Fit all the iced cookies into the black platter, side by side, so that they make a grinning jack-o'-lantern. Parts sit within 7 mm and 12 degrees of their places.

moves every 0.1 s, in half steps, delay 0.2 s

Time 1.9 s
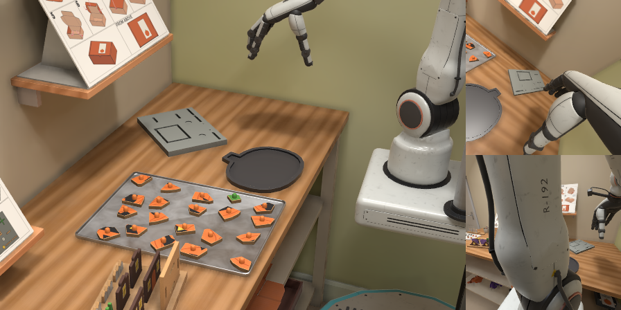C528 R539670717499600500405499532137t521485675i530648677m506649678r482650673l460647646e631585629

hold
B498504500
B495513500
B490526500
B484538500
B480547500
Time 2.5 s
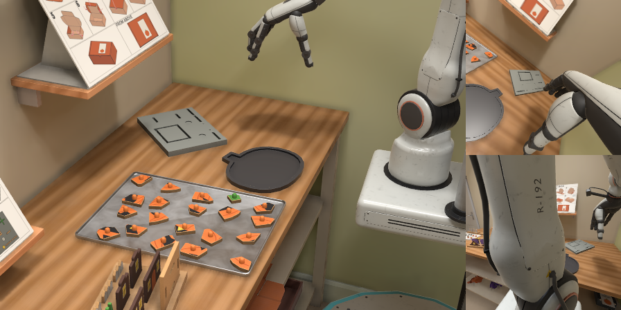C528 R539670714499600499405500532137t521485675i530648677m506649678r482650673l460647646e631585627

B477554500
B476557500
B477556500
B478553500
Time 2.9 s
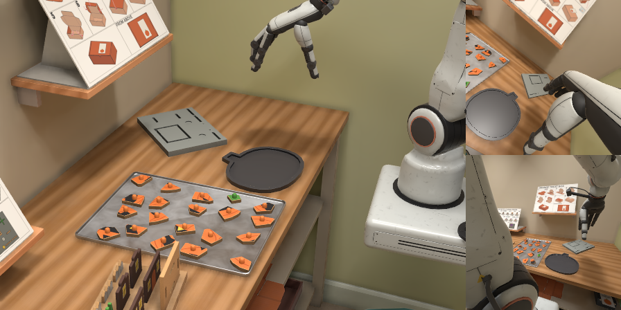C528 R541670690499600499405500532137t521485675i530648677m506649678r482650673l460647646e632585606

R500500500 B481547500
B484538499
B489527499
B495513500
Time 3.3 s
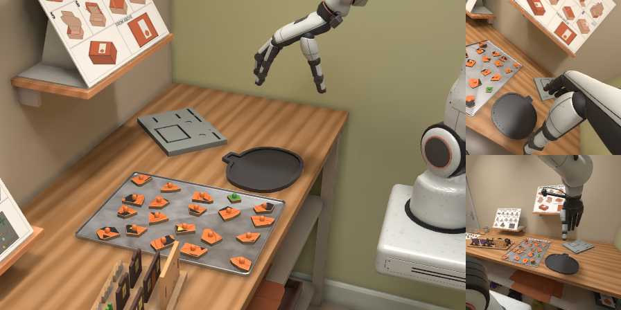C528 R543670667499600500405499532137t521485675i530648677m506649678r482650673l460647646e634585581

hold
hold
hold
hold
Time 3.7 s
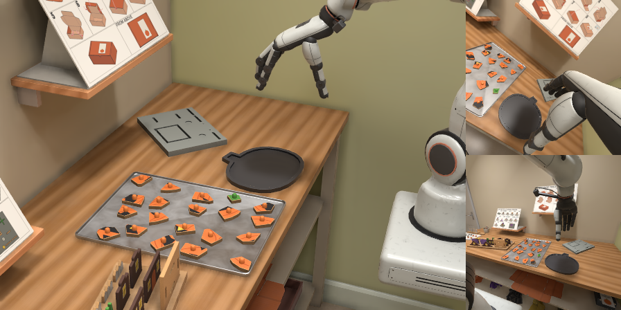C528 R543670661499600500405499532137t521484675i530648677m506649678r482650673l460647646e635585573

hold
Ri499500500m500497500
Ri497500500m500473498r500485502l500497502
Ri494500500m501437479r501441491l502469509
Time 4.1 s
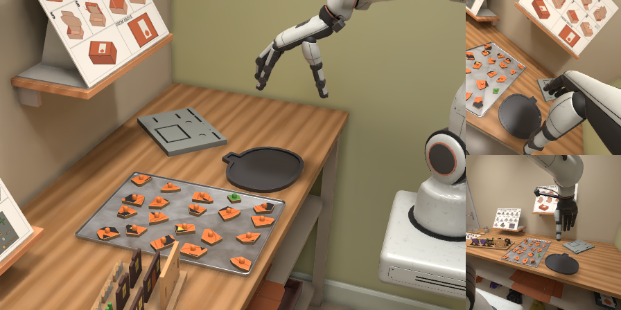C528 R543670662499600500405499532137t521484675i530648677m506649678r482650673l460647646e635585573

Ri493500499m502423446r502416458l509424494
Rm503444439r503429424l511413455
Rm502476456r501467433l506445432
Rm501495483r501493469l502484451
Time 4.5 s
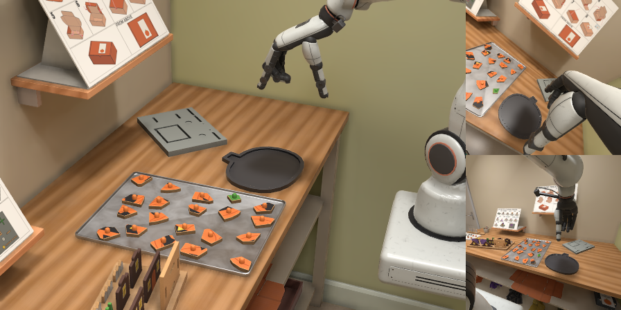C528 R543670661499600500405500532104t521484675i523646677m507573641r484574647l466589650e635585573

Rm500498491r501500497l501501481
Rm500500493r501500497l501502495
R500504500r501500497l500502495
R500512500l500501496e500514500
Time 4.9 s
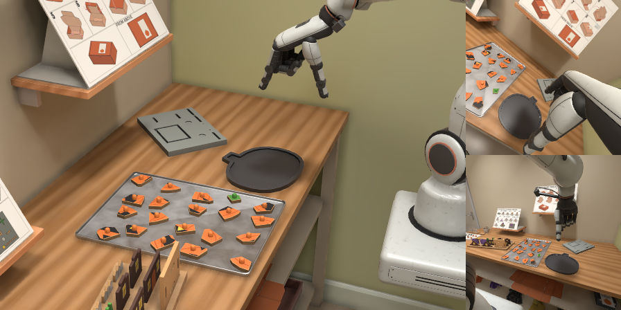C528 R543670661499600500405499532097t521484675i522643678m509561609r486556600l470554590e635585573

R500526500r500501498e500528500
R501538498r500501498e500538500
R500546500e500540500
R502550501e499542502
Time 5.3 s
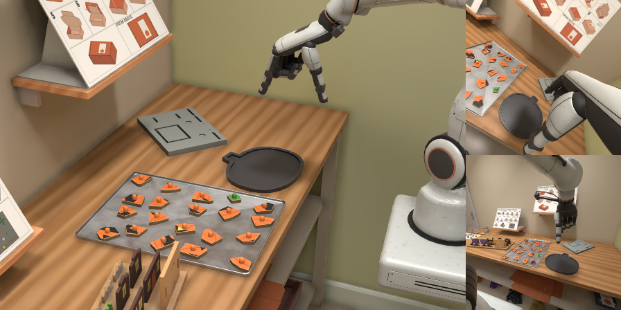C528 R543674662499600500405500532097t521484675i522643678m509562605r486557595l470556585e635588573

R502544501e500542500
R501544498e500542500
R501538498e501542498
R501538498e501542498
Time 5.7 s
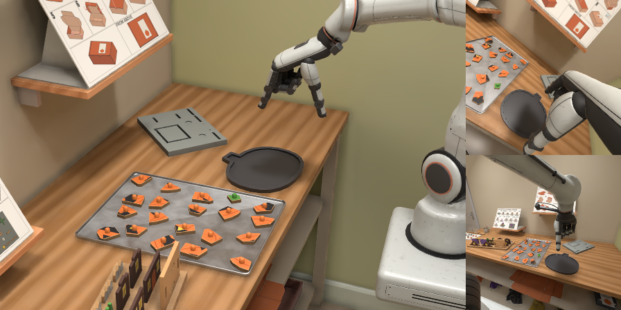C528 R543685662499600500405499532097t521484675i522643678m509562605r486557594l470556585e634597574

R500538500e500542500
R500540500e500540500
R500542500e500540500
R502540501e500542500
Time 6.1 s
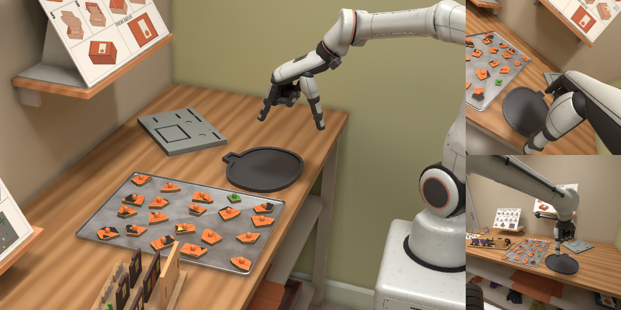C528 R543694661499600500405499532097t521484675i522643678m509562605r486557594l470556585e635606573

R500538500e500542500
R500540500e500542500
R501540498e501542498
R503530499e502542496
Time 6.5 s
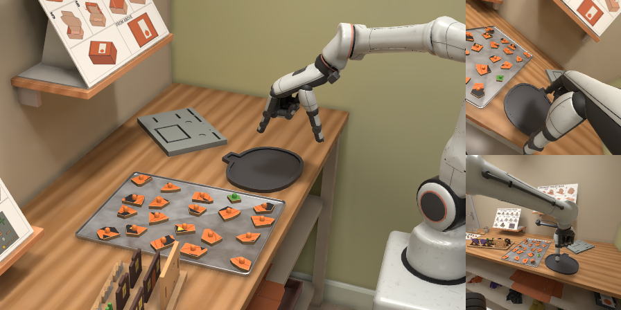C528 R543703662499600500405499532097t521484675i522643678m509562605r486557594l470556585e634615574

R500516500e502530496
hold
R500500500
hold
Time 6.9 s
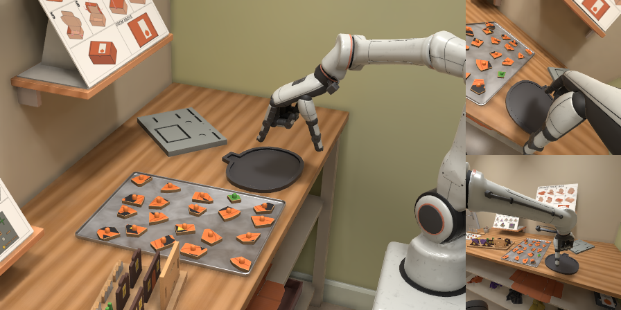C528 R543708661499600500405499532097t521484675i522643678m509562605r486557594l470556585e635624573

hold
hold
R493502496500498500500t500504501i500497500
R486500492500496500500t500510501i500492500
R474500486500492500500t500513501i500492499
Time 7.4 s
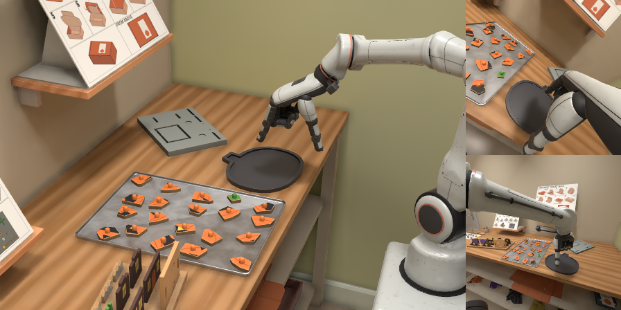C528 R543708661499600500405499532097t521484675i522643678m509562605r486557594l470556585e635624573

R460498481500488500500t500513500i500493498
R446500473499484502500t500512500i500492499
R437500469499482502500t499513500i499488500
R429500464499480502500t500513500i500486500
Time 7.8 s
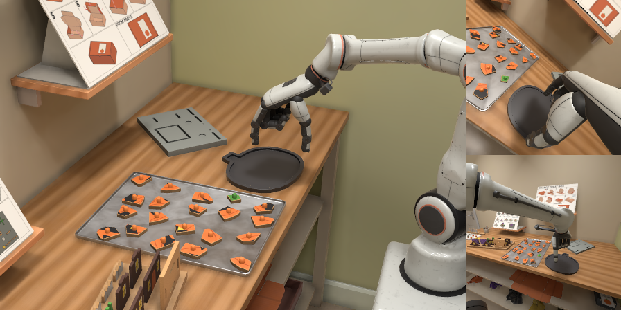C528 R536708658500600500403500525076t522500676i522631678m509562605r486557594l470556585e633623576

R423500461499478502500t500512500i500487500
R422500460500478504500t501510500i500487492
R422498460500478504500t500509496i500488485
R422498460498478504500t500510489i502488480
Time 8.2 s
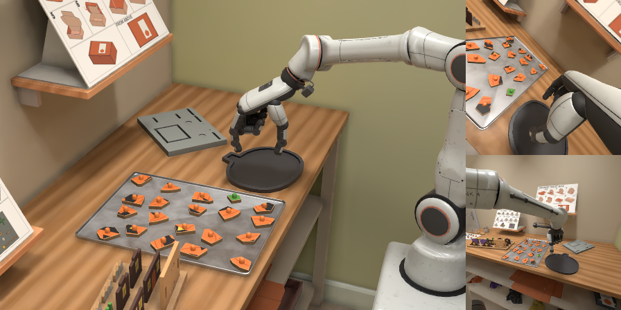C528 R520708650500600500400500509052t521515677i522615678m509562605r486557594l470556585e628623582

R423500461498478504500t501510482i502490486
R422500460498478504500t501506487i502490494
R422500460498478504500t500504490i501491499
R423500461498478504500t501507494i501495500
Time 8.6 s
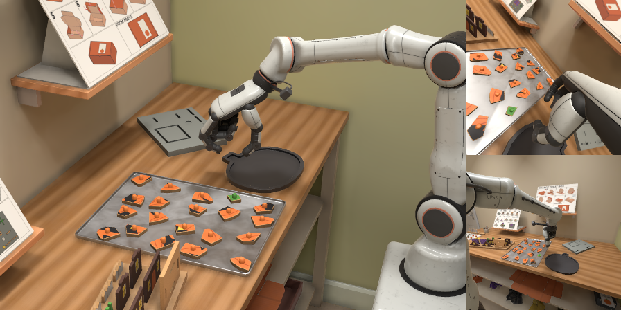C528 R502709641499600499400499492030t523529663i524598657m509562605r486557594l470556585e619624589

R422504460498478504500t501511496i500496500
R423508461498478504500t502510498
R423512461497478505500t501507500
R423520461497478505500t500502500
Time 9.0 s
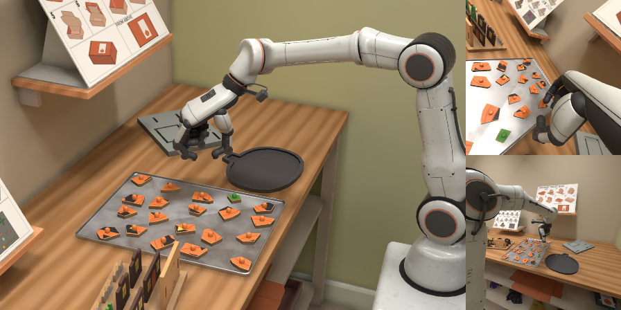C528 R485709633499600498403499476018t524538655i524592657m509562605r486557594l470556585e607627595

R429526464498478504500t500501500
R432536466498478504500t500499499
R443540471498480504500t501501499i501496499m500500499r500500499l500500499
R457544479498484504500t500501500i500499500m500500501l501500500
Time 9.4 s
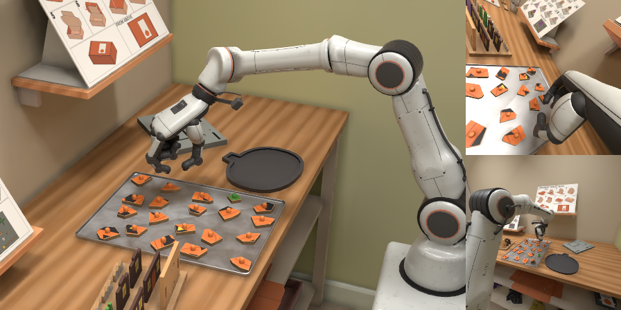C528 R469714624499600497408498460013t524542655i524591657m509561605r486557594l470556585e592633600

R471542487498486504500t500502500i500497499m500501500l500500499
R486534492498490504500i500501500m500501501l500500501
R496522498499496502500
R500508500m500500501
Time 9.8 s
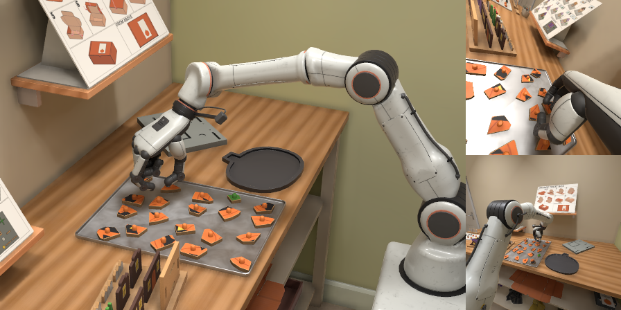C528 R460724620498600496414496449011t524543654i525589657m509562605r486557593l470556584e581640603

hold
R502500501
Rl500500499
hold
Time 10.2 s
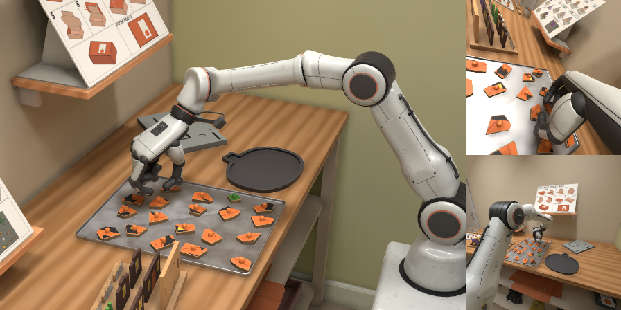C528 R460726620498600496415496448011t524544654i525590657m509562605r486557593l470556585e579641603

hold
R503496499r500500501l501500500
R504496500
hold
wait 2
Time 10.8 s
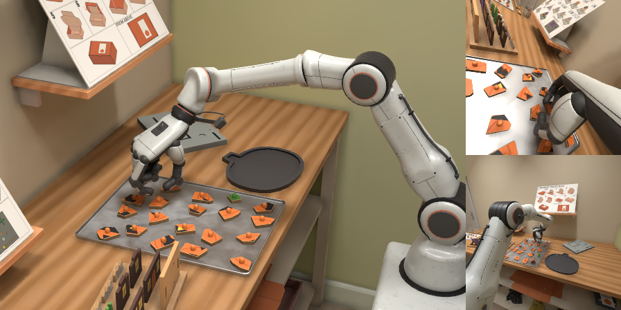C528 R460726620498600496415496448011t524544654i525590657m509562605r486557594l470556585e580641603

R500510500t500504500i500495500
R501524498
R501534498t500504500i500495500
R503532499t500503501i501495500
R503522499i501495500
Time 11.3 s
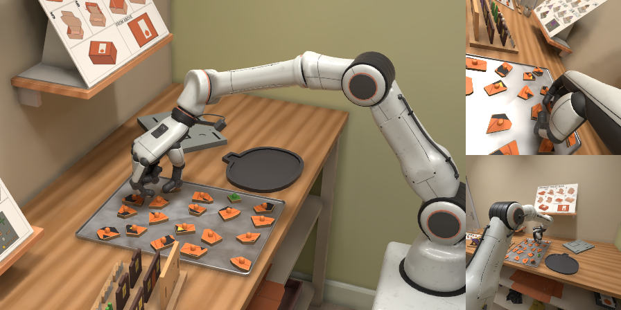C528 R460728620498600496415496448007t524547654i525587657m509562605r486557594l470556585e579641603

R503512499t500502500i501494500
Rt500503500i500495500
Rt500503500i500495500
Rt500500499i500499500r500500499
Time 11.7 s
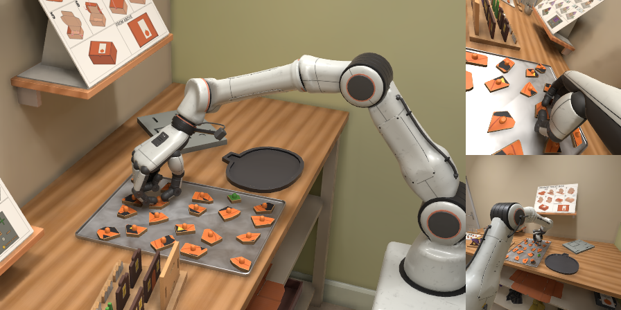C528 R460733620497600496415496448000t524550655i526581656m509562605r486557594l470556585e578642604

R502504501t501503498i501497498m500500497r500501497l500500497
R504496502t501506497i501494497m500499495r500500496
R504480502r500500496l501500496
R502462501t501508497i501493497m500500495r499500496l501501496
R505454503m500500495r499500496
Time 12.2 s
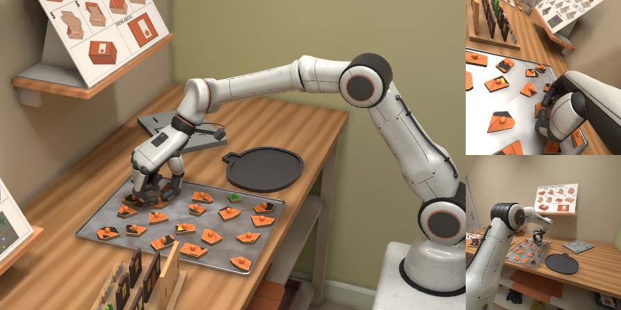C528 R460733620498600496415496448000t525551654i527579656m509562603r486558591l470556582e578642604

R521456520500502500500i501493497r500500496l501501497
R541464542500506500500m500500496r500501496l500501497
R559478564500508500500m500500496r500501496l500501497
R569492574498508499500m500500496r500501496l500501497
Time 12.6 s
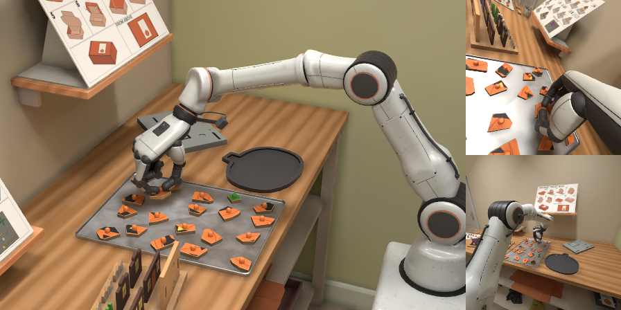C528 R461725621497600496414496449000t525551654i526579656m509561597r486557587l470557578e581640603

R573498580498510499500m500501496r500501496l500501497
R572498577501510498500
R575498579501510498500m500502498r499502498l500501498
R575500579499510497500
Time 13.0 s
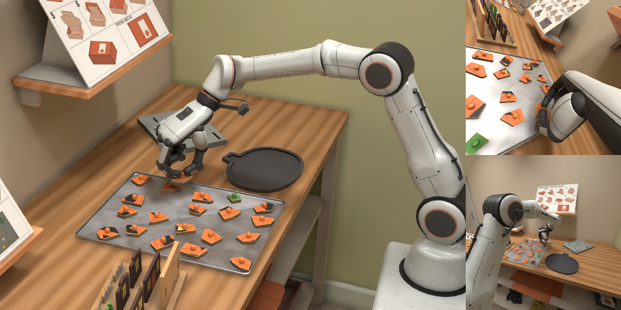C528 R475722636496600495411495455000t525551654i526578656m509561592r486558582l469558574e590636606

R573500580499510497500
R572500577501508498500m500501499r500502499
R572498577501508498500
R574500578501510498500
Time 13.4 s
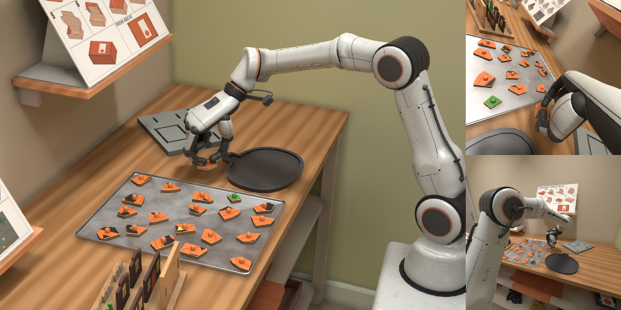C528 R491722654496600495408495462000t525551654i526578656m509563590r486560580l469559572e597633609

R574502578501510498500
R570504576501510498500
R561514564499508497500
R549524552501506498500
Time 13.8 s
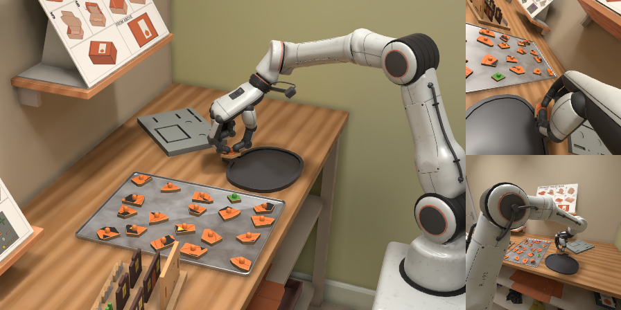C528 R507722671495600496405494468000t525551654i526578656m509564589r486561579l469559572e603632612

R530528532501504498500
R515522515501504498500
R506514506
hold
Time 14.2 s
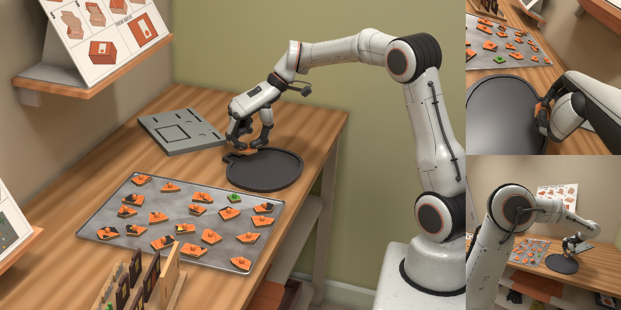C528 R517727682495600496404495473000t525551654i526578656m509564589r486561579l469559572e605634617

R501498498
hold
hold
hold
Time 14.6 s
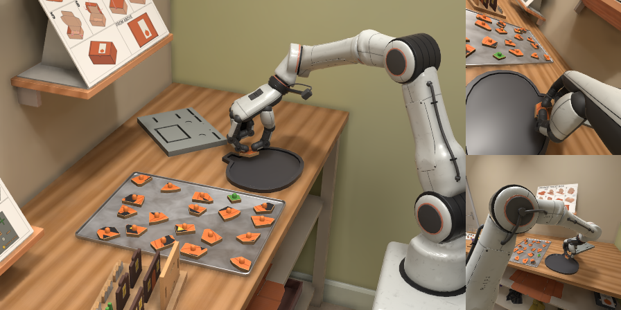C528 R518729683496600496404495474000t525551654i526578656m509564589r486561579l469559572e605634617

hold
R500498496
hold
R501498498
hold
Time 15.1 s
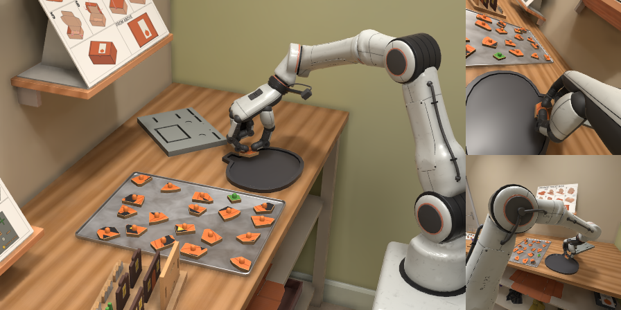C528 R518729683496600496404495474000t525551654i526578656m509564589r486561579l469559572e605634617

hold
R500500500500498500500
R501502503500496500500
R501504503500496500500
R501504503
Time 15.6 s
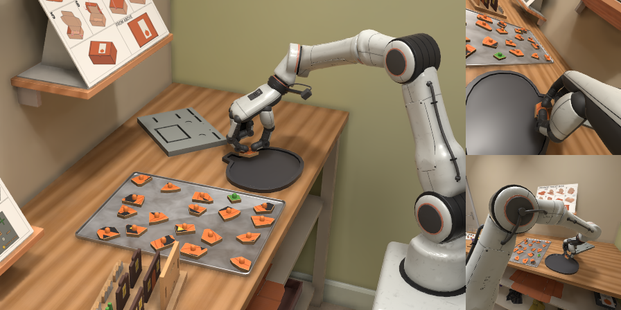C528 R517729683496600496404495473000t525551654i526578656m509564589r486561579l469559572e605634617

R500508500
R501512498
R501514498t500508497i502492496
R501512498
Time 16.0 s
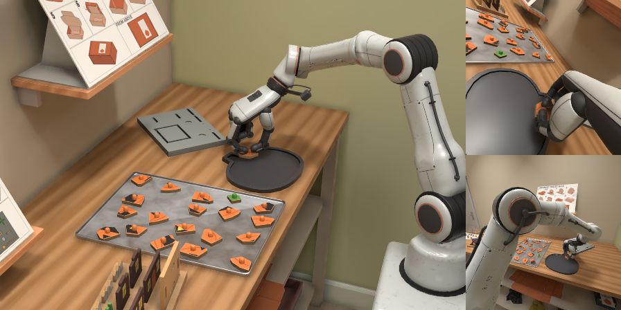C528 R517731684497600496404496472000t525551654i526578656m509564589r486561579l469559572e604635619

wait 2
Rt500504499i500496498
Rt500499500i500499500
Ri500501500
R503500499t500498500i500502500
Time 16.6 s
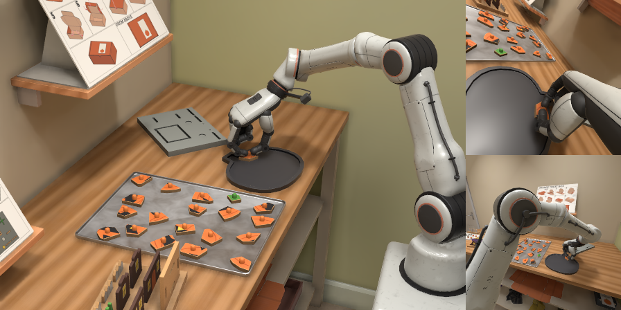C528 R517733684496600496404495472000t525550654i527578656m509564589r486561579l469559572e604635619

R503498499t500498500i500503500
R501494498t500497500i500503500
R501482498t500491500i499510500m500498506r500498505l501498504
R500470496500498500500t500494500i498509500m500497510l500498504
R497462480500488500500t500497500i498506500m500497511r500497510l501497508
R491462457500480500500m500500509r500499506l500499505
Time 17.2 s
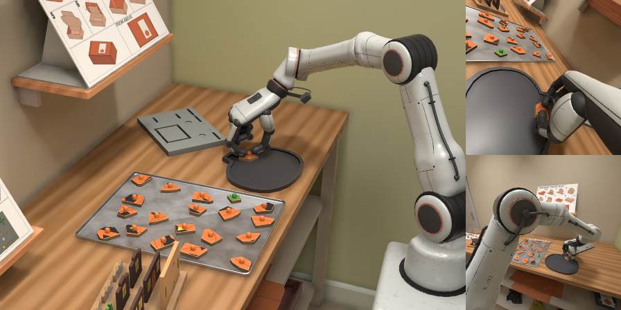C528 R517731684497600496404496472006t525546654i526584656m509564590r486561580l469559573e604635619

R485470431500472500500m500501506r500500505l501500505
R481484413500466500500m500500503r500500503l501500502
R478494402498462499500m500500503r500499504l501500502
R477498399498462499500r500500503l500500502
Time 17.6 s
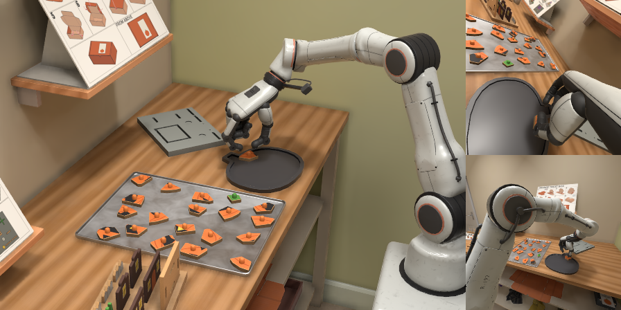C528 R515724675497600496409495459012t524543654i525590656m509561603r486558589l469556581e604633615

R477500399498462499500r500499502l500500502
R477498399498462499500
R477498399498464499500l501499501
R477498399497462501500
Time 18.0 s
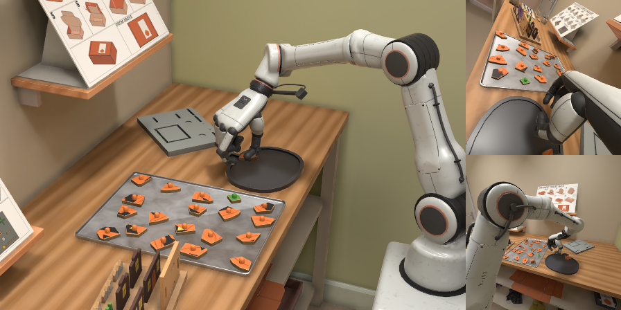C528 R510724654498600496424496435011t524543654i525590656m509561605r486558593l469556583e602632610

R477500399497462501500
R477500399496462498500
R477500399496464498500
R478498402497464501500
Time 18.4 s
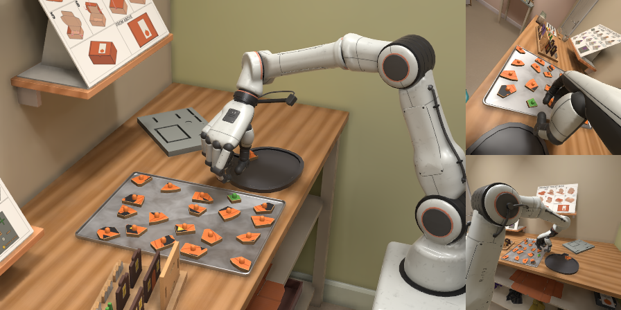C528 R505724633499600496445496417011t524543654i525590656m509561605r486557594l470555584e598632605

R479498400497464501500
R478498402498464499500
R478500402498464499500
R479502405498464499500
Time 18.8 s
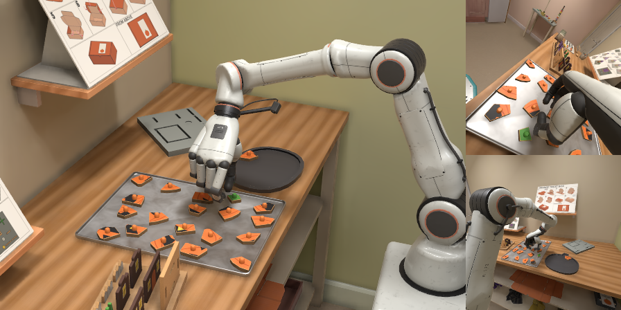C528 R500723611501600496470496405011t524543654i525590656m509561605r486557594l470555584e593633600

R480510414497468501500
R484518432497474501500
R491522457497482501500
R496522478497488501500
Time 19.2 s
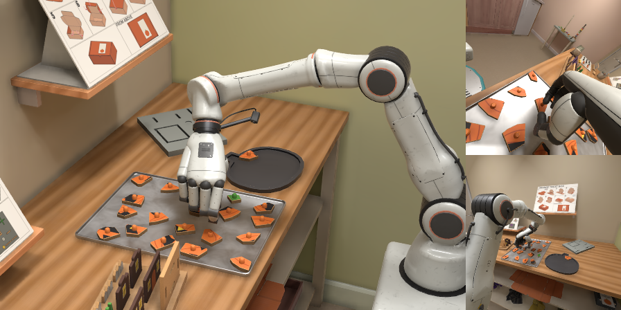C528 R495725590502600497496497400011t524543654i525590656m509561605r486557594l470555584e585636595

R501512494
hold
hold
hold
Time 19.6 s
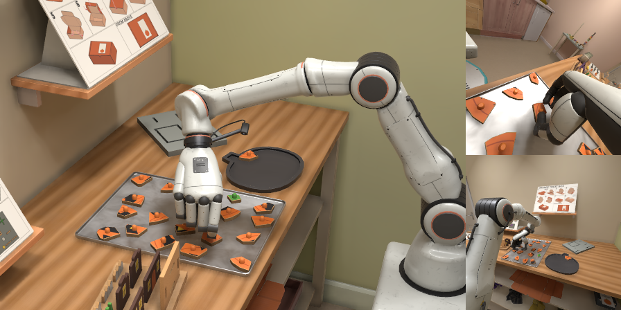C528 R493729584503600496506496400011t524543654i525590656m509561605r486557594l470555584e581638594

hold
hold
R501498503
hold
hold
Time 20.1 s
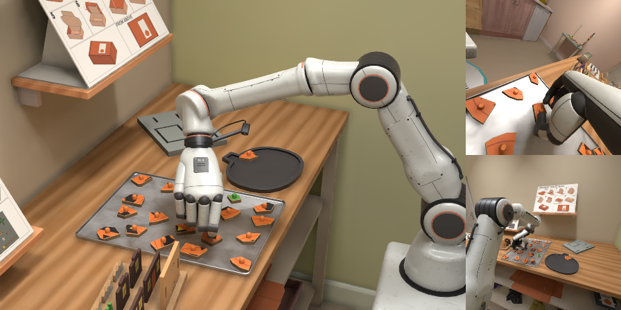C528 R493729584503600496506495400011t524543654i525590656m509561605r486557594l470555584e581638594

hold
R503506499t500505500i501495500
R504514497
R502518496
R502516496t500502500i500495500
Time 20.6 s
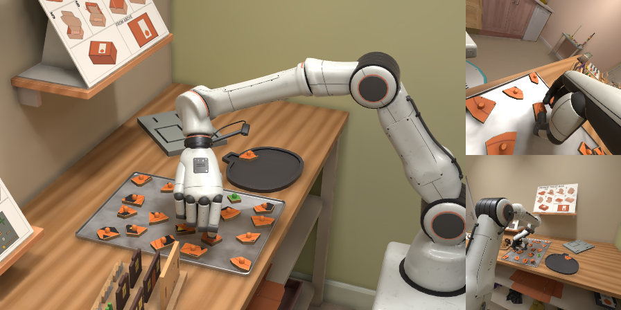C528 R493730584503600496506495400008t525545654i525588656m509561605r486557594l470555584e581638594

R503514499
R502508501t500502500i500495500
Rt500503501i501496501
R504504502i501496501
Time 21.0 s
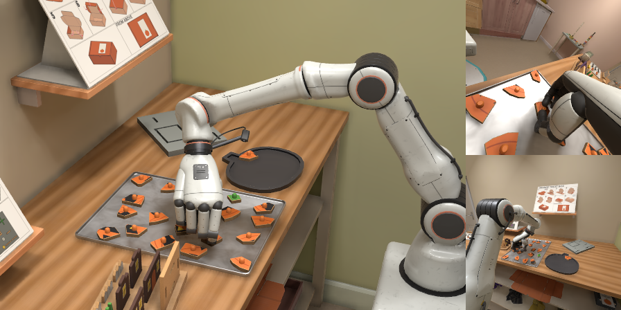C528 R493733583503600495506495400002t525549654i526582656m509561605r486557594l470555584e580639594

Rt500503501i500502501
R504504502t500500499i500499499m499501499
R504494502t500503498i500496498m500500496r500501497l500501497
R502480501t501505497i501492496m500499495r500500496l501500496
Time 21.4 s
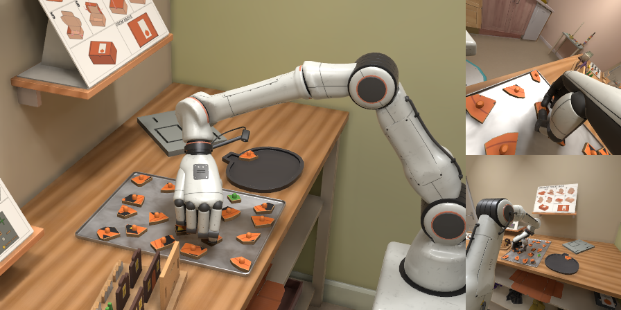C528 R493733583502600496506495400000t524551654i526580656m509561606r486557594l470555584e580639594

R502464501500500500500t501506497i501493497m500500495r500500496l501501496
R503456504500502500500t501506498m500500495r500500496l501501496
R506460514500516500500m500500495r500500496
R508468527500530500500m500500496r499500496l500501497
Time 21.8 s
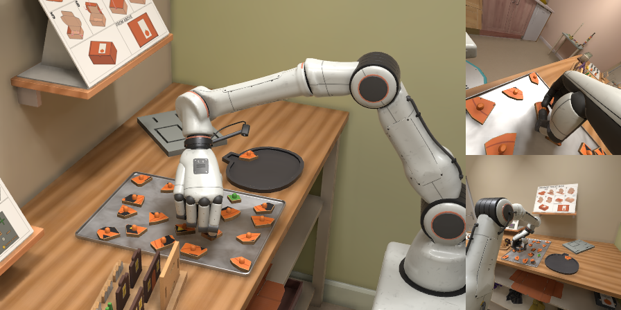C528 R494728583503600496506495400000t525551654i526579656m509562600r486557590l471556580e581638594

R510480537500536500500t501507497i501493497m500500496r499501496l500501497
R511490542500538500500t501508497m500500496r500501496l500501497
R513496543500538500500i501492497m500500496r500501496l500501497
R513498543502538501500m500501496r500501497l500501497
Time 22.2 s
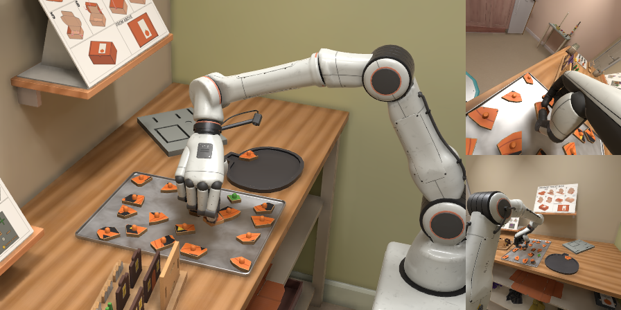C528 R495723590502600495484496401000t525551654i526579656m509562594r486557584l470558576e587634595

R512498545502536501500r499501497
R513498543501536503500
R513498543501536503500t501509496m500502499r499502499
R515496544502538501500
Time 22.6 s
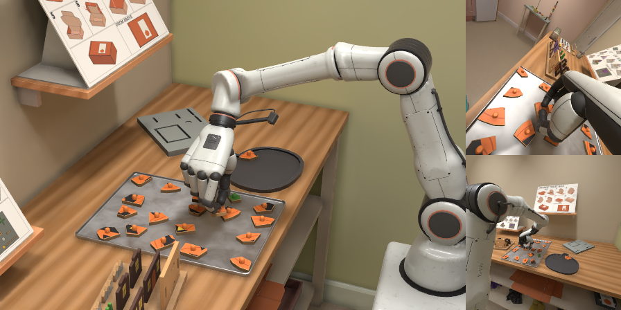C528 R497723599501600494457496410000t525551655i526578657m509563590r486558580l469559573e596630595

R514498546502538501500
R513498543502536501500r500502499
R511498542502536501500
R511498542502538501500
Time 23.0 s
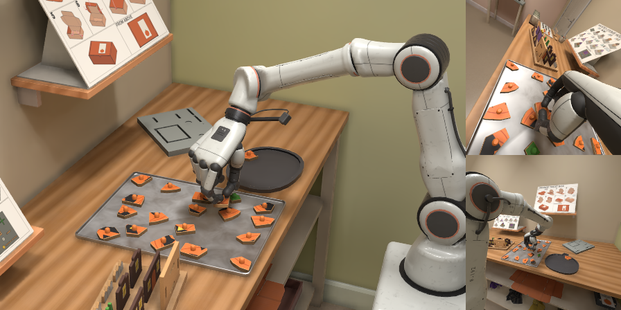C528 R499723609499600494433495426000t524551655i526578657m509564589r485560580l469559573e604628595

R512498541502538501500
R513498543502536501500
R513498543502536501500
R511498542502536501500
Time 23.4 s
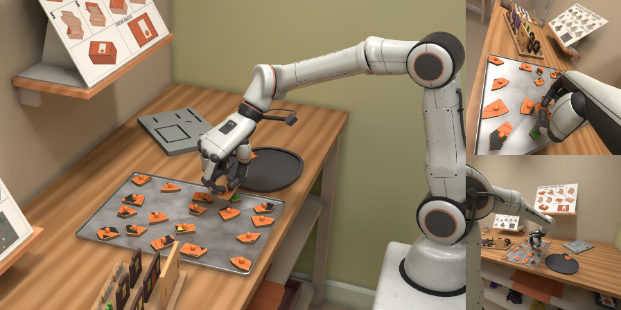C528 R502723618498600495415495448000t524551655i526578657m509564589r486561580l469559572e611626593

R511498542504538500500
R511498542504538500500
R511498542502536501500
R512498545502536501500
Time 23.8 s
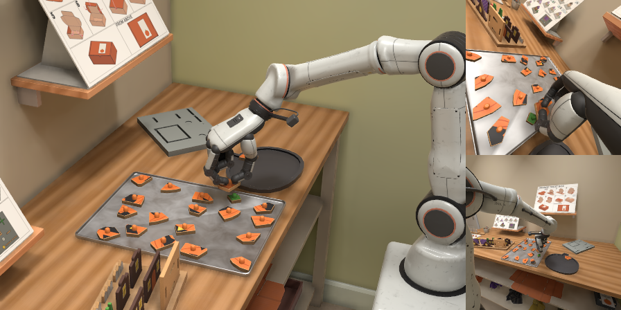C528 R504723628497600496404496474000t524551655i526578657m509564589r486561580l469559572e616624590

R511498542503536499500
R511498542503538499500
R511498542502538501500
R511498542502538501500
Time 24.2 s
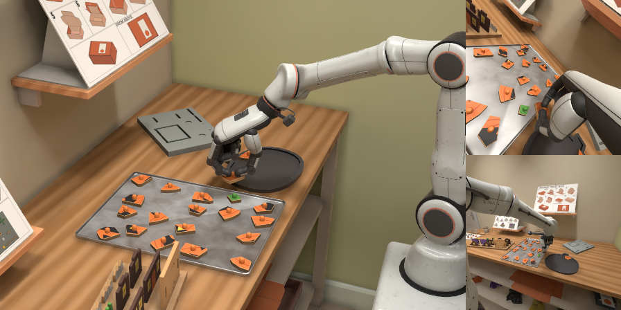C528 R506722638496600497400496502000t524551655i526578657m509564589r486561580l469559572e620624588

R511498542503536499500
R511500542503536499500
R510498544503536499500
R510498541503536499500
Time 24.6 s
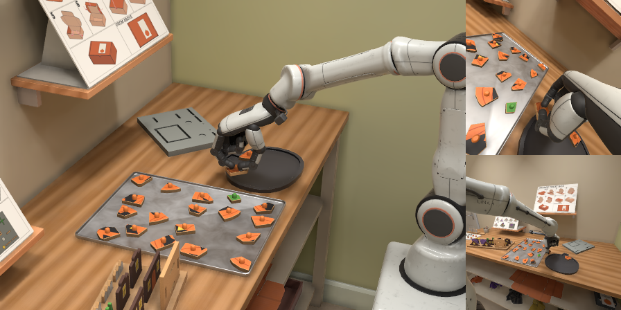C528 R508723647495600497405496530000t524551655i526578657m509564589r486561580l469559572e622623586

R510498541503538499500
R510498541503538499500
R509498543504536497500
R509500543504536497500
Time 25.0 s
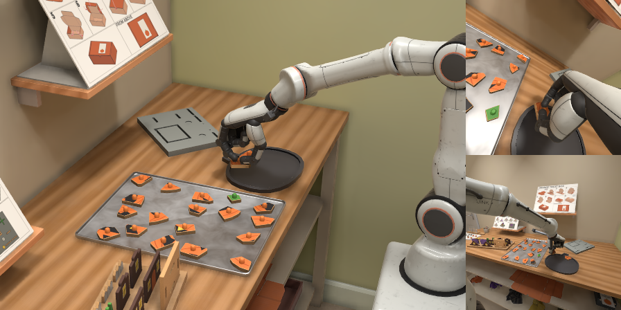C528 R510723657494600499417496556000t524551655i526578657m509564589r486561580l469559572e623623586

R510504541504536497500
R511510542504538497500
R510514541503538499500
R508518536503536499500
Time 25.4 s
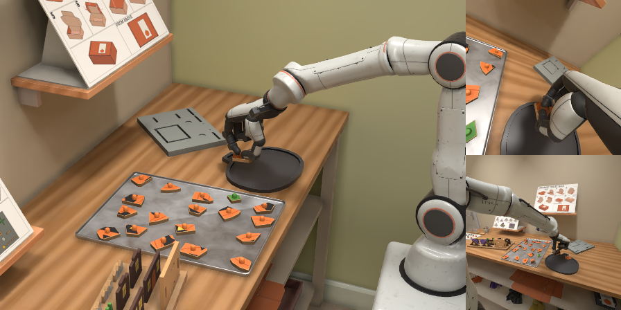C528 R513723666495600500435496576000t524551655i526578657m509564589r486561580l469559572e621624587

R508522527504530497500
R504522518504522497500
R502514508503512499500
R501504503501504498500
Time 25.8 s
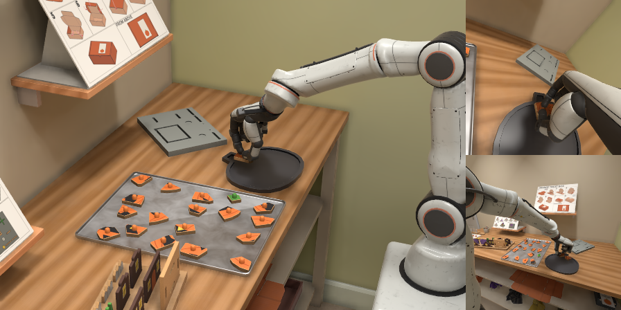C528 R514728673495600502456496590000t524551655i526578657m509564589r486561580l469559572e616624590

hold
hold
hold
hold
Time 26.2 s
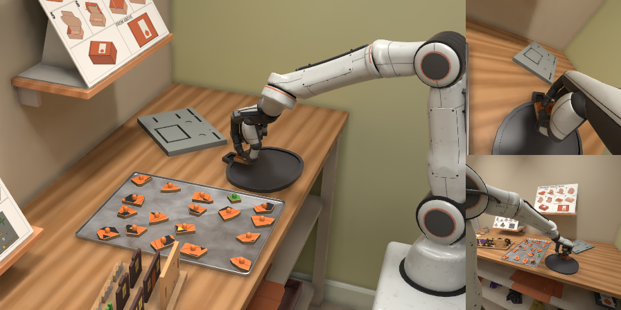C528 R514729674496600503459496591000t524551655i526578657m509564589r486561580l469559572e614625591

R501500498
hold
hold
R503498499
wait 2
R500502500500498500500
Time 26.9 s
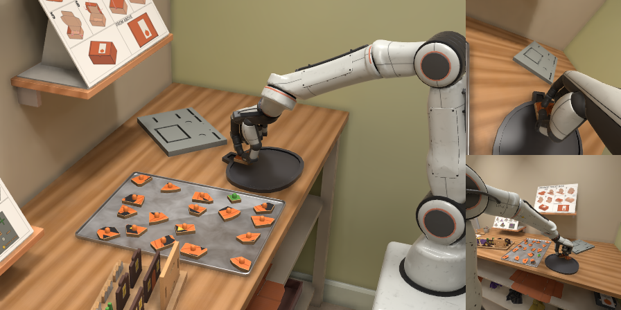C528 R514729674496600503459496591000t524551655i526578657m509564589r486561580l469559572e614625591

R499506502
R499510502500498500500
R500512500
R503514499
R503512499
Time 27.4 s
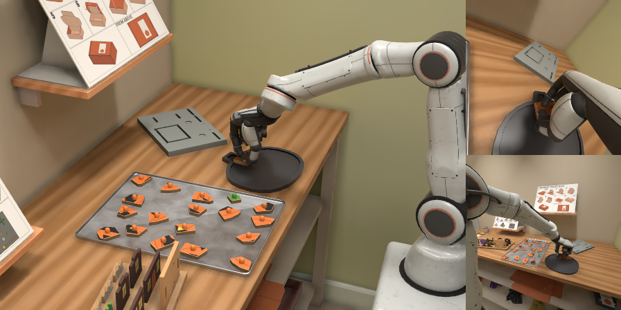C528 R514731674496600503458496591000t524551655i526578657m509564589r486561580l469559572e613625592

R503506499
R501504498
hold
hold
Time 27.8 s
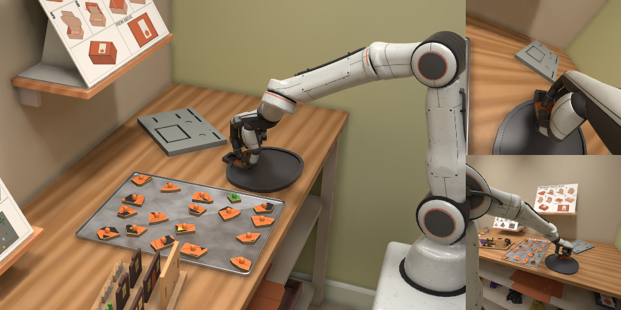C528 R514733674496600503458496591000t524551655i526578657m509564589r486561580l469559572e613625592

R501502498t501504498i501496498
Rt500500501i500499500
Rt500499500i500501500
R500500500t500498500i500502500
Rt500497500i500503500
R503494499t500497500i499503500
R503482499t500491500i498511500m500498506r500497504l500500503
R499470497500498500500t500493500m500497510r500496505l500499505
R488462484500486500500t500497500i499506500m500497511r500499507l501496506
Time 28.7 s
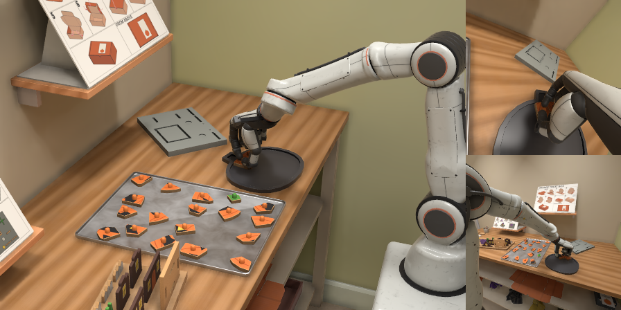C528 R514732674496600503458496591004t524548655i526581657m509564589r486561580l469559572e613625592

R477460467500472500500m500500509r500499505l501497507
R467470452500464500500m500501506l500500504
R460484444500462500500t500501500m500500503r500500503l500501504
R455494440499460502500m499500502r500500503l501500503
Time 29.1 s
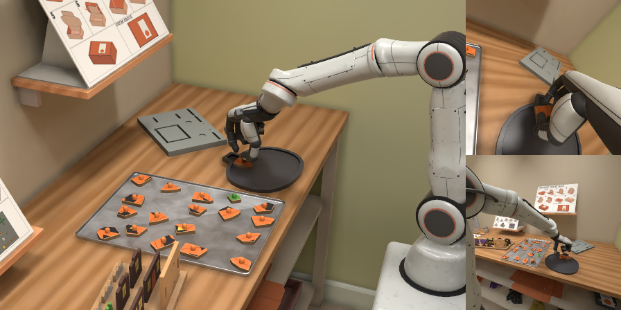C528 R511725670496600503449496586012t524543655i525590657m509561601r486558587l469556579e616624590

R457498441499460502500r500500503l501500502
R456498438497460501500r500500503l501499501
R454500437497460501500m500500501r500500503l501499501
R456500438497462501500
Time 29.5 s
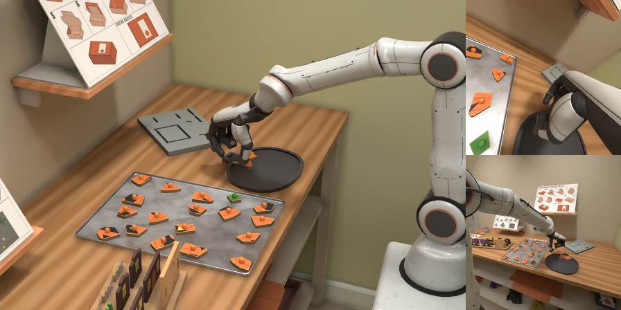C528 R502723658496600502426495567011t524543655i525590657m509561604r486558591l469556583e616624589

R455500440499462502500
R455500440496460503500
R456500438496460503500
R454498437497460501500
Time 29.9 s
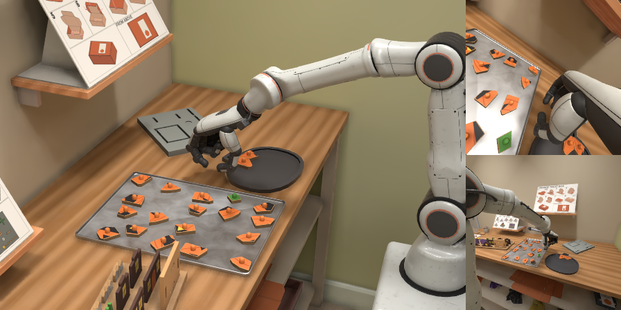C528 R492723645496600501410496543011t524543655i525590657m509561605r486557593l470555585e613625590

R455500440497462501500
R455500440496462503500
R456500438496460503500
R454498437497460501500
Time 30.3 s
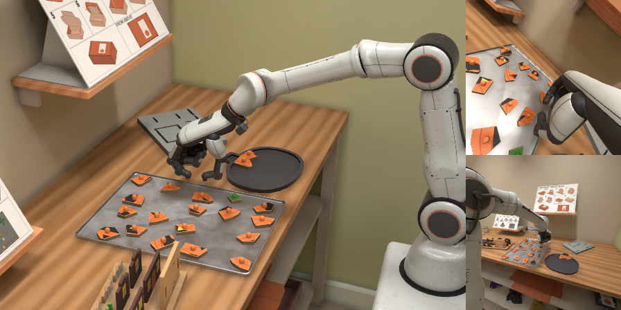C528 R482723632496600500401497514011t524543655i525590657m509561605r486557593l470555585e607626592

R455500440497460501500
R456500438497462501500
R456502438497462501500
R457508441497462501500
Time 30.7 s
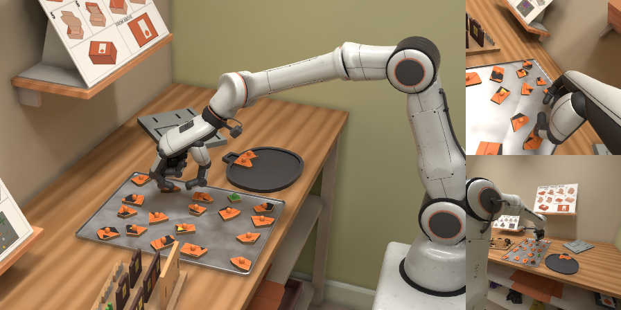C528 R472723618497600498401497485011t524543655i525590657m509561605r486557593l470555585e598629594

R460518447497464501500
R472524462497472501500
R488524480497484501500
R498514492497492501500
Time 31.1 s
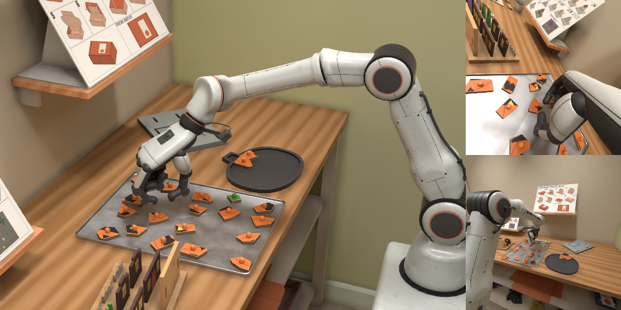C528 R463725606498600497409497458011t524543655i525590657m509561605r486557593l470555585e587635595

R501504498
hold
hold
R500506500t500505500i501495500
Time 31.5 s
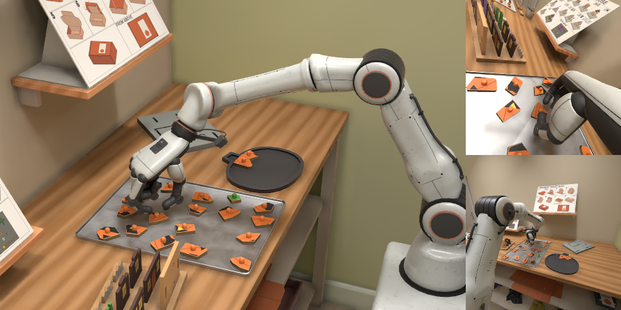C528 R461729603498600496413496450011t524543655i525590657m509561605r486558593l470555585e583637596

R498514499
R501518498i501494500
R503518499t500503500i500494500
R502514501i500494500
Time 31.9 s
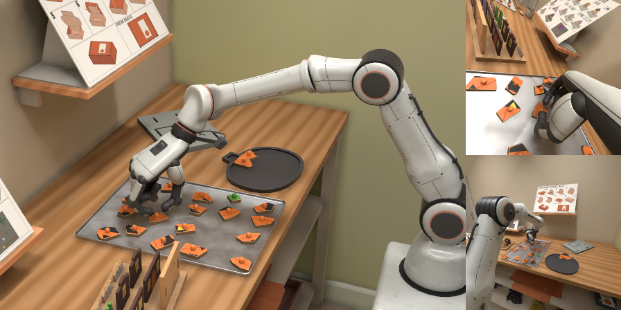C528 R460730603498600496413496451006t524547655i525587657m509561605r486558593l470555585e582637596

R502508501t500502500i500494500
Rt500503500i501495500
R504506500t500504500i500501500
Rt500500499i500499499
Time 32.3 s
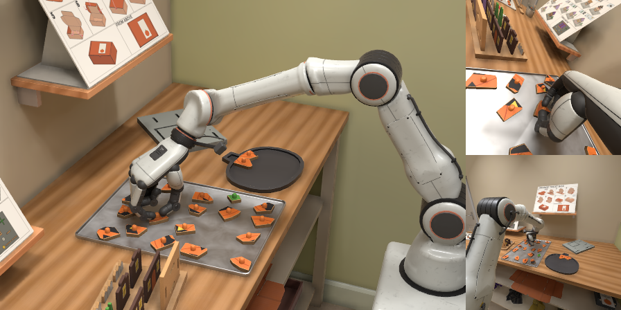C528 R460733603497600496413496451000t524550655i526580657m509561605r486557593l470555585e582638596

R504504500t501503498i501496498m500501497r500500497l500501497
R503494499t501505497i501492497m500499495r500500496l501500496
R503480499m500500495r500500496l501501496
R502462501t501507497i501492497m500500495r500500496l501501496
R503454504499502502500t501508497m500500495r500500496l501501496
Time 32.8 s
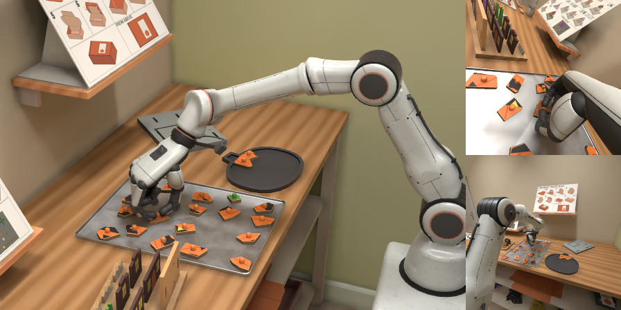C528 R460733603498600496413496451000t525551654i526579656m509561602r486557590l470556582e582638596

R511458513500516500500m500500496r500501496
R522468523500530500500m500500496r500501496l500501497
R528480533500536500500m500500496r500501496l500501497
R532490538500538500500
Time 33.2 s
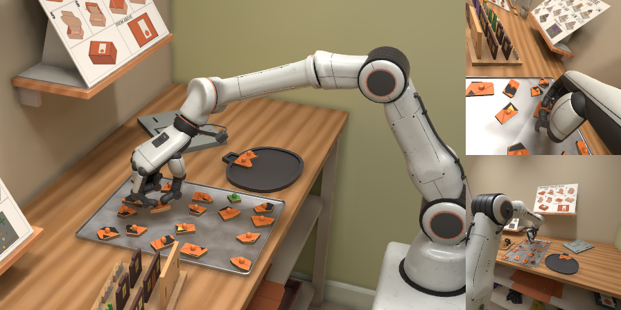C528 R462724604497600496409496458000t525551654i526578657m509562596r486558585l470557577e585635595

R532496538502536501500m500501496r499501497l500501497
R532498538502536501500
R534498539503538499500
R534498539503538499500m500502498r500502498l500501499
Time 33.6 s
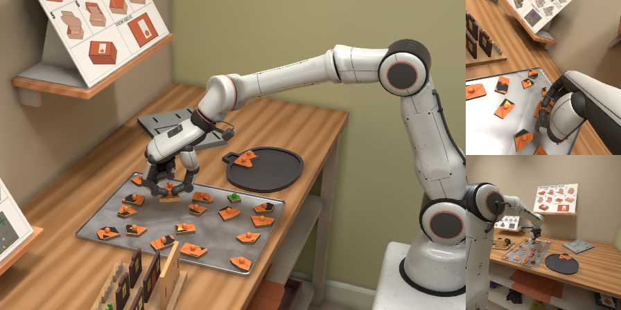C528 R468723612496600496401495485000t525551654i526578657m509562591r486559581l470558574e595630593

R532498538502536501500
R532498538503536499500
R534498539503536499500
R532498538503536499500
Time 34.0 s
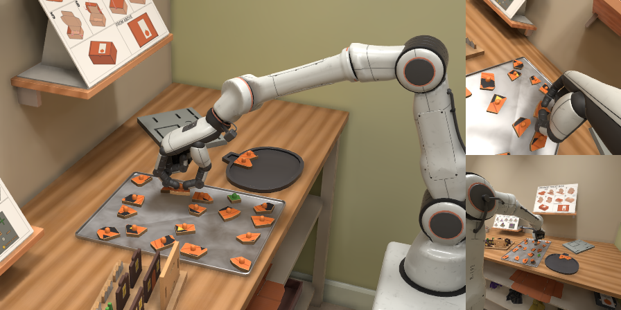C528 R475723621495600497401495513000t525551654i526578657m509564589r486560579l469560572e603627591

R531498539501538498500
R531498539501538498500
R532498538503536499500
R532498538504536497500
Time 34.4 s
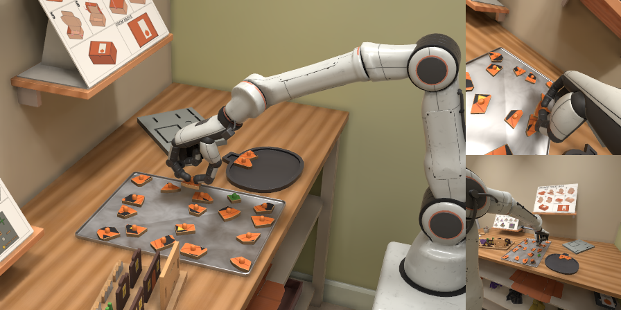C528 R481722629494600498409496540000t524551654i526578657m509564589r486560579l469560572e609626589

R531498539504536497500
R531500539503538499500
R533500540503538499500
R532498538502536496500
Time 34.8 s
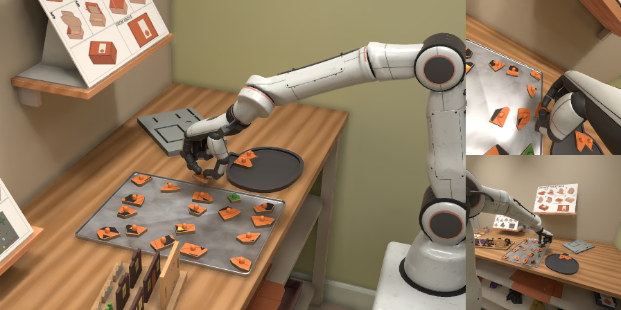C528 R488722638494600500423496564000t524551654i526578657m509564589r486560579l469560572e612625588

R531498539502538496500
R531498539504538497500
R533500540503538499500
R531500539501538498500
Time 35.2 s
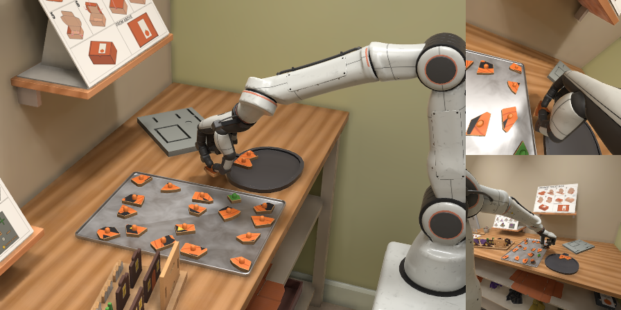C528 R495722646495600501444496583000t524551654i526578657m509564589r486560579l469560572e613625587

R531500539502538496500
R531500539502538496500
R531504539501538498500
R529508538501538498500
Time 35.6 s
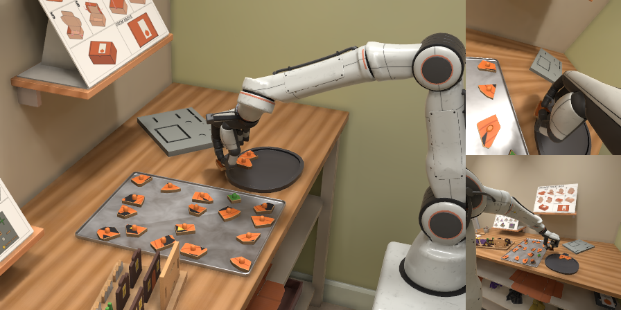C528 R501723654496600503469496595000t524551654i526578657m509564589r486560579l469560572e611625588

R530514537502536496500
R529520534501536498500
R521524525501530498500
R513524514501522498500
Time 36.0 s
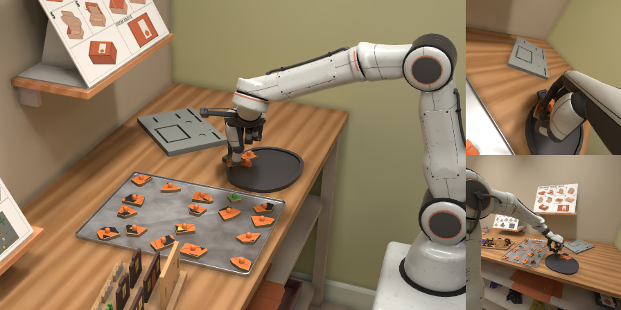C528 R508725663497600504496496600000t524551654i526578657m509564589r486560579l469560572e607626590

R504514505
R502504501
R500498500501500498500
hold
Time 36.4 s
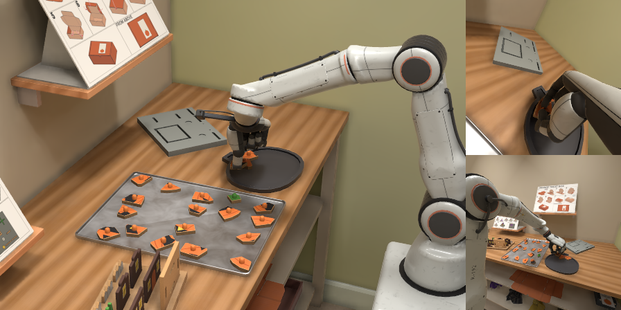C528 R510729665497600504509496599000t524551654i526578657m509564589r486560579l469560572e602628592

hold
R503502499
R503506499500502500500
R503510499
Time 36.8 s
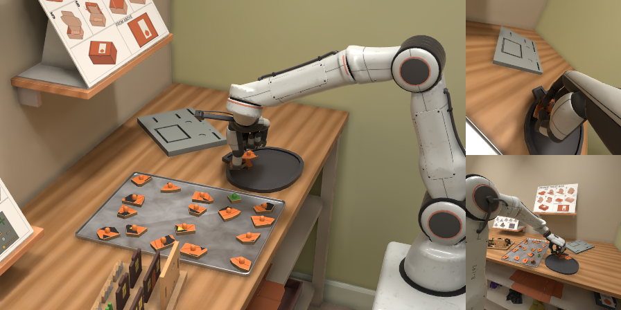C528 R510729665498600504510496599000t524551654i526578657m509564589r486560579l469560572e602628593

R501512498
R503514499
R502514501
R502508501
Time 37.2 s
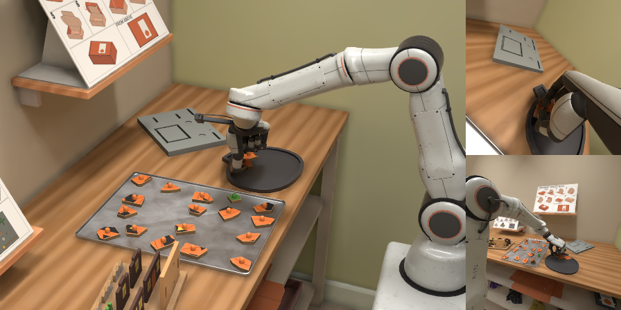C528 R510732665498600504510496599000t524551654i526578657m509564589r486560579l469560572e601628593

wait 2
Rt501504499i501496498
R503500499t501500500i500499500
Rt500499500i500501500
Rt500498500i500502500
R500498500t500497500i500503500
R500494500t500497500i500503500
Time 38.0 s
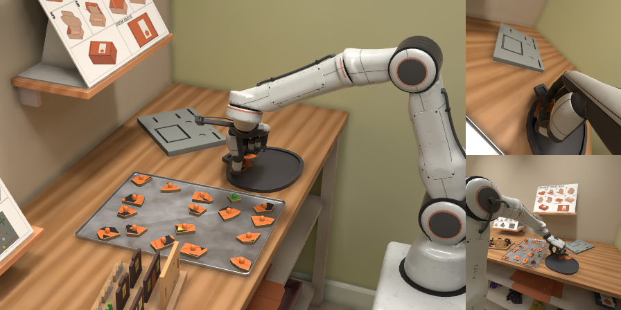C528 R510733665498600504510496599001t525550654i526579656m509564589r486560579l469560572e601628593

R503482499t500492500i499510500m500498506r500500504l501497503
R502470496t500495500m500497510r500498505l500498504
R499462481500502500500t500497500i499506500m500498512r500497510l501497508
R496462461500506500500m500500509l500500505
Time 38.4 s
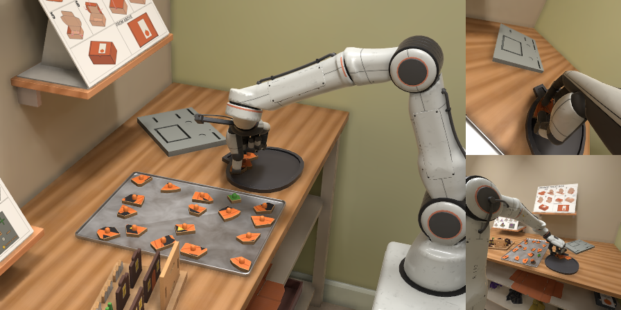C528 R510731665498600504511496599009t525544654i526586656m509563592r486560581l469558574e601628593

R496472436502508501500m500500506r500500505l501499503
R494486415500508500500m500500503r500500503l500500502
R491494402500508500500m500500503r500500503l500500502
R492498400498508499500l500500502
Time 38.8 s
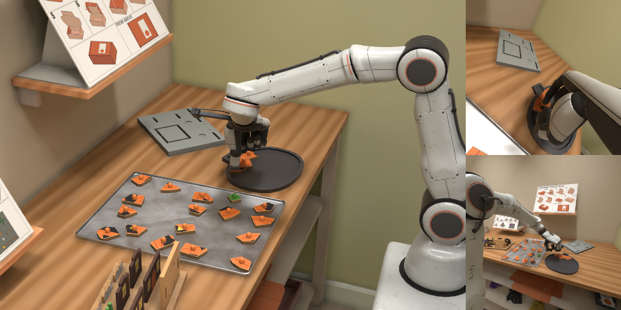C528 R509724655498600505515495599012t524543654i525590656m509562603r486558590l469556580e603627590

R492500400498508499500r500500502l501500502
R492500400498508499500l501500502
R492502400498510499500l501500502
R492504405498508499500l500499502
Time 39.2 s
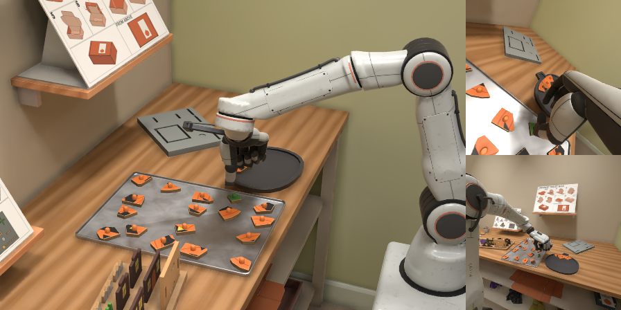C528 R507724633498600506521495598012t525543654i525590656m509562605r486557593l469556583e603627585

R493512419496506498500
R494518435496506498500
R497524460
R500522479497502501500
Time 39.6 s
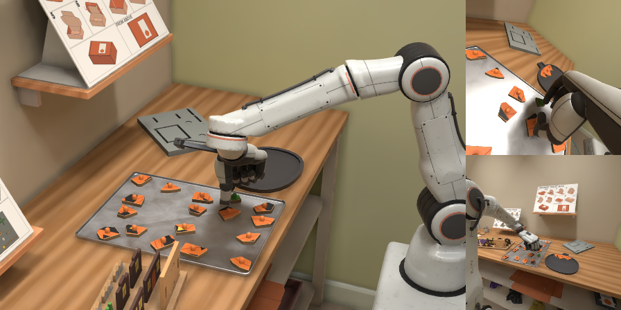C528 R505725614499600506527494596012t525543654i525590656m509562605r486557593l469555585e600628581

R501512494
R503504499
hold
hold
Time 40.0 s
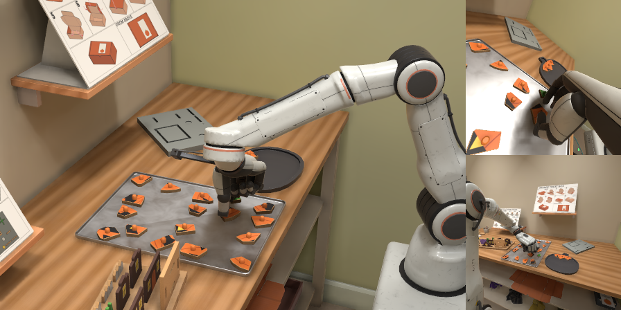C528 R504729610499600505528495596012t525543654i525590656m509562605r486557593l469555585e597629579

hold
hold
R500504500t500505500i500495500
R501512498
R501518498i500495500
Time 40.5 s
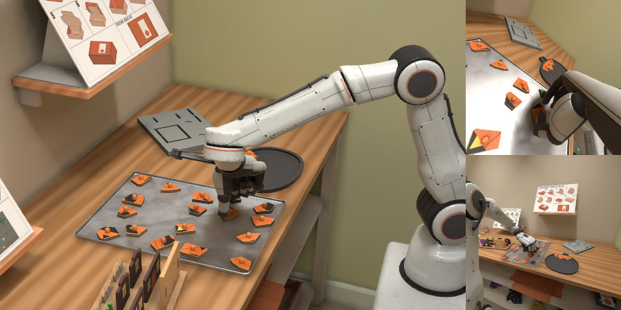C528 R504729610499600505528496596011t525543654i525590656m509562605r486557593l469555585e597629579

R502518501t500503500i501495500
R502514501i501495500
R502508501t500502500i501495500
Rt500503500i500495500
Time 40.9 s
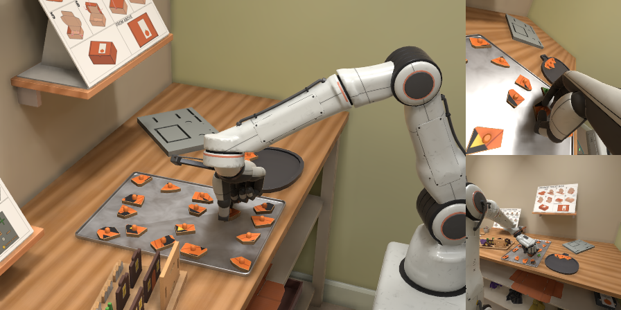C528 R504733609499600505528495596003t525548654i526583657m509562605r486557593l469555585e595629579

R502504501t500503501i500496501
Rt500499500i499500500
R503504499t500501499i500498499m500500499r500500499l501500499
R503494499t501504497i501495497m500499495r500500496l501501496
R503480499t501507498i501493497
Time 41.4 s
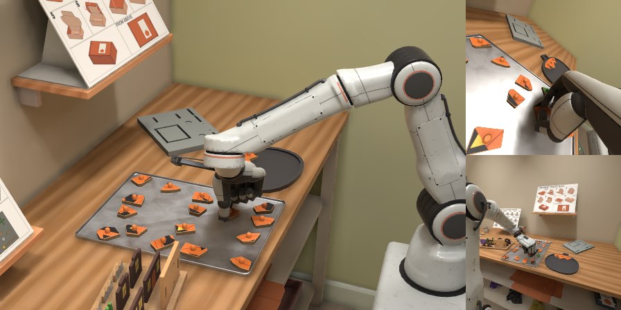C528 R504733610498600505528496596000t524550654i526579656m509562605r486557593l469555585e595629579

R500464500m500500495r500500496l501501496
R501456503500498500500t501508497i502493497m500500495r500500496l501501496
R505460512500484500500t501508497i502492497r499500496
R508468523500470500500m500500496r499501496l500501497
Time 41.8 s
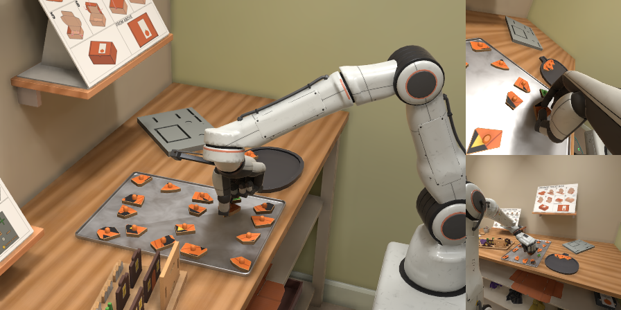C528 R504729609499600505528496596000t525551654i526578656m509561600r486557589l470556580e597629579

R512478532500464500500i501492496m500500496r500501496l500501497
R514486537500462500500
R515494540500462500500t501509496m500500496r500501496l500501497
R515498540500464500500
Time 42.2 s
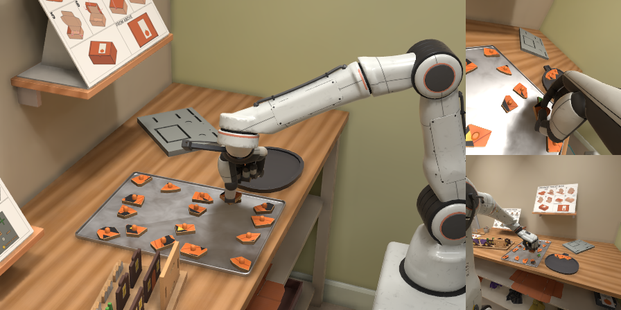C528 R506723614498600504506496600000t525551655i527578657m509561594r486558584l470558576e606626581

R515498540501464503500m500501497r499501497l500501497
R513498539501464503500
R513498539499462502500m500502498r499502499
R512498541500462500500
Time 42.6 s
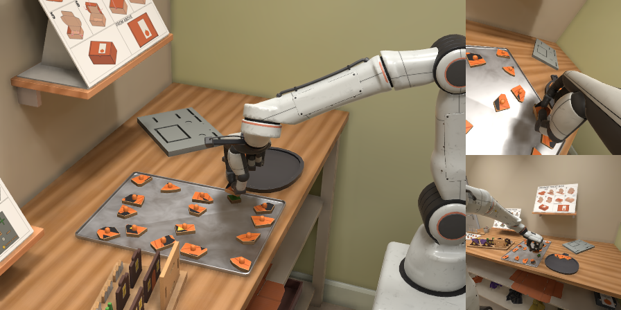C528 R508722623497600503479496598000t524551654i527578657m509562591r486559580l469559573e618624582

R515498540502464501500
R515500540501464503500
R515500540499462502500
R513498539499464502500
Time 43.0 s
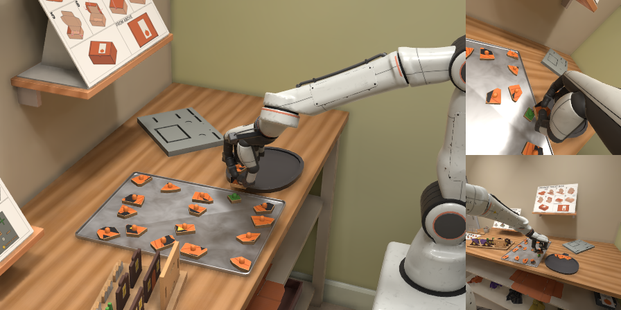C528 R511722632497600503452496588000t524551654i527578657m509564589r485560580l469559572e627623582

R513498539501464503500
R511498538501466503500
R511498535499470502500
R510498533500474500500
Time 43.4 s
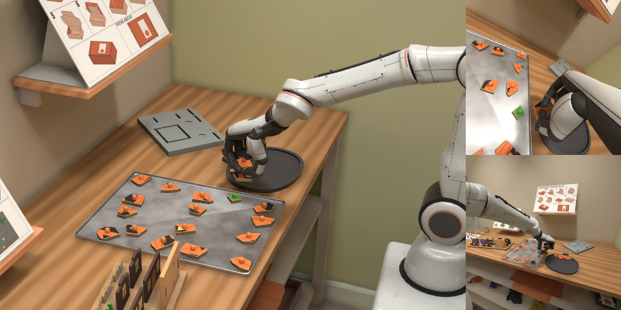C528 R513723640496600501429496571000t524551654i527578657m509564589r485560580l469559572e632623581

R511500531500474500500
R510500528500474500500
R510498528500474500500
R509498530499472502500
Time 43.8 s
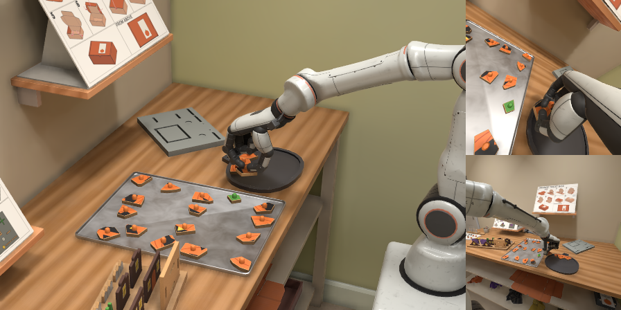C528 R515723647496600500416497554000t524551654i527578657m509564589r485560580l469559572e630623581

R510500533499470502500
R512500533500468500500
R512498536500466500500
R511500538500464500500
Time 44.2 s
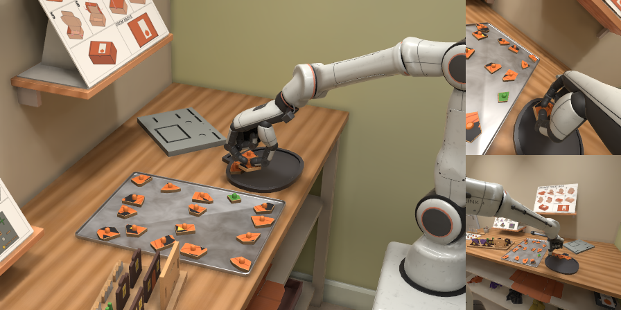C528 R517722653495600499406496535000t524551654i527578657m509564589r485560580l469559572e627623583

R510500540499462502500
R512500541499462502500
R513500539500462500500
R513500539500462500500
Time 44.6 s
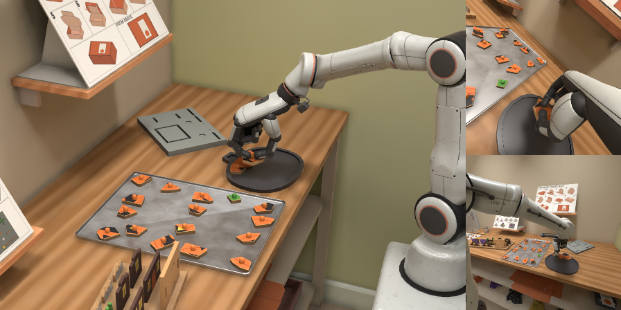C528 R519722662495600498400495508000t524551654i527578657m509564589r485560580l469559572e620624591

R512500541498462499500
R512500541499462497500
R512500541499464497500
R512500541498464499500
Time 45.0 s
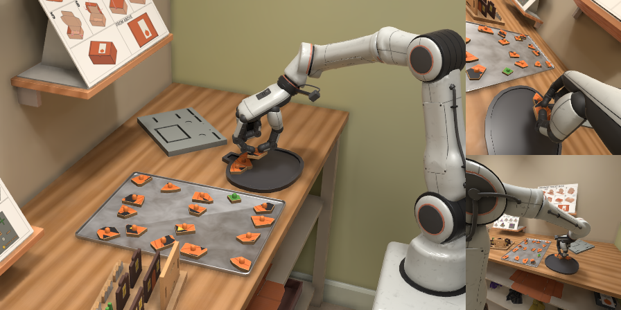C528 R522722670496600497402495480000t524551654i527578657m509564589r485560580l469559572e614627602

R513500539498464499500
R511502538500462500500
R511506538500462500500
R510510537499462497500
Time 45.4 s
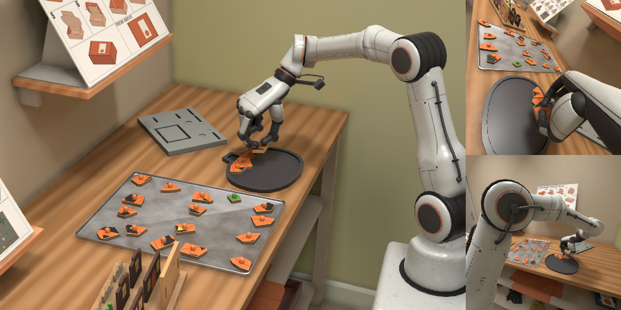C528 R524722679497600496412495453000t524551654i527578657m509564589r485560580l469559572e607632615

R511514535499462497500
R510518533499464497500
R507522524498470499500
R505522516501476498500
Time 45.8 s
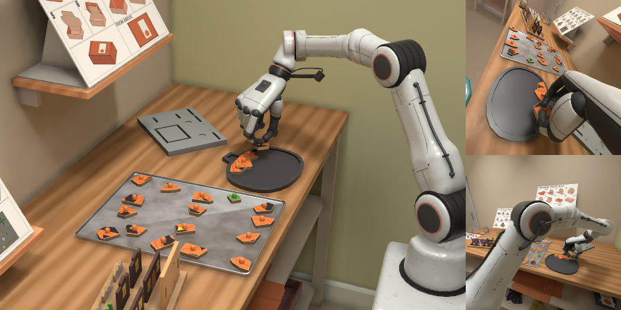C528 R527725687498600495428495430000t524551654i527578657m509564589r485560580l469559572e601641628

R503516506501486498500
hold
hold
hold
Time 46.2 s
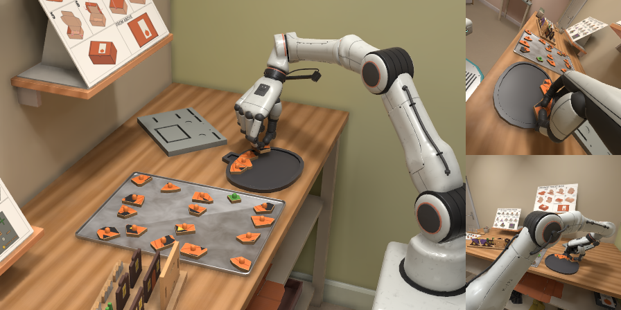C528 R527729690499600495440495420000t524551654i527578657m509564589r485560580l469559572e596649635

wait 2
R501498498500506500500
R500500496500510500500
R500502496500510500500
R500504496502508501500
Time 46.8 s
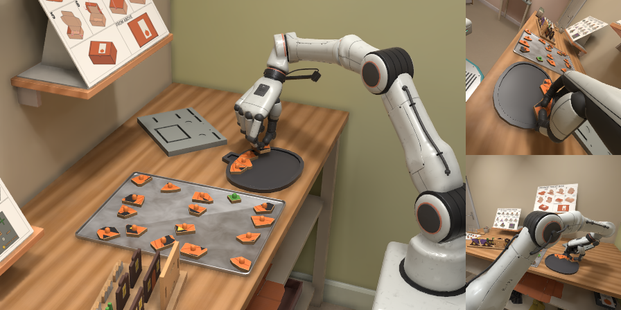C528 R527729690499600495438496422000t524551654i527578657m509564589r485560580l469559572e596648635

R502508496
R502510496
R501512498
R503512499
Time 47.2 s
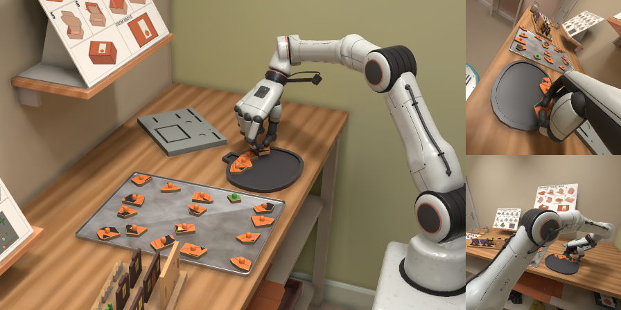C528 R527730689499600495434496425000t524551654i527578657m509564589r485560580l469559572e597647634

hold
Rt503509497r500501499
R501502498
hold
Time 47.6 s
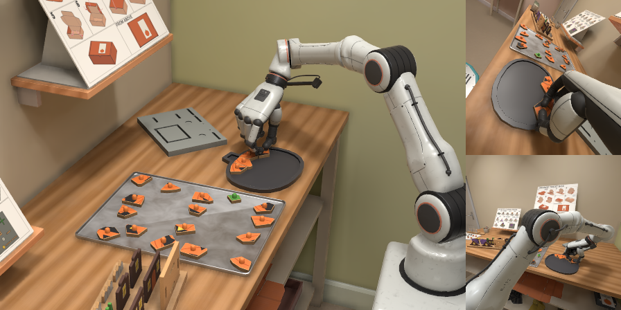C528 R527733689499600496434496425000t525551655i527578657m509564589r485561579l469559572e597647634

Rt501507497i500494497
R501500498t500502499i500498499
Rt500499500i500501500
hold
Rt500498500i500503500
R503496499t500497500i500503500
R501492498t500493500i499508500m500499503r500499502l500499502
R501480498t500492500i499510500m500499508
R501470494t500496500m500497510r500497509l500499506
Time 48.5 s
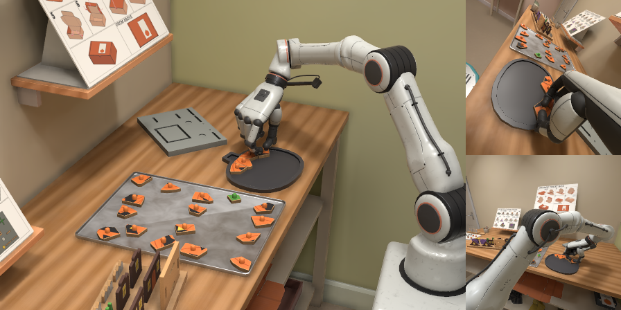C528 R527733689499600495434496425002t525549655i527581657m509564589r486561579l469559572e597647634

R500462479500504500500i499503500m500499510r500498506l502496506
R497462455500506500500t500501500m499500508l501498508
R492470426500508500500t500501500i499500500r500498505
R490484404500510500500m500501503l500501504
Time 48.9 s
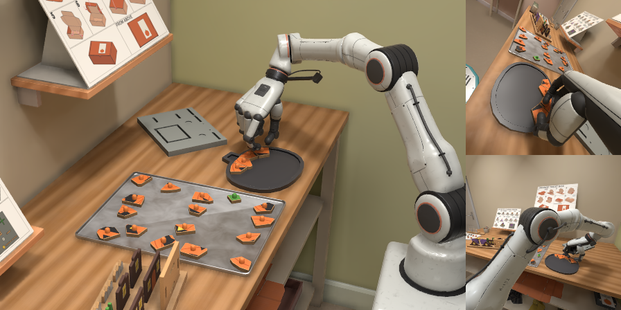C528 R527727688499600495433496426012t525542655i525590657m509561599r486558587l469557578e598645632

R489494394500510500500r500499504
R491496391499510502500r500500503l501500502
R491498391499510502500m500500501r500501502
R490498392499510502500r500501502
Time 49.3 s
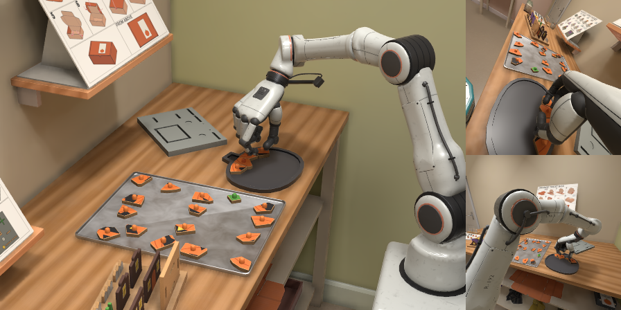C528 R524724669499600496428496431012t525543655i525590657m509562604r486556591l469556583e603634617

R489498394499510502500
R490498392500512500500
R492498393500512500500
R489498394499510502500
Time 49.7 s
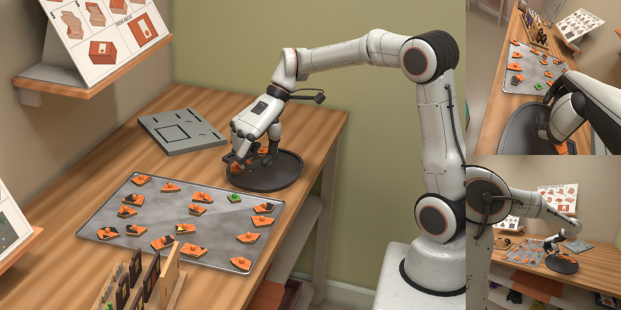C528 R522724646498600496423496437012t525543655i525590657m509562605r486557594l470556585e611627601

R489496394496510503500
R490498392497510501500
R490498392499510502500
R489498394499510502500
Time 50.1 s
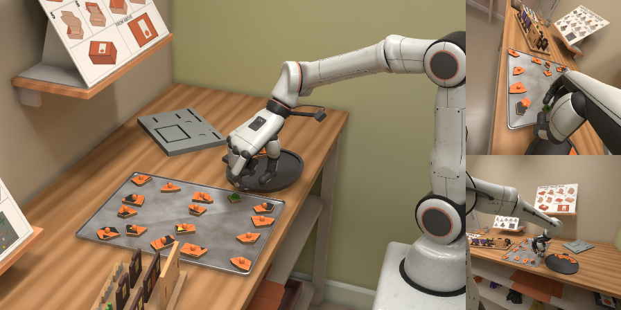C528 R519724623498600496418496444012t525543655i525590657m509562605r486557594l470556585e620624588

R489496394499510502500
R489498394499510502500
R489498394498510504500
R488498396498510504500
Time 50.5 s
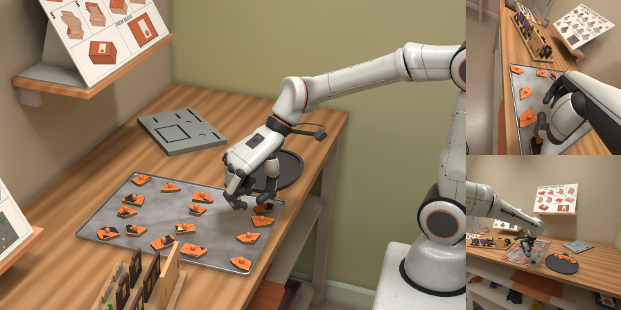C528 R517724599499600496413497450012t525543655i525590657m509562605r486557594l470556585e630623581

R488498396498510504500
R488500396499510502500
R489506410499510502500
R491514425498508504500
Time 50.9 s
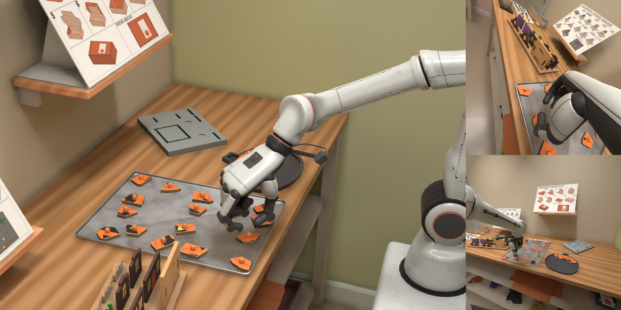C528 R514724576498600496410497457012t525543655i525590657m509562605r486557594l470556585e638623580

R494522452
R497522476499502502500
hold
R500502500
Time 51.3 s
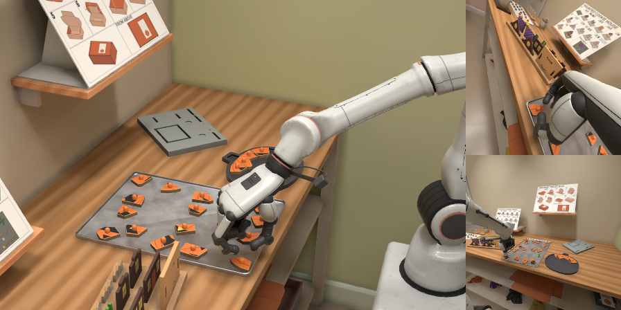C528 R512727560497600497407496463012t525543655i525590657m509562605r486557594l470556585e638623582

hold
hold
hold
hold
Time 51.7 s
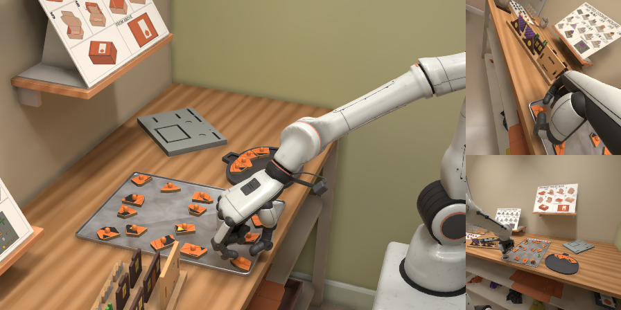C528 R512729559497600497407496463012t525543655i525590657m509562605r486557594l470556585e637623582

R499500502
hold
hold
hold
R500506500t500505500i501495500
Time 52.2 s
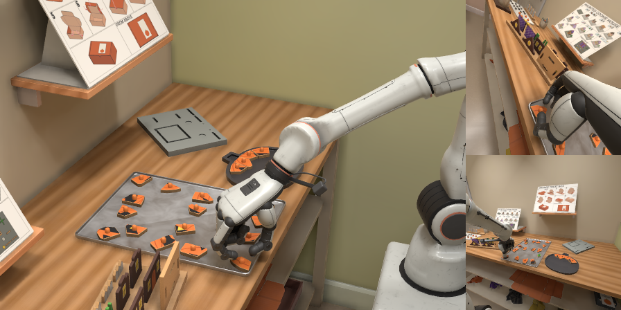C528 R511729559497600497407496463012t525543655i525590657m509562605r486557594l470556585e636623582

R498512499
R498518499i501495500
R500516500t500502500i500495500
R502514501t500502500i500495500
R502508501i500495500
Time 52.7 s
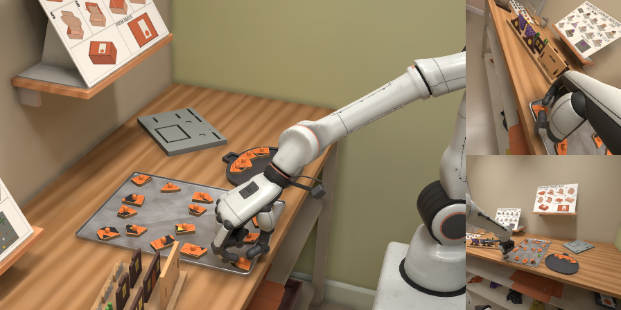C528 R511731559497600497407496463005t525548655i526586657m509562605r486557594l470556585e635623582

R502506501t500503500i501495500
Rt500503500i500500501
Rt500499500
R504502502t500501499i500498499m500500499r500500499l500500499
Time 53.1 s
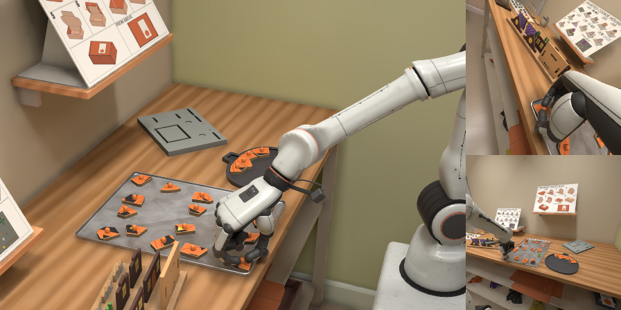C528 R511733559497600496407496463000t525550654i526580656m509562605r486557594l470556585e634623582

R502494501t500504498i501494498m500500496r500500496l500500496
R502480501t500507497i501492496m500499495l501500496
R502462501t501506498i501495498m500500495r500500496l501501496
R502454505t500504499i500497499m500500495r500500496l501501496
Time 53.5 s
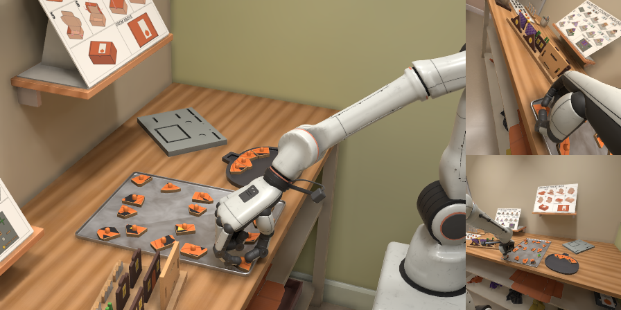C528 R511733559497600497407496463000t525551654i526579656m509562604r486557593l469556583e634623582

R500458530500502500500m500500496r500500496
R498466558498506499500m500500496r500501496l501501497
R498480583498508499500m500500496r500501496l500501497
R501494600500508500500i501496498m500500496r500501496l500501497
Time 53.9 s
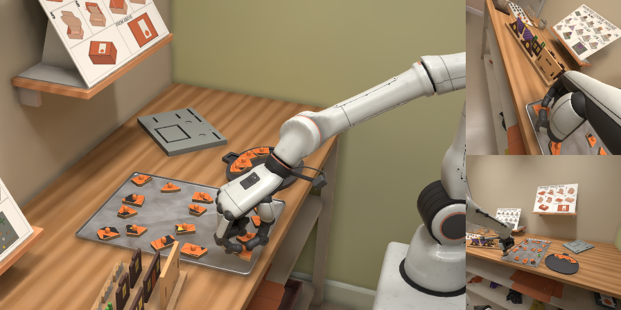C528 R511725561496600497407496464000t524551654i526579656m509562597r486557587l470557578e638624582

R500500605501508498500t501505498i501495498m500500496r500501496l500501497
R500500606501508498500i501494497m500501496l500501497
R499500608503508499500t501507497r499502498
R500502606503508499500i501493497m500502498
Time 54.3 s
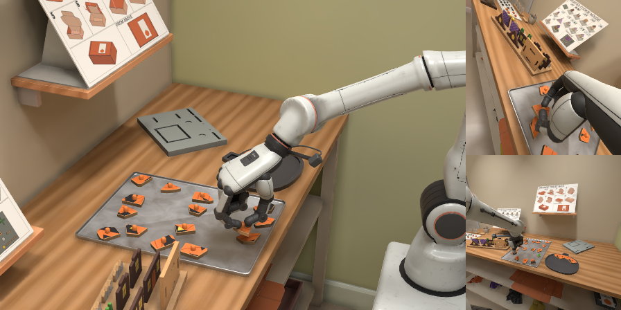C528 R511722581496600495405495469000t524551654i526579656m509562592r486558582l470558574e638624580

R500502605501508498500t501508497i501493496r499502499
R499500608501510498500t501509497i501492496r500502499
R500500606503508499500
R500500606503508499500
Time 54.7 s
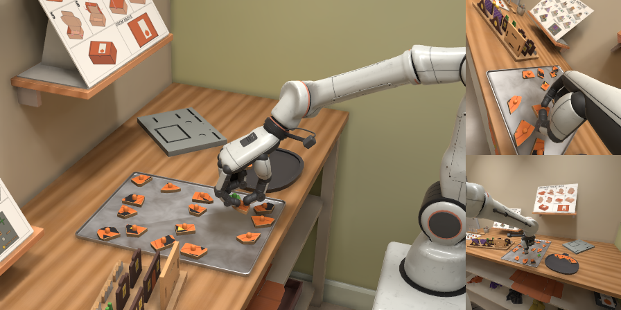C528 R511722604496600495403495475000t524551654i526578657m509564589r486560580l469559572e632623580

R500500605503508499500
R500500605503508499500
R500502602503508499500
R499506599503508499500
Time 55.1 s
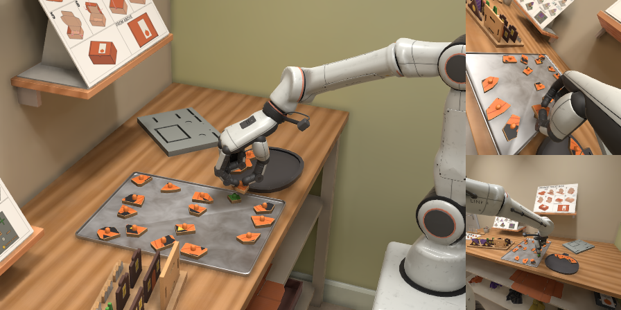C528 R510722627496600496402495481000t524552655i526579657m509564589r486561580l469559572e623623585

R499516586502508501500
R500524568502508501500
R501526541
R501524519
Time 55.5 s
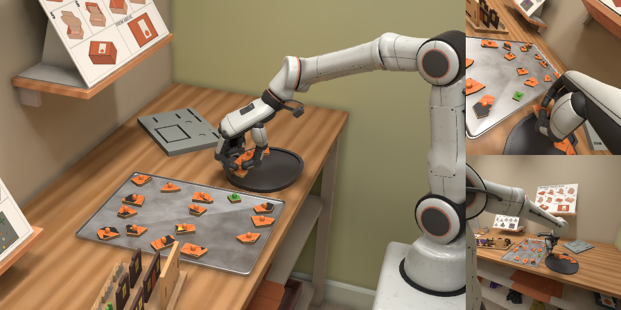C528 R510724648496600496401495487000t524552655i526579657m509564589r486561580l469559572e615625594

R502514505
hold
hold
hold
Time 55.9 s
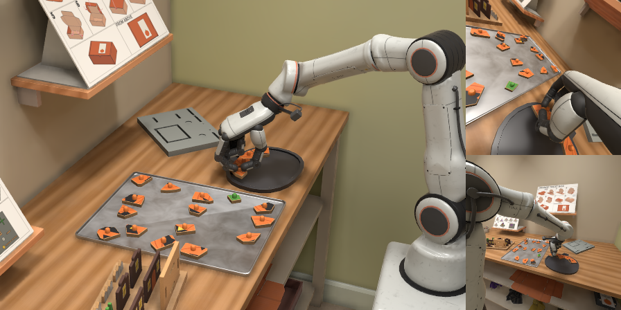C528 R510729655496600497401495488000t524552655i526579657m509564589r486561580l469559572e612626598

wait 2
R501498498
hold
R501498498
hold
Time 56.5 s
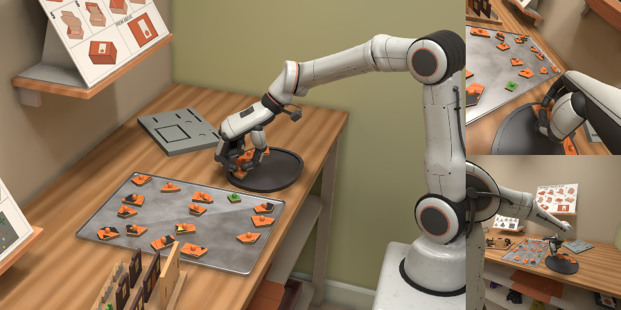C528 R510729654496600497401495489000t524552655i526579657m509564589r486561580l469559572e613626598

hold
R501502498500502500500
R499506497500504500500
R499510497
R501512498
R503514499
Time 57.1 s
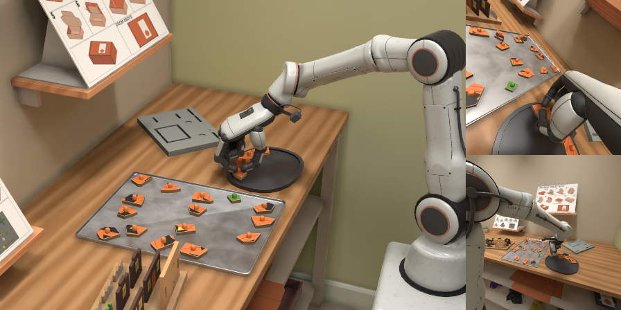C528 R510729654496600497401496490000t524552655i526579657m509564589r486561580l469559572e613626598

R503512499
R502508501
hold
hold
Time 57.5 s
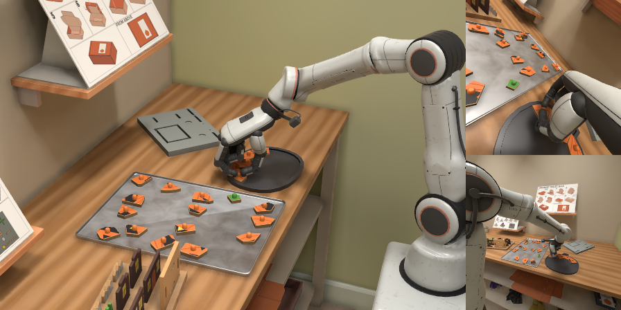C528 R510732654496600497401495490000t524552655i526579657m509564589r486561580l469559572e612626598

R501502498t501506497i501494497
R501500498t500502499i500498499
Rt500499500i500501500
Rt500499500
R502498501t500498500i500502500
R502494501t500497500i499503500
R500482500t500494501i499508500m500499502r500499502l500499502
R496470498500502500500t500493500i499509500m500499508r500500505
R479462498500506500500t500496500m500497511r500498505l501497507
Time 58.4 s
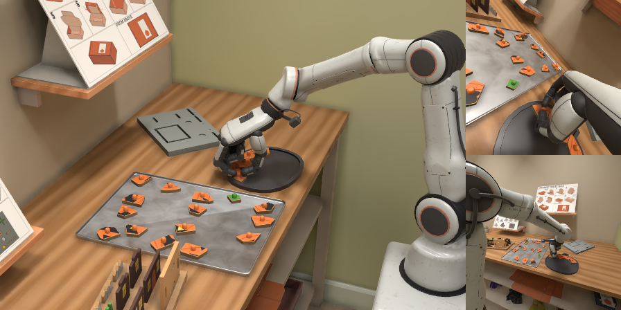C528 R510732654496600497401496490002t524549655i526581657m509564589r486561580l469559572e612626598

R454460496500508500500m499498510r500495506l501498505
R427474492500512500500m499500508r500496506l501497505
R403486491500516500500r500498505l501498504
R392496490502516501500m500501503
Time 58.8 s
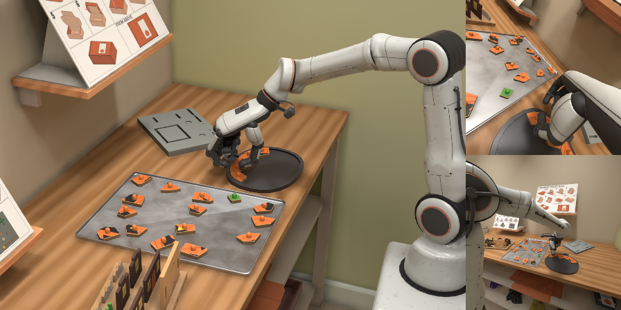C528 R505725653496600497400496494011t524543655i525590657m509561600r486558586l469556578e612626597

R390498489502516501500m500500502r500500503l501500503
R389498488501516503500
R387498487503516504500r500501502l500501502
R390498489503516504500r500501502
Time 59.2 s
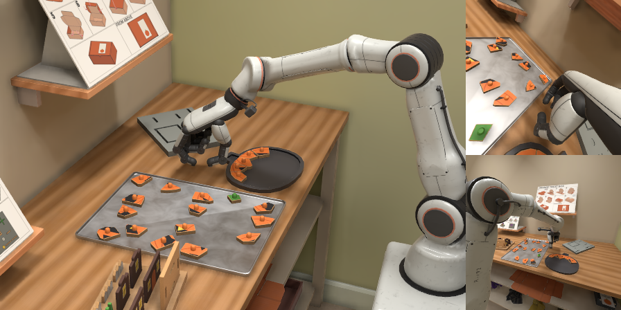C528 R483724652497600497400497506012t524543655i525590657m509562604r486556591l470554582e600630601

R391498487502518505500l500501501
R405506490502516505500
R421516491503512504500
R448522495503508504500
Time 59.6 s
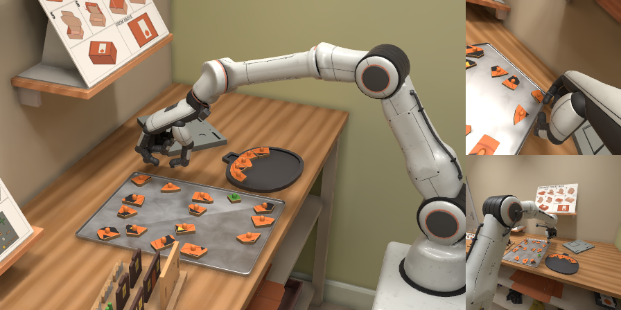C528 R459724649497600498402498518011t524543655i525590657m509561605r486557594l470555584e585638604

R474522497
R491512500500502504500
R498504499501502503500
hold
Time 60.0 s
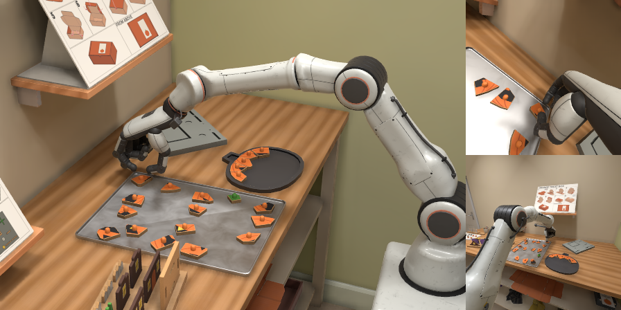C528 R446728648496600499403497524011t524543655i525590657m509561605r486557594l470556585e575645605

hold
hold
hold
R504498502
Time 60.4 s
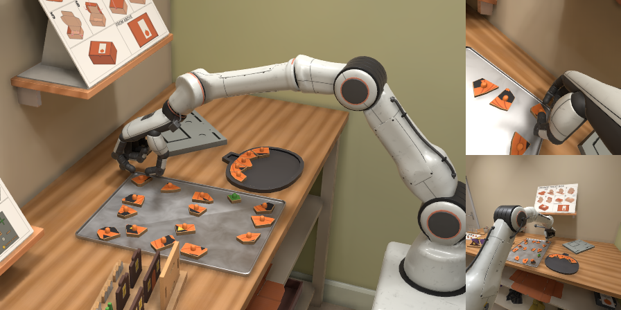C528 R446729648495600499403496525011t524543655i525590657m509561605r486557594l470556585e575645605

hold
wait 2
R501504498t500505500i500495500
R501512498
R502518496i500494500
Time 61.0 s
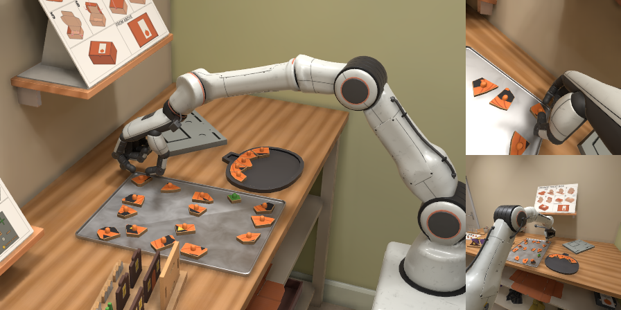C528 R446729648495600499403496525011t524543655i525590657m509561605r486557594l470556585e576644605

R501518498t500503500i501494500
R503514499i501494500
R502510501t500502500i501494500
Rt500503500i500495500
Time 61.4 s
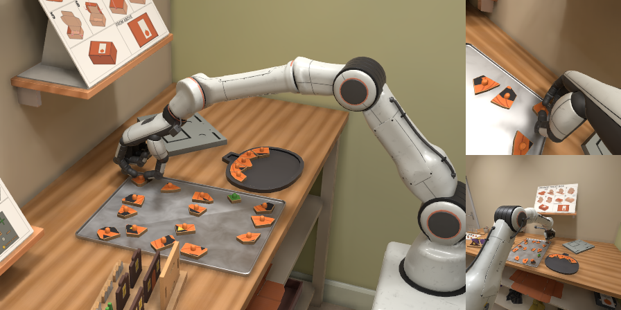C528 R446732648495600499403496525003t524548655i525585657m509561605r486557594l470556585e575645605

Rt500504500i500499500
Rt500500499i500499499
R503504499t501503498i501496498m500500497r499501497l500500498
R503494499t501505497i501492496m500500495r500500496l501500496
R503478499t501506497r500500496l501501496
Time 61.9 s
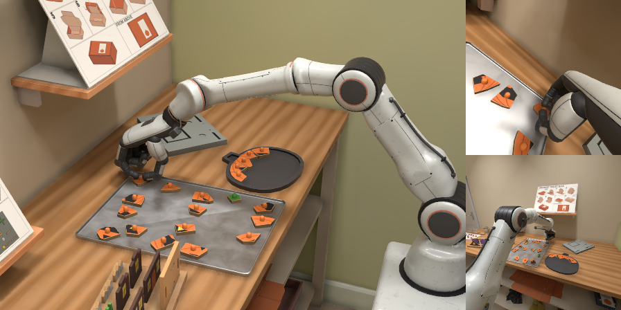C528 R446733648495600499403495525000t524551654i526580656m509561605r486557594l470556584e575645605

R502462501t501508497i501492497m500500495r500500496l501501496
R506454501500498500500m500500496r500500496l501501496
R528458511500488500500m500500496r500500496
R553462519500478500500m500500496r500501496l500501497
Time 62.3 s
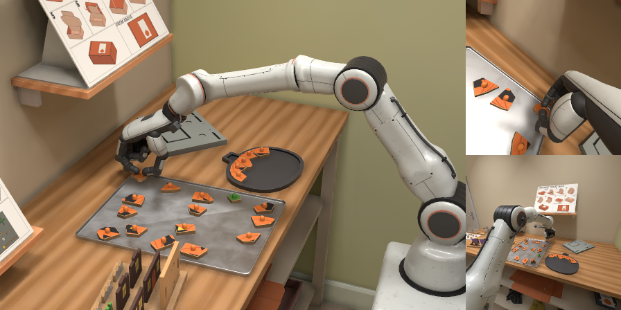C528 R446728648495600499403496525000t524551654i526578656m509562599r486557588l470557579e575644605

R581478527498470499500m500500496r500501496l500501497
R594492532498466499500m500500496r499501496l500501497
R601500536498464499500m500500496r499501496l500501497
R601500536496464498500
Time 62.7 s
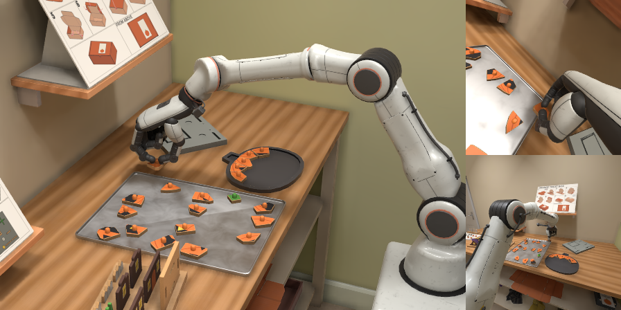C528 R459722652495600499400495508000t524551655i526578657m509562594r486558583l470558575e583640606

R604500535496464498500m500502498r500502498l500501498
R600500533496464498500
R602500534497464496500
R600500533497464496500m500501499r499502499
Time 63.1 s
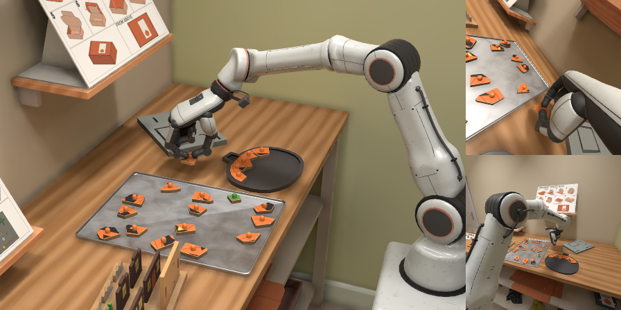C528 R480722659495600498402494481000t524551655i526578657m509563590r486559580l469559573e592636609

R600498533497464496500
R599500535497464496500
R601502536497464496500
R597506532498464495500
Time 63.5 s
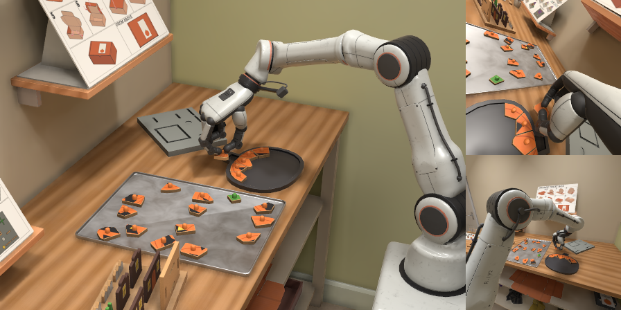C528 R501722667495600497410495456000t524551655i526578657m509564589r485561579l469559572e598634613

R582516526498470495500
R566524522497474496500
R543528514497482496500
R521524507497490496500
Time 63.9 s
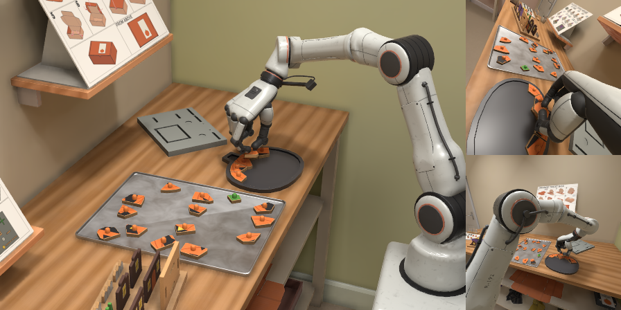C528 R520724673497600496423495436000t524551655i526578657m509564589r485561579l469559572e602636618

R509516500
R504506500499498497500
hold
R501498498
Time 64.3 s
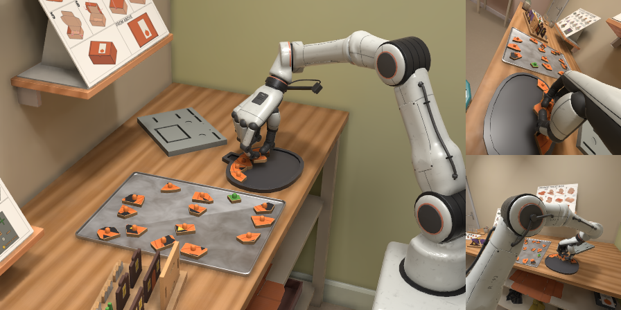C528 R524729675498600495428495431000t524551655i526578657m509564589r485561579l469559572e601638622

hold
hold
R501498498
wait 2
R500502496
R498506495
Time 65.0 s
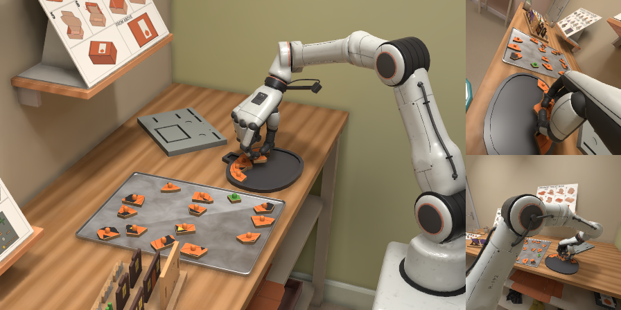C528 R524729675499600495428495431000t524551655i526578657m509564589r485561579l469559572e601638622

R498510495
R501512498
R503514499
R503512499
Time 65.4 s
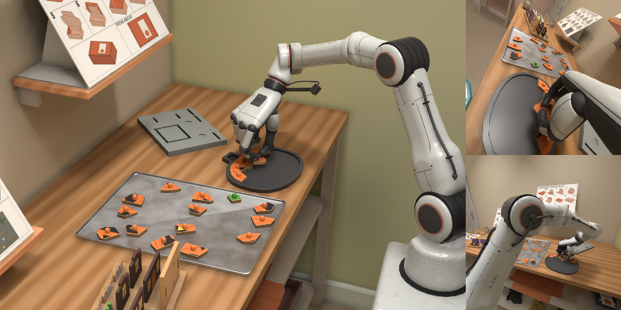C528 R523730674499600495428495431000t524551655i526578657m509564589r485561579l469559572e600638622

R501506498502498501500
hold
R501502498
hold
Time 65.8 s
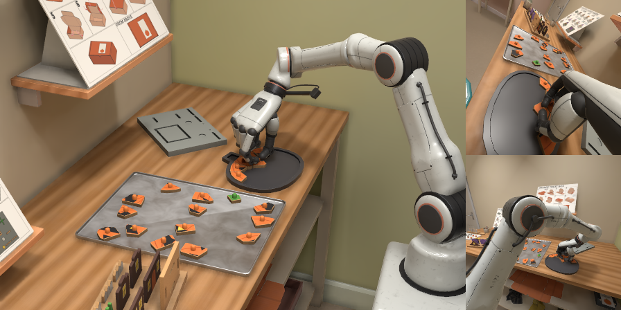C528 R523733674498600495428495430000t524551654i526578657m509564589r485561579l469559572e600638623

Rt500506497i501494497
Rt500502499i500498499
R500500500t500499500i500501500
Rt500499500
Rt500498500i500502500
R501498498t500497500i500503500
R501492498t500494500i499508500m500499503r500499502l500499502
R501480498t500490502i498511500m500499508
R499470497t500495500i499508500m500499508r500497508l501497507
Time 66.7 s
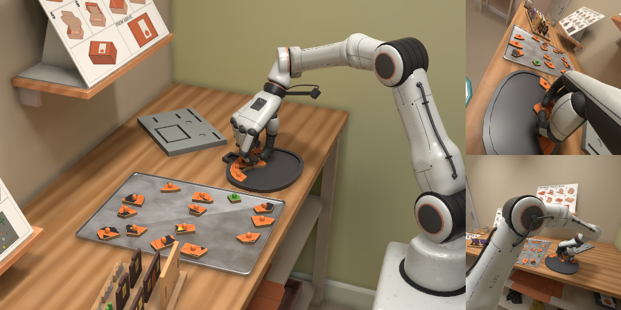C528 R523733674498600495429496430004t524548654i526581656m509564589r485561579l469559572e600638623

R487462482t500499500m500500509r500498506l501499504
R472460464t500503499m500499508r501496506l501498508
R452470442m500499507r501498505
R438486426r500498504l501499506
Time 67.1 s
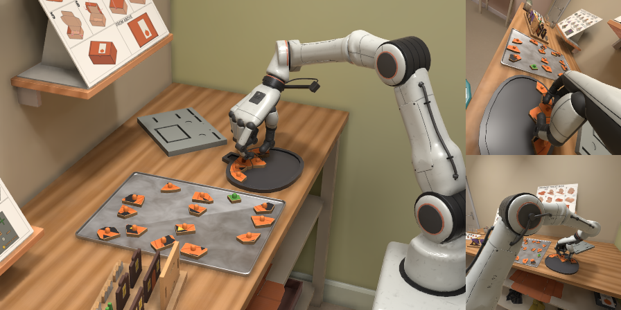C528 R521726672498600495429495430014t524542655i525590656m509563599r486558587l469557578e601637621

R430494415500502500500i500499500r500500503
R428496414m500500501r500501502
R428498414r500501502
R429498416
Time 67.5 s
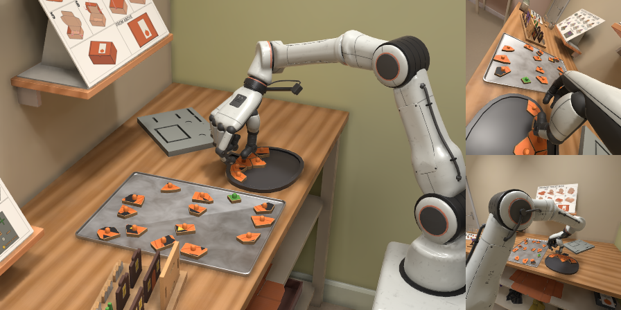C528 R507723656499600496428497431011t524544654i525590656m509562605r486556592l470556584e598635614

R427498413r499501501
R427498413
R428498414
R429498416
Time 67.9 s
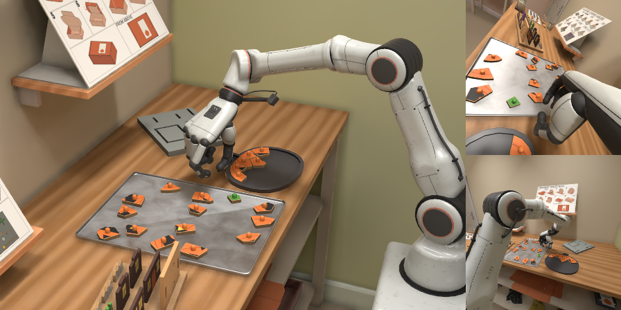C528 R491723637500600495428497431011t524544654i525590657m509562605r486557593l470556585e593635608

R429498416
R427498416
R427498416
R427498416
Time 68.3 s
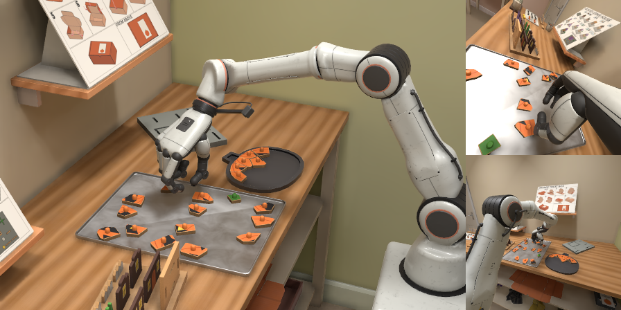C528 R475723619500600496428497431011t524544654i525590657m509562605r486557593l470556585e587637604

R426498415
R428500418500502504500
R437508427
R448516440
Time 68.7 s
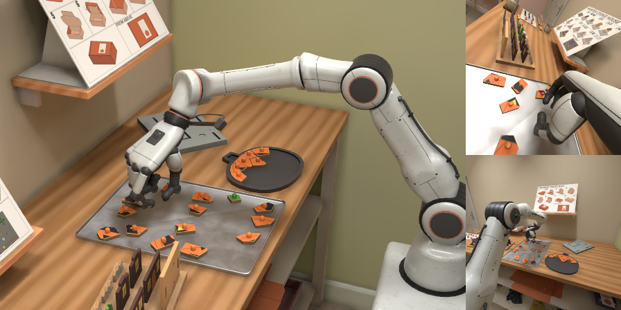C528 R459723601500600496428497431011t524544654i525590657m509562605r486557593l470556585e578641599

R466524461
R484524483
R494514494
hold
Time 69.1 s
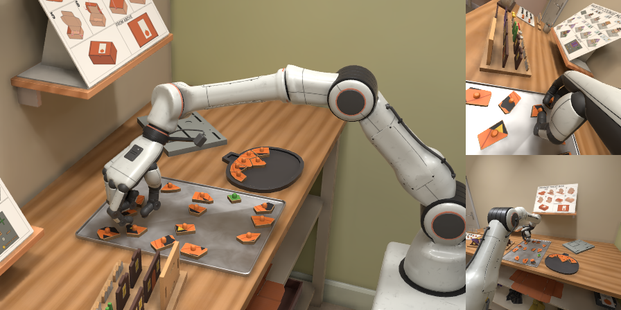C528 R450727589500600496428497431011t524544654i525590657m509562605r486557593l470556585e570646595

hold
R504498502
Rt500502500i500497500
R502504501t500504500i500495500
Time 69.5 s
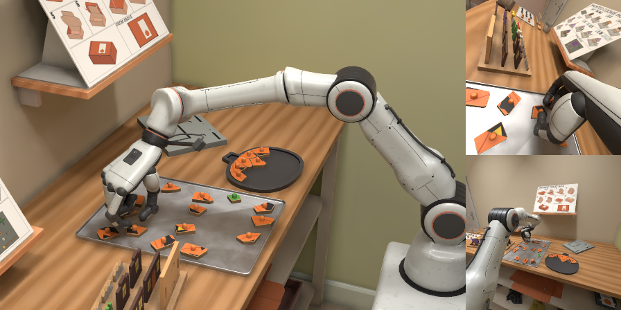C528 R449729589499600495428496431011t524544654i525590657m509562605r486557593l470556585e569647595

R500512500t500504500
R500518500t500504500i501495500
R503518499i501495500
R503514499t500502500i501495500
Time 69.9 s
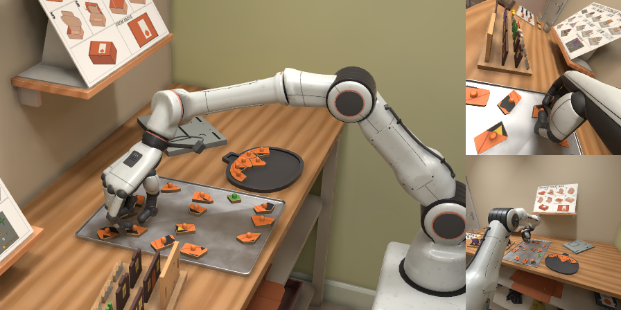C528 R449731589498600496428496431005t524547654i525585657m509562605r486557593l470556585e569647595

R502508501t500503500i500495500
R502504501t500503500i500495500
R504504502t500504500i499500500
Rt500500499i500499499
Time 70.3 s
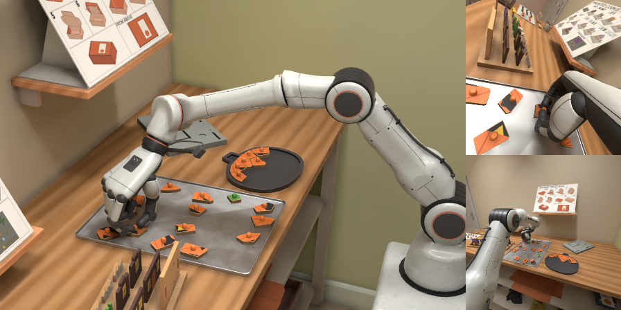C528 R449733588498600495428496431000t524550654i526580656m509562605r486557593l470556585e569648595

R503502504t501503498i501496498m500500497r500500497l501500497
R502492501t501505497i501492497m500499495r500500496
R502478501t501506497r500500496l501501496
R502462501t501508497i502492497m500500495r500500496l501501496
R506454506500502500500m500500495r500501496
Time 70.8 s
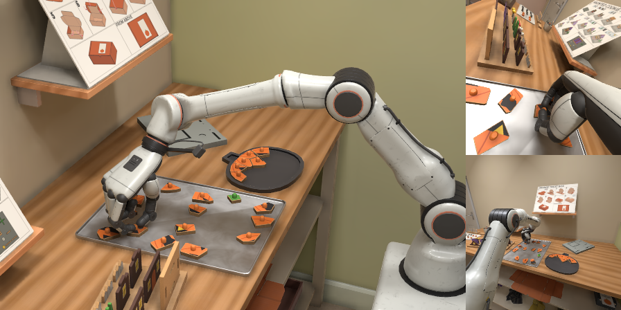C528 R449732589499600495428496431000t525551654i526578656m509561602r486557590l470556582e569648595

R523458524500508500500t501509497r500501496l501501497
R543464543500516500500m500500496r500501496l500501497
R563478561498522499500i500492496m500500496r500501496l500501497
R572490573500524500500
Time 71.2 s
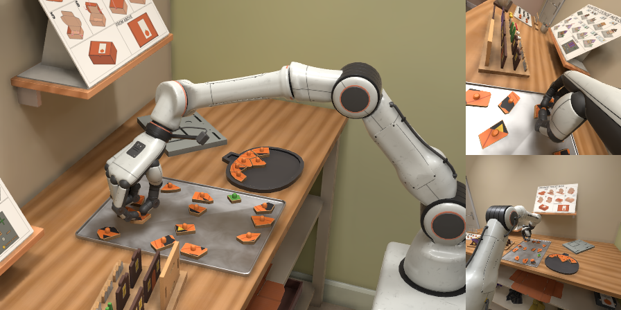C528 R452724592498600496425496434000t525551655i527578657m509561596r486558586l470557578e572645595

R578498578500524500500m500501496r500501497l500501497
R579498577501524498500
R580500579501524498500r499502498l500501497
R575498577501524498500i502492495m500502498r499502498
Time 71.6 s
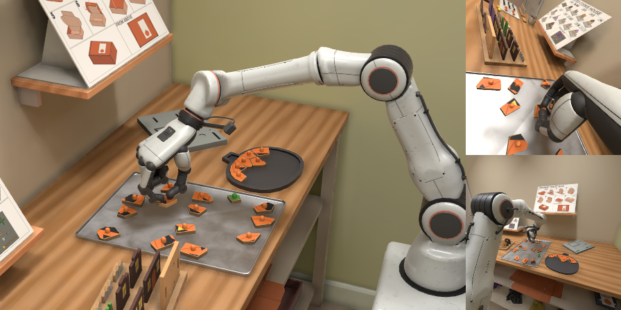C528 R467722607497600495414495449000t524551655i526578657m509562591r486558582l469559574e587635596

R577498580501526498500
R576498577501524498500
R578498578502524496500
R576500575502524496500
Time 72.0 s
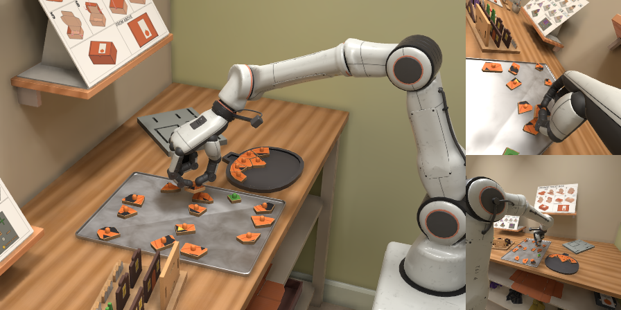C528 R483722624495600495406494467000t524551655i527578657m509564589r486560580l469559572e601629596

R577498576501524498500
R576498577501524498500
R575500579502526496500
R573504576502524496500
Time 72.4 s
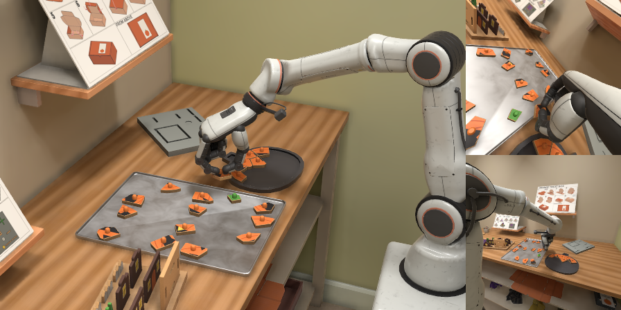C528 R500722641495600496401494484000t524551655i527578657m509564589r486560580l469559572e611626595

R563514564501520498500
R553522553501518498500
R532528533502512496500
R516524517504508497500
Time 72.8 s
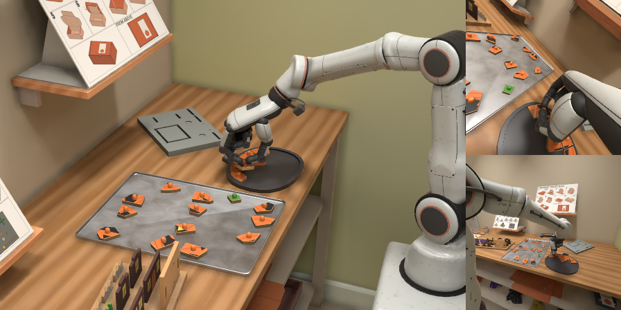C528 R515724656494600497400495502000t524551655i527578657m509564589r486560580l469559572e617624593

R504516505
hold
hold
hold
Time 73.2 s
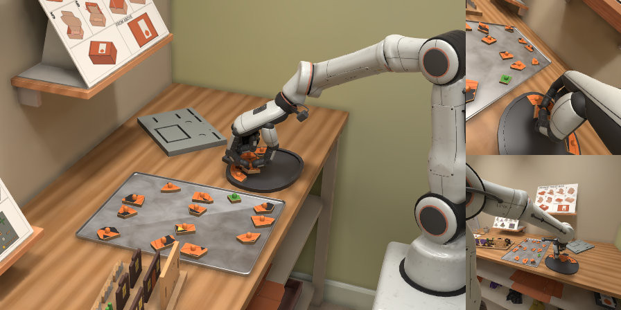C528 R518729660495600498400495507000t524551655i527578657m509564589r486560580l469559572e618625594

R501500498500502500500
R499500497500506500500
R499502497500506500500
R499506497
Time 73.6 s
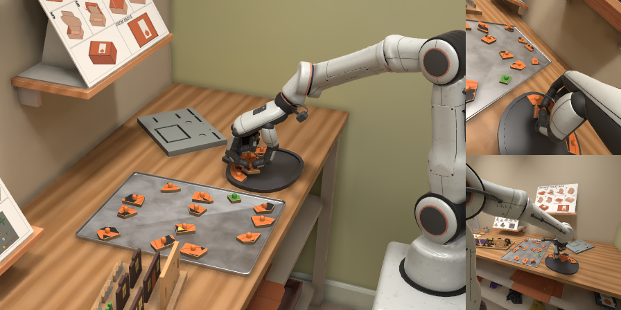C528 R518729660496600498400496508000t524551655i527578657m509564589r486560580l469559572e618624594

R501510498500502500500
R501512498
R500512500
R500512500
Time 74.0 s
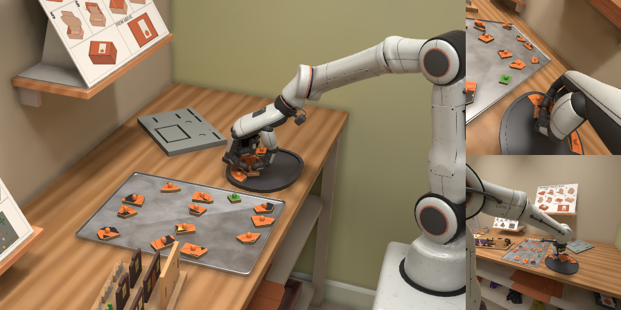C528 R517731659496600498401496511000t524551655i527578657m509564589r486560580l469559572e618624593

R503506499
R503502499
hold
hold
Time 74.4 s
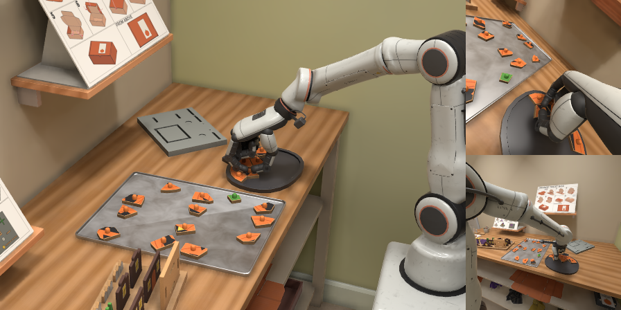C528 R517732659496600498401496511000t524551655i527578657m509564589r486560580l469559572e617625594

Rt501504498i501496498
R503500499t500501500i500499500
Rt500499500i500501500
Rt500498500i500502500
R500498500t500497500i500503500
R500494500t500496500i500503500
R500482500t500492500i498510500m500498506r500500504l501498504
R499470497t500495500m500497510r500498505l500498504
R492462485500492500500i498506500m499498512r501496506l501497508
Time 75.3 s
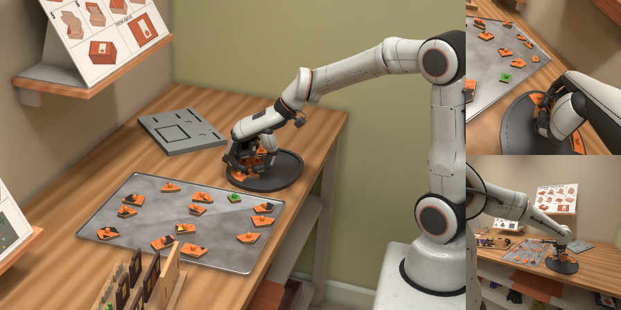C528 R517732659496600498401496510005t524547655i527582657m509564589r486560580l469559572e617625594

R482462465500484500500m499500509r500498507l500499505
R468470442500478500500m500501506l501500505
R457484424500476500500m500500503r500501505l501500502
R451494417498472499500m500500503r500500503l501500502
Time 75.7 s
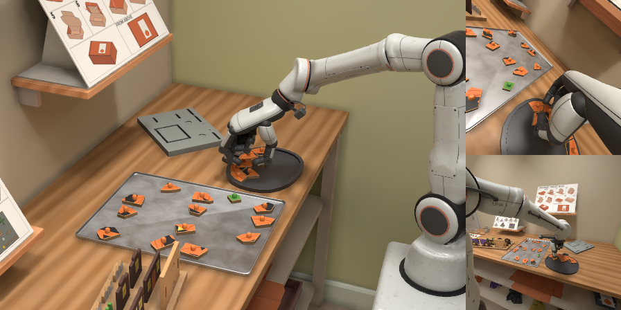C528 R515724654496600498400496503012t524543655i525590657m509561602r486557588l469556580e619624592

R451498414497472501500r500500503l500500502
R450500412497472501500r500500503l500500502
R452500413499472502500
R450500412499472502500l501499501
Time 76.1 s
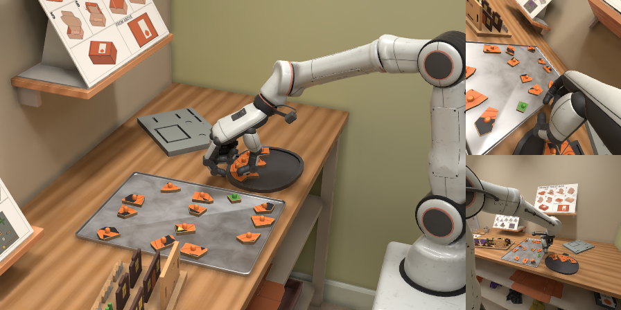C528 R504723636497600497402497482012t524543655i525590657m509561605r486557592l469557583e616624591

R448498411497472501500l501499501
R451498414497472501500
R451500414496472503500
R451500414498472504500
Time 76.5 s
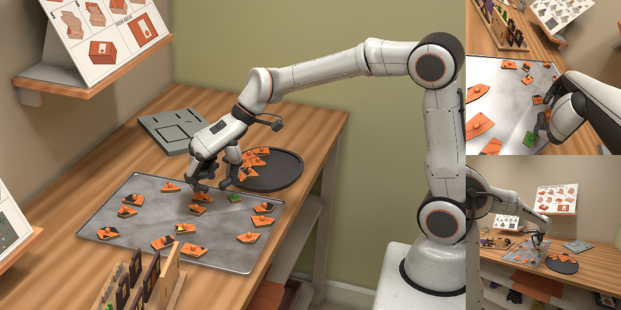C528 R493723617498600497408497462012t524543655i525590657m509561605r486557594l470556584e610625591

R452502415498472504500
R459510428497476501500
R468518442497480501500
R480522466496488503500
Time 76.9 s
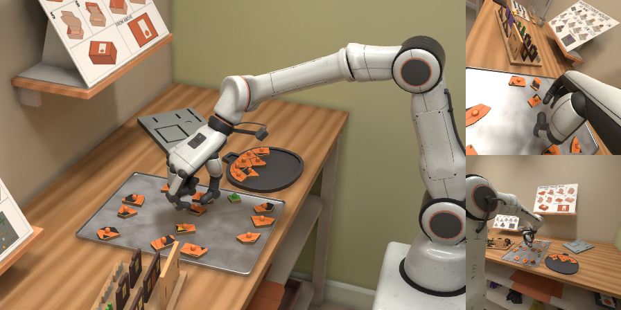C528 R482724598498600497418497443012t524543655i525590657m509561605r486557594l470555585e602628591

R491520484496494503500
R498512495
R503504499499498502500
hold
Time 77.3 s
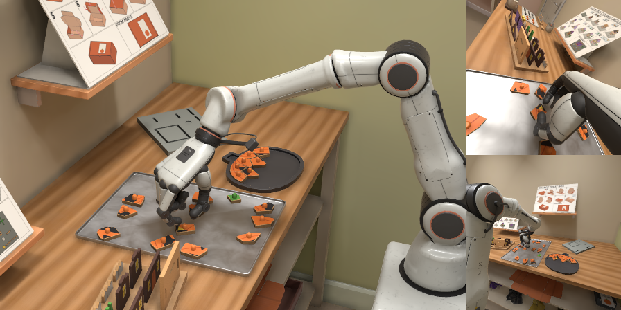C528 R478728592499600495423496437012t524543655i525590657m509561605r486557594l470555585e595630592

hold
R502498501
hold
hold
R501498503
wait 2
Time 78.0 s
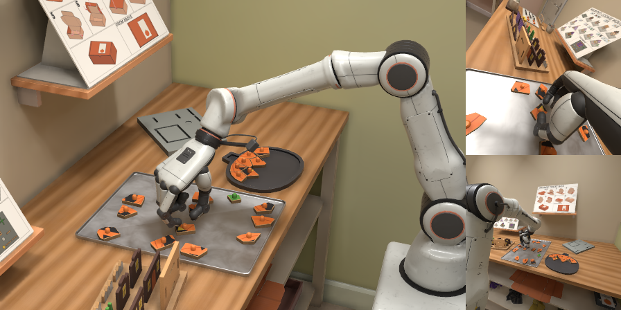C528 R478729592498600495423496436012t524543655i525590657m509561605r486557594l470555585e595630592

R503496499
hold
R503502499t500505500i501495500
R501510498
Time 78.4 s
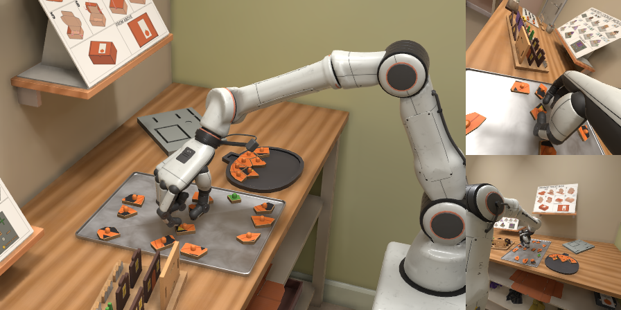C528 R478729592498600495423495436012t524543655i525590657m509561605r486557594l470555585e594631592

R502514496i501494500
R502516496t500503500i500494500
R503516499i500494500
R502512501t500502500i501494500
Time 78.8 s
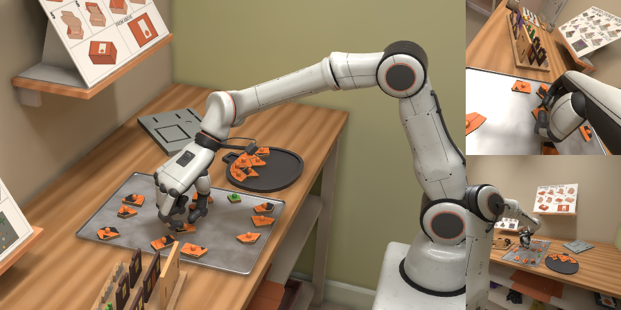C528 R478731591498600495423496436004t524548655i526585657m509561605r486557594l470555585e594631592

R502506501t500503500i501494500
Rt500504500i500499500
Rt500500499i500499499
Rt500503498i500496498m500500498r500500497l500500498
R504498502t501505497i501493497m500499495r500500496l501500496
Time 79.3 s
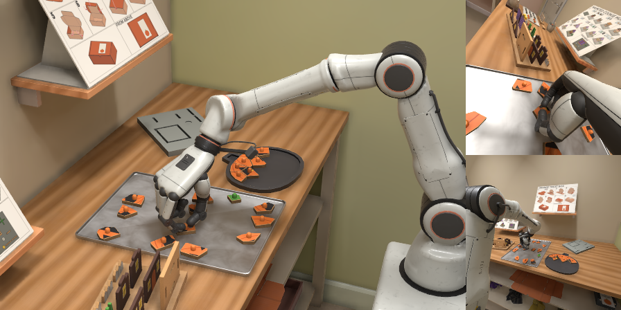C528 R478733591498600495423495436000t524551655i526579657m509561605r486557594l470555585e593631592

R504486502t501507497i501492496r500500496
R502470501t501508497m500500495r500500496l501501496
R500456500i502492496m500500495r500500496l501501496
R510454515500508500500r500500496
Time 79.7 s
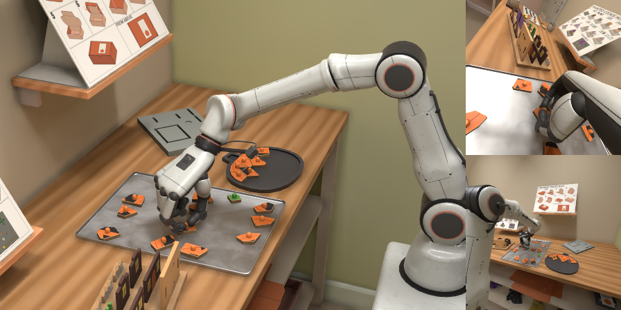C528 R478732591498600495423496436000t524550654i526578656m509561601r486557590l470556581e593631592

R525460538500520500500m500500496r500501496l500501497
R539472562500530500500i501492496m500500496r499501496l500501497
R548488576500534500500
R553498583501536498500m500501496r499501496l500501497
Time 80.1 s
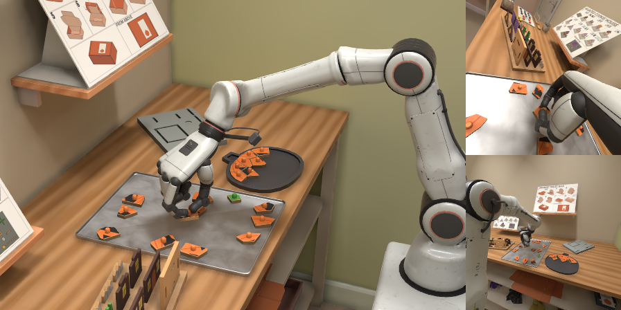C528 R480724595498600495419495442000t524551654i527578656m509561596r487557586l470557577e599629591

R556500587501538498500
R554498586503538499500
R552498585503538499500m500502498r500502498l500501499
R552498585503536499500
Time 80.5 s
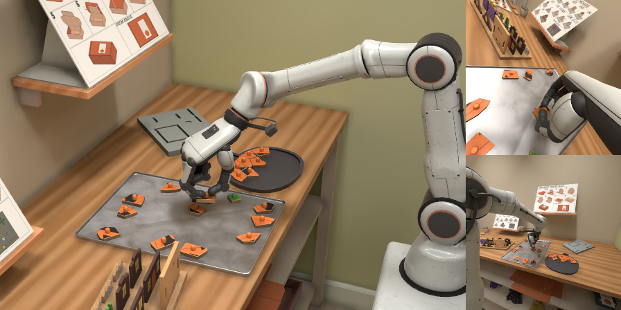C528 R491722613497600495406495466000t524551654i526578657m509562591r486558581l469558573e611625590

R554500586501538498500
R552500585501538498500r500502499
R553498587503538499500
R553500587504538497500
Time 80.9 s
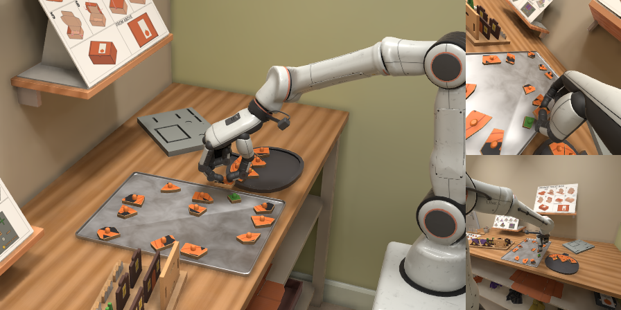C528 R502722631495600496400495494000t524551654i526578657m509564589r486560580l469559572e619624588

R552500585504536497500
R552500585503536499500
R552498585503536499500
R550500584504538497500
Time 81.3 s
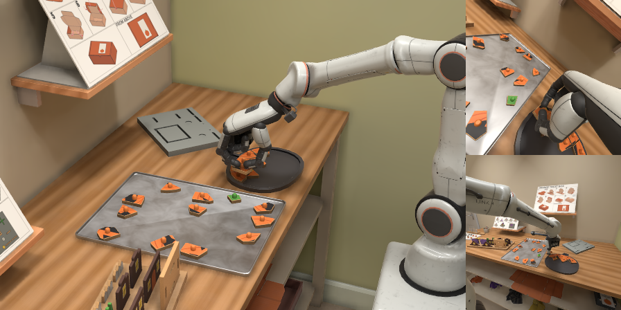C528 R513722650495600497403495522000t524551654i526578657m509564589r486561579l469559572e623623586

R551502587504538497500
R546510579501534498500
R541520567501532498500
R530526550504526497500
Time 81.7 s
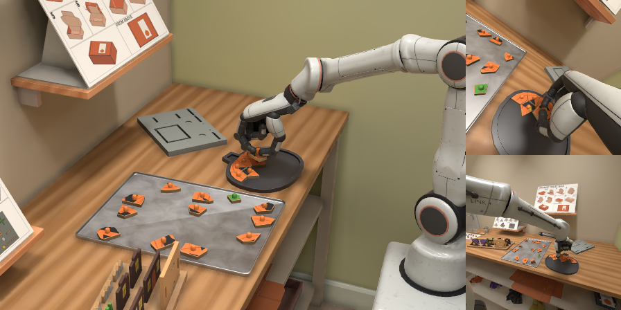C528 R524722668494600499413495548000t524551654i526578657m509564589r486561579l469559572e625623586

R518526530504516497500
R509522514504508497500
hold
hold
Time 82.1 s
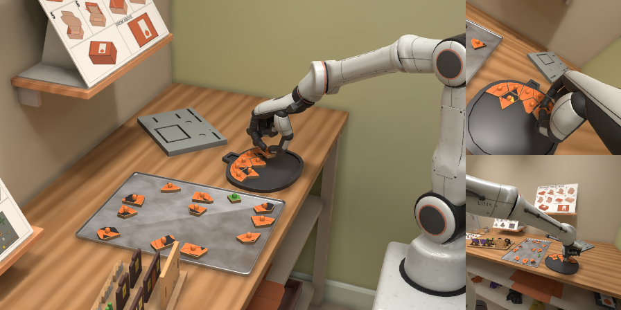C528 R531727680494600500423496564000t524551654i526578657m509564589r486561579l469559572e623623589

hold
hold
hold
R499500497
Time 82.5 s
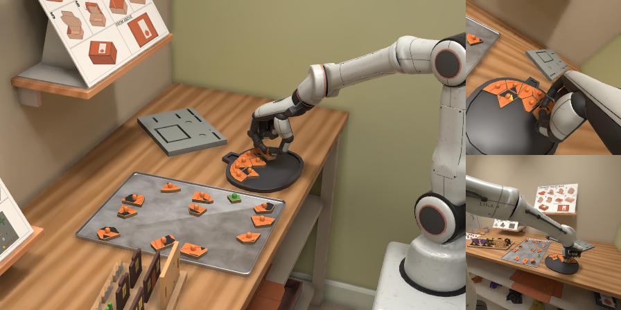C528 R531729680495600501424496565000t524551654i526578657m509564589r486561579l469559572e623623589

hold
R500500500
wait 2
R501500498500502500500
R500502496500504500500
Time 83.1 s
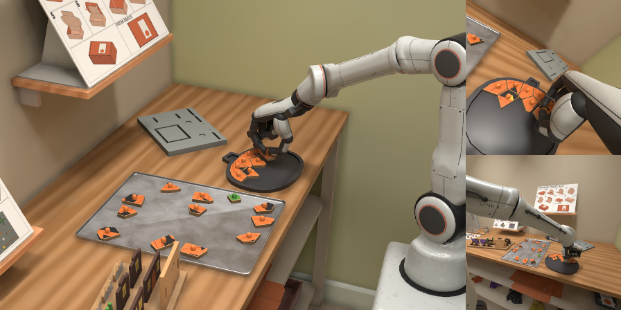C528 R531729680495600501424496565000t524551654i526578657m509564589r486561579l469559572e623624589

R500504496500506500500
R500506496
R501508498
R500512500
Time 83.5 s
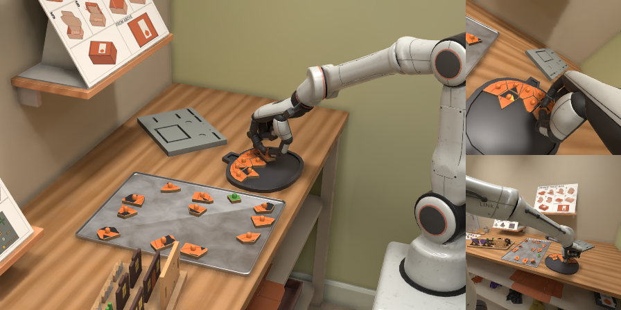C528 R531729680495600501426496567000t524551654i526578657m509564589r486561579l469559572e623623589

R500514500
R501512498
R501506498
hold
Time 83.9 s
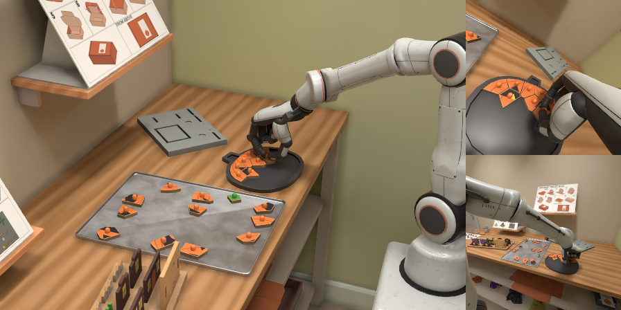C528 R531732679496600501426496567000t524551654i526578657m509564589r486561579l469559572e622624590

hold
Rt501504498i501496498
Rt500501500i500499500
R501500498t500499500i500501500
Rt500498500i500502500
R500498500t500497500i500503500
R500494500t500497500i499503500
R502482501t500492500i498510500m500499506r500498505l501498503
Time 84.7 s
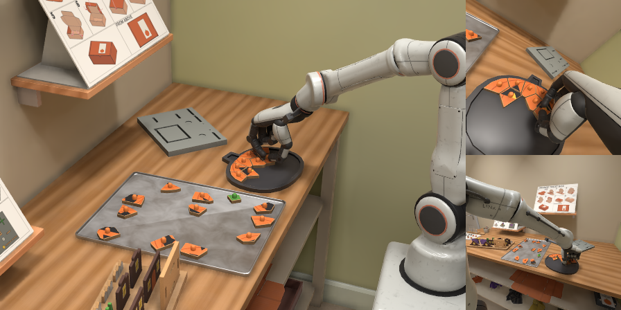C528 R531733679496600501426496567001t524549654i527579656m509564589r486561579l469559572e622624590

R502470496t500495500m500499508l501496505
R500462479500488500500t500497500m500499508r500497510l501497508
R497462460500476500500m500500508r500499506
R495472438500468500500t500501500m500499508r499500505l501499504
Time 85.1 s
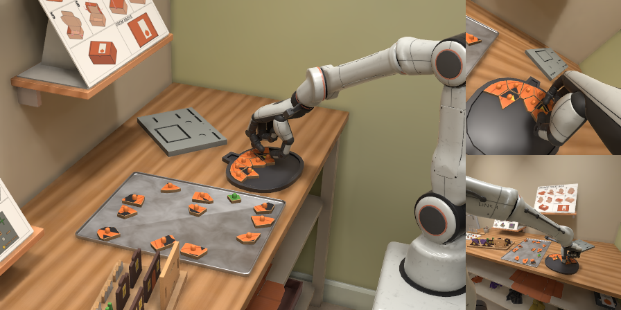C528 R531728679495600501425496566012t524543654i525589656m509563596r486559584l469556576e623623588

R494486422497464501500m500498505r500500503l500500502
R494494418497462501500m500500503r500500503l500500503
R494498418497462501500m500500502r500500503
R494500415497462501500r500499502l501500502
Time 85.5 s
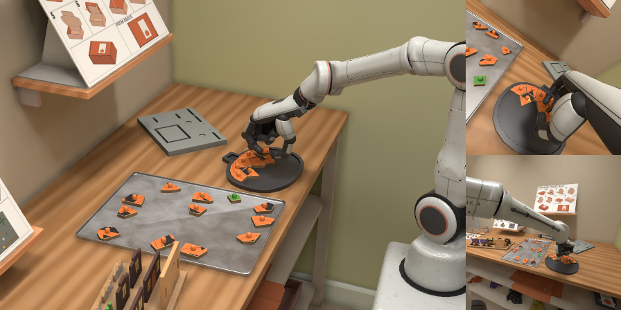C528 R529723665495600501411496546011t524543654i525590657m509561604r486558591l469555582e628623583

R494500415497462501500r500499502
R494500415498462499500
R494500415496462500500
R495500416496462500500
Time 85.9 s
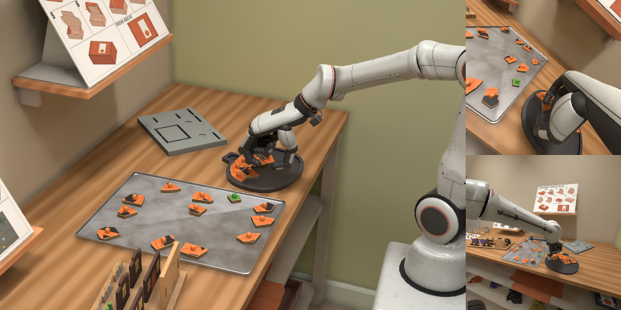C528 R528723647495600500402495520011t524544654i525590657m509561605r486557594l470555584e632623578

R495500416496462500500
R493500417497462501500
R492500418497464501500
R493502417496462498500
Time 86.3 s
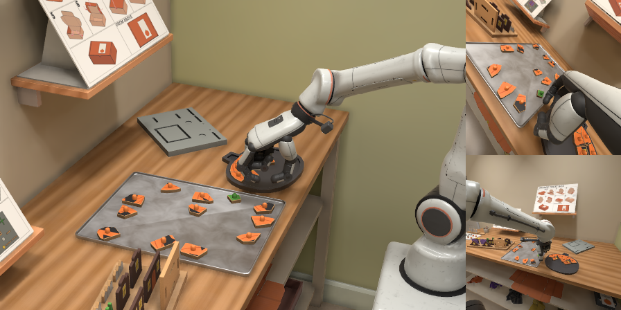C528 R526723628496600498400496492011t524544654i525590657m509561605r486557594l470555584e636623576

R494504418496462498500
R494510422497464501500
R497518435497470501500
R500524454496478500500
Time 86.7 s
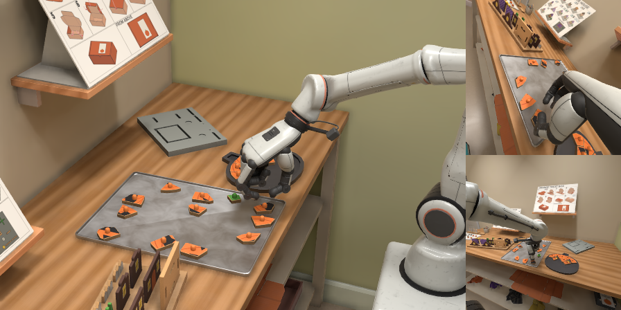C528 R525724610497600498407496465011t524544654i525590657m509561605r486557594l470555584e637624576

R500524475496486500500
R500514491
R499504497498498499500
hold
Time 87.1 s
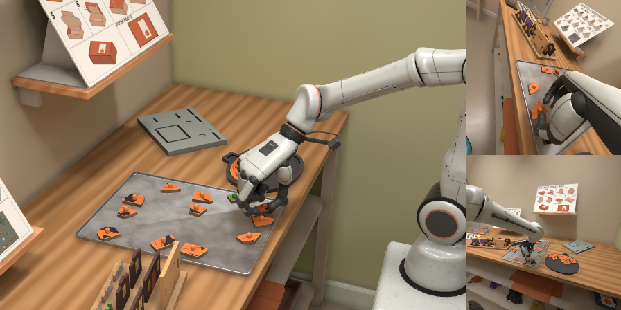C528 R524728602497600496413496451011t524544654i525590657m509561605r486557594l470555584e635623578

R502500501
R502502501t500502500i500497500
R501506498t500505500i500495500
R499514497
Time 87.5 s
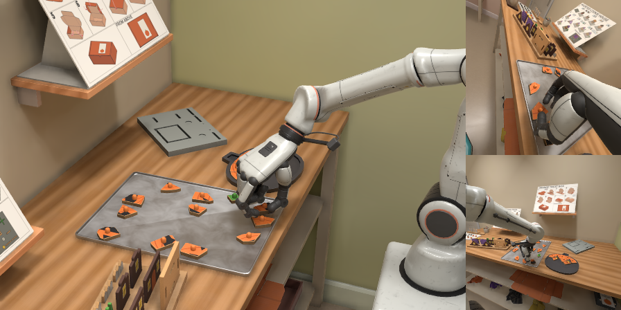C528 R524729602498600496413496451011t524544654i525590657m509561605r486557594l470555584e634623579

R499518497i501495500
R501518498t500502500i501495500
R501512498t500502500i501495500
R500508500t500503500i500495500
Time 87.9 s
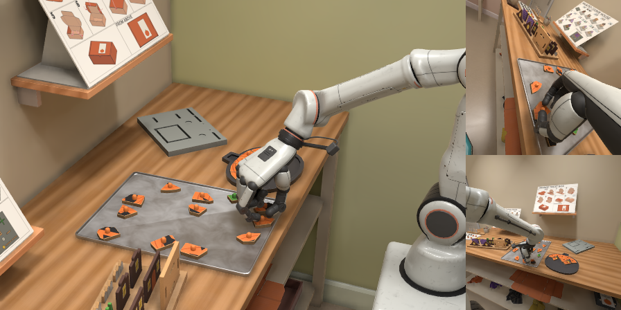C528 R524732601498600496413496451003t524548654i525585657m509561605r486557594l470555584e632623580

R502506501t500503500i500495500
Rt500503500i499500500
Rt500500499i500499499m499501499r500500499
R502504501t501503498i501496498m500500496r500500497l500501497
R502492501t501505497i501493497m500499495r500500496l501500496
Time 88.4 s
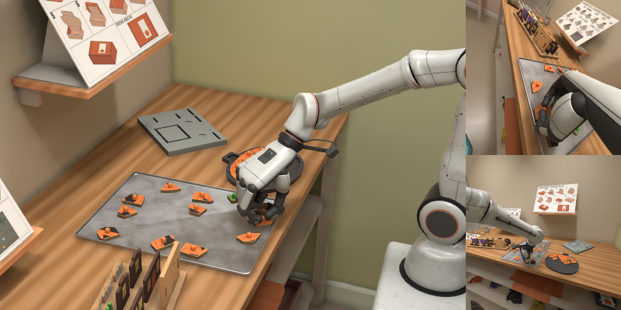C528 R524733601498600496413496451000t524551655i526580656m509561605r486557594l470555584e632623580

R502480501t501506497m500500495r500500496l501501496
R500464500t501508497i501493497m500500495r500500496l501501496
R502456505m500500495r500500496
R505458532500502500500m500500496r500501496l500501497
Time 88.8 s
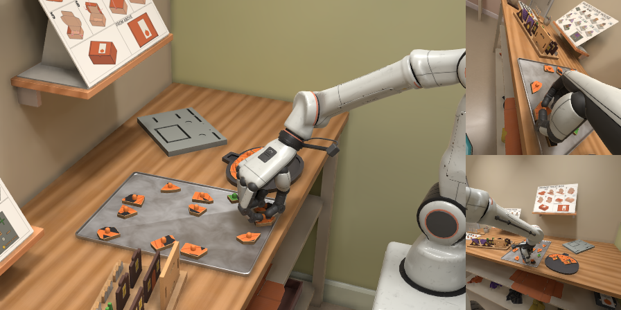C528 R524731601498600496413496451000t525551654i526579656m509561601r486557590l470556581e633623579

R510466562500504500500m500500496r500501496l500501497
R513482589500506500500m500500496r500501496l500501497
R517494604498506499500i502492496m500500496r499501496l500501497
R517500611499506497500
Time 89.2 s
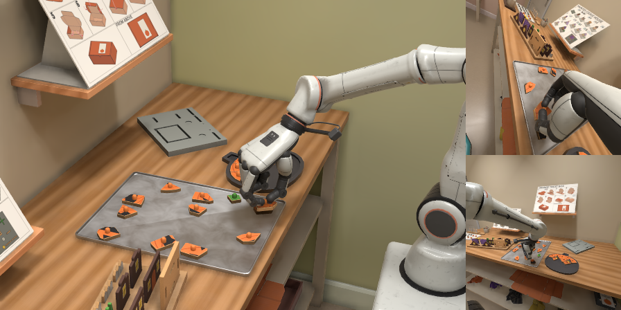C528 R525723608497600496412495452000t525551654i526579656m509562595r486558585l470558577e634623578

R518502614501508498500m500501497r499501497l500501498
R519502612501508498500
R520502611501506498500m500502498r500502498
R519500612503506499500
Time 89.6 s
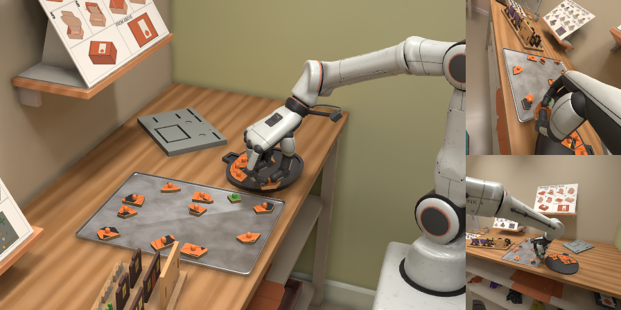C528 R528722631497600495410495457000t525551654i527579656m509562591r486559581l469559574e626623584

R518500614503508499500
R517500611503508499500
R517502611501508498500
R517502611501508498500
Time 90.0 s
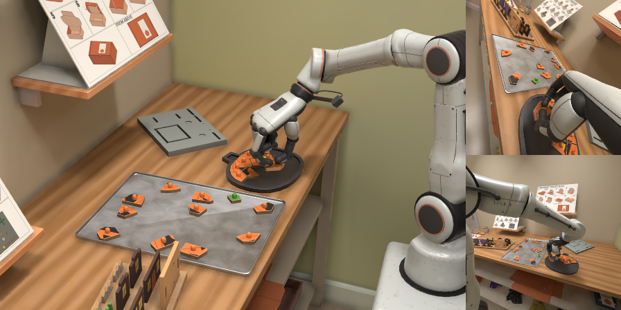C528 R532722655496600495408495461000t525551654i527579656m509564589r486560580l469559573e619625596

R518504610503506499500
R517514595503506499500
R512524575503506499500
R508528548
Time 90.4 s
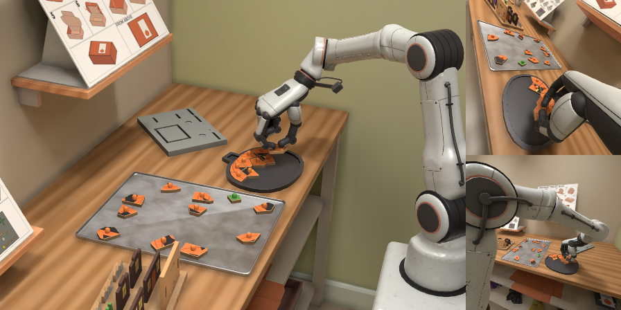C528 R536722679497600495406495466000t525551654i527579656m509564589r486560580l469559573e614629610

R505526525
R501514507
hold
R502498496
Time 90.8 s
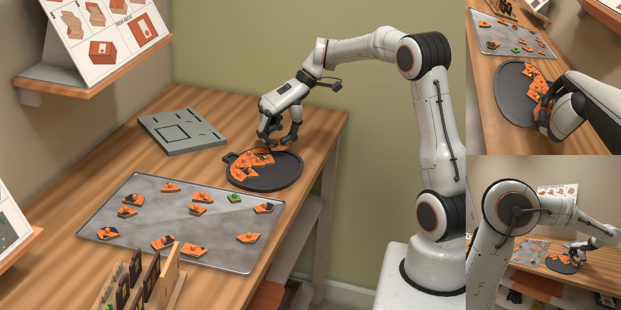C528 R538728690497600495405496469000t525551654i527579656m509564589r486560580l469559573e611633619

R502498496502502501500
R501498498
hold
hold
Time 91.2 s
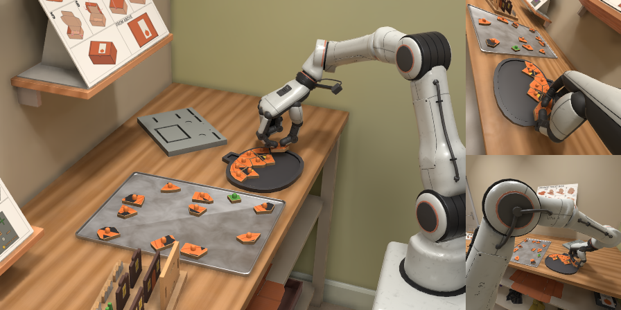C528 R538729691497600496405496469000t525551654i527579656m509564589r486560580l469559573e611633619

R499500497500502500500
R500502496500504500500
R500504496500506500500
R502504496
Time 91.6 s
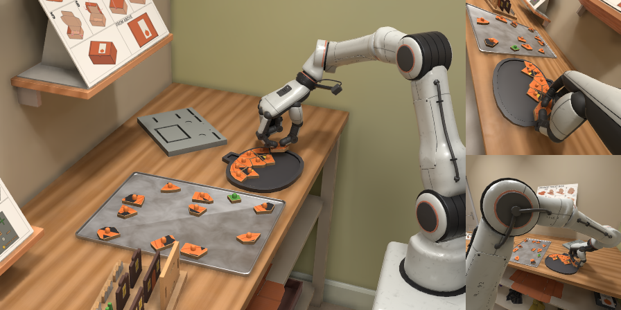C528 R538729690497600496405496470000t525551654i527579656m509564589r486560580l469559573e611633619

R502508496500502500500
R501512498
R500514500
R501512498
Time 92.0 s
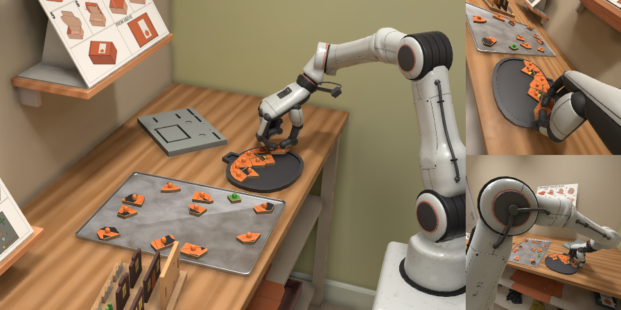C528 R538731690497600496404496473000t525551654i527579656m509564589r486560580l469559573e612633618

hold
R501500498
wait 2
Rt500504498i500496498
R501498498t500500499i500499500
Rt500499500i500501500
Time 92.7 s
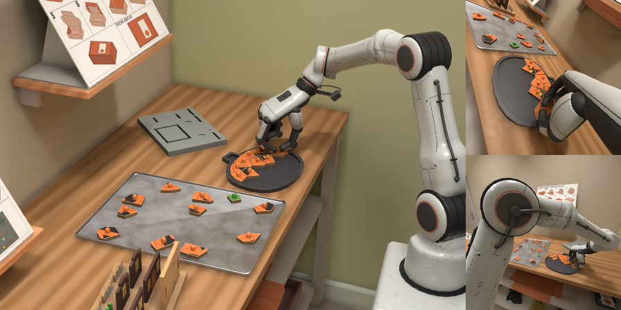C528 R538733690497600496404496473000t525551654i527579656m509564589r486560580l469559573e611633619

Rt500498500i500502500
R501496498t500498500i500503500
R501492498t500497500i500503500
R500482500t500493500i499509500m500499506r500500504l501498503
R499470497t500495500m500499508r500498505l501496505
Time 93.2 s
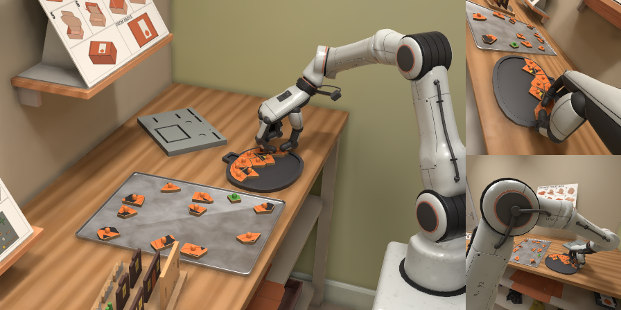C528 R538733690497600496404496473002t524549654i527581656m509564589r486560580l469559573e611633619

R493462480500492500500i498506500m500499508r500496506l501497507
R483460459500482500500m500500509r500498508
R472472435500474500500m499500508
R461486413500468500500m500500503r500500506l501500502
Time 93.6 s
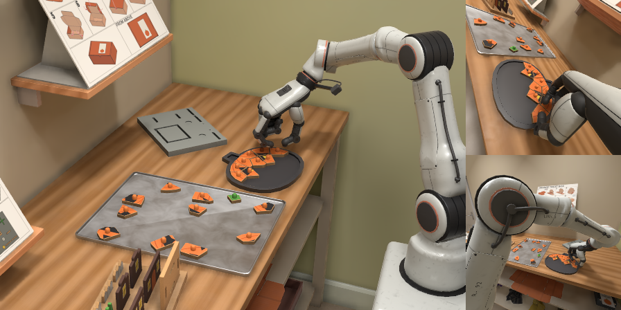C528 R537727688496600496404496471011t524544654i525589656m509563596r486558585l469556577e612632617

R458496405500466500500t500500501m500500503l500500502
R457496402498466499500r500500503l500500503
R456498399498464499500
R456498399497464501500m500500502l501500502
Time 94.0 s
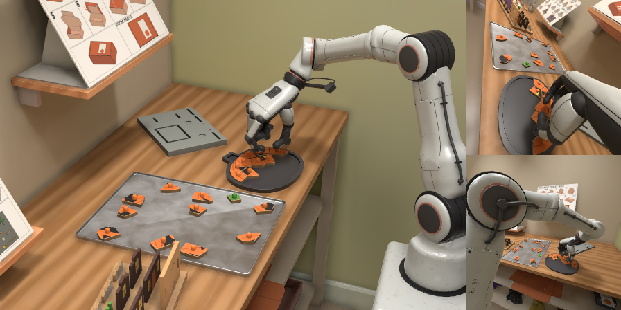C528 R530723672497600497413496450012t524543654i525590656m509562603r486557592l470555581e610630611

R458500400497466501500
R456500399497466501500
R456500401497466501500l500500501
R456500399497466501500
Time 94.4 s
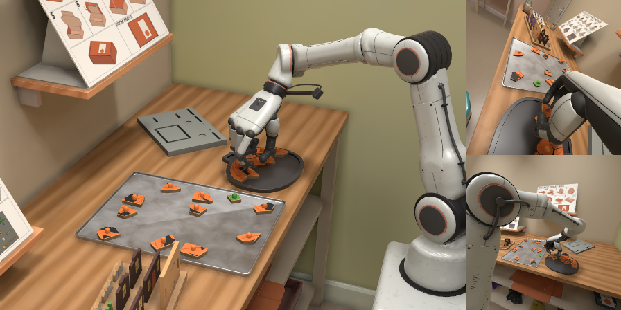C528 R520723650499600496429496430012t524543655i525590656m509562605r486557594l470555584e607629606

R458500400498466499500
R458498400498466499500
R456498404497466501500
R456498401497466501500
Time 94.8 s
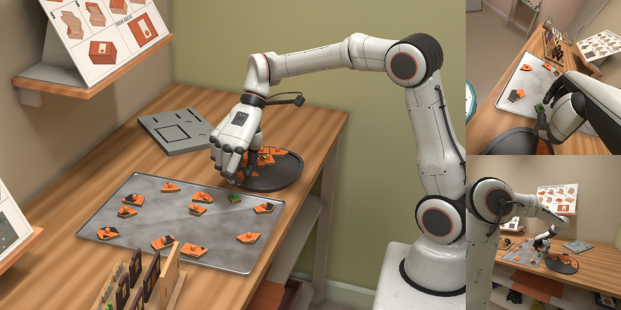C528 R511723628500600496450497414012t524543655i525590656m509562606r486557594l470555585e601630602

R457500402497466501500
R459498403497466501500
R458498405497466501500
R456498404497466501500
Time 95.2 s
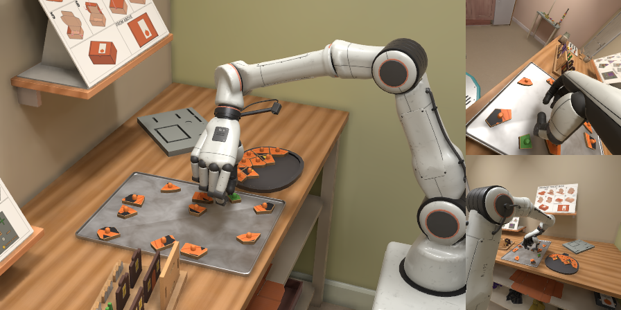C528 R501723607502600496474497404012t524543655i525590656m509562606r486557594l470555585e593632599

R456500401497466501500
R459502403499468502500
R467508418499472502500
R473516436497476501500
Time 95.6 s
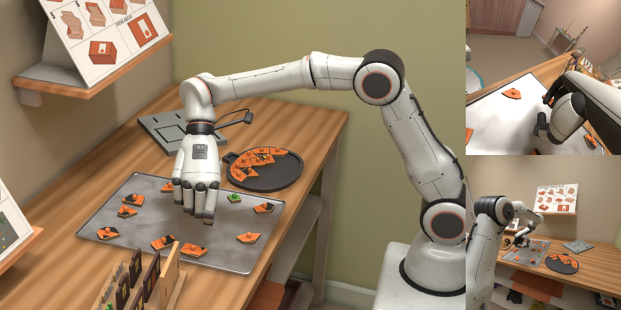C528 R491723586503600496500496400012t524543655i525590656m509562606r486557594l470555585e581638595

R482522458497484501500
R491522479497490501500
R498512495
R502502501499500502500
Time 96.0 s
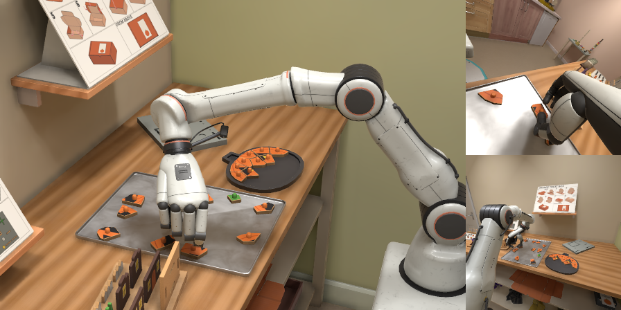C528 R485727571504600497518496402012t524543655i525590656m509562606r486557594l470555585e572644590

R504498502
hold
hold
hold
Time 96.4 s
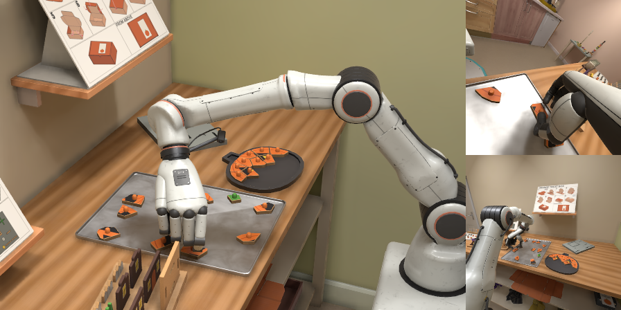C528 R485729570504600496520496402012t524543655i525590656m509562606r486557594l470555585e571645590

hold
R503496504
hold
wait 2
R501506498t500505500i500495500
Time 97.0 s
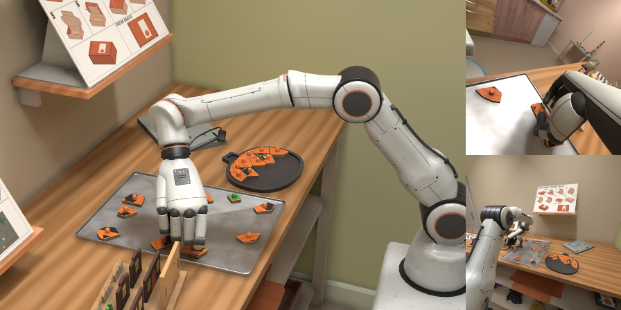C528 R485729570503600496520496402012t524543655i525590656m509562606r486557594l470555585e571645590

R500514496
R500520496
R501518498t500503500i500495500
R502514501
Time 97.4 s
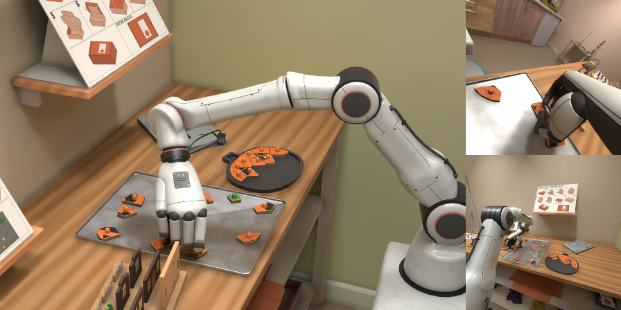C528 R484731570503600496520496402005t524547655i525586657m509562606r486557594l470555585e571645590

R502508501t500502500i501495500
Rt500503500i501495500
hold
Rt500499500i499501500
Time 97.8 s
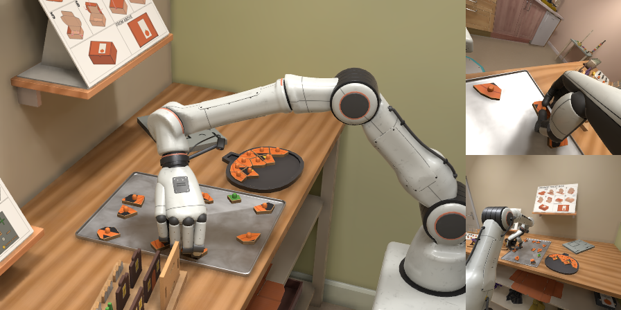C528 R484733569503600496520496402000t524550654i526581656m509562606r486557594l470555585e570646590

Rt500501499i500498499m500500499r500500499l501500499
Rt501504498i501495498m500499495r500500496l501500496
Rt501507497i501493497
R504500502m500500495r500500496l501501496
R504490502i501493497m500500495r500500496l501501496
R504478502r500500496
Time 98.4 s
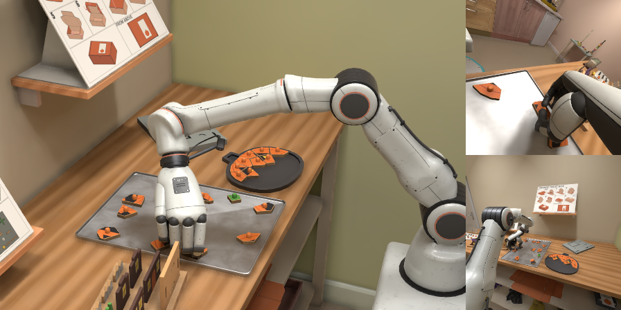C528 R484733569503600496520496402000t525551654i526579656m509561602r486557591l470556581e570646590

R502462501t501508497m500500496r500501496l500501497
R503456504500502500500i501493497m500500496r500501496l500501497
R506460510500516500500
R511470522500530500500m500500496r499501496l500501497
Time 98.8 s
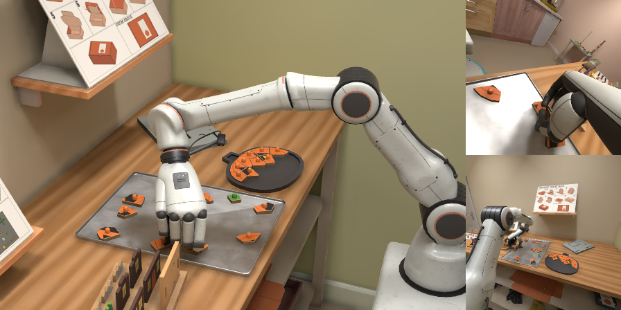C528 R484729570503600496520496402000t524551654i526579656m509561597r486557586l470557577e571645589

R516480529500538500500
R517488532499540502500m500501497r499501497l500501498
R517494532499538502500
R518496535500538500500m500502498r500502498l500501499
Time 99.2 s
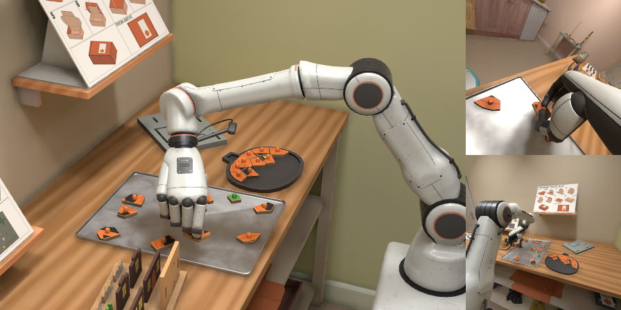C528 R486723573503600496501496400000t524551654i526579656m510562592r486558582l469558574e578639591

R519498537500538500500
R518498535501536503500
R518498535501538503500
R519498533502538501500
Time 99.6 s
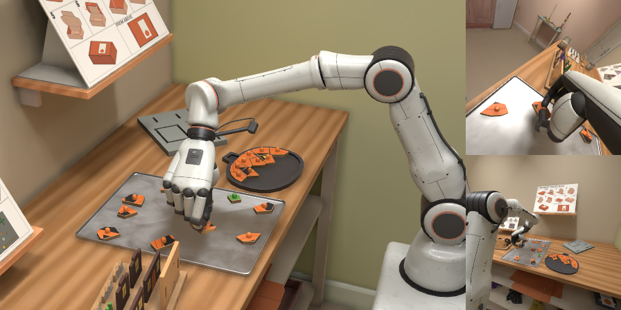C528 R489722581502600495472496404000t524551654i526579656m510564589r486560580l469559572e589633592

R519498533502536501500
R519498533502536501500
R518496535502538501500
R518498535501538503500
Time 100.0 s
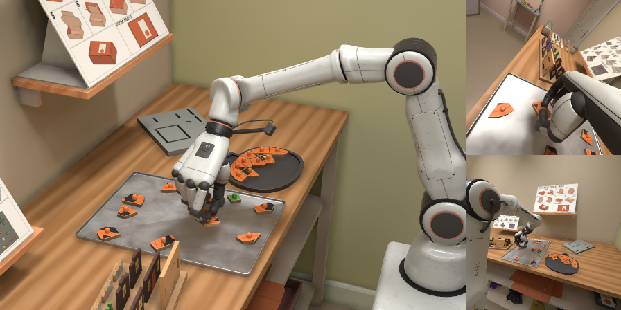C528 R492723588500600495446496416000t524551654i526579656m510564589r486560580l469560572e599629591

R518498535501538503500
R519498533502538501500
R517498532502538501500
R518498535502538501500
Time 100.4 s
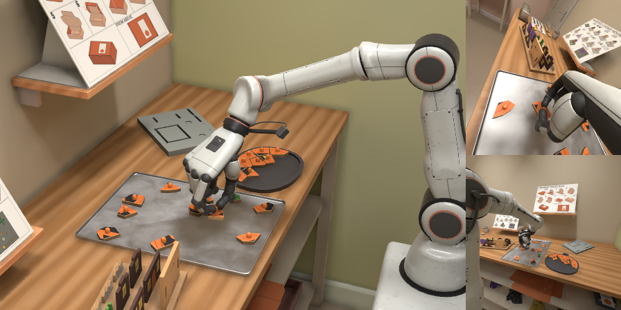C528 R496723595498600494424495435000t524551654i526579656m510564589r486560580l469560572e609625589

R518498535502536501500
R517498532503536499500
R517498532503538499500
R516498534502538501500
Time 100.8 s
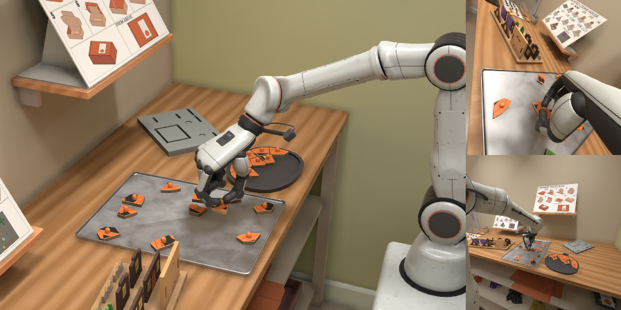C528 R499722603497600495409495459000t524551654i526579656m510564589r486560580l469560572e618624586

R518498535502538501500
R516498534503538499500
R517498532503538499500
R515498531503536499500
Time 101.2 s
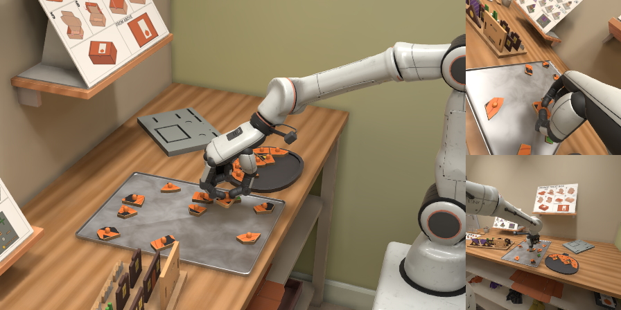C528 R502722610496600496401495487000t524551654i526579656m510564589r486560580l469560572e626623583

R516498534503538499500
R516498534503538499500
R516498534503536499500
R514498533503536499500
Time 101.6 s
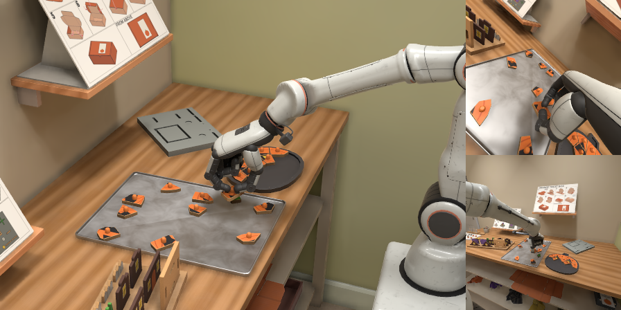C528 R506722617495600497401496515000t524551654i526579656m510564589r486560580l469560572e631623581

R514498533503538499500
R516500534503538499500
R516500534503538499500
R516498534504538497500
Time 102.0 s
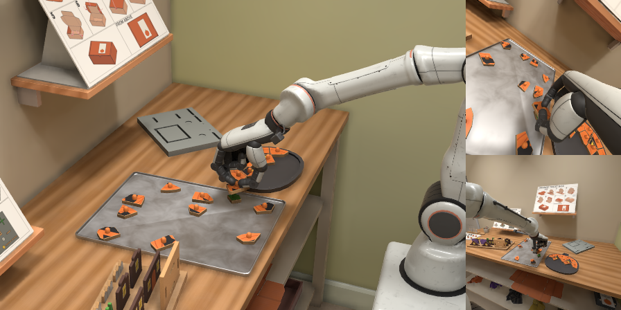C528 R509722624494600498410496543000t524551654i526579656m510564589r486560580l469560572e634623579

R516498534504536497500
R515498535504538497500
R515498535504538497500
R513498534503538499500
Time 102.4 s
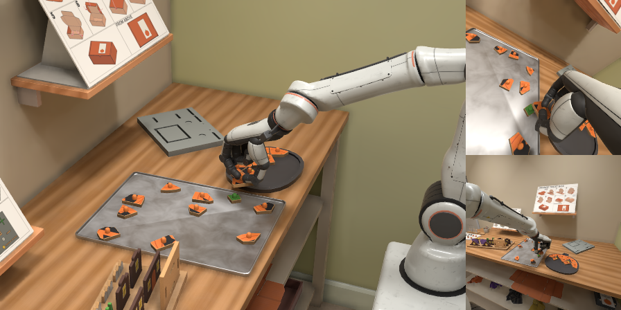C528 R512722632494600500425496566000t524551654i526579656m510564589r486560580l469560572e635623579

R515500535501538498500
R515500535502540496500
R515498535502538496500
R516498534504538497500
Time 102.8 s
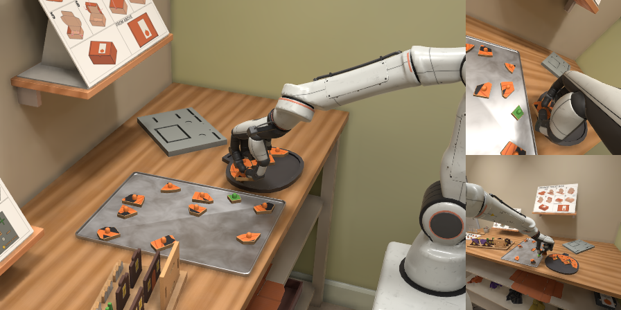C528 R516722639494600501447496585000t524551654i526579656m510564589r486560580l469560572e632623580

R515498535503538499500
R513500534501538498500
R515500535502540496500
R516500534502538496500
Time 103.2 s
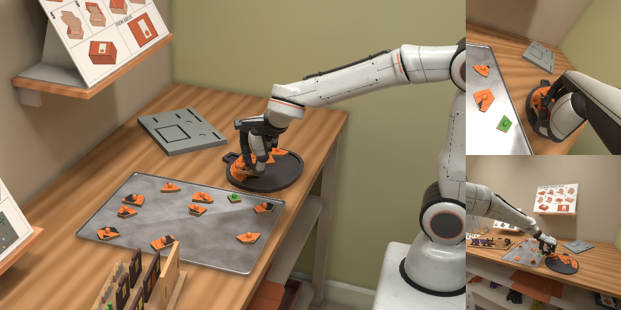C528 R519722646495600503473496596000t524551654i526579656m510564589r486560580l469560572e627623582

R516500534501538498500
R516502534501538498500
R516506534501538498500
R514510533501538498500
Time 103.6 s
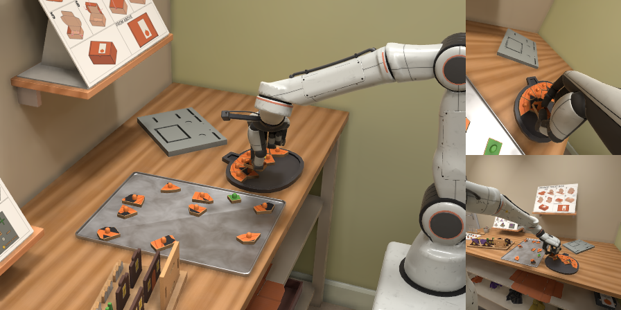C528 R522722654497600504502496600000t524551654i526579656m510564589r486560580l469560572e620623585

R513514530501538498500
R512518529501536498500
R509520521501530498500
R507520513501522498500
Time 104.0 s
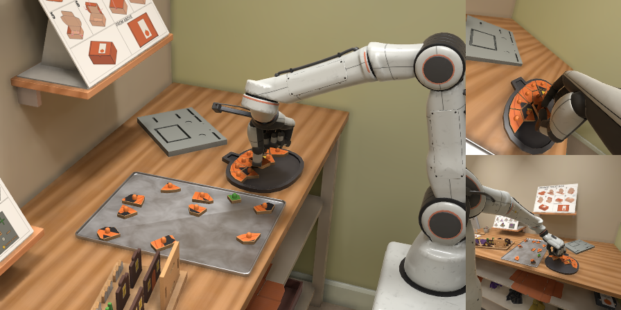C528 R525725661498600504531496595000t524551654i526579656m510564589r486560580l469560572e611625589

R504512505501512498500
hold
R502498501
hold
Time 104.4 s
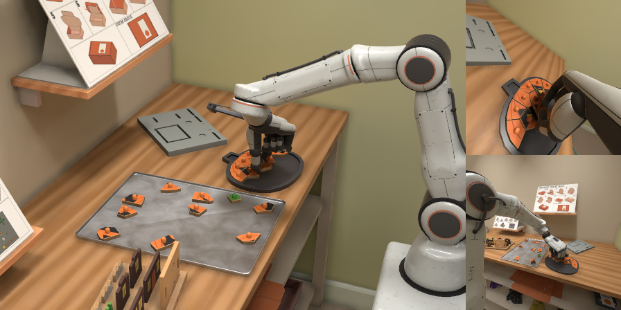C528 R527729664500600505547496588000t524551654i526579656m510564589r486560580l469560572e604627592

hold
R500500496
R501502494
R501504494
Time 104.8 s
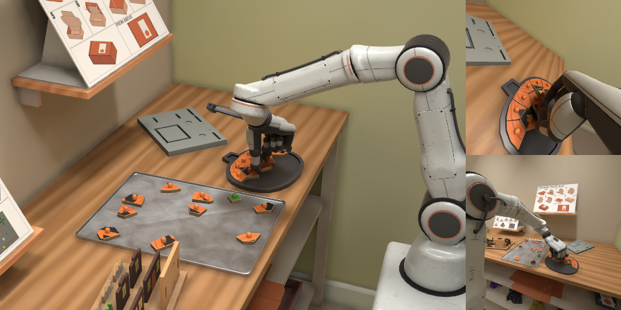C528 R527729664500600505547495588000t524551654i526579656m510564589r486560580l469560572e604627592

R500506496
R501510498
R501514498
R502514501
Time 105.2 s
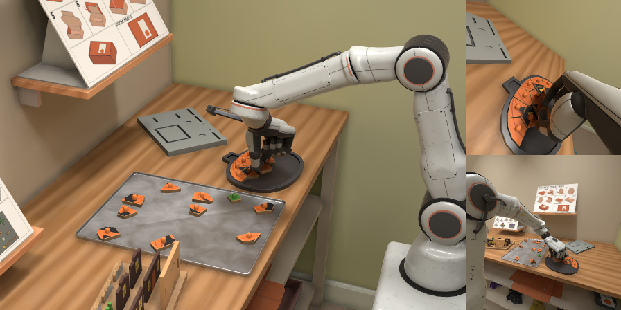C528 R527730663500600505547495588000t524551654i526579656m510564589r486560580l469560572e604627592

R502512501
R502506501
R501502498
hold
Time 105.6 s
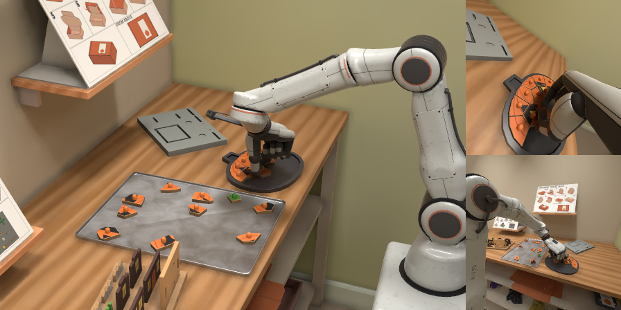C528 R527733663500600505547495588000t524551654i526579656m510564589r486560580l469560572e602628592

Ri502492496r499502500
Rt500505498i501494497r500501500
R503500499t500502499i500498499
Rt500499500i500501500r500499500
Rt500498500
Rt500498500i500502500
R500496500t500497500i499503500
R500492500t500494501i499508500m500499502r500499502l500499502
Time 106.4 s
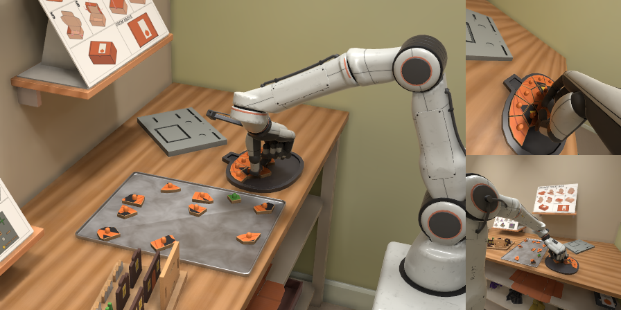C528 R527733663500600505547495588000t524550654i526580656m510564589r486560580l469560572e603628592

R500482500t500493500i499509500m500499508r500498506l500500504
R499470497500498500500t500496500m500497510r500499505l500499505
R491464488500492500500m499498510r500498509l501497508
R476464478500484500500m499500508r500499507
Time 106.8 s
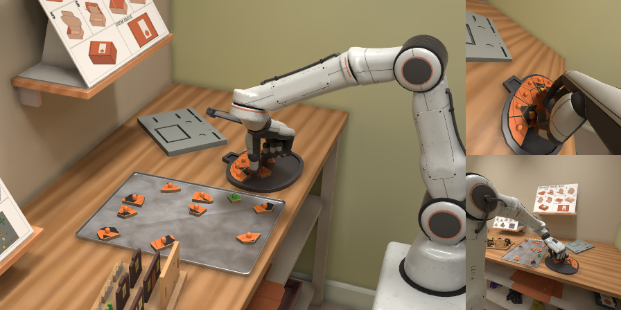C528 R526731663500600505547495588010t524544654i525589656m510562594r486558584l468559575e603627592

R456470460500478500500r500499506l501499503
R441482445500472500500m500501503r500500503l501500502
R431492438499470502500i500499500m500500502r500500502l501500502
R429496437499470502500
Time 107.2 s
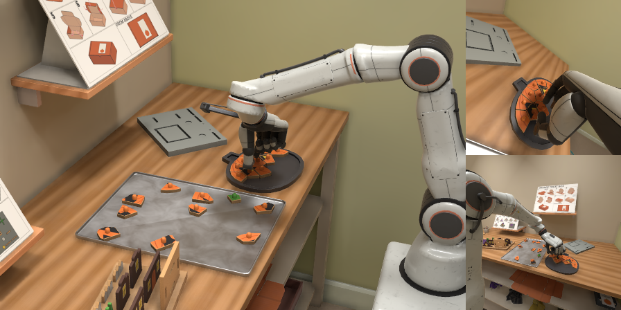C528 R519724657500600505535495593011t524544654i525591656m509562604r486557592l469556582e605627590

R429500437499468502500r500500501l500499502
R429500434499468502500
R429500437499470502500
R433504439499472502500
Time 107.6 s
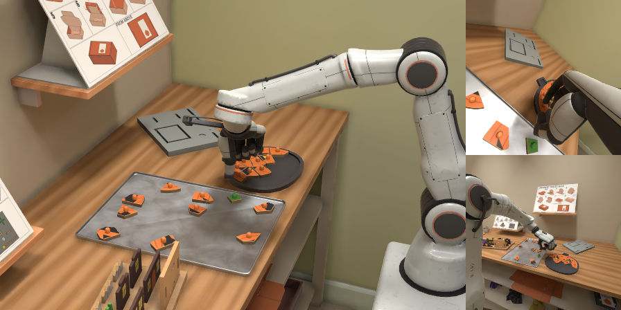C528 R504723643499600505513495599011t524544654i525590656m509561605r486557594l470555584e602627587

R443512449498474504500
R457520461498478504500
R474520477498486504500
R488518489499492502500
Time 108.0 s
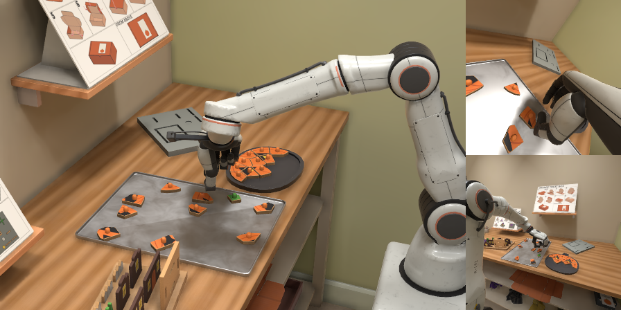C528 R490725631498600505493495600011t524544654i525590656m509561605r486557594l469555585e597629585

R497512496
R501504498499498502500
hold
hold
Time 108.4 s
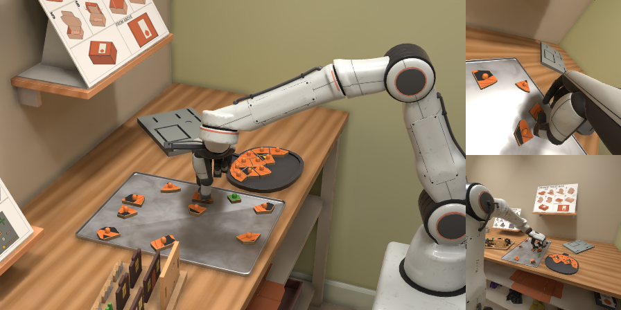C528 R487729628498600505487495599011t524544654i525590656m509561605r486557594l469555585e595630584

R503506499t500502500i500497500
R502512496t500504500i500495500
R502518496
R501518498t500503500i500495500
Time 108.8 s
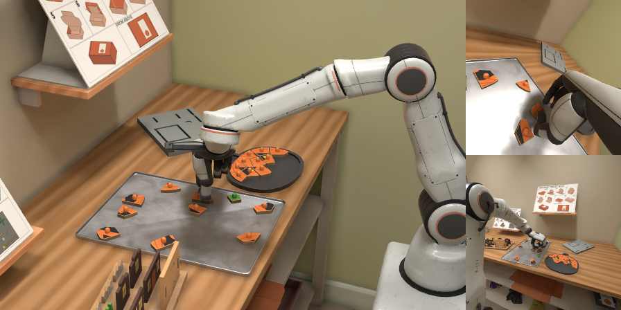C528 R487730628497600504487495599010t524544654i525589657m509561605r486557594l469555585e595630584

R502514501t500502501i501495500
R502508501t500502501i501495500
Rt500503500i501495500
Rt500503500i500495500
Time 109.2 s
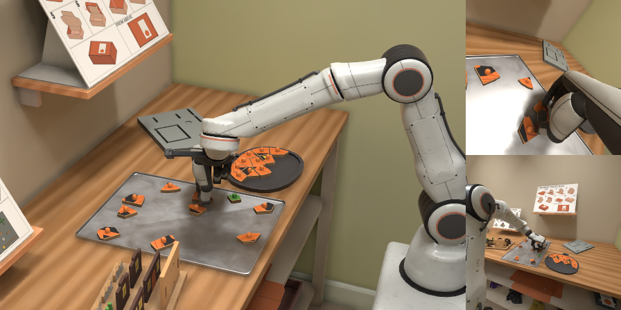C528 R487733628497600504487495599003t524548654i526583657m509561605r486557594l469555585e593630584

Rt500503500i500495500
Rt500499500i499500500
R503492499t500502499i500498499m500501499r500500499l501501499
R503480499t501505497i501495497m500500496r500500496l501501496
R502464501t501507497i501493496m500500495
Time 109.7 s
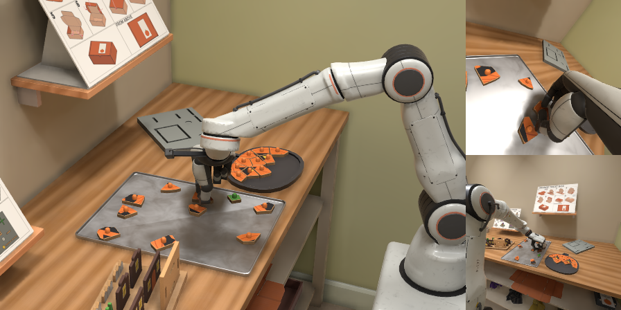C528 R487733628497600504487495599000t524550655i526579657m509561605r486557594l469555585e594630584

R504456502500498500500i501493497m500500495r500500496l501501496
R512458507500486500500m500500495r500500496l501501496
R522468514500472500500t501507497m500500496r500500496
R530478521498464499500m500500496r500501496l500501497
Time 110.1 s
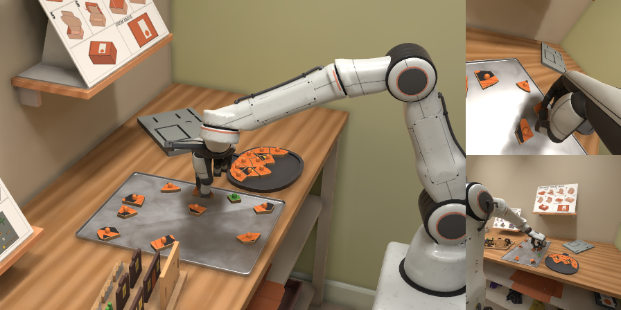C528 R487727628497600504487495599000t524551654i526578656m509562600r486557590l470556581e596629584

R533486522498464499500t501508497i502492496m500500496r500501496l500501497
R537492524499464502500m500500496r500501496l500501497
R537496524499464502500t501509497m500500496r499501496l500501497
R537498524499466502500t501509496m500501496l500501497
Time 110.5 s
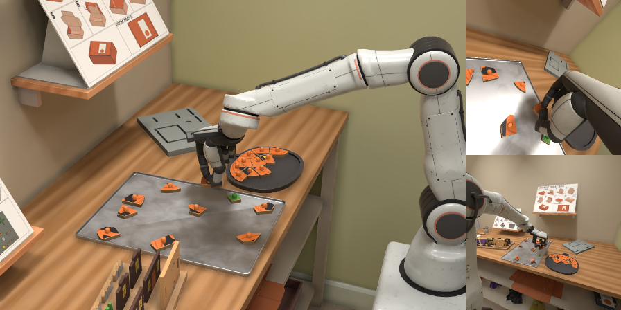C528 R492722631497600503463496593000t524551654i526578657m509562595r486558585l470558576e608625585

R535500523500466500500
R535498523500464500500m500502498r500502498
R535498523499466502500
R535498523499468502500
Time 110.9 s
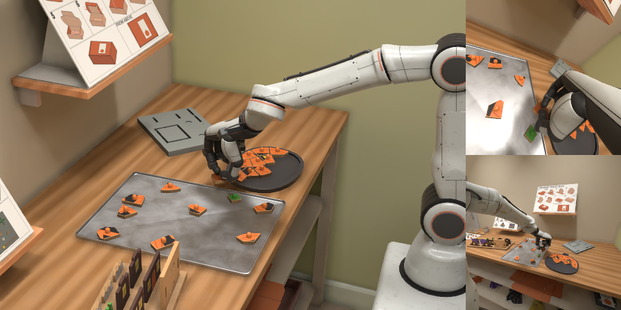C528 R500722636496600502440496580000t524551655i527578657m509563590r486558581l469559573e620623584

R533498522500468500500r499502499
R530498521500470500500
R528502520500472500500
R528502520500474500500
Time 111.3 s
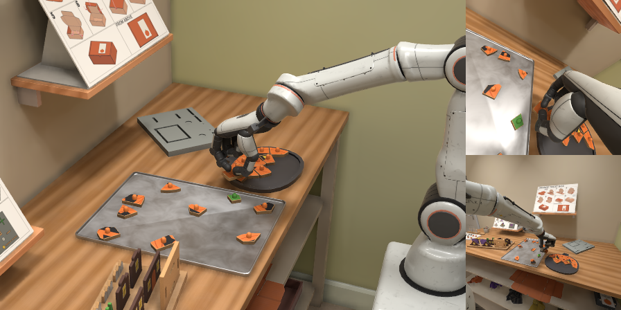C528 R507722641495600501421496562000t524551655i527578657m509564589r486560580l469559572e627623583

R528504520498474499500
R528508520498472499500
R526512519500470500500
R527516517500466500500
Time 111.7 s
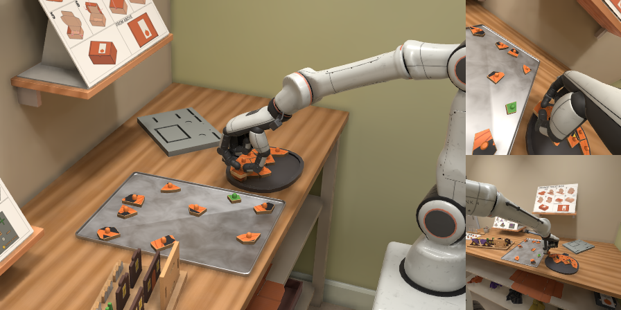C528 R513723645495600500411496544000t524551655i527578657m509564589r485561579l469559572e628623582

R525520516500468500500
R516522513498476499500
R508518506498486499500
hold
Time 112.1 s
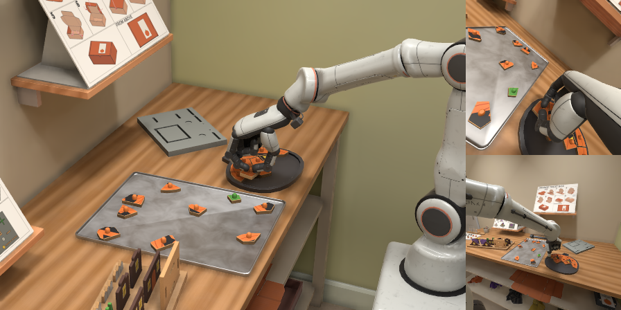C528 R518726649495600499403496522000t524551655i527578657m509564589r485561579l469559572e626623584

R503502499
R503498499500500500500
hold
hold
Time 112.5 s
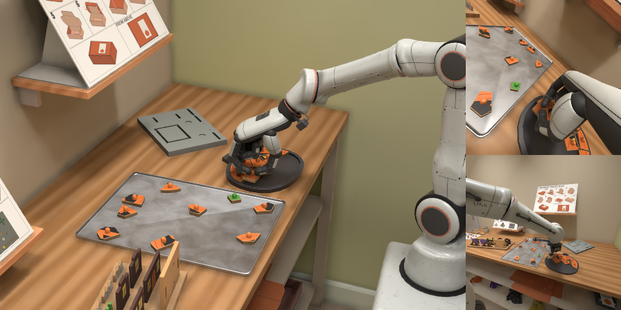C528 R519729650496600498401496516000t524551655i527578657m509564589r485561579l469559572e624623586

R500500500
hold
R499500497
R497500494
R498504492500502500500
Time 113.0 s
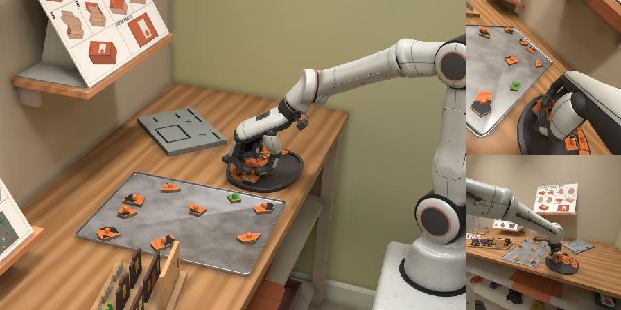C528 R519728650496600498401496516000t524551655i527578657m509564589r485561579l469559572e624623586

R500506496
R501508498
R501512498
R501514498
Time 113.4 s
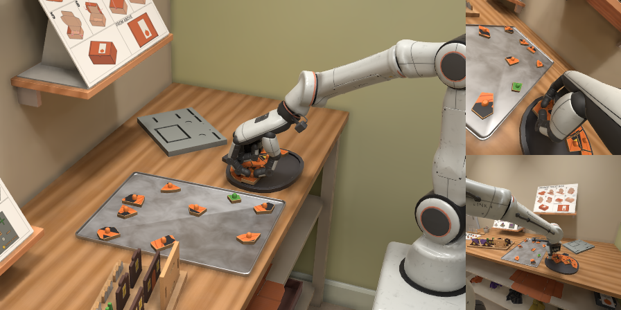C528 R518730649496600498402496517000t524551655i527578657m509564589r485561579l469559572e624623586

R500510500
R502506501
hold
hold
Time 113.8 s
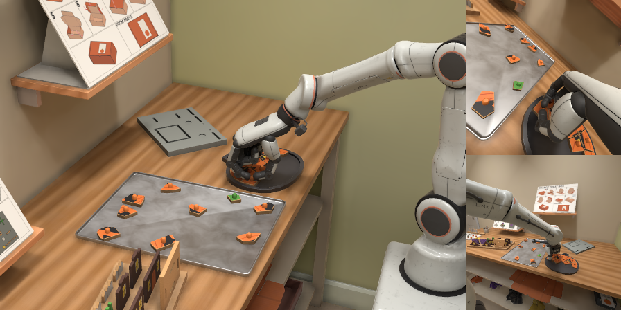C528 R518732649496600498402496517000t524551655i527578657m509564589r485561579l469559572e623623587

R500502500t501505498i500496498
R500500500t500500501i500499500
Rt500499500i500501500
Rt500498500i500502500
R502496501t500497500i500503500
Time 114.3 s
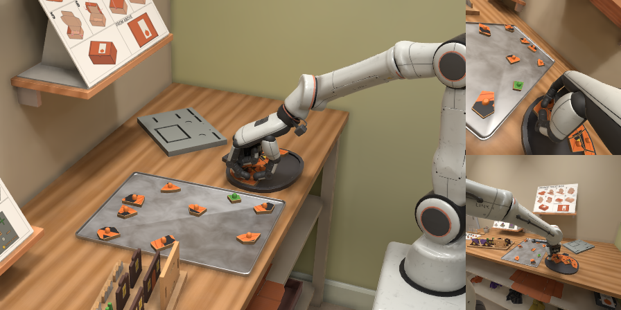C528 R518732649496600498402496517000t524551655i527578657m509564589r485561579l469559572e623623587

R502492501t500496500i500504500
R502480501t500492500i499510500m500498507r500498506l501498505
R499472497500504500500t500495500i498509500m500499508r500498505l500498504
R491466488500514500500t500498500m500499508r500497510l501497508
R480470478500526500500m500500509r500499506
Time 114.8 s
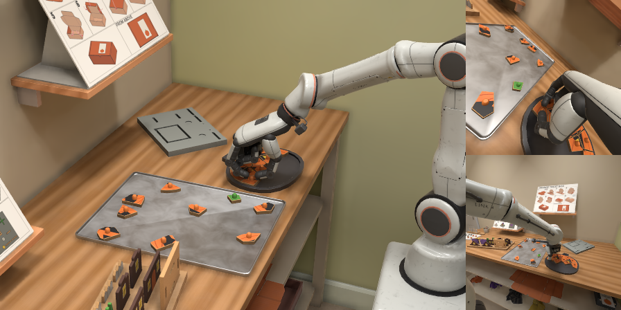C528 R518730649496600498402496517007t524546655i527583657m509563590r485560580l469559573e624623586

R474478472502530501500m500499508r500500505l501500504
R472490471502528501500r500500503l501500502
R472494471500526500500m500500503r500500503l500500503
R472496471500526500500
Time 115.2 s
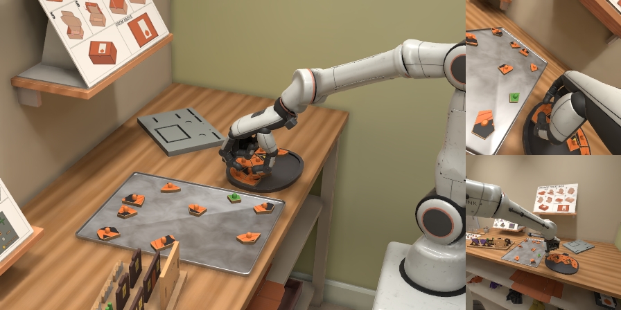C528 R515724645495600499406496533011t524544655i525590657m509562602r486558590l469556581e628623582

R474496472502524501500r500499502
R473498470501524503500l501500501
R473498470499526502500
R473500470500528500500
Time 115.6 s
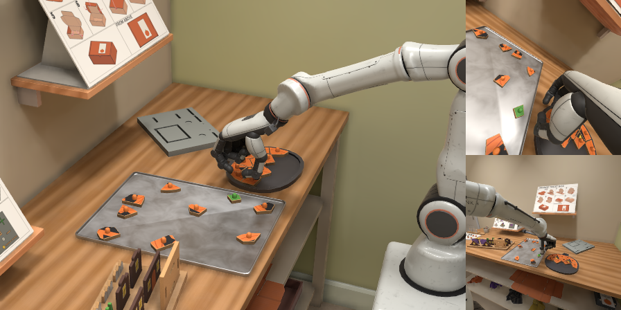C528 R509723639496600500414496550011t524544655i525590657m509562605r486558593l469556584e628623582

R470500470500528500500
R466500466500532500500
R462498461500536500500
R460498460502538501500
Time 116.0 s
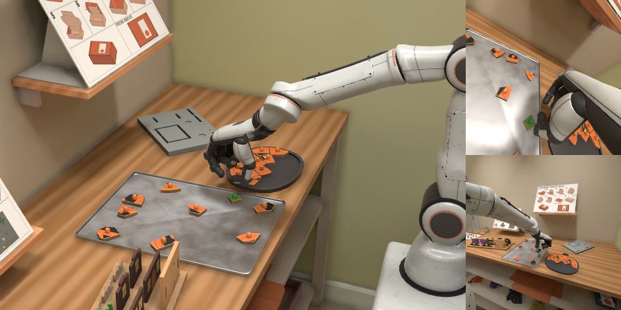C528 R503724632495600501426496567011t524544655i525590657m509562605r486557594l470556584e625623583

R460498460502538501500
R460500460500538500500
R462504461500538500500
R463512460500536500500
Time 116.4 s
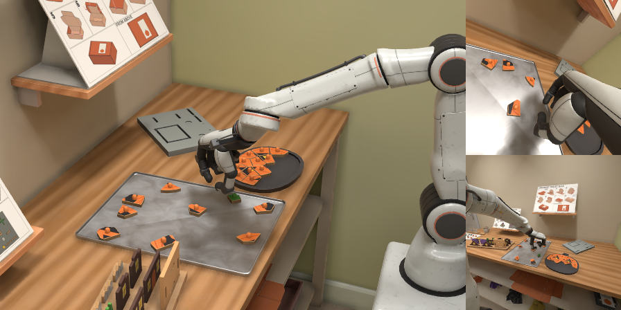C528 R494723624495600503448495585011t524544655i525590657m509562605r486557594l470556584e615624584

R467520464500534500500
R477524476498526499500
R489522487498516499500
R497510496
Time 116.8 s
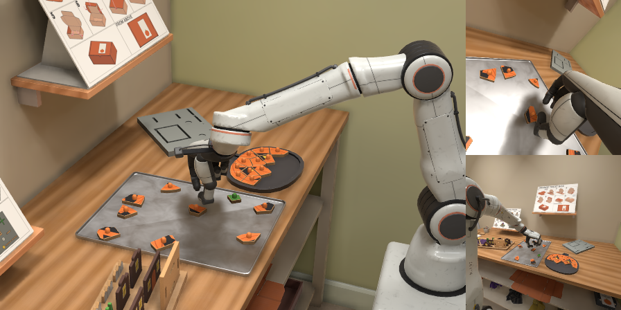C528 R486726615496600504473495596011t524544655i525590657m509562605r486557594l470556584e600628582

R500502500500502500500
hold
hold
hold
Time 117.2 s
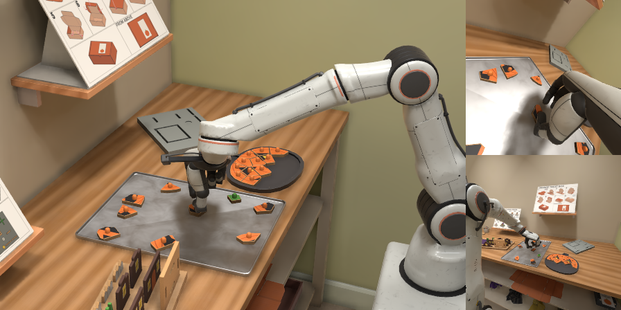C528 R484729614497600504481495598011t524544655i525590657m509562605r486557594l470556584e595630581

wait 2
Rt500505500i500495500
Rt500502499i500497499m500500499
Rt500501500m499500500
Ri500498499
Rt501503499i501496499m500500498r500500498l500500498
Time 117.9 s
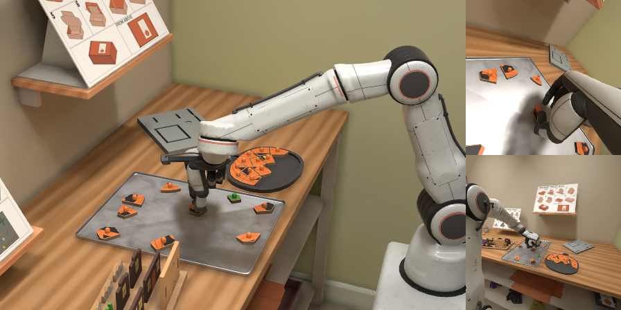C528 R484729614497600504481495598007t524547655i525587657m509562605r486557594l470556584e594630581

Rt500503500i500498500m500500501r500500501l501500500
Rt500503499i500498499m500501500r500500499
Rt500500501i500500501m500500502r500500501l500500501
Rt500501500i500498500m500501500
Rt501503499i501496499m500500497r500501497l500501497
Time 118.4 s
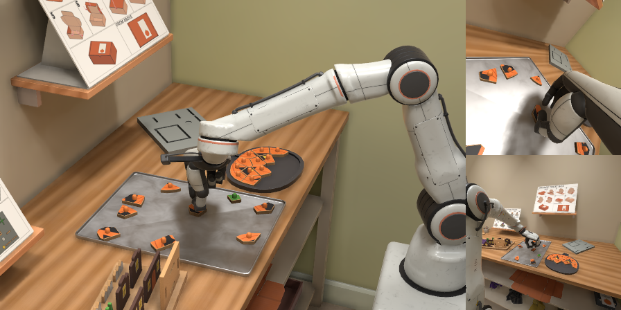C528 R484729614497600504481495598003t524549654i525585656m509562605r486557593l470555584e594630581

Rt500500501i499500500m500500501r500500501l501500500
Rt500499501i500501501r500500501
hold
R503502499t500499500l500500501
R503508495
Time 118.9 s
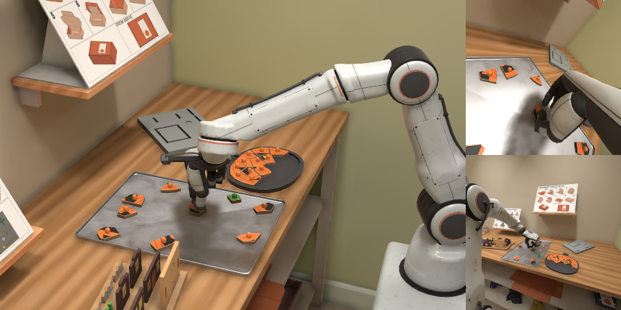C528 R484729614497600504481495598003t525549655i525584657m509561605r486557594l470555584e594630581

R503514495
R502518496
R503516499
R503512499
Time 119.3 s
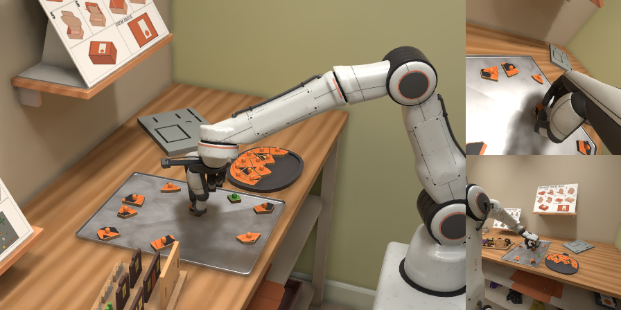C528 R484731613497600504481495598003t524549655i526584657m509562606r486557594l470555585e594630581

R502506501
hold
Ri499500500
hold
Ri499501500
Rt500505500i501495500
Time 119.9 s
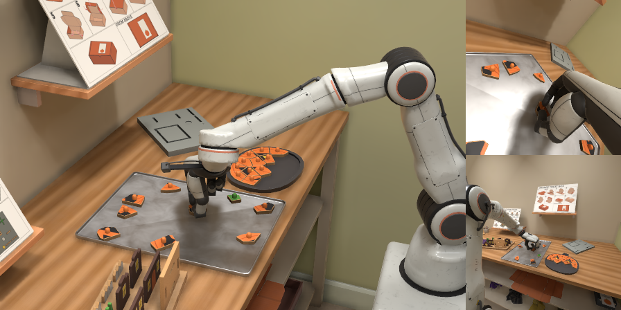C528 R484733613496600504481495598003t524549654i525584657m509561606r486557594l470556585e593630581

hold
R504500502
Rt500499500i499500500
Rt500501499i500498499m500500499r500500499l500500499
Rt501505497i501495497m500500495r500500496l501500496
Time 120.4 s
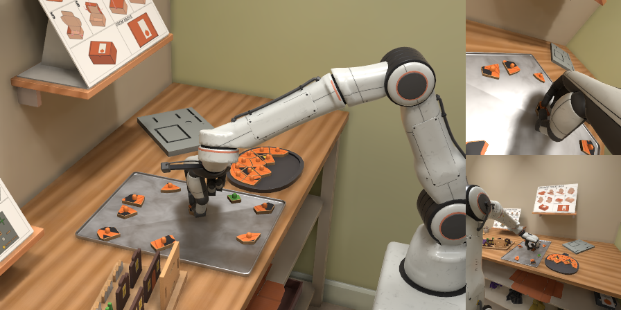C528 R484733613497600504481495598000t524552655i526580657m509562606r486557594l470556585e593630581

R502494501t501507497i501493497
R502482501i501493497m500500495r500500496l501501496
R502468501t501508497m500500495r500500496l501501496
R502458501i501492497r500500496
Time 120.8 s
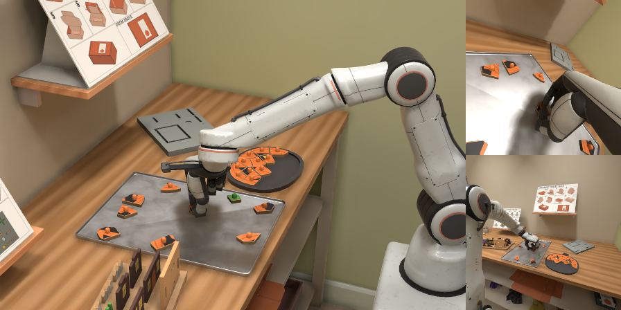C528 R484733613497600504481496598000t524552654i526580656m509562602r486557591l470556582e593630581

R508458506500490500500m500500496r500501496l501501497
R518462521500476500500m500500496r500501496l500501497
R529474534500466500500
R536486540500462500500m500500496r499501496l500501497
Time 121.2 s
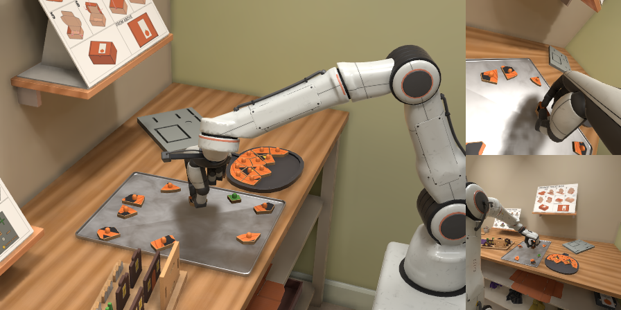C528 R484726613497600504478495597000t524552655i526579657m509562596r486557586l470557577e597629581

R537494540499462502500
R536498542499462502500m500501497r500501497l500501498
R538498543500462500500m500502498r500502498l500501498
R538498543500462500500
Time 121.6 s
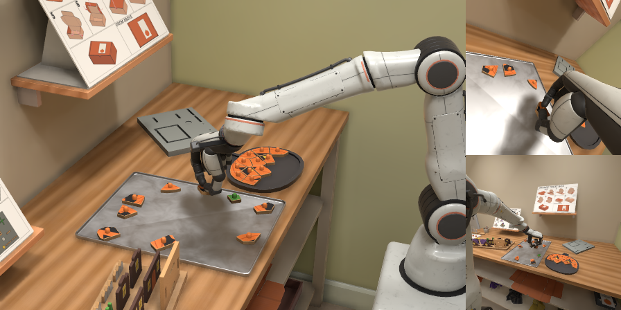C528 R491722621496600503452496588000t524552655i526579657m509562592r486558582l470558574e611625583

R536498542497464501500
R535498541497466501500i502492496m500501499r499502499
R532498538500468500500
R529498534502472501500
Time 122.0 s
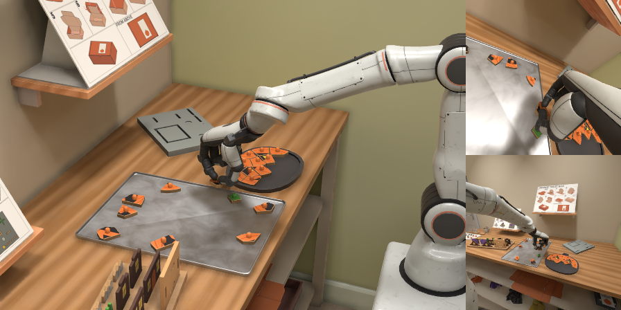C528 R498722630496600501429496570000t524552655i526579657m509564590r486560580l469559572e622623584

R527500530500474500500
R525500529500474500500
R525500529500474500500
R525498529500474500500
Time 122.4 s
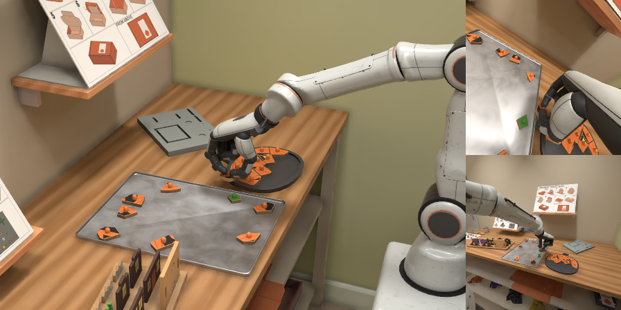C528 R504722638496600500415496553000t524552655i527579657m509565589r485561579l469559572e626623583

R526498532500474500500
R528500533498472499500
R529500534498468499500
R530500537500466500500
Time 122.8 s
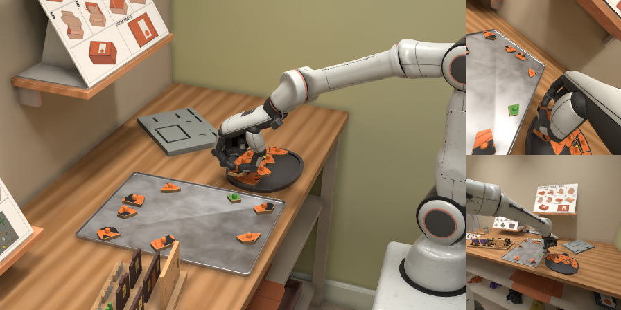C528 R510722644495600500406496535000t524552655i527579657m509565589r485561579l469559572e626623584

R533500540500462500500
R535500541498462499500
R535498544498462499500
R534500543498462499500
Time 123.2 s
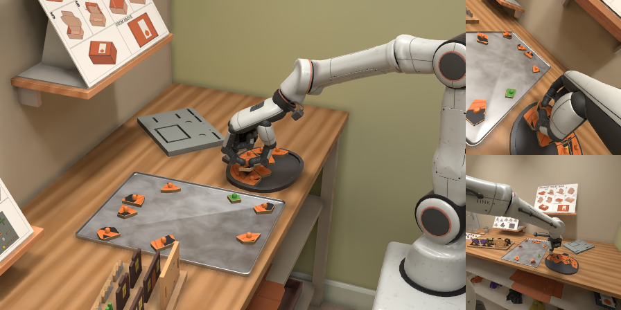C528 R516722652495600498401496510000t524552655i527579657m509565589r485561579l469559572e622623588

R535500541498462499500
R536500542498462499500
R536500542499462497500
R535502544499460497500
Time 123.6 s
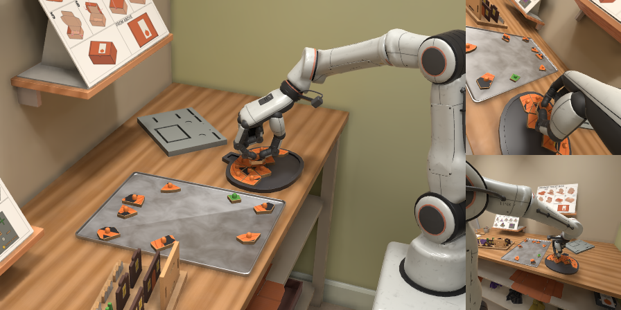C528 R523722661495600497402495482000t524552655i527579657m509565589r485561579l469559572e617625597

R534502543499460497500
R535506541499462497500
R536510540499462497500
R534516539500462496500
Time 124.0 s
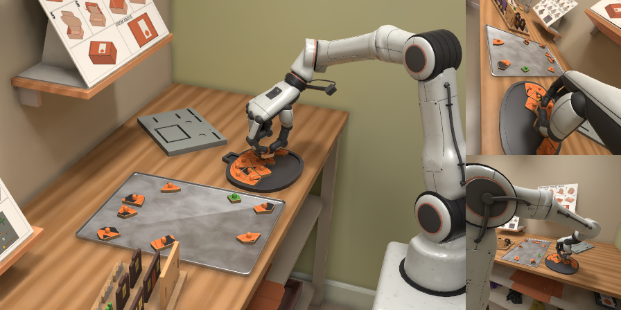C528 R531722671496600496411494454000t524552655i527579657m509565589r485561579l469559572e612629609

R530522537500462496500
R522526526499470497500
R515526515499480497500
R506516506500488496500
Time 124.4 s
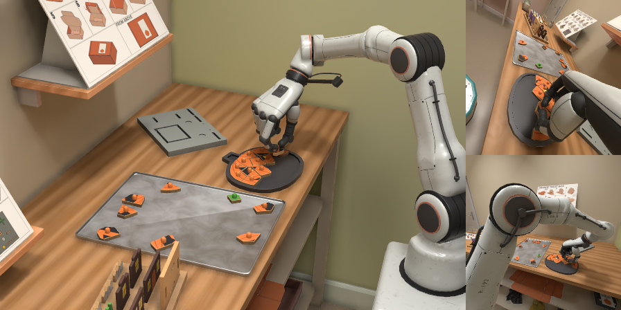C528 R538725679497600495428495431000t524552655i527579657m509565589r485561579l469559572e607635621

hold
R501498498501500498500
hold
hold
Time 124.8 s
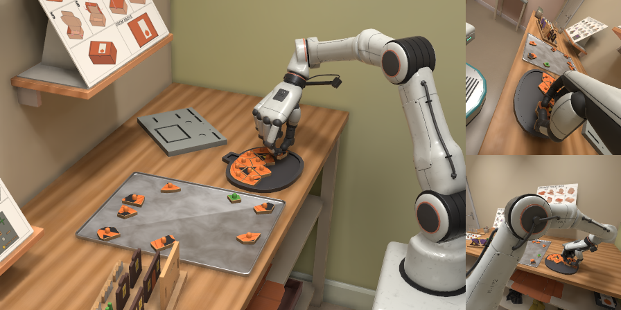C528 R539729681499600495435495424000t524552655i527579657m509565589r485561579l469559572e605638625

R501500494501506503500
R502502492502512505500
R502502492502512505500
R501504494502510505500
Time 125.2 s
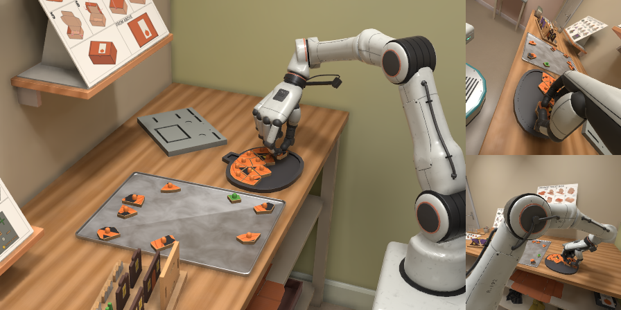C528 R539729681498600495433495426000t524552655i527579657m509565589r485561579l469559572e605638625

R500508496
R502510496
R501512498
R503512499
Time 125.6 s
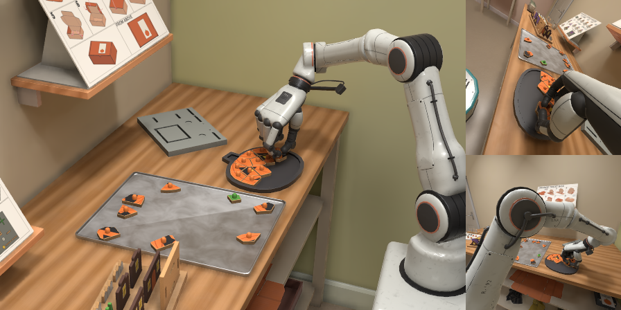C528 R539730680495600496428493430000t524552655i527579657m509565589r485561579l469559572e608636622

hold
R501502498
hold
hold
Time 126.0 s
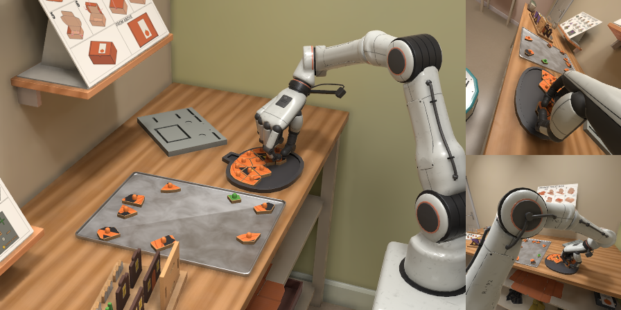C528 R539733680495600496428493430000t524552655i527579657m509565589r485561579l469559572e607636623

R501500498t501504498i500496498
Rt500499500i500499500
Ri500501500
R501498498t500498500i500502500
R501496498t500498500i500503500
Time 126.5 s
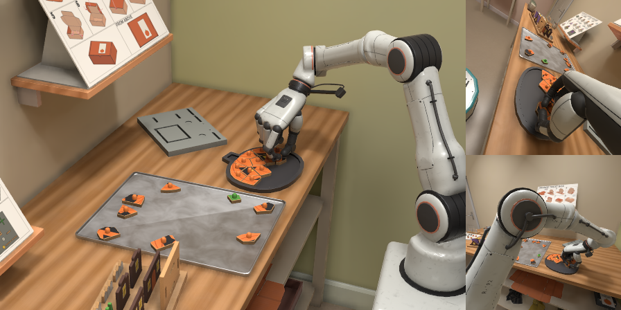C528 R539733680495600496428493430000t524551654i526579657m509565589r485561579l469559572e607636623

R501492498t500497500i500504500
R500482500t500492500i499509500m500498506r500498505l501498505
R499470497t500494500m500497510l500498505
R487462486i498505500m500497511r500497510l501497508
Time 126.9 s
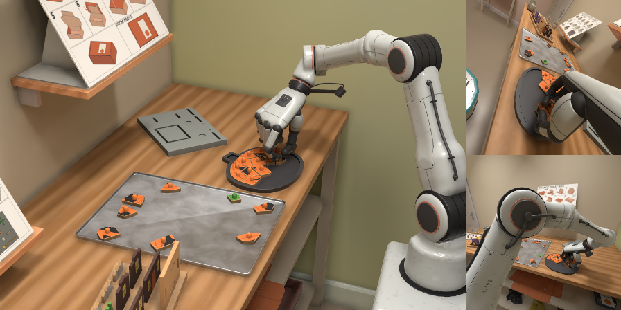C528 R539732680495600496429493430004t524548655i527583657m509564589r485561579l469559572e607636622

R470460470m499500509r500499506l500499505
R449472452m499501506r500500505l501500504
R431484438m500500503r500500503l501500502
R422494429t500501500m500500503r500500503l501500502
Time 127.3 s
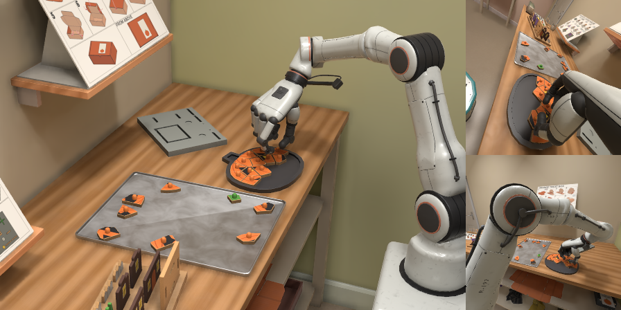C528 R535724676495600496428494430012t524543655i525590657m509561602r486558589l469556580e608634619

R421496428500500500500l500500502
R422498429r500499502l500500502
R422498429
R424498430499502502500l501499501
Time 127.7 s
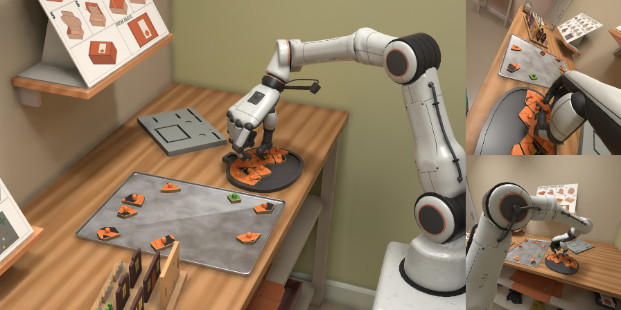C528 R518723661496600496429495430011t524544655i525590657m509561605r486558592l469556583e604633614

R421498428r500500501l501499501
R422500429
R422500429
R422498429501500503500
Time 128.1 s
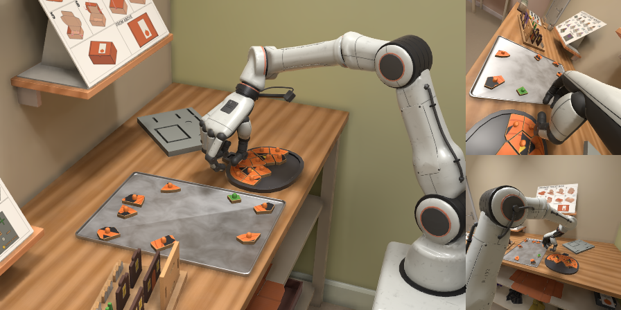C528 R501723646497600496428495431011t524544655i525590657m509561605r486557594l470555584e598633609

R421498428
R422498429499500502500
R422498429
R422498431
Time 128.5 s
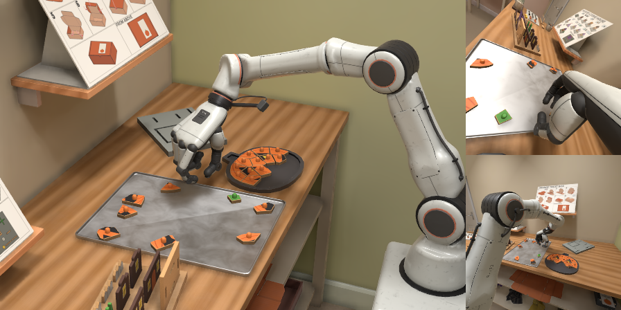C528 R483723630498600496428496431011t524544655i525590657m509561605r486557594l470555585e591635606

R422498431
R421498428
R420500430501502503500
R420500430
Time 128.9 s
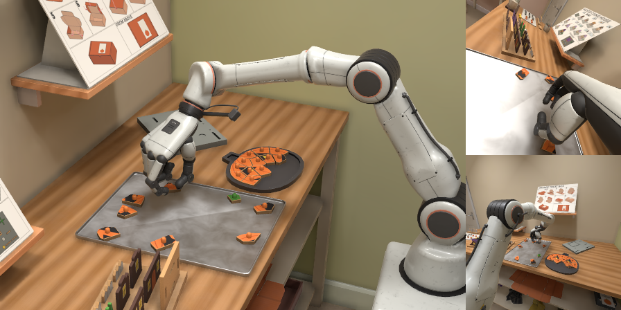C528 R466723615498600495428496430011t524544655i525590657m509561605r486557594l470555585e582640603

R422498431499500502500
R422498431
R422502433
R434510442
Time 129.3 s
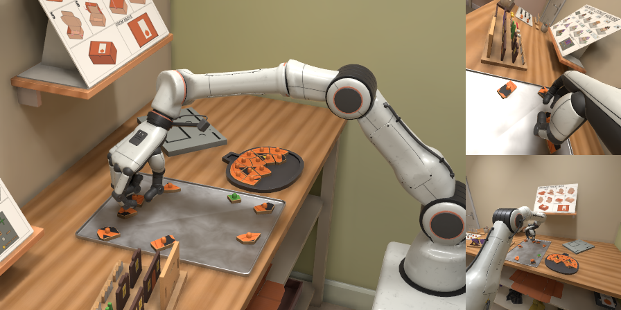C528 R449723599499600495428496431011t524544655i525590657m509561605r486557594l470555585e570647600

R446518453
R467522473
R482522488
R493512496499502502500
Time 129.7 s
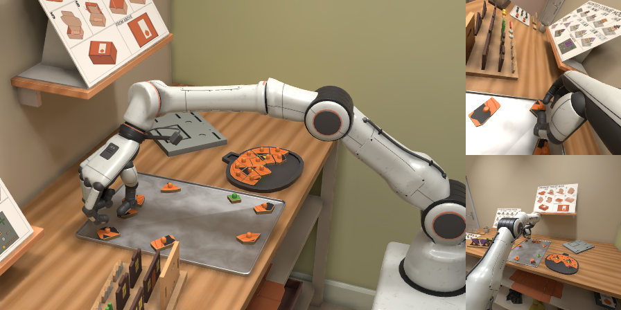C528 R436726587499600496428497431011t524544655i525590657m509561605r486557594l470555585e559659596

R500504500
hold
hold
R500506500t500502500i500497500
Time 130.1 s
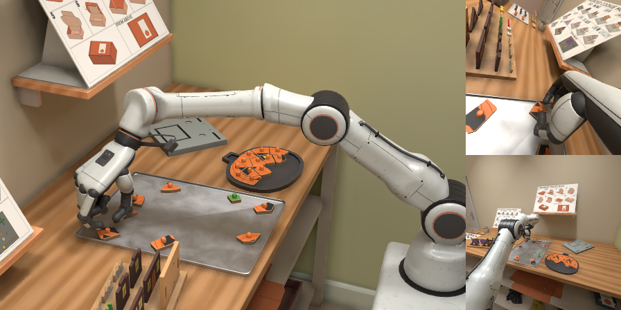C528 R434728586499600495428496431011t524544655i525590657m509561605r486557594l470555585e557662596

R499512497t500505500i501495500
R502518496i501494500
R504518497i501494499
R503514499t500502500i500494499
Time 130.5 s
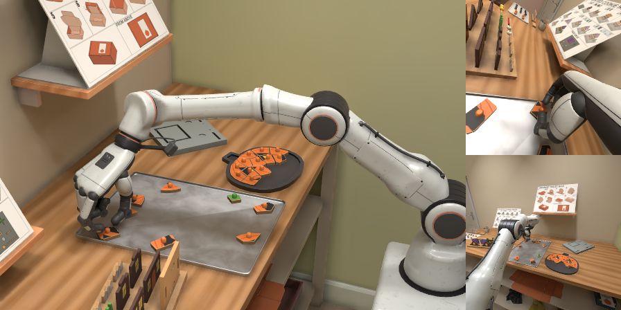C528 R434731586499600495428496431006t524547655i525587657m509561605r486557594l470555585e557662596

R502508501t500502500i500495500
Rt500503500i500495500
Rt500503500i500501500
Rt500499500
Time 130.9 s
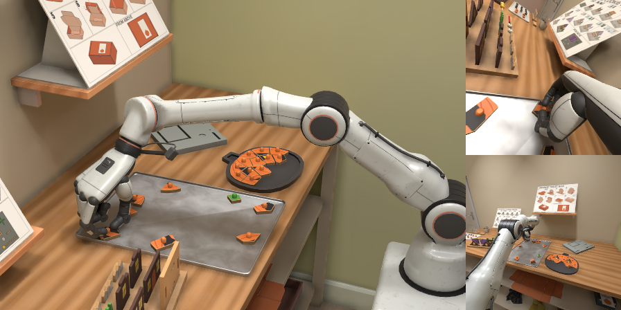C528 R434733585499600495428496431000t524550654i526581656m509561605r486557594l470555585e556662595

Rt500501499i500497499m500500499r500500499l500500499
R502490501t501504498i501493498m500500496r500500496l501501497
R502478501t501507497i501491497m500499495l501501496
R502462501i501493497m500500495r500500496l501501496
R506454506500502500500t501508497i501493497m500500495r500500496l501501496
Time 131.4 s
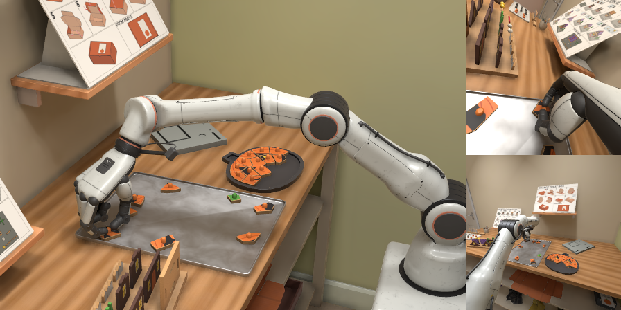C528 R434733586499600495428496431000t524551654i526579656m509561604r486557593l470555584e556662595

R525454520500512500500m500500496r500500496
R549464540500524500500t501509497m500500496r500501496l501501497
R569476553500532500500m500500496r500501496l500501497
R579492561500536500500
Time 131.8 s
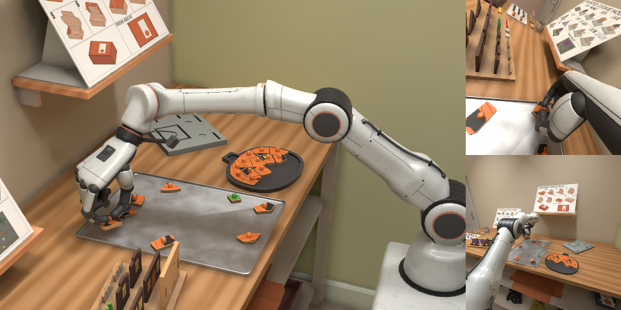C528 R436725587499600495425496434000t524551654i526579656m509561597r486557587l470557578e560658595

R581500564500536500500i502492496m500500496r500501496l500501497
R586498569502538501500
R583498565503538499500m500501497r500501497l500501497
R585498566501538498500m500502498r499502498
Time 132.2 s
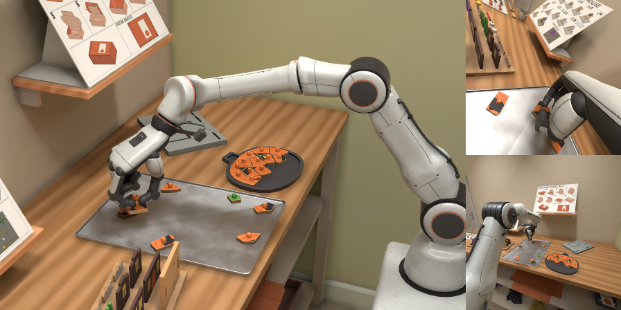C528 R451722600497600495410495456000t524552655i526579657m509562593r486558583l470558575e579640595

R584500568501536498500
R582498567502536496500
R583498565502538496500m500501499r500502499
R581498564502538496500
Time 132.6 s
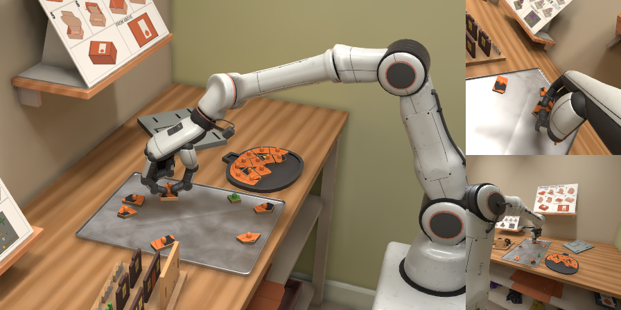C528 R469722615495600496402494483000t524552655i527579657m509563590r486560580l469559572e597630593

R582500567502538496500
R580498566504536497500
R582498567504536497500
R582498567502538496500
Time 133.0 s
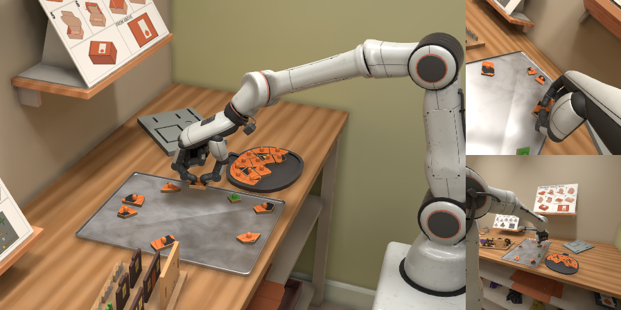C528 R486722629494600497401495513000t524552655i527579657m509564589r486561579l469559572e612625590

R581500569502538496500
R579500568502538496500
R580498566502538496500
R580498566502538496500
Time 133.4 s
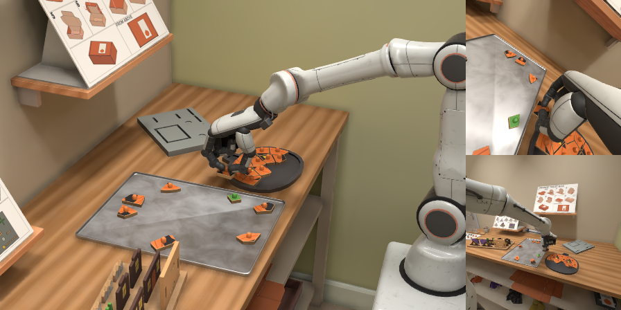C528 R504722644494600499409495540000t524552655i527579657m509564589r486561579l469559572e623623585

R581500569502538496500
R579504568502536496500
R570512560502534496500
R558522549502530496500
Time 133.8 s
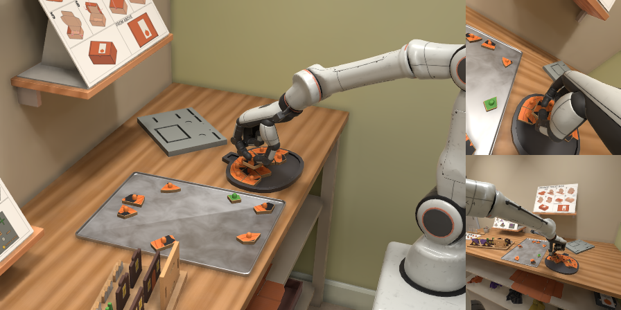C528 R522722658494600500424495565000t524552655i527579657m509564589r486561579l469559572e630623580

R538526534502520496500
R521524520502512496500
R509516509502506496500
hold
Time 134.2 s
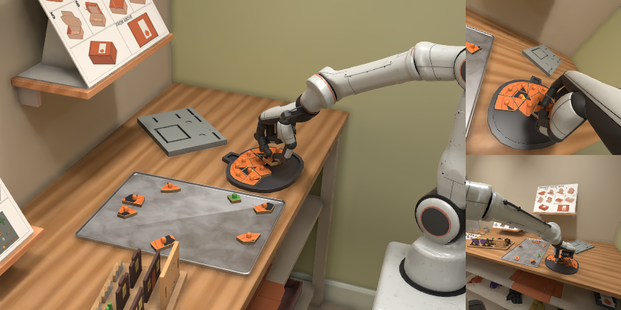C528 R534726668494600501439496579000t524552655i527579657m509564589r486561579l469559572e632623579

hold
hold
R499502497501504498500
R500502496501510498500
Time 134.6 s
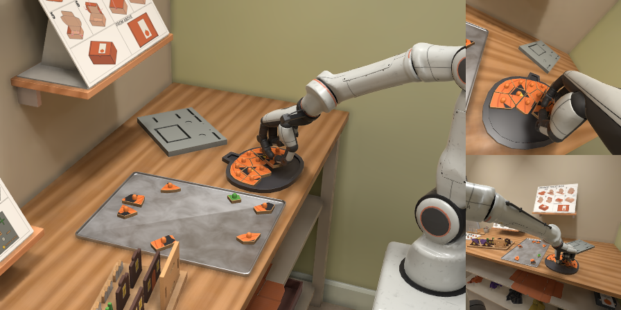C528 R536728669495600502442496581000t524552655i527579657m509564589r486561579l469559572e631623580

R501504494500510500500
R500504496500506500500
R501510498
R500514500
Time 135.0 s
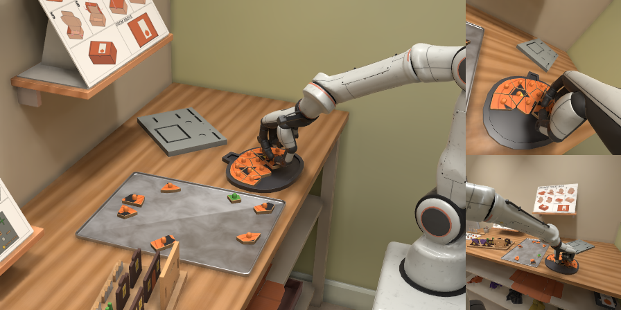C528 R536729669496600502446496584000t524552655i527579657m509564589r486561579l469559572e631623580

R500514500
R500510500
R503506499
hold
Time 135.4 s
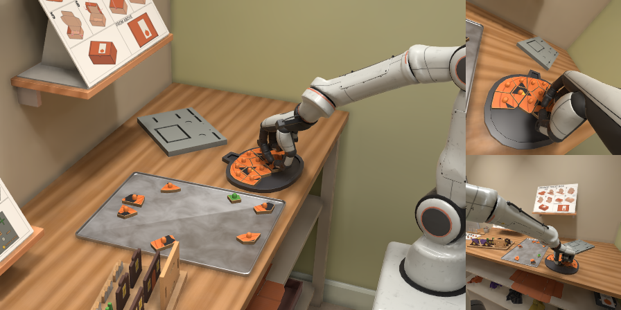C528 R535732669496600502447496584000t524552655i527579657m509564589r486561579l469559572e630623581

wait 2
R500500500t501504498i500496498
Rt499500500i500499500
Rt500499500i500501500
R502498501t500498500i500502500
R502496501t500498500i500503500
R500492500t500497500i500503500
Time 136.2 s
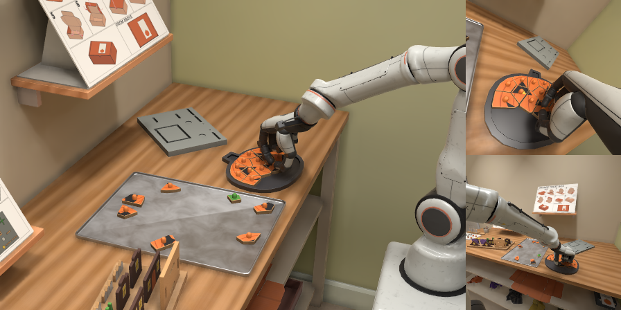C528 R535733668496600502447496584000t524551655i527579657m509564589r486561579l469559572e629623581

R500482500t500492500i499509500m500498506r500497504l501498504
R496472498t500494500m500497510r500498504l500498505
R481462492500502500500i498506500m500498512r500497509l501498509
R459460483m500500509r500499506l501498506
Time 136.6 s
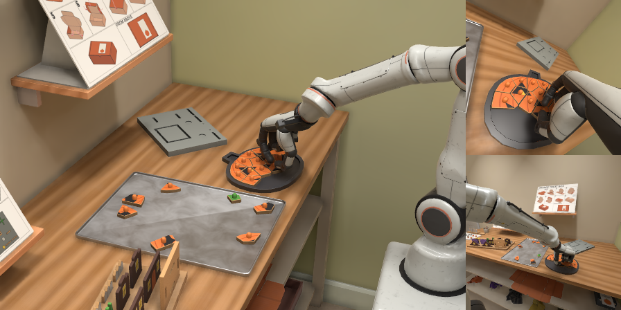C528 R535731669496600502447496584006t524547655i526584657m509564590r486561580l469559573e630623580

R432474470500504500500m500501506l500500504
R411488463500504500500t500501500r500500503l500500502
R397496458500504500500m500500502r500500503l500500503
R398498457500504500500r500500503
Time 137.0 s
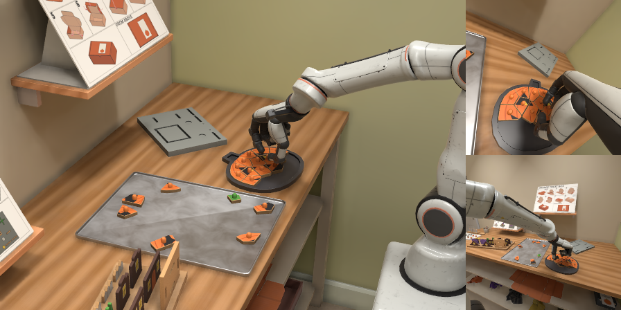C528 R527724665496600502448496586012t524543655i525590657m509562603r486558589l469556581e629623581

R400500458499504502500m500500501r500500503
R398500457501504503500r500499502l501500501
R400500458501504503500
R402498459499504502500
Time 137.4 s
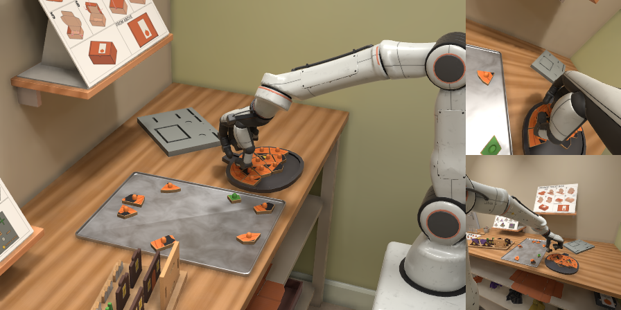C528 R505723656497600503452496587011t524544655i525590657m509562605r486558592l469556584e616624587

R398498457499504502500
R402500459499504502500
R415508463501504503500
R434516471
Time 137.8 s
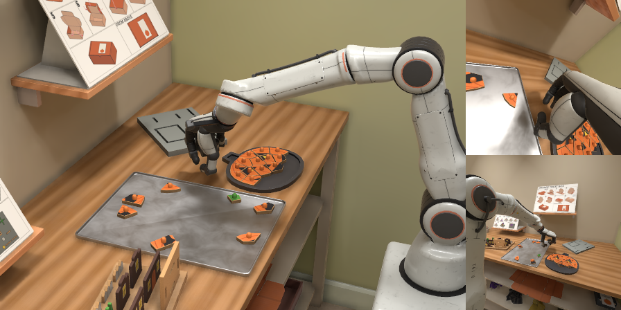C528 R483723647497600503455496589011t524544655i525590657m509562605r486557593l470556585e599628590

R456522481499502502500
R477522492
R493514496
hold
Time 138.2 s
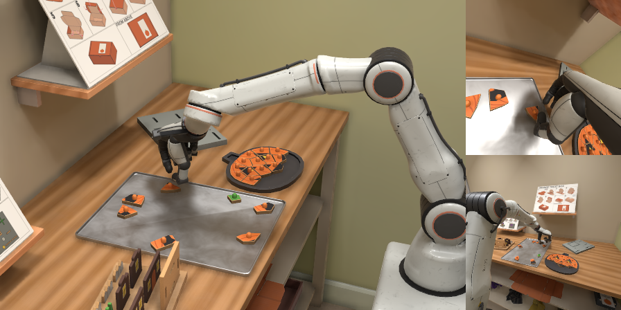C528 R467727640497600503457496590011t524544655i525590657m509562605r486557593l470556585e586635590

hold
hold
R501506498t500502500i500497500
R500512496t501505500i501494500
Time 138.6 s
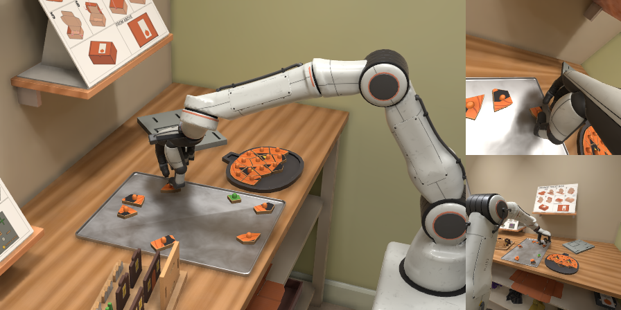C528 R466729639497600503457496590011t524544655i525590657m509562605r486557593l470556585e584635590

R500518496
R501518498t500504500i501494500
R503514499i501494500
R502508501t499502500i500494500
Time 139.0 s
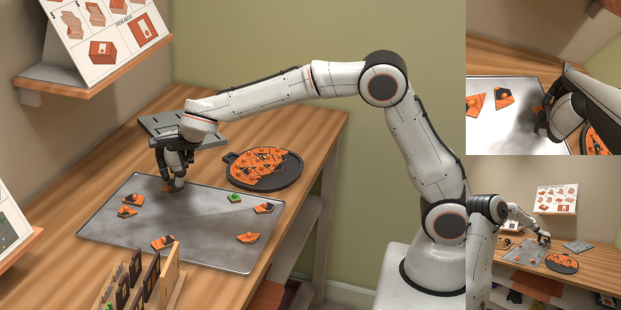C528 R466731639497600503457496590005t525548655i525585657m509562605r486557593l470556585e584636590

Rt500498500i500495500
Ri500495500
Rt500501499i500499499
R504502500t501505498i501498498m500500498r500500498l500500498
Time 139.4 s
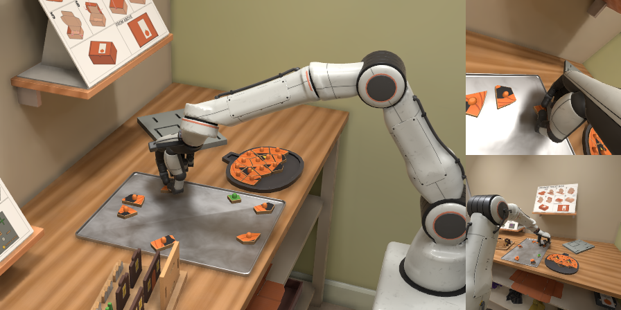C528 R466733639496600503457496590000t524549655i526579657m509562605r486557593l470556585e583636590

R504492500t501509497i501496497m500499495r500500496l501500496
R503478499t501509497i501494497r500500496
R502462501t500505498i500495498m500500495r500500496l501501496
R506454501t500504499i500496499m500500495r500500496l501501496
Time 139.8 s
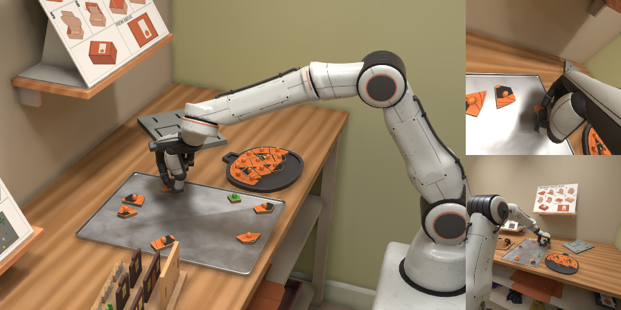C528 R466733639496600503457496590000t525550654i527578656m509561602r486557591l470556582e583636590

R529456504r500500496
R560464507500502500500i501496498m500500496r500501496l500501497
R585478511500504500500t501503499i501497499m500500496r499501496l500501497
R600490513500504500500t501504498i501496498m500500496r499501496l500501497
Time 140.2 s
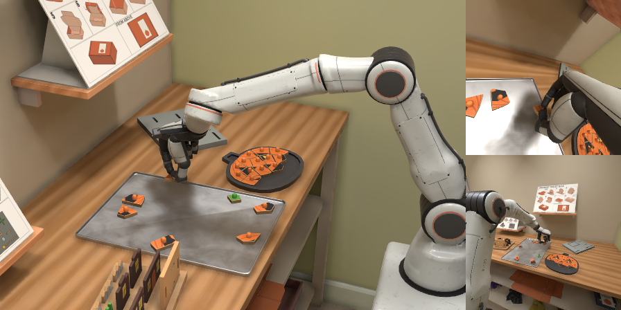C528 R470724639496600503457496590000t524550654i526578657m510561596r486557586l470557577e588634590

R608498515500504500500t501505498m500501496r499501497l500501497
R608500515500504500500i501495497r500502498
R606500514499504497500t501506497i501494496m500502498r500502498l500501498
R606500514499506497500t501507497i501493496
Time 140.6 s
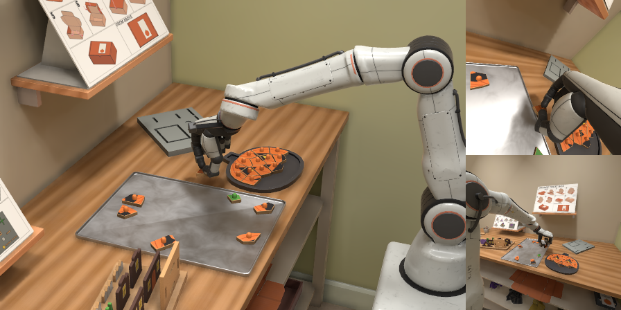C528 R491722642495600503460495592000t525550654i526578657m510562591r486558581l469558574e605626587

R606500514t501508497m500501499r499502498
R602504514499504497500i501492496
R589514512499504497500
R572524509499504497500
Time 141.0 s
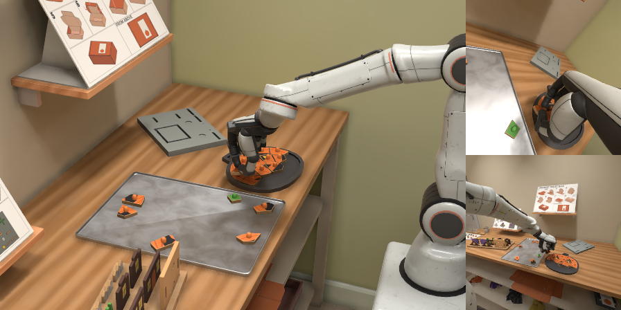C528 R514722645495600503463495593000t525550654i526578656m510564589r486560580l469559572e624623583

R545528506
R521524502
R508516502
hold
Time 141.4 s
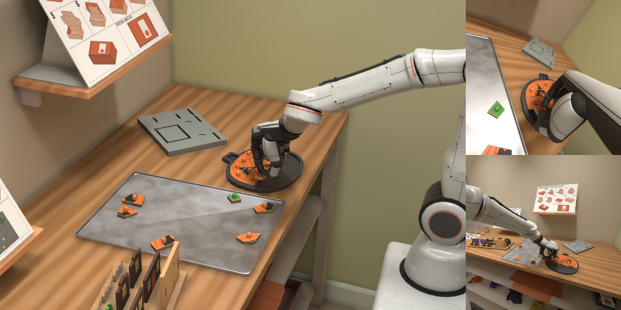C528 R527727646495600503465496594000t525550655i526578657m510564589r485561579l469559572e634623579

hold
hold
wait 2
R499500497
hold
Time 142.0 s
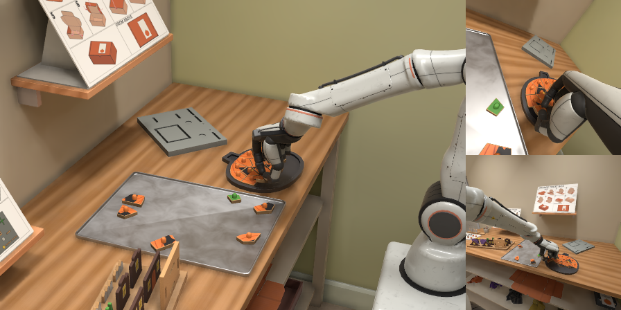C528 R528729647496600503465496594000t525550655i526578657m510564589r485561579l469559572e634623580

hold
hold
R501500498
R499502497500498500500
R497504496
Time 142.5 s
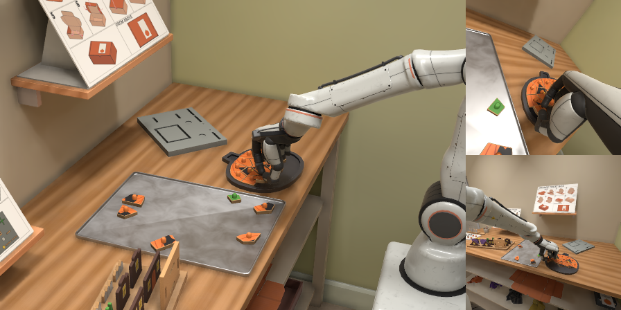C528 R527729646496600503465496594000t525550655i526578657m510564589r485561579l469559572e634623580

R499506497500498500500
R501510498
R501512498
R500514500
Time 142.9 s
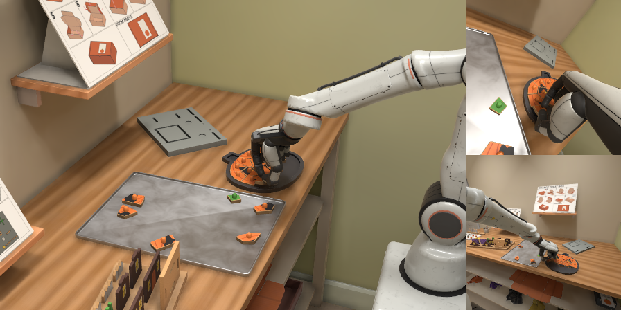C528 R527730646496600503464496593000t525550655i526578657m510564589r485561579l469559572e633623580

R500512500
R502506501
hold
hold
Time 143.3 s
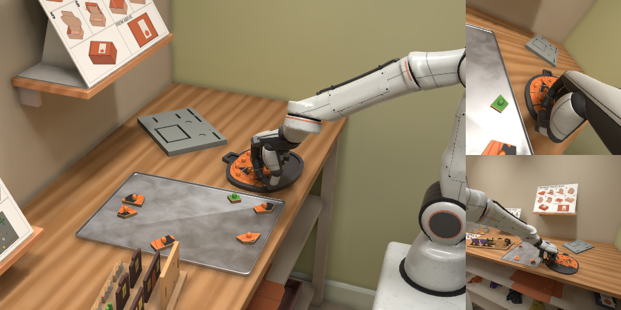C528 R527733646496600503463496593000t525550655i526578657m510564589r485561579l469559572e632623580

Rt500506497i501494497
Rt500502499i500498499
Rt500499500i500501500
R502498501t500498500
R502496501t500498500i500502500
R500492500t500497500i500503500
R500482500t500495500i499507500m500499502r500499502l500499502
R499472497t500494500i499510500m500499508r501496504
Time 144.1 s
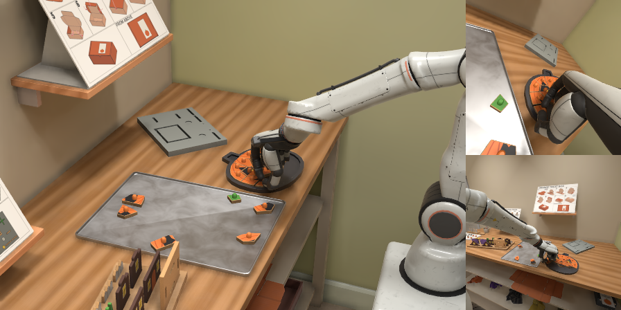C528 R527732646496600503464496593002t525548655i526579657m510564589r485561579l469559572e632623580

R497462480500494500500t500497500i499508500m500497510r500497509l501497507
R493462458500490500500m499498510r500499506l501499504
R489472428500486500500m499500508r500500504l501498508
R484488407500484500500r500500503l501499506
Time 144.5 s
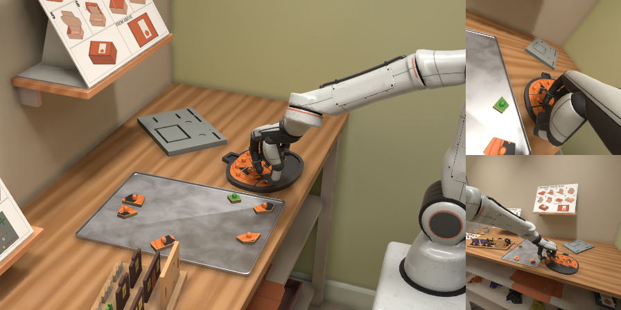C528 R527726643496600503461496592011t524543654i525589657m510561598r486557586l469557577e635623579

R481496397500482500500m500501503
R481498392498480499500m500500502r500500503
R481500392496480498500r500500503l501500501
R481502392496480500500r500500503
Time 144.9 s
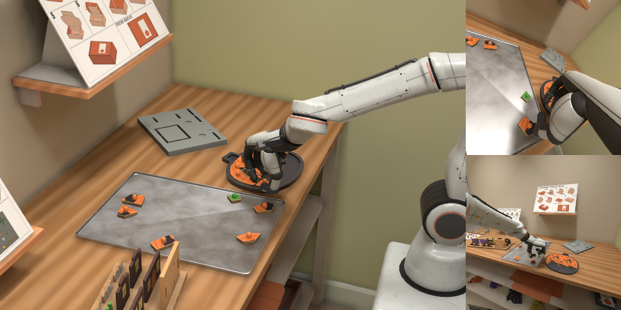C528 R523723623495600504450494587012t524543654i525590657m509562604r486557590l470556583e642624579

R480502394496482500500r500500503
R482502395496482498500
R484510407498482499500
R487520427496486500500
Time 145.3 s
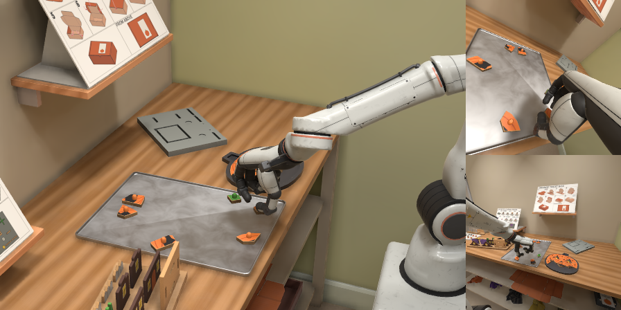C528 R519723599495600503439495579011t524543655i525590657m509561605r486557593l470556584e643624583

R492526452496490500500
R495526475496494500500
R499516490
hold
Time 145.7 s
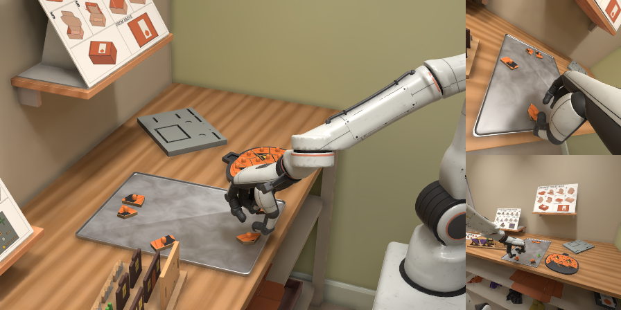C528 R516727585496600503432495573011t525543655i525590657m509561605r486557594l470556584e638624584

hold
hold
hold
R501508498t500505500i500495500
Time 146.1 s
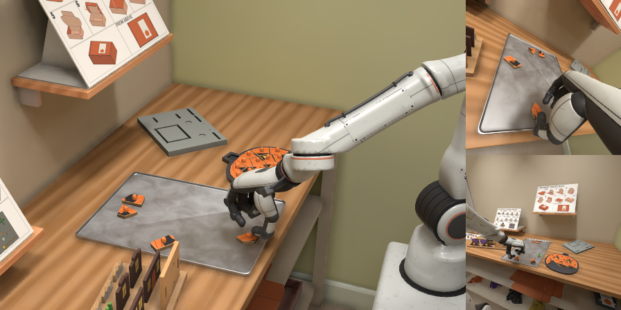C528 R516729584495600501432496573011t525543655i525590657m509561605r486557594l470556584e637623584

R500516496
R499520497i501495500
R500518500t500502500i501495500
R500514500t500502500i501495500
R500508500t500502500i500495500
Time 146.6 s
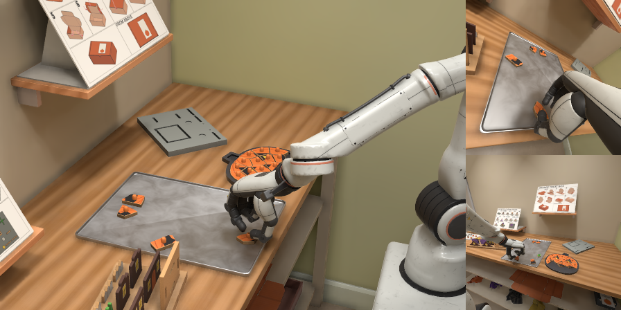C528 R516732584495600501432496573005t525548654i525586657m509561605r486557594l470556584e636623583

R502506501t500503500i500495500
Rt500503500i500495500
Rt500498500i500499500
R502504501t500501499i500498499m500501499r500500499
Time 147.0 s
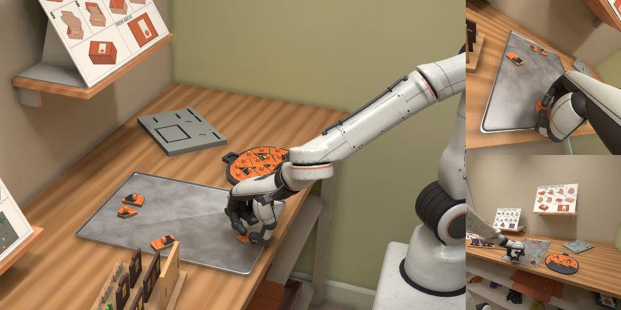C528 R515733583495600501432496573000t525550654i526580656m509561605r486557594l470556584e635623583

R502494501t501504498i501496498m500500496r500500496l500500497
R504480502t501507497i501494497m500500495l501500496
R502464501t501506498i501495498m500500495r500500496
R502456505500502500500t500506498m500500495r500500496l501501496
R510458528500512500500m500500496r500500496
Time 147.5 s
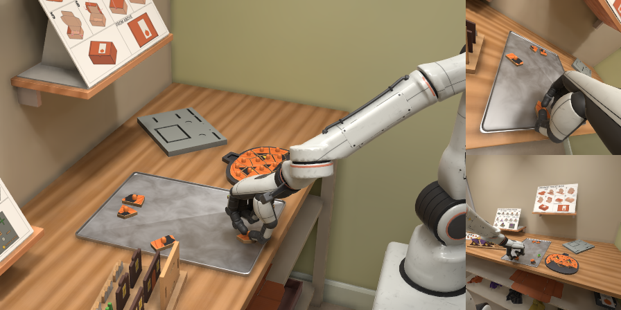C528 R516732584495600501432496573000t525551654i526578656m509562602r486557591l470556582e636623583

R520466556500524500500m500500496r500501496l500501497
R525482580500532500500t501506498i501494497m500500496r500501496l500501497
R529494593501536498500t501507497i501493496m500500496r500501496l500501497
R533500599503538499500t501508497i501492496m500500496r499501496l500501497
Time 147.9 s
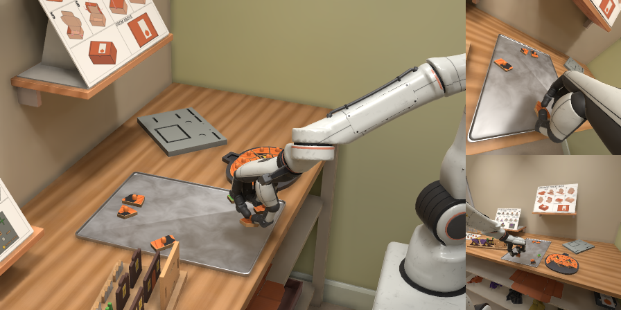C528 R518723589495600501439496579000t524551654i526579656m509562596r486557586l470557578e641624584

R533500599503538499500m500501497r499501497l500501497
R533500599503538499500m500501497r499502498
R531500598503538499500m500502498r500502498l500501498
R532498597503538499500
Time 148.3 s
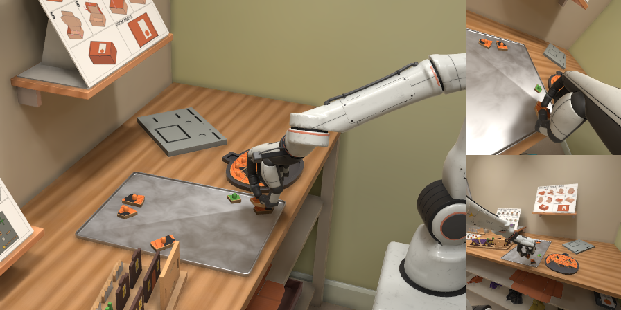C528 R524722610496600502462497592000t524551654i526579656m509562591r486558582l469558574e642624582

R533500599504540497500r500502499
R533500599504540497500
R533500599503538499500
R533500599504538500500
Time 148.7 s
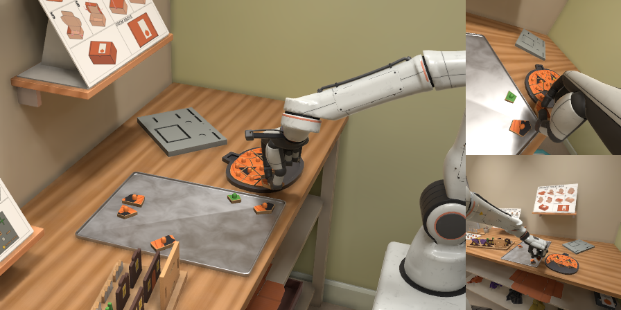C528 R531722631497600502489497599000t524551654i526579657m509564589r486560580l469559572e638623580

R534500602505540498500
R531500598504538497500
R533500599503538499500
R533502599503538499500
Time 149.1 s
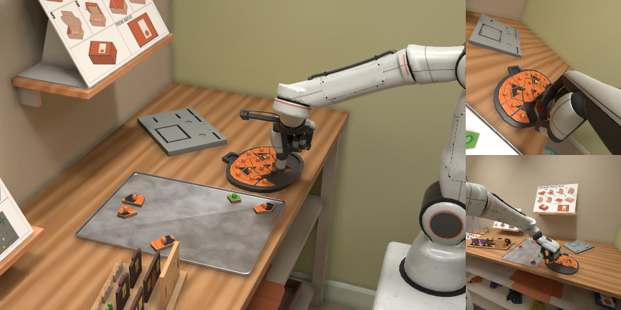C528 R538722652498600503518497598000t524551654i526579657m509564589r486561580l469559572e629623581

R531506598503538499500
R529516586504534497500
R523524567504528497500
R514526542503520499500
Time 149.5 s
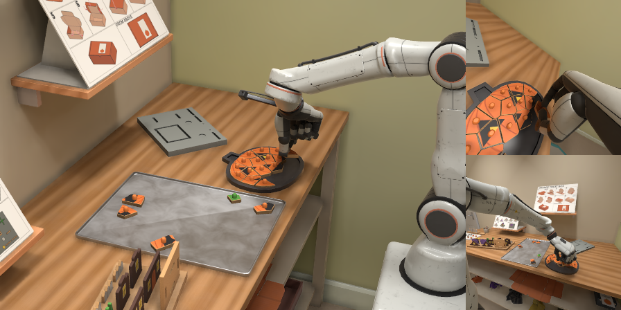C528 R545723674499600503544498590000t524551654i526579657m509564589r486561580l469559572e618624588

R508526523503512499500
R504516509
R502504501503502499500
R501498498
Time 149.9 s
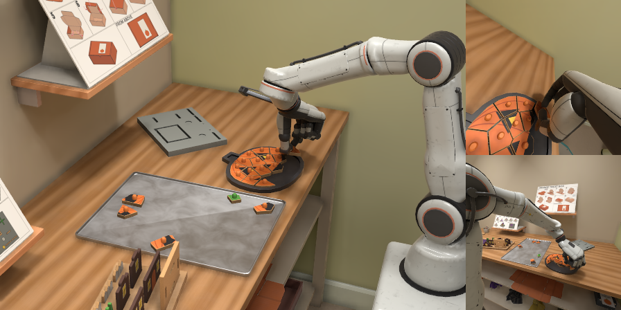C528 R549728684500600504558497582000t524551654i526579657m509564589r486561580l469559572e611626595

hold
hold
R499500497500502500500
R499502493500504500500
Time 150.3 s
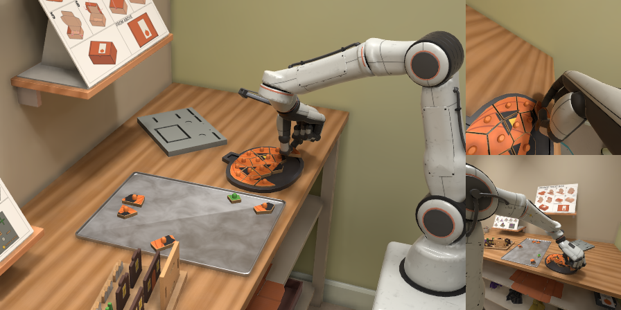C528 R549729684501600505559496581000t524551654i526579657m509564589r486561580l469559572e610626595

R499504493500504500500
R500506496500504500500
R501510498
R501512498
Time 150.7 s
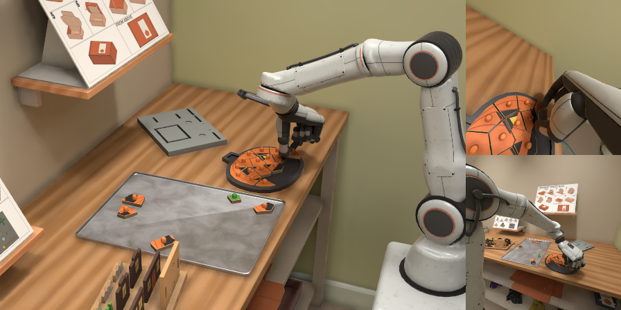C528 R549730683501600505561496579000t524551654i526579657m509564589r486561580l469559572e610626595

R501514498
R501512498
R502508501
hold
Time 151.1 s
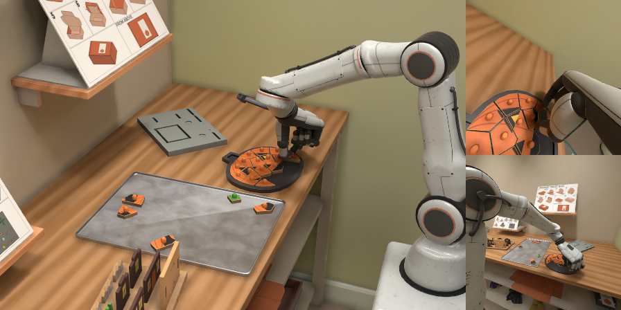C528 R549733683501600505561496579000t524551654i526579657m509564589r486561580l469559572e608627596

hold
R500502500t501506498i501494497
R500500500t500502499i500498499
Rt500499500i500501500
Rt500498500
R503498499t500498500i500502500
R503494499t500497500i499503500
R500482500t500494500i499508500m500499503r500499502l500499502
R499470497500498500500t500494500i499509500m500499508r500500505
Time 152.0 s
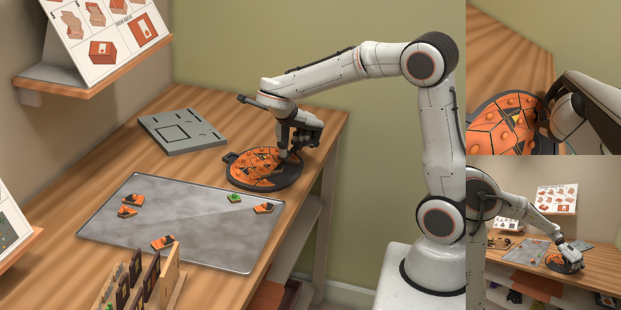C528 R549733683501600505561496579001t524549654i526580656m509564589r486561580l469559572e608627596

R489460483500490500500t500496500m500497511r500498505l501497507
R475460466500480500500m500498510r500495506l501498505
R459470446500470500500m500500508r500496506l502497505
R448484431500464500500m500500503r500498505l501499506
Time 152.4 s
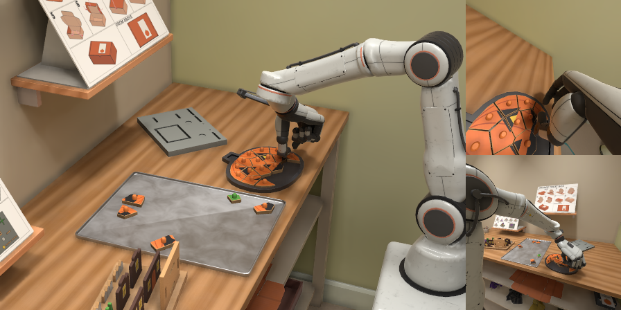C528 R548728682501600505559496581011t524544654i525589656m509562597r486560584l469558575e611626594

R443494424499462502500m500501503
R442498421499462502500r500500503l500501504
R441500420499462502500r500500503
R441500420497462501500r500501502
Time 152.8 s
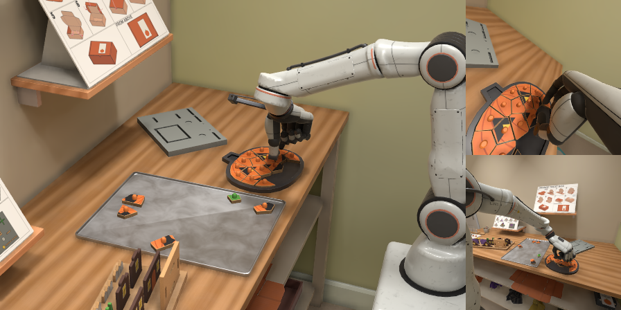C528 R537723668500600505536495593012t524543654i525590657m509561603r486556590l470555583e616624588

R440500422497462501500r500501502
R440498422497464501500
R440498422496462503500
R440500422498462504500
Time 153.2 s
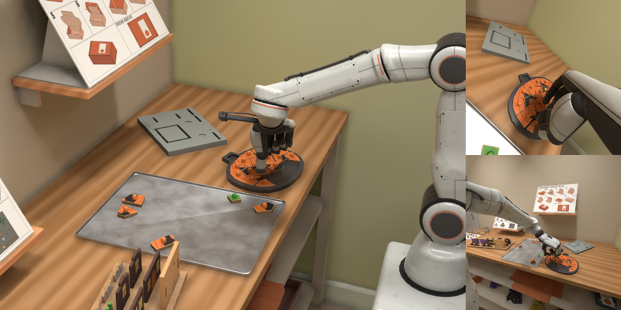C528 R524723651499600505509495599012t524543654i525590657m509562605r486557593l470556585e619624585

R441500423499462502500
R440500422497462501500
R440498422496462503500
R440498422496462503500
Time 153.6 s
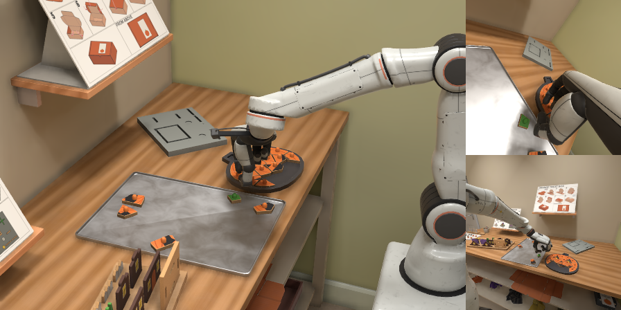C528 R510723634498600505481494598012t524543654i525590657m509562605r486557594l470556585e618624583

R441498423496462503500
R440500422497462501500
R440498422499462502500
R440500422498462504500
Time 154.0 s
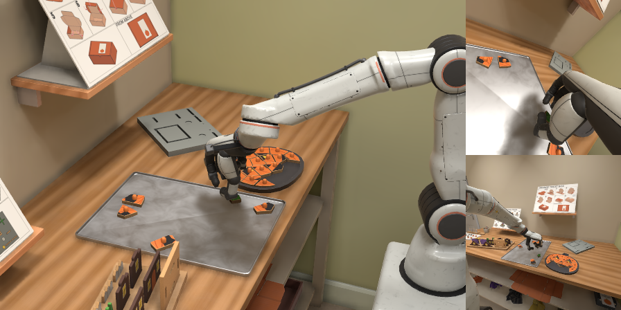C528 R497723617497600504454495589012t524543654i525590657m509562605r486557594l470556585e616624582

R440498422496462503500
R441500425497462501500
R439498424496462503500
R441500425496462503500
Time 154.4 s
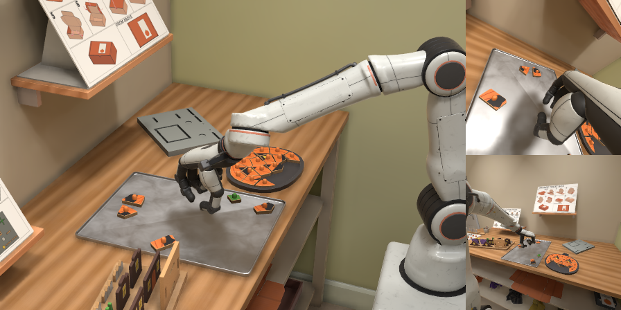C528 R484723600496600503431496573012t524543654i525590657m509562605r486557594l470556585e610625581

R447508433498466504500
R457518445498472504500
R472522464496480503500
R484522483496486503500
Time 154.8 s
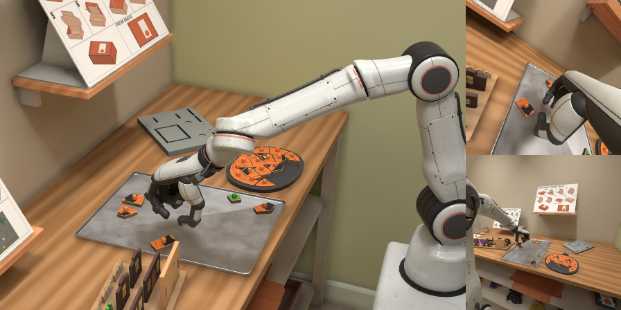C528 R471724583496600501414496551012t524543654i525590657m509562605r486557594l470556585e602627579

R495512497
hold
hold
hold
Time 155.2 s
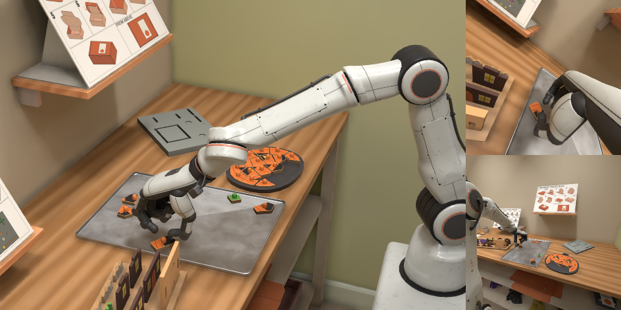C528 R467729578496600500409496541012t524543654i525590657m509562605r486557594l470556585e598628579

R502498501500500500500
hold
R503502499t500505500i500495500
R501510498
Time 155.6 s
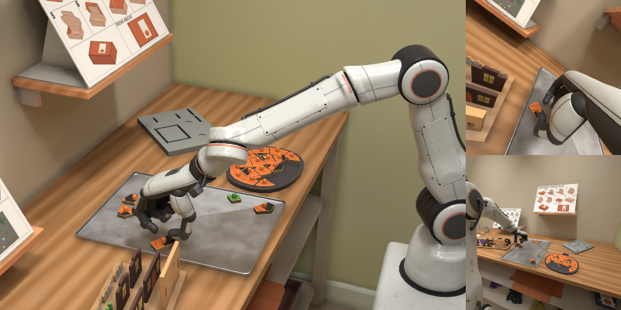C528 R467729578495600500409496542012t524543654i525590657m509562605r486557594l470556585e598628579

R502516496i500495500
R502518496t500502500i500495500
R503514499t500502500i500495500
R502512501t500502500i501495500
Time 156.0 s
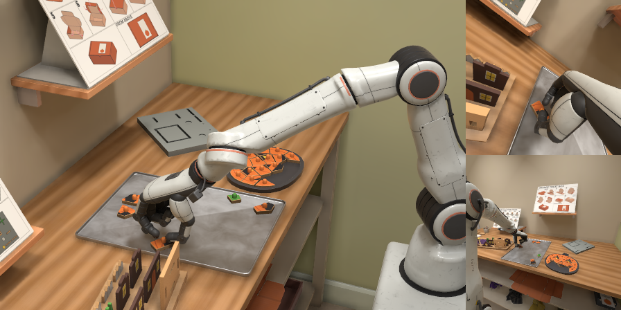C528 R467732577495600500409496542005t524548654i525585657m509562605r486557594l470556585e597629578

R502506501t500503501i501495500
Rt500504500i500495500
Rt500499500i499500500
Rt500501499i500498499r500500499l500500499
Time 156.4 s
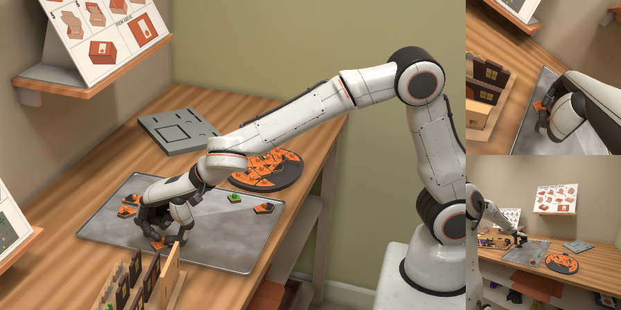C528 R466733577495600500409496542000t524550655i526579657m509562605r486557594l470556585e597629578

R504498502t501504497i501495497m500500496r500500496l500500496
R504486502t501507497i501493497l501501496
R502470501t501506498i501495498m500500495r500500496l501501496
R502456501m500500495r500500496l501501496
R512454511500492500500r500500496
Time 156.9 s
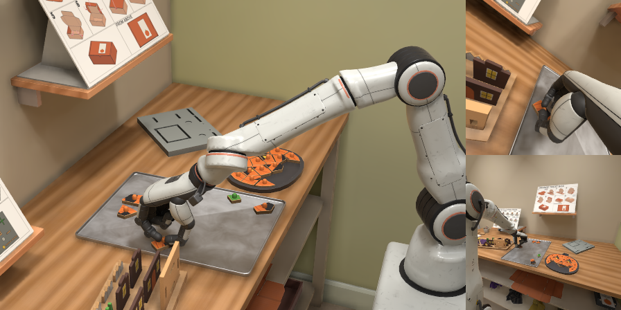C528 R467733577495600500409496542000t524551654i526578656m509562602r486557591l470556581e597629578

R527460530500478500500m500500496r500501496l500501497
R540474544500470500500i501494497m500500496r499501496l500501497
R544484549498468499500t501507497m500500496r499501496l500501497
R544496549498470499500i501492496m500500496r499501496l500501497
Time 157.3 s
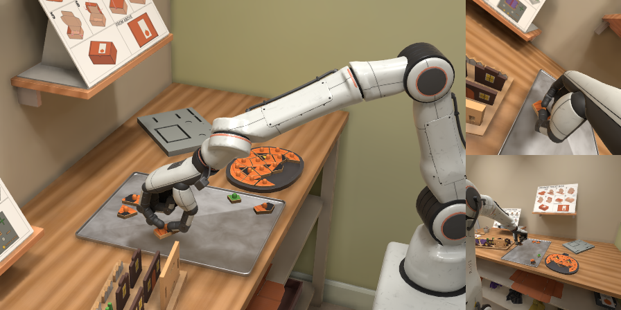C528 R469724580495600500406496535000t524551654i526579656m509562597r486557586l470557577e603627580

R542498548500472500500m500501496l500501497
R541498547500474500500t501508497r500502498
R540498544498474499500m500502498
R542500545499472497500
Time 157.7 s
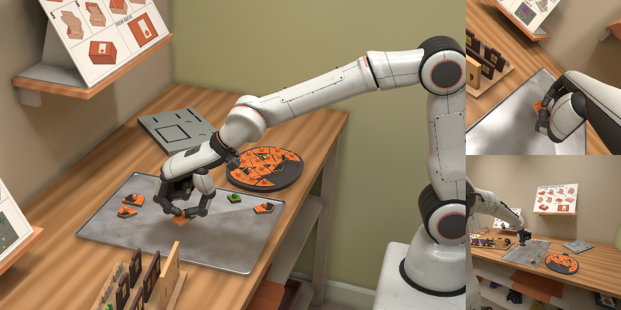C528 R478722590495600499401496512000t524551654i526578656m510562591r486558581l469559573e612625583

R541500547498472499500r499502499
R546500550498470499500
R552500555501464498500
R553498558501462498500
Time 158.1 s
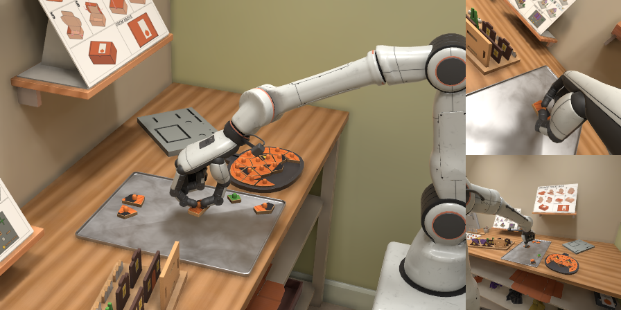C528 R487722599496600497400496492000t524551654i526578657m510564589r486560580l469559572e616624585

R553498558498462499500
R553498558498464499500
R554500561499462497500
R553502558500462496500
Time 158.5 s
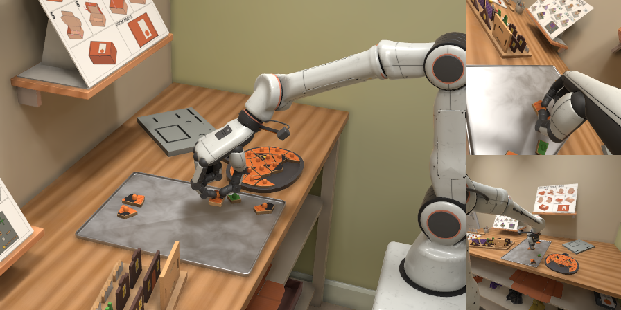C528 R497722611495600497406495466000t524551654i526578657m510564589r485561580l469559572e617624587

R553502558500462496500
R555502559498464495500
R555502562498462495500
R553500558500462496500
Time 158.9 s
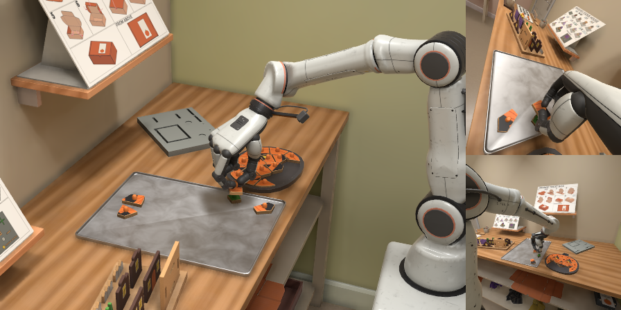C528 R509722624496600496419494441000t524551654i526578657m510564589r485561580l469559572e614625593

R553500558500462496500
R555502559501462494500
R555506559501462494500
R552514555500464496500
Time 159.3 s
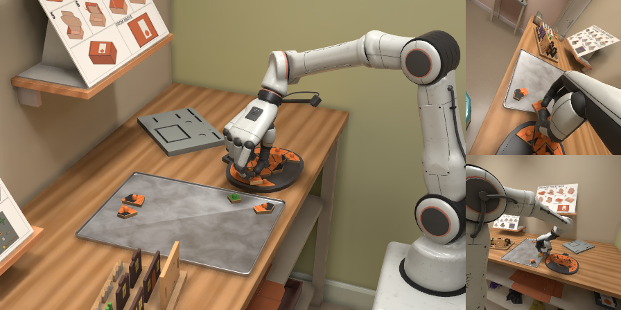C528 R520722636497600495439494421000t524551654i526578657m510564589r485561580l469559572e609627601

R546524550500466496500
R535528537501472494500
R521528520501482494500
R510520507501490494500
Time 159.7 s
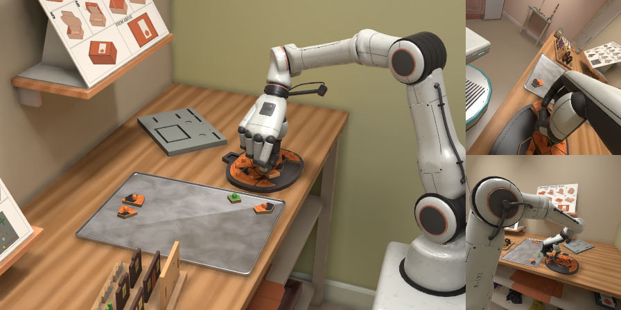C528 R530724648498600495461495408000t524551654i526578657m510564589r485561580l469559572e604631609

hold
hold
hold
hold
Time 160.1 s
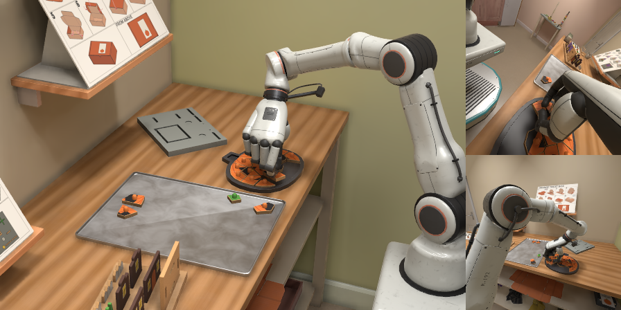C528 R533729651501600495470495405000t524551654i526578657m510564589r485561580l469559572e602633613

hold
R502500496
R502502496
R502504496
R502506496
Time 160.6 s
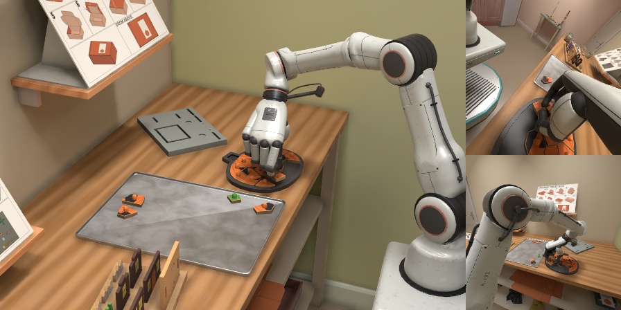C528 R533729651501600495470496405000t524551654i526578657m510564589r485561580l469559572e601633613

R502508496
R501512498499498502500
R501514498
R503514499500500500500
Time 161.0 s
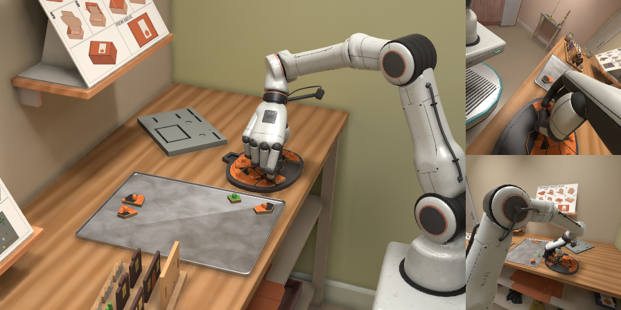C528 R533731650501600495470496405000t524551654i526578657m510564589r485561580l469559572e601633613

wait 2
Rt500506497i501494497
Rt500502499i500498499
R503500499t500499500i500501500
Rt500498500
R500496500t500498500i500502500
R500492500t500497500i499503500
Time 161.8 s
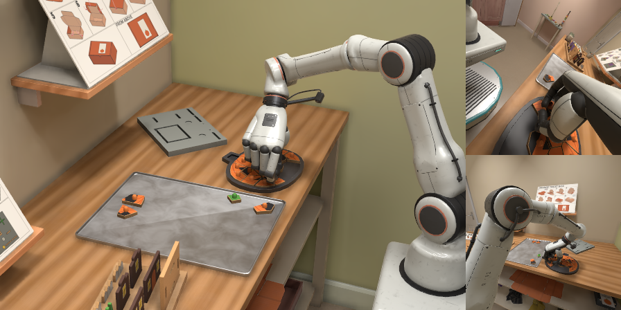C528 R533733650501600495470496405000t524550654i526579656m510564589r485561580l469559572e601634614

R501482498t500495500i499508500m500499502r500499502l500499502
R501472498500502500500t500494500i499509500m500499508r500498506
R498474499500516500500t500496500m500497511r500498505l501497507
R496480498500530500500m499498511r500498509l501499504
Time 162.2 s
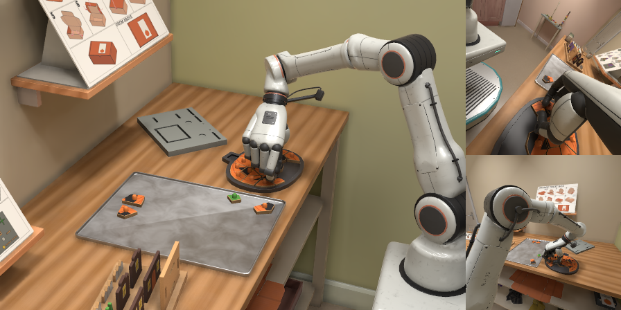C528 R533730650501600495470496405007t524546654i525585656m510564591r485560581l468559573e601633613

R497486494500538500500m499499508l501498507
R494488490502538501500m500500503r500499507l501499506
R494490490502538501500m500501503r500500503
R494490490501538503500r500500502
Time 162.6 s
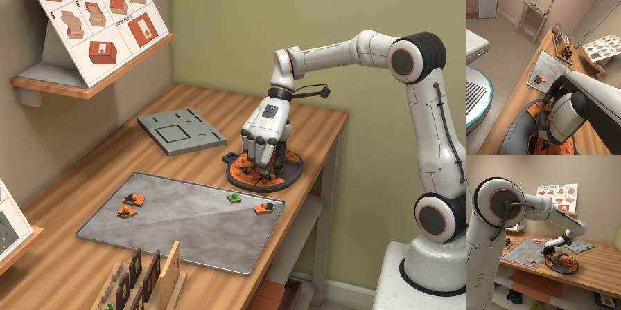C528 R532727649501600495450496414011t524543654i525590657m509561603r486557590l469556580e605631610

R493490487501538503500l501500501
R494492486501538503500r500500501
R494494486502538501500
R494494486502538501500
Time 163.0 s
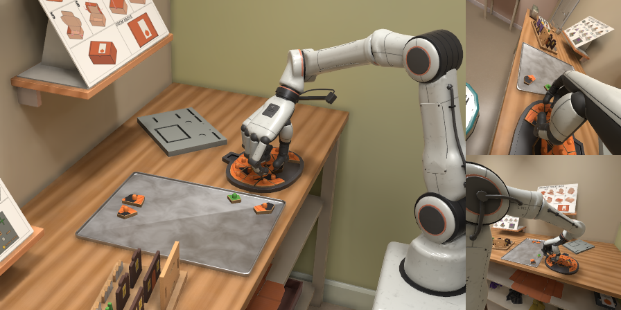C528 R530725647499600495427496431012t524543654i525590657m509562605r486557593l470556584e612627603

R494494486501538503500
R494496486501538503500
R494498486502538501500
R494498486502538501500
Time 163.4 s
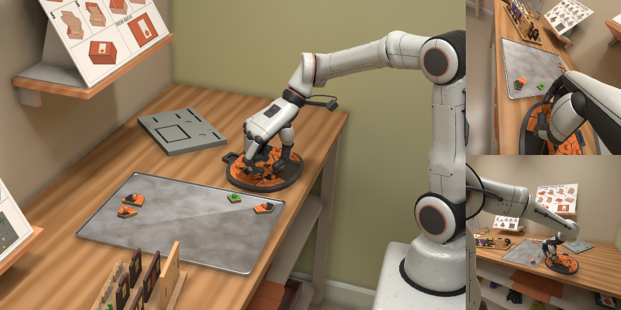C528 R529724644498600495411496455012t524543654i525590657m509562605r486557594l470555584e618625594

R497498485504536502500
R497498485504536502500
R495498484502538501500
R495498484502538501500
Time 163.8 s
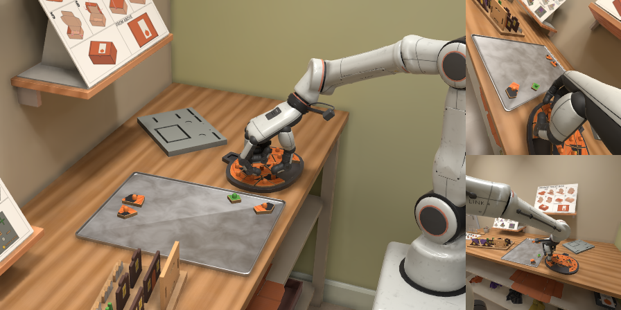C528 R527724641497600497402496482012t524543654i525590657m509562605r486557594l470555584e625623585

R497498485502538501500
R497498485502536501500
R497498485502536501500
R498498483502538501500
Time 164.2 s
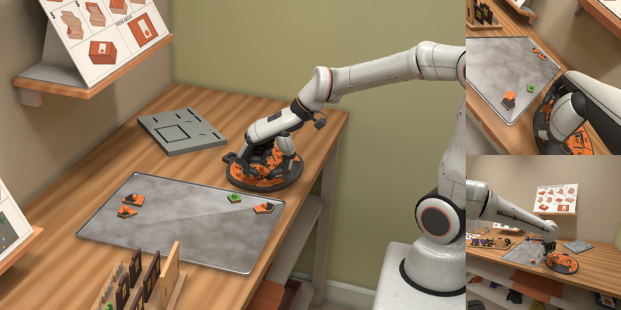C528 R526724638496600497401496510012t524543654i525590657m509562605r486557594l470555584e633623578

R497498485502534501500
R497498485502532501500
R499498486502530501500
R499498486500528500500
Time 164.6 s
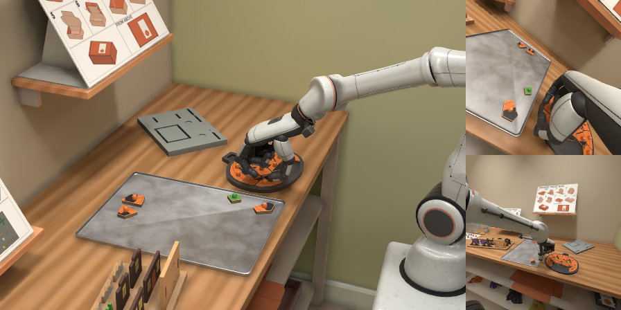C528 R525724635495600499407496536012t524543654i525590657m509562605r486557594l470556584e640624574

R498500487500528500500
R498500487500530500500
R500498487500530500500
R500498487500532500500
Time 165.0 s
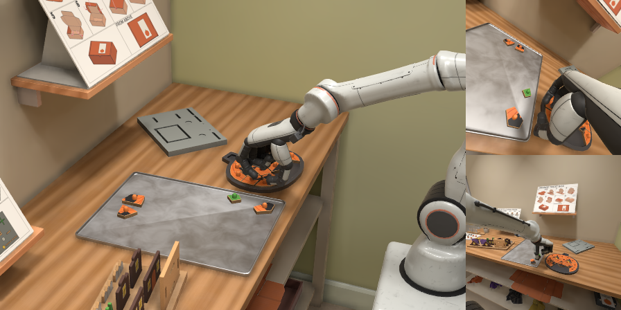C528 R525724632495600500417496556012t524543654i525590657m509562605r486557594l470556584e644625573

R499500486500534500500
R500500484501536498500
R500500484501538498500
R500500484500538500500
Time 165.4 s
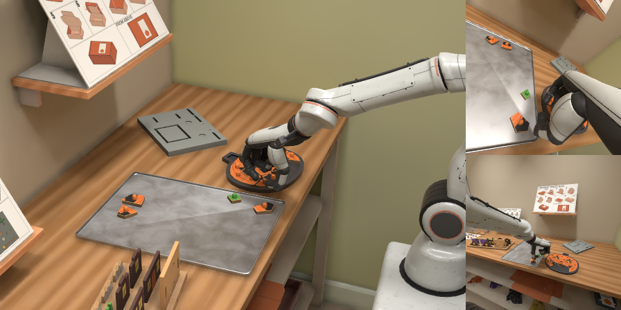C528 R525724629495600501433496574012t524543654i525590657m509562605r486557594l470556584e646625575

R501502485500538500500
R502504483501538498500
R501504482501538498500
R502506483499538497500
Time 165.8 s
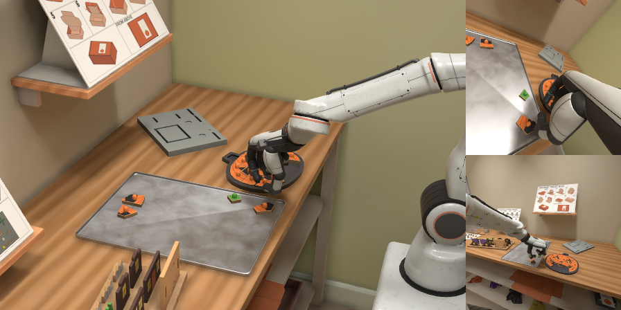C528 R525724625495600503458495590012t524543654i525590657m509562605r486557594l470556584e643624579

R502506483498538499500
R504508484498538499500
R504508484499538497500
R504510484499538497500
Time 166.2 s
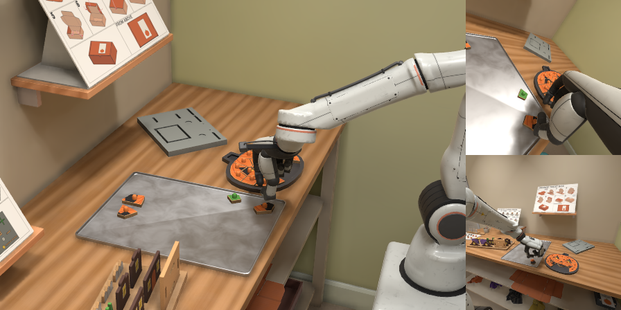C528 R525725621496600505485495599012t524543654i525590657m509562605r486557594l470556584e635623581

R503510486498538499500
R504512488498534499500
R503514490498528499500
R504514493498520499500
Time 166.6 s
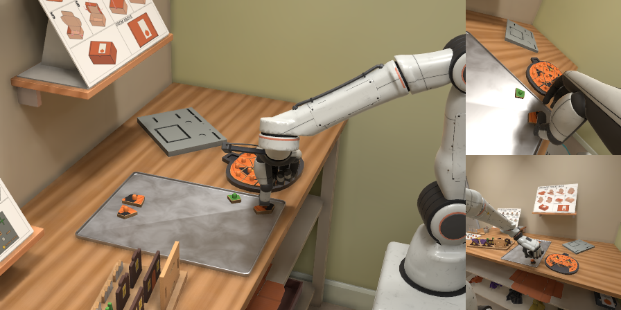C528 R526727618497600505513495599012t524543654i525590657m509562605r486557594l470556584e625623582

hold
hold
R502498501498500499500
hold
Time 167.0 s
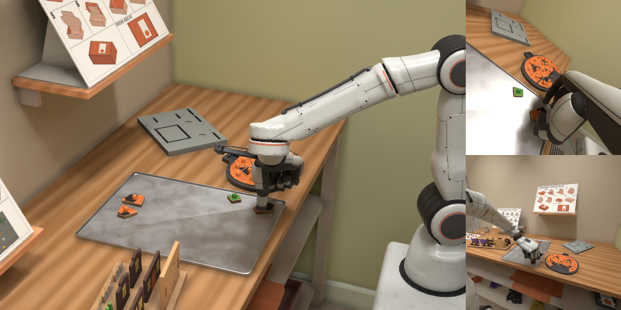C528 R526729617498600505525495597012t524543654i525590657m509562605r486557594l470556584e618624581

hold
R501506498t500505500i500495500
R500514496
R500520496i500495500
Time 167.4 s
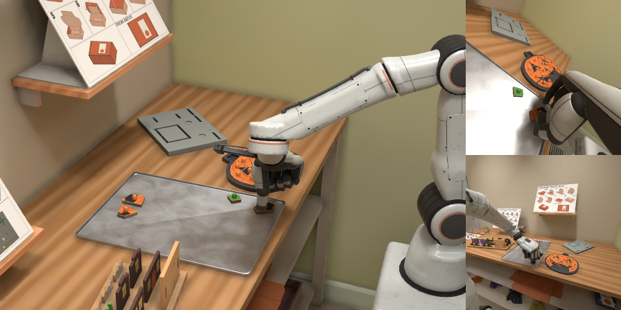C528 R527729617499600505525496597012t524543654i525590657m509562605r486557594l470556584e618624582

R501520498t500502500i500495500
R500514500t500502500i500495500
R502508501t500502500i500495500
R502504501t500503500i500495500
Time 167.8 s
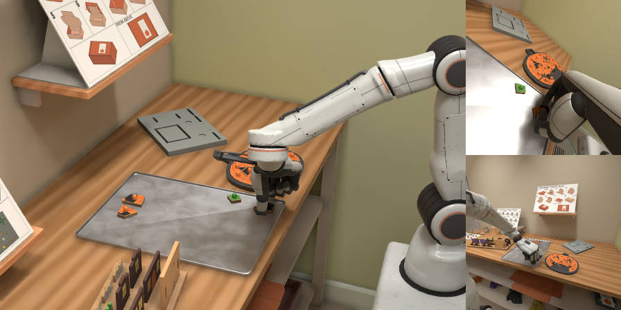C528 R526733616499600505525496597004t524548654i525584657m509562605r486557594l470556584e616624581

R503504499t500503500i500495500
Rt500498500i500495500
R502502501t501500500i500499500
R502492501t501503499i501497499m500500498r500500498l500500499
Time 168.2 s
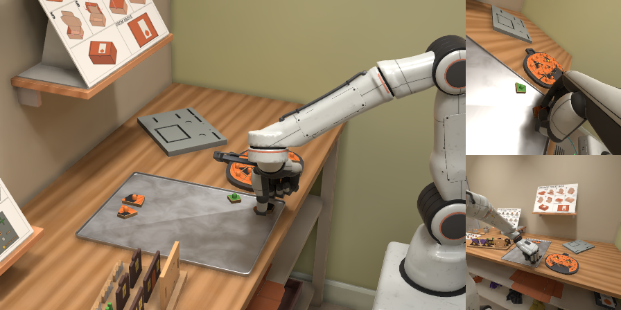C528 R526733616498600505525496597000t524550654i526579656m509562605r486557594l470556584e616624581

R501480498t501508497i501495497m500499495r500500496l501500496
R500464500t501506498r500500496
R502456505500498500500t501507498i501493497m500500495r500500496l501501496
R506458523500486500500t500508497m500500495r500500496l501501496
R511466542500472500500r500501496
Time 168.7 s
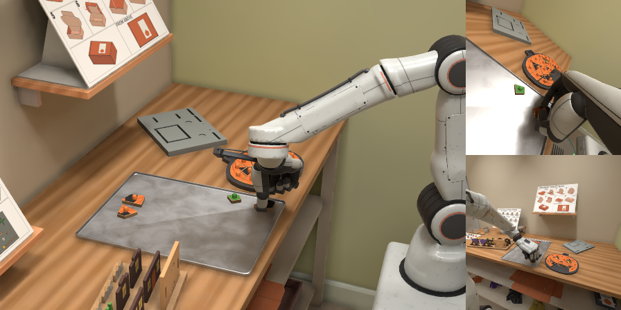C528 R526730616499600505525496597000t525551654i526578656m509561601r486557590l470556581e618624581

R515480553500464500500t500509496i501492496m500500496r500501496l500501497
R514492551500464500500t501509496m500500496r500501496l500501497
R511498547502462501500t502509496m500500496r500501496l500501497
R509498543502460501500m500501496r500501496l500501497
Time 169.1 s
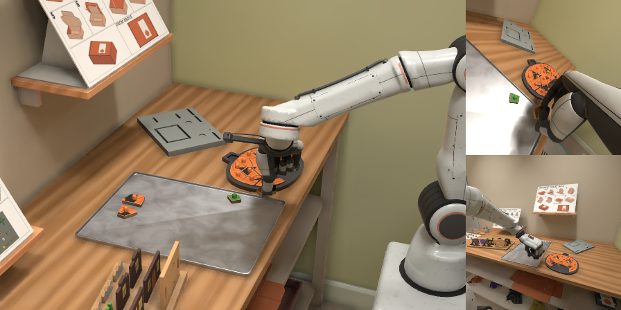C528 R528722623498600504508496600000t524551655i526578657m509561596r486558586l470557577e628623582

R510498541502462501500
R510498541502462501500m500502498r499502498l500501498
R510500537501462503500
R508500536501462503500
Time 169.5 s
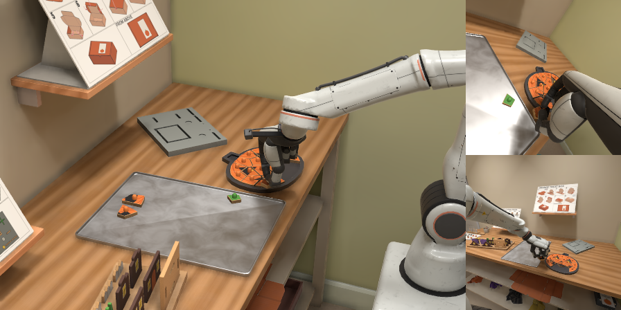C528 R530722633498600503479496598000t524551655i526578657m509562591r486559581l469558573e638624580

R508500536501462503500m500501499r500502499
R507500533500462500500
R509498530500464500500
R507498529501466503500
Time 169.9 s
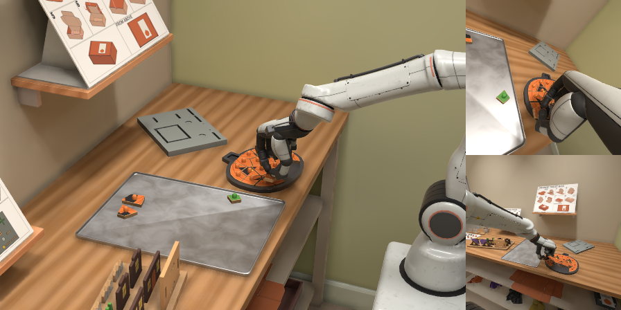C528 R531722641496600502452496587000t524551655i526578657m509564590r486560580l469559572e644625575

R508498527501468503500
R507500524501472503500
R506500523501474503500
R507500522500474500500
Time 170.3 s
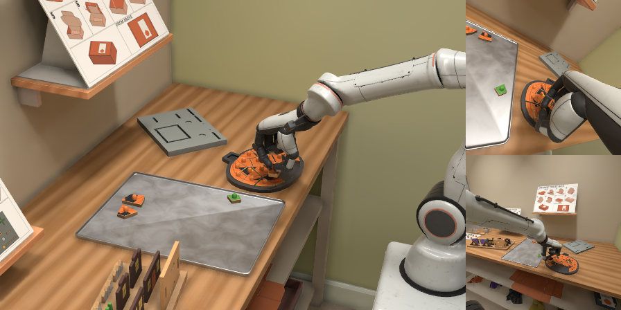C528 R533722647496600501430497571000t524551655i526578657m509564589r486561580l469559572e643625572

R508498523500472500500
R507500522500472500500
R508500523500470500500
R508500523500468500500
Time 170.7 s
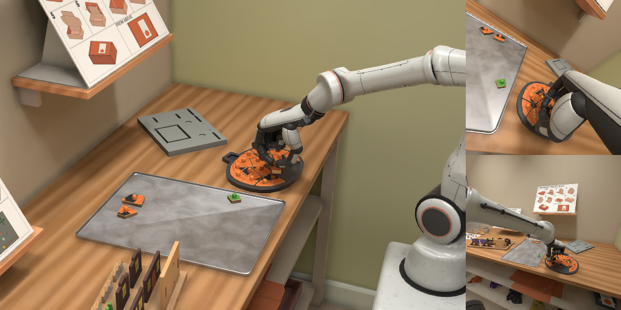C528 R534722652496600500417496556000t524551655i526578657m509564589r486561580l469559572e639624572

R510500524499464502500
R510500524499462502500
R512500525500460500500
R512500525498460499500
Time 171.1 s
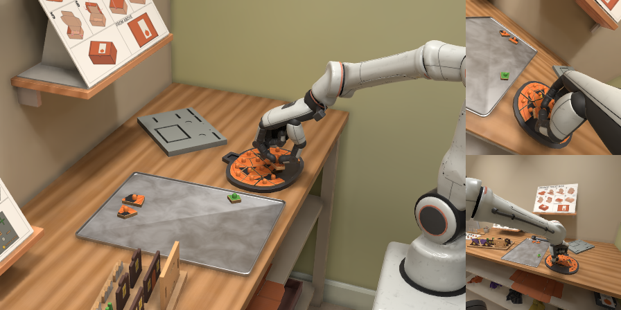C528 R536722657495600500406496534000t524551655i526578657m509564589r486561580l469559572e633623576

R512500525498462499500
R513500523498462499500
R513502523498462499500
R511502522498462499500
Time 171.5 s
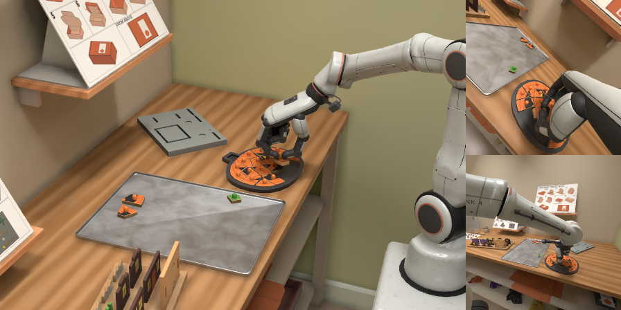C528 R538722662495600498400495505000t524551655i526578657m509564589r486561580l469559572e626623585

R514504521498462499500
R515504519498462499500
R515506519498462499500
R513506518501460498500
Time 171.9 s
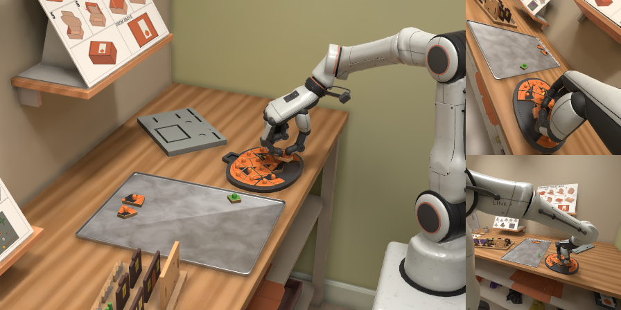C528 R540722667496600497403495476000t524551655i526578657m509564589r486561580l469559572e621625596

R513508518501460498500
R512510516498462499500
R513512514498462499500
R514514512499462497500
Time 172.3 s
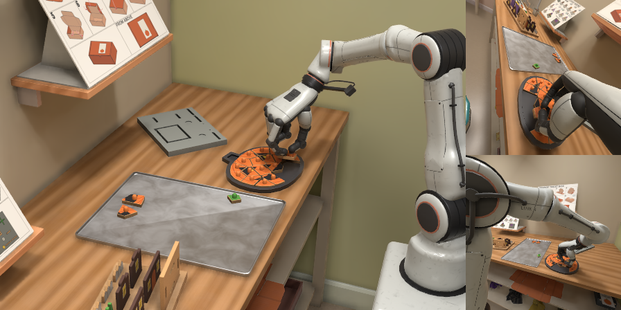C528 R543724671497600497414495449000t524551655i526578657m509564589r486561580l469559572e616628607

R511516508499466497500
R508518506499472497500
R504512502499484497500
hold
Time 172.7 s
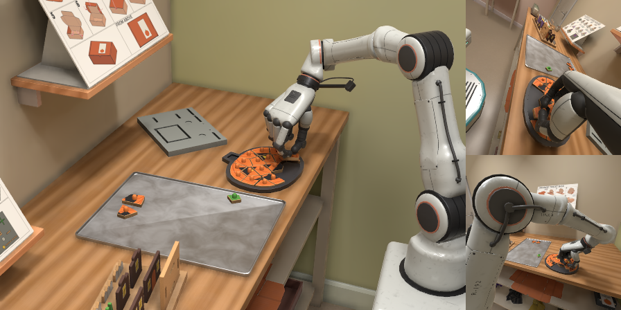C528 R546727674498600496431495427000t524551655i526578657m509564589r486561580l469559572e611632617

hold
hold
hold
hold
R502498496
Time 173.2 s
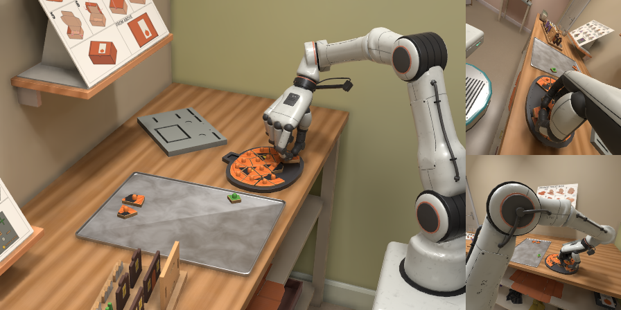C528 R546729674499600495437496423000t524551655i526578657m509564589r486561580l469559572e609634619

hold
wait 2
R502500496500502500500
R501502494500506500500
R502504492500508500500
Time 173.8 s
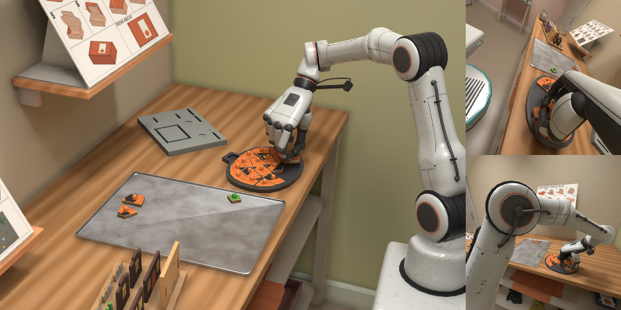C528 R547729674499600495436496423000t524551655i526578657m509564589r486561580l469559572e609633619

R503504495502506501500
R502508496
R501512498
R501514498
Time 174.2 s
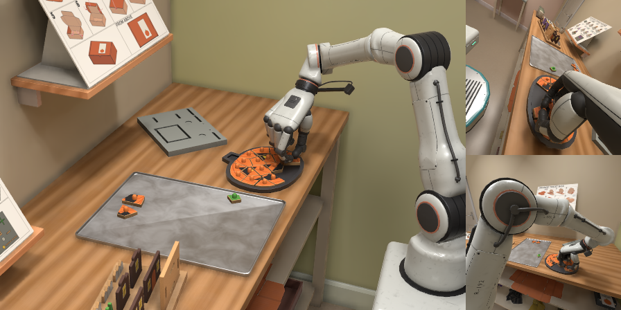C528 R547730673499600495433496426000t524551655i526578657m509564589r486561580l469559572e610633617

R501512498
R501506498
hold
hold
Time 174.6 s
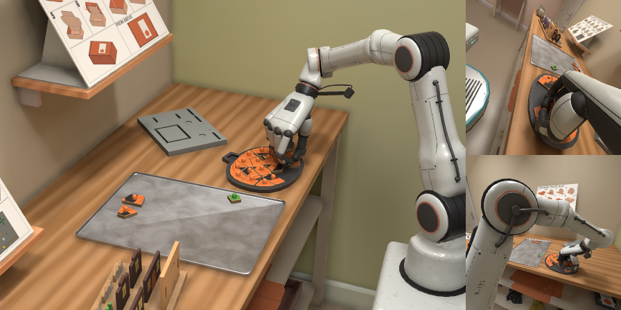C528 R547732673499600496433496426000t524551655i526578657m509564589r486561580l469559572e610633618

R501502498t501505498i501496498
R501500498t500500499i500499500
Rt500499500i500501500
Rt500498500i500502500
R500496500t500497500i500503500
R500492500t500496500i499504500
R501482498t500492500i498510500m500498506r500497504l501498505
R499470497t500495500m500497510r500498504l500498504
R481462490500502500500t500498500m500497511r500497509l501498508
R459460478500506500500m500500509r500498507l500499505
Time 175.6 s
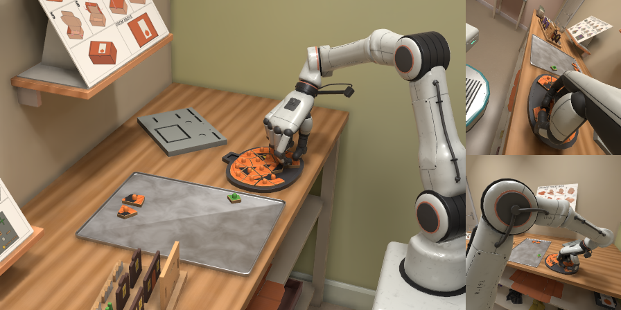C528 R547731673499600495433496426007t524546654i525584657m509564590r486561580l469558573e610633617

R432472466500508500500m500501506r500500505
R413486455500508500500i500500499m500500503r500500503l500500502
R403496452500508500500m499500502r500500503l501500502
R399498450501510503500r500500503l501500502
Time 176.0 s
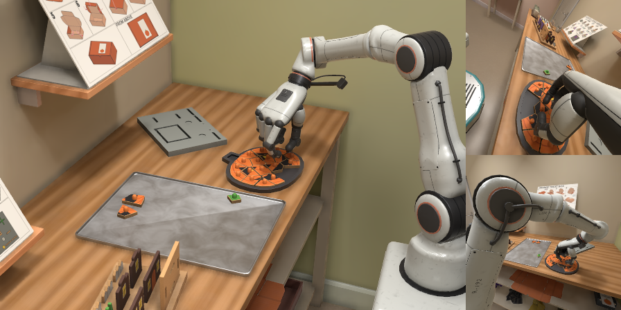C528 R538723668499600495430496428011t524543654i524590657m509562603r486558589l469556580e609631614

R400500449501510503500m500501501r500500503l501500502
R400498449501510503500r500499502l500500502
R399498450502510505500r500499501
R401500451502510505500m500500501
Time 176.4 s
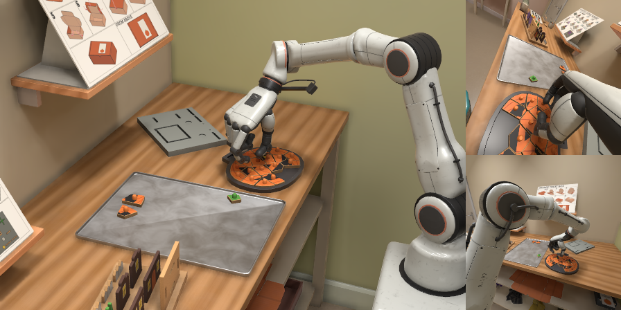C528 R516723658500600495426497433011t524544654i525590656m509561605r486558593l470556583e603632612

R399498450500512504500l501499501
R399498450501510503500
R400498449502510505500
R400500449502510505500
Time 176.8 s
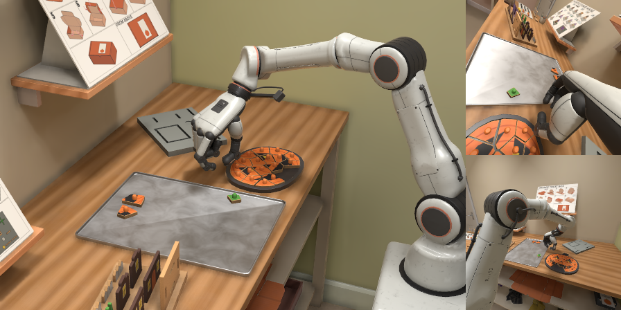C528 R494723647500600495421497439011t524544654i525590656m509562605r486557594l469556584e594635610

R401498451500510504500
R400498453500510504500
R401500451502510505500
R403500452503510504500
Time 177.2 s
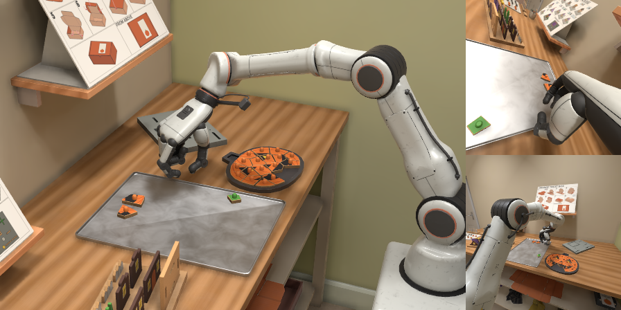C528 R472723636500600495417497445011t524544654i525590656m509562605r486557594l470555585e584640609

R414508458501510503500
R428518466500508504500
R455524478502506505500
R478522490
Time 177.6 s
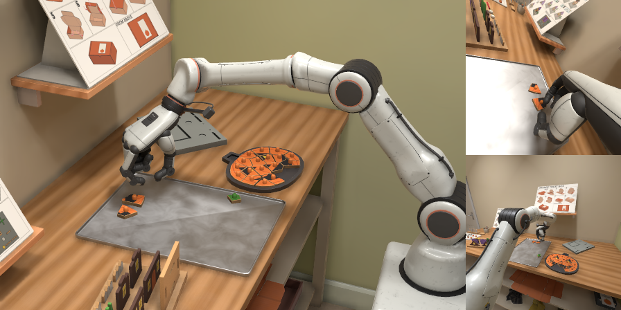C528 R452724626500600496413497451011t524544654i525590656m509562605r486557594l470555585e572648607

R492514498
hold
hold
hold
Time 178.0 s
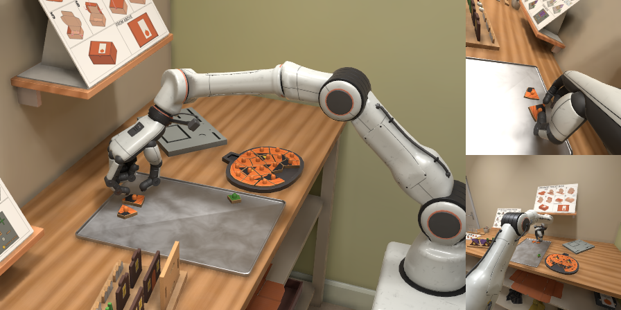C528 R445729623498600496412497453011t524544654i525590656m509562605r486557594l470555585e568652607

hold
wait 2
R504498502
hold
hold
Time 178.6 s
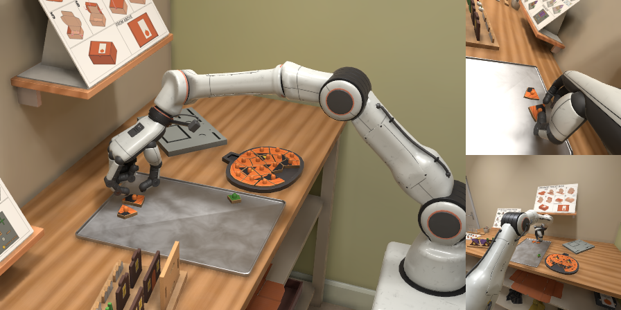C528 R445729623497600496412496453011t524544654i525590656m509562605r486557594l470555585e568652606

R502498501
hold
R501502498t500505500i500495500
R500510496
R500516496
R502518496t500502500i501495500
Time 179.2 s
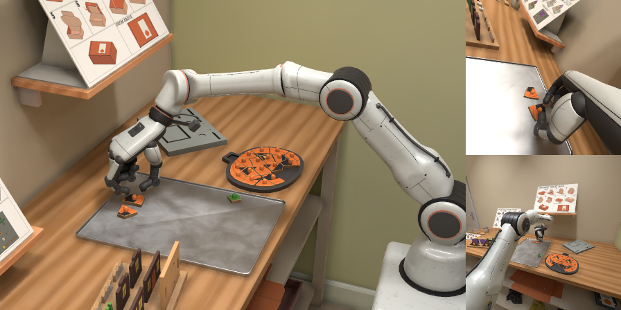C528 R445729623497600496412496453010t524545654i525590656m509562605r486557594l470555585e568652607

R502516496i501495500
R501510498t500502500i501495500
R502504501t500503500i500495500
Rt500503500i500496500
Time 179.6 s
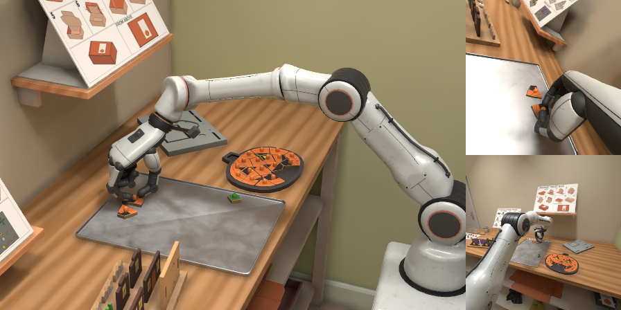C528 R445733623497600496412496453002t524549654i526583657m509562605r486557594l470555585e568652606

Rt500499500i499500500
Rt500501499i500498499m500500499r500500499l500500499
R502498501t501504498i501495498m500500495r500500496l501500496
R502486501t501507497i501493497
R502470501m500500495r500500496l501501496
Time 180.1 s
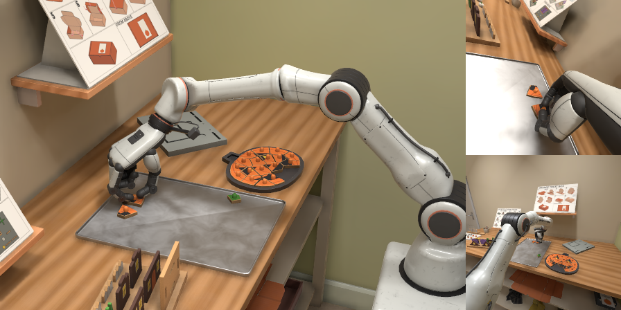C528 R444733623497600496412496453000t524551654i526580656m509562605r486557593l470555584e568652606

R502456501t501508497i501493497m500500495r500500496l501501496
R518454505500504500500r500500496
R546458516498508499500m500500496r500501496l500501497
R574470526498510499500m500500496r500501496l500501497
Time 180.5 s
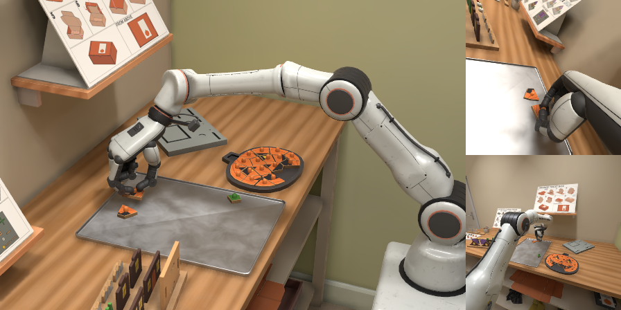C528 R445727623497600496412496454000t524551654i526579656m509562598r486557588l470556579e568651606

R595484535500514500500
R603496537500514500500m500500496r499501496l500501497
R606500539501514498500
R609500538499514497500m500501497r499501497l500501498
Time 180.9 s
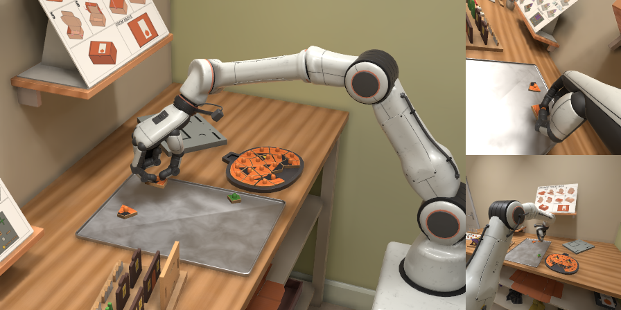C528 R461722629496600496408495462000t524551654i526579656m509562593r487557584l470557575e581640604

R607498537499514497500
R609500538499516497500m500502498r500502499l500501499
R606500539500516496500
R607500537500514496500
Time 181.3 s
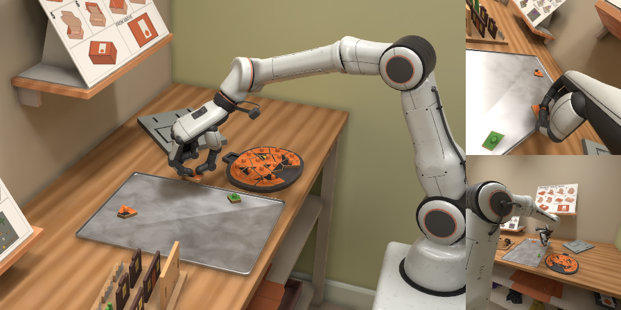C528 R484722637495600496404494472000t524551654i526579656m509563590r486558580l469558573e598630600

R606500539501514498500t501508497r499502499
R606498539501514498500
R606498539500514496500
R604500538500514496500
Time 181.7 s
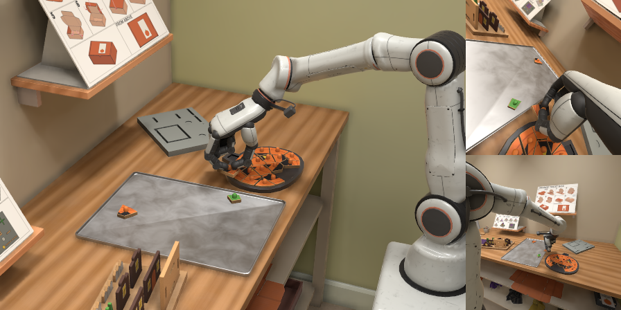C528 R506722645494600497402494484000t525551654i526579657m509564589r486560580l469559573e613625595

R604502538500514496500
R597508534499514497500
R580520529499512497500
R559528521500508496500
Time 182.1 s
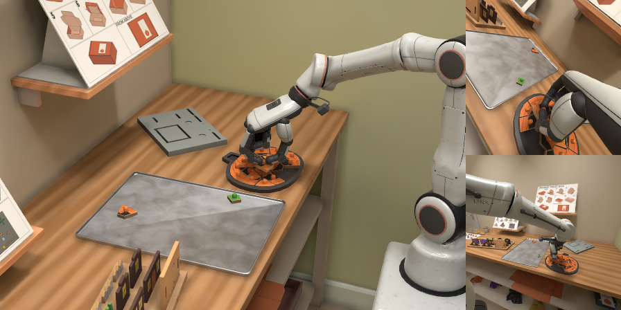C528 R529722654494600498400494495000t525551655i526579657m509564589r485561580l469559573e624623587

R535528512500504496500
R517522507500502496500
hold
hold
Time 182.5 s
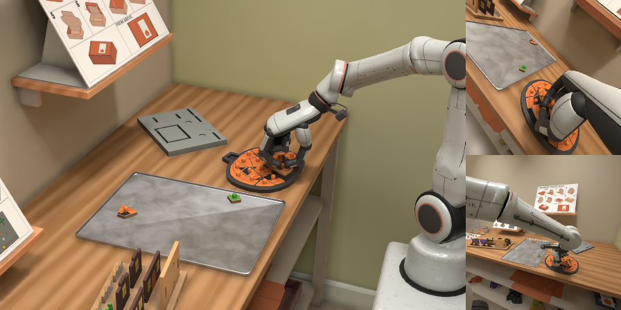C528 R540728657495600497400495500000t525551655i526579657m509564589r485561580l469559573e627623584

hold
hold
hold
R500500500
hold
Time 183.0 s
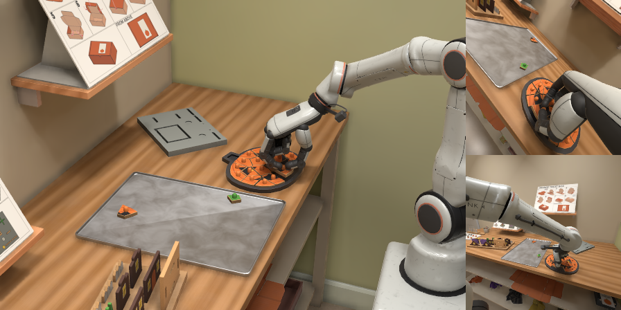C528 R540728658496600498400496501000t525551655i526579657m509564589r485561580l469559573e627623585

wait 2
R500500496
hold
R502504496
R502506496
R502510496
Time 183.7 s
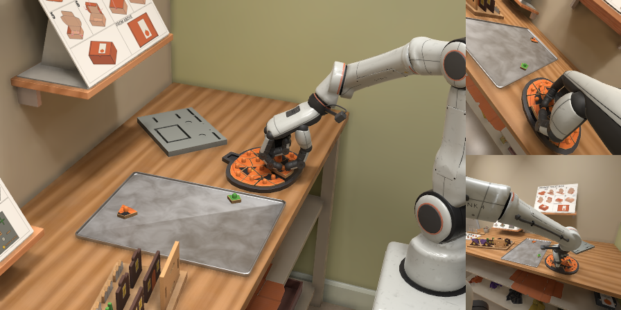C528 R540729657496600498400496500000t525552655i526579657m509564589r485561580l469559573e627623585

R501512498
R500514500
R500512500
hold
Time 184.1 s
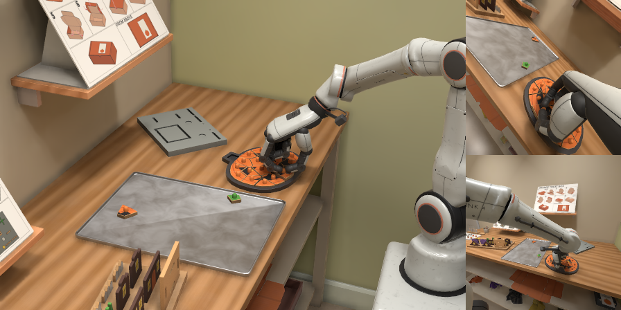C528 R540731657496600497400496500000t525552655i526579657m509564589r485561580l469559573e626623585

hold
Rt500506498i501494497
Rt500502499i500498499
R500498500t500499500i500501500
Rt500498500
R500496500t500498500i500502500
R501492498t500497500i500503500
R500482500t500495500i499507500m500499503r500499502l500499502
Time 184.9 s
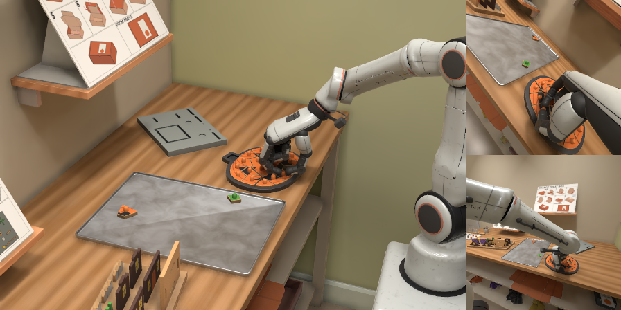C528 R540732657496600498400496501001t524550655i526580657m509564589r485561580l469559573e626623586

R498472499500498500500t500494500i499508500m500499508r500498506l500500504
R481464492t500496500m500499508r500498505l501497507
R460462481500498500500m499500509r500498509l501499504
R436474468500496500500i500501500m499499508l501498506
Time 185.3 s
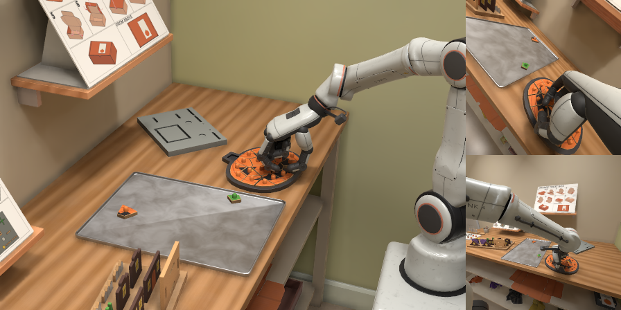C528 R540729657496600498400496500008t524545655i525586657m509563592r485560582l468559574e627623585

R415486459m500499507r500499507l501499505
R405496453500496500500r500500503l501498504
R401498451501494503500m500500502r500500502l501500502
R399498450500494504500r500500501l501500501
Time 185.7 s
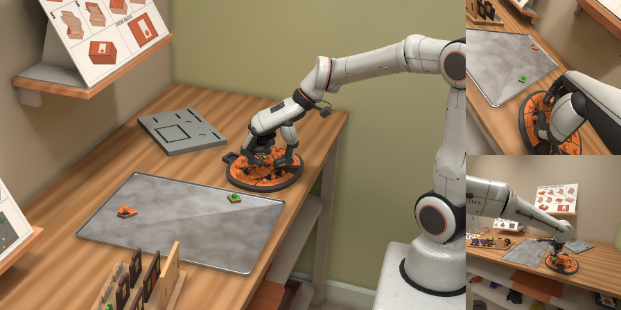C528 R527723651497600497400497498011t524543655i525590657m509562603r486557591l469556582e625623585

R401498451500496504500
R402500454501496503500l500500501
R402500454501496503500
R403498452500496504500
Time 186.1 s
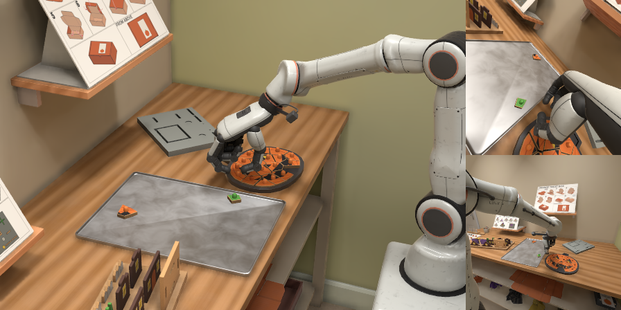C528 R505723640497600497400497494011t524543655i525590657m509562605r486557594l470556584e617624590

R403498452500494504500
R401498451
R400500453498496504500
R400498453500496504500
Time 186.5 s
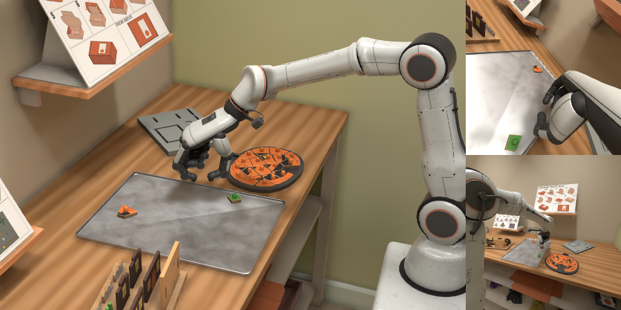C528 R484723630497600498401497490011t524543655i525590657m509562605r486557594l469556585e605627594

R400498453500494504500
R401498451
R408502455500496504500
R415508459500496504500
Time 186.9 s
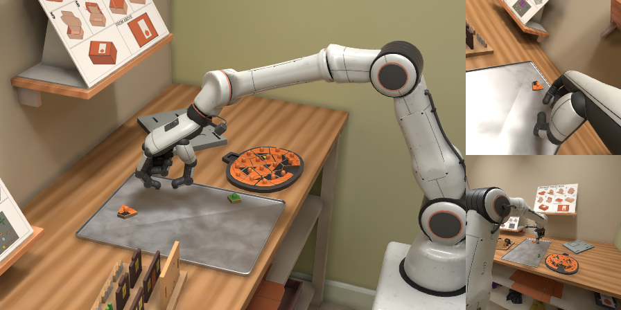C528 R462723620498600497401497486011t524543655i525590657m509562605r486557594l469556585e590633596

R431518468
R457522479500498504500
R480522491
R494512499
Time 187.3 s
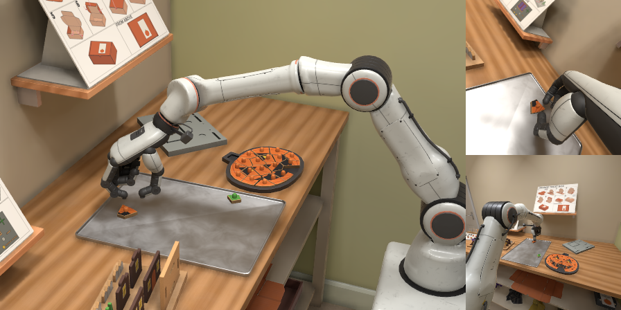C528 R444725611498600497401497484011t524543655i525590657m509562605r486557594l469556585e576642596

R499506502499500502500
R502498501
hold
hold
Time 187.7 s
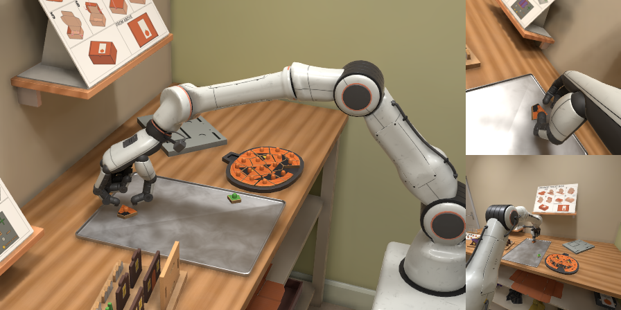C528 R441729609496600497402496483011t524543655i525590657m509562605r486557594l469556585e573644596

hold
hold
R504498502
hold
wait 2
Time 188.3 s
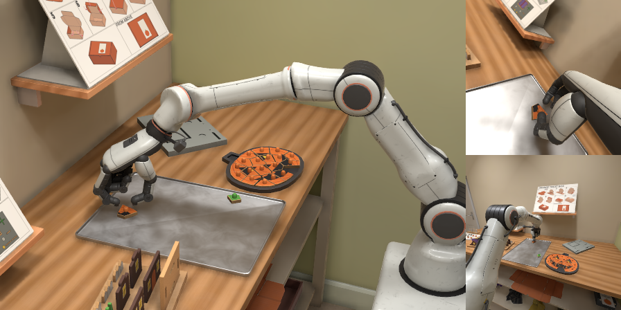C528 R441729609496600497402496483011t524543655i525590657m509562605r486557594l469556585e573644596

R501506498t500505500i500495500
R502512496
R502518496i500495500
R501516498t500503500i501494500
R503514499i501494500
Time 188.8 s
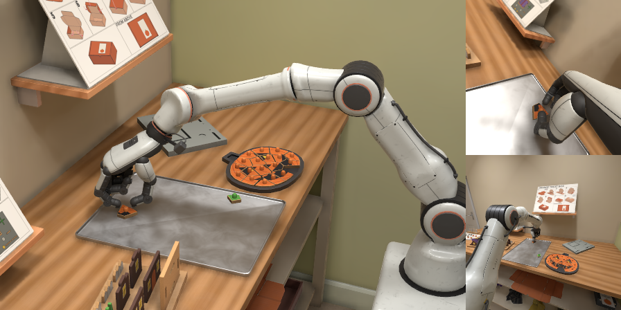C528 R441730609496600497402496483006t524547655i525586657m509562605r486557594l469556585e573644596

R503508499t500503500i501494500
R502504501t500503500i500495500
Rt500499500i499500500
Rt500502499i500498499r500500499l501500499
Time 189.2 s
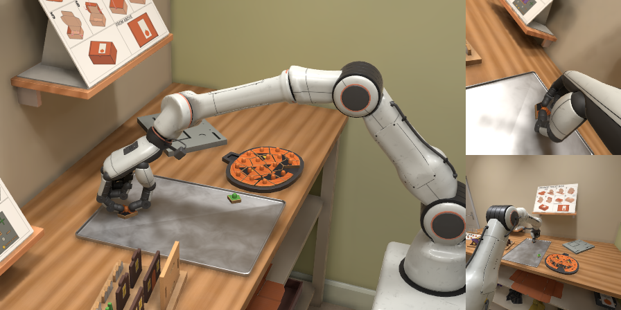C528 R441733609496600497402495483000t524550655i526580657m509562605r486557594l469556585e573644596

R504502502t501505497i501495497m500500496r500500496l501500496
R504492502t501508496i501493496
R504478502t501507497m500500495r500500496l501501496
R502462501t501508497i502492497m500500495r500500496l501501496
R506454501500502500500r500501496
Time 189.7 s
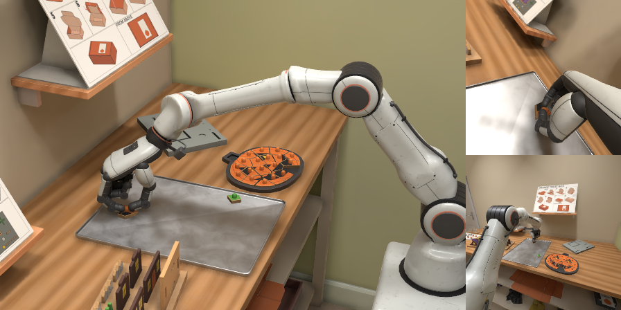C528 R441733609496600497402496483000t524551654i526578656m509562602r486557591l470556581e573644596

R526456514500510500500m500500496r500501496l500501497
R553462528500520500500i501493496m500500496r500501496l500501497
R576478541500528500500
R589492546500530500500m500500496r500501496l500501497
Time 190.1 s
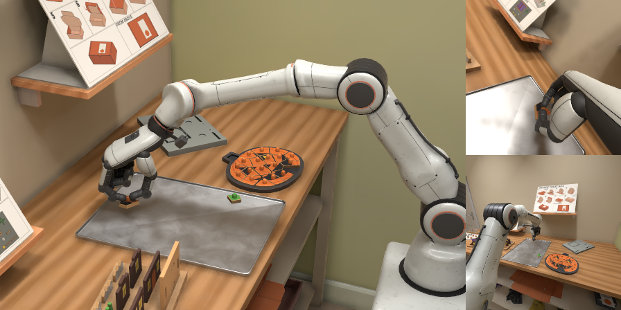C528 R443725610496600497401496486000t525551654i527578657m509562597r486558586l470557577e576641595

R597500552501532498500m500501496l500501497
R597498552501532498500
R597498552502532496500m500502498r499502498l500501499
R595498551502532496500
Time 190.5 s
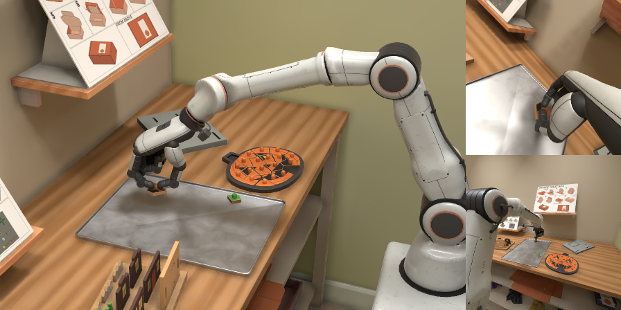C528 R461722620494600497401495509000t524551654i527578657m509562592r486558581l469559574e593631593

R595500551501532498500
R596500549501532498500
R595500551502530496500
R595498551502532496500
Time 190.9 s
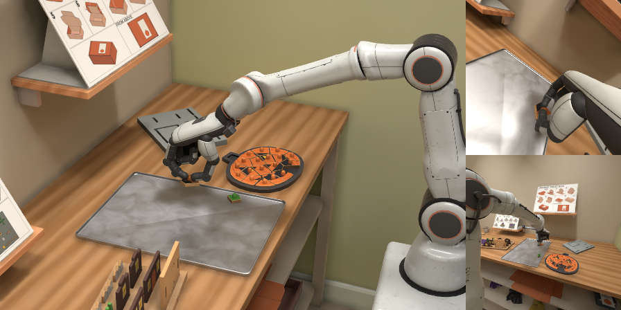C528 R481722631494600498406494533000t524551654i527578657m509564590r485560580l469560572e609625589

R595498551502532496500
R595500551500532496500
R594500553500532496500
R592500552502532496500
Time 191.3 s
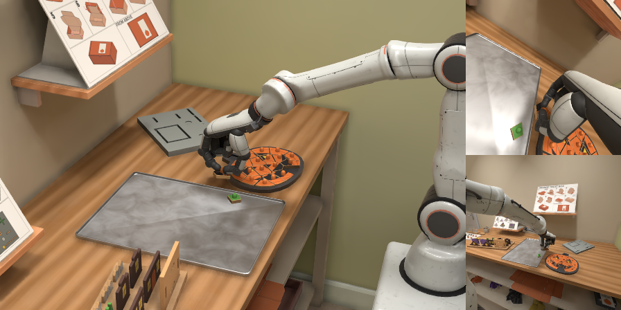C528 R502722642493600500416494554000t524551654i527578657m509564590r485560580l469560572e623623584

R595498551502532496500
R595500551502532496500
R594502553502532496500
R591504551502532496500
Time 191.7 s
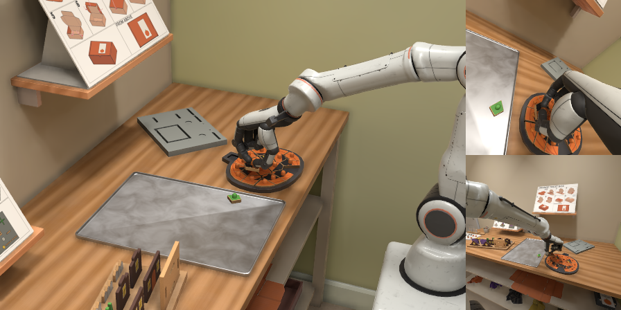C528 R522722653494600501432495573000t524551654i527578657m509564590r485560580l469560572e634623579

R578514544500528496500
R563524534500524496500
R539528521502516496500
R521524511502510496500
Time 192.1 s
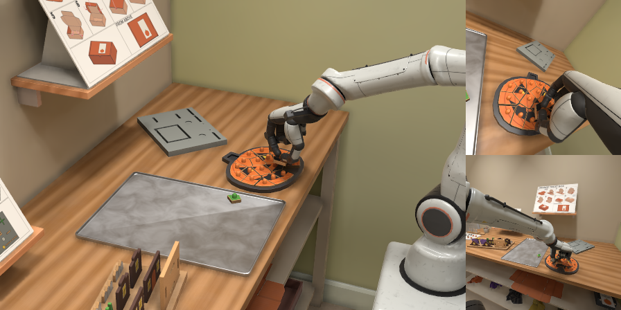C528 R541723663494600502450496586000t524551654i527578657m509564590r485560580l469560572e639624573

R509516505
hold
hold
hold
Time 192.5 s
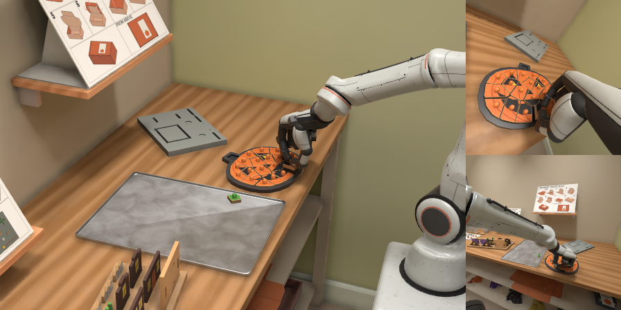C528 R547729666496600502457496590000t524551654i527578657m509564590r485560580l469560572e638624573

hold
hold
R498500499
hold
hold
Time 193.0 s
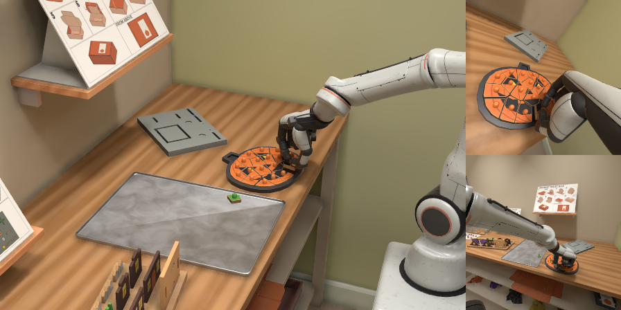C528 R547728666496600503457496590000t524551654i527578657m509564590r485560580l469560572e638624573

hold
R501500498500504500500
R501502498500506500500
R502504496500506500500
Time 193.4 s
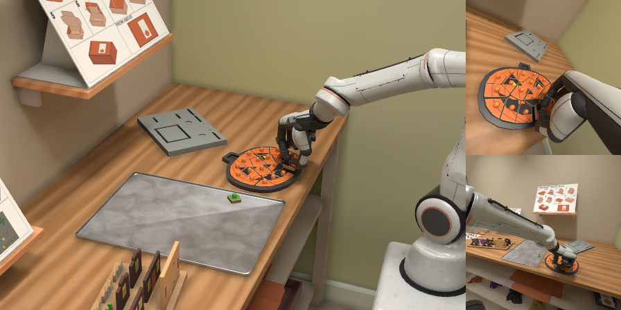C528 R547729666496600503458496590000t524551654i527578657m509564590r485560580l469560572e638624573

R501506498500504500500
R501510498
R501514498
R501514498
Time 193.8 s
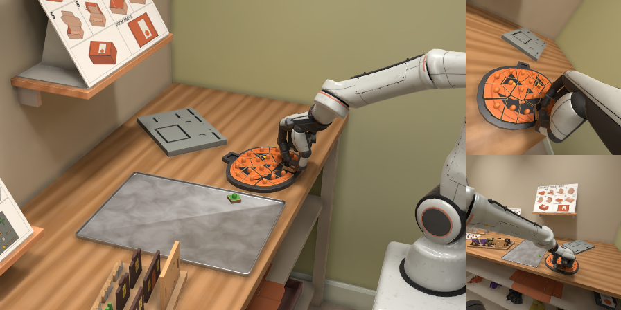C528 R547730666496600503461496592000t524551654i527578657m509564590r485560580l469560572e638624574

R500514500
hold
hold
hold
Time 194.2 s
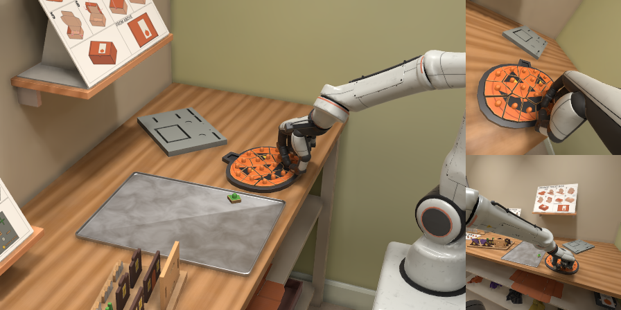C528 R547733666496600503461496592000t524551654i527578656m509564590r485560580l469560572e637624575

Rt501504498i500496498
R500498500t500499500i500499500
Ri500501500
Rt500498500i500502500
R500498500t500498500i500503500
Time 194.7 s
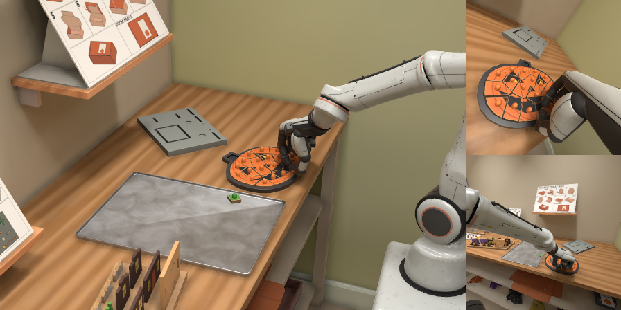C528 R547733666496600503461496592000t525550654i526578657m509564590r485560580l469560572e637624575

R502492501t500497500i500503500
R502482501t500493500i499510500m500499506r500500504l501497503
R499472497500502500500t500495500m500499508r500498505l500498504
R487466486500504500500t500497500i498506500m500500508r501496506l501497508
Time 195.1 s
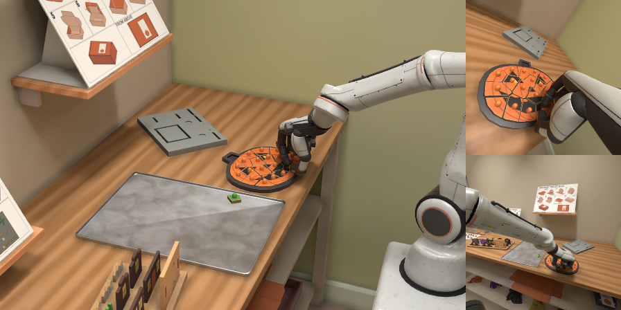C528 R547732666496600503461496592004t524548654i527581657m509564590r485560580l469560572e637624575

R473464474500506500500i499502500m500500508r500498508l501499505
R455472457500510500500m500499507
R440486443500512500500m500498506r500501505l501500502
R432496436500512500500m500500503r500500503l500500502
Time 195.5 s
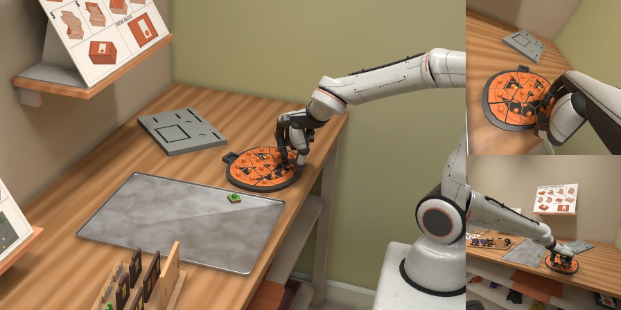C528 R544725663496600503464496593012t524543654i525589657m509563599r486557587l469556580e640624573

R430500433498512499500m500500502r500500503l500500502
R427500429498512499500l500500503
R428500432498512499500
R431502434498512499500
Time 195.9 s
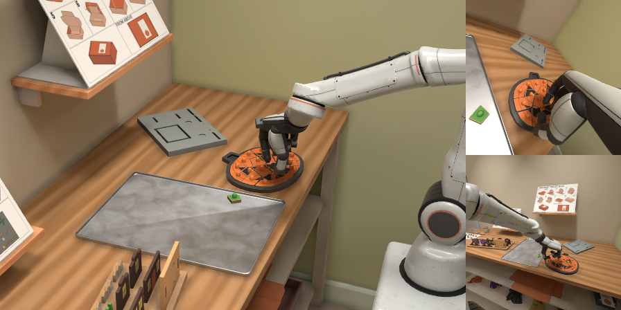C528 R530723649496600504473495596012t524543654i525590657m509562605r486557593l469556582e635623579

R435506435497512501500l501499501
R442514444497510501500
R455520457499508502500
R473522474
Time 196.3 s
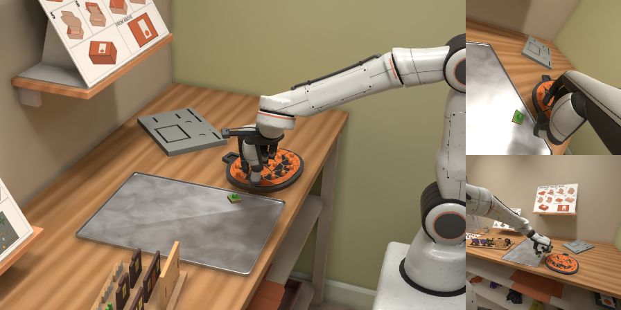C528 R515724635497600505483495598012t524543654i525590657m509562605r486557594l469556584e622623583

R489520487497502501500
R496512495
hold
hold
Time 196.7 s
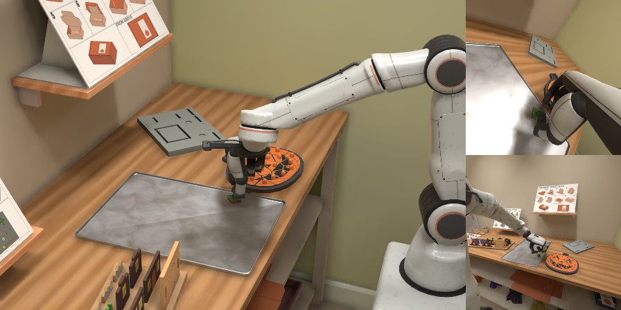C528 R508728628497600504487495599012t524543654i525590657m509562605r486557594l470555585e613624583

hold
hold
hold
R503506499t500505500i500495500
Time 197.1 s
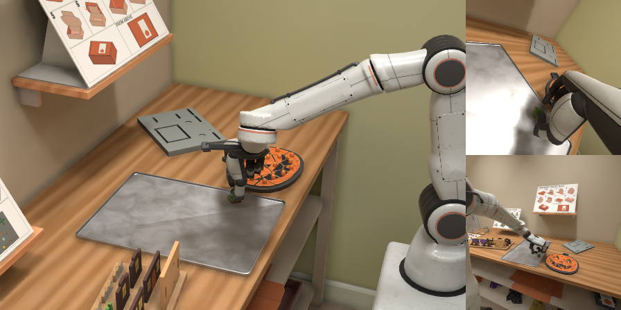C528 R508729628497600504487496599012t524543654i525590657m509562605r486557594l470555585e613624583

R502514496
R502518496i500495500
R502518496t500503500i501495500
R501516498i501495500
R500510500t500502500i501495500
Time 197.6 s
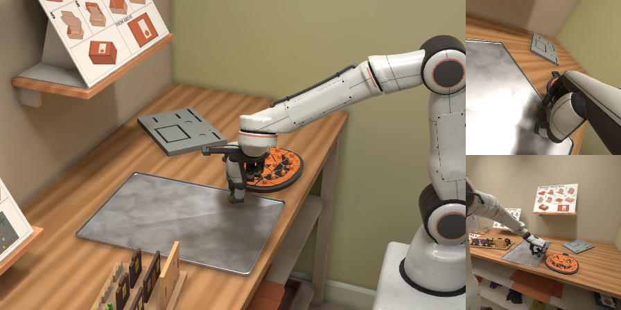C528 R508731627497600504487496599005t524547654i525586657m509562605r486557594l470555585e612625583

Rt500503500i500495500
Rt500503500i500496500
Rt500504500i499501500
Rt500500499i500499499
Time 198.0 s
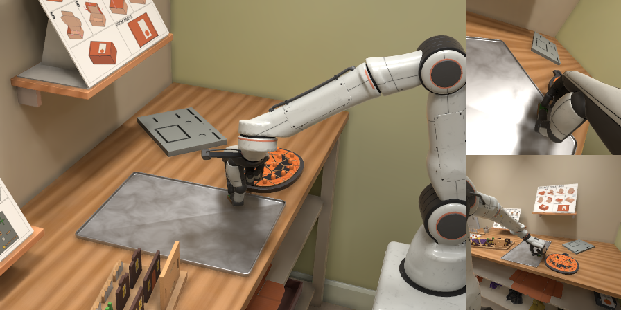C528 R507733627497600504487496599000t524550654i526579656m509562605r486557594l470555585e611625583

R504494500t501503498i501496498m500500497r500500497l500501497
R504480502t501505498i501492497m500499495r500500496l501500496
R502464501t501507497r500500496l501501496
R501456503500498500500t501508497i501492497m500500495r500500496l501501496
R501460510500484500500m500500495r500500496l501501496
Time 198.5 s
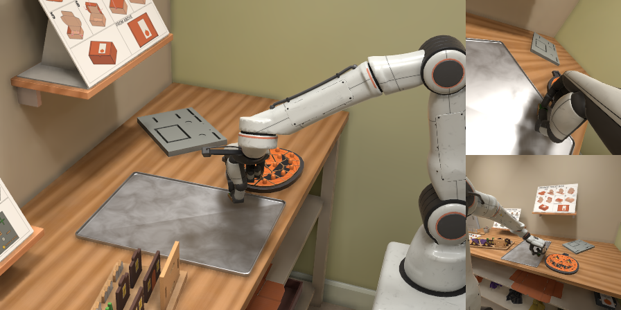C528 R508731627497600504487496599000t524551654i526578656m509561602r486557591l470556582e612625583

R501470519500470500500r500500496
R502482526500464500500m500500496r500501496l500501497
R502486530500460500500m500500496r500501496l500501497
R503492533500460500500
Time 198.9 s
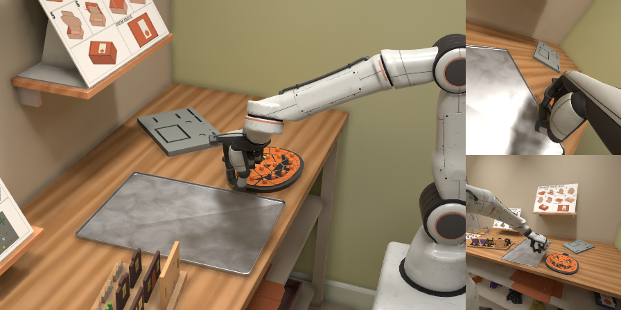C528 R507723630497600503473496596000t524551654i526578657m510561596r486557586l470557577e618624583

R502496535499462502500m500501496r499501496l500501497
R502500535499462502500
R502498535501462503500
R502498535501464503500i502492496m500502498r500502499l500501499
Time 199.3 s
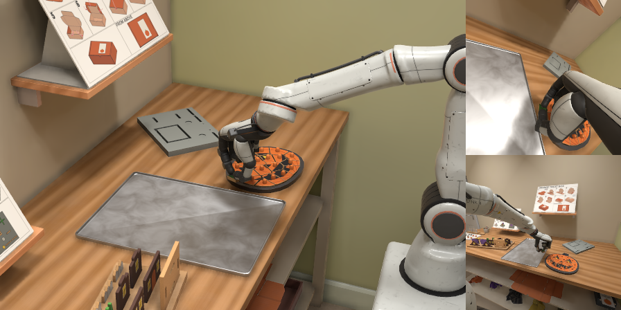C528 R507722637497600502446497584000t524551654i526578657m510562592r486558582l469558574e625623583

R503498533499466502500
R502500530499466502500
R502498530501470503500r499502499
R502498530499472502500
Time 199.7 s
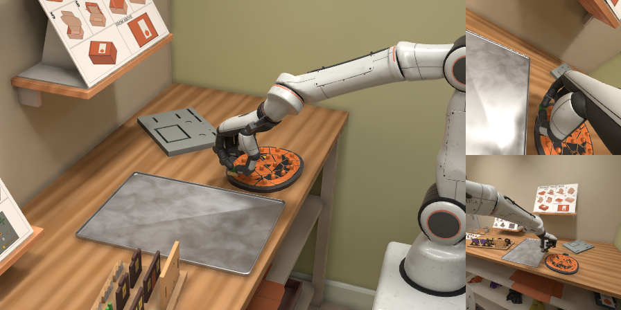C528 R507722644496600501425497566000t524551654i527578657m510564589r486560580l469560572e626623583

R501498528499472502500
R501500528500470500500
R501500528500470500500
R500498530499468502500
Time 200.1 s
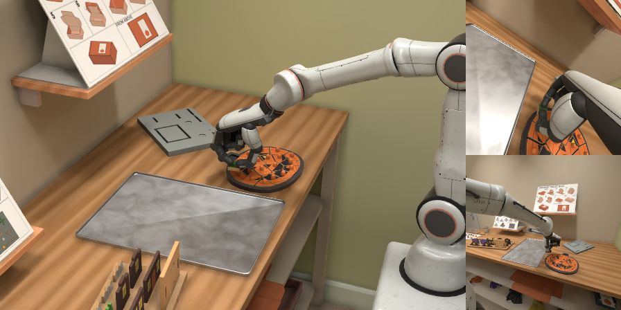C528 R507722650496600500412496548000t524551654i527578657m510564589r485561580l469560572e623623585

R502500530499464502500
R501500532500462500500
R500500534500462500500
R500500534499462502500
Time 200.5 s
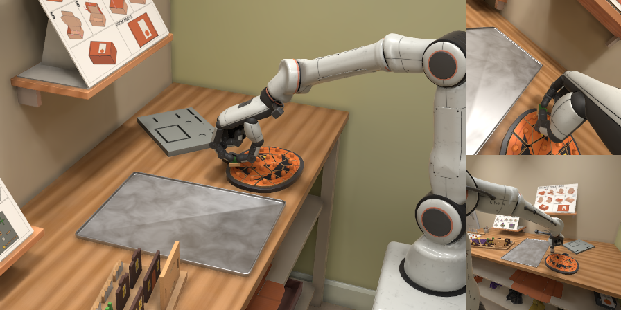C528 R507722656496600499403496523000t524551654i527578657m510564589r485561580l469560572e618624590

R502500535499462502500
R502498535500462500500
R502500535498462499500
R500500534498462499500
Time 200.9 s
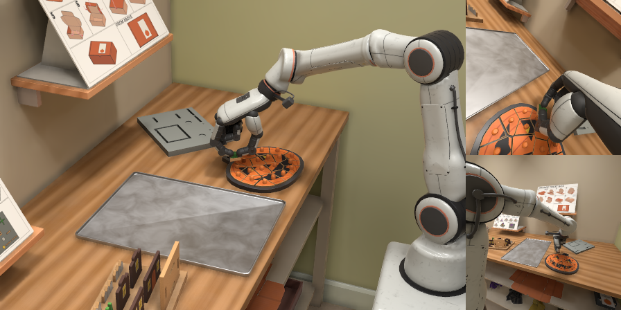C528 R507722664495600498400495495000t524551654i527578657m510564589r485561580l469560572e611627600

R500502534498462499500
R500502534500462500500
R500506534500462500500
R501508532498464499500
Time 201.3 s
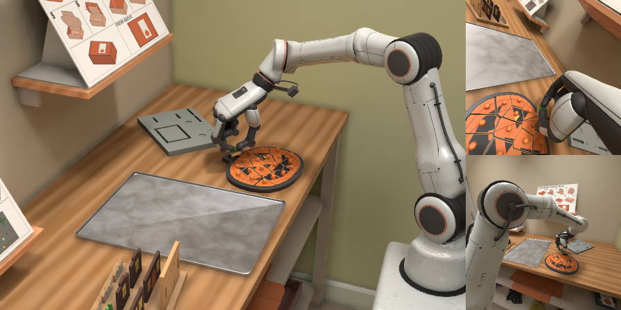C528 R507722671497600497406496466000t524551654i527578657m510564589r485561580l469560572e604632611

R500512530498464499500
R500516530498462499500
R501518523498466499500
R502520517500472500500
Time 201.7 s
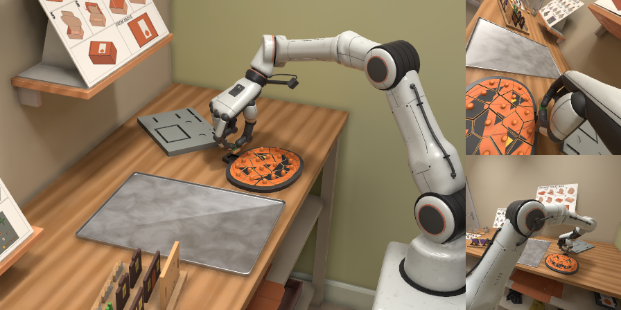C528 R507725678497600496419495441000t524551654i527578657m510564589r485561580l469560572e596641623

R502516508501482498500
R501508503
Rt501507497i500493496
Rt501505498i500496497
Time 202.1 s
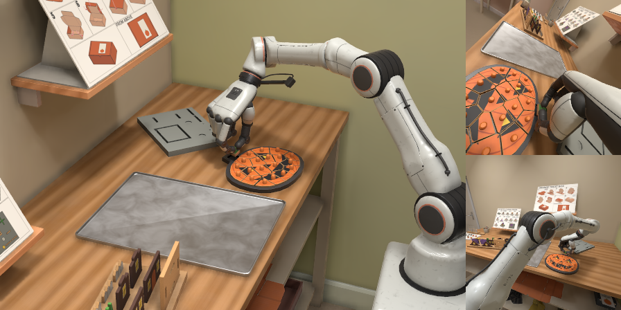C528 R507729682499600495431496427000t524551654i527578657m510564589r485561580l469560572e590649631

R501498498500500500500t501504499i500497498
Rm500499501r500500501l501499501
R501500494500502500500i501496498m500499502
R502502492
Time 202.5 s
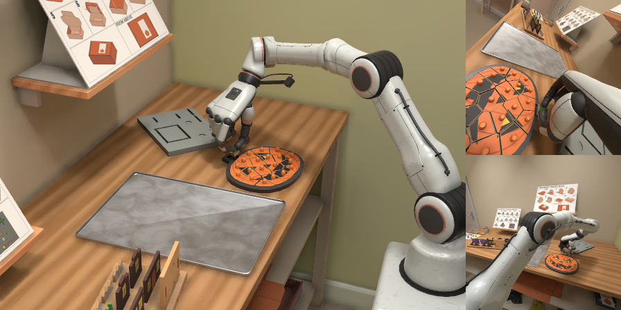C528 R507729682499600495431496427000t525551655i526578657m510564589r485561580l469560572e589650632

R502504492500502500500
R500506496
R500510496m500501499r500500499
R501514498t501505498i501495497l500501499
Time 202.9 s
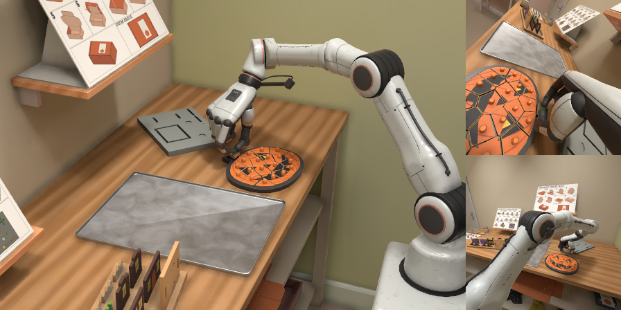C528 R507730680499600495430496428000t525551655i526578657m510563591r485561581l469559573e590649631

R503514499r500501499
R503510499i501495498m500500499r500501499
Rt500506498
Ri501494497
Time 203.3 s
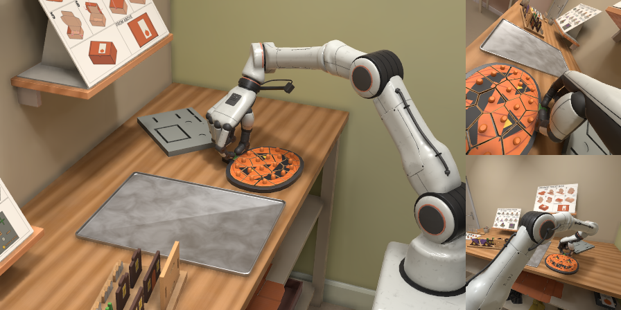C528 R507733680499600495430496428000t525551655i526578656m510564590r486561580l468560572e589649631

Rt501507497i501493496
Rt501508497i501492496
Rt500504498i500496498
R501500498t499500500i501500500
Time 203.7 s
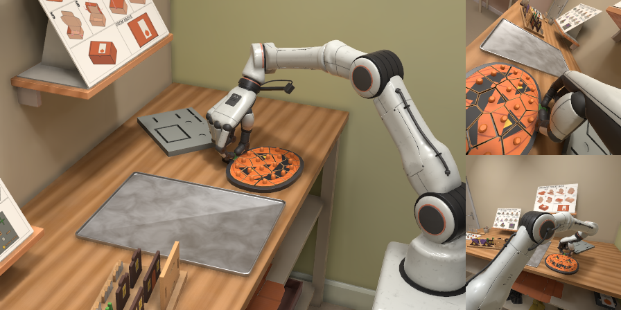C528 R507733680499600495430496428000t525551655i526578657m510564589r486561580l468560572e589649631

Rt500499500i500501500
Rt500498500i500502500
R503498499t500497500i499503500
R503494499t500496500i500504500
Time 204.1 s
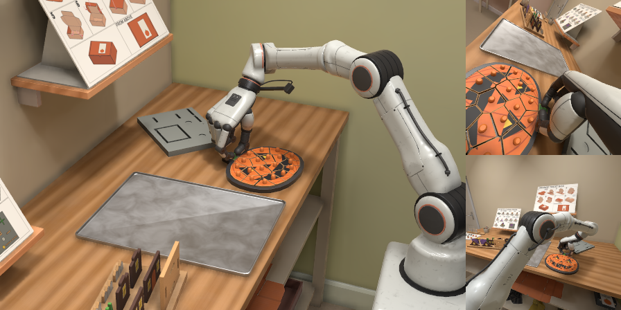C528 R507733680499600495430496428000t524550655i527579657m510564589r486561580l468560572e589649631

R503486499t500491500i499511500m500499506r500497504l501497503
R501474498t499486502i498515500m499499508r500496505l500498504
R501460498t499489500i498513500m499499508r500497510l501497508
R501446498t500495500m499500508l501499505
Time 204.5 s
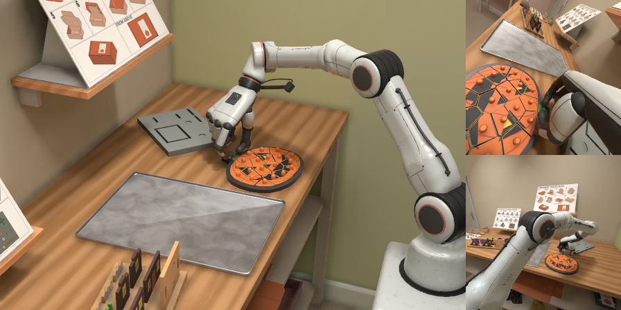C528 R507731680499600495430496428010t524544655i526587656m510563592r486559582l469558574e590649631

R505430498m500499507r500499505
R508412498m500499506r500500503l501500502
R516406495500502500500r500500503l500500502
R525404491m500500502r500500503l500500502
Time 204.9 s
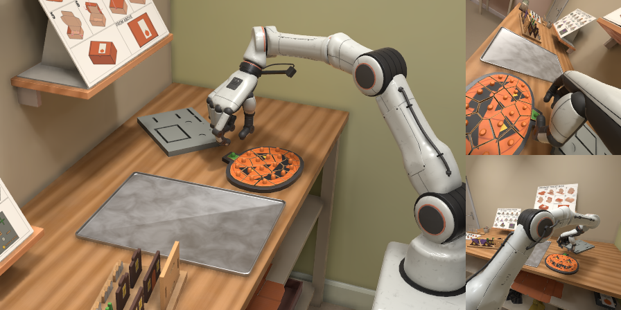C528 R507718680499600495430496428023t524536655i524597656m509562603r486557590l469556580e591647630

R537424486r500500502l500500503
R551456482
R551484482
R542496486l501499501
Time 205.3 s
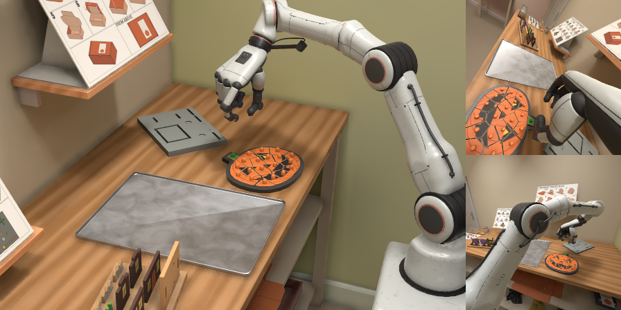C528 R514700678498600496430496429022t524536655i524597657m509562605r486557593l469556583e595642626

R525500491
hold
hold
hold
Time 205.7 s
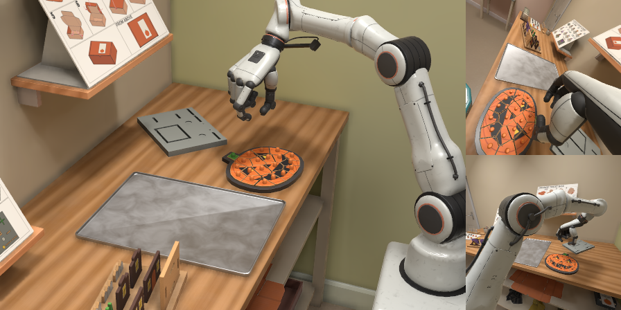C528 R521699676498600496430496429023t524536655i524597657m509562605r486557594l470555585e601637621

hold
hold
hold
hold
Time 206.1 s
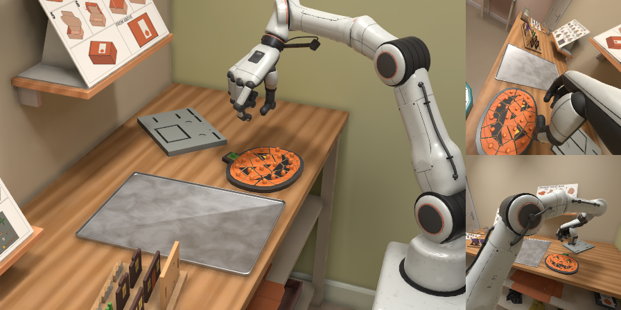C528 R521700676499600495430496429023t524536655i524597657m509562605r486557594l470555585e601637621

hold
hold
hold
hold
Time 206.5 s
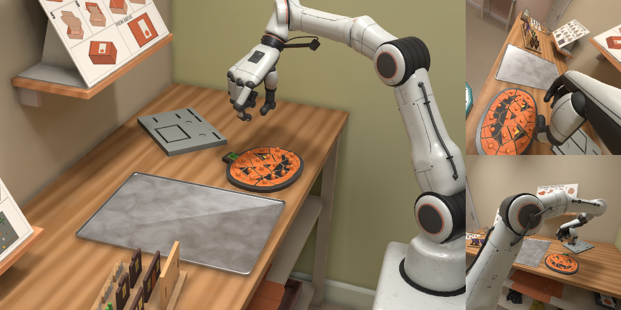C528 R521700676499600495430496429023t524536655i524597657m509562605r486557594l470555585e601637621

hold
hold
hold
hold
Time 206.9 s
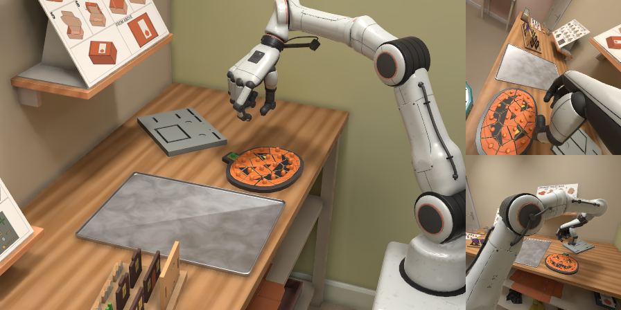C528 R521700676499600495430496429023t524536655i524597657m509562605r486557594l470555585e601637621

done
